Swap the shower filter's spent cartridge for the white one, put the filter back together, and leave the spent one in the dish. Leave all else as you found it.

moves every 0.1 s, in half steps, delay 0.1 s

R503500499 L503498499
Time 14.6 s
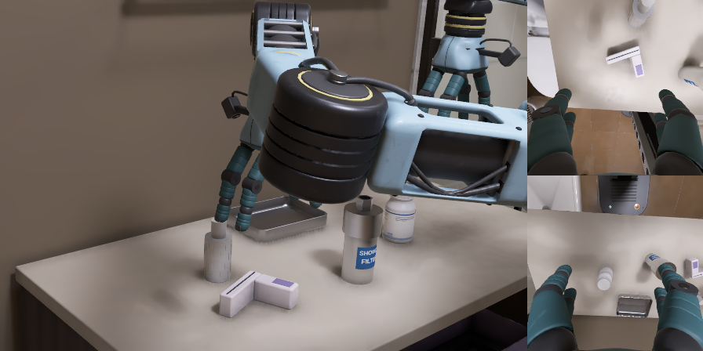C518 R577566533500600500429500429112t519434631i519566631m481566631r481434631e646524564 L507583474500600500571500571112t519566631i519434631m481434631r481566631e515540398

B500503505
B499512517
R501498498 B498523534
B497533550
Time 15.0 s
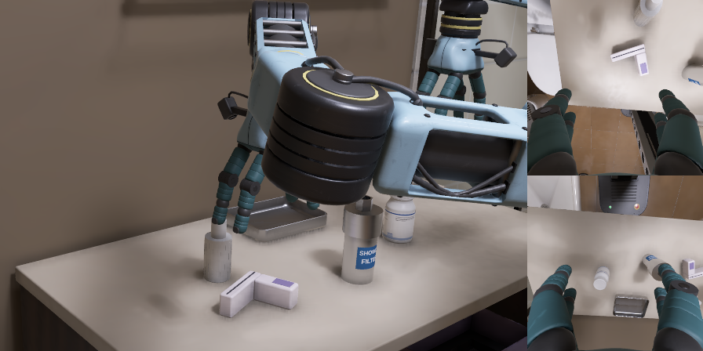C518 R573567531500600499431500427112t519434631i519566631m481566631r481434631e642524563 L505583469500600499569501573112t519566631i519434631m481434631r481566631e515539395

B497541562
B496546568
B495547570
B495543566
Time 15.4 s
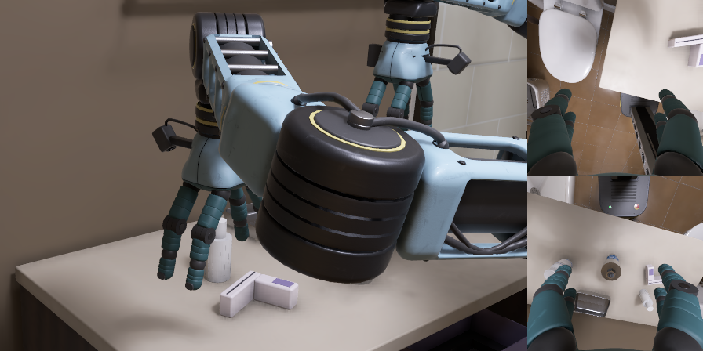C518 R547566503501600500446500416112t519434631i519566631m481566631r481434631e613524550 L491583430500600500554500584112t519566631i519434631m481434631r481566631e515540363

B496537557
B498529544
B499519529
hold
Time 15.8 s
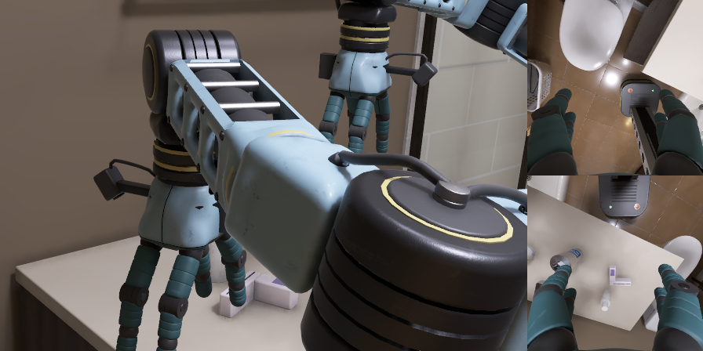C518 R531566477500600501459501409112t519434631i519566631m481566631r481434631e586524532 L487583395500600501541499591112t519566631i519434631m481434631r481566631e522539331

L503498508
hold
hold
hold
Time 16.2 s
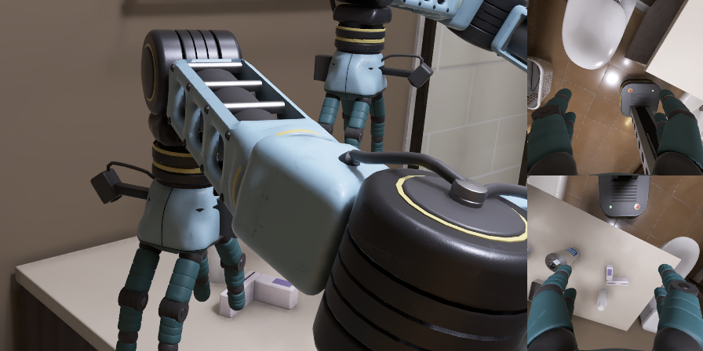C518 R531566477500600500460500408112t519434631i519566631m481566631r481434631e584524530 L488583395500600500540500592112t519566631i519434631m481434631r481566631e522539328

hold
hold
hold
hold
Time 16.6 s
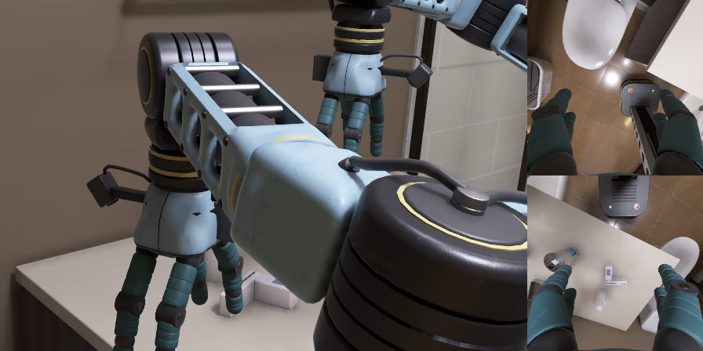C518 R530566476500600500460500408112t519434631i519566631m481566631r481434631e583524530 L487583394500600500540500592112t519566631i519434631m481434631r481566631e523540328

hold
hold
R504500501500504500500t500501500i500499500m500499500r500501500 L505498504t500499500i500501500m500501500r500499500
R506502513500526500500t500512500i500488500m500488500r500512500 L515498521506506500500t500488500i500512500m500512500r500488500
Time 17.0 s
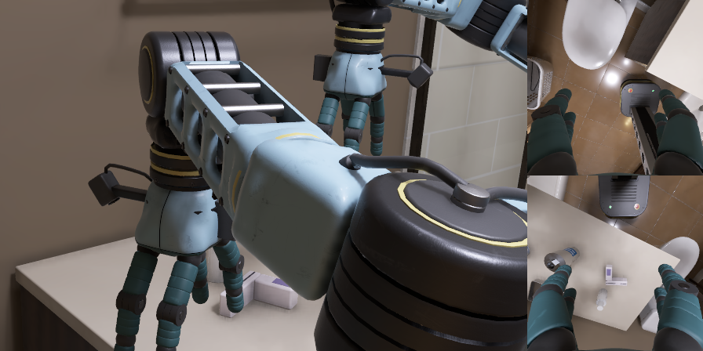C518 R530566476500600500460500408112t519434631i519566631m481566631r481434631e583524530 L487583394500600500540500592112t519566631i519434631m481434631r481566631e523540328

R511506528500552500500 L530498544513512501500
R514510546500582500500t500507500i500494500m500494500r500506500 L548496575522518500500t500493500i500506500m500506500r500494500
R517514556500606500500t500512501i500481502m500481502r500519502e541500527 L562496600528524500500t500488501i500520502m500520502r500480502
R518516563500620500500t500502500i500498500m500498500r500502500e547500529 L572498617534530501500t500498500i500503500m500503500r500497500
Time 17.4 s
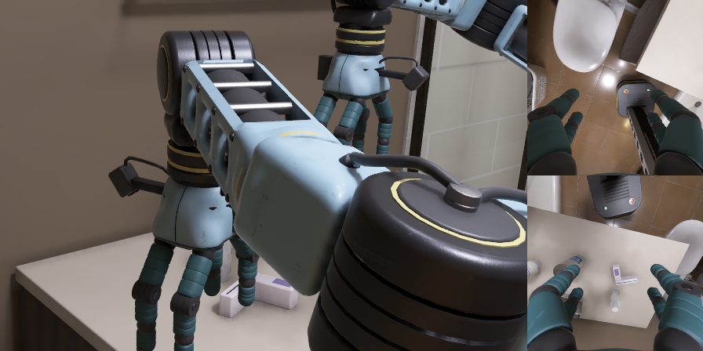C518 R531567480500600500436500423094t519445631i519555632m481555632r481445632e585524532 L491583402500600507545494589094t519555631i519444631m481444631r481556631e522540328

R519516567500626500500t500516500i500475500m500475500r500525500e549500528 L578498625539532500500t500484500i500525500m500525500r500475500
R519516567500628500500t500496499i500505498m500505498r500495498e549504528 L581500628542534502500t500504499i500494498m500494498r500506498
R519516567500630500500e548504525 L581502628543536504500t500505499
R519516567500630500500e547504523 L581506628546536508500
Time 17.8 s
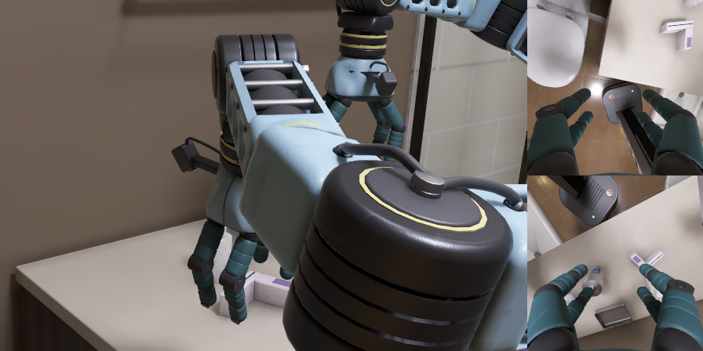C518 R534570492500600500401500488080t519450632i519546632m481546632r481454632e595524537 L504583424502596528561476575080t519550632i519453632m481453632r481547632e518540334

R519516566502630501500 L581508628549536511500i500494499m500494499r500506499
R519516566500630500500 L581512628551536512500
R519516566500630500500 L578514630554538515500
R519516566500630500500i500501500m500501500r500499500 L576518629555538518500e475530546
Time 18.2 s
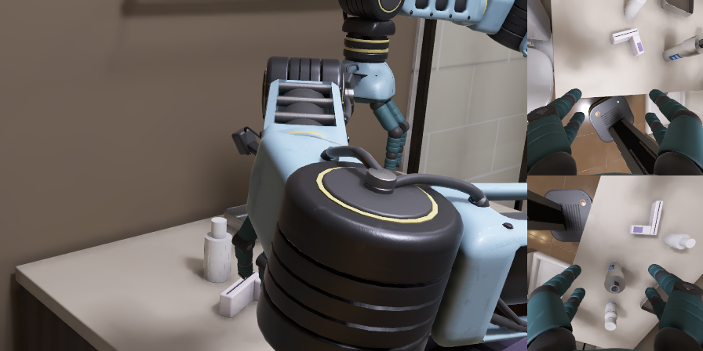C518 R536573501500600499412500547089t519447631i519552631m481552631r481448631e601525540 L514584442504588548574466558089t519553631i519448631m481448631r481552631e515542338

R519518566501628498500e542508514 L576522629560538523500
R525528563503622499500e544514515 L574528628563538527500
R529540557503612499500e545518516 L575534626567538533500
R533550543502582501500e542524514 L573542625572536537500
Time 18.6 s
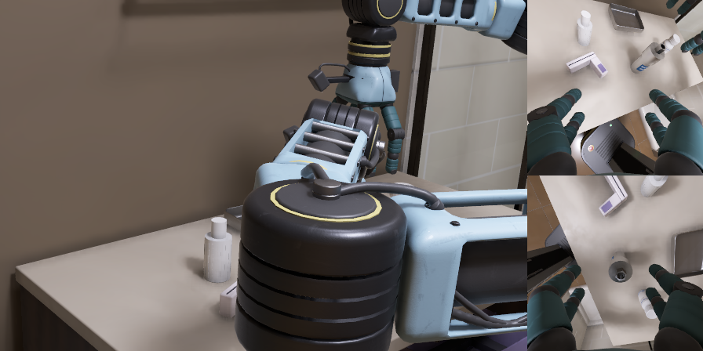C518 R540577512500600500468500595090t519447631i519553631m481553631r481447631e609528543 L526588465506568573589463527089t519553631i519447631m481447631r481553631e510549349

R531550525500548500500e534522511 L572550623576534543500
R522538511500522500500 L570558618580532547500e532686560
L565566609582528549500e572722552
L554580597572520546500e608728549
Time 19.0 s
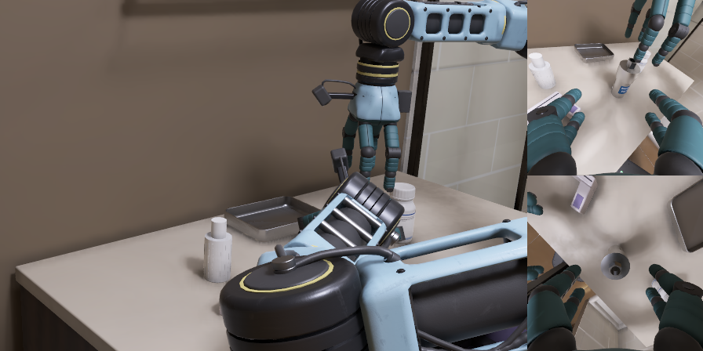C518 R543584516500600500488500599090t519447631i519553631m481553631r481447631e614531545 L536596485509535593598481498089t519553631i519447631m481447631r481553631e512572360

L542592583558510538500e623698548
L530588566539504526500e607642544
L520576547
L511550528
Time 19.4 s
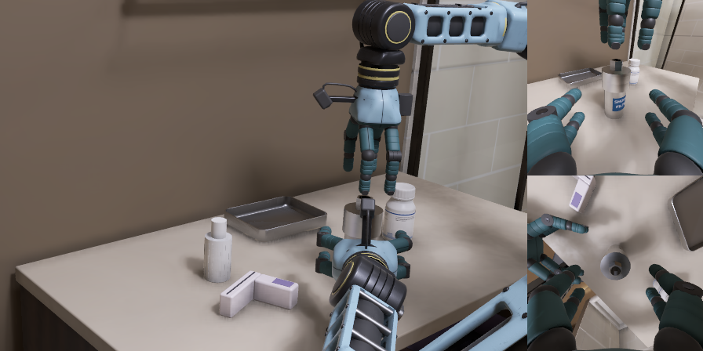C518 R544584516500600500489500599090t519447631i519553631m481553631r481447631e614531545 L541606496511514598599498489089t519553631i519447631m481447631r481553631e525594365

hold
hold
hold
hold
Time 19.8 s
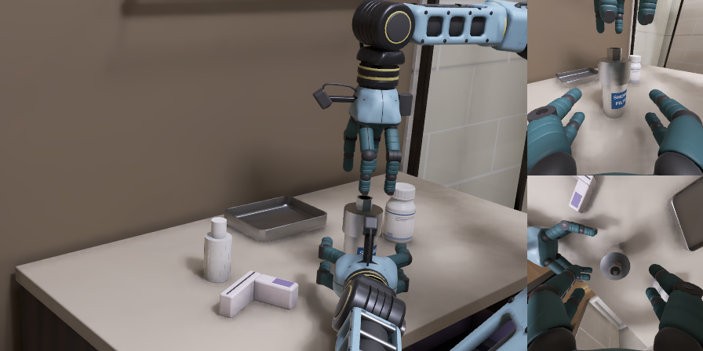C518 R543584516500600500489500599090t519447631i519553631m481553631r481447631e614531545 L542611499510511599599500490089t519553631i519447631m481447631r481553631e530599368

hold
hold
hold
R501498496 L501498496
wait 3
R501518496t500505500i500495500m500495500r500505500 L503506514504498501500t500495500i500505500m500505500r500495500
R501538496 L504514534506498500500
R501562498t500505500i500495500m500495500r500505500 L505518558509498499500t500495500i500505500m500505500r500495500
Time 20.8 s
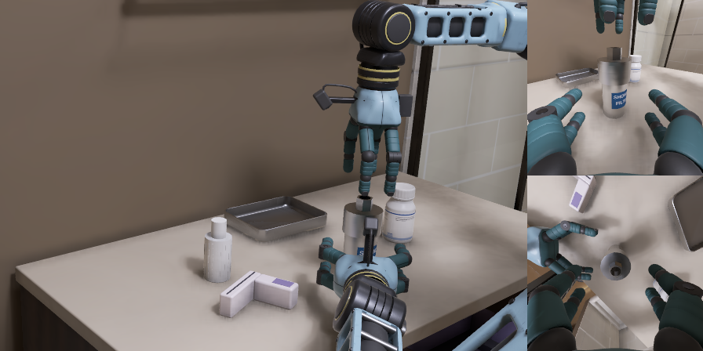C518 R543585515500600500489500599086t519449631i519551631m481551631r481449631e614531545 L542612500509511599600500490085t519551631i519449631m481449631r481551631e531600369

R501576498t500505500i500495500m500495500r500505500 L506518571509500499500t500495500i500505500m500505500r500495500
R501574498t500505500i500495500m500495500r500505500 L507514569t500495500i500505500m500505500r500495500
R501562498t500505500i500495500m500495500r500505500 L507508559t500495500i500505500m500505500r500495500
R501540496t500505500i500495500m500495500r500505500 L505502536t500495500i500505500m500505500r500495500
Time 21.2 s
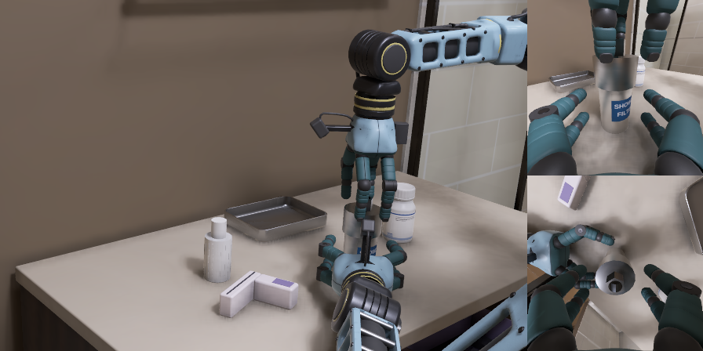C518 R543596516501600500489500599074t519455631i519545631m481545631r481455631e613534546 L543615511510506599600500490073t519545631i519455631m481455631r481545631e534602378

Rt500505500i500495500m500495500r500505500 Lt500495500i500505500m500505500r500495500
Rt500505500i500495500m500495500r500505500 L502498505t500495500i500505500m500505500r500495500
Rt500505500i500495500m500495500r500505500 Lt500495500i500505500m500505500r500495500
Rt500505500i500495500m500495500r500505500 Lt500495500i500505500m500505500r500495500
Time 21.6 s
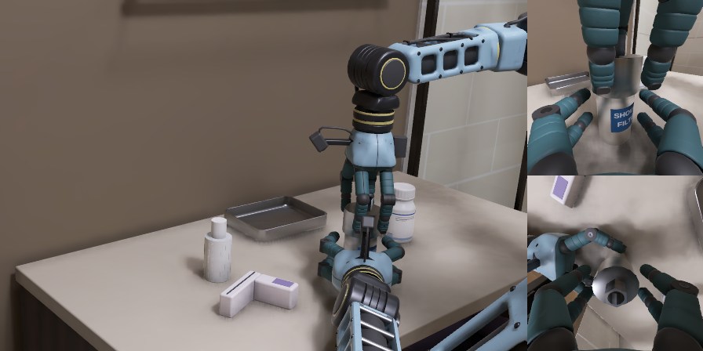C518 R543600515500600500488500599063t519461631i519540631m481540631r481460631e613536546 L543615514509506599600500491062t519539631i519460631m481460631r481540631e535602383

Rt500505500i500495500m500495500r500505500 Lt500495500i500505500m500505500r500495500
Rt500505500i500495500m500495500r500505500 Lt500495500i500505500m500505500r500495500
Rt500505500i500495500m500495500r500505500 Lt500495500i500505500m500505500r500495500
Rt500505500i500495500m500495500r500505500 Lt500495500i500505500m500505500r500495500
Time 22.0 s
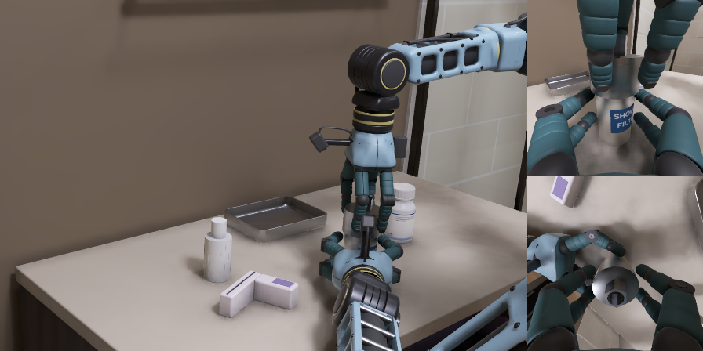C518 R543600516500600500488500599051t519467631i519535631m481535631r481465631e613536546 L543615514509506599600500491051t519533631i519466631m481466631r481534631e535602383

Rt500505500i500495500m500495500r500505500 Lt500495500i500505500m500505500r500495500
Rt500501500i500495500m500495500r500505500 Lt500501500i500501500m500501500r500495500
Ri500501500m500500499r500505500 Lt500492499i500512498m500512498r500488498
Rt500501500i500499500m500499500r500501500 Lt500474491i500538485m500539485r500463485
Rt500519495i500473492m500473492r500526492 Lt500459480i500556464m500556464r500446464
Rt500535485i500450474m500450475r500548474 Lt500456475i500559455m500559455r500442455
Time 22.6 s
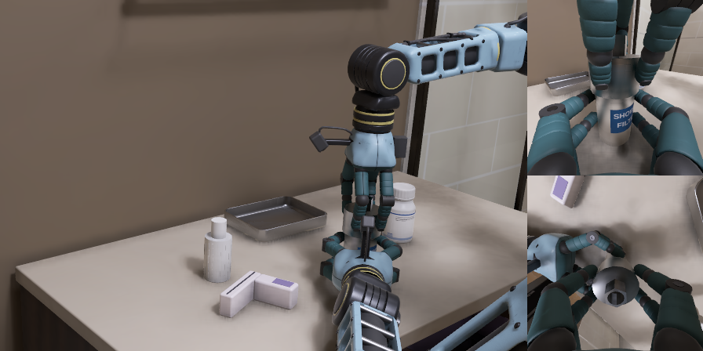C518 R543600516500600500489500599047t519469631i519533631m481532631r481470631e613536546 L543615514509506599600500491044t519530631i519469631m481469631r481529631e535602383

Rt500545474i500441454m500441455r500557454 Lr500443456
Rr500556455
Rt499543475m500444456r500554456 Lt500459477r500444457
Ri500442455r500553457 Li500559454m500559454
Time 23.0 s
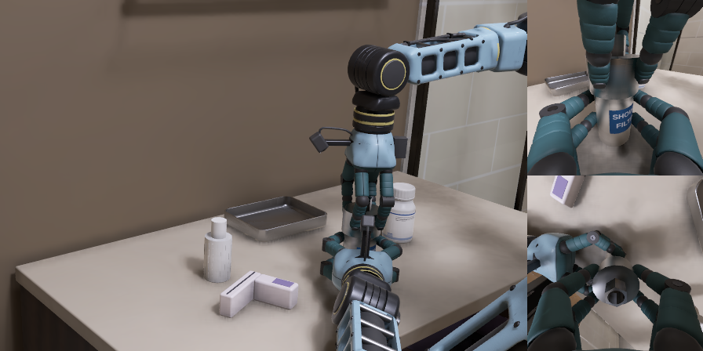C518 R543600515500600500488500599041t520473630i519530631m481527631r481475630e613536546 L543615514510507599600500490042t519528630i519470631m481470631r481528630e535602384

hold
R501498498499498502500
R501498498499488502500
R500498500500472500500
R500498500500450500500
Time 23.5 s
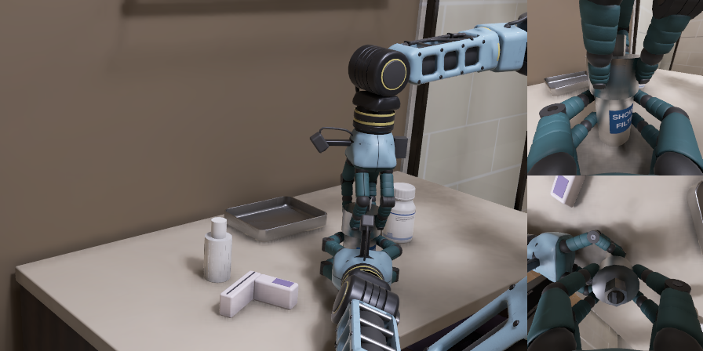C518 R543600515500600500486500599041t521473630i519530631m481527631r481475630e613536546 L543615514510507599600500490042t519528630i519470631m481470631r481528630e535601384

R500498500500428500500
R500496500500398500500
R500496500500374500500e500500500
R497496501500356500500
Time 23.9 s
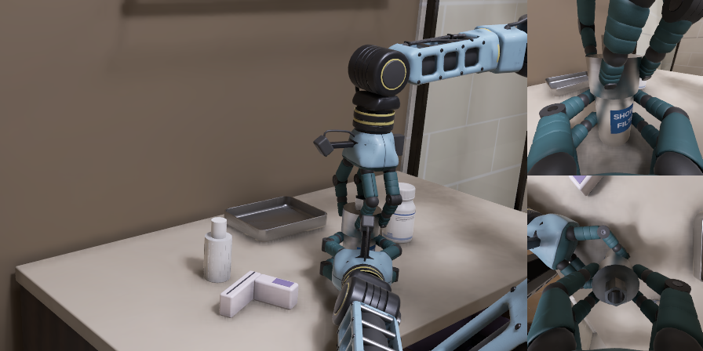C518 R543600516500600500455500590041t521473630i519530631m481526631r481475630e613537546 L543615514509507599600500491041t519528630i519470631m481470631r481528630e536602383

R497496501500350500500
R497498501500346500500
R497498501500346500500t496542476i501442455m501446457r501553458e494502500
R496498500502344501500
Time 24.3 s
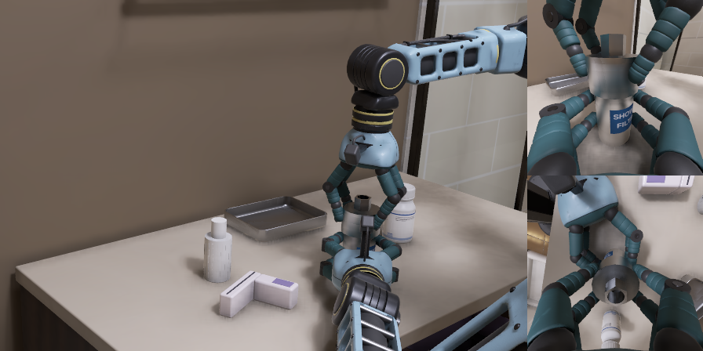C518 R543600516500600500406500533041t521473630i519530631m481526631r481476630e613538546 L543615514509507599600500491041t519528630i519470631m481470631r481528630e535602383

R496498499502346501500
R494498498502346501500e494500500
R494498498502346501500
R495498496502344501500
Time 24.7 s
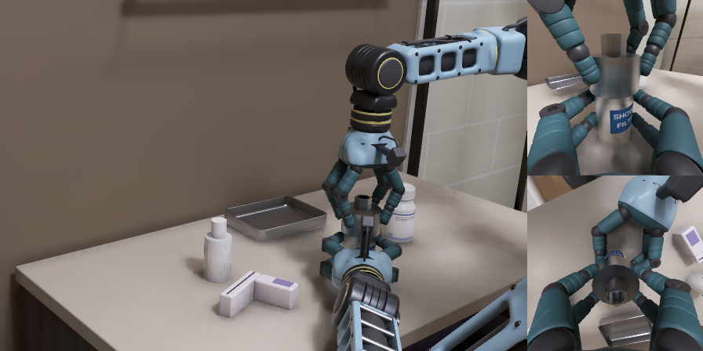C518 R542600516500600500412500453042t520472630i519530631m481526631r481476630e612538546 L543615514509507599600500491041t519528630i519470631m481470631r481528630e535602384

R495498496502344501500e494502500
R495498496502346501500i501442454m501446457r501553458
R498498495502346501500e494496498
R498498495501346503500t498542476i501442454m501446457r501552458
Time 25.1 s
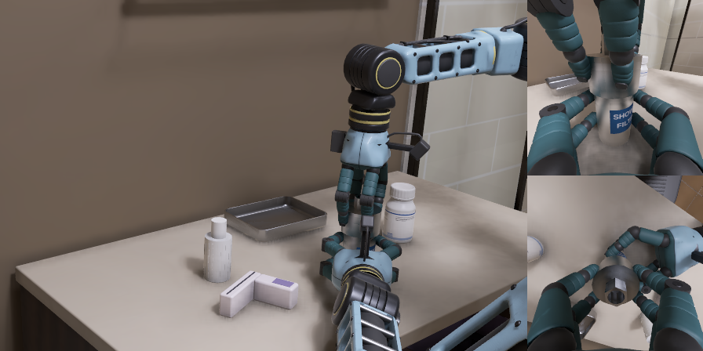C518 R542600516500600500475500403042t520472630i519530631m481526631r481476630e612538546 L543615514509507599600500491041t519528630i519470631m481470631r481528630e535602384

R498498495501346503500i501442454m501446457r501552458
R500498494501346503500i501442454m501446457r501552458
R500498494502346501500i501442454m501446457r501552458e496498499
R500498494501344503500i501442454m501446457r501552458
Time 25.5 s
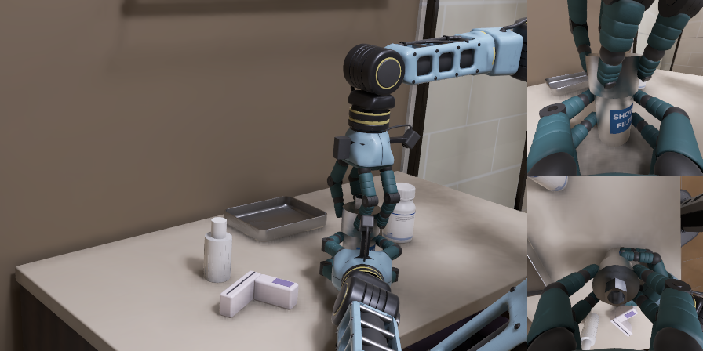C518 R542600515500600500554500416042t520472630i519530631m481526631r481476630e611539546 L543615514509507599600500491041t519528630i519470631m481470631r481528630e535602383

R502498494501344503500i501442454m501446457r501552458
R502498494499344502500i501442454m501446457r501552458
R503498497501354503500i501442454m501446457r501552458
R501498496501392503500i501442454m501446457r501552458e502500501
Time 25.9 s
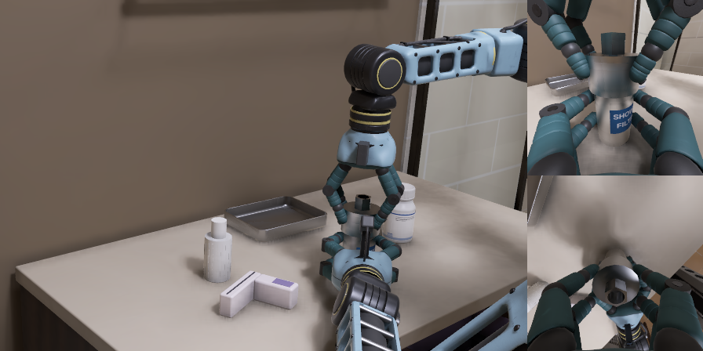C518 R542600515500600500598499482042t520472630i519530631m481526631r481476630e611539546 L543615514509507599600500491041t519528630i519470631m481470631r481528630e535602383

R501498496501436503500i501442454m501446457r501552458
Ri501442454m501446457r502552459
Ri501442454m502446457r502552459
Ri501442454m502446457r502552459
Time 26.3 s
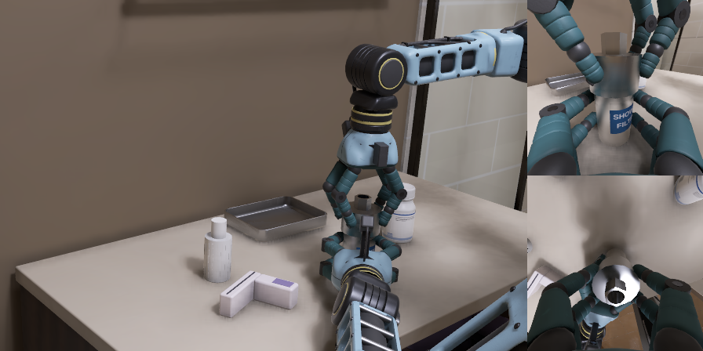C518 R543600515500600500596500529042t520472630i519530631m481526631r481476630e612539546 L543615514509507599600500491041t519528630i519470631m481470631r481528630e535602383

Ri501442454m502446457r502552459
R501498498500500500500i502442454m502446457r502552459
Ri502442454m502446457r502552459
Ri502442454m502446457r502552459
Ri502442454m502446457r502552459
Rt499538481i502446464m502450466r502548467
R501498498499504502500t499517495i501473491m501475491r501524491
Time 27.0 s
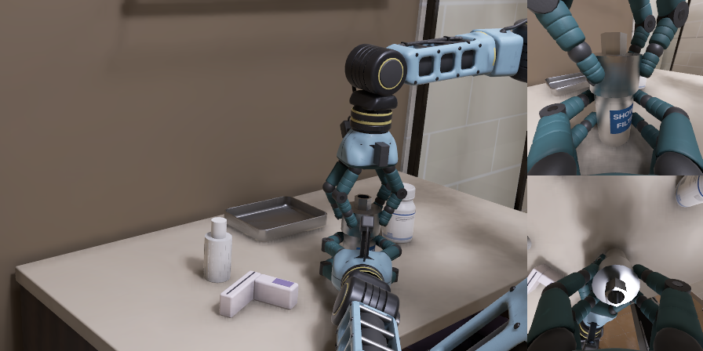C518 R543600515501600500595499530042t520472630i519530631m481526631r481476630e612539546 L543615514509507599600500491041t519528630i519470631m481470631r481528630e535602383

R499498497499506502500t500499500i500501500m500501500r500499500
R501498498499508502500t499497500i500503500m500503500r500497500
R501498498499510502500t499495500i500504500m500504500r500496500
R502498501500520500500t499490500i500508500m500510500r500487500
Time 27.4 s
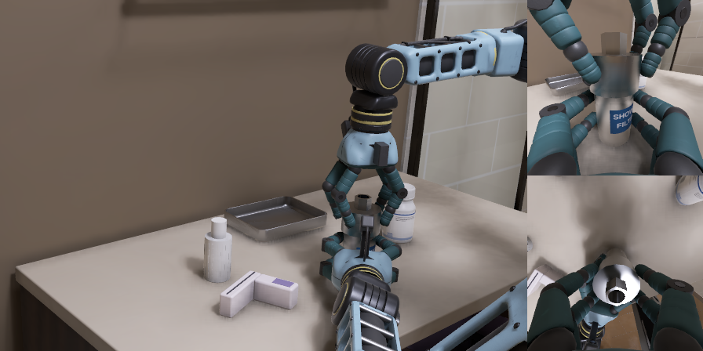C518 R542600515500600500596500528049t520469630i519534631m481531631r481472630e612539546 L543615514509507599600500491041t519528630i519470631m481470631r481528630e535602383

R503498503500534500500t499490500i500508500m500510500r500486500
R503498503500566500500t499495501i500504500m500509500r500490501
R501500503500602500500i500499500m500503500r500496501
R502500501500628500500i500498500e498498499
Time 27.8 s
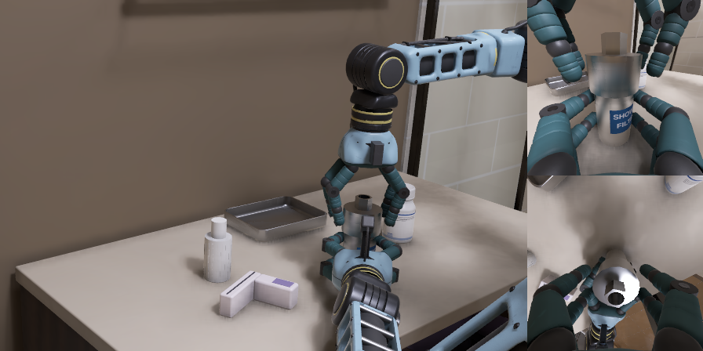C518 R543600516500600500600500499063t519461631i519540631m481540631r481460631e613539546 L543615514509507599600501491041t519528630i519470631m481470631r481528630e535602383

R501500498500642500500m500499500r500501500
R501498496500648500500
R501498496500650500500m500499500e498496499
R501498496500652500500
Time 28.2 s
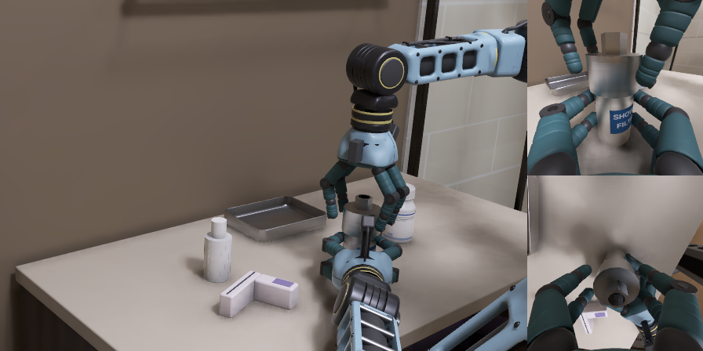C518 R543600516500600500571500430061t519461631i519539631m481539631r481461631e613539546 L543615514509507599600501491041t519528630i519470631m481470631r481528630e535602383

R501498498500652500500
R501498498500652500500e496494499
R501498498500652500500
R501498498500652500500
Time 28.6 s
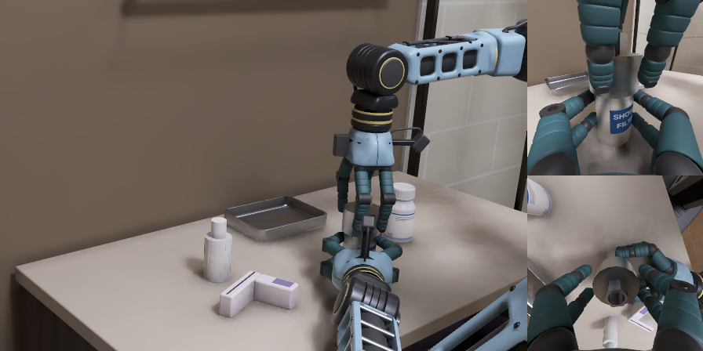C518 R543600516500600500508500400061t519461631i519539631m481539631r481461631e613539546 L543615514509507599600501491041t519528630i519470631m481470631r481528630e535602383

R501498496500652500500e498494499
R501500496500650500500
R501498496500650500500
R501498498500650500500e500496500
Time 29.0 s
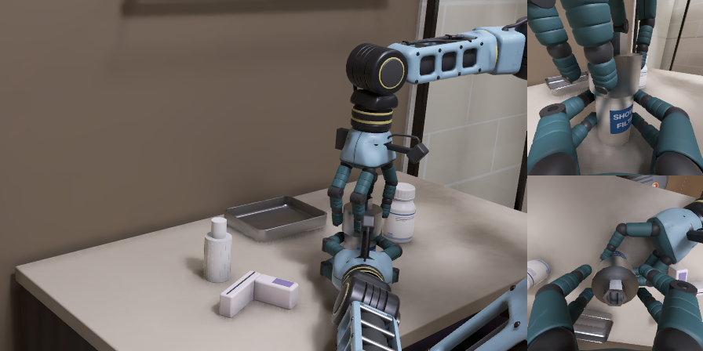C518 R543600516500600500433500425061t519461631i519539631m481539631r481461631e612538546 L543615514509507599600501491041t519528630i519470631m481470631r481528630e535602383

R501498498499652502500
R501498498499652502500
R501498496499652502500e501492498
R503498497500652500500
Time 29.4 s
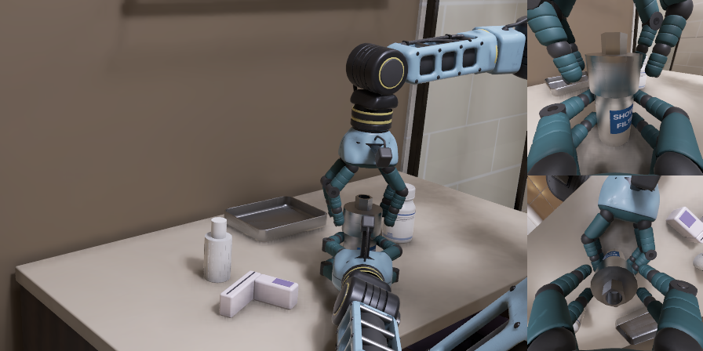C518 R542600516500600500400500497061t519461631i519539631m481539631r481461631e612538546 L543615514509507599600501491041t519528630i519470631m481470631r481528630e535602383

R501498496500652500500
R501498498498652499500
R501500498500652500500e500494500 Lt500459478m500558453
R503500499500652500500
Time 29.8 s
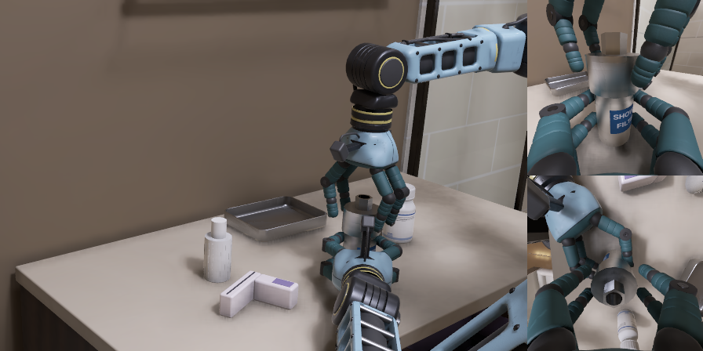C518 R543600516500600500429500570061t519461631i519539631m481539631r481461631e612537546 L543615514509507599600501491041t519528630i519470631m481470631r481528630e535602383

R501498498500650500500
R501498496499650502500
R501498498499652502500e501492498
R501498496500652500500
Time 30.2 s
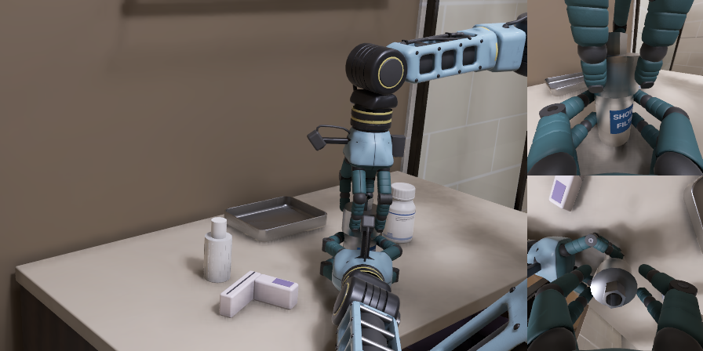C518 R543600516500600500511500599061t519461631i519539631m481539631r481461631e613536546 L543615514509507599600501491041t519528630i519470631m481470631r481528630e535602383

R501498498500648500500
R501498496500616500500
hold
hold
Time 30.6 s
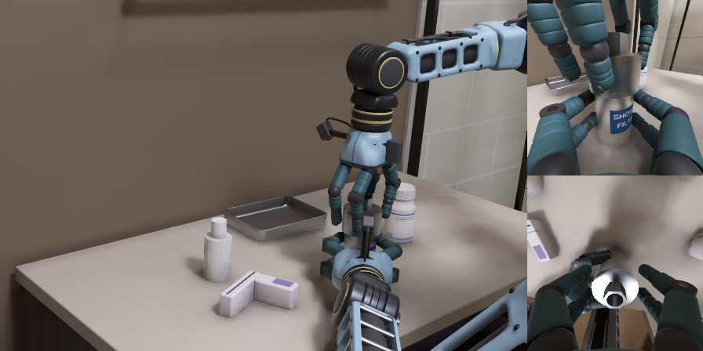C518 R543600516500600500567500574061t519461631i519539631m481539631r481461631e613535546 L543615514509507599600501491041t519528630i519470631m481470631r481528630e535602383

R501500498500512500500
hold
hold
hold
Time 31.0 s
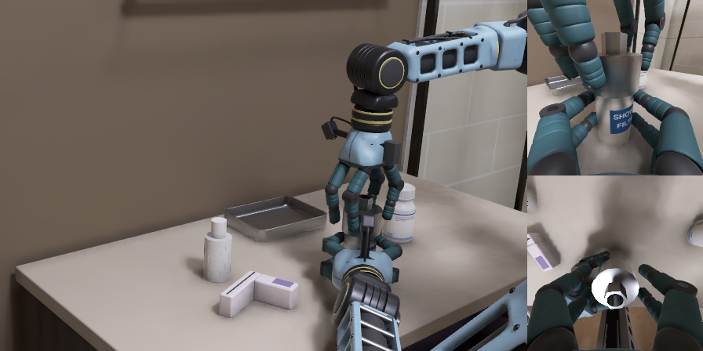C518 R542600516500600500574501567061t519461631i519539631m481539631r481461631e613536546 L543615514509507599600501491041t519528630i519470631m481470631r481528630e535602383

R501498496500496500500t500503500i500496500m500496500r500504500
R501498496500494500500t500505500i500495500m500495500r500505500
Ri500495500m500495500r500505500
R501498498502494501500t500505500i500495500m500495500r500505500
Rt500505500i500495500m500495500r500505500
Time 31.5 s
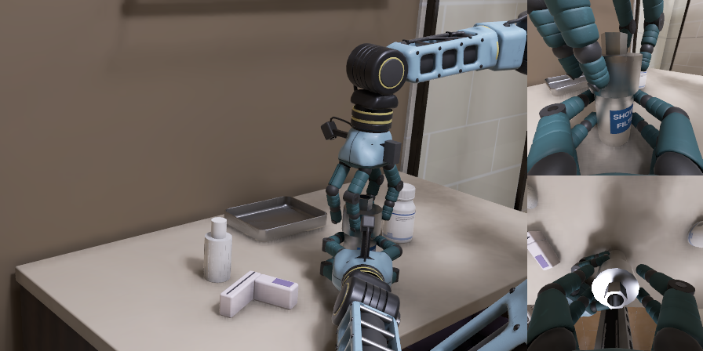C518 R543600516500600500572501569054t519465631i519535631m481535631r481465631e613536546 L543615514509507599600501491041t519528630i519470631m481470631r481528630e535602383

R501498498500492500500t500505500i500495500m500495500r500505500
R501498496500478500500t500505500i500495500m500495500r500505500
R501498496500456500500t500506500i500495500m500501500r500500499
R503498499500422500500t500508498i500487498m500487498r500513498
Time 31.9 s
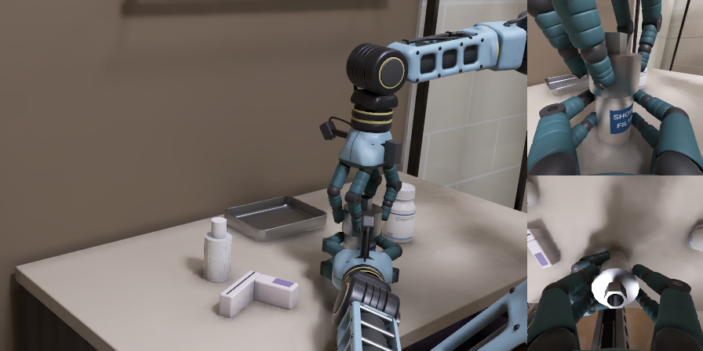C518 R542600516499600500567501574043t519471631i519530631m481532631r481469631e613536546 L543615514509507599600500491041t519528630i519470631m481470631r481528630e535602383

R503498499502390501500t500525490i500462484m500461484r500539484e498498499
R503498499502366501500t500539479i500445463m500444463r500556464
R501498498502356501500t499542475i500443454m500442455r500558455
R501498498502352501500
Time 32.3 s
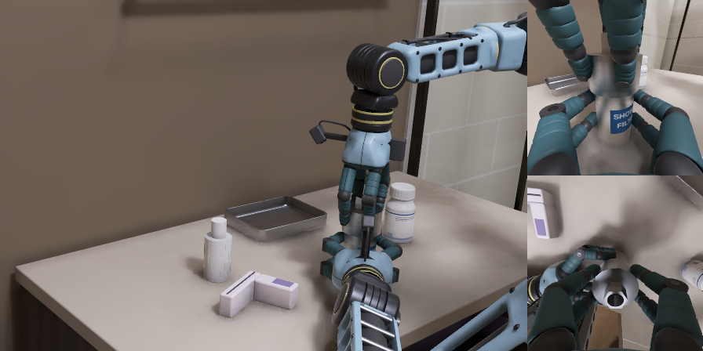C518 R543600516500600500517500599037t520475630i519527631m481529631r481472631e613536546 L543615514509507599600501491041t519528630i519470631m481470631r481528630e535602384

R501498498500350500500e498500499
R501498498500350500500 Lt500459479i500558453r500444458
R501498498500348500500
R501498498502348501500
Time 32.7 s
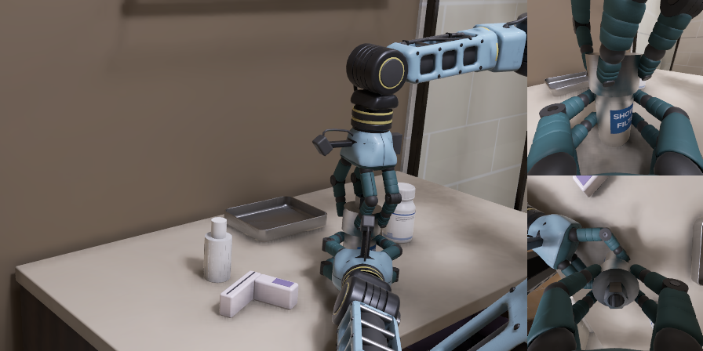C518 R543600516500600500450500587036t520475630i519527631m481529631r481472631e612536546 L543615514509507599600501491041t519528630i519470631m481470631r481528630e535602384

R500498500502350501500
R500498500502350501500e499504502
R500498500500350500500
R500498500500350500500
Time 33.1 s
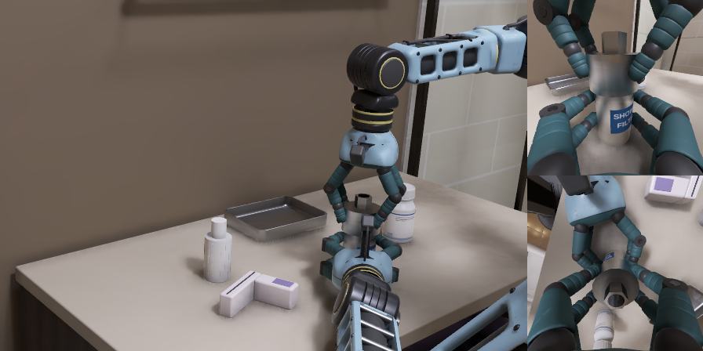C518 R543600516500600500403500524036t520475630i519527631m481529631r481472631e612538546 L543615514509507599600500491041t519528630i519470631m481470631r481528630e535602384

R501498498500350500500e498500499
R499498497502350501500
R499498497502350501500
R498498499502348501500e498498499
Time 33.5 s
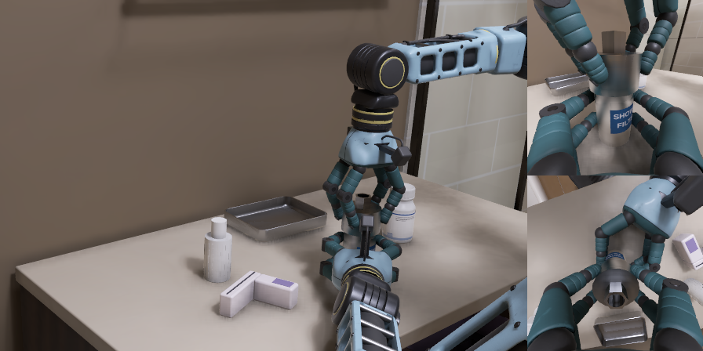C518 R543600516500600500421500439036t520475630i519527631m481529631r481472631e613538546 L543615514509507599600500491041t519528630i519470631m481470631r481528630e535602384

R498498499500348500500
R499498497500348500500
R499498497500350500500
R499498497502350501500e497504501
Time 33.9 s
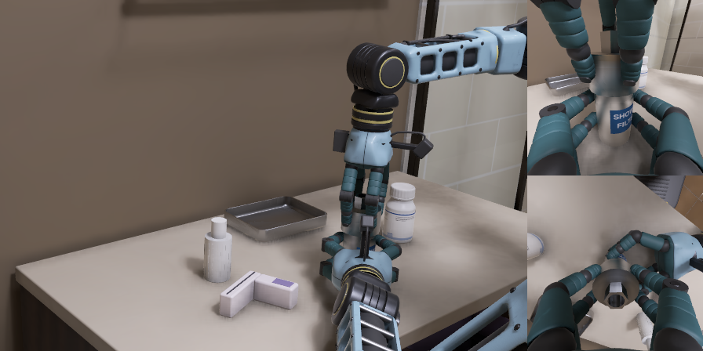C518 R543600516500600500480500402036t520475630i519527631m481529631r481472631e613538546 L543615514509507599600500491041t519528630i519470631m481470631r481528630e535602383

R499498497501350503500
R499498497501350503500t499539477
R499498497502350501500e498498499
R499498497502350501500
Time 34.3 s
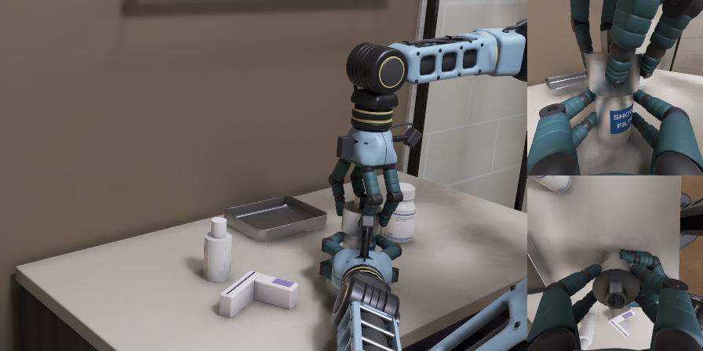C518 R543600516500600500564500423036t520475630i519527631m481529631r481472631e613539546 L543615514509506599600500491041t519528630i519470631m481470631r481528630e535602383

R499498497502350501500
R501498498500348500500
R501498498499356502500e500500500
R501498496499394502500
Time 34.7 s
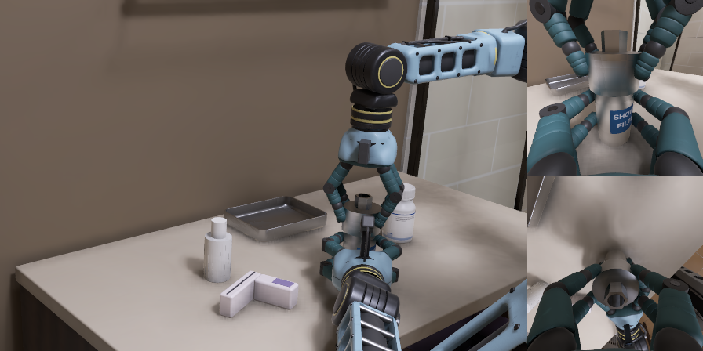C518 R543600516500600500599500483036t520475630i519527631m481529631r481472631e612539546 L543615514509506599600500491041t519528630i519470631m481470631r481528630e535602383

R501498496501438503500
hold
Rt498535482i501447462m501446463r501553464
Rt498530486i501452470m501451471r501547472
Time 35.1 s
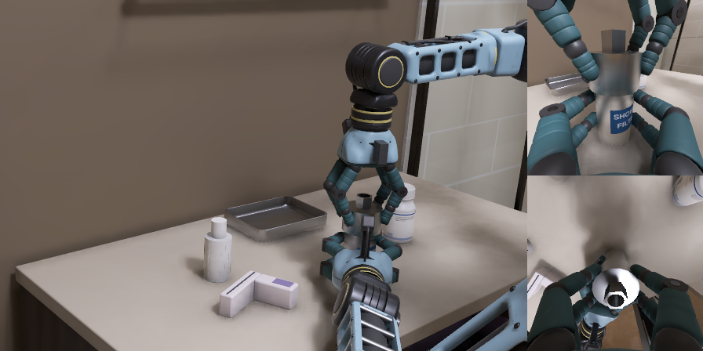C518 R543600516500600500596500528036t520475630i519527631m481529631r481472631e612539546 L543615514509507599600501491041t519528630i519470631m481470631r481528630e535602383

Rt498528488i501454473m501453474r501545475
Rt499522492i501463482m501462483r501536484
R501498498500502500500t500508498i500486496m500486497r500514497
R501498498500504500500t500499500i500501500m500501500r500499500
R501498498500506500500t500497500i500503500m500503500r500497500
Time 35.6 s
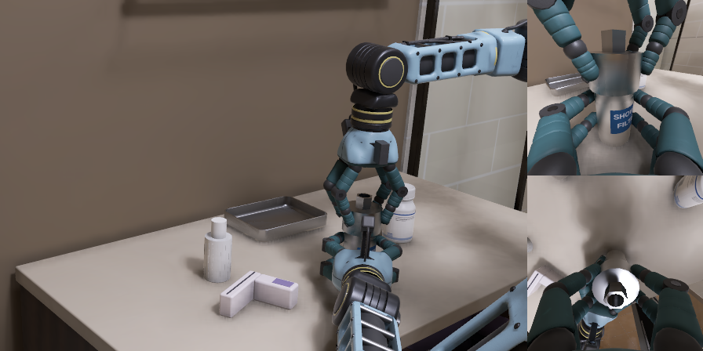C518 R543600516500600500596500529038t520474630i519528631m481530631r481471631e612539546 L543615514509507599600501491041t519528630i519470631m481470631r481528630e535602383

R501498496500510500500t500496500i500504500m500504500r500496500
R501498496502522501500t499489501i500510500m500509500r500490500
R501498496502538501500t499489501i500511500m500510500r500490500
R501498498500574500500t499493501i500507500m500505500r500494500
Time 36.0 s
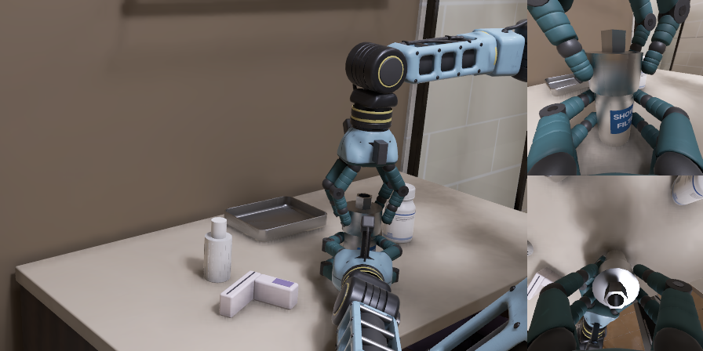C518 R543599516500600500598500522053t520466631i519535631m481536631r481464631e612539546 L543615514509507599600501491041t519528630i519470631m481470631r481528630e535602383

R501498498499606502500t499498500i500502500m500501500r500499500
R501498498499632502500i500499500m500498500e500498500
R501500496500644500500
R501500496500650500500m500499500
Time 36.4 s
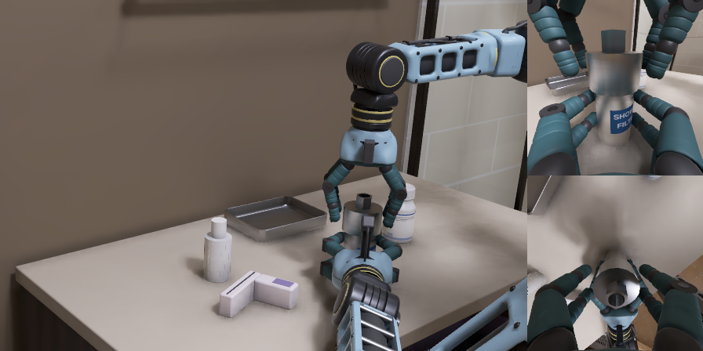C518 R543599516499600500595501468062t519462631i519539631m481539631r481461631e613539546 L543615514509507599600501491041t519528630i519470631m481470631r481528630e535602383

R501500496500652500500e496496499
R501498498500652500500
R501498498500652500500
R501498498500652500500e498496499
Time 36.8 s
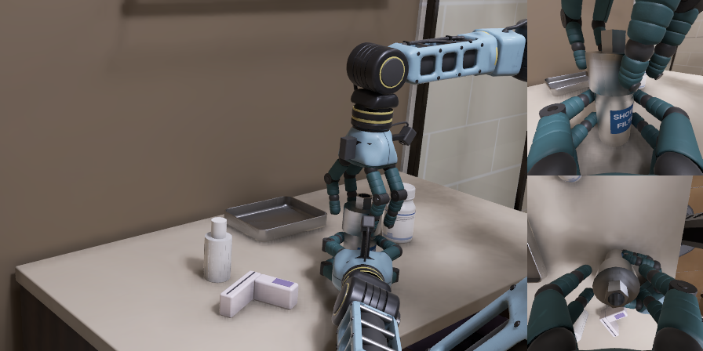C518 R543600516500600500542500409061t519462631i519539631m481539631r481461631e613539546 L543615514509507599600501491041t519528630i519470631m481470631r481528630e535602383

R501498498500652500500
R501498496500652500500e498494499
R501498496500650500500
R501498496499650502500
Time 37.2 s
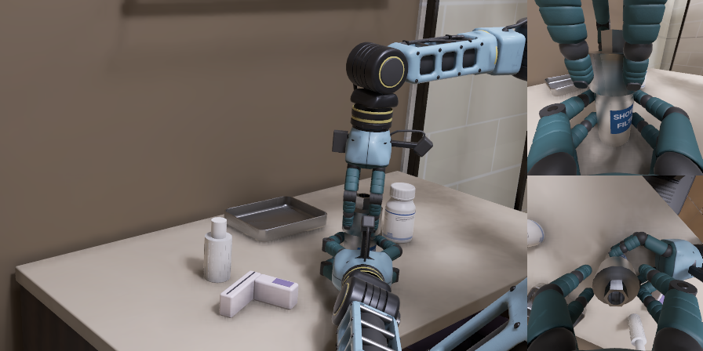C518 R543599516500600501463500407061t519462631i519539631m481539631r481461631e612538546 L543615514509507599600501491041t519528630i519470631m481470631r481528630e535602383

R501498498499652502500e501492498
R501498498499652502500
R501498498498652499500
R501498496498652499500
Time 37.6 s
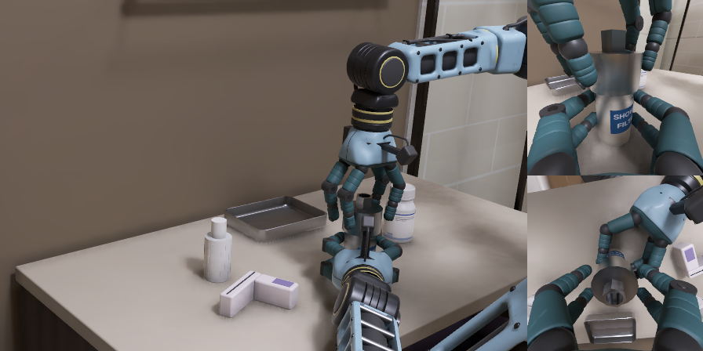C518 R543599516499600500412500453061t519462631i519539631m481539631r481461631e613537546 L543615514509507599600501491041t519528630i519470631m481470631r481528630e535602383

R501500498500652500500e496494499
R501500498500652500500
R501498498500652500500
R501498496500652500500
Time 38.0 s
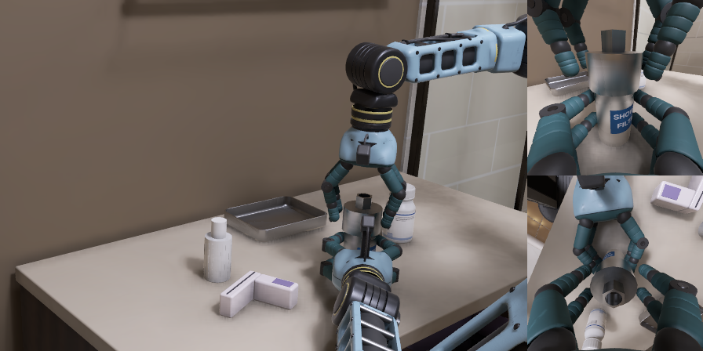C518 R542600516500600500409500541061t519462631i519539631m481539631r481461631e612537546 L543615514509507599600501491041t519528630i519470631m481470631r481528630e535602383

R503498497500652500500e500496500
R503498497500652500500
R501498498500650500500
R501498498500650500500e499492497
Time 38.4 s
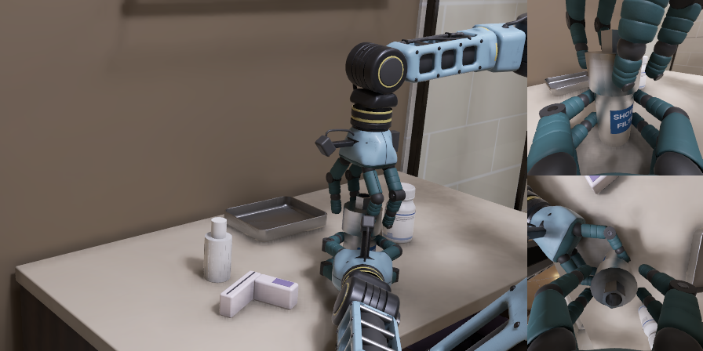C518 R543599516500600500457500591061t519462631i519539631m481539631r481461631e612536546 L543615514509507599600500491041t519528630i519470631m481470631r481528630e535602383

R501500498500652500500
R501498496502652501500
R501498496502644501500
R501498496500606500500
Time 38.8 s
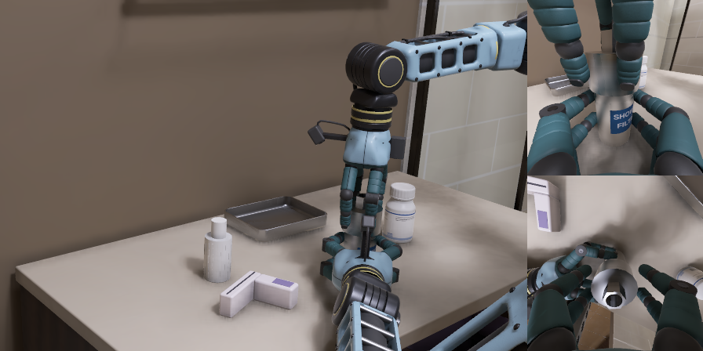C518 R543599516500600500545500589061t519462631i519539631m481539631r481461631e612536546 L543615514509507599600501491041t519528630i519470631m481470631r481528630e535602383

R501498498500564500500 Lt500460480m501558452r501444458
hold
hold
R501500496
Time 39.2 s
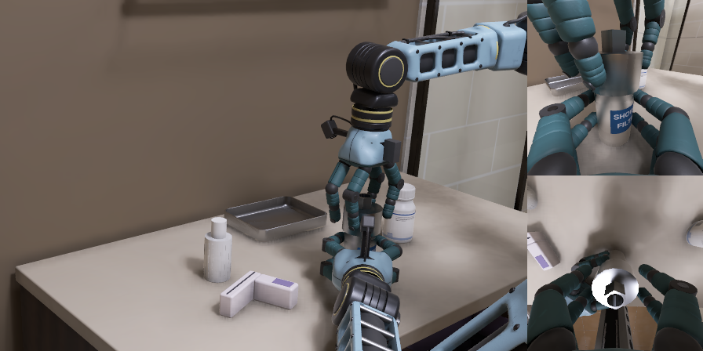C518 R543599516500600500574500567061t519462631i519539631m481539631r481461631e612536546 L543615514509507599600501491041t519528630i519470631m481470631r481528630e535602383

hold
hold
R501498498500496500500t500505500i500495500m500495500r500505500
R501498498500494500500
R501498498500492500500t500505500i500495500m500495500r500505500
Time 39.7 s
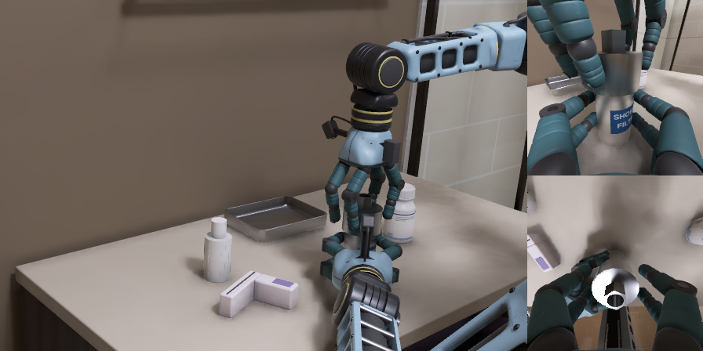C518 R543600516500600500574500567057t519464631i519537631m481537631r481463631e612536546 L543615514509507599600501491041t519528630i519470631m481470631r481528630e535602383

Rt500505500i500495500m500495500r500505500
Rt500505500i500495500m500495500r500505500
R501498496502494501500t500505500i500495500m500495500r500505500
R501498496502478501500t500505500i500495500m500500499r500501500e498494499
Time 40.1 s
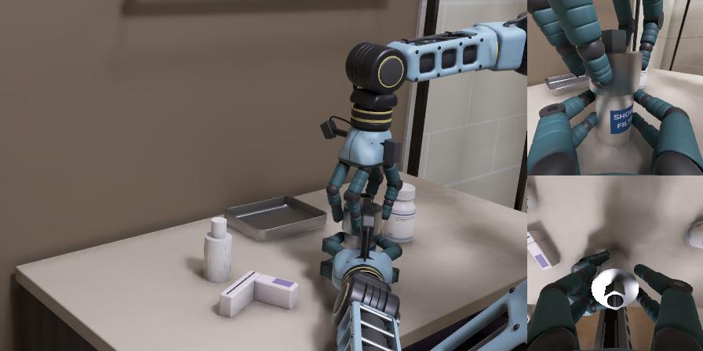C518 R543600516500600500572500569046t519470631i519532631m481532631r481468631e612536546 L543615514509507599600501491041t519528630i519470631m481470631r481528630e535602383

R501498496500456500500t499500500i500495500m500501500
R501498498500420500500t500508498i500487497m500486497r500513497
R501498498500388500500t500526491i500462484m500459484r500540484
R501498498500366500500t500540479i500446463m500443464r500556463e498500499
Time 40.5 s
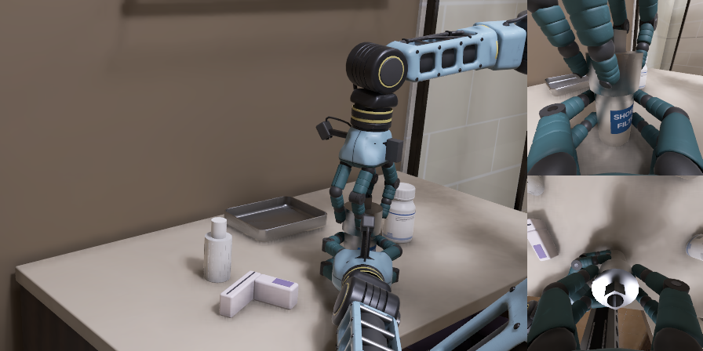C518 R543599516500600500558500582042t518471631i519529631m481532631r481469631e612536546 L543615514509507599600501491041t519528630i519470631m481470631r481528630e535602383

R501498498500356500500t500542475i500444455m500442456r500558455
R501496498500352500500
R501496498499350502500m500443455
R501496498499348502500t498539477i500444454e502502501
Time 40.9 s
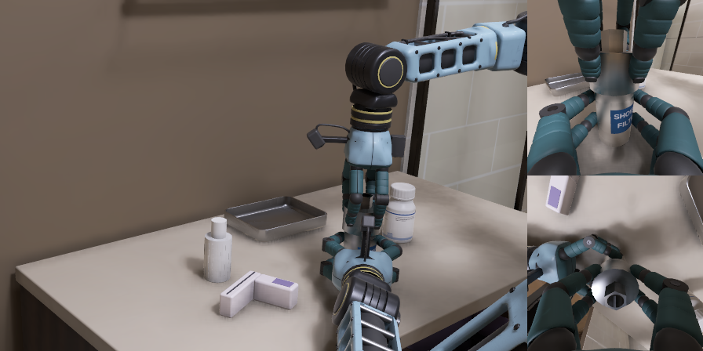C518 R543600516500600500489500599035t520475629i519527631m481529631r481472631e612536546 L543615514509507599600501491041t519528630i519470631m481470631r481528630e535602383

R503498499499348502500t497538478
R503498499502348501500
R501498498502350501500
R501498498502350501500e498500499
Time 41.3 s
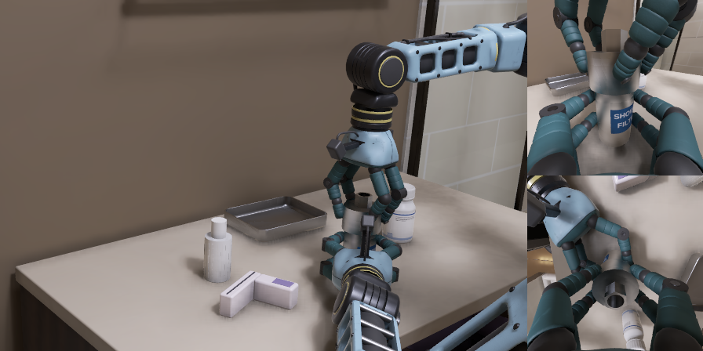C518 R543599516500600500415500552036t519475629i519527631m481529631r481472631e612537546 L543615514509507599600500491041t519528630i519470631m481470631r481528630e535602384

R501498498500350500500
R500498500500348500500
R500498500500348500500
R500498500502348501500e497504501 Li501557452m501557452r501444457
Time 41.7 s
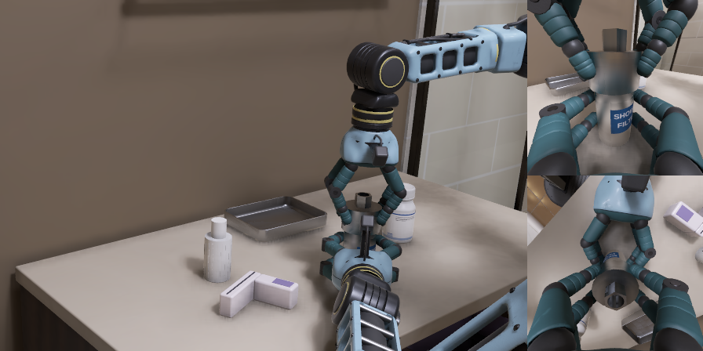C518 R543599516500600500403500475036t519475629i519527631m481529631r481472631e613538546 L543615514509507599600500491041t519528630i519470631m481470631r481528630e535602384

R500498500502350501500 Li501557452m501557452r501444457
R499498497502350501500 Li501557452m501557452r501444457
R499498497500350500500e498498499 Li501557453m501557453r501444458
R499498497500348500500
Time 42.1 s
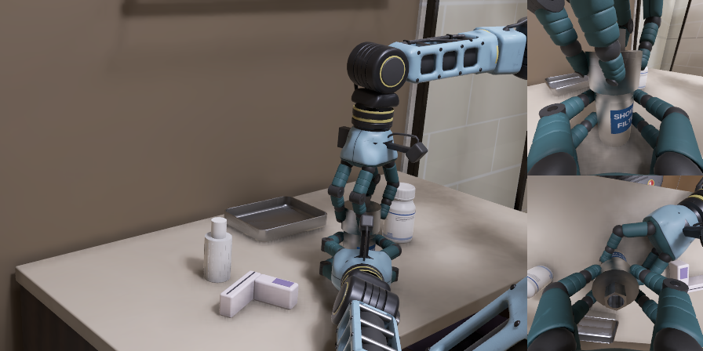C518 R543599516500600500451500413036t519475629i519527631m481529631r481472631e613538546 L543615514509507599600500491041t519528630i519470631m481470631r481528630e535601384

R498498499502348501500
R498498499502348501500
R499498497502350501500e497502501
R499498497502350501500
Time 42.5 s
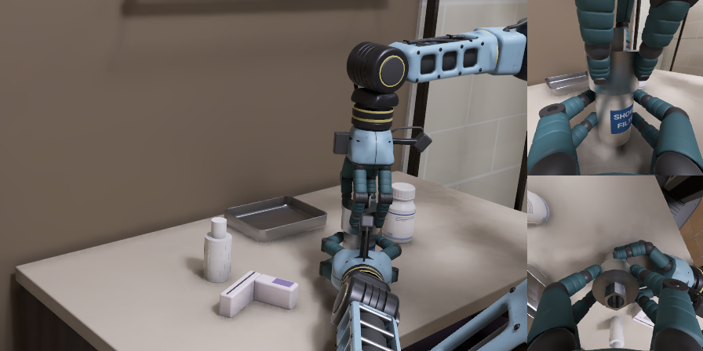C518 R543599516500600500530500404036t519475629i519527631m481529631r481472631e613539546 L543615514509506599600500491041t519528630i519470631m481470631r481528630e535602383

R499498497502350501500
R499498497502348501500e498498499
R499498497502348501500
R499498497499348502500
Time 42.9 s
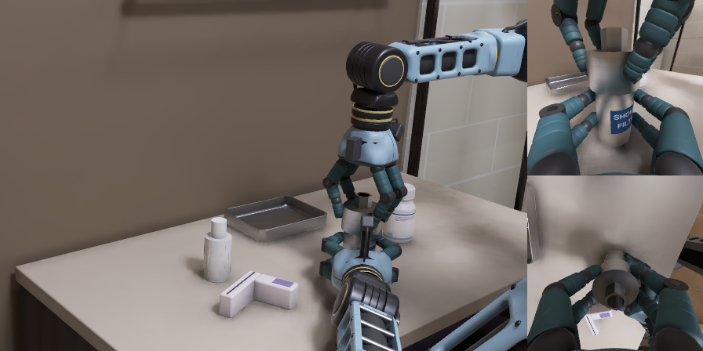C518 R543599516500600500584500446036t519475629i519527631m481529631r481472631e612539546 L543615514509506599600500491041t519528630i519470631m481470631r481528630e535602383

R501498498499356502500
R501498496499394502500
R501498496501438503500
hold
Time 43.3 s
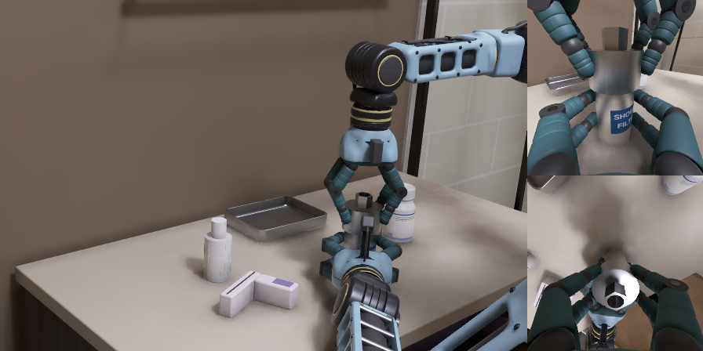C518 R543599516500600500597500523036t519475629i519527631m481529631r481472631e612540546 L543615514509507599600501491041t519528630i519470631m481470631r481528630e535602383

hold
hold
hold
R501498498500502500500t499531486i501452470m501451471r501548471 Li501557453m501557453r501444458
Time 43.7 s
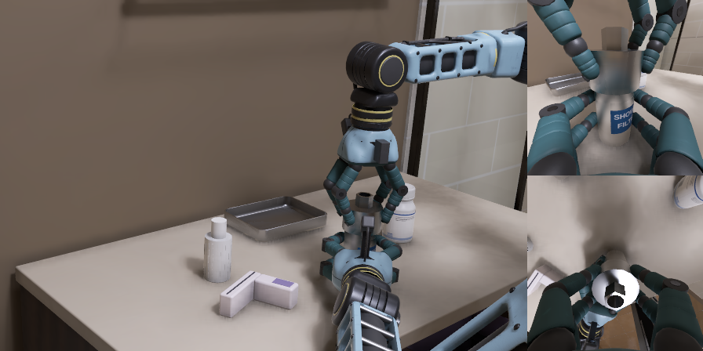C518 R543599516500600500595500530036t519475629i519527631m481529631r481472631e612540546 L543615514509506599600501491041t519528630i519470631m481470631r481528630e535602383

R501498498500504500500t500511497i500481494m500480495r500519495 Li501557453m501557453r501444458
R501498496500506500500t500499500i500501500m500501500r500499500 Li501557453m501557453r501444458
R501498496501510503500t499497500i500503500m500503500r500497500 Li501557453m501557453r501444458
R501498496501522503500t499495500i500504500m500504500r500495500 Li501557453m501557453r501444458
R501498498501538503500t499489501i500510500m500509500r500491500e501490498 Li501557453m501557453r501444458
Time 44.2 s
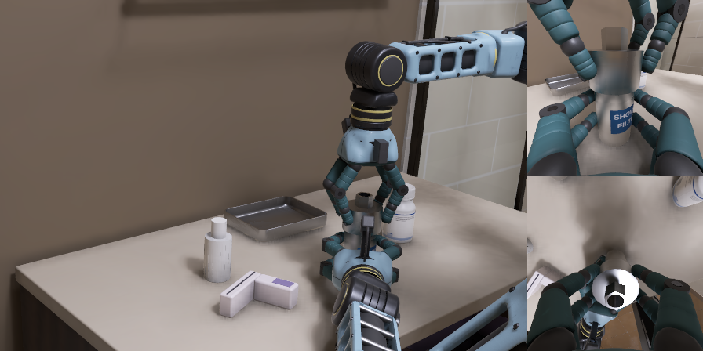C518 R543599516500600500597500526042t519472630i519530631m481533631r481469631e613540546 L543615514509507599600501491041t519528630i519470631m481470631r481528630e535602383

R501498498500572500500t499488501i500511500m500510500r500491500 Lt499459481i501557453m501557453r501444458
R501498498500606500500t500492501i500507500m500504500r500495500 Li501557453m501557453r501444458
R501498498500630500500t500498500i500502500 Li501557453m501557453r501444458
R501498496500642500500m500498500 Lt500459480i501557453m501557453r501444458
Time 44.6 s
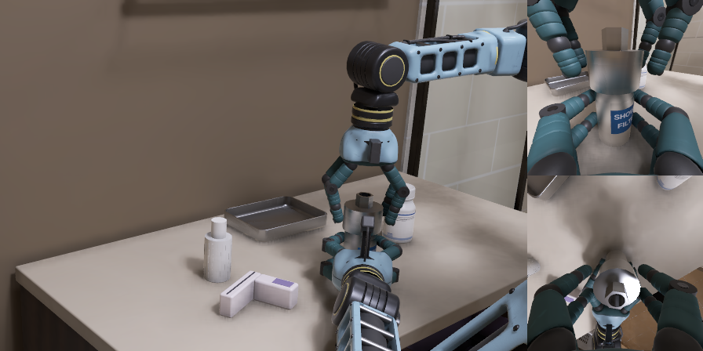C518 R543599516500600500600500496062t519461631i519539631m481540631r481461631e613539546 L543615514509507599600500491041t518528630i519471631m481470631r481528630e535602383

R501498496500646500500t500501500e496494499 Li501557453m501557453r501443458
R501500496500648500500 Li501557453m501557453r501443458
R501500498500648500500 Li501557453m501557453r501443458
R501498498500650500500 Li501556453m501557453r501443457
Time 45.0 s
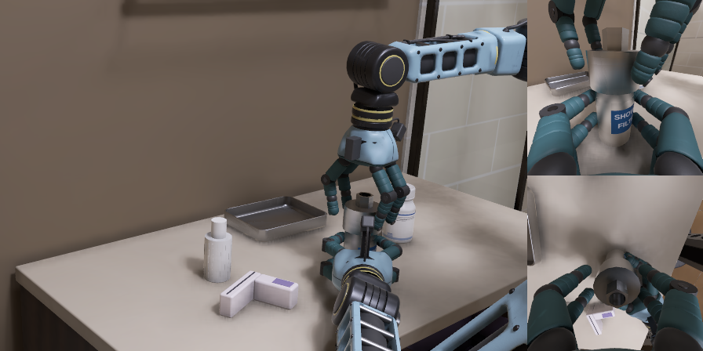C518 R543599516500600500569500428061t519462631i519539631m481539631r481461631e613538546 L543615514509507599600500491041t518529630i519471630m481470631r481528631e535602383

R501498498498650499500e498494499 Li501556453m501557453r501443457
R501498498500650500500 Li501556453m501557453r501443457
R501498496500648500500
R501498496500648500500
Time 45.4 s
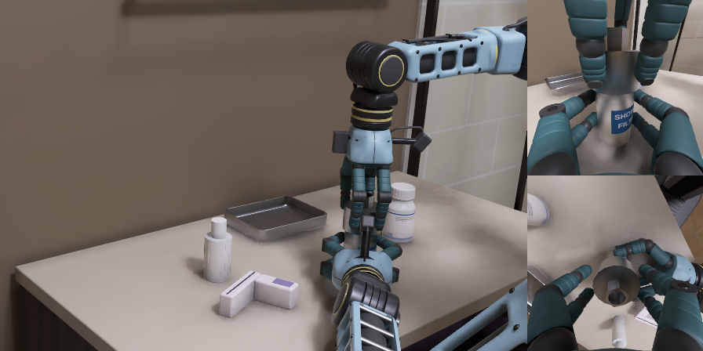C518 R543599516500600500497500400061t519462631i519539631m481539631r481461631e612538546 L543615514509507599600500491041t518529630i519471630m481471631r481528631e535602383

R501498496499648502500e500498500
R503500499499648502500
R503500499499650502500
R501500498500642500500e498494499
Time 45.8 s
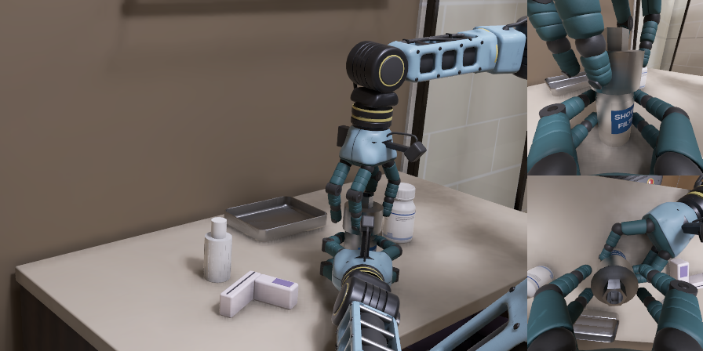C518 R543599516500600500427500432061t519462631i519539631m481539631r481461631e613538546 L543615514509507599600500491041t518529630i519471630m481471631r481528631e535602383

R501498498500606500500
hold
hold
hold
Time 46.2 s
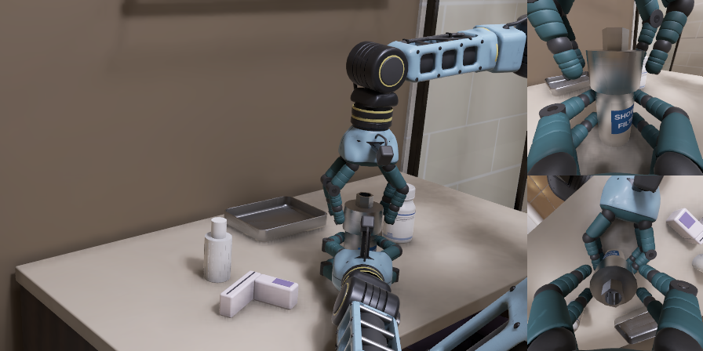C518 R543599516500600500401500488061t519462631i519539631m481539631r481461631e613537546 L543615514509507599600500491041t518529630i519471630m481471631r481528631e535602383

hold
R501498496
hold
Rt500505500i500495500m500495500r500505500
R501498498500498500500
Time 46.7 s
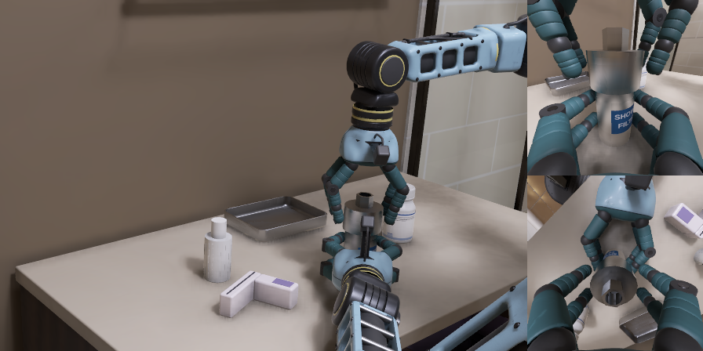C518 R543599516500600500400500491061t519462631i519539631m481539631r481461631e613537546 L543615514509507599600500491041t518529630i519471630m481471631r481528631e535602383

R501498498500494500500t500505500i500495500m500495500r500505500
Rt500505500i500495500m500495500r500505500
R501500496500494500500t500502500i500495500m500495500r500505500
Rt500499500i500495500m500495500r500505500
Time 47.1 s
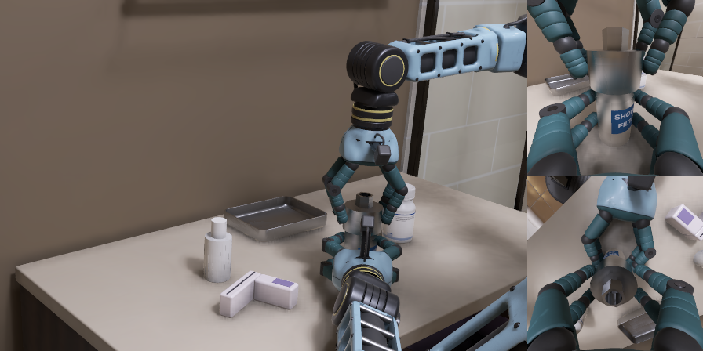C518 R543599516500600500401500489049t519467631i519532631m481532631r481468631e613537546 L543615514509507599600500491041t518529630i519471630m481471631r481528631e535602383

R501498498500494500500i500495500m500495500r500505500
R501498498500478500500i500499500m500495500r500499500
R501498498500456500500m500495500
R501498496500420500500t500501500i500499500m500499500r500501500
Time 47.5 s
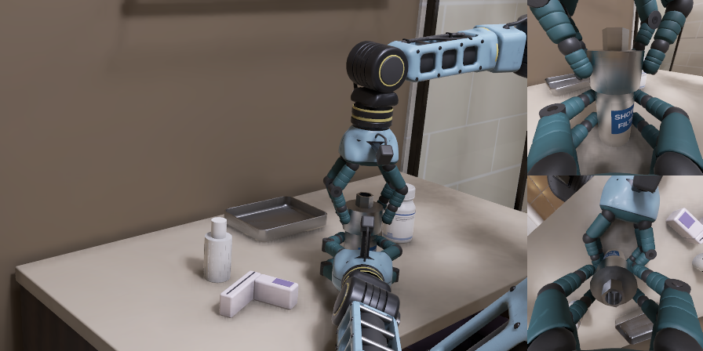C518 R543599516500600500401500483049t519466631i519531631m481528631r481468631e613537546 L543615514509507599600500491041t518529630i519471630m481471631r481528631e535602383

R501498496500388500500t500519496i500472491m500474491r500528492e498498499
R501498496500364500500t500536487i500451473m500454473r500550474
R501498496502354501500t500545477i500442454m500444453r500558455
R501498496502348501500t499543477m500446454r500556456
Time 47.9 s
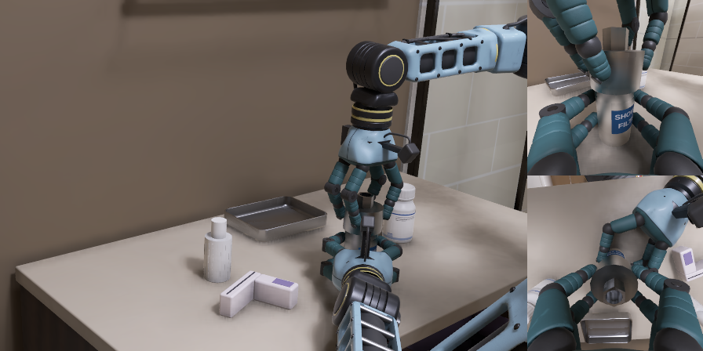C518 R543599516500600500427500432043t520469630i519529631m481524630r481473630e613537546 L543615514509506599600500491041t518529630i519471630m481471630r481529631e535602383

R503498497502348501500t498542478i500442453m500447455r500554458
R503498499500348500500i500442454e498498499
R503498499502348501500
R503498499502348501500
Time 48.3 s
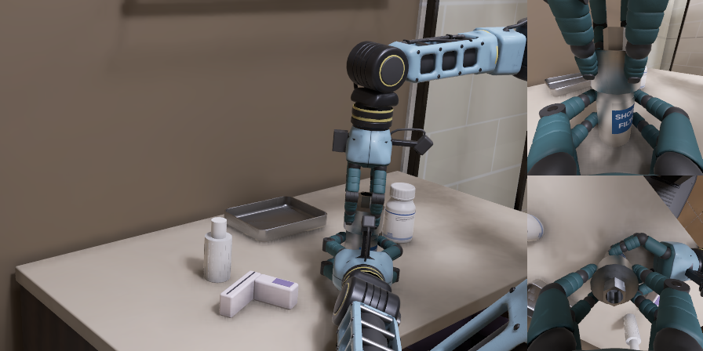C518 R543599515500600499509499400043t520470630i519529631m481523630r481475630e613538546 L543615514509506599600501491041t518529631i519471630m481471630r481529631e535602384

R502498501502346501500
R502496501502346501500
R501494503502346501500e498498499
R499494502504348501500
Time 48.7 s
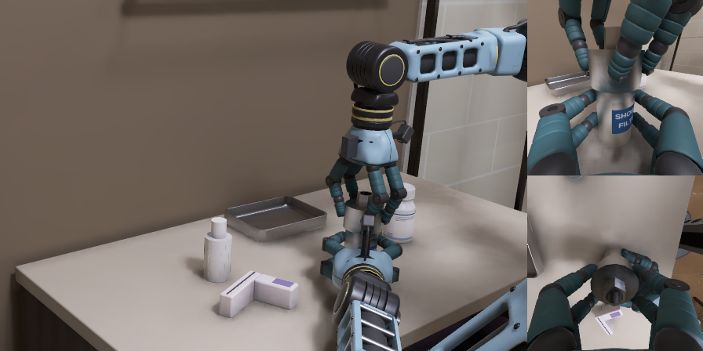C518 R543599515500600499572499431043t520470630i519529631m481524630r481475630e613539546 L543615515509507599600500491041t518529631i519471630m481471630r481529631e535602384

R499492502504356501500
R500492500503392503500
hold
hold
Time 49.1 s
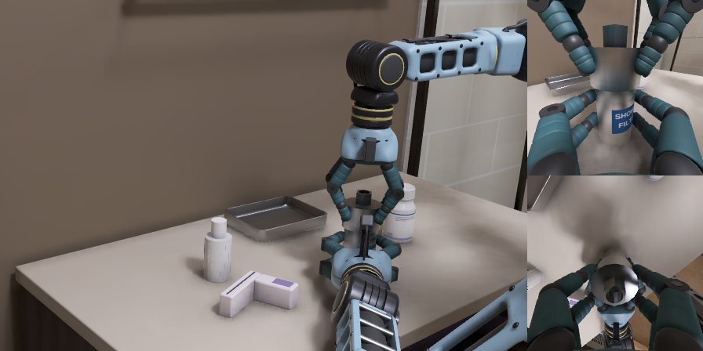C518 R543599515500600499600500494043t520470630i519529631m481524630r481475630e613539546 L543615515509507599600500491041t518529631i519471630m481471630r481529631e535602384

hold
R497496501502498501500
hold
hold
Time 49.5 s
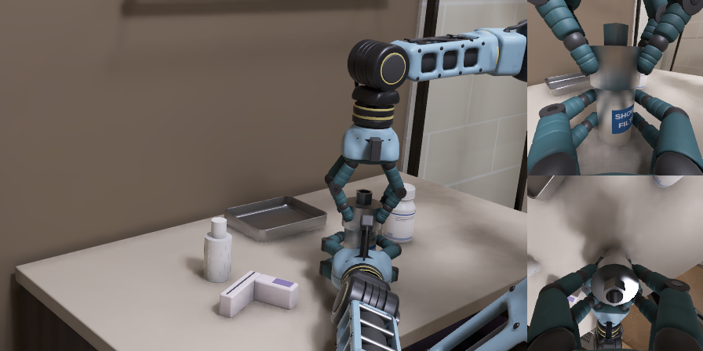C518 R543598515500600499600500502043t520470630i519529631m481524630r481475630e613539546 L543615515509507599600500491041t518529631i519471630m481471630r481529631e535602384

R500474500
R499450504
R498424516502508501500
R499416536502514501500 Li500556454
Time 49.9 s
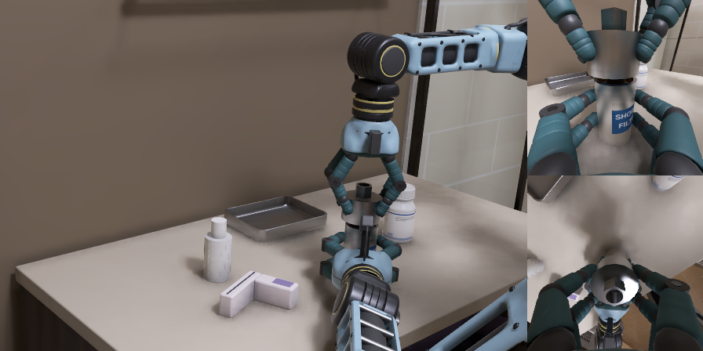C518 R543594516500600500600500502043t520470630i519529631m481523630r481475630e613538546 L543615514509507599600500491041t518529631i519471630m481471630r481529631e535602384

R496438569500528500500
R495472599500536500500e521496502
R494508603500538500500
R495534588500532500500
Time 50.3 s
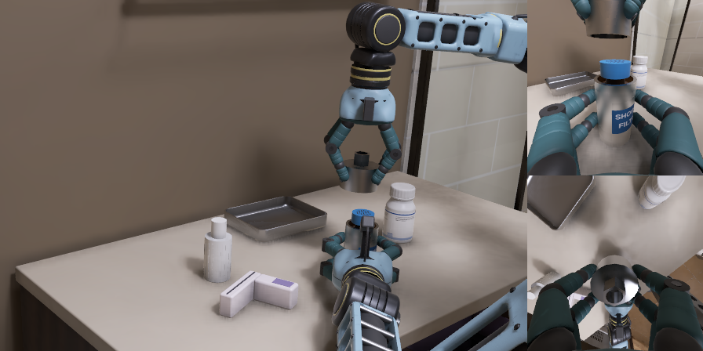C518 R542586529500600499599500485043t520470630i519529631m481523630r481475630e616537546 L543615514509506599600500491041t518529631i519471630m481471630r481529631e535602383

R499550558502522501500
R499560530
R500562511
R501564503i501442454m501447456r501553459
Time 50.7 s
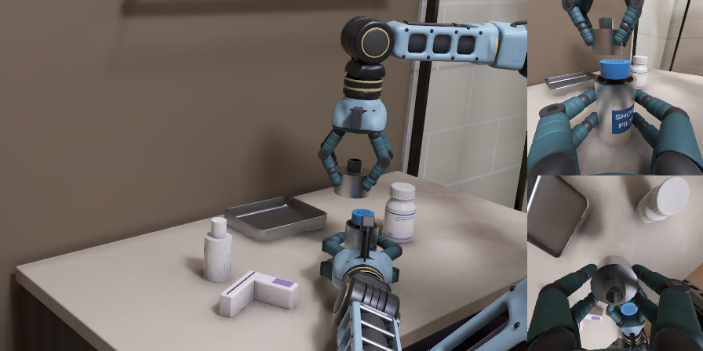C518 R541594536500600500597500476043t520470630i519529631m481523630r481475630e617539547 L543615514509506599600500491041t518529631i519471630m481471630r481529631e535602383

R503564499
R501564498
R501564496
R501564496i501442453m501447455r501553458
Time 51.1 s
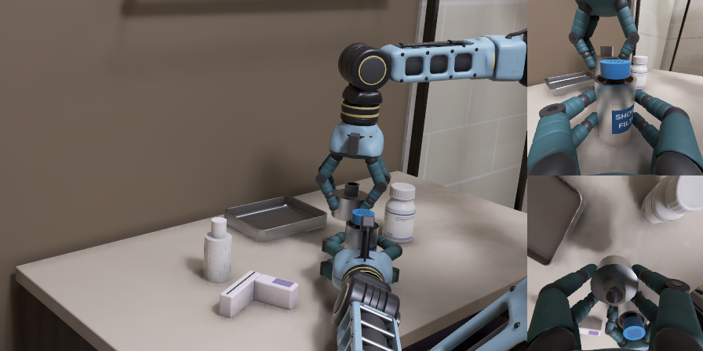C518 R541604537500600500597500476043t520470630i519529631m481523630r481475630e617542547 L543615514509506599600500491041t518529631i519471630m481471630r481529631e535602383

R501564496i501442453m501447455r501553458
R501564498i501442453m501447455r501553458e486508499
R501560498i501443453m501447455r501553458e487508499
R501552498500500500500i501443453m501447455r501553458
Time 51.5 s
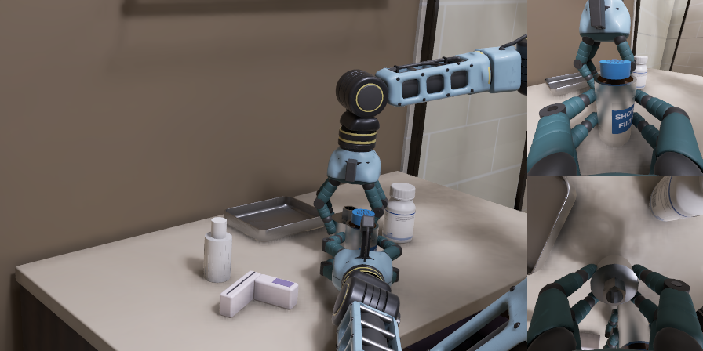C518 R541614537500600500597500476043t520470630i519529631m481523630r481475630e616544547 L543615514509506599600500491041t518529631i519471630m481471630r481529631e535602383

R503534497i501443453m501447455r501553458
R503518497i501443454m501447456r501553459
Ri501443454m501447456r502553459
Ri501443453m501447455r502553458
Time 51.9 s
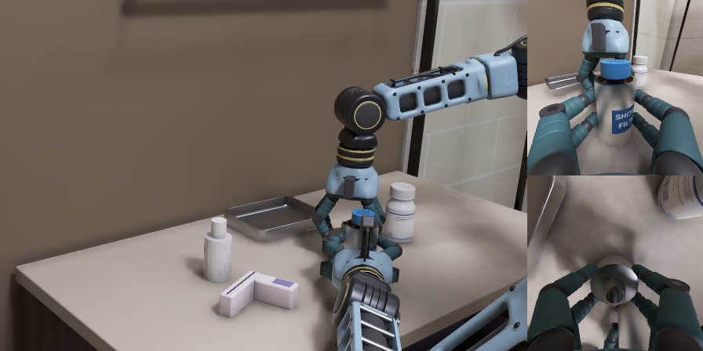C518 R541620537500600500597500476043t520470630i519529631m481523630r481475630e614545547 L543615514509506599600500491041t518529631i519471630m481471630r481529631e535602383

Ri501443453m501447455r502553458
Ri501443453m502447455r502553458
Rt499533486i502450470m502455471r502545473
Rt499512498i501480495m501482494r501518495
Rt500499500i500501500m500501500r500499500
R501498498t499497500i500503500m500503500r500497500
R501494498t500496500i500505500m500505500r500496500
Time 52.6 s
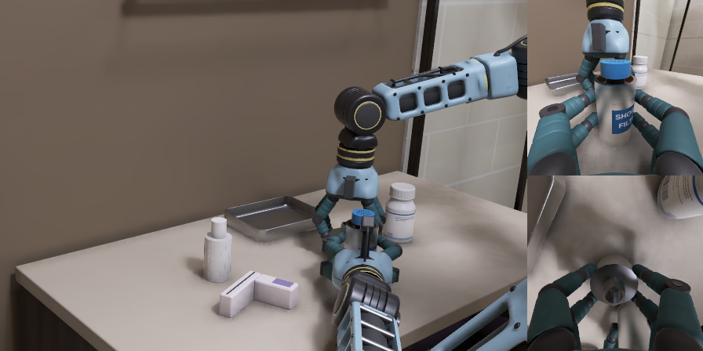C518 R541620537500600500597500476047t521468630i519531631m481525631r481472631e614545547 L543615514509506599600500491041t518529631i519471630m481471630r481529631e535602383

R501478498t499495500i500505500m500510500r500492500
R501454498t498495501i500504500m500511500r500491500
R501422498t498499501i500502500m500507500r500495500
R502396494t499502501m500503500
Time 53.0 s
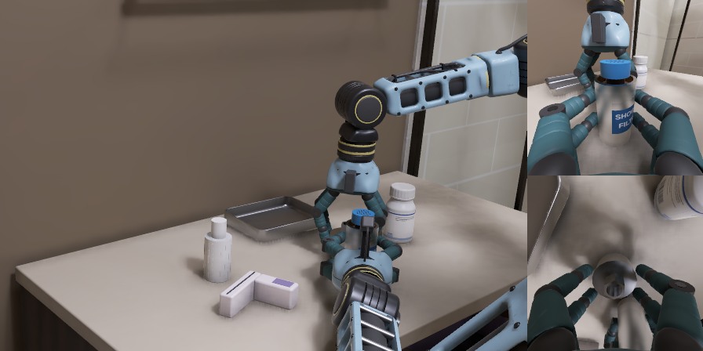C518 R541616537500600500597500476057t519462630i519536631m481535631r481465631e615545547 L543615514509506599600500491041t518529631i519471630m481471630r481529631e535602383

R504382480
R508378462t500501500
R512386436
R516400416e493466495
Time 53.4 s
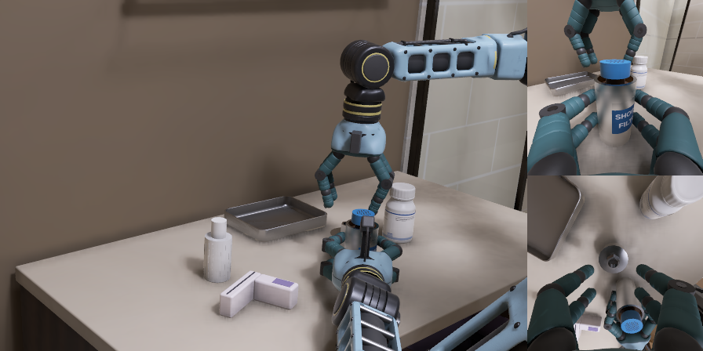C518 R542597533499600500597501476055t519464631i519536631m481536631r481464631e617540547 L543615514509506599600500491041t518529631i519471630m481471630r481529631e535602383

R514436404e485468494 Li500556455m500556454r500443456
R511472406e477476493
R505508422e474494496
R502526445e477502498
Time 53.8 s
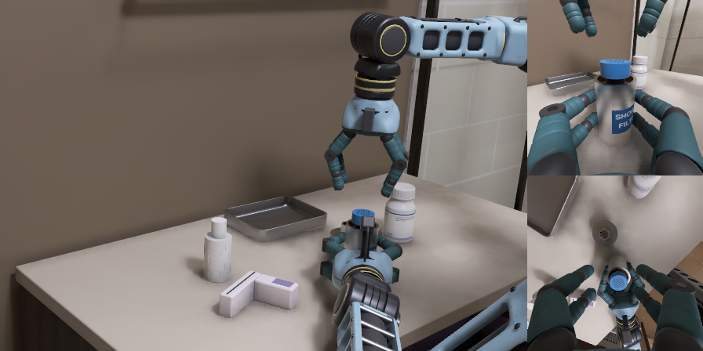C518 R543589520499600500597501476055t519464631i519536631m481536631r481464631e616537546 L543615514509506599600500491041t518529631i519471630m481471630r481529631e535602383

R500526468
hold
hold
hold
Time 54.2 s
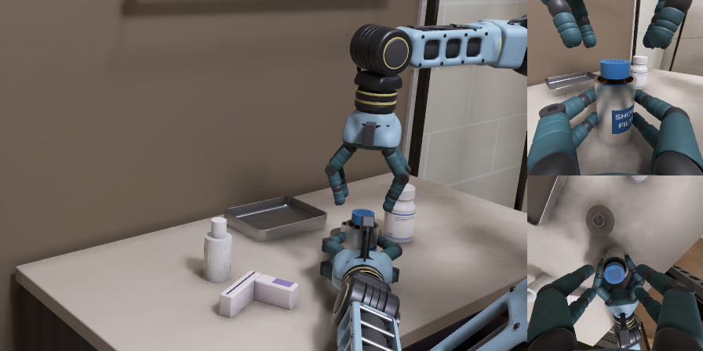C518 R543593515500600500597500476055t519464631i519536631m481536631r481464631e613537546 L543615514509506599600500491041t518529631i519471630m481471630r481529631e535602383

hold
hold
R501512498t500505500i500495500m500495500r500505500
R501526498
R501534498t500505500i500495500
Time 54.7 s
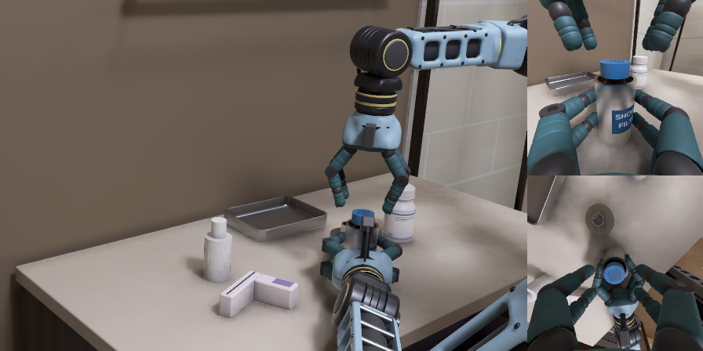C518 R543594515500600500597500476051t519467631i519534631m481534631r481466631e613537546 L543615514509506599600500491041t518529631i519471630m481471630r481529631e535602383

R501534498t500505500i500495500m500495500r500505500
Rt500505500i500495500m500495500r500505500
R501512498t500505500i500495500
R501504498t500505500i500495500m500496500r500504500
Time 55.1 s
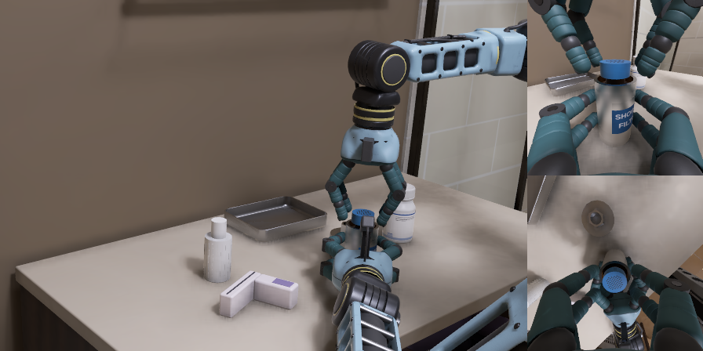C518 R543599515500600500597500476040t519473631i519529631m481529631r481471631e613539546 L543615514509506599600500491041t518529631i519471630m481471630r481529631e535602383

Rt500505500i500495500m500496500r500504500
Rt500505500i500495500m500496500r500504500
Rt500505500i500495500m500496500r500504500
Rt500505500i500495500m500496500r500504500
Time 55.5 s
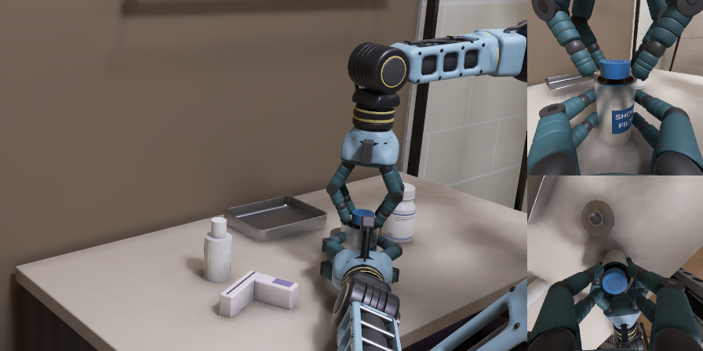C518 R543599515500600500597500476027t519479631i519522631m481524631r481476631e613539546 L543615514509506599600500491041t518529631i519471630m481471630r481529631e535602383

Rt500505500i500495500m500496500r500504500
Rt500505500i500495500m500496500r500504500
Rt500505500i500495500m500496500r500504500
Rt500505500i500495500m500496500r500504500
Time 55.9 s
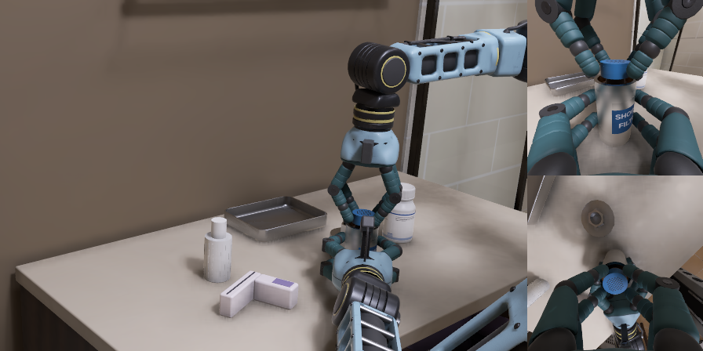C518 R543599515500600500597500476017t519485631i519517631m481520631r481480631e613539546 L543615514509506599600500491041t518529631i519471630m481471630r481529631e535602383

Rt500505500i500495500m500496500r500504500
Rt500499500i500498500m500502500r500498500
Rt500503498i500496498m500497499r500503499
Ri500495497m500496498r500504498
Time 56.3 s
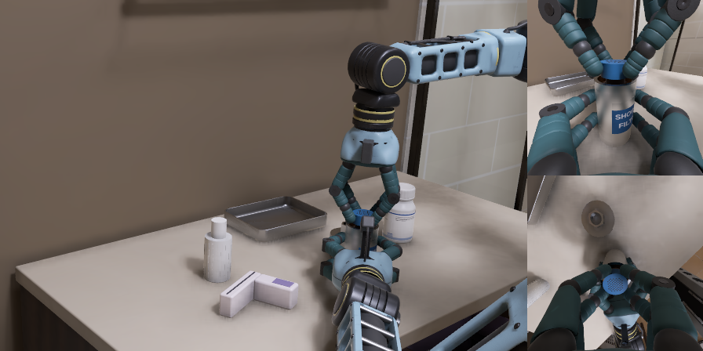C518 R543599515500600500597500476010t519487631i519514631m481518631r481482631e613539546 L543615514509506599600500491041t518529631i519471630m481471630r481529631e535602383

Ri500495498
Rt500504499i500495498m500495499r500505499
Rt500504499i500495498m500495499r500505499
Rt500505498i500493497m500494498r500507498
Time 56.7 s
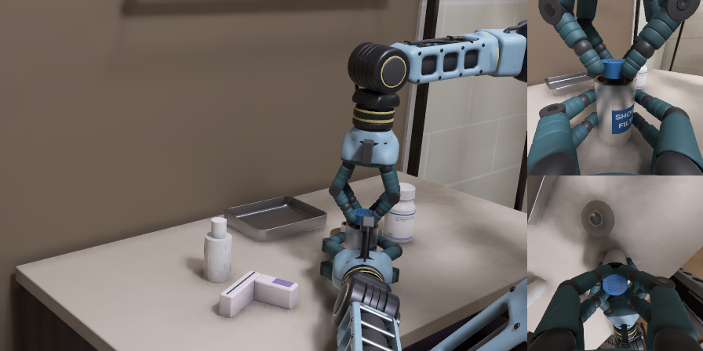C518 R543599515500600500597500476007t519489630i519512630m481515630r481484630e613539546 L543615514509506599600500491041t518529631i519471630m481471630r481529631e535602383

Ri500493498m500494498
hold
Ri500494498
R501494496
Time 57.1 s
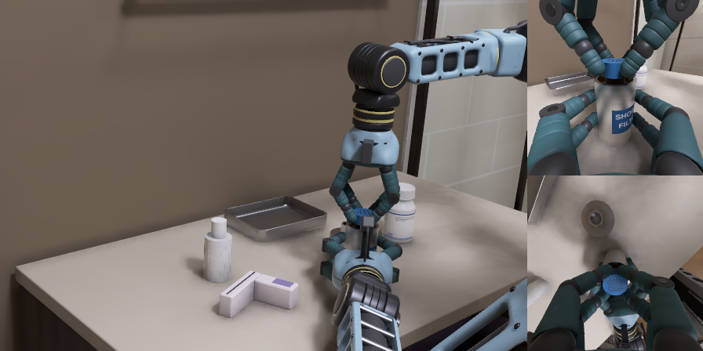C518 R543599515500600500597500476005t519490630i519511630m481515630r481485630e613539546 L543615514509506599600500491041t518529631i519471630m481471630r481529631e535602383

R501476496
R504456500 Lt501458479i499556455m499556454r499443455
R527446508
R555450519
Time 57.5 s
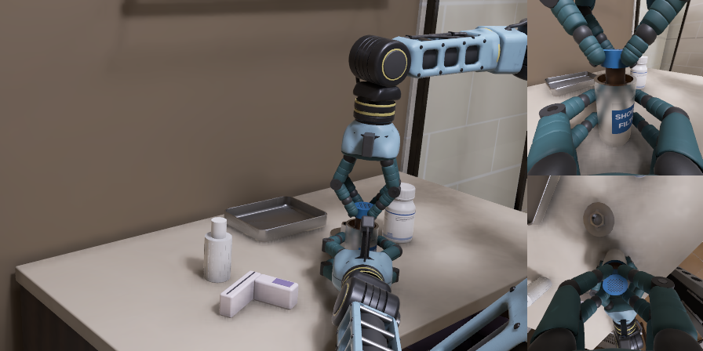C518 R543596516500600500597500476005t519490630i519511630m481515630r481485630e613538546 L543615514509506599600500491041t519529631i519471630m481471630r481529631e535602383

R586478534m500494498
R604508541t499505498i500492497m500493497r500508497
R610536543i500491496m500491497r500509497
R602552540t499506498i500490496r500510497
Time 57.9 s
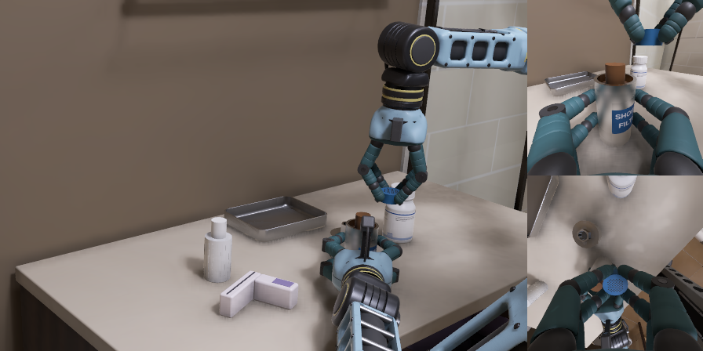C518 R556593521499600500597501476005t519490630i519511630m481515630r481486630e625541547 L543615514509506599600500491041t519529630i519471630m481471630r481529631e535602383

R577562528i500491496
R549564517
R526564506
R513564501t500503499i500495498m500495498r500505498
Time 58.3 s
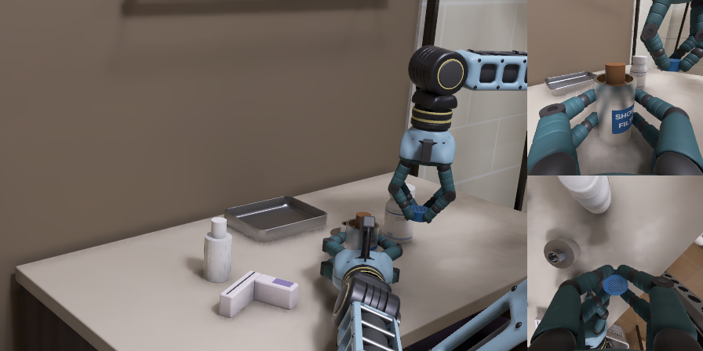C518 R567602526499600500597500476004t519491630i519511630m481514630r481486630e641547545 L543615514509506599600500491041t519529630i519471630m481471630r481529631e535602383

R507564498t500504499i500494498m500493498r500506498
R503564499t500505498i500492497m500492497r500508497
R501562498i500491496m500491496r500509496
R501562498
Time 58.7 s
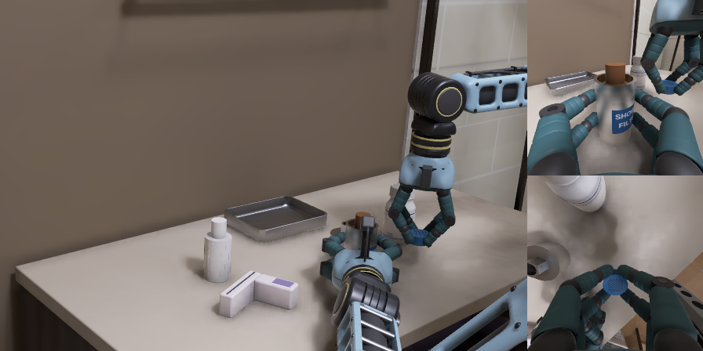C518 R568612526500600500597500476004t519490630i519511630m481514630r481486630e642548545 L543615514509506599600500491041t519529630i519471630m481471630r481529631e535602383

R501558496m500491497
R501550496t499505498
R501534496
hold
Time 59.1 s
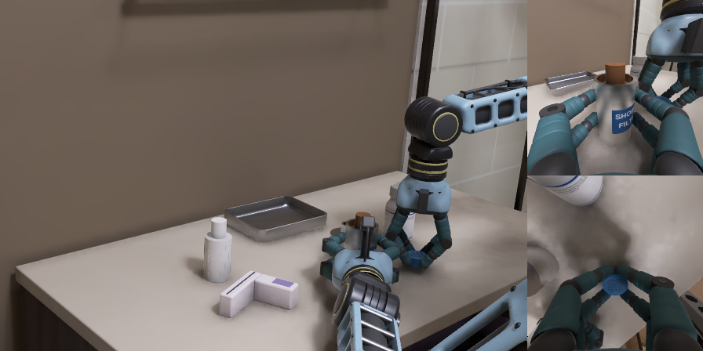C518 R568622526500600500597500476004t519491630i519511630m481514630r481486630e640550545 L543615514509506599600500491041t519529630i519471630m481471630r481529631e535602383

Rt499503499i500495498m500495498r500505498
R503502499
hold
hold
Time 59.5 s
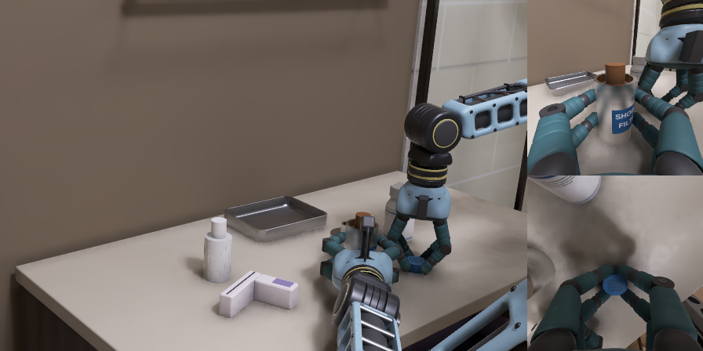C518 R568623526500600500597500476005t519490630i519511630m481515630r481486630e640550545 L543615514509506599600500491041t519529630i519471630m481471630r481529631e535602383

R501498498t500502499i500496499m500496499r500504499
R501496498t500501500i500499500m500499500r500501500
Rt500499500i500501500m500501500r500499500
R501492496t500497500i500503500m500503500r500497500
R501476496t500495500i500505500m500505500r500495500
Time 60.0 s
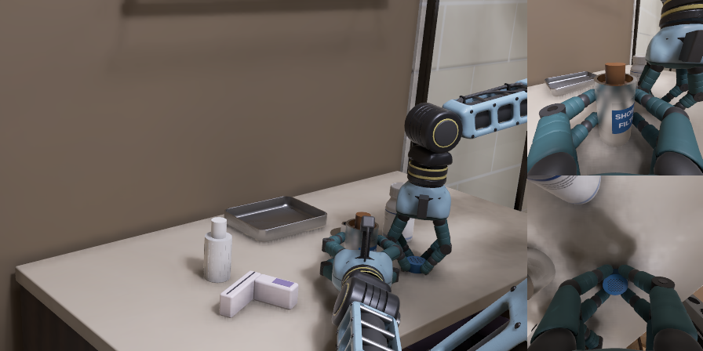C518 R568623526500600500597500476007t519489630i519512630m481516630r481485630e640550545 L543615514509506599600500491041t519529630i519471630m481471630r481529631e535602383

R501454496t500480500i500518500m500518500r500482500
R501422498i500519500m500519500
R499396497t500487500i500513500m500510500r500491500
R493378495t500496500i500505500m500501500r500498500
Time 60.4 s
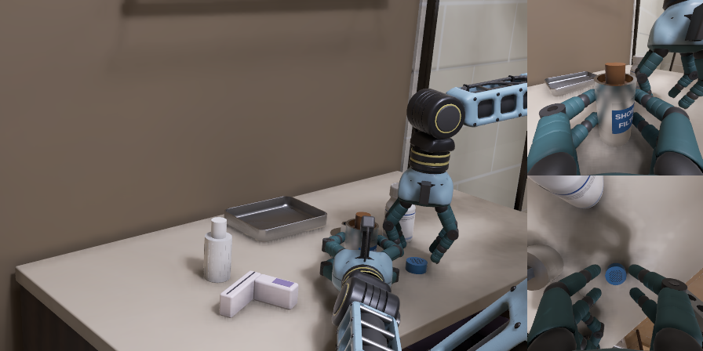C518 R568615526500600500597500476041t519471631i519528631m481531630r481470630e641549545 L543615514509506599600500491041t519529630i519471630m481471630r481529631e535602383

R485372490500498500500
R459384478501492498500e444464510
R430402464501486498500e410450516
R405422452501480498500
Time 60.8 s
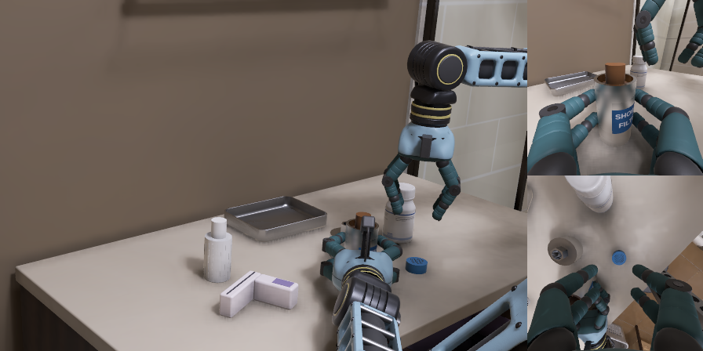C518 R565597525499600500597500478045t519470631i519531631m481530631r481470630e640547545 L543615514509506599600500491041t519529630i519471630m481471630r481529631e535602383

R393440445500478500500
R398470438500478500500
R413500438499482502500
R440526446499488502500
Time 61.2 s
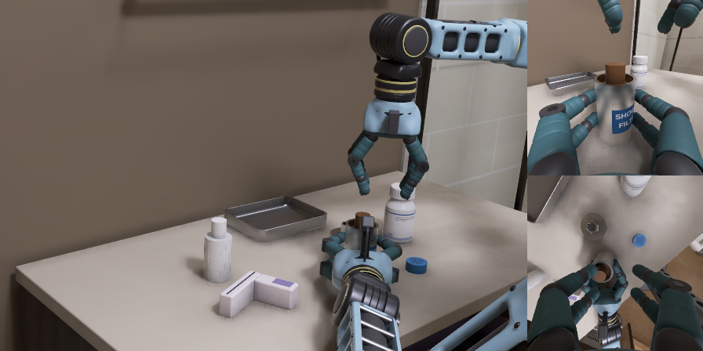C518 R549589517501600500599499489045t519470631i519531631m481530631r481470630e621538547 L543615514509506599600500491041t519529630i519471630m481471630r481529631e535602383

R467538459
R488532476
hold
hold
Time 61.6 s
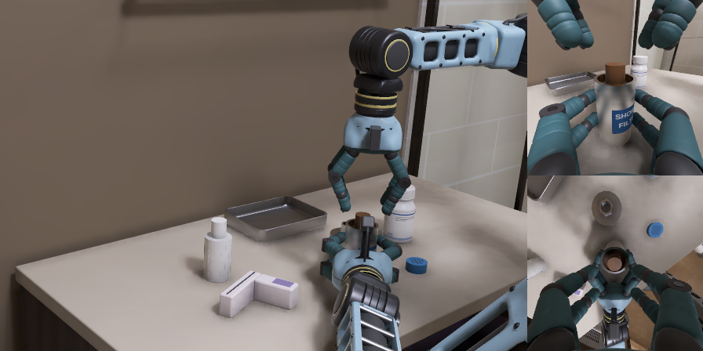C518 R543594511500600500600500493045t519470631i519531631m481530631r481470630e611537546 L543615514509506599600500491041t519529630i519471630m481471630r481529631e535602383

hold
hold
hold
R501512498t500504500i500496500m500496500r500504500
R501524498e494500498
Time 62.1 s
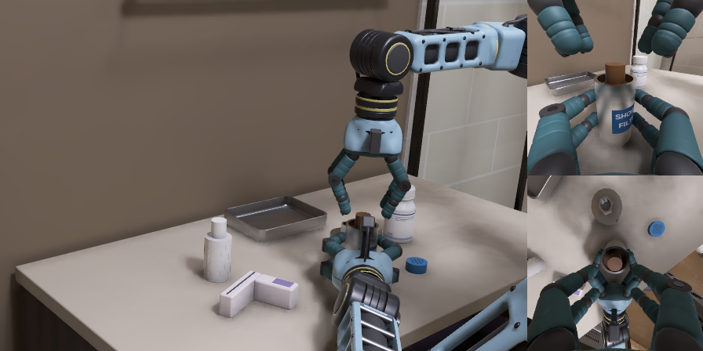C518 R543594511500600500600500493044t519470631i519530631m481529631r481470631e611538546 L543615514509506599600500491041t519529630i519471630m481471630r481529631e535602383

R501532498t500504500i500496500m500496500r500504500
R499532497t500504500i500496500m500496500r500504500
Rt500504500i500496500m500496500r500504500
R501512496t500504500i500496500m500496500r500504500
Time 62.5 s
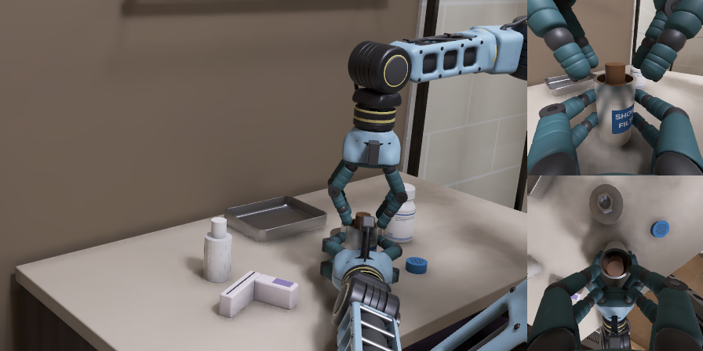C518 R543599511500600500600500493035t519475631i519526631m481525631r481475631e611538546 L543615514509506599600500491041t519529630i519471630m481471630r481529631e535602383

Rt500504500i500496500m500496500r500504500
Rt500504500i500496500m500496500r500504500
R501500498t500504500i500496500m500496500
Rt500504500i500496500m500496500r500504500
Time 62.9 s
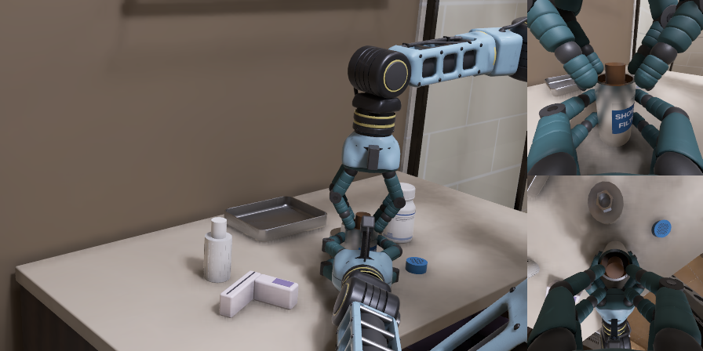C518 R543600511500600500600500493025t519480631i519521631m481521631r481479630e610538546 L543615514509506599600500491041t519529630i519471630m481471630r481529631e535602383

Rt500504501i500496501m500496501
Rt500502501i500496501m500496501r500504501
Rt500499500i500501500m500496500
Rm500495500r500504501
Rm500495500r500505500
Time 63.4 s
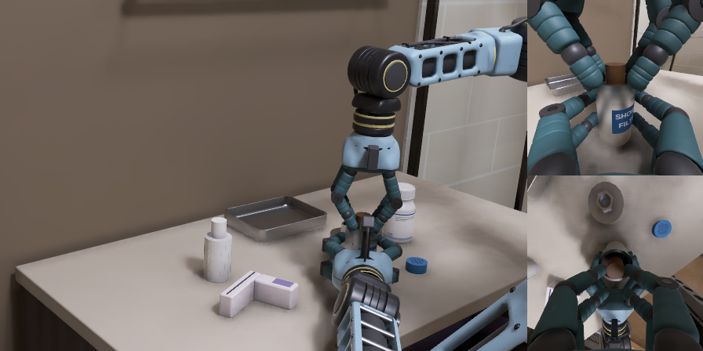C518 R543600511500600500600500493022t519482632i519519632m481515631r481484631e610538546 L543615514509506599600500491041t519529630i519471630m481471630r481529631e535602383

Rm500495500r500506500
Rm500495500r500506500
Rm500495500r500506500
Rm500495500r500506500
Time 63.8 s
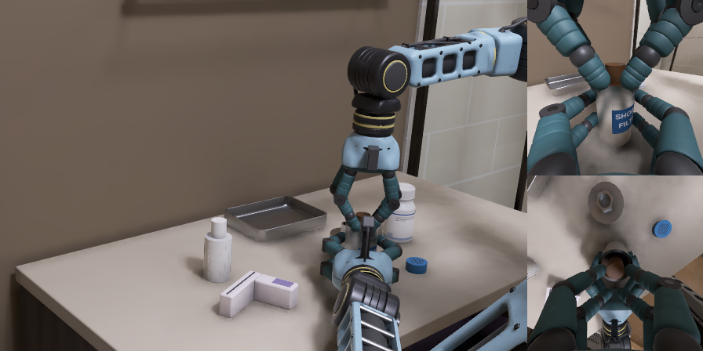C518 R543600511500600500600500493023t519481631i519520631m481510631r481489631e610538546 L543615514509506599600500491041t519529630i519471630m481471630r481529631e535602383

Rt500501500i500498500m500499499r500502499
Rt500510496i500485495m500487493r500513493
Rt500505500i500496500m500497500r500503500
Rt500503499i500494498m500494498r500506497
Rt500512495i500481492m500482490r500518490 Li500556456m500556455r500443454
Rt500520490i500469484m500471480r500530480
Rt500521490i500467482m500469478r500531478
Ri500467482r500531478
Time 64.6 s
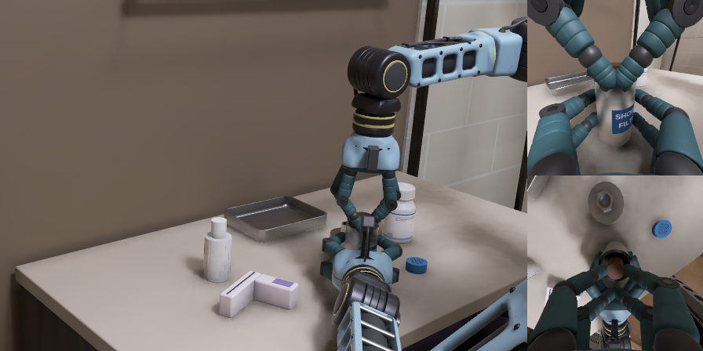C518 R543600511500600500600500493016t519484630i519517631m481505630r481495630e610538546 L543615514509506599600500491041t519529630i519471630m481471630r481529631e535602383

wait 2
R501474496
R501450496
R501424496
R501408496
R501400496
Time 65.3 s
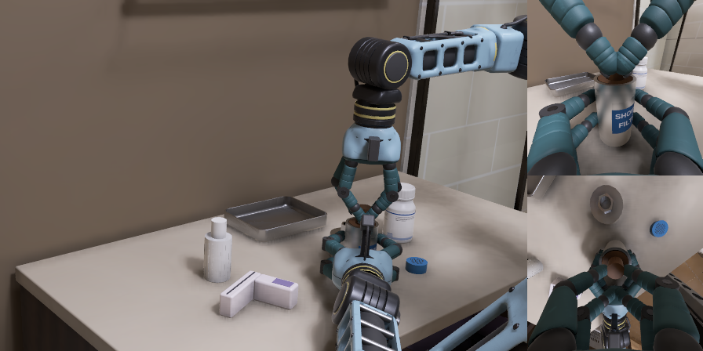C518 R543594511500600499600500493016t519484630i519517631m481505630r481495630e611536546 L543614514509506599600500491041t519529630i519471630m481471630r481529631e535602383

R501390498
R499392504503502499500e493464491
R492402514503504499500e491464490
R480436539503512499500e490480494
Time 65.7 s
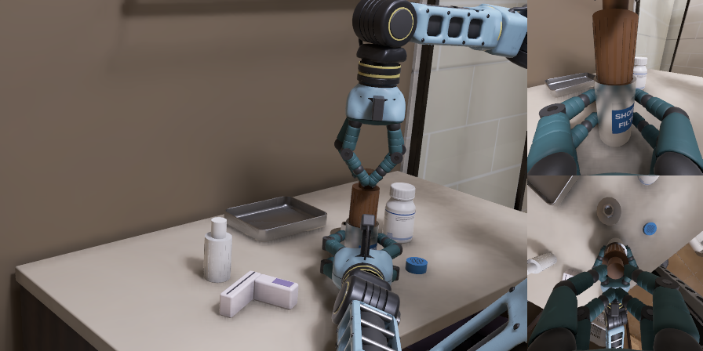C518 R542578511499600500600501492016t519485630i519517631m481505630r481495630e611532545 L543615514509506599600500491041t519529630i519471630m481471630r481529631e535602383

R466476564501518498500e488496497
R453514591501526498500e483510500
R444536609500532500500e479510498
R441550618502536501500
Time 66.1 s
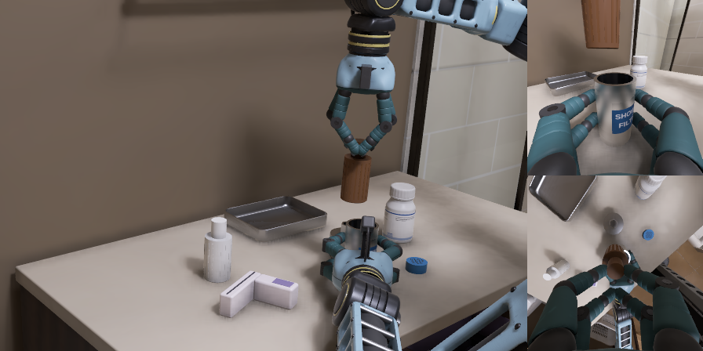C518 R537574521500600499598499482016t519485630i519517631m481505630r481495630e608531544 L543615514509506599600500491041t519529630i519471630m481471630r481529631e535602383

R438554624502538501500
R438558624504538501500
R438558626504536501500
R441558623504536501500
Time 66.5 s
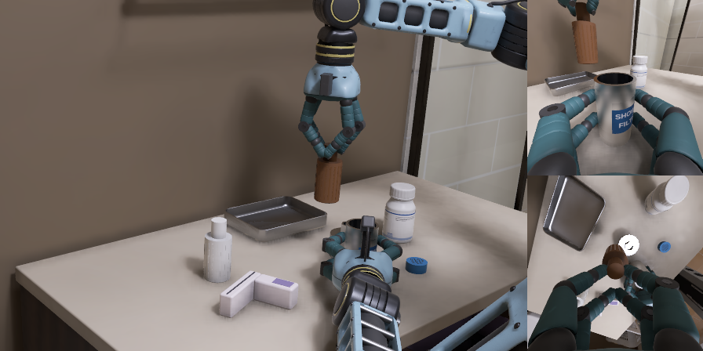C518 R527582540501600499593499463016t519485630i519517631m481505630r481495630e602534543 L543615514509506599600500491041t519529630i519471630m481471630r481529631e535602383

R443554617504534501500
R453546598504530501500
R464536574504522501500
R480522546504514501500
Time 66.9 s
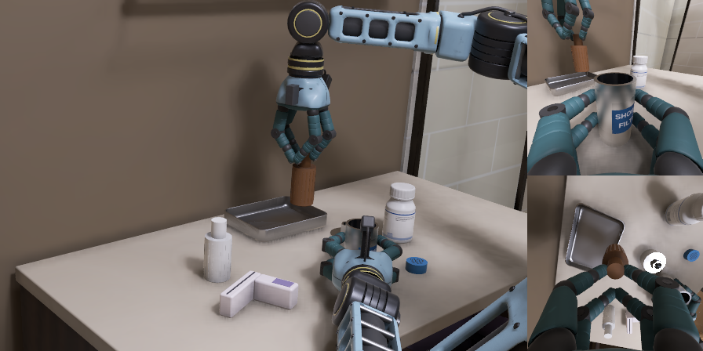C518 R519590556501600499586499449016t519485630i519517631m481505630r481495630e594537540 L543615514509506599600500491041t519529630i519471630m481471630r481529631e535602383

Re477502489
hold
hold
hold
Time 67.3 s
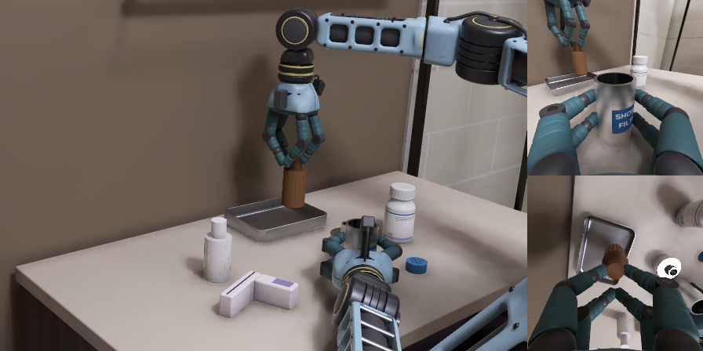C518 R516592562500600500583500444016t519485630i519517631m481505630r481495630e589538538 L543615514509506599600500491041t519529630i519471630m481471630r481529631e535602383

hold
hold
R501518498
R501540498
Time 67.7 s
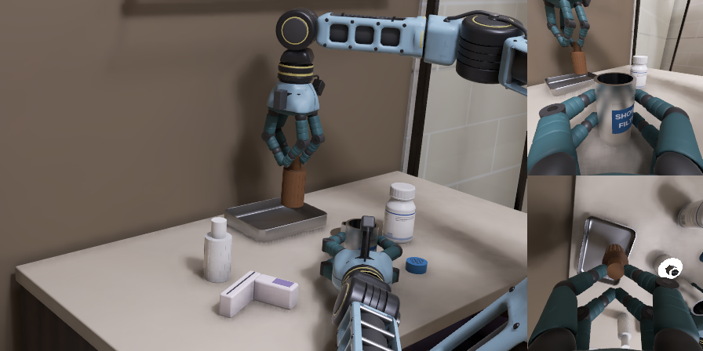C518 R516593562500600500583500444016t519485630i519517631m481505630r481495630e589538538 L543615514509506599600500491041t519529630i519471630m481471630r481529631e535602383

R501556498
R501556496
R501540496
Rt499520491i501467481
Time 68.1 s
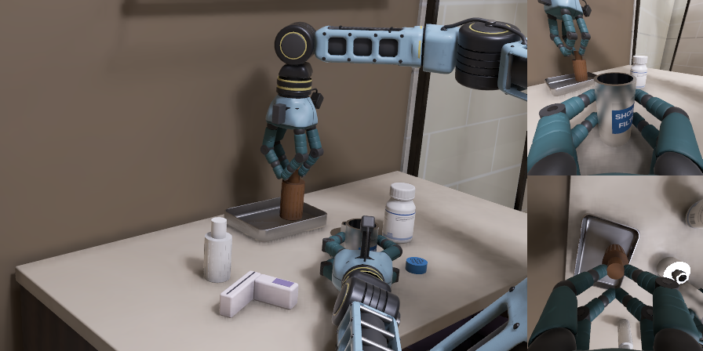C518 R516601563500600500583500444016t519485630i519517631m481505630r481495630e589542539 L543615514509506599600500491041t519529630i519471630m481471630r481529631e535602383

hold
hold
hold
R501508496t500515494i500474487m500476485r500524485
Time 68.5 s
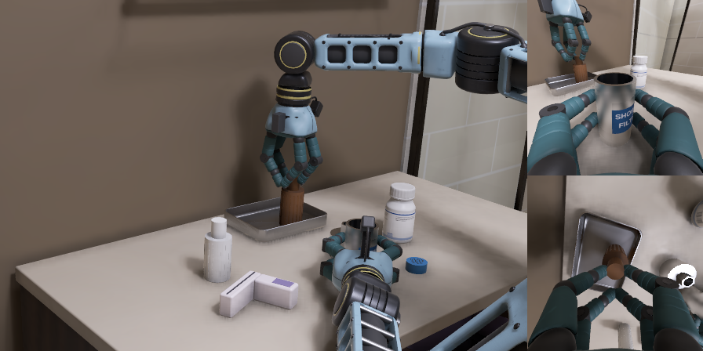C518 R516602562500600500583500444016t518484630i519517631m481505630r481495630e589542539 L543615514509506599600500491041t519529630i519471630m481471630r481529631e535602383

Rt500505498i500491497m500491496r500509496
R501506496t500499500i500501500m500501500r500499500
R503500499t500497500i500504500m500503500r500497500
R501482498t500496500i500505500m500505500r500495500
R500456494t500484500i500516500m500522500r500478500
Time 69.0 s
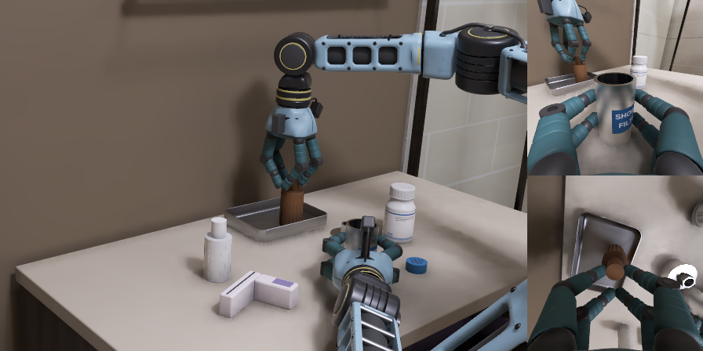C518 R516603562500600500583500444022t518481630i519519631m481508631r481493631e589542539 L543615514509506599600500491041t519529630i519471630m481471630r481529631e535602383

R488432470i500513500
R475422443t500493500i500507500m500517500r500483500e481464484
R457438412t500500501e465470475
R444460390r500496500e455474467
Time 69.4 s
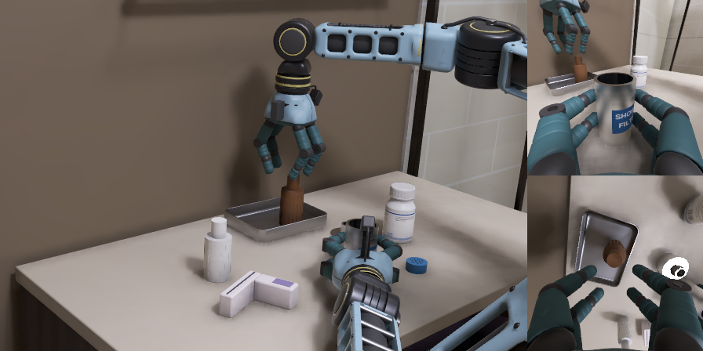C518 R514594558500600500583500444046t518468630i519531631m481528631r481473631e587538537 L543615514509506599600500491041t519529630i519471630m481471630r481529631e535602383

R436480374
R434488369m500501500
R432492366
R432492366
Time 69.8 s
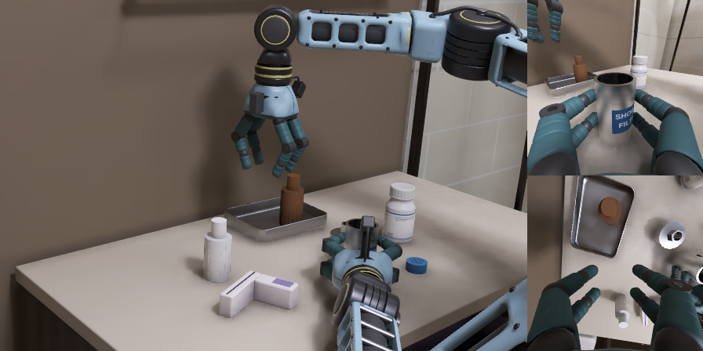C518 R505590542500600501583500444045t518470631i519531631m481530631r481470631e581536533 L543615514509506599600500491041t519529630i519471630m481471630r481529631e535602383

R432494366
R432496366e428500420
R438514374e431510419
R443534389e439520420
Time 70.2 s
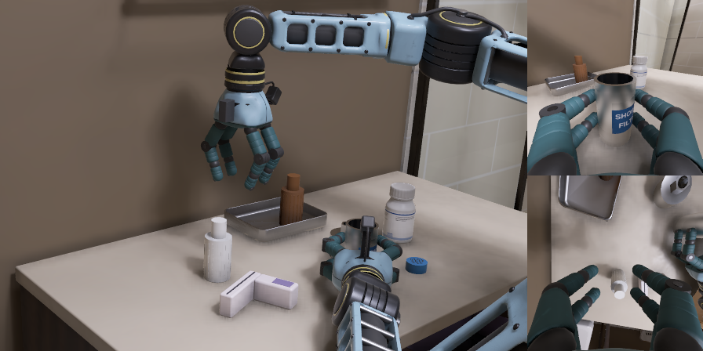C518 R495590522500600500583500444045t518470631i519531631m481530631r481470631e571536523 L543615514509506599600500491041t519529630i519471630m481471630r481529631e535602383

R459548419e451530438 Li500557457r500443453
R474552447e467530457
R488538471e482522476
Re490514487
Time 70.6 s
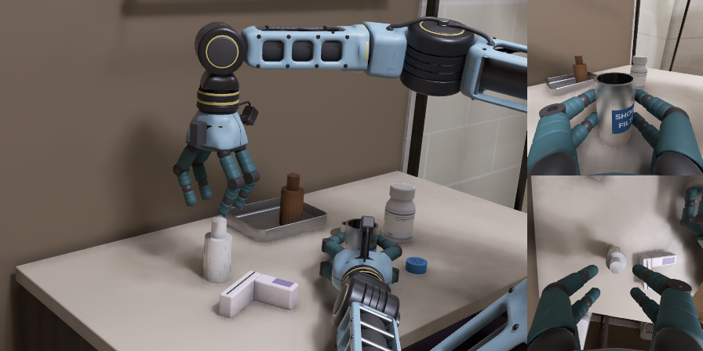C518 R487595508501600500583500444045t518470631i519531631m481530631r481470631e563539513 L543615514509506599600500491041t519529630i519471630m481471630r481529631e535602383

hold
hold
hold
R503510497t500506500i500495500m500495500r500505500
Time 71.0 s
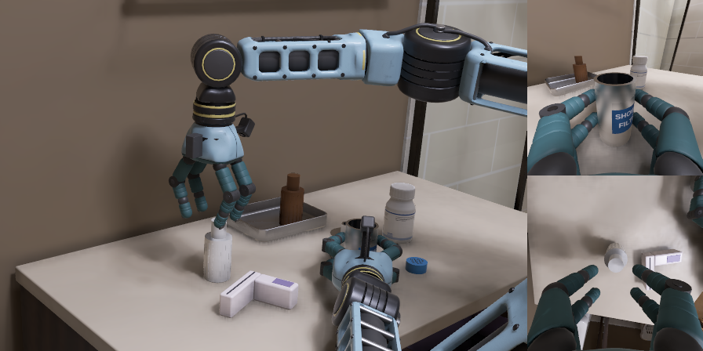C518 R486598506500600500583500444045t518470631i519531631m481530631r481470631e562541512 L543615514509506599600500491041t519529630i519471630m481471630r481529631e535602383

R503520497
R503526497t500506500m500495500r500505500
R503526497t500506500i500495500m500495500r500505500
R503518497t500506500m500495500r500505500
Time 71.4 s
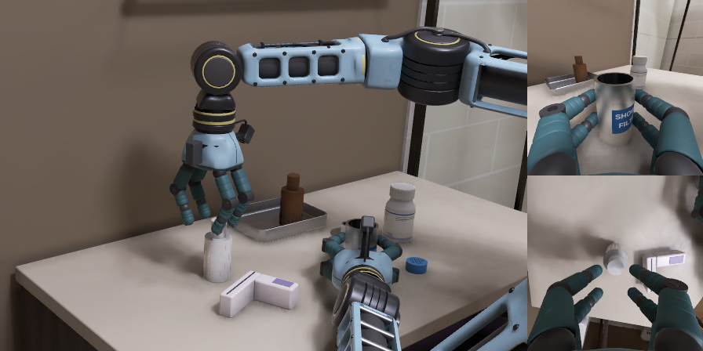C518 R486601506500600500583500444034t518476631i519526631m481525631r481475631e562542512 L543615514509506599600500491041t519529630i519471630m481471630r481529631e535602383

Rt500506500i500495500m500495500r500505500
Rt500506500i500496500m500495500r500505500
Rt500506500i500496500m500495500r500505500
Rt500506499i500496500m500495500r500505500
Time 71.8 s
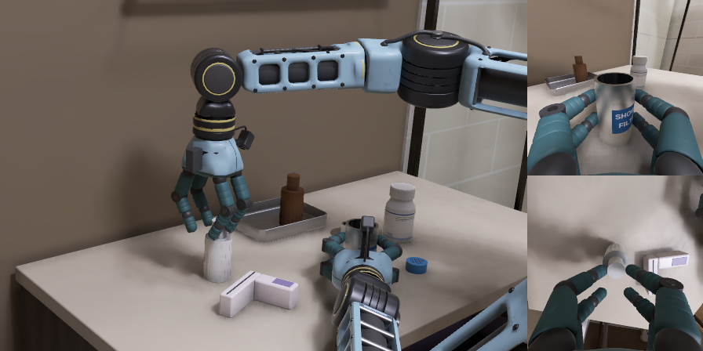C518 R486603506500600500583500444021t518484632i519521631m481519631r481481631e562543512 L543615514509506599600500491041t519529630i519471630m481471630r481529631e535602383

Rt500501499i500501500m500495500r500505500
Rm500495500r500505500
Rm500495500r500505500
Rm500495500r500505500
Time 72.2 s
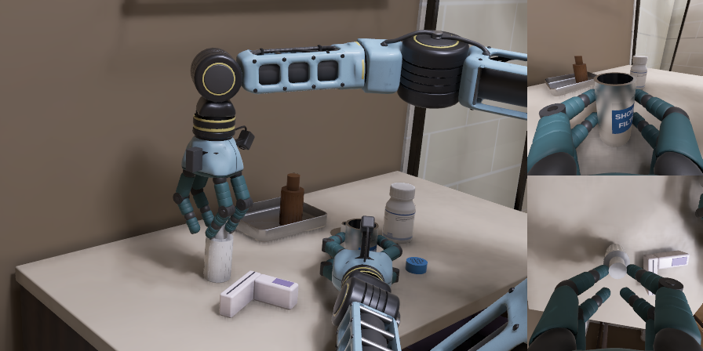C518 R486603506500600500583500444022t518485631i519522631m481513631r481487631e562543512 L543615514509506599600500491041t519529630i519471630m481471630r481529631e535602383

Rm500495500r500505500
Rm500495500r500505500
Rm500495500r500505500
Rm500495500r500505500
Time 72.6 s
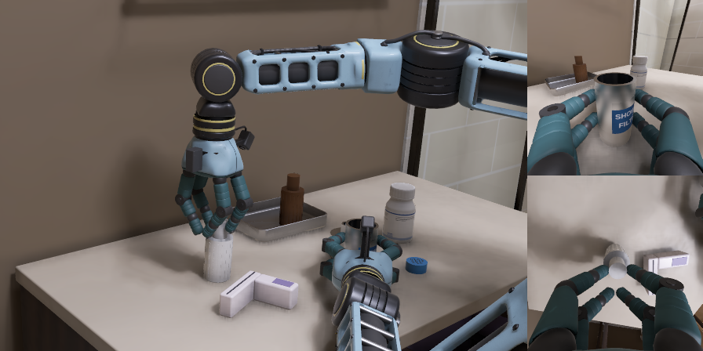C518 R486603506500600500583500444022t518485631i519522631m481508631r481492631e562543512 L543615514509506599600500491041t519529630i519471630m481471630r481529631e535602383

Rt500508497i500487496m500489494r500511494
Rt500516493i500474490m500478486r500523486
Rt500522489i500466483m500470478r500531478
Rr500529479
Rr500530478
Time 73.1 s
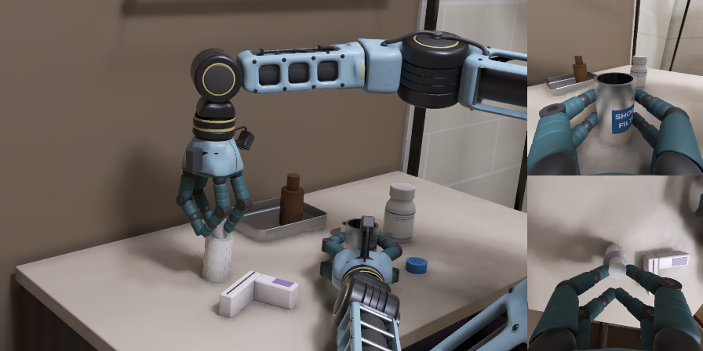C518 R486603506500600500583500444016t518487630i519519630m481505630r481495630e563543512 L543615514509506599600500491041t519529630i519471630m481471630r481529631e535602383

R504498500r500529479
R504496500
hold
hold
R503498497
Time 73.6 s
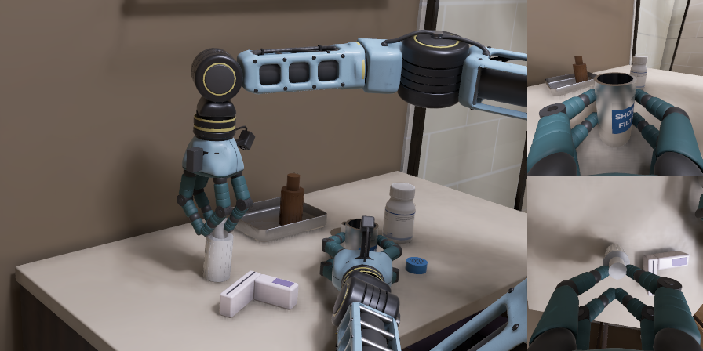C518 R486603506500600500583500444016t518487630i519519630m481505630r481495630e563543512 L543615514509506599600500491041t519529630i519471630m481471630r481529631e535602383

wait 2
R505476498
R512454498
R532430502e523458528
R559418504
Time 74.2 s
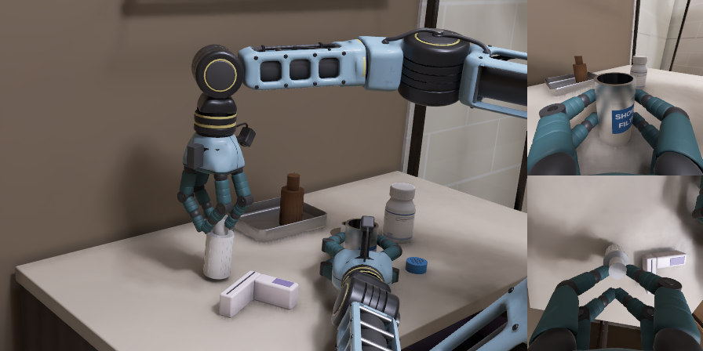C518 R487600506500600500583500444005t518492628i519513629m481505630r481495630e564540514 L543615514509506599600500491041t519529630i519471630m481471630r481529631e535602383

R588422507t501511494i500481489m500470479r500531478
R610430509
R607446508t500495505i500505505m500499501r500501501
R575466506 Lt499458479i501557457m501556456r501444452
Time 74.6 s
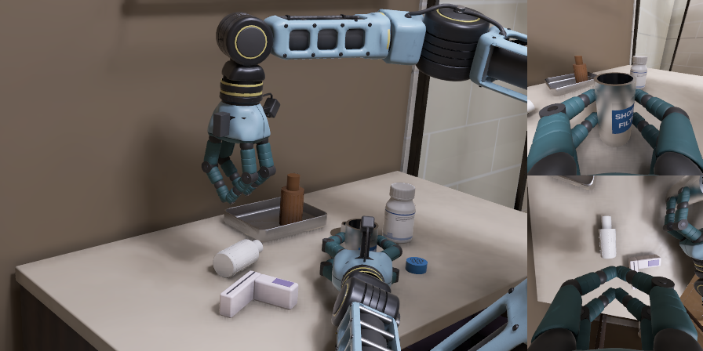C518 R497589507499600501583501444000t519496626i519507626m481505630r481495630e572534524 L543615514509506599600500491041t519529630i519471630m481471630r481529631e535602383

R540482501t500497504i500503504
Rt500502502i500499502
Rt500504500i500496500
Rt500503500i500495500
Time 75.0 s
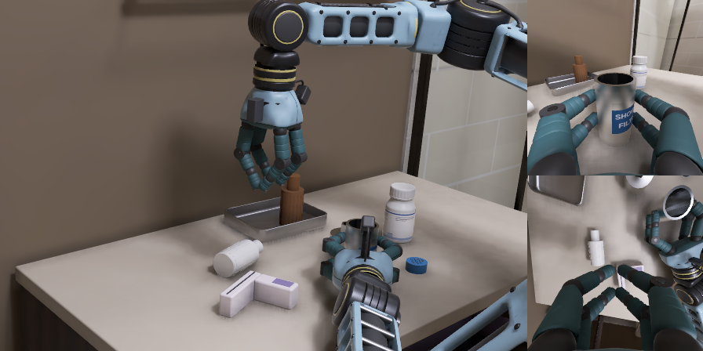C518 R506585508500600500583501444000t519494631i519510631m481507632r481493632e580531530 L543615514509506599600500491041t518529631i519471630m481471630r481529631e535602383

Ri500495500
R500502500499500502500t500501499i500498499m500495498r500505498
R495518507494500504500t500490501i500509500m500508500r500493500
R487536516489500506500t500473501i500526501m500526501r500474501
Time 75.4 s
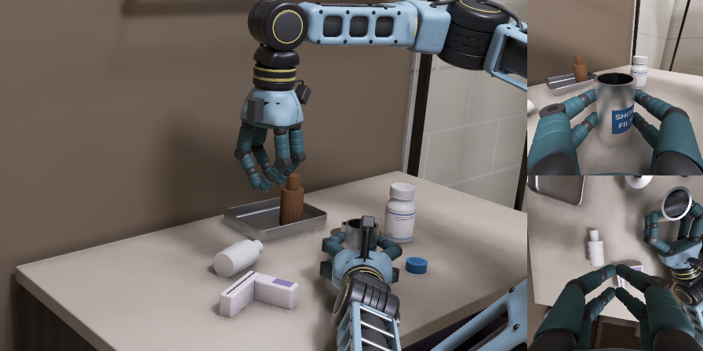C518 R506586508499600499583500444000t519493631i519509631m481507632r481493632e580532530 L543615514509506599600500491041t518529631i519471630m481471630r481529631e535602383

R478560530482498512500t500465500i500533500m500535500r500465500
R470576538479498515500t500473499i500527499m500529499r500470499
R466586543476498518500
R467584541476500518500t500495499
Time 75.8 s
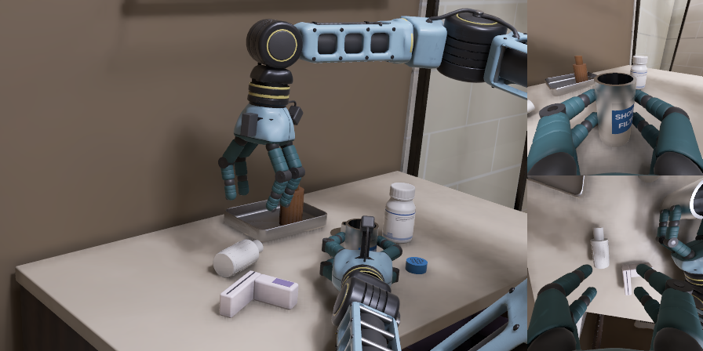C518 R502594512494599491583500445063t519460632i519539632m481538632r481462633e581537532 L543615514509506599600500491041t518529631i519471630m481471630r481529631e535602383

R472570534479500515500r500497499
R481554527485500511500
hold
R495514507496500505500
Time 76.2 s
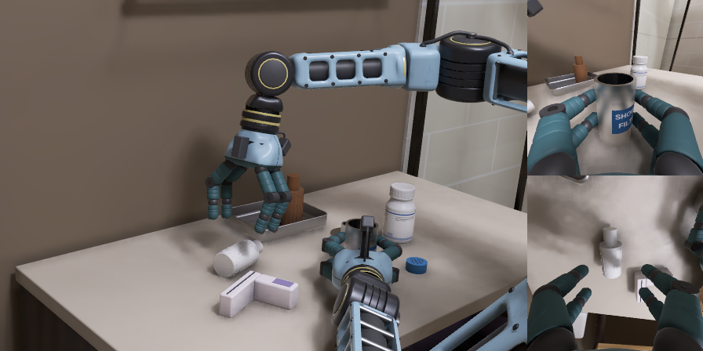C518 R498605517487597479584499445069t519457631i519543631m481543631r481457631e581545534 L543615514509506599600500491041t518529630i519471630m481471630r481529631e535602383

Re501498498
R501500498
hold
hold
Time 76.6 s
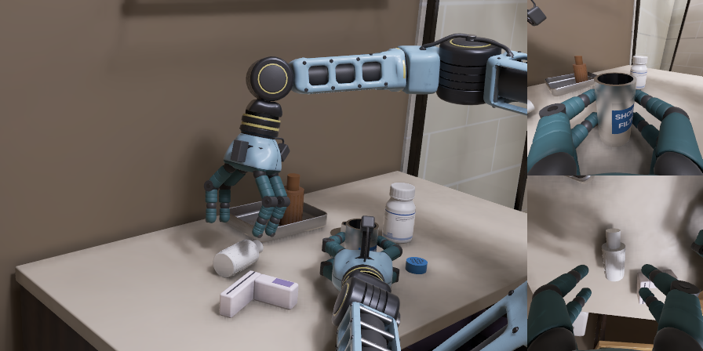C518 R497606518486597478584500445070t519457631i519543631m481543631r481457631e581546534 L543615514509506599600500491041t518529631i519471630m481471630r481529631e535603383

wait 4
R500498496
hold
hold
hold
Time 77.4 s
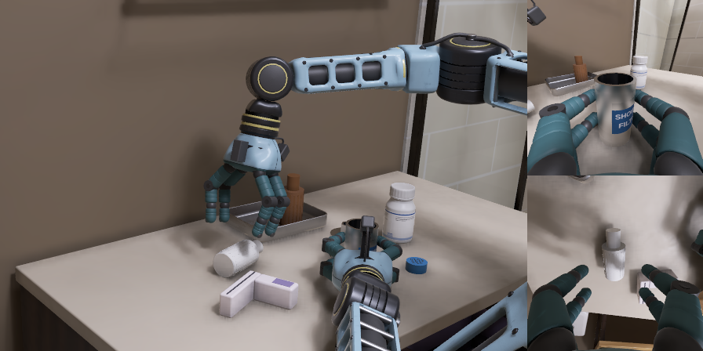C518 R497606518486597478584500445070t519457631i519543631m481543631r481457631e581546534 L543615514509506599600500491041t518529631i519471630m481471630r481529631e535603383

hold
R501516498t500505500i500495500m500496500r500505500
R498534499500498500500
R498556499t500505500i500495500m500496500
R498566499t500505500i500495500m500495500r500505500
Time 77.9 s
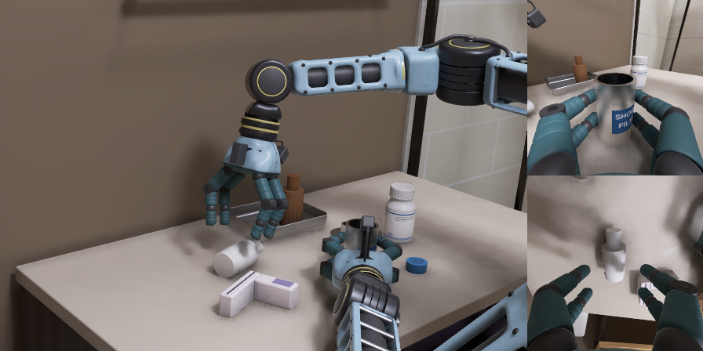C518 R497609518486597478584500446062t519461631i519539631m481540631r481460631e580548533 L543615514509506599600500491041t518529631i519471630m481471630r481529631e535603383

R501564498t500505500i500495500m500495500r500505500
R501552498t500505500i500495500m500495500r500505500
R503534497t500505500i500495500m500495500r500505500
R501516496502500501500t500505500i500495500m500495500r500505500
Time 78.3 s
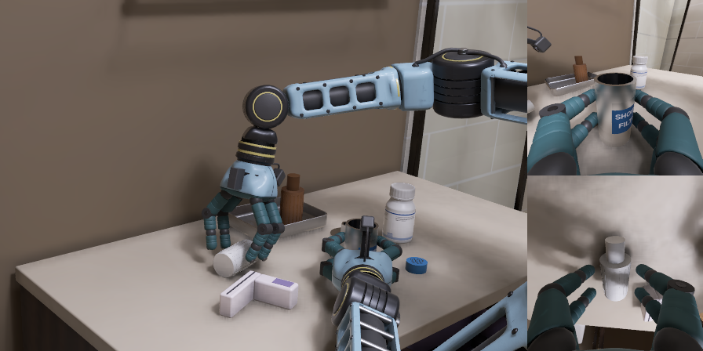C518 R496618518486597478584500446053t519466631i519535631m481536631r481465631e580551533 L543615514509506599600500491041t518529630i519471630m481471630r481529631e535603383

Rt500505500i500495500m500495500r500505500
Rt500505500i500495500m500495500r500505500
Rt500505500i500495500m500495500r500505500
R503498499t500505500i500495500m500494500r500506500
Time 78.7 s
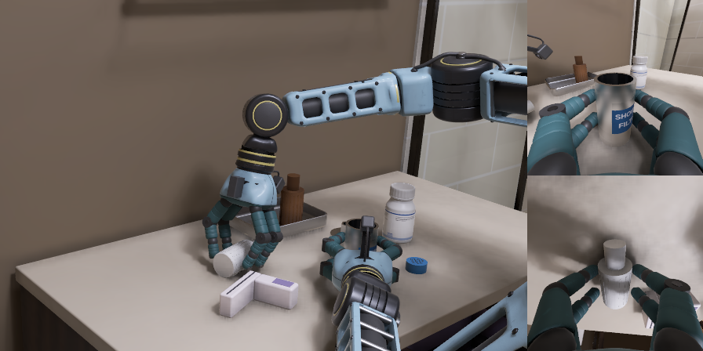C518 R496620518486597478584500446041t519472631i519529631m481530631r481470631e579552532 L543615514509506599600500491041t518529630i519471630m481471630r481529631e535603383

Rt500501500i500498500m500494500r500506500
Ri500499500m500499500r500506500
Rt500509497i500486496m500487496r500513496
Rt500519493i500473490m500473490r500526490
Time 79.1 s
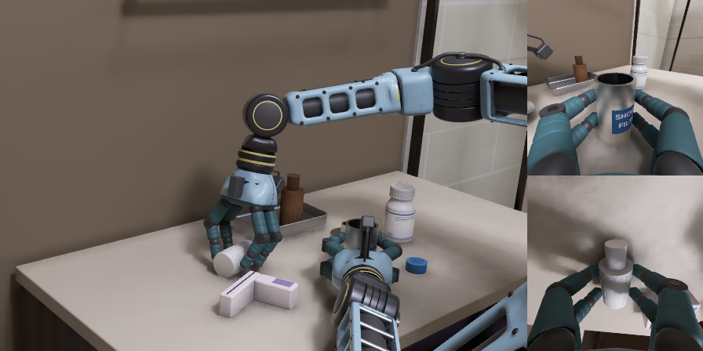C518 R496620518486597478584500446038t519474631i519528632m481527632r481474632e579552532 L543615514509506599600500491041t518529630i519471630m481471630r481529631e535603383

Rt500525490i500463483m500463483r500535483
hold
hold
R501474498
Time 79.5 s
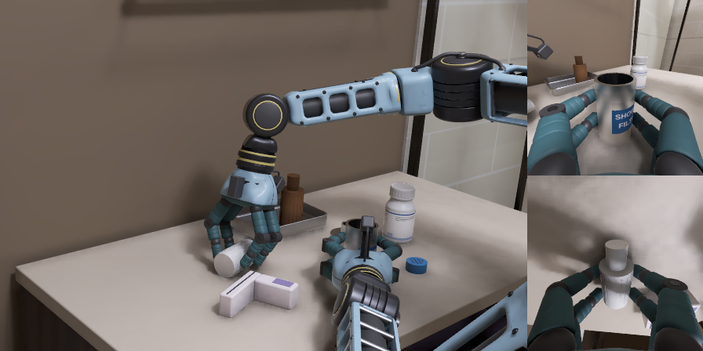C518 R496620518486597478584500446034t519477630i519526631m481526631r481476631e580552532 L543615514509506599600500491041t518529630i519471630m481471630r481529631e535603383

R501448498e502472501
R503408497501506498500
R510380497503514499500
R519364495506534496500
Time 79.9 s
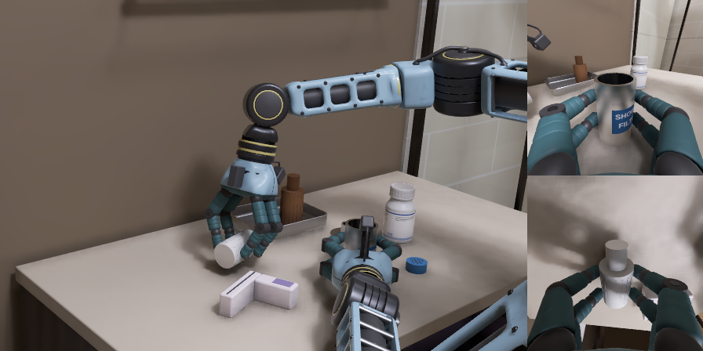C518 R496612518486597479583500445034t519477630i519526631m481526631r481476631e581547533 L543615514509506599600500491041t518529630i519471630m481471630r481529631e535602383

R530360495508556490500e526426510
R539380494510580487500
R546404492511596483500
R550430494511606478500
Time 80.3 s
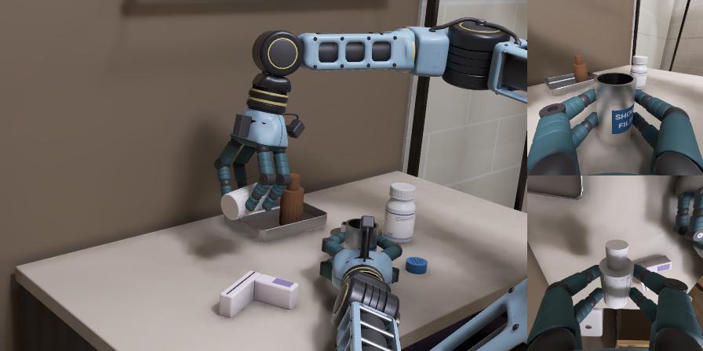C518 R500594518485598486568500427034t519477630i519526631m481526631r481476631e584539535 L543615514509506599600500491041t518529630i519471630m481471630r481529631e535602383

R552448495506610474500
R551460496493608469500e502470494
R548466497479606466500e503482497
R548470497464602466500e513492505
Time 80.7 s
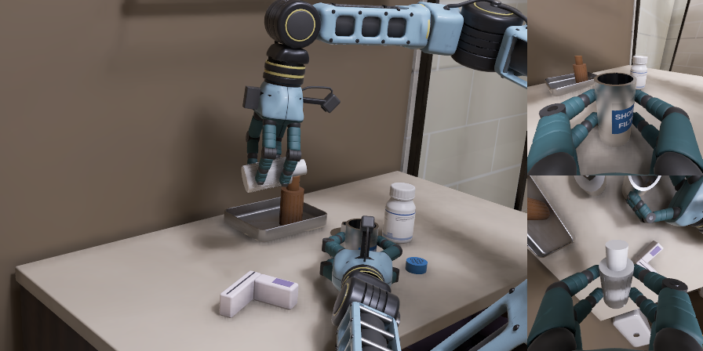C518 R507585517492600496518497402034t519477630i519526631m481526631r481476631e587532535 L543615514509506599600500491041t518529630i519471630m481471630r481529631e535602383

R549474500456602470500
R549476500450600474500t500522492m500464483
R551480501449600478500
R551484501446600479500
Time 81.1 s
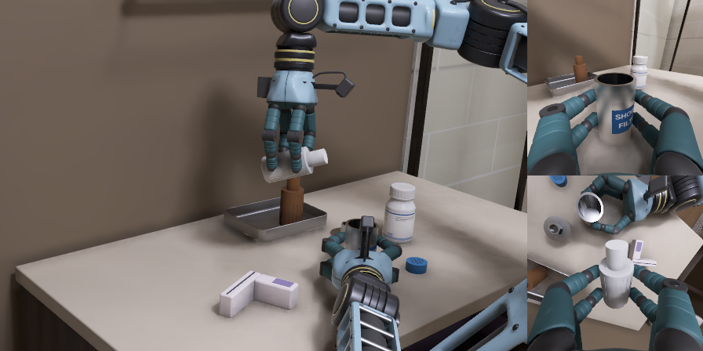C518 R516580517500596474457476413034t519477630i519526631m481526631r481476631e593533539 L543615514509506599600500491041t518529630i519471630m481471630r481529631e535602383

R554488500445600481500e590528540
R554492500443600482500e606530537
R556494500440598483500e616534533
R556498500438598484500e625540526
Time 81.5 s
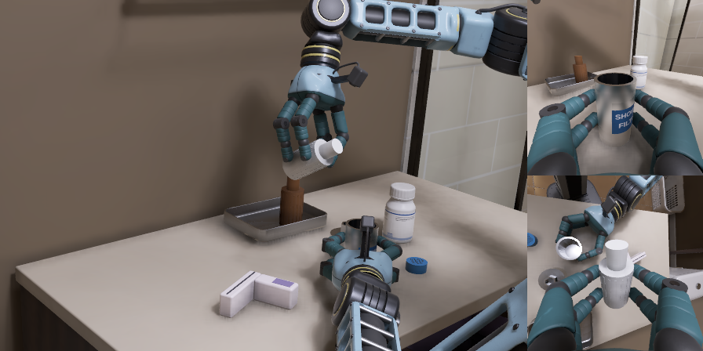C518 R523579517489586450418463456034t519477630i519526631m481526631r481476631e608537545 L543615514509506599600500491041t518529630i519471630m481471630r481529631e535602383

R556502499435596485500
R557506497433594489500
R558510495431592490500
R560512496428590493500
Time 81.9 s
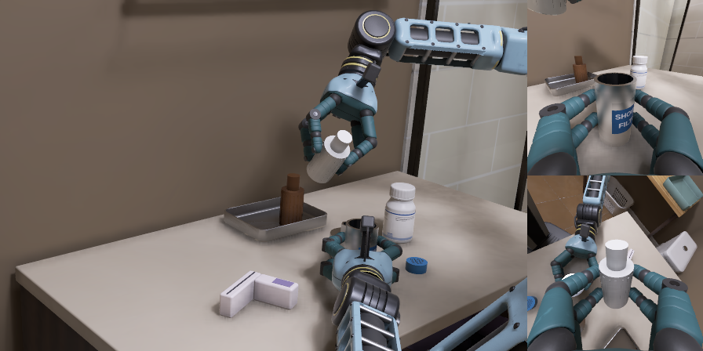C518 R531579516464568436408464514034t519477630i519526631m481526631r481476631e630544547 L543615514509506599600500491041t518529630i519471630m481471630r481529631e535602383

R560516496424588496500
R562518496422586502500
R560526496423580504500e640540433
R549540496438564506500
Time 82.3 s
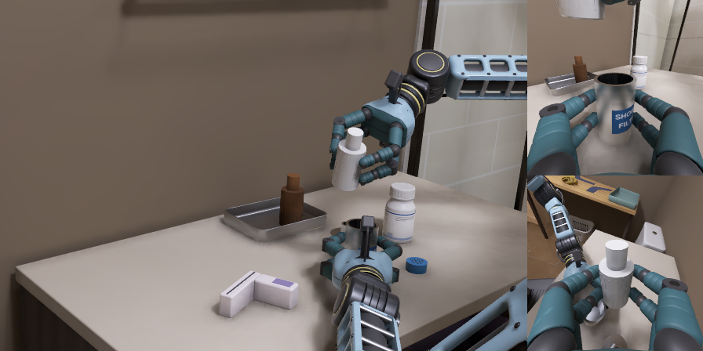C518 R539581516434542437426482565034t519477630i519526631m481526631r481476631e654551540 L543615514509506599600500491041t518529630i519471630m481471630r481529631e535602383

R534554496455544504500
R519562497475524503500
R510558497
R505540498
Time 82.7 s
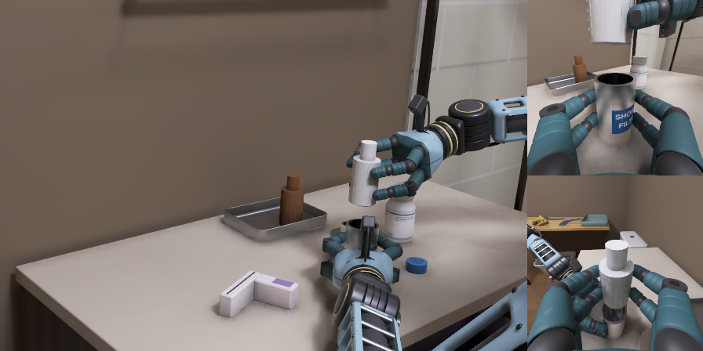C518 R544587516420527446444498583034t519477630i519526631m481526631r481476631e661554535 L543615514509506599600500491041t518529630i519471630m481471630r481529631e535602383

hold
hold
hold
R501500498
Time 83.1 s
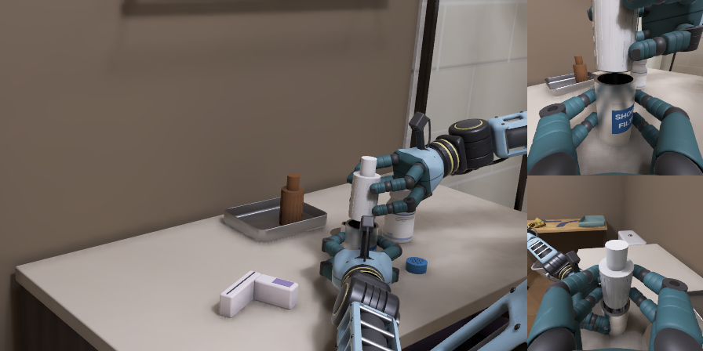C518 R544592516419526447445500584034t519477630i519526631m481526631r481476631e661555535 L543615514509506599600500491041t518529630i519471630m481471630r481529631e535602383

hold
Lt501458478i499557458m499557456r499444451
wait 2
R501500496503500499500
R500504494506502496500
R500506494507502494500
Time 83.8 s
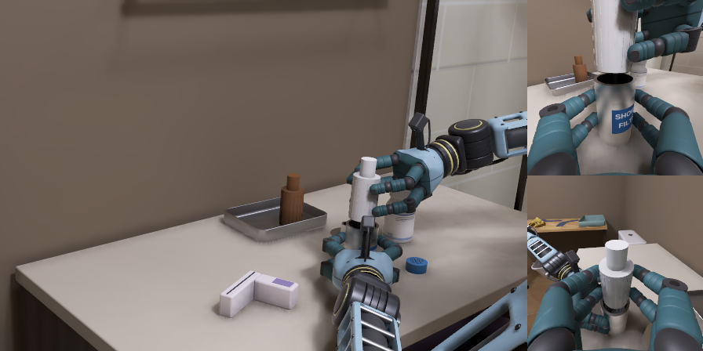C518 R544593516419526447445500584034t519477630i519526631m481526631r481476631e661555535 L543615514509506599600500491041t519529630i519471630m481471630r481529631e535602383

R502508494
R501506496
R501506496
R501506496
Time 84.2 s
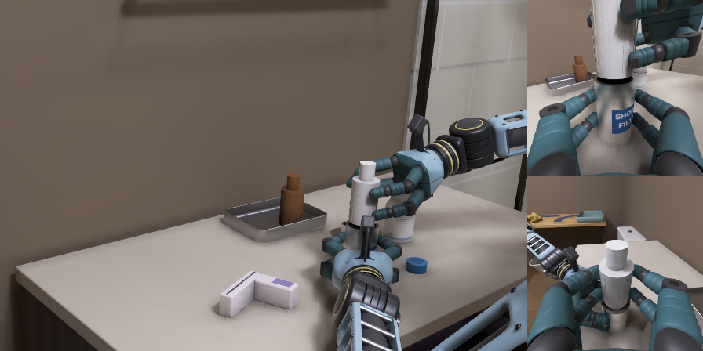C518 R544594516419530449446499584034t519477630i519526631m481526631r481476631e661554535 L543615514509506599600500491041t519529630i519471630m481471630r481529631e535602383

R501506498
R501506498
R501506498
hold
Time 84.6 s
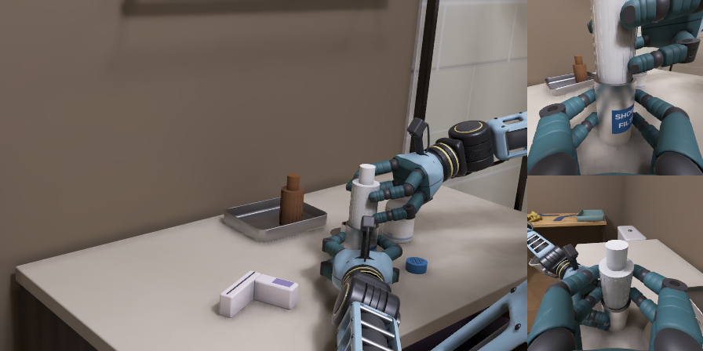C518 R544595516419530449446499584034t519477630i519526631m481526631r481476631e661554536 L543615514509506599600500491041t519529630i519471630m481471630r481529631e535602383

R501506498
R501506498t500521493
R499506497
R499506497
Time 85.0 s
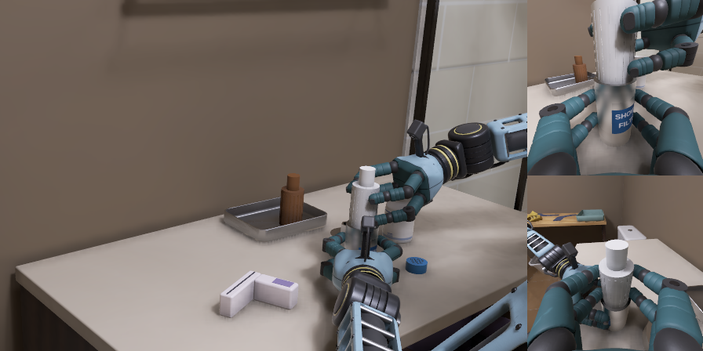C518 R544596516419530449446499584034t519477630i519526631m481526631r481476631e660554536 L543615514509506599600500491041t519529630i519471630m481471630r481529631e535602383

hold
hold
hold
hold
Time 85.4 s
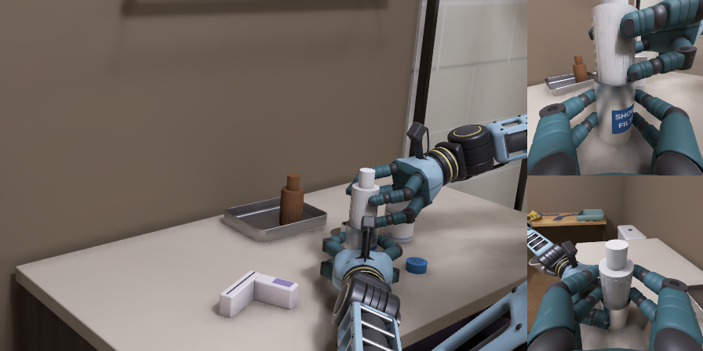C518 R544597516419530449446499584034t519477630i519526631m481526631r481476631e660554536 L543615514509506599600500491041t519529630i519471630m481471630r481529631e535602383

hold
R501498498
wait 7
Rt500515496i500473490m500473490r500524490
Rt500504499i500492498m500492498r500507498
Rt500499500i500501500m500501500r500499500
Rt500497500i500504500m500504500r500497500
Rt500495500i500505500m500505500r500494500
Rt500489500i500510500m500510500r500488500
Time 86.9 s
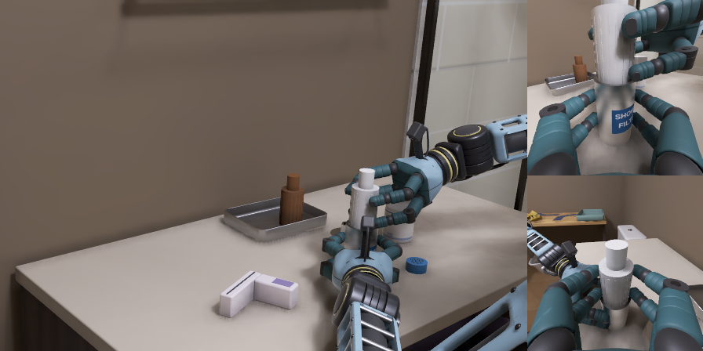C518 R544597516419530449446499584040t519474631i519529631m481529631r481473631e660554536 L543615514509506599600500491041t519529630i519471630m481471630r481529631e535602383

Ri500507500m500508500r500490500
Rt500494500i500504500m500505500r500494500
hold
hold
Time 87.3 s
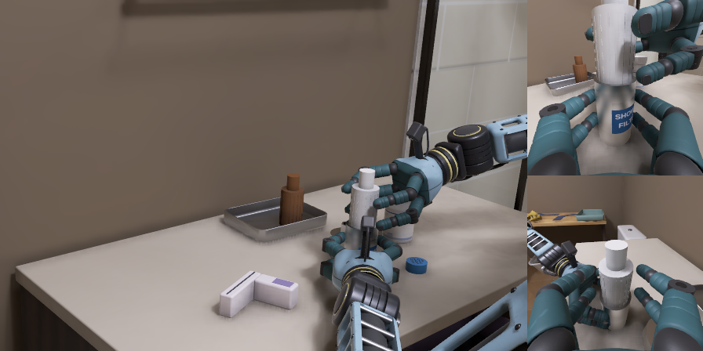C518 R544597516419530449446499584056t519464631i519536631m481536631r481464631e660554536 L543615514509506599600500491041t519529630i519471630m481471630r481529631e535602383

R501494496501500498500
R503476499507496488500
R504454501514494475500
R506432502525488458500
R505422504536482446500
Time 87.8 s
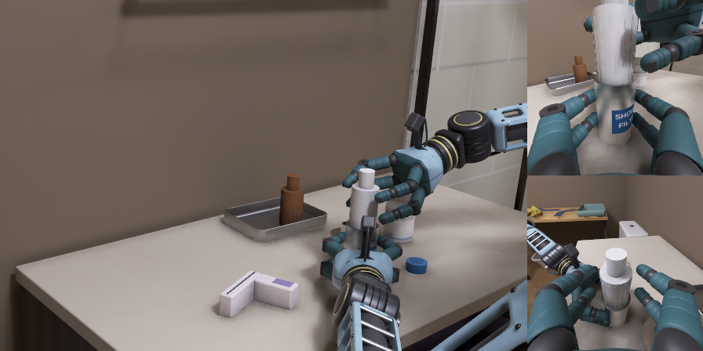C518 R545592516425540448443500582056t519464631i519536631m481536631r481464631e660551536 L543615514509506599600500491041t519529630i519471630m481471630r481529631e535602383

R504424506546478438500
R501430509552476439500
R500438511556474440500
R496446509556468445500
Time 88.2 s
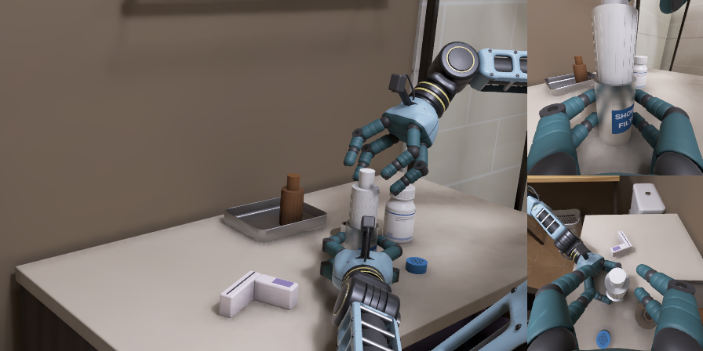C518 R546583517446570452433500575056t519464631i519536631m481536631r481464631e654548540 L543615514509506599600500491041t519529630i519471630m481471630r481529631e535602383

R495454507557464447500
R492464503558462450500
R494474500561458453500e360468516
R493484497562456458500
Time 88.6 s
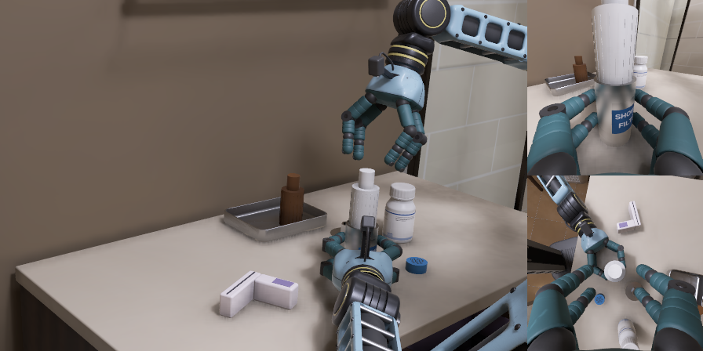C518 R546577519476592470421499561056t519464631i519536631m481536631r481464631e634546547 L543615514509506599600500491041t519529630i519471630m481471630r481529631e535602383

R493492495556460466500
R495498496547466473500
R497500497531476482500
hold
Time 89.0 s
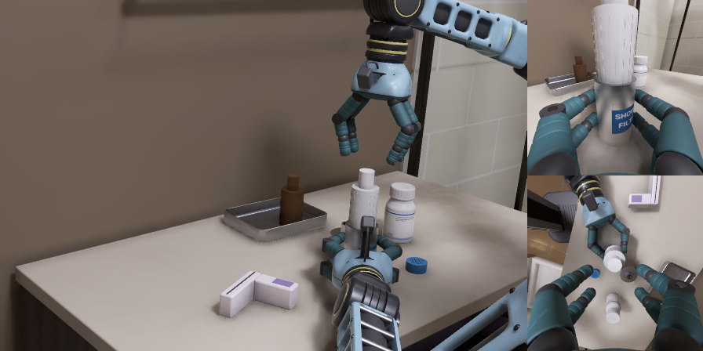C518 R545576520498600497409499542056t519464631i519536631m481536631r481464631e615541547 L543615514509506599600500491041t519529630i519471630m481471630r481529631e535602383

R501500496
hold
hold
hold
R501500496t500501501i500499500m500499500r500501500
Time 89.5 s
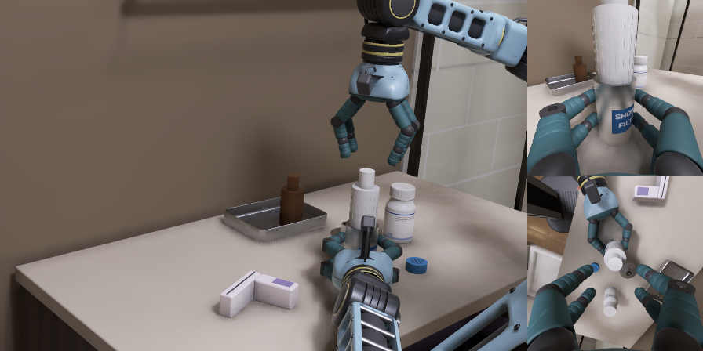C518 R545576520500600500408500539056t519464631i519536631m481536631r481464631e613541547 L543615514509506599600500491041t519529630i519471630m481471630r481529631e535602383

R501512496t500505501i500495500m500495500r500505500
R501526496
R501536498t500505500i500495500m500495500r500505500
R503536499t500506500i500495500m500495500r500505500
Rt500506500i500495500m500495500r500505500
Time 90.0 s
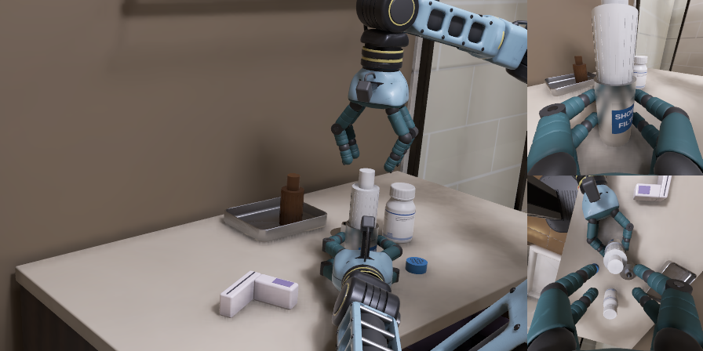C518 R545580520500600500408500539046t519469631i519531631m481531631r481468631e614542547 L543615514509506599600500491041t519529630i519471630m481471630r481529631e535602383

R503514497t500506500i500495500m500495500r500505500
R501504496t500506500i500495500m500495500r500505500
Rt500506500i500495500m500495500r500505500
Rt500506500i500495500m500495500r500505500
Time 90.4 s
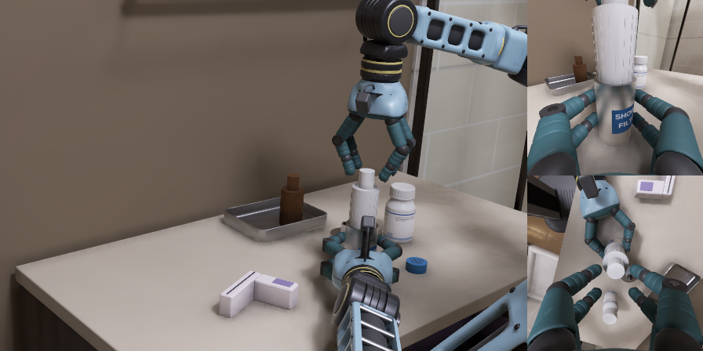C518 R545582520500600500408500539033t519477631i519526631m481526631r481474631e614543547 L543615514509506599600500491041t519529630i519471630m481471630r481529631e535602383

Rt500506500i500495500m500495500r500505500
Rt500506500i500495500m500495500r500505500
Rt500506500i500495500m500495500r500505500
Rt500501500i500495500m500495500r500505500
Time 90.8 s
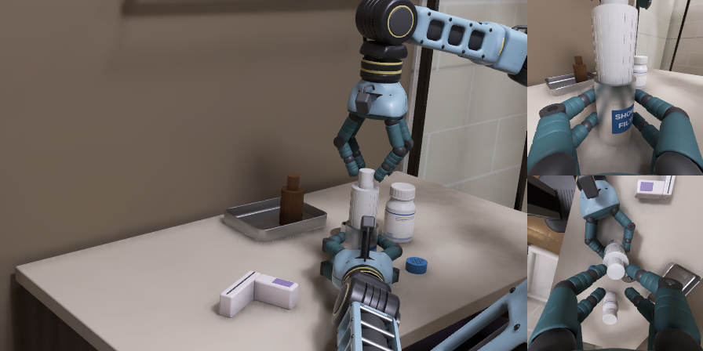C518 R545583520500600500408500539021t519483632i519520631m481520631r481480631e614543547 L543615514509506599600500491041t519529630i519471630m481471630r481529631e535602383

Ri500500499m500495500r500505500
Rm500495500r500505500
Rt500500499m500495500r500505500
Rm500495500r500505500
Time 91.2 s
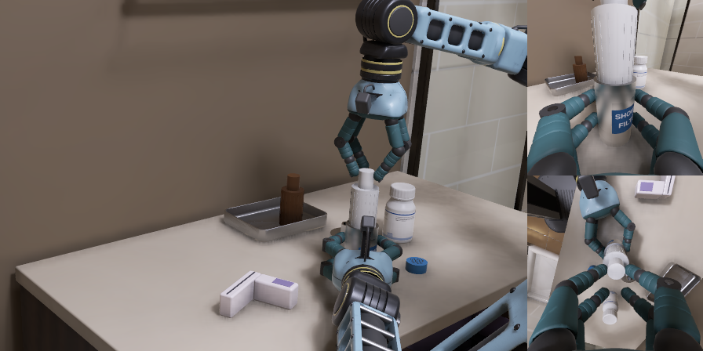C518 R545582520500600500408500539021t519483632i519521631m481515631r481484631e614543547 L543615514509506599600500491041t519529630i519471630m481471630r481529631e535602383

Ri500501500m500495500r500505500
Rm500495500r500505500
Rm500495500r500505500
Rm500495500r500505500
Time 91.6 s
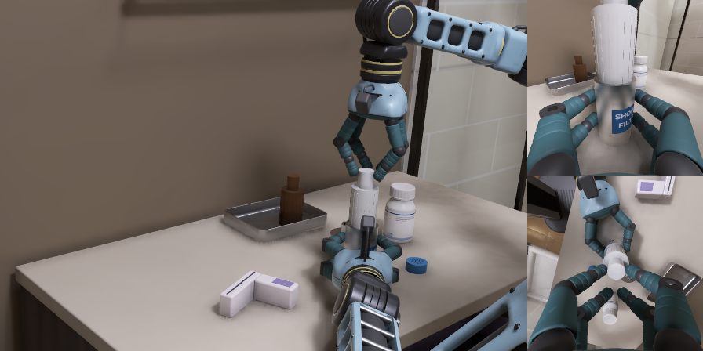C518 R545583520500600500408500539022t519483631i519521631m481509631r481491631e614543547 L543615514509506599600500491041t519529630i519471630m481471630r481529631e535602383

Rt500504499i500495499m500494498r500505498
Rt500513495i500481493m500483490r500517490
Rt500521490i500470486m500472481r500527481
R501502498t500522489i500468483m500470478r500530479
R501518498i500468483
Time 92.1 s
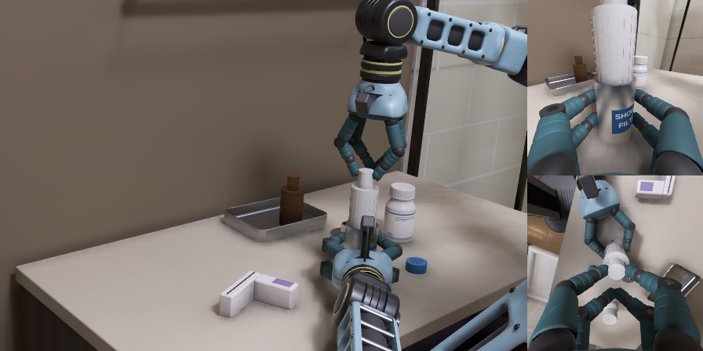C518 R545583520500600500408500539017t519486630i519519630m481505630r481495630e614543547 L543615514509506599600500491041t519529630i519471630m481471630r481529631e535602383

R501536498
R501556498
R501568498
R501574498
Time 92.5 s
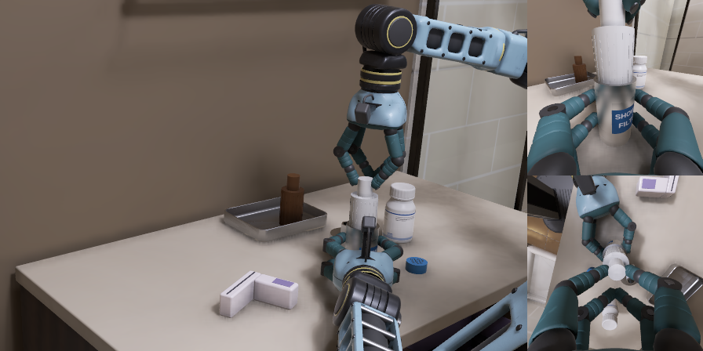C518 R545587519500600500408500539016t519486630i519519630m481505630r481495630e615544547 L543615514509506599600500491041t519529630i519471630m481471630r481529631e535602383

R501576498
R503572499
R501566498
R501548498e502506501 Le499500502
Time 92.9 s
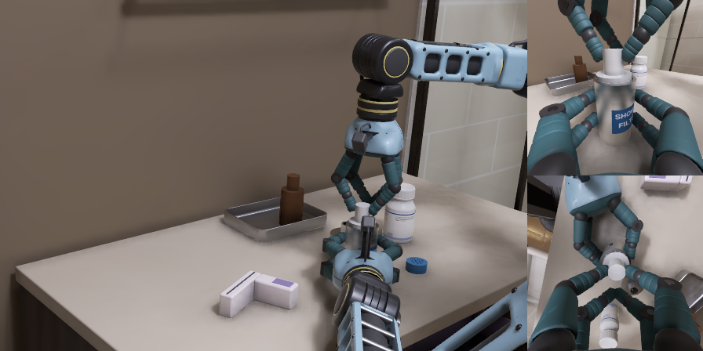C518 R545598519500600500408500539016t519486630i519518630m481505630r481495630e616547547 L543615514509506599600500491041t519529630i519471630m481471630r481529631e535602383

hold
R500510500
R500504500
R500498500
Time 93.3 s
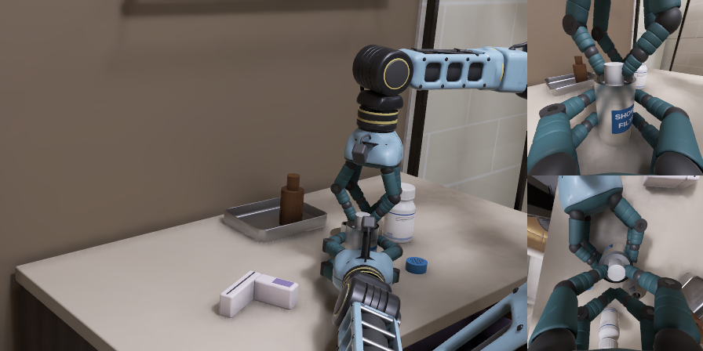C518 R545601519500600499408500539016t519486630i519518630m481505630r481495630e616547547 L543615514509506599600500491041t519529630i519471630m481471630r481529631e535602384

R500496500
hold
hold
hold
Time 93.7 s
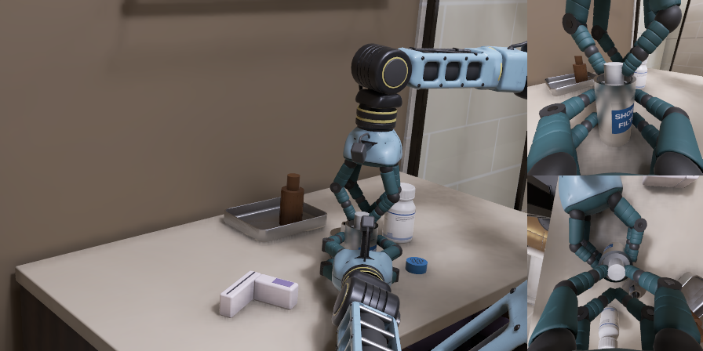C518 R545600520500600500408500539016t519486630i519518630m481505630r481495630e616547547 L543615514509506599600500491041t519529630i519471630m481471630r481529631e535602383

R501496498t500511496i500483494m500484491r500516491
Rt500499500i500499500m500501500r500501500
Rt500498500i500502500m500502500r500498500
R501492498t500496500i500504500m500504500r500496500
R501474496t500490500i500511500m500515500r500484500
R503452499t500485500i500514500m500519500r500481500
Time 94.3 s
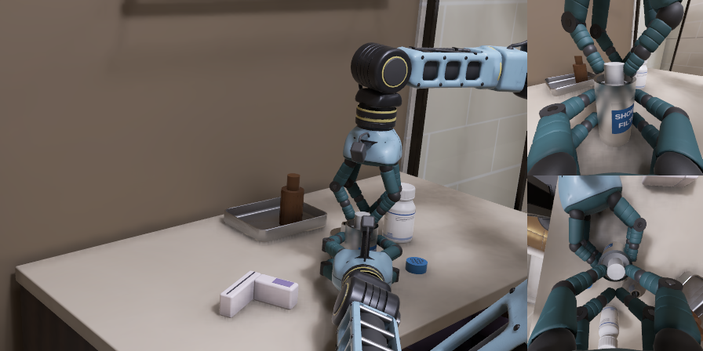C518 R545600520500600500408500539022t519482630i519521630m481508630r481493630e616547547 L543615514509507599600500491041t519529630i519471630m481471630r481529631e535602383

R511432511500504500500t500491501i500508501r500483501
R524430527500508500500t500498500i500500501m500510500
R543474543500514500500
R563528546500518500500t500501500i500497500
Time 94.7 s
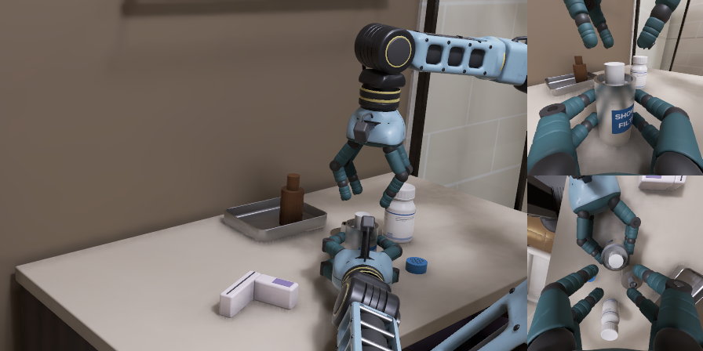C518 R546592521500600500409500541044t519471631i519531631m481525631r481475631e617545547 L543615514509506599600500491041t519529630i519471630m481471630r481529631e535602383

R580572525500520500500
R589592498500520500500r500499500
R586600482501518498500
R578604481501514498500
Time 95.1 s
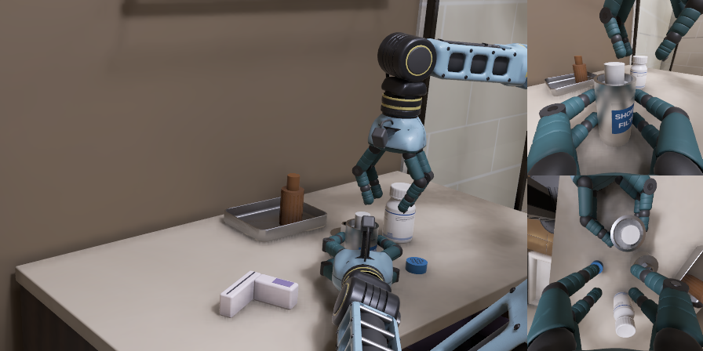C518 R557599527500600500413500550040t519472631i519528631m481527631r481473631e630548547 L543615514509506599600500491041t519529630i519471630m481471630r481529631e535602383

R559592493
R540574503
R521546506
hold
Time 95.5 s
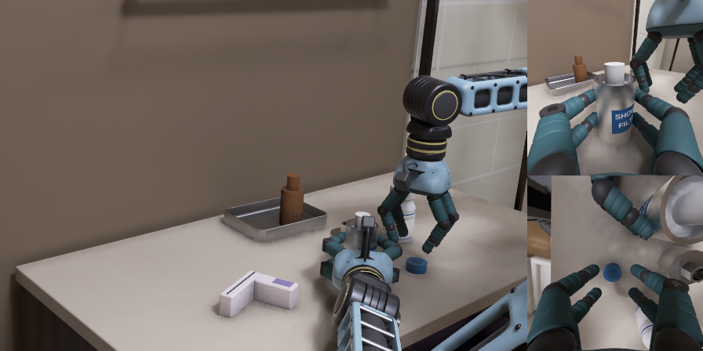C518 R567613525500600500416500555040t519472631i519528631m481527631r481472631e640550545 L543615514509506599600500491041t519529630i519471630m481471630r481529631e535602383

hold
R503502499
hold
hold
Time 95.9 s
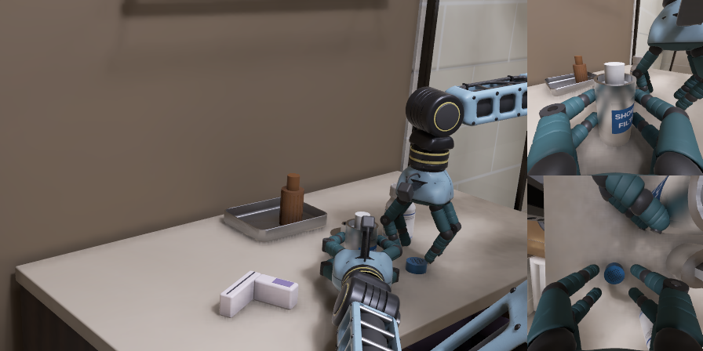C518 R568617526500600500416500555040t519472631i519528631m481527631r481472631e641550545 L543615514509506599600500491041t519529630i519471630m481471630r481529631e535602383

R501512496t500504500i500495500m500496500r500505500
R501524496
R503534497t500504500i500495500m500496500r500505500
R503534497t500504500i500495500m500496500r500505500
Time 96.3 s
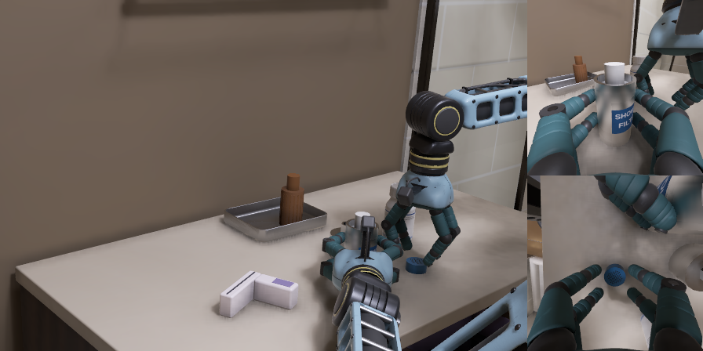C518 R568619526500600500416500555033t519475631i519524631m481524631r481476631e641550545 L543615514509506599600500491041t519529630i519471630m481471630r481529631e535602383

R503524497t500504500i500495500m500496500r500505500
Rt500504500i500495500m500496500r500505500
R501504498t500504500i500495500m500496500r500505500
Rt500504500i500495500m500496500r500505500
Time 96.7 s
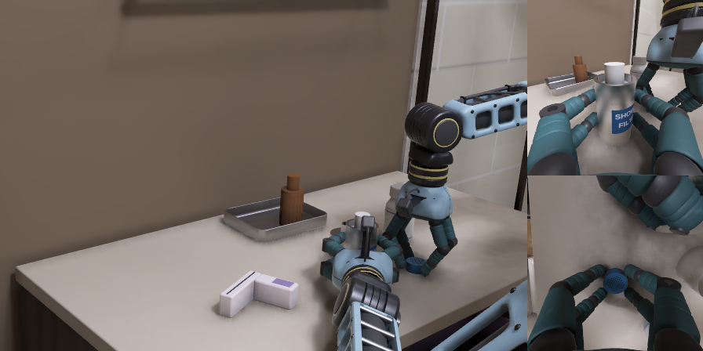C518 R568623526500600500416500555023t519480631i519519631m481520631r481481631e640551545 L543615514509506599600500491041t519529630i519471630m481471630r481529631e535602383

Rt500504500i500495500m500496500r500505500
Rt500504500i500495500m500496500r500505500
Rt500504500i500498500m500496500r500503500 Lm500557457r500444450
Rt500504501i500501500m500496501r500500499
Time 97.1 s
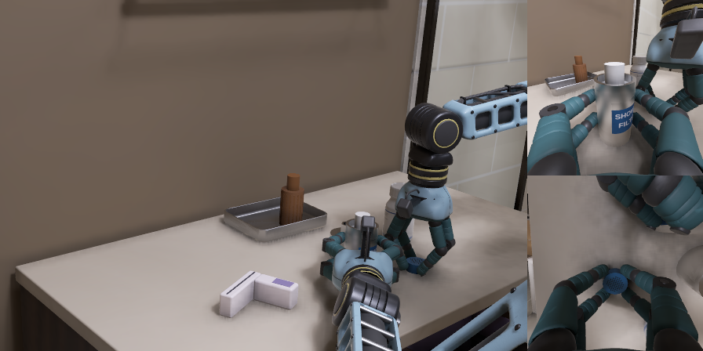C518 R568623526500600500416500555013t519485631i519514631m481516631r481486632e640551545 L543615514509506599600500491041t519529630i519471630m481471630r481529631e535602383

Rt499500500i500498499m500499500r500502499
Rt500502499i500492497m500495498r500508497
Rt500505497i500487495m500490495r500513495
Rt500508497i500486495m500488495r500515495
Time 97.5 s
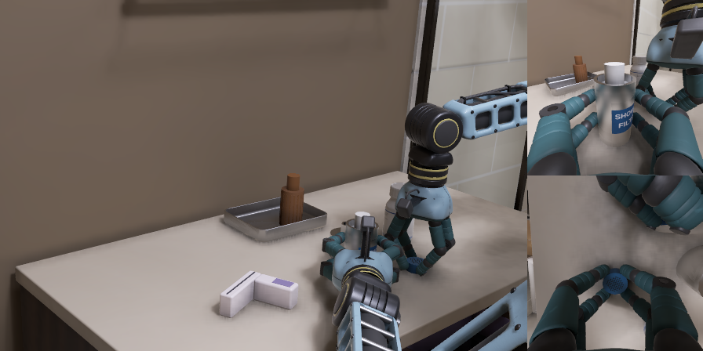C518 R568623526500600500416500555011t519486631i519513631m481514631r481487631e640551545 L543615514509506599600500491041t519529630i519471630m481471630r481529631e535602383

Rr500513495
hold
Rt499505498
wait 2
R501478498
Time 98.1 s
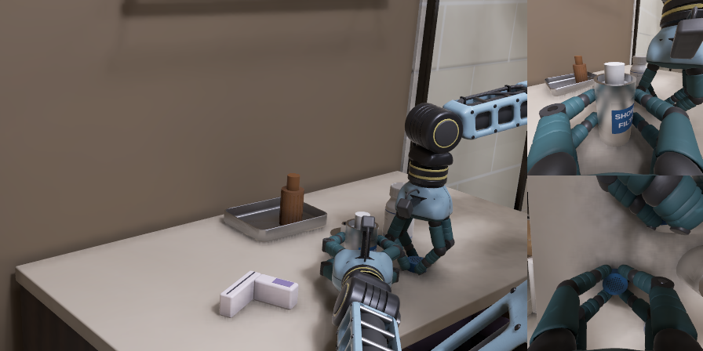C518 R568623526500600500416500555007t519488630i519511630m481512630r481489631e640551545 L543615514509506599600500491041t519529630i519471630m481471630r481529631e535602383

R501454498
R501422498
R500398496502500501500
R492382493504500501500
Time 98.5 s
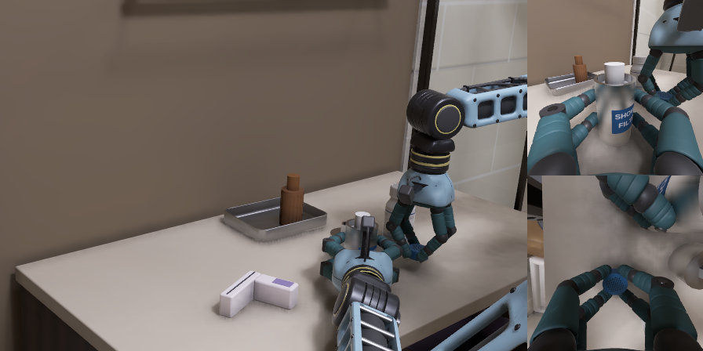C518 R568616526500600500416500555007t519488630i519511630m481512630r481489631e641550545 L543615514509506599600500491041t519529630i519471630m481471630r481529631e535602383

R480378486507500498500
R453390473514500497500e424482518 Le501500503
R426408458523500496500
R405426447529500496500
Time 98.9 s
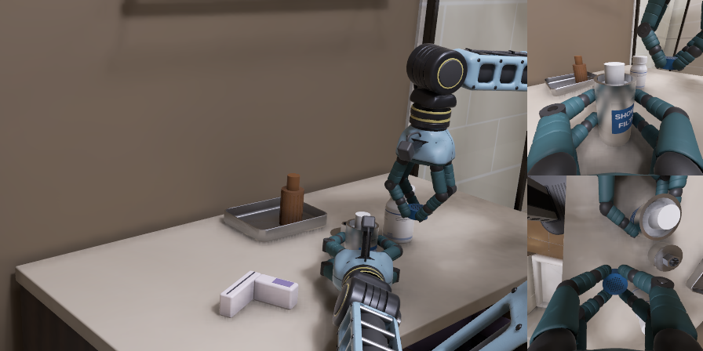C518 R564598524500600504416498555007t519488630i519511630m481512630r481489631e638548546 L543615514509506599600500491041t519529630i519471630m481471630r481529631e535602383

R396440442534500496500
R400468443533500498500
R413496449529500498500
R439522463520500499500
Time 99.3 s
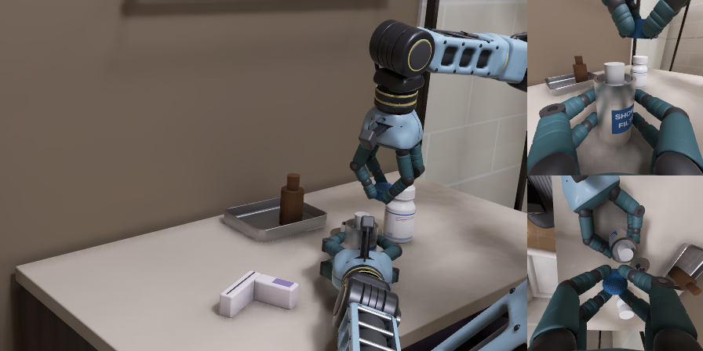C518 R547590515503597523416490554007t519488630i519511630m481512630r481489631e608544546 L543615514509506599600500491041t519529630i519471630m481471630r481529631e535602383

R466536478
R487532490
hold
hold
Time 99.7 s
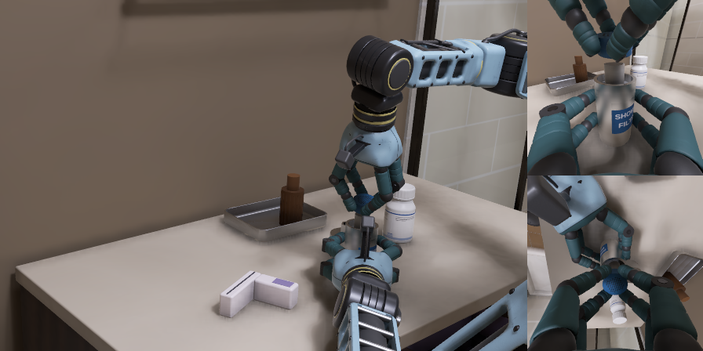C518 R543594513503596527416488553007t519488630i519511630m481512630r481489631e602545544 L543615514509506599600500491041t519529630i519471630m481471630r481529631e535602383

hold
hold
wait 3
R501504498502500501500e500494500
R503508499
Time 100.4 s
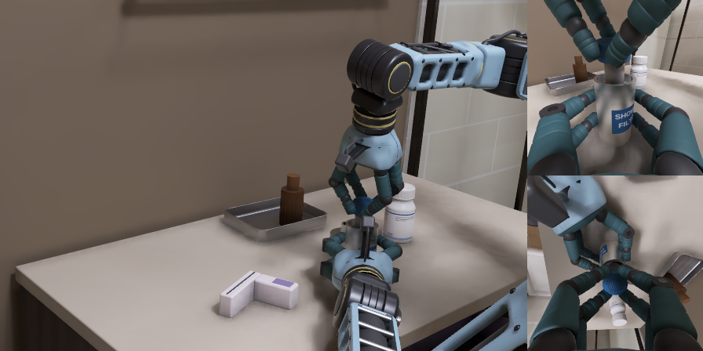C518 R543595513503596527416487553007t519488630i519511630m481512630r481489631e602545544 L543615514509506599600500491041t519529630i519471630m481471630r481529631e535602383

R502510501
R503508503
R502506505
R502502507497500501500
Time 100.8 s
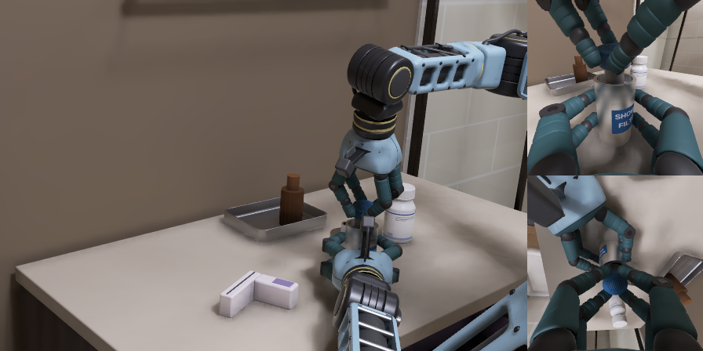C518 R543597514503596528416487553007t519488630i519511630m481512630r481489631e602545544 L543615514509506599600500491041t519529630i519471630m481471630r481529631e535602383

R501502509491500501500
R503502510480500503500
R503502510466500504500
R503504508459500505500
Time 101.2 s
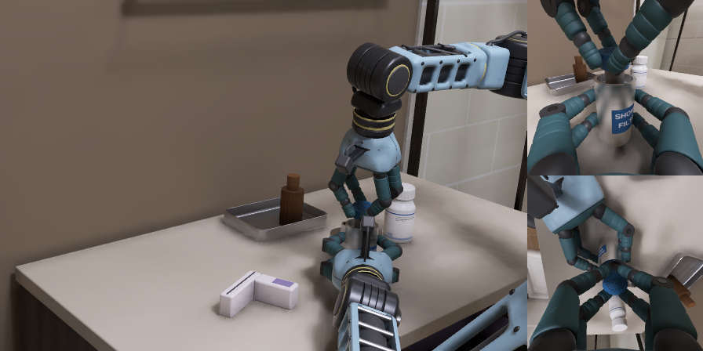C518 R543597515502598519416491554007t519488630i519511630m481512630r481489631e606546546 L543615514509506599600500491041t519529630i519471630m481471630r481529631e535602383

R502506505457500505500t500504498i500488495m500492497r500513494
R501506503
R501508498
R500508496493500502500
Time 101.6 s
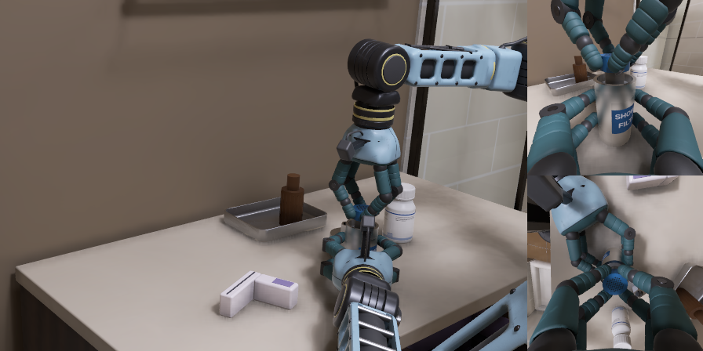C518 R543598516500600502416499555007t519488630i519511630m481512630r481489630e612547547 L543615514509507599600500491041t519529630i519471630m481471630r481529631e535602383

R500508496
R501506496
hold
L501498498
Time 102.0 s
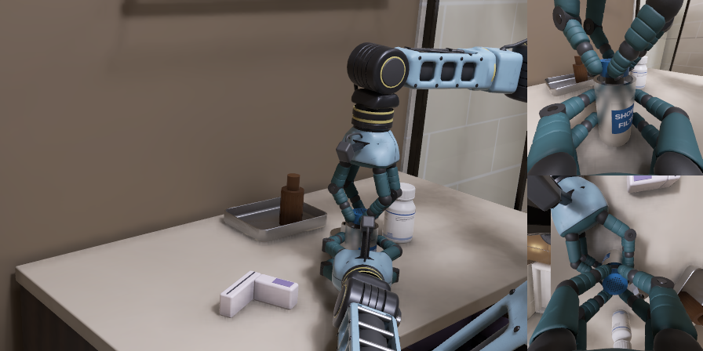C518 R543600516500600500416500555007t519488630i519511630m481512630r481489630e613548547 L543615514509506599600500491041t519529630i519471630m481471630r481529631e535602383

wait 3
R501498498i500489495r500511495
Rt500502500i500495498m500497499r500505498
R501496498t500499500i500501500m500501500r500499500
R501494498t500497500i500503500m500503500r500498500
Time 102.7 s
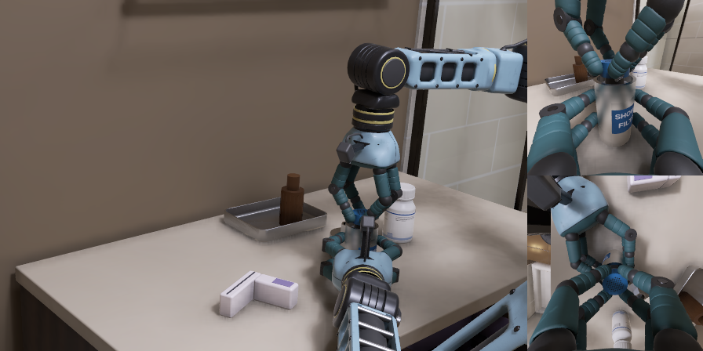C518 R543600516500600500416500555008t519488630i519512630m481512630r481488630e613548547 L543615514509506599600500491041t519529630i519471630m481471630r481529631e535602383

R501476496t500495500i500504500m500504500r500496500
R501456498500504500500t500486500i500514500m500514500r500485500
R499438508500524500500t499471500i500530499m500529500r500470499
R496434520500548500500t499474501i500530500m500528501r500471500
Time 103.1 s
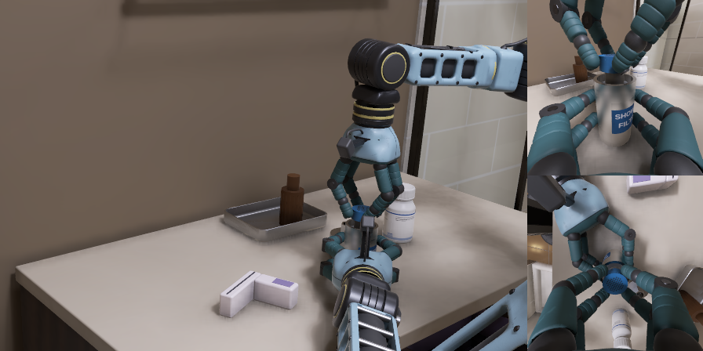C518 R543596516500600500417500556027t519478630i519521631m481521630r481479631e613547547 L543615514509506599600500491041t519529630i519471630m481471630r481529631e535602383

R493454534500576500500t500484500i500519500m500518500r500481500
R491478546500598500500r500492500e506488500
R490498552500612500500t500499500r500498500
R489506556500618500500m500501500
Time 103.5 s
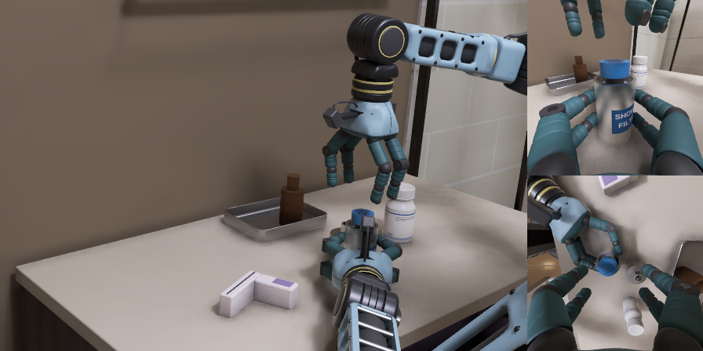C518 R542589521500600500445500584071t519456631i519544631m481543631r481456631e613545547 L543615514509506599600500491041t519529630i519471630m481471630r481529631e535602383

R489510556500620500500
R489510556502620501500
R490512554502620501500
R490512554502620501500
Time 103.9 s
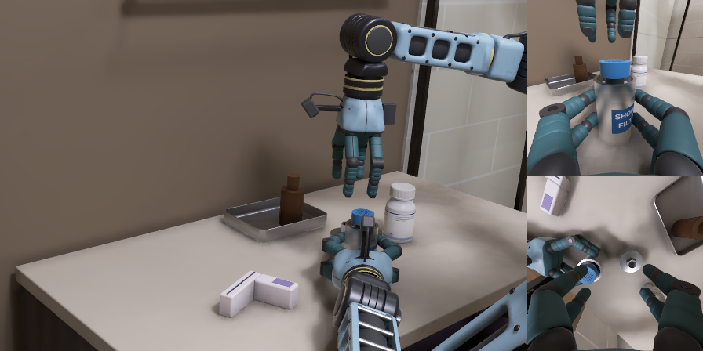C518 R540591529500600499498501600072t519456631i519544631m481544631r481456631e614545547 L543615514509506599600500491041t519529630i519471630m481471630r481529631e535602383

R490518552500620500500e498500499
R494526547500616500500
R504552527502594501500
R514576503502568501500
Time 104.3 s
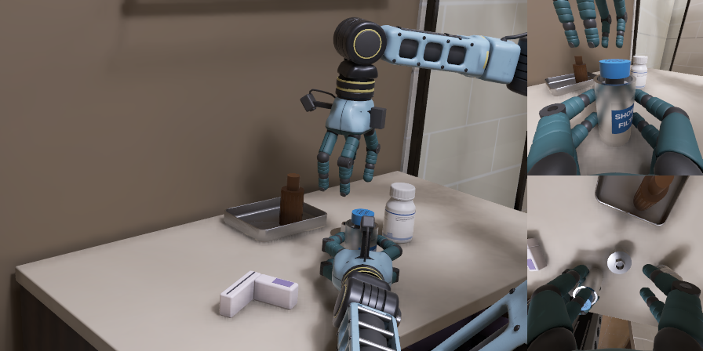C518 R538594538500600500564500577072t519456631i519544631m481544631r481456631e614546547 L543615514509506599600500491041t519529630i519471630m481471630r481529631e535602383

R520580487502540501500
R519568479
R513542484
R509522488500502500500
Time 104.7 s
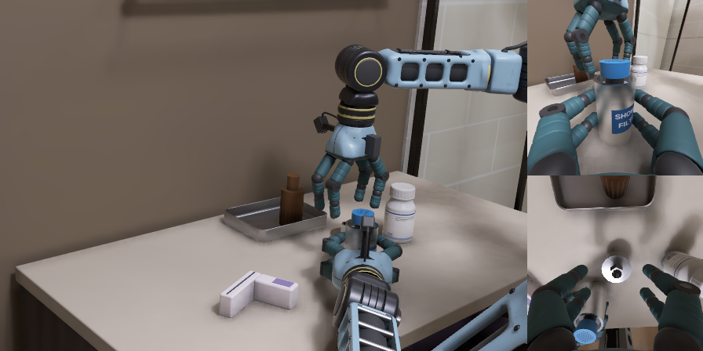C518 R540606538500600500580500560072t519456631i519544631m481544631r481456631e617549547 L543615514509506599600500491041t519529630i519471630m481471630r481529631e535602383

hold
hold
hold
hold
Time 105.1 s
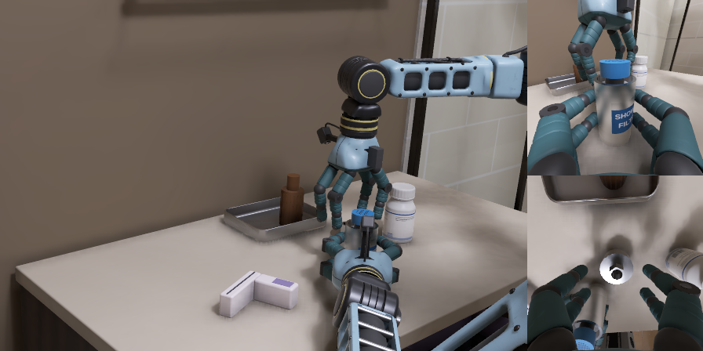C518 R541608537500600500580500560072t519456631i519544631m481544631r481456631e617550547 L543615514509506599600500491041t519529630i519471630m481471630r481529631e535602383

R500514500t500505500i500495500m500495500r500505500
R502530501
R501548503t500505500i500495500m500495500r500505500
R501556503t500505500i500495500m500495500r500505500
R501554503t500505500i500495500m500495500r500505500
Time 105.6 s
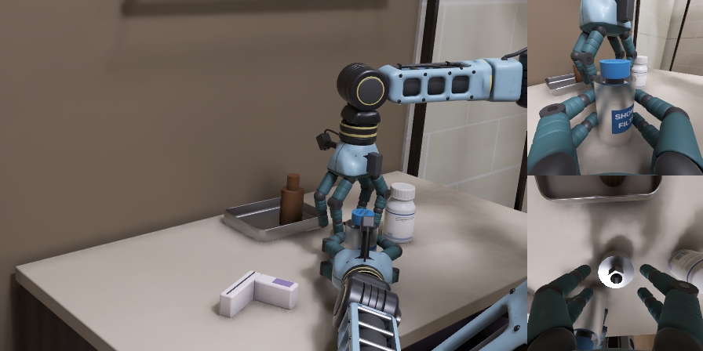C518 R541612537500600500580500560063t519461631i519540631m481540631r481460631e617551547 L543615514509506599600500491041t519529630i519471630m481471630r481529631e535602383

R502544501t500505500i500495500m500495500r500505500
R503528499t500505500i500495500m500495500r500505500
Rt500505500i500495500m500495500r500505500
R503504499500500500500t500505500i500495500m500495500r500505500
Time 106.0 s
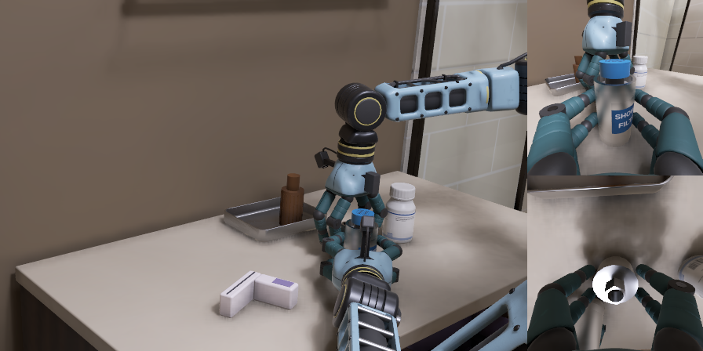C518 R541619538500600500580500560052t519467631i519535631m481535631r481465631e616553547 L543615514509506599600500491041t519529630i519471630m481471630r481529631e535602383

Rt500505500i500495500m500495500r500505500
R501500498t500499500i500499500m500495500r500505500
Rt500501500i500499500m500499500r500501500
Rt500518495i500472492m500473492r500526492
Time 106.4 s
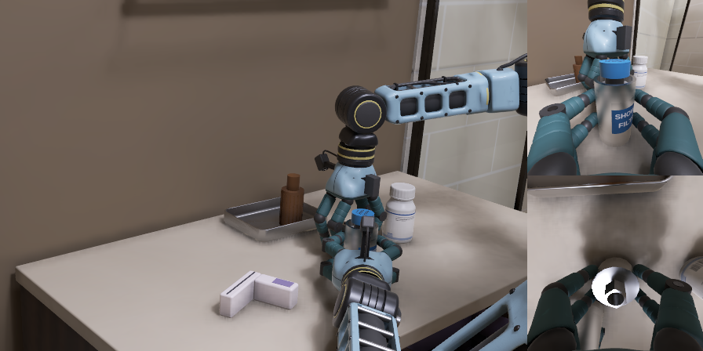C518 R541620538500600500580500560047t519469631i519532631m481531631r481470631e616553547 L543615514509506599600500491041t519529630i519471630m481471630r481529631e535602383

Rt500535485i500451474m500452474r500548474 Lt499458479i501557458m501557457r501444450
Rt500544475i500442455m500442455r500558455
Li501557458m501557457r501444450
Rt499541477i500443455r500555456
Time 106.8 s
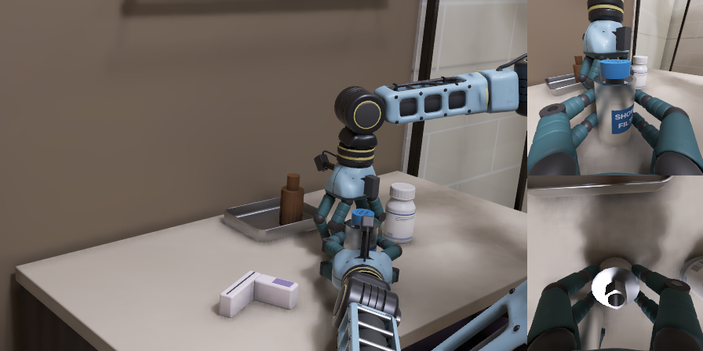C518 R541620538500600500580500560039t520474630i519529631m481528631r481474631e616553547 L543615514509506599600500491041t518529630i519471630m481471630r481528631e535602383

hold
hold
R503474497
R501448496
R501410496500498500500
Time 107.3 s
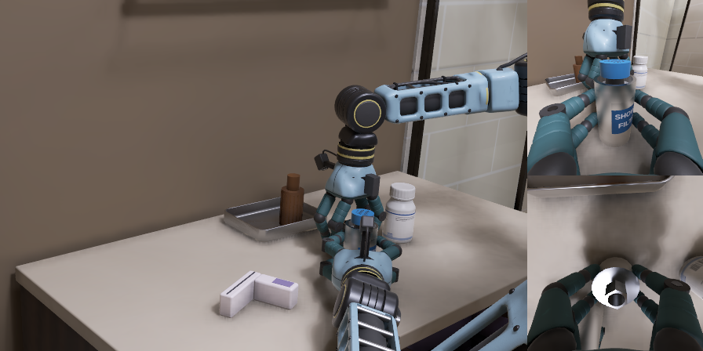C518 R541617538500600500580500560039t520474630i519529631m481528631r481474630e617552547 L543615514509506599600500491041t518529630i519471630m481471630r481528631e535602383

R501382496500494500500e501466503
R502364490501480498500e496460499
R501358481501464496500
R501376470502434494500
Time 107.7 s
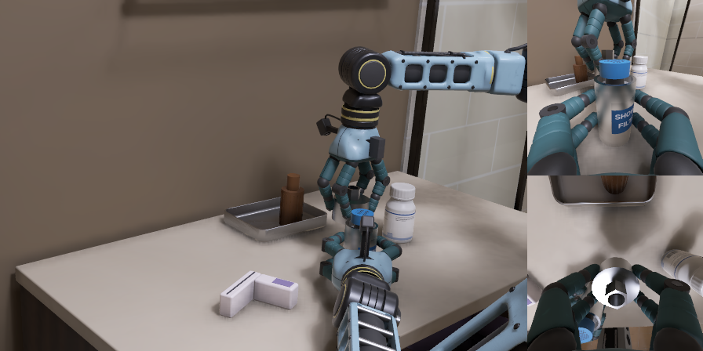C518 R541602537500600500577500564039t520474630i519529631m481528631r481474630e617549547 L543615514509506599600500491041t518529630i519471630m481471630r481528631e535602383

R503400460503408493500
R503432454504390491500
R503458448506380491500
R503476448506378491500e472490495
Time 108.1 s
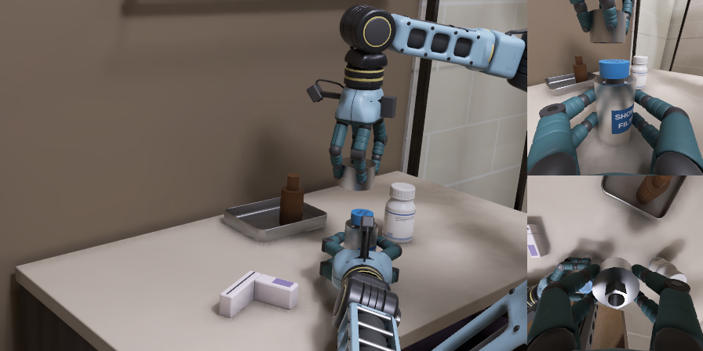C518 R542586531503600503532496595039t520474630i519529631m481528631r481474630e613544547 L543615514509506599600500491041t518529630i519471630m481471630r481528631e535602383

R504484446504376491500e478486496
R506486446504376489500e478486496
R506488446504376489500
R506486446504376491500
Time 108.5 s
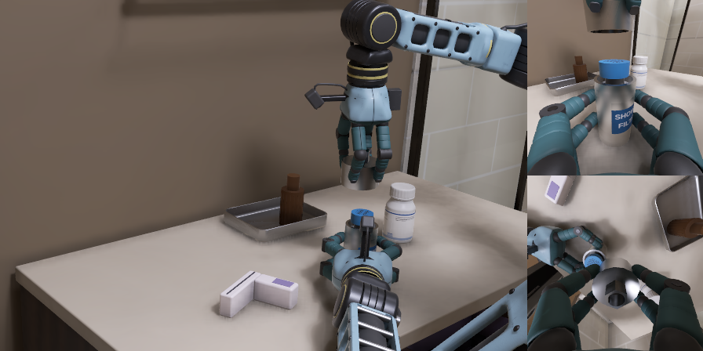C518 R542584523504600509467493594039t520474630i519529631m481528631r481474630e610542546 L543615514509506599600500491041t518529630i519471630m481471630r481528631e535602383

R505490448504378491500
R505504450504384491500
R504520457503396493500
R502540467502426494500
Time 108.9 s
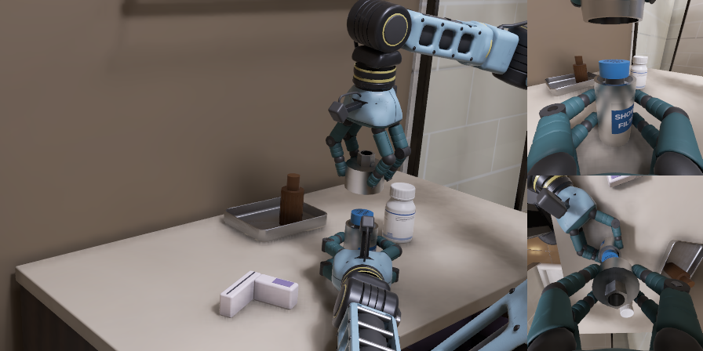C518 R543584517503599513421494562039t520474629i519529631m481528631r481474630e608542546 L543615514509506599600500491041t518529630i519471630m481471630r481528631e535602383

R502556479501456496500
R502560490
R502558494
R503538497t498540478i501443455m501444455r501555457
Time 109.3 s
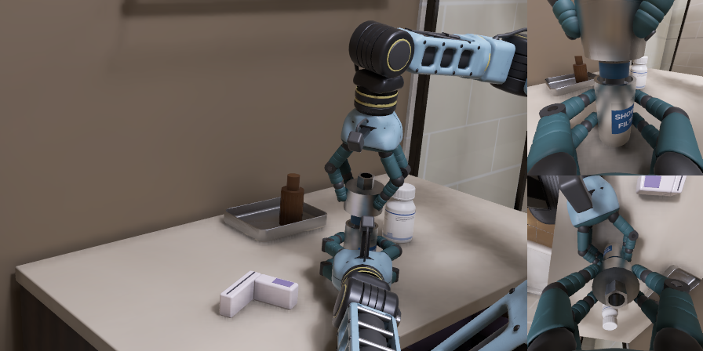C518 R543592514501599514408496540039t520474630i519529631m481528631r481474630e607545546 L543615514509506599600500491041t518529630i519471630m481471630r481528631e535602383

Ri501443455m501444455r501555457
Ri501443455m501444455r501555457
R501502498i501443455m501444454r501555456
hold
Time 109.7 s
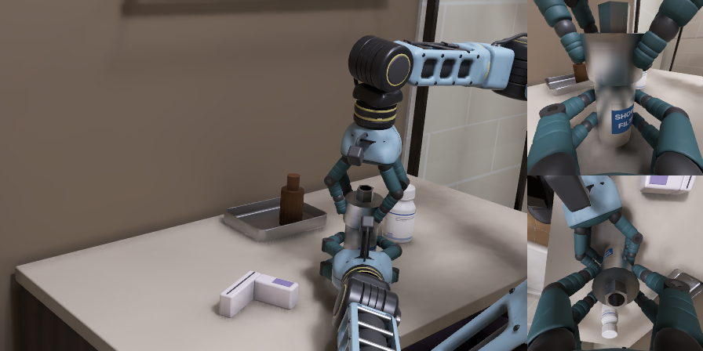C518 R543596514501599514408496539039t520474630i519529631m481528631r481474630e607546546 L543615514509506599600500491041t518529630i519471630m481471630r481528631e535602383

Ri501443455m501444455r501555457
Ri501443455m501444455r501555456
Ri501443455m501444455r501555456
Ri501443454m501444454r501555456
Ri501443454m501444454r501555456
Ri501443454m501444454r501555456
R503502497i501443454m501444454r501555456
R503506497i501443454m501444454r501555456
R504508500i501443454m501444454r501555456
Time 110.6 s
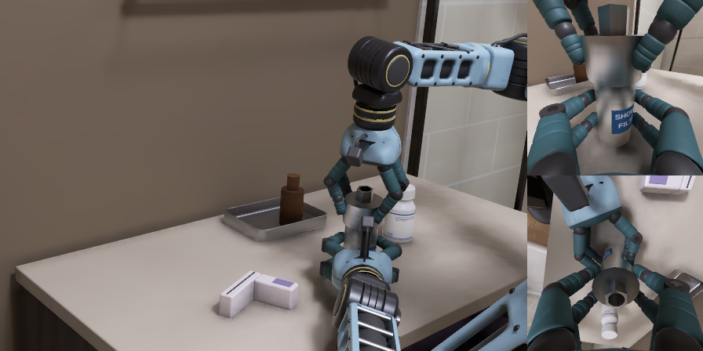C518 R543596514501599514408496539039t520474630i519529631m481528631r481474630e607547546 L543615514509506599600500491041t518529630i519471630m481471630r481528631e535602383

R503506503i501443454m501444454r501555456
R502502505498500499500i501443454m501444454r501555456
R502500505497500501500i501443454m501444454r501555456
R502500505491500501500i501443454m501444454r501555456
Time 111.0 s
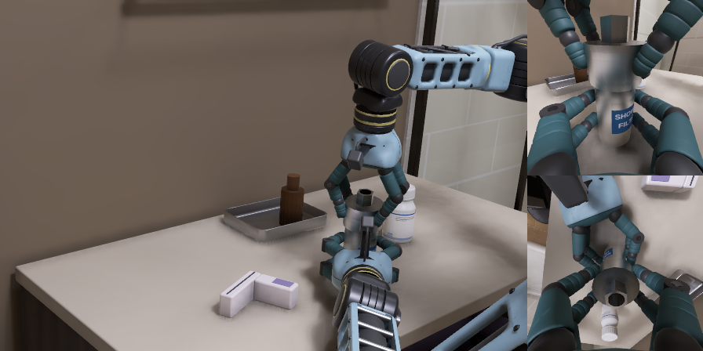C518 R543597514501599514408496539039t520474630i519529631m481528631r481474630e608547546 L543615514509506599600500491041t518529630i519471630m481471630r481528631e535602383

R502502505486500503500i501443454m501444454r501555456
R502504505480500503500i501443454m501444454r502555456
R502504505478500502500i501443454m501444454r502555456
R501504503482500502500i502443454m502444454r502555456
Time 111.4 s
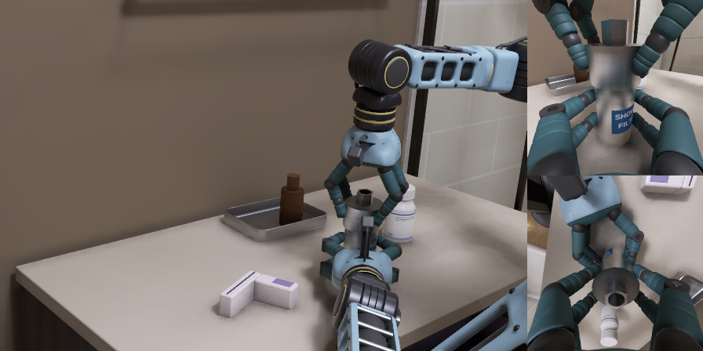C518 R543598515501600508408497539039t520474630i519529631m481528631r481474630e610548547 L543615514509506599600500491041t518529630i519471630m481471630r481528631e535602383

R501504498i502443454m502444454r502555456
Ri502443454m502444454r502555456
Ri502443454m502444454r502555456
Ri502443454m502444454r502555456
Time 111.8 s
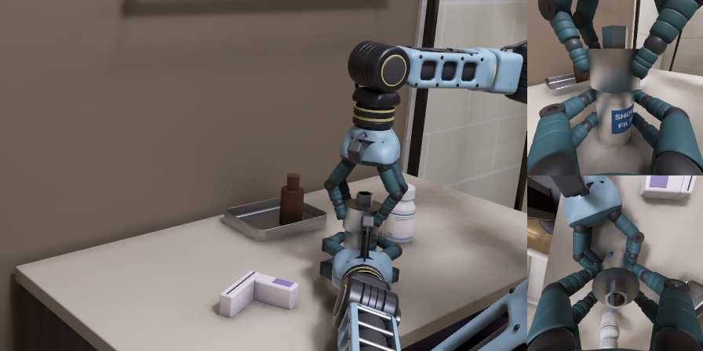C518 R543599516500600500408500540039t520474630i519529631m481528631r481474631e613548547 L543615514509506599600500491041t518529630i519471630m481471630r481528631e535602383

Ri502443454m502444454r502555456
Ri502443454m502444454r502555456
Ri502443454m502444454r502555456
R501500496500504500500i502443454m502444454r502555456
R501500496500540500500i502443454m502444454r502555456e496494500
R501500496498584499500i502443454m502444454r502555456
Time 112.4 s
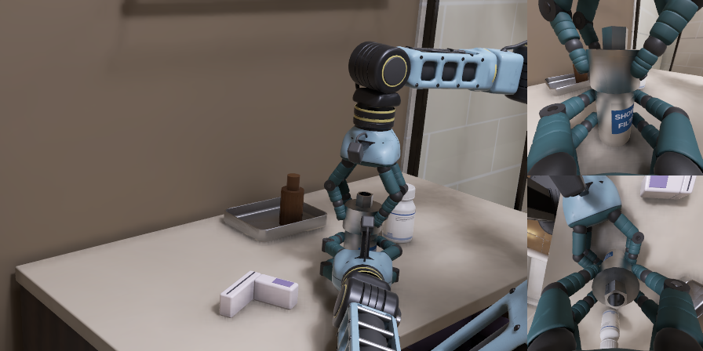C518 R543599515500600500409500541039t520474630i519529631m481528631r481474630e613548547 L543615514509506599600500491041t518529630i519471630m481471630r481528631e535602383

R501500496498620499500i502443454m502444454r502555456
R501500496498638499500i502443454m502444454r502555456
R500500496498646499500t498540479i502443454m502444454r502555456e496498499 Le499500502
R500500496500648500500i502443454m502444454r502555456
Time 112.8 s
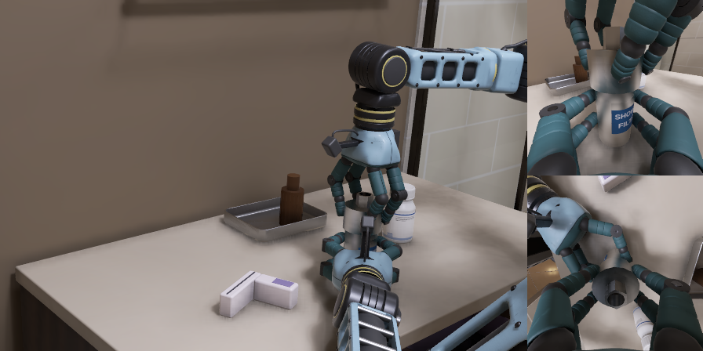C518 R543599515500600500448500585039t519474630i519529631m481528631r481474630e613548547 L543615514509506599600500491041t518529630i519471630m481471630r481528631e535602383

R500500496500650500500i502443454m502444454r502555456
R499500497500650500500t499540479i502443454m502444454r502555456
R499500497498650499500i502443454m502444454r502555456
R499500497498644499500i502443454m502444454r502555456e498496499 Le499502502
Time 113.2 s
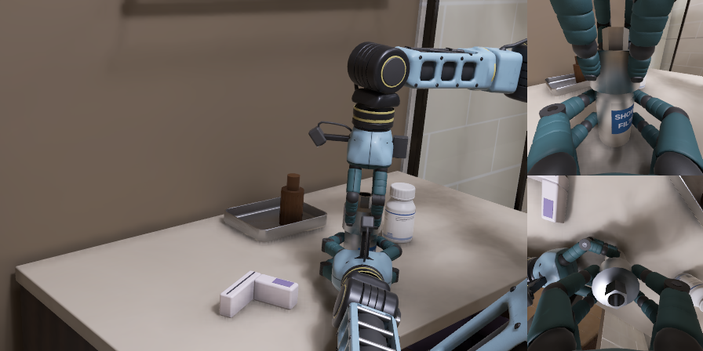C518 R543599515500600500534500594039t519473630i519529631m481528631r481474630e612548547 L543615514509506599600500491041t518529630i519471630m481471630r481528631e535602383

R501498498500610500500i502443454m502444454r502555456
R501498498500566500500i502443454m502444454r502555456
Ri502443454m502444454r502555456
Ri502443454m502444454r502555456
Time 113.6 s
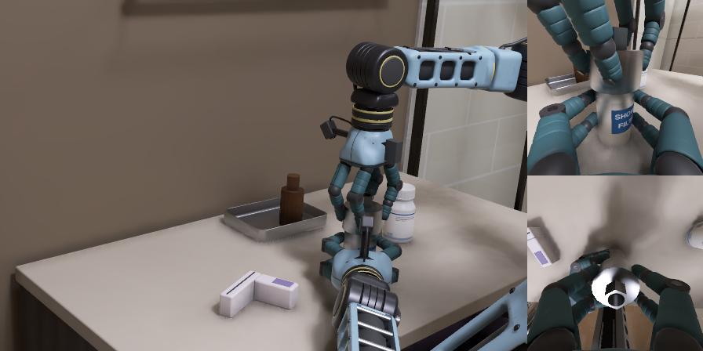C518 R543599515501600500572500569039t519473630i519529631m481528631r481474630e612547547 L543615514509506599600500491041t518529630i519471630m481471630r481528630e535602383

R501498496499504502500i502443454m502444454r502555456
Ri502443454m502444454r502555456
Ri502443454m502444454r502555456
R501500496t499533485i502449467m502450467r502549468
R501500496500498500500t499514497i501477493m501477493r501522493
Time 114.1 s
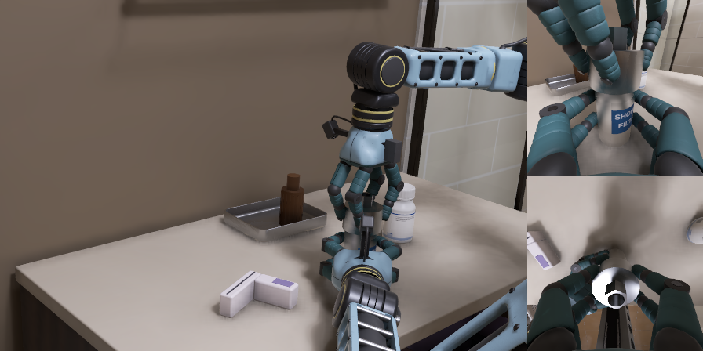C518 R543599515500600500574500567039t519473630i519529631m481528631r481474631e612547547 L543615514509506599600500491041t518529630i519471630m481471630r481528630e535602383

R501500496500494500500t500499500i500501500m500501500r500499500
R501500498500492500500t500497500i500503500m500503500r500497500
R501500498500490500500t500496500i500504500m500504500r500496500
R501500498499480502500t499490500i500508500m500509500r500489500
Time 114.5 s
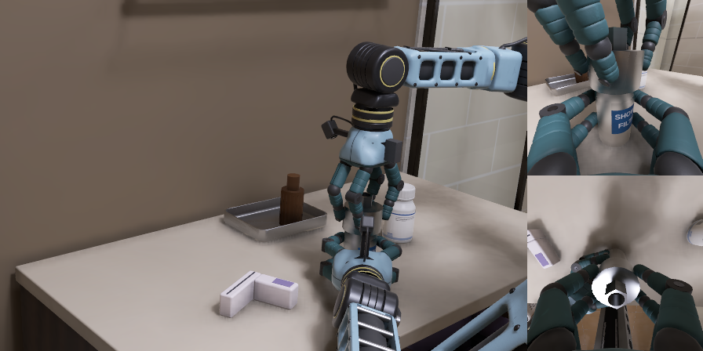C518 R543599515500600500572500570047t520470630i519533631m481532631r481470631e612547547 L543615514509506599600500491041t518529630i519471630m481471630r481528631e535602383

R502500501501464503500t499489501i500509500m500509500r500488500
R502498501502430501500t499493501i500505500m500506500r500493500
R503498499502396501500t500498501m500502500
R501498498500370500500t500501500i500499500
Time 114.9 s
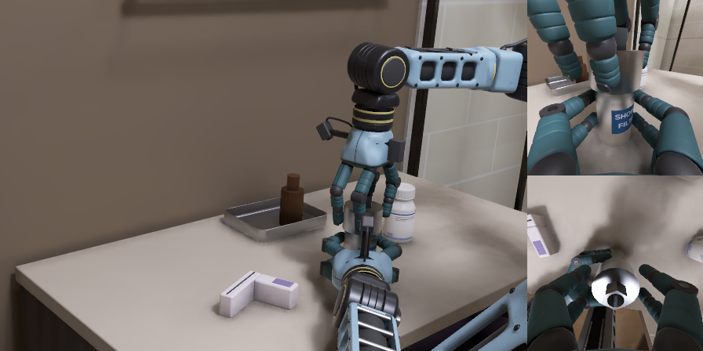C518 R543599515500600500554500584063t519460631i519540631m481539631r481461631e613548547 L543615514509506599600500491041t518529630i519471630m481471630r481528631e535602383

R501498498500356500500e497500501
R501498498500352500500
R501498498500350500500
R501500496500348500500
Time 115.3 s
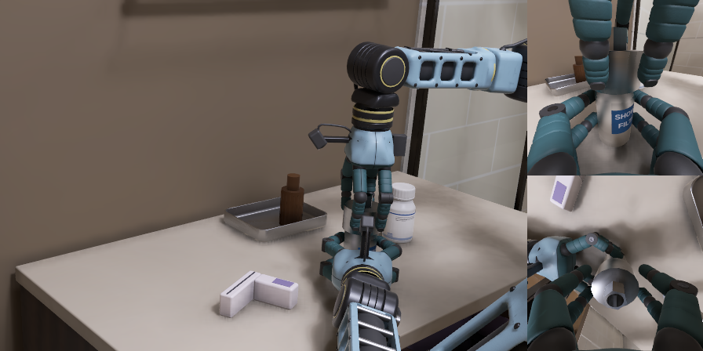C518 R543599515500600500473500596061t519462631i519539631m481539631r481461631e612548547 L543615514509506599600500491041t518529630i519471630m481471630r481528631e535602383

R501500498500348500500e498498499 Le499500502
R501500498500348500500
R501498498500348500500
R501498498500348500500
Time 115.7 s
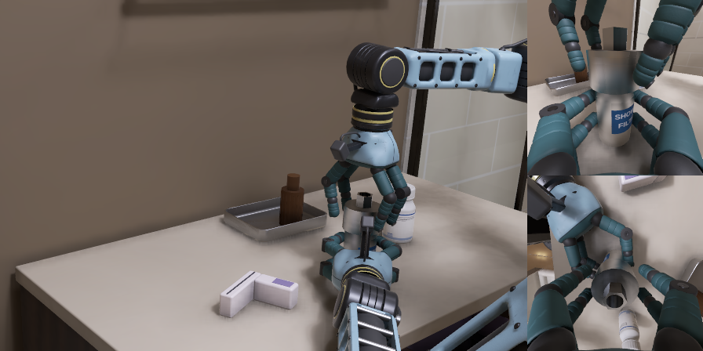C518 R543600515500600500411500546061t519462631i519539631m481539631r481461631e612548547 L543615514509506599600500491041t518529630i519471630m481471630r481528631e535602383

R501498496500348500500
R503498497500348500500e497498501
R503498497500348500500
R501498498500348500500
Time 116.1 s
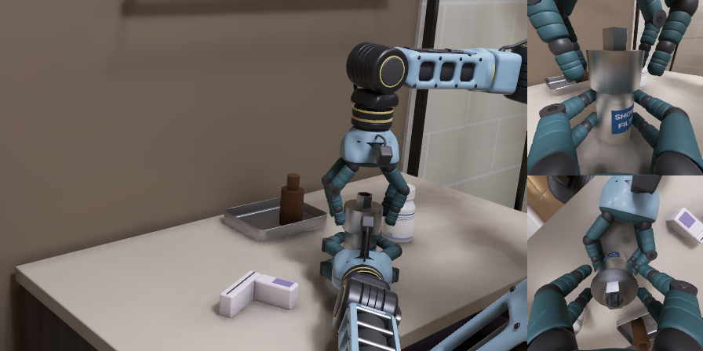C518 R543599515500600500403500477061t519462631i519539631m481539631r481461631e612548547 L543615514509506599600500491041t518529630i519471630m481471630r481528631e535602383

R501498498499348502500
R501498498499348502500
R501500498502348501500e497498501
R501500498502348501500
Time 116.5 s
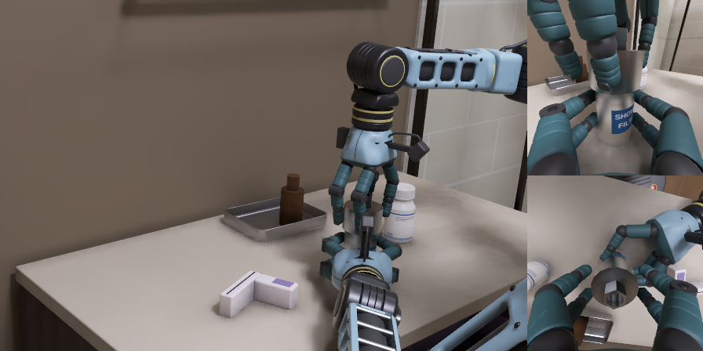C518 R543599515500600499458499409061t519462631i519539631m481539631r481461631e613548547 L543615514509506599600500491041t518529630i519471630m481471630r481528630e535602383

R501498496502348501500 Lt501458478i499557458m499557457r499445450
R501498496500348500500 Li499557458m499557457r499445450
R501498496500348500500 Lt501458479i499557458m499557457r499445450
R501498498500348500500e497498501 Li499557458m499557457r499445450
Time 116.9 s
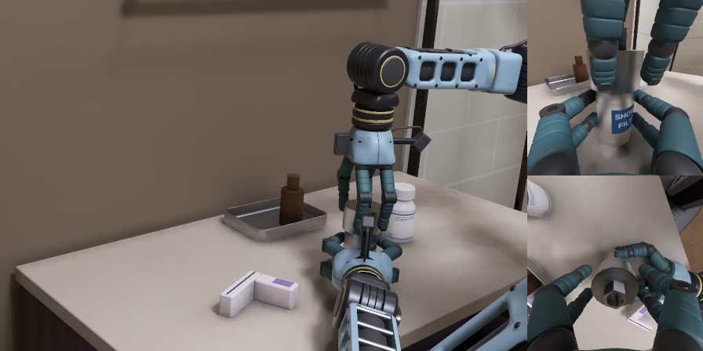C518 R543599515500600500528500404061t519462631i519539631m481539631r481461631e612548547 L543615514509506599600500491041t518529630i519471630m481471630r481528630e535602383

R501498498502348501500 Li499557458m499557457r499445450
R501498498502348501500 Li499557458m499557457r499445450
R501500496502348501500 Li499557458m499557457r499445450
R501500496500348500500 Li499557458m499557457r499445450
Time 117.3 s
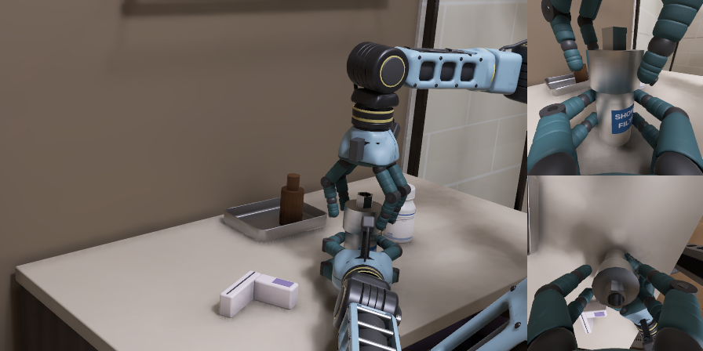C518 R543599515500600500593500463061t519462631i519539631m481539631r481461631e612548547 L543615514509506599600500491041t519529630i519471630m481471630r481529630e535602383

R501498498500354500500e500498500 Li499557458m499557457r499445450e499500502
R501498498500388500500 Li499557459m499557458r499445450
Li499557458m499557458r499445450
Li499557458m499557457r499445450
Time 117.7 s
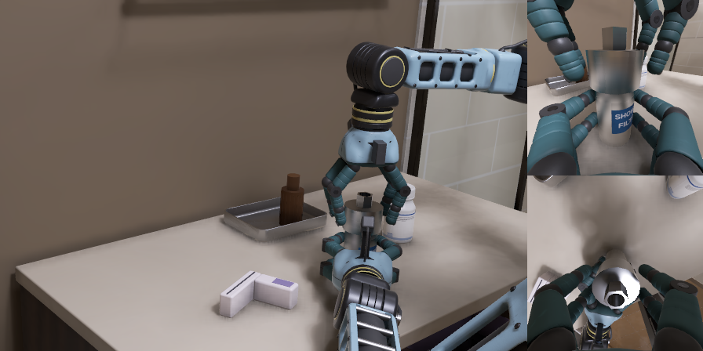C518 R543599515500600500596500527061t519462631i519539631m481539631r481461631e612548547 L543615514509506599600500491041t519529630i519471630m481471630r481528630e535602383

Li499557458m499557457r499445450
Li499557458m499557457r499445450
Li499557458m499557458r499445450
Rt500505500i500495500m500495500r500505500 Li499557458m499557458r499445450
R501498496500502500500 Li499557458m499557458r499445450
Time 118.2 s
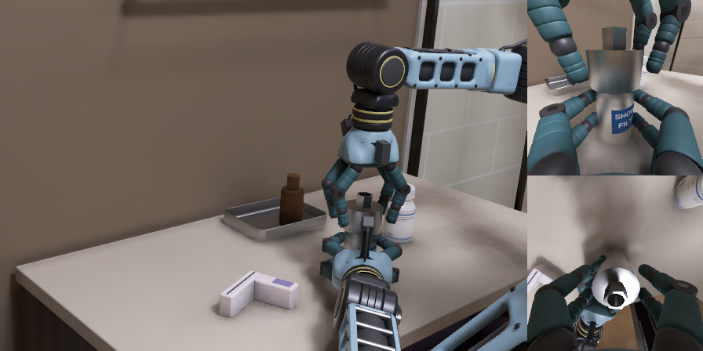C518 R543599515500600500595500531061t519462631i519539631m481539631r481461631e612548547 L543615514509506599600500491041t519529630i519471630m481471630r481528630e535602383

R501498496500504500500t500505500i500495500m500495500r500505500 Li499557458m499557457r499445450
R501498498500506500500t500505500i500495500m500495500r500505500 Li499557458m499557457r499445450
Rt500505500i500495500m500495500r500505500 Li499557458m499557458r499445450
R501500498500504500500t500505500i500495500m500495500r500505500 Li499557458m499557458r499445450
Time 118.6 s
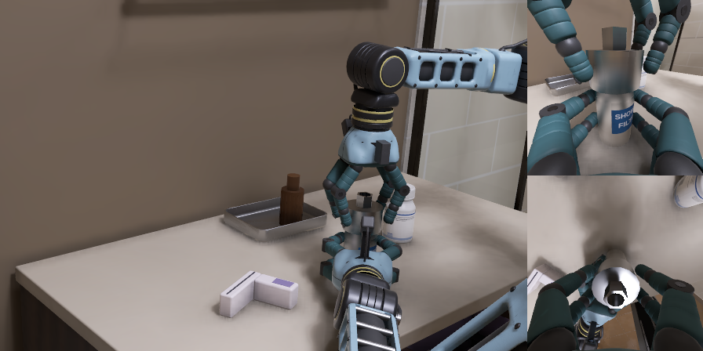C518 R543599515500600500596500530050t519467631i519534631m481534631r481466631e612548547 L543615514509506599600500491041t519529630i519471630m481471630r481529630e535602383

R501500496500506500500t500505500i500500501m500495500r500505500
R501498496500520500500t500499500i500501500m500501500r500501500
R501498496500542500500t500515496i500475493m500476493r500523494
R503500499500576500500t500532487i500451475m500452476r500546477
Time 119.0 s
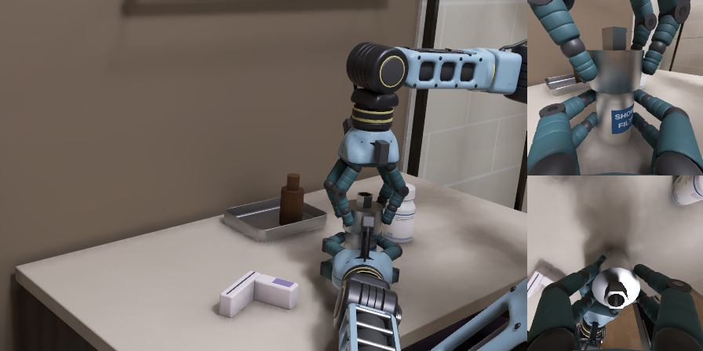C518 R543599515500600500597500524046t519470631i519533631m481532631r481470631e612548547 L543615514509506599600500491041t519529630i519471630m481471630r481528630e535602383

R503500499500608500500t500544474i500440454m500441454r500557455
R501498498500632500500t499542475i500442455m500443456r500556456
R501498498500644500500t498541476e497496501
R501498498502650501500
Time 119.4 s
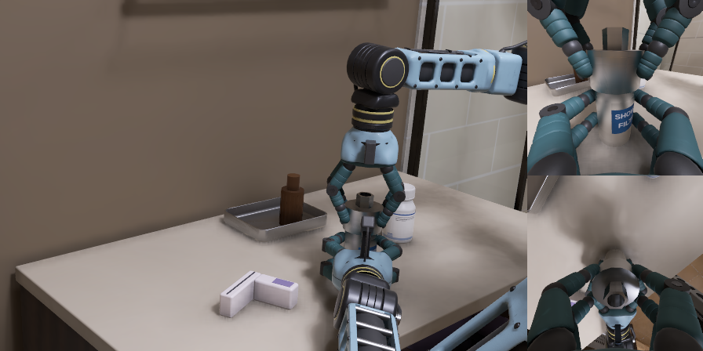C518 R543600515500600499595500469039t520474630i519529631m481528631r481474630e612549547 L543615514509506599600501490041t519529630i519471630m481471630r481528630e535602383

R501498496502650501500
R501498496500650500500
R501498496500650500500
R501498496500652500500
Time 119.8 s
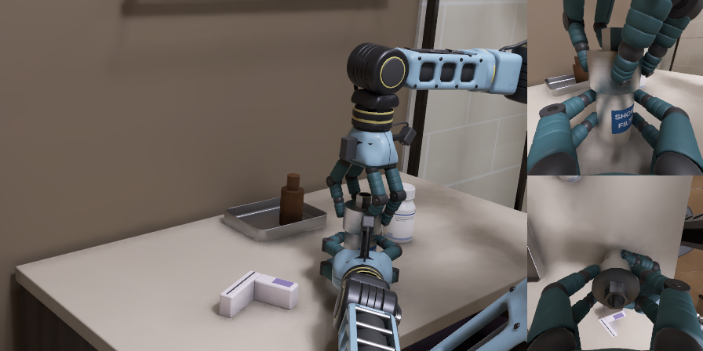C518 R543600515500600500553500415039t519473630i519529631m481528631r481474630e613549547 L543615514509506599600501490041t519529630i519471630m481471630r481528630e535602383

R501498496500652500500e497496501
R501498496500652500500
R501498496500652500500
R501498496500650500500
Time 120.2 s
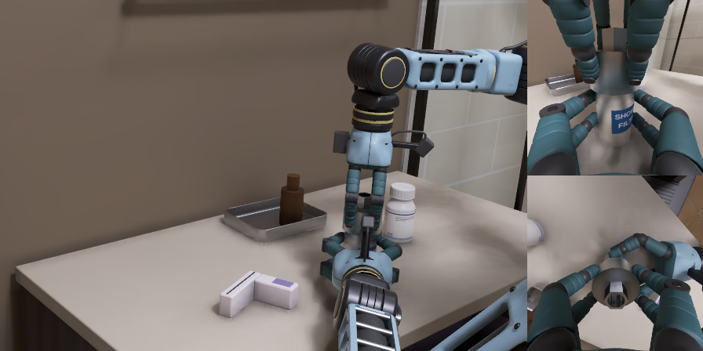C518 R543600516500600500465500406039t519473630i519529631m481528631r481474630e613548547 L543615514509506599600500491041t519529630i519471630m481471630r481528630e535602383

R501498496500650500500
R501498496498650499500e497496501
R501498496498652499500
R501498496498652499500
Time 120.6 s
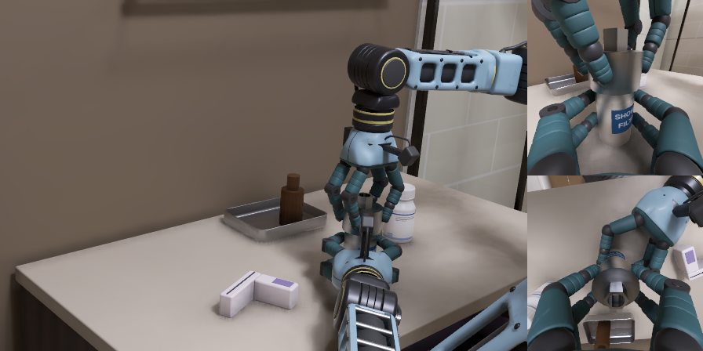C518 R543600516500600500413500451039t519473630i519529631m481528631r481474630e613549547 L543615514509506599600500491041t519528630i519471630m481471630r481528630e535602383

R501498496500652500500
R499498497500652500500
R499498497500650500500
R499498497500650500500e497496501
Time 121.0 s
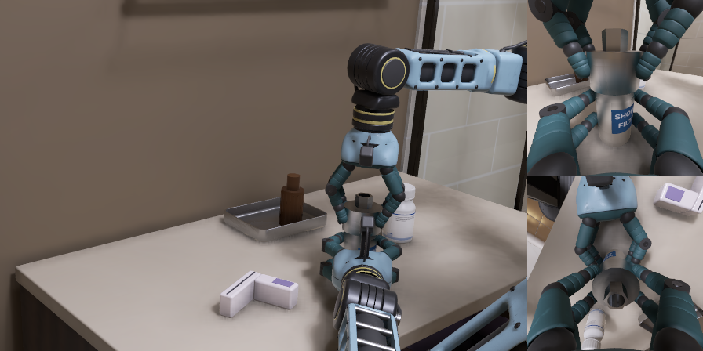C518 R543600515500600500404500529039t519473630i519529631m481528631r481474630e612549547 L543615514509506599600500491041t519528630i519471630m481471630r481528630e535602383

R501498498500650500500
R501498498499652502500
R501498498499652502500
R501498498499652502500
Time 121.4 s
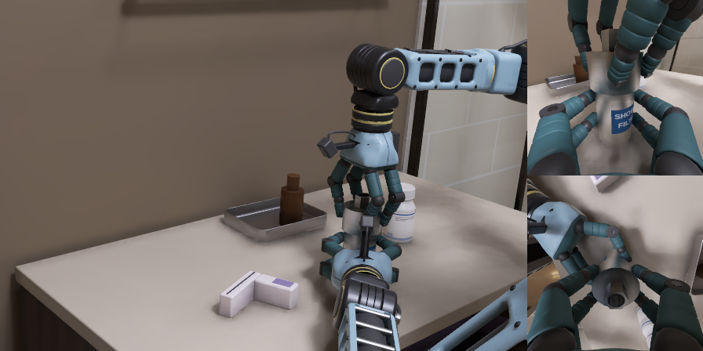C518 R543600515500600500454500589039t519473630i519529631m481528631r481474630e612548547 L543615514509506599600500491041t519528630i519471631m481471630r481528630e535602383

R501498498500652500500e499498502
R501498498500652500500
R501498498500646500500
R501498498500610500500
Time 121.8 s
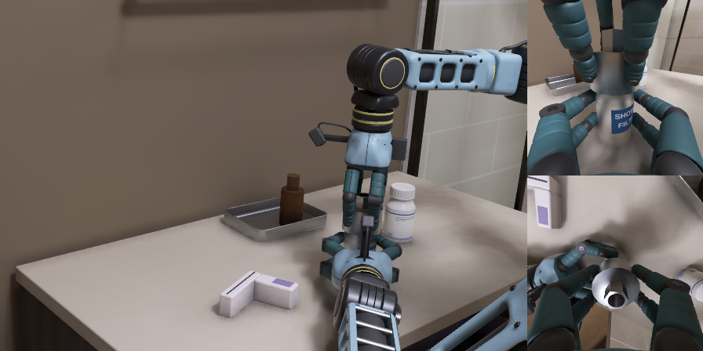C518 R543600515500600500533500594039t519473630i519529631m481528631r481474630e612548547 L543615514509507599600500491041t519528630i519471631m481471630r481528630e535602383

R501496496500566500500
hold
Rt499540477m500444455
R501496496501504503500
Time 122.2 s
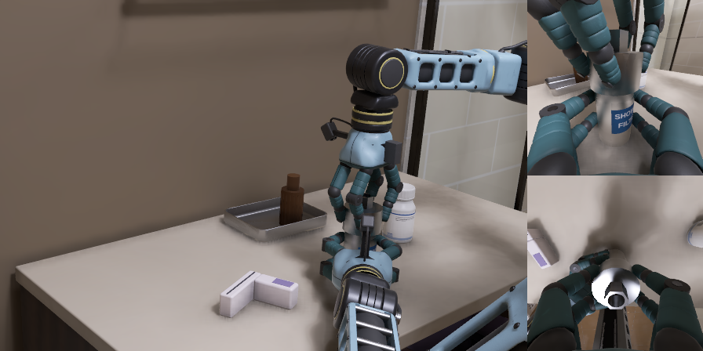C518 R543600515501600500573500568039t519473630i519529631m481528631r481474630e612549547 L543615514509507599600501490041t519528630i519471631m481471630r481528630e535602383

hold
hold
hold
hold
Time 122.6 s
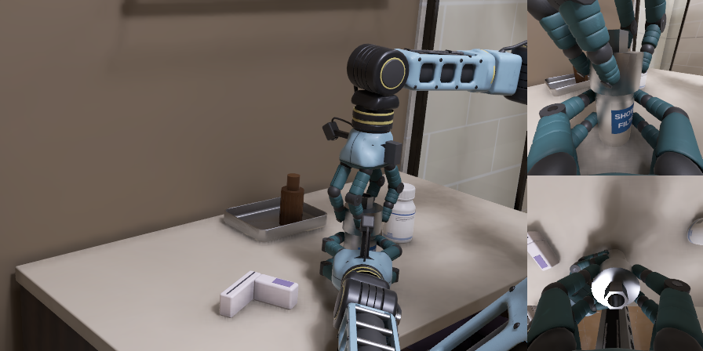C518 R543600515500600500574500568039t520474630i519529631m481528631r481474630e613549547 L543615514509507599600501490041t519528630i519471631m481471630r481528630e535602383

hold
R501496498
hold
R501494498
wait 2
R501496498500496500500t499525491i501461482m501462482r501537483
R501496496500494500500t500502499i500496499m500496499r500504499
R501496496500492500500t500498500i500502500m500502500r500498500
R501496496502490501500t500496500i500504500m500504500r500497500
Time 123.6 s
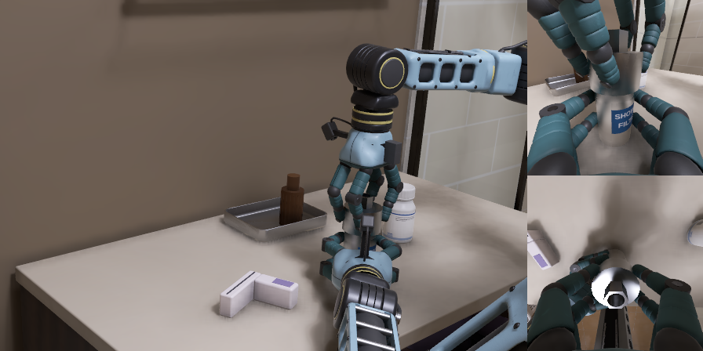C518 R543600515500600500572500569043t520472630i519531631m481529631r481472631e612549547 L543615514509507599600500491041t519528630i519471631m481471630r481528630e535602383

R501496496502480501500t499491500i500508500m500508500r500491500
R501496498502462501500t499490501i500509500m500509500r500490500
R501498498500428500500t499493501i500506500m500507500r500491500e499496502
R501500498500392500500i500502500m500503500r500496500
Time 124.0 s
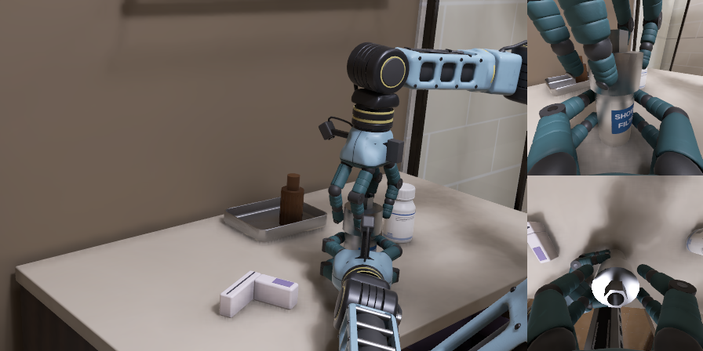C518 R543599515500600500563500578060t519463630i519538631m481537631r481463631e612549547 L543615514509506599600500491041t519528630i519471631m481471630r481528630e535602383

R501500498500368500500
R501498496500356500500i500499500
R501498496500350500500
R501498496500348500500e499496502
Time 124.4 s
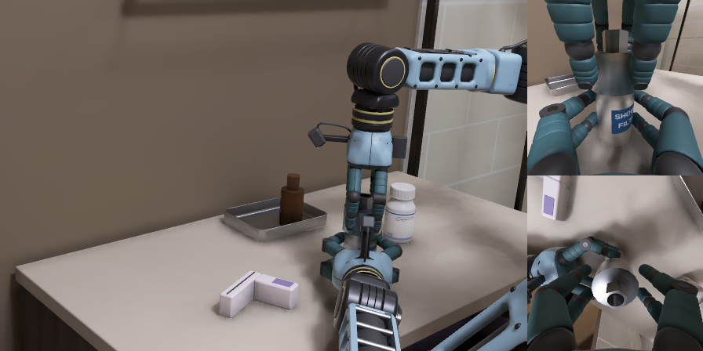C518 R543600515500600500500500600062t519461631i519539631m481539631r481461631e612548547 L543615514509506599600500491041t519528630i519471631m481471630r481528630e535602383

R501498498500348500500
R501498498500348500500
R501500498500348500500
R501500498500348500500
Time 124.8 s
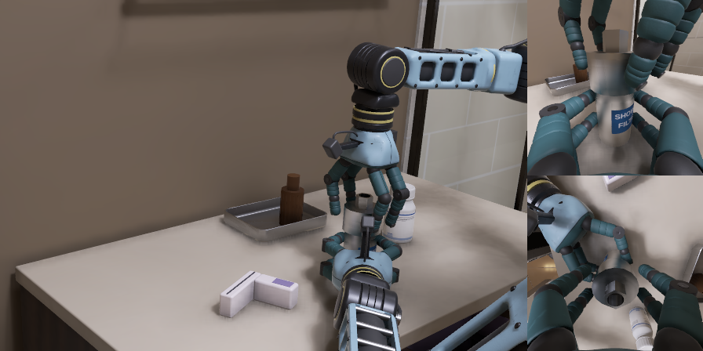C518 R543599515500600500428500569062t519461631i519539631m481539631r481461631e612548547 L543615514509506599600500491041t519528630i519471631m481471630r481528630e535602383

R501498498500348500500
R501498498500348500500e497496501
R501498496500348500500
R501498496500348500500
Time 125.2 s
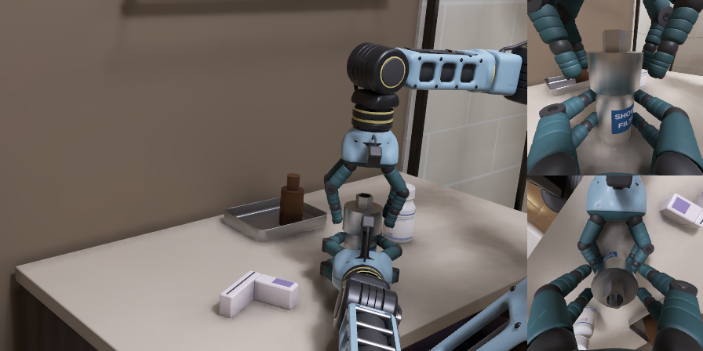C518 R543600515500600500401500485062t519461631i519539631m481539631r481461631e612548547 L543615514509506599600500491041t519528630i519471631m481471630r481528630e535602383

R501498496500348500500
R501498498500348500500
R501498498502348501500e497498501
R501498498502348501500
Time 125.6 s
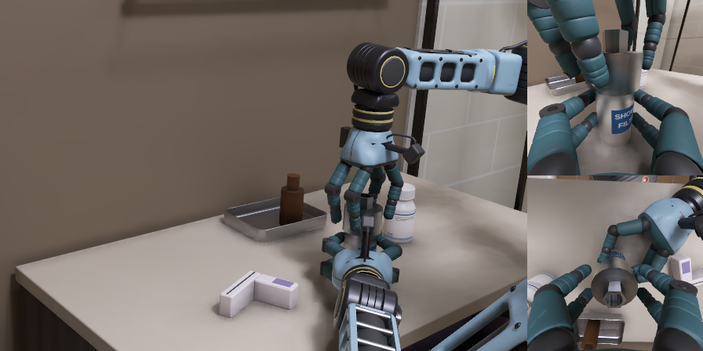C518 R543600515500600500435500424062t519461631i519539631m481539631r481461631e612549547 L543615514509506599600500491041t519528630i519471631m481471630r481528630e535602383

R501498498502348501500
R501500496500348500500
R501500496500348500500
R501500496500348500500e497496501
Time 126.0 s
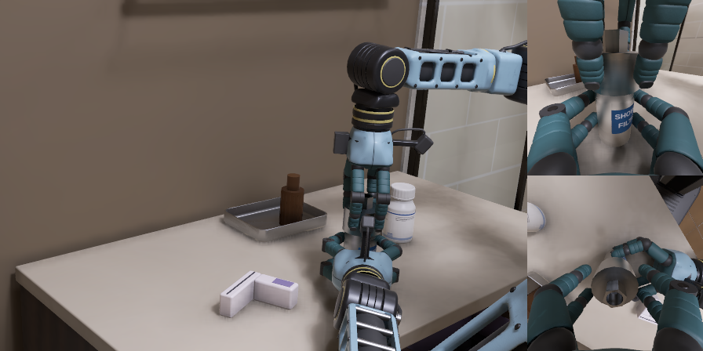C518 R543600515500600500520500402062t519461631i519539631m481539631r481461631e612549547 L543615514509506599600500491041t519528630i519471631m481471630r481528630e535602383

R501498498502348501500
R501498498502348501500
R503498499502348501500
R501498498500348500500
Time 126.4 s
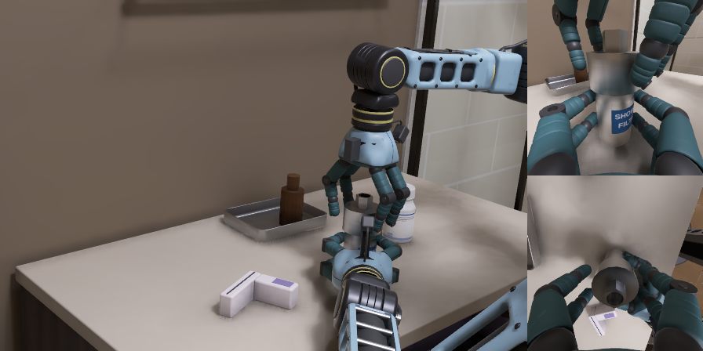C518 R543600515500600500579500439062t519461631i519539631m481539631r481461631e612548547 L543615514509506599600500491041t519528630i519471631m481471630r481528630e535602383

R501498498500348500500
R501498496500356500500e497496501
R501498496500394500500
R501498496500438500500
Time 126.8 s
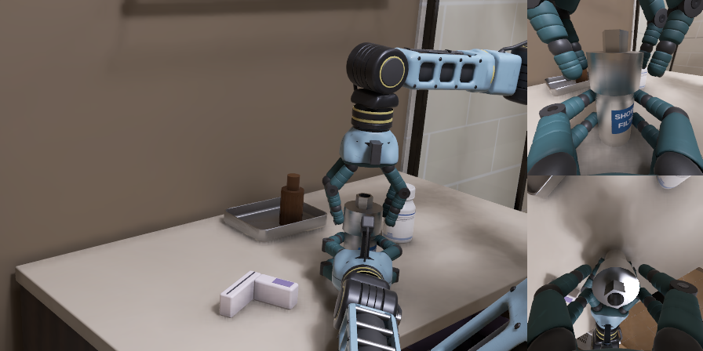C518 R543599515500600500598500520062t519461631i519539631m481539631r481461631e612548547 L543615514509506599600500491041t519528630i519471631m481471630r481528630e535602383

hold
hold
hold
hold
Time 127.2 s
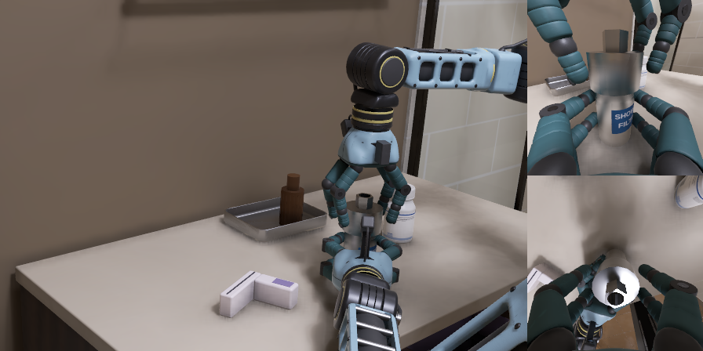C518 R543599515500600500595500532062t519461631i519539631m481539631r481461631e612548547 L543615514509506599600500491041t519528630i519471631m481471630r481528630e535602383

R501498498500502500500t500505500i500495500m500495500r500505500
R501498498500506500500
Rt500505500i500495500m500495500r500505500
R501500498502506501500t500505500i500495500m500495500r500505500
Rt500505500i500495500m500495500r500505500
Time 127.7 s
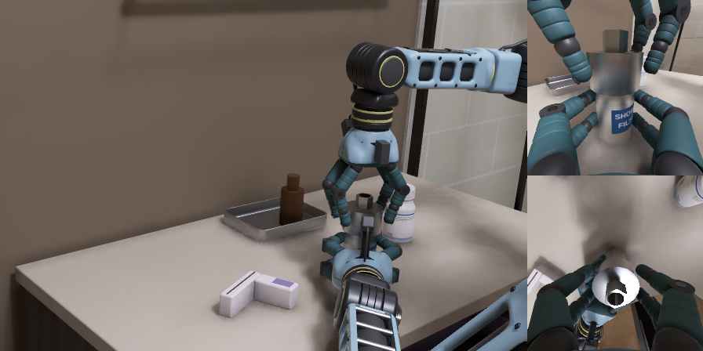C518 R543599515500600500596500530053t519466631i519535631m481535631r481465631e612548547 L543615514509506599600500491041t519528630i519471631m481471630r481528630e535602383

R501500496500506500500t500505500i500495500m500495500r500505500
R501498496500522500500t500505500i500499500m500495500r500505500
R501498496500544500500t499500500m500501500r500501500
R501498498500580500500t500517495i500473492m500474492r500525492
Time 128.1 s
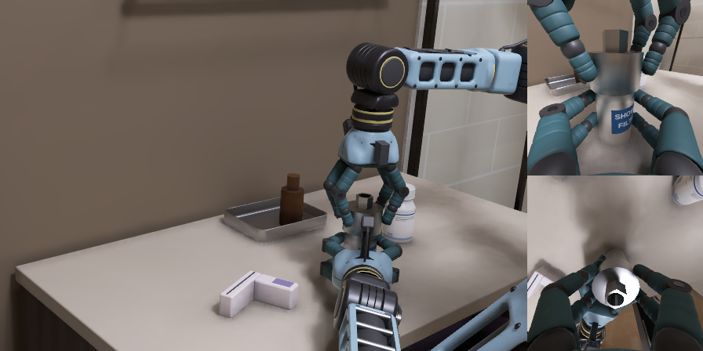C518 R543600515500600500597500523046t519470631i519532631m481532631r481470631e612548547 L543615514509506599600500491041t519529630i519471631m481471630r481528630e535602383

R501498498500612500500t500533486i500450474m500451474r500547475
R501498498500634500500t500543475i500441455m500441455r500557456
R501498496500644500500t499542476m500443456
R501498496500650500500t498540477e499494502
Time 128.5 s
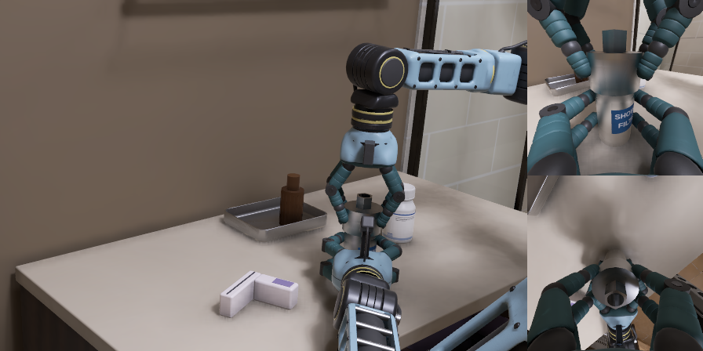C518 R543600515500600500594500467039t520474629i519528631m481528630r481473630e612549547 L543615514509506599600500490041t519528630i519471631m481471630r481528630e535602383

R501498496502650501500t498539478
R501498496502652501500
R501498496500652500500
R501498496500652500500
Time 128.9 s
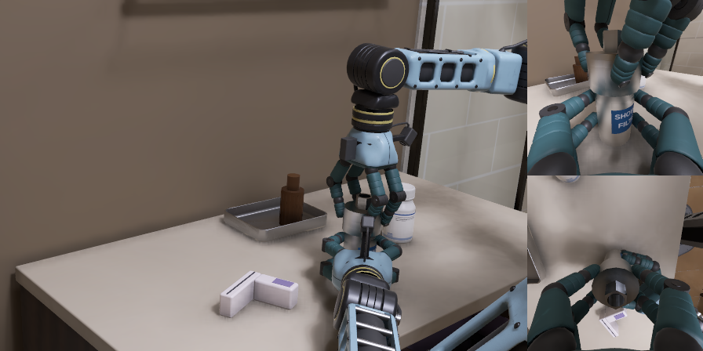C518 R543600515500600500542500409038t520474629i519528631m481528630r481473630e612548547 L543615514509506599600500491041t519528630i519471631m481471630r481528630e535602383

R501498496500652500500
R501498496500650500500e497496501
R501498496500650500500
R501498496500650500500
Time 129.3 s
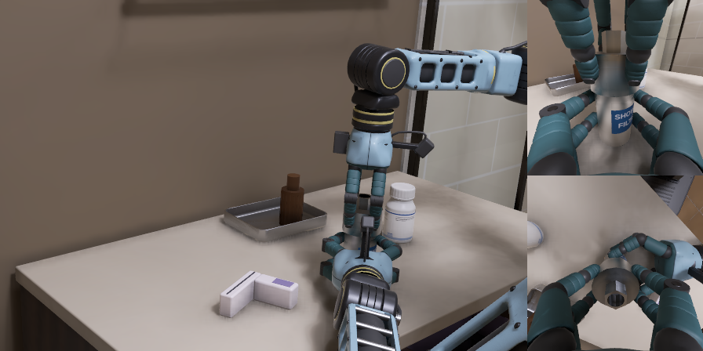C518 R543600515500600500463500407038t520474629i519528631m481528630r481473630e613548547 L543615514509506599600500491041t519528630i519471631m481471630r481528630e535602383

R501498496498652499500
R501498496498652499500
R501498498498652499500
R501498498500652500500e497496501
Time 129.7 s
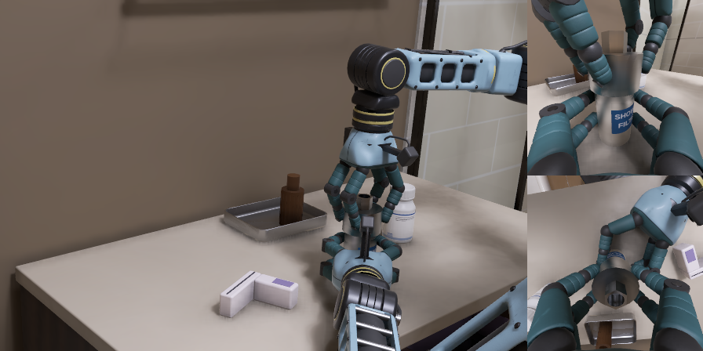C518 R543600515500600500407500462038t520474629i519528631m481528630r481473630e613549547 L543615514509506599600500490041t519528630i519471631m481471630r481528630e535602383

R501498498500650500500
R501498496500650500500
R501498496500652500500
R501498496500652500500
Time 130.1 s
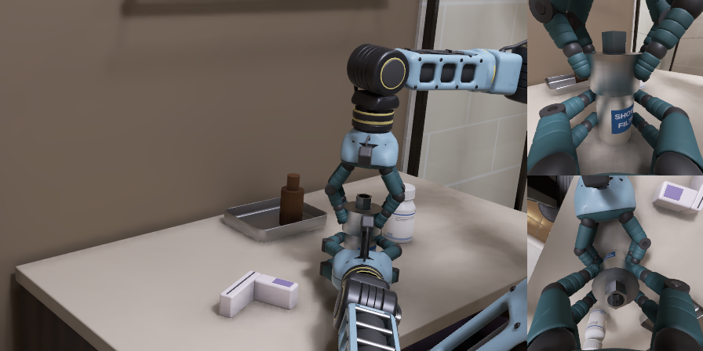C518 R543600515500600500405500531038t520474629i519528631m481528630r481473630e612548547 L543615514509506599600500491041t519528630i519471631m481471630r481528630e535602383

R501498498500652500500e497496501
R501498498499650502500
R501498498499652502500
R501498498499652502500
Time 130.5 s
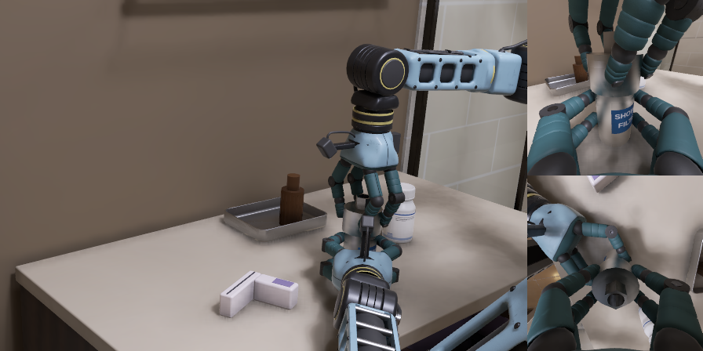C518 R543600515500600500466500594038t520474629i519528631m481528630r481473630e612548547 L543615514509507599600500491041t519528630i519471631m481471630r481528630e535602383

R501498496500652500500
R501498496500650500500
R501496496500644500500e497496501
R501496496500606500500
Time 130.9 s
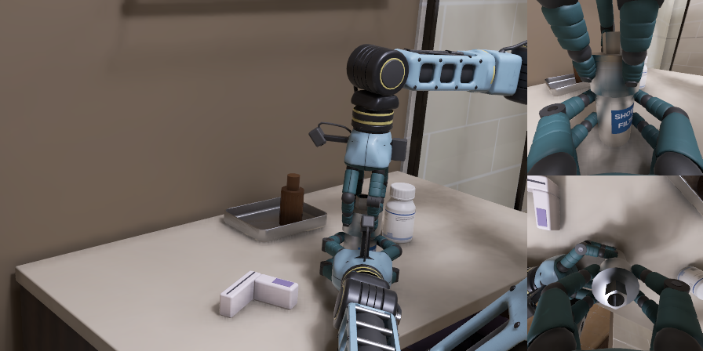C518 R543600515500600500535500594038t520474629i519528631m481528630r481473630e612549547 L543615514509507599600501490041t519528630i519471631m481471630r481528630e535602383

R501496498499564502500
hold
hold
hold
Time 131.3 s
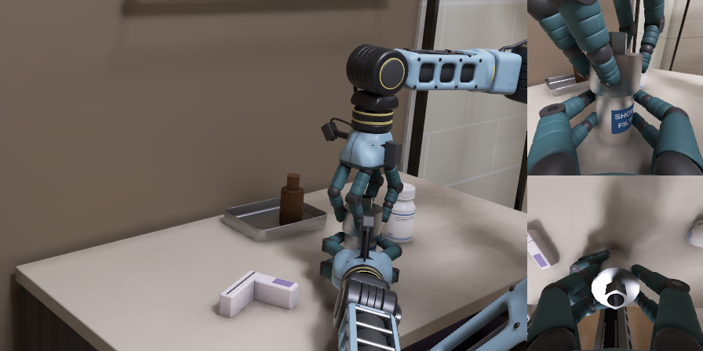C518 R543600515500600500573500568038t520474629i519528631m481528630r481473630e613548547 L543615514509506599600501490041t519528630i519471631m481471630r481528630e535602383

hold
R501496496502496501500t499531486i501451471m501452471r501547471
R501496496502494501500t499511497i500481494m500481494r500519494
R501496496500492500500t500499500i500501500m500501500r500499500
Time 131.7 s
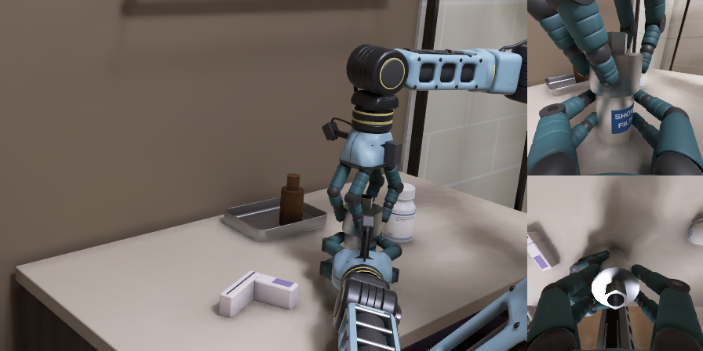C518 R543600515500600500573500568039t520473629i519529631m481529630r481472630e612548547 L543615514509507599600501491041t519528630i519471631m481471630r481528630e535602383

R501496496500490500500t500497500i500503500m500503500r500497500
R501498496500480500500t500496500i500504500m500504500r500496500
R501498496500462500500t499490501i500508500m500508500r500491500
R501498498500426500500t499489501i500509500m500509500r500490500
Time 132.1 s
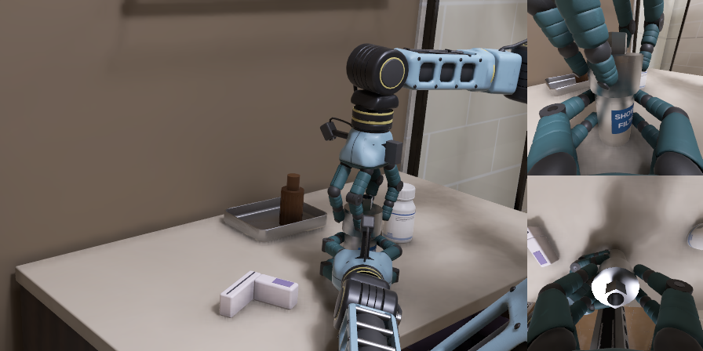C518 R543600515500600500569500573048t521469629i519533631m481533631r481468630e612548547 L543615514509506599600500491041t519528630i519471631m481471630r481528630e535602383

R501498498500392500500t498493501i500505500m500506500r500494500
R501498498499368502500m500502500
R501500498499356502500t499501500e499496502
R501500498501350503500
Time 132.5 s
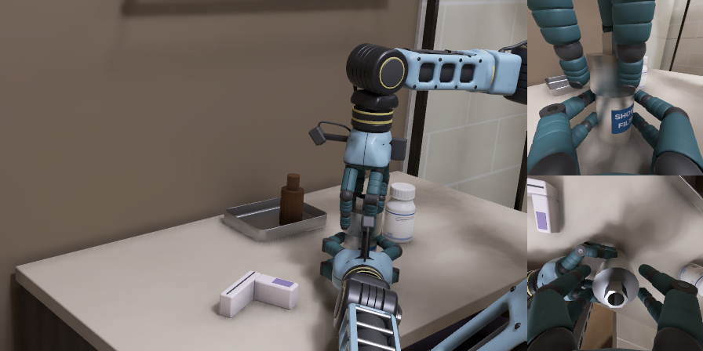C518 R543600515500600500520500598062t519461631i519539631m481539631r481461630e612549547 L543615514509506599600500491041t519528630i519471631m481471630r481528630e535602383

R501498498502348501500
R501498496502348501500
R501498496500348500500
R501498496500348500500
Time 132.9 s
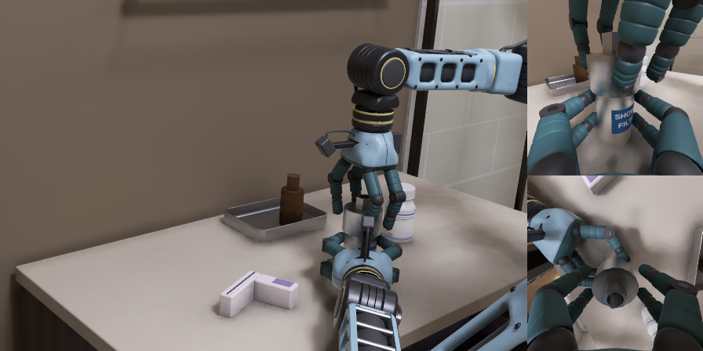C518 R543600515500600500443500582061t518462631i519539631m481539631r481461630e612548547 L543615514509506599600500491041t519528630i519471631m481471630r481528630e535602383

R501498498500348500500e497496501
R501498498500348500500
R501498498500348500500
R501500498500348500500
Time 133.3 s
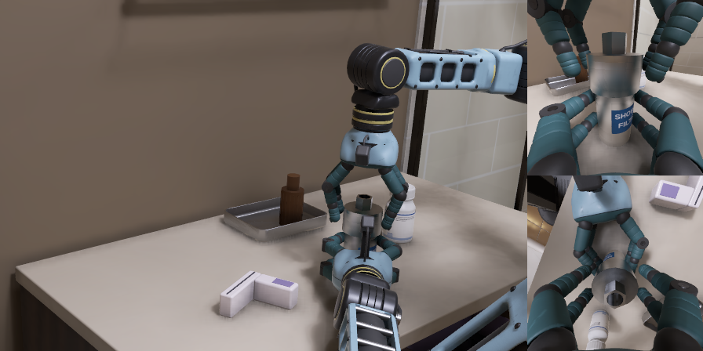C518 R543600515500600500400500505061t518462631i519539631m481539631r481461630e612548547 L543615514509506599600500491041t519528630i519471631m481471630r481528630e535602383

R501500498502348501500
R501500498502348501500
R501498496502348501500e497496501
R501498496500348500500
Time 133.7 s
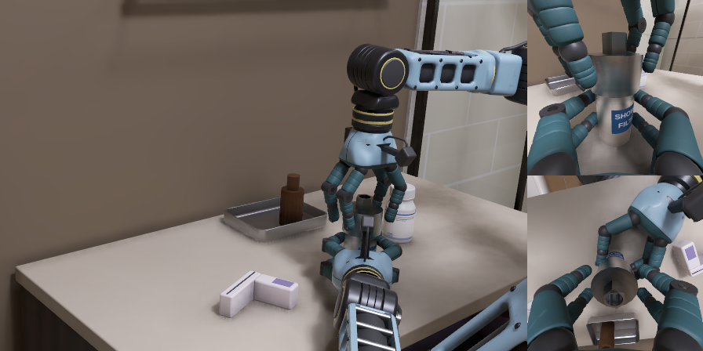C518 R543600515500600500421500439061t518462631i519539631m481539631r481461630e612549547 L543615514509506599600500491041t519528630i519471631m481471630r481528630e535602383

R501498496500348500500
R501498498500348500500
R501498498502348501500
R501498498502348501500e497496501
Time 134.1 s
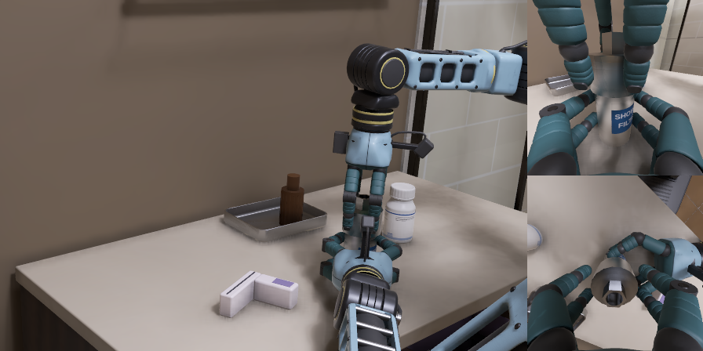C518 R543600515500600500500500400061t518462631i519539631m481539631r481461630e612549547 L543615514509506599600500491041t519528630i519471631m481471630r481528630e535602383

R501498496502348501500
R501498496500348500500
R501500496500348500500
R501500498500348500500
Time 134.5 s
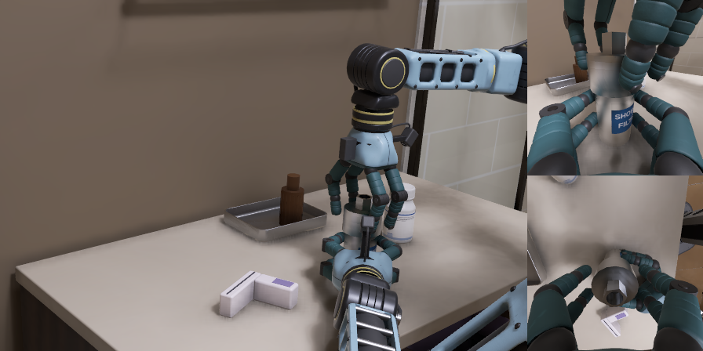C518 R543600515500600500565500424061t518462631i519539631m481539631r481461630e612548547 L543615514509506599600500491041t519528630i519471631m481471630r481528630e535602383

R503498499502348501500
R503498499502348501500e499494502
R501498496502356501500
R501498496500394500500
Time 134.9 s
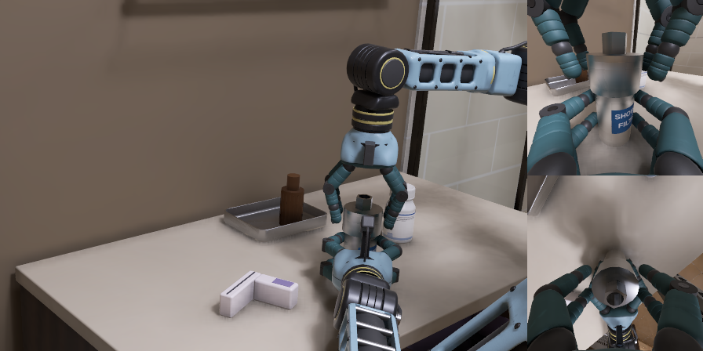C518 R543600515500600500600500504061t518462631i519539631m481539631r481461630e612548547 L543615514509506599600500491041t519528630i519471631m481471630r481528630e535602383

R501498498500438500500
R501498498
hold
hold
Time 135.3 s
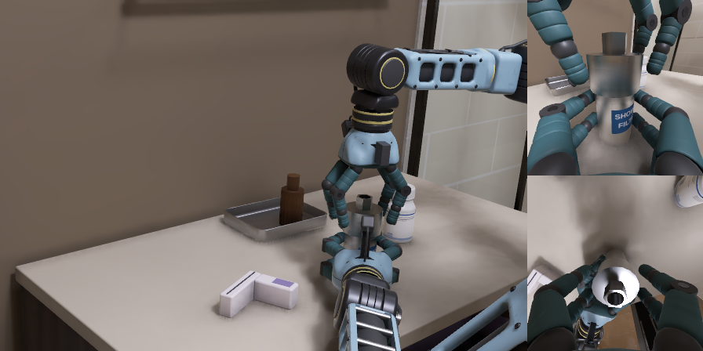C518 R543600515500600500595500531061t518462631i519539631m481539631r481461630e612548547 L543615514509506599600500491041t519528630i519471631m481471630r481528630e535602383

hold
R501498498500502500500t500505500i500495500m500495500r500506500
R501498498500506500500
Rt500505500i500495500m500495500
R501500496500506500500t500505500i500495500m500495500r500505500
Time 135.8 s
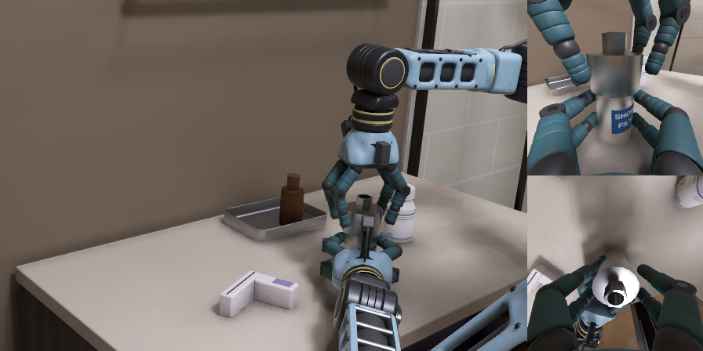C518 R543600515500600500595500530055t518465631i519536631m481536631r481465631e612548547 L543615514509506599600500491041t519528630i519471631m481471630r481528630e535602383

Rt500505500i500495500m500495500r500505500
R501500496500506500500t500505500i500495500m500495500
R501498498500522500500t500500501i500495500m500495500r500504500
R501498498500544500500i500501500m500501500r500504500
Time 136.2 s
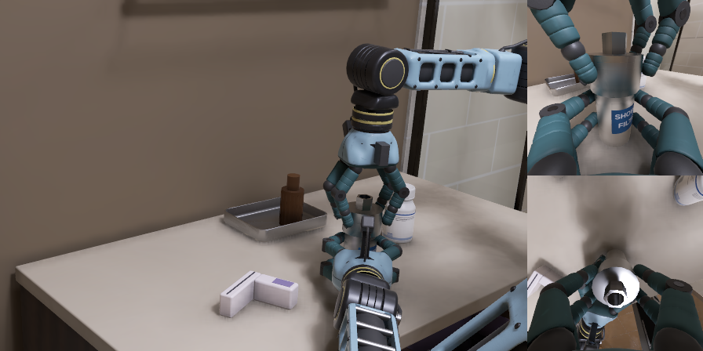C518 R543600515500600500596500528046t518470631i519532631m481532631r481470631e612548547 L543615514509506599600500491041t519528630i519471631m481471630r481528630e535602383

R501498498500580500500t500509498i500487497m500487497r500513497
R501500496500610500500t500528490i500461484m500461484r500538484
R501500496500632500500t500541479i500444463m500444463r500554463
R501498496500642500500t500542476i500442455m500443456r500556455
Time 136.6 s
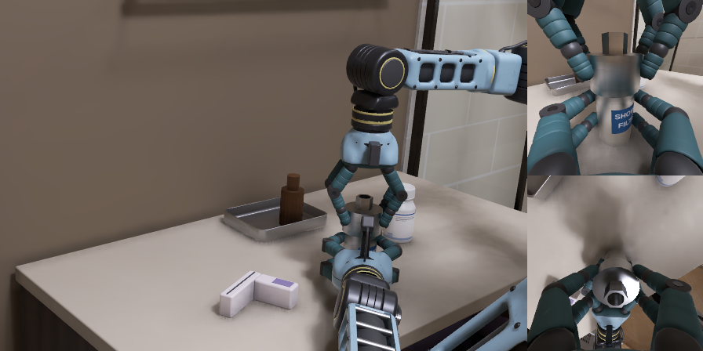C518 R543600515500600500599500485041t519472630i519529631m481529630r481473630e612549547 L543615514509506599600500490041t519529630i519471631m481471630r481528630e535602383

R501498496500646500500e497494501
R501498496500648500500t499540477
R501498496500648500500
R501498496500650500500t498539478
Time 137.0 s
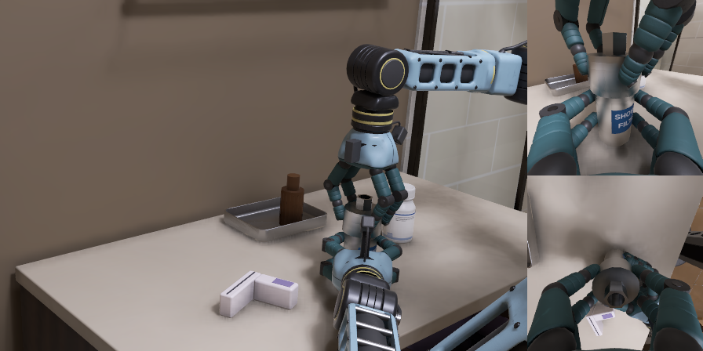C518 R543600515500600499568500427039t520474629i519529631m481528630r481474630e613549547 L543615514509506599600501490041t519529630i519471631m481471630r481528630e535602383

R501498496501650498500
R501498496501650498500
R501498496501648498500e497498501
R501498496500648500500
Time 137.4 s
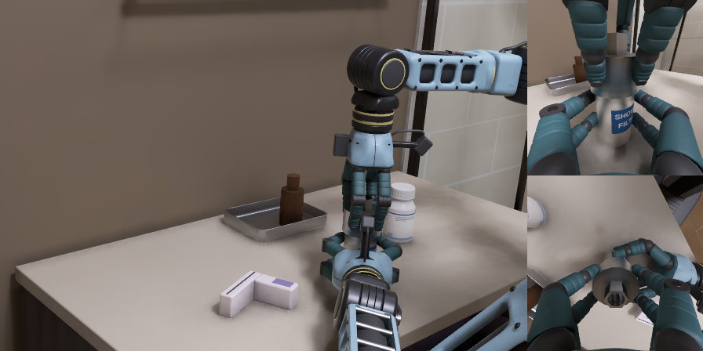C518 R543600515500600500485500401039t520474629i519529631m481528630r481474630e612549547 L543615514509506599600500490041t519528630i519471631m481471630r481528630e535602383

R501498496500648500500
R501498496500650500500
R501498496498650499500
R501498496498650499500e499496502
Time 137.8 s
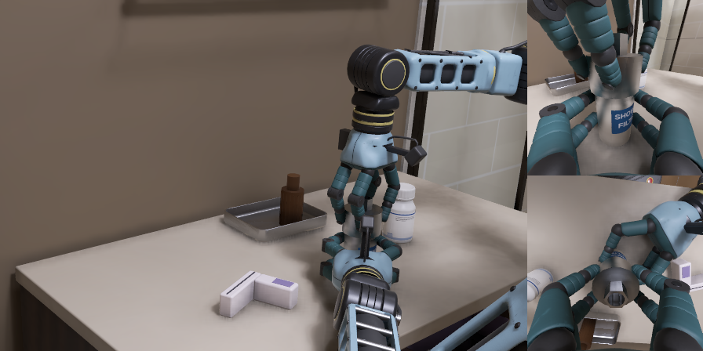C518 R543600515500600500419500441039t520474629i519529631m481528630r481474630e612549547 L543615514509506599600500491041t519528630i519471631m481471630r481528630e535602383

R501498496498648499500
R501498496500648500500
R499498497500648500500
R499498497500648500500
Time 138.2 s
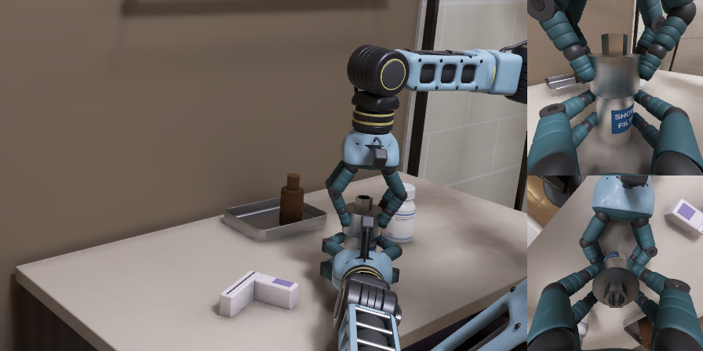C518 R543600515500600500401500516039t520474629i519529631m481528630r481474630e612549547 L543615514509506599600500491041t519528630i519471631m481471630r481528630e535602383

R499498497500650500500
R501498496499648502500e499494502
R501498496499636502500
R501498498499622502500
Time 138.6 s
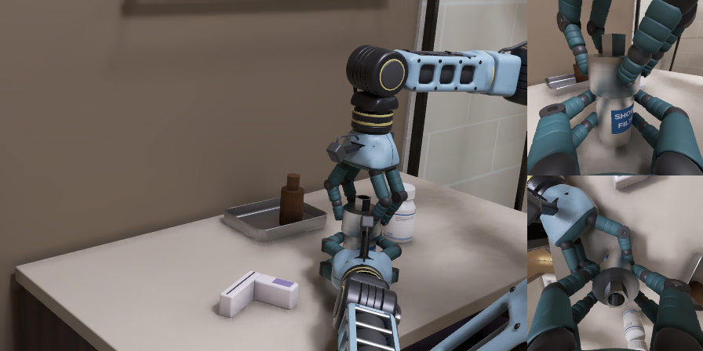C518 R543600515500600501435500576039t520474629i519529631m481528630r481474630e612549547 L543615514509507599600500491041t519528630i519471631m481471630r481528630e535602383

R501496498499602502500
R501496498500588500500
R501496498500572500500
R501496498500562500500
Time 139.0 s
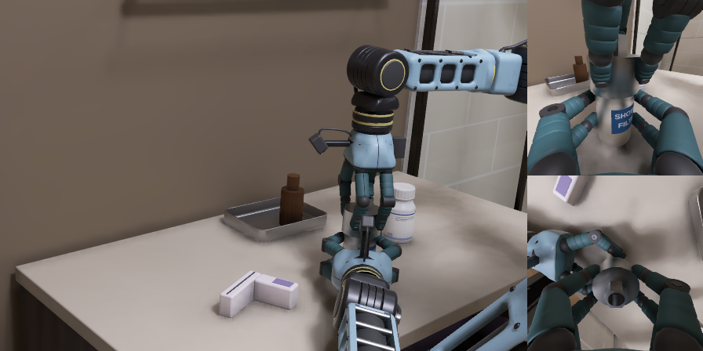C518 R543600515500600500489500599039t520474629i519529631m481528630r481474630e612548547 L543615514509507599600500491041t519528630i519471631m481471630r481528630e535602383

R501496496499552502500
R501496496499546502500 Li500558457m500558457r500445451
R501496496499542502500
R501496498499536502500
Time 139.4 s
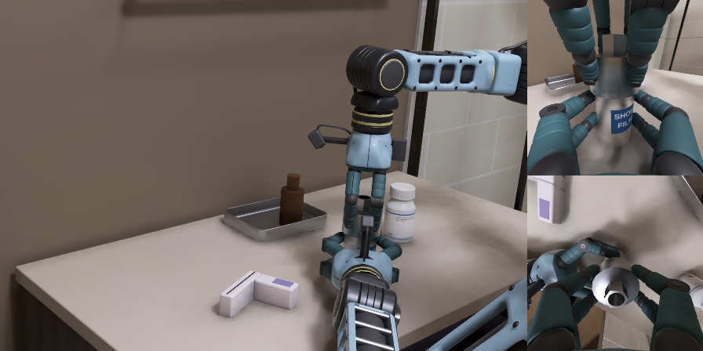C518 R543600515500600500519500598039t520474629i519529631m481528630r481474630e612549547 L543615514510507599599500490041t519528630i519470631m481470631r481528630e535602383

R499496497500528500500
R499496497500522500500
R501496498500516500500
R501496496501514503500t499539480i501443455m501444456r501555456
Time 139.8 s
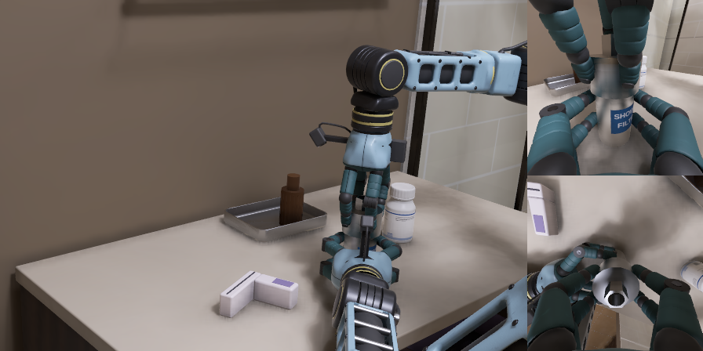C518 R543600515501600500535500593039t519474629i519529631m481528630r481474630e612549547 L543615514510507599599500490041t519528630i519470631m481470631r481528630e534601383

R501496496501514503500
R501496496501514503500
R501496498500514500500
R501498496500500500500 L501498496500500500500t500460480i500559456m500559456r500446453
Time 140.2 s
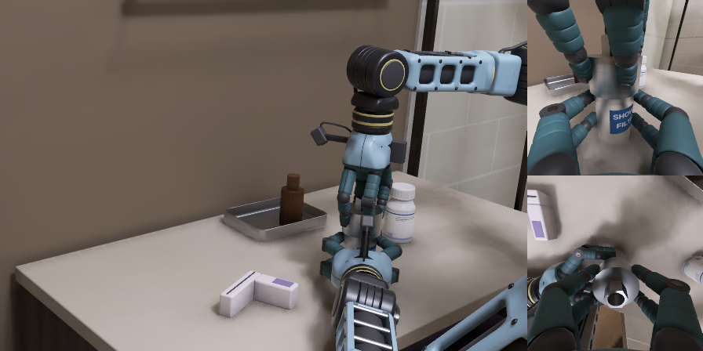C518 R543600515500600500541500591039t520474630i519528631m481528630r481474630e612549547 L543615514511507599599501489041t519528630i519470631m481469631r481527630e534601384

hold
Ri501443455m501444456r501555456
Ri501443455m501444456r501555456
Ri501443455m501444455r501555455
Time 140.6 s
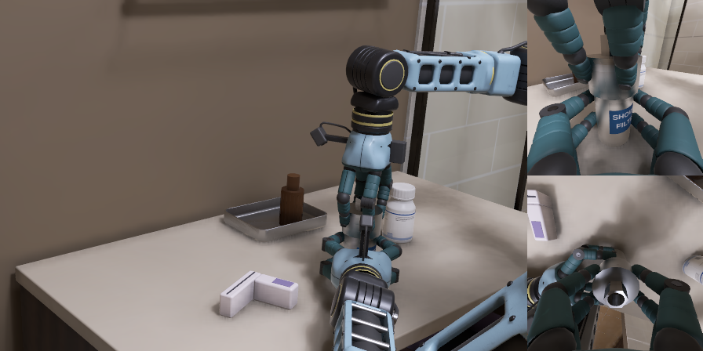C518 R543601515501600500540499592039t520474629i519528631m481528630r481474630e612549547 L543615514512507599599501488041t519527630i519470631m481469631r481527629e533600384

Rt499536482i501446461m501447461r501552461 Lt500463483i500556462m500557461r500448460
Rt499518495i501470489m501471489r501529489 Lt500482495i500531489m500531489r500471488
R501496498t500499500i500501500m500501500r500499500 Lt500501500i500499500m500499500r500501500
Rt500497500i500502500m500503500r500497500 L501498496t500502500i500497500m500497500r500502500
R501494498t500496500i500504500m500504500r500496500 L500498496t500504500i500496500m500496500r500504500
R501480498t499487500i500512500m500512500r500487500 L499496480t500513501i500488500m500488500r500513501
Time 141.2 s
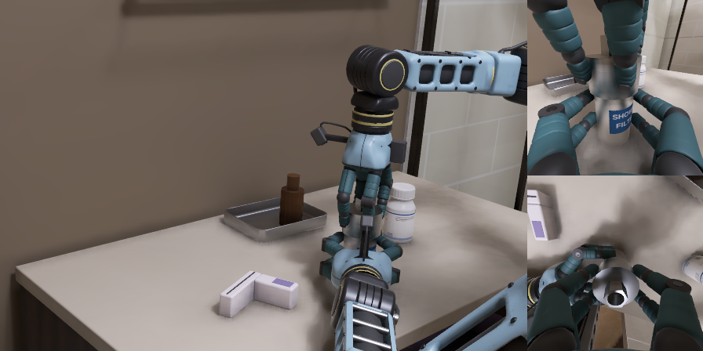C518 R543600515500600500540500592044t520471630i519531631m481530631r481471630e612549547 L543615514511507599599501489046t519530630i519467631m481467631r481530630e534601383

R501456496t499479501i500521500m500521500r500478500 L495494457t500521500i500482499m500482499r500521501
R501422496t499483501i500516500m500516500r500482500 L491486424t500515500i500487500m500488500r500516501
R501390496t499492501i500508500m500508500r500491500 L489474392t500507500i500494500r500508501
R501370496t499499500 L488460377r500502500e487492379
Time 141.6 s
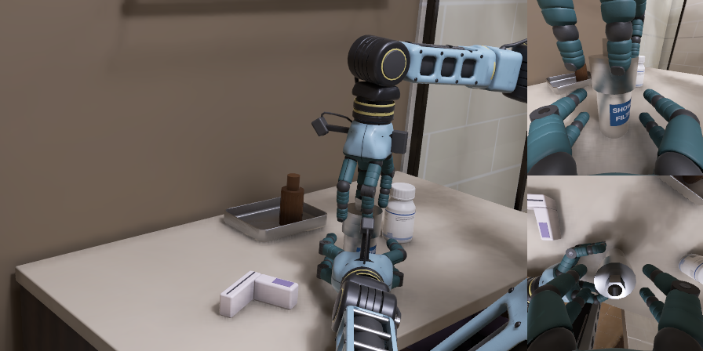C518 R543595515500600500540500592078t519453631i519547631m481546631r481454631e612548547 L543614509511507599599500489078t519547631i519453631m481453631r481546631e533601378

R501362496 L488448371
R503374497 L491446387
R503398497e480460492 L495452410
R503432497e488464493 L497468441
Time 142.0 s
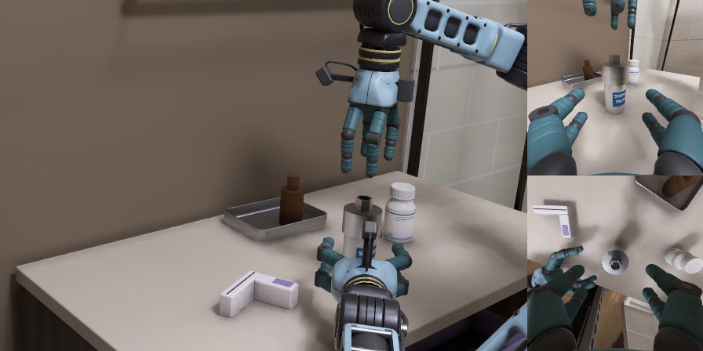C518 R543573515500600500540500591081t518452631i519549631m481548631r481451631e609541546 L540607489510507599599500490080t519548631i519452631m481451631r481548631e531599356

R503462499 L500480468
hold
L500496494
hold
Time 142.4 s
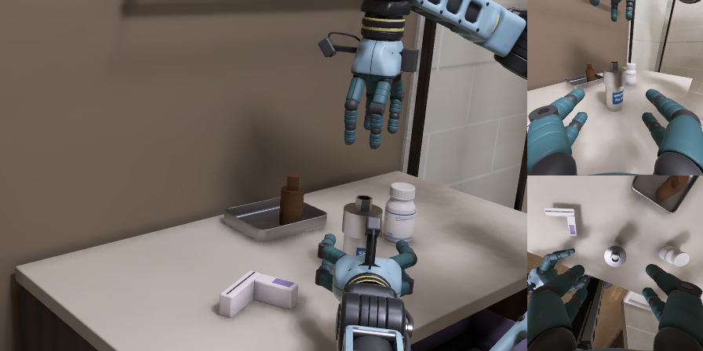C518 R543567515500600500540500592081t518452631i519549631m481548631r481451631e608538545 L540604483511507599599500489080t519548631i519452631m481451631r481548631e531597352

hold
hold
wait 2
R501502498
hold
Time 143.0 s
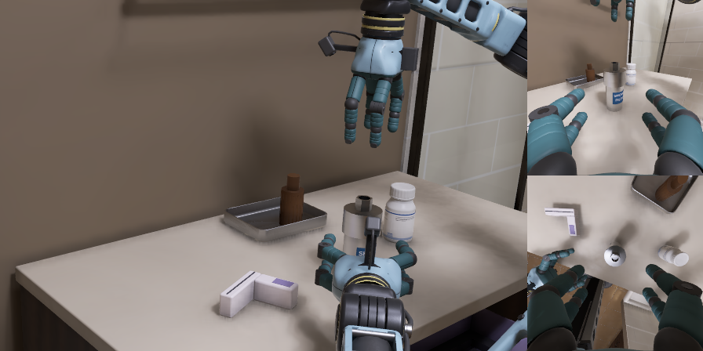C518 R543567515500600500540500592081t518452631i519549631m481548631r481451631e608538545 L540604483511507599599500489080t519548631i519452631m481451631r481548631e531597352

hold
hold
hold
hold
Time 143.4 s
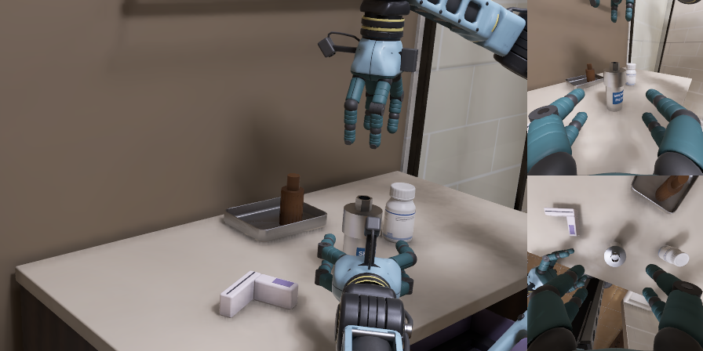C518 R543567515500600500540500592081t518452631i519549631m481548631r481451631e608538545 L540604483511507599599500489080t519548631i519452631m481451631r481548631e531597352

hold
hold
hold
hold
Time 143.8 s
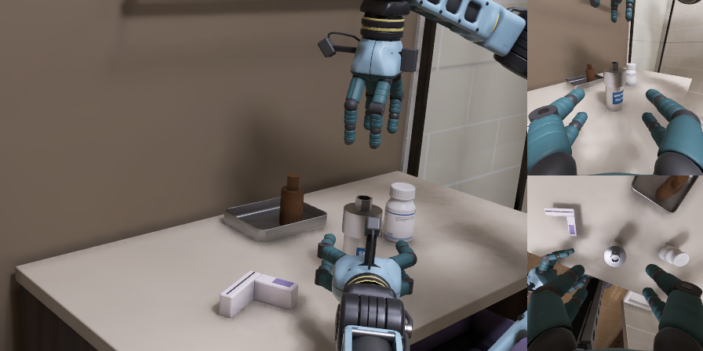C518 R543567515500600500540500592081t518452631i519549631m481548631r481451631e608538545 L540604483511507599599500489080t519548631i519452631m481451631r481548631e531597352

done
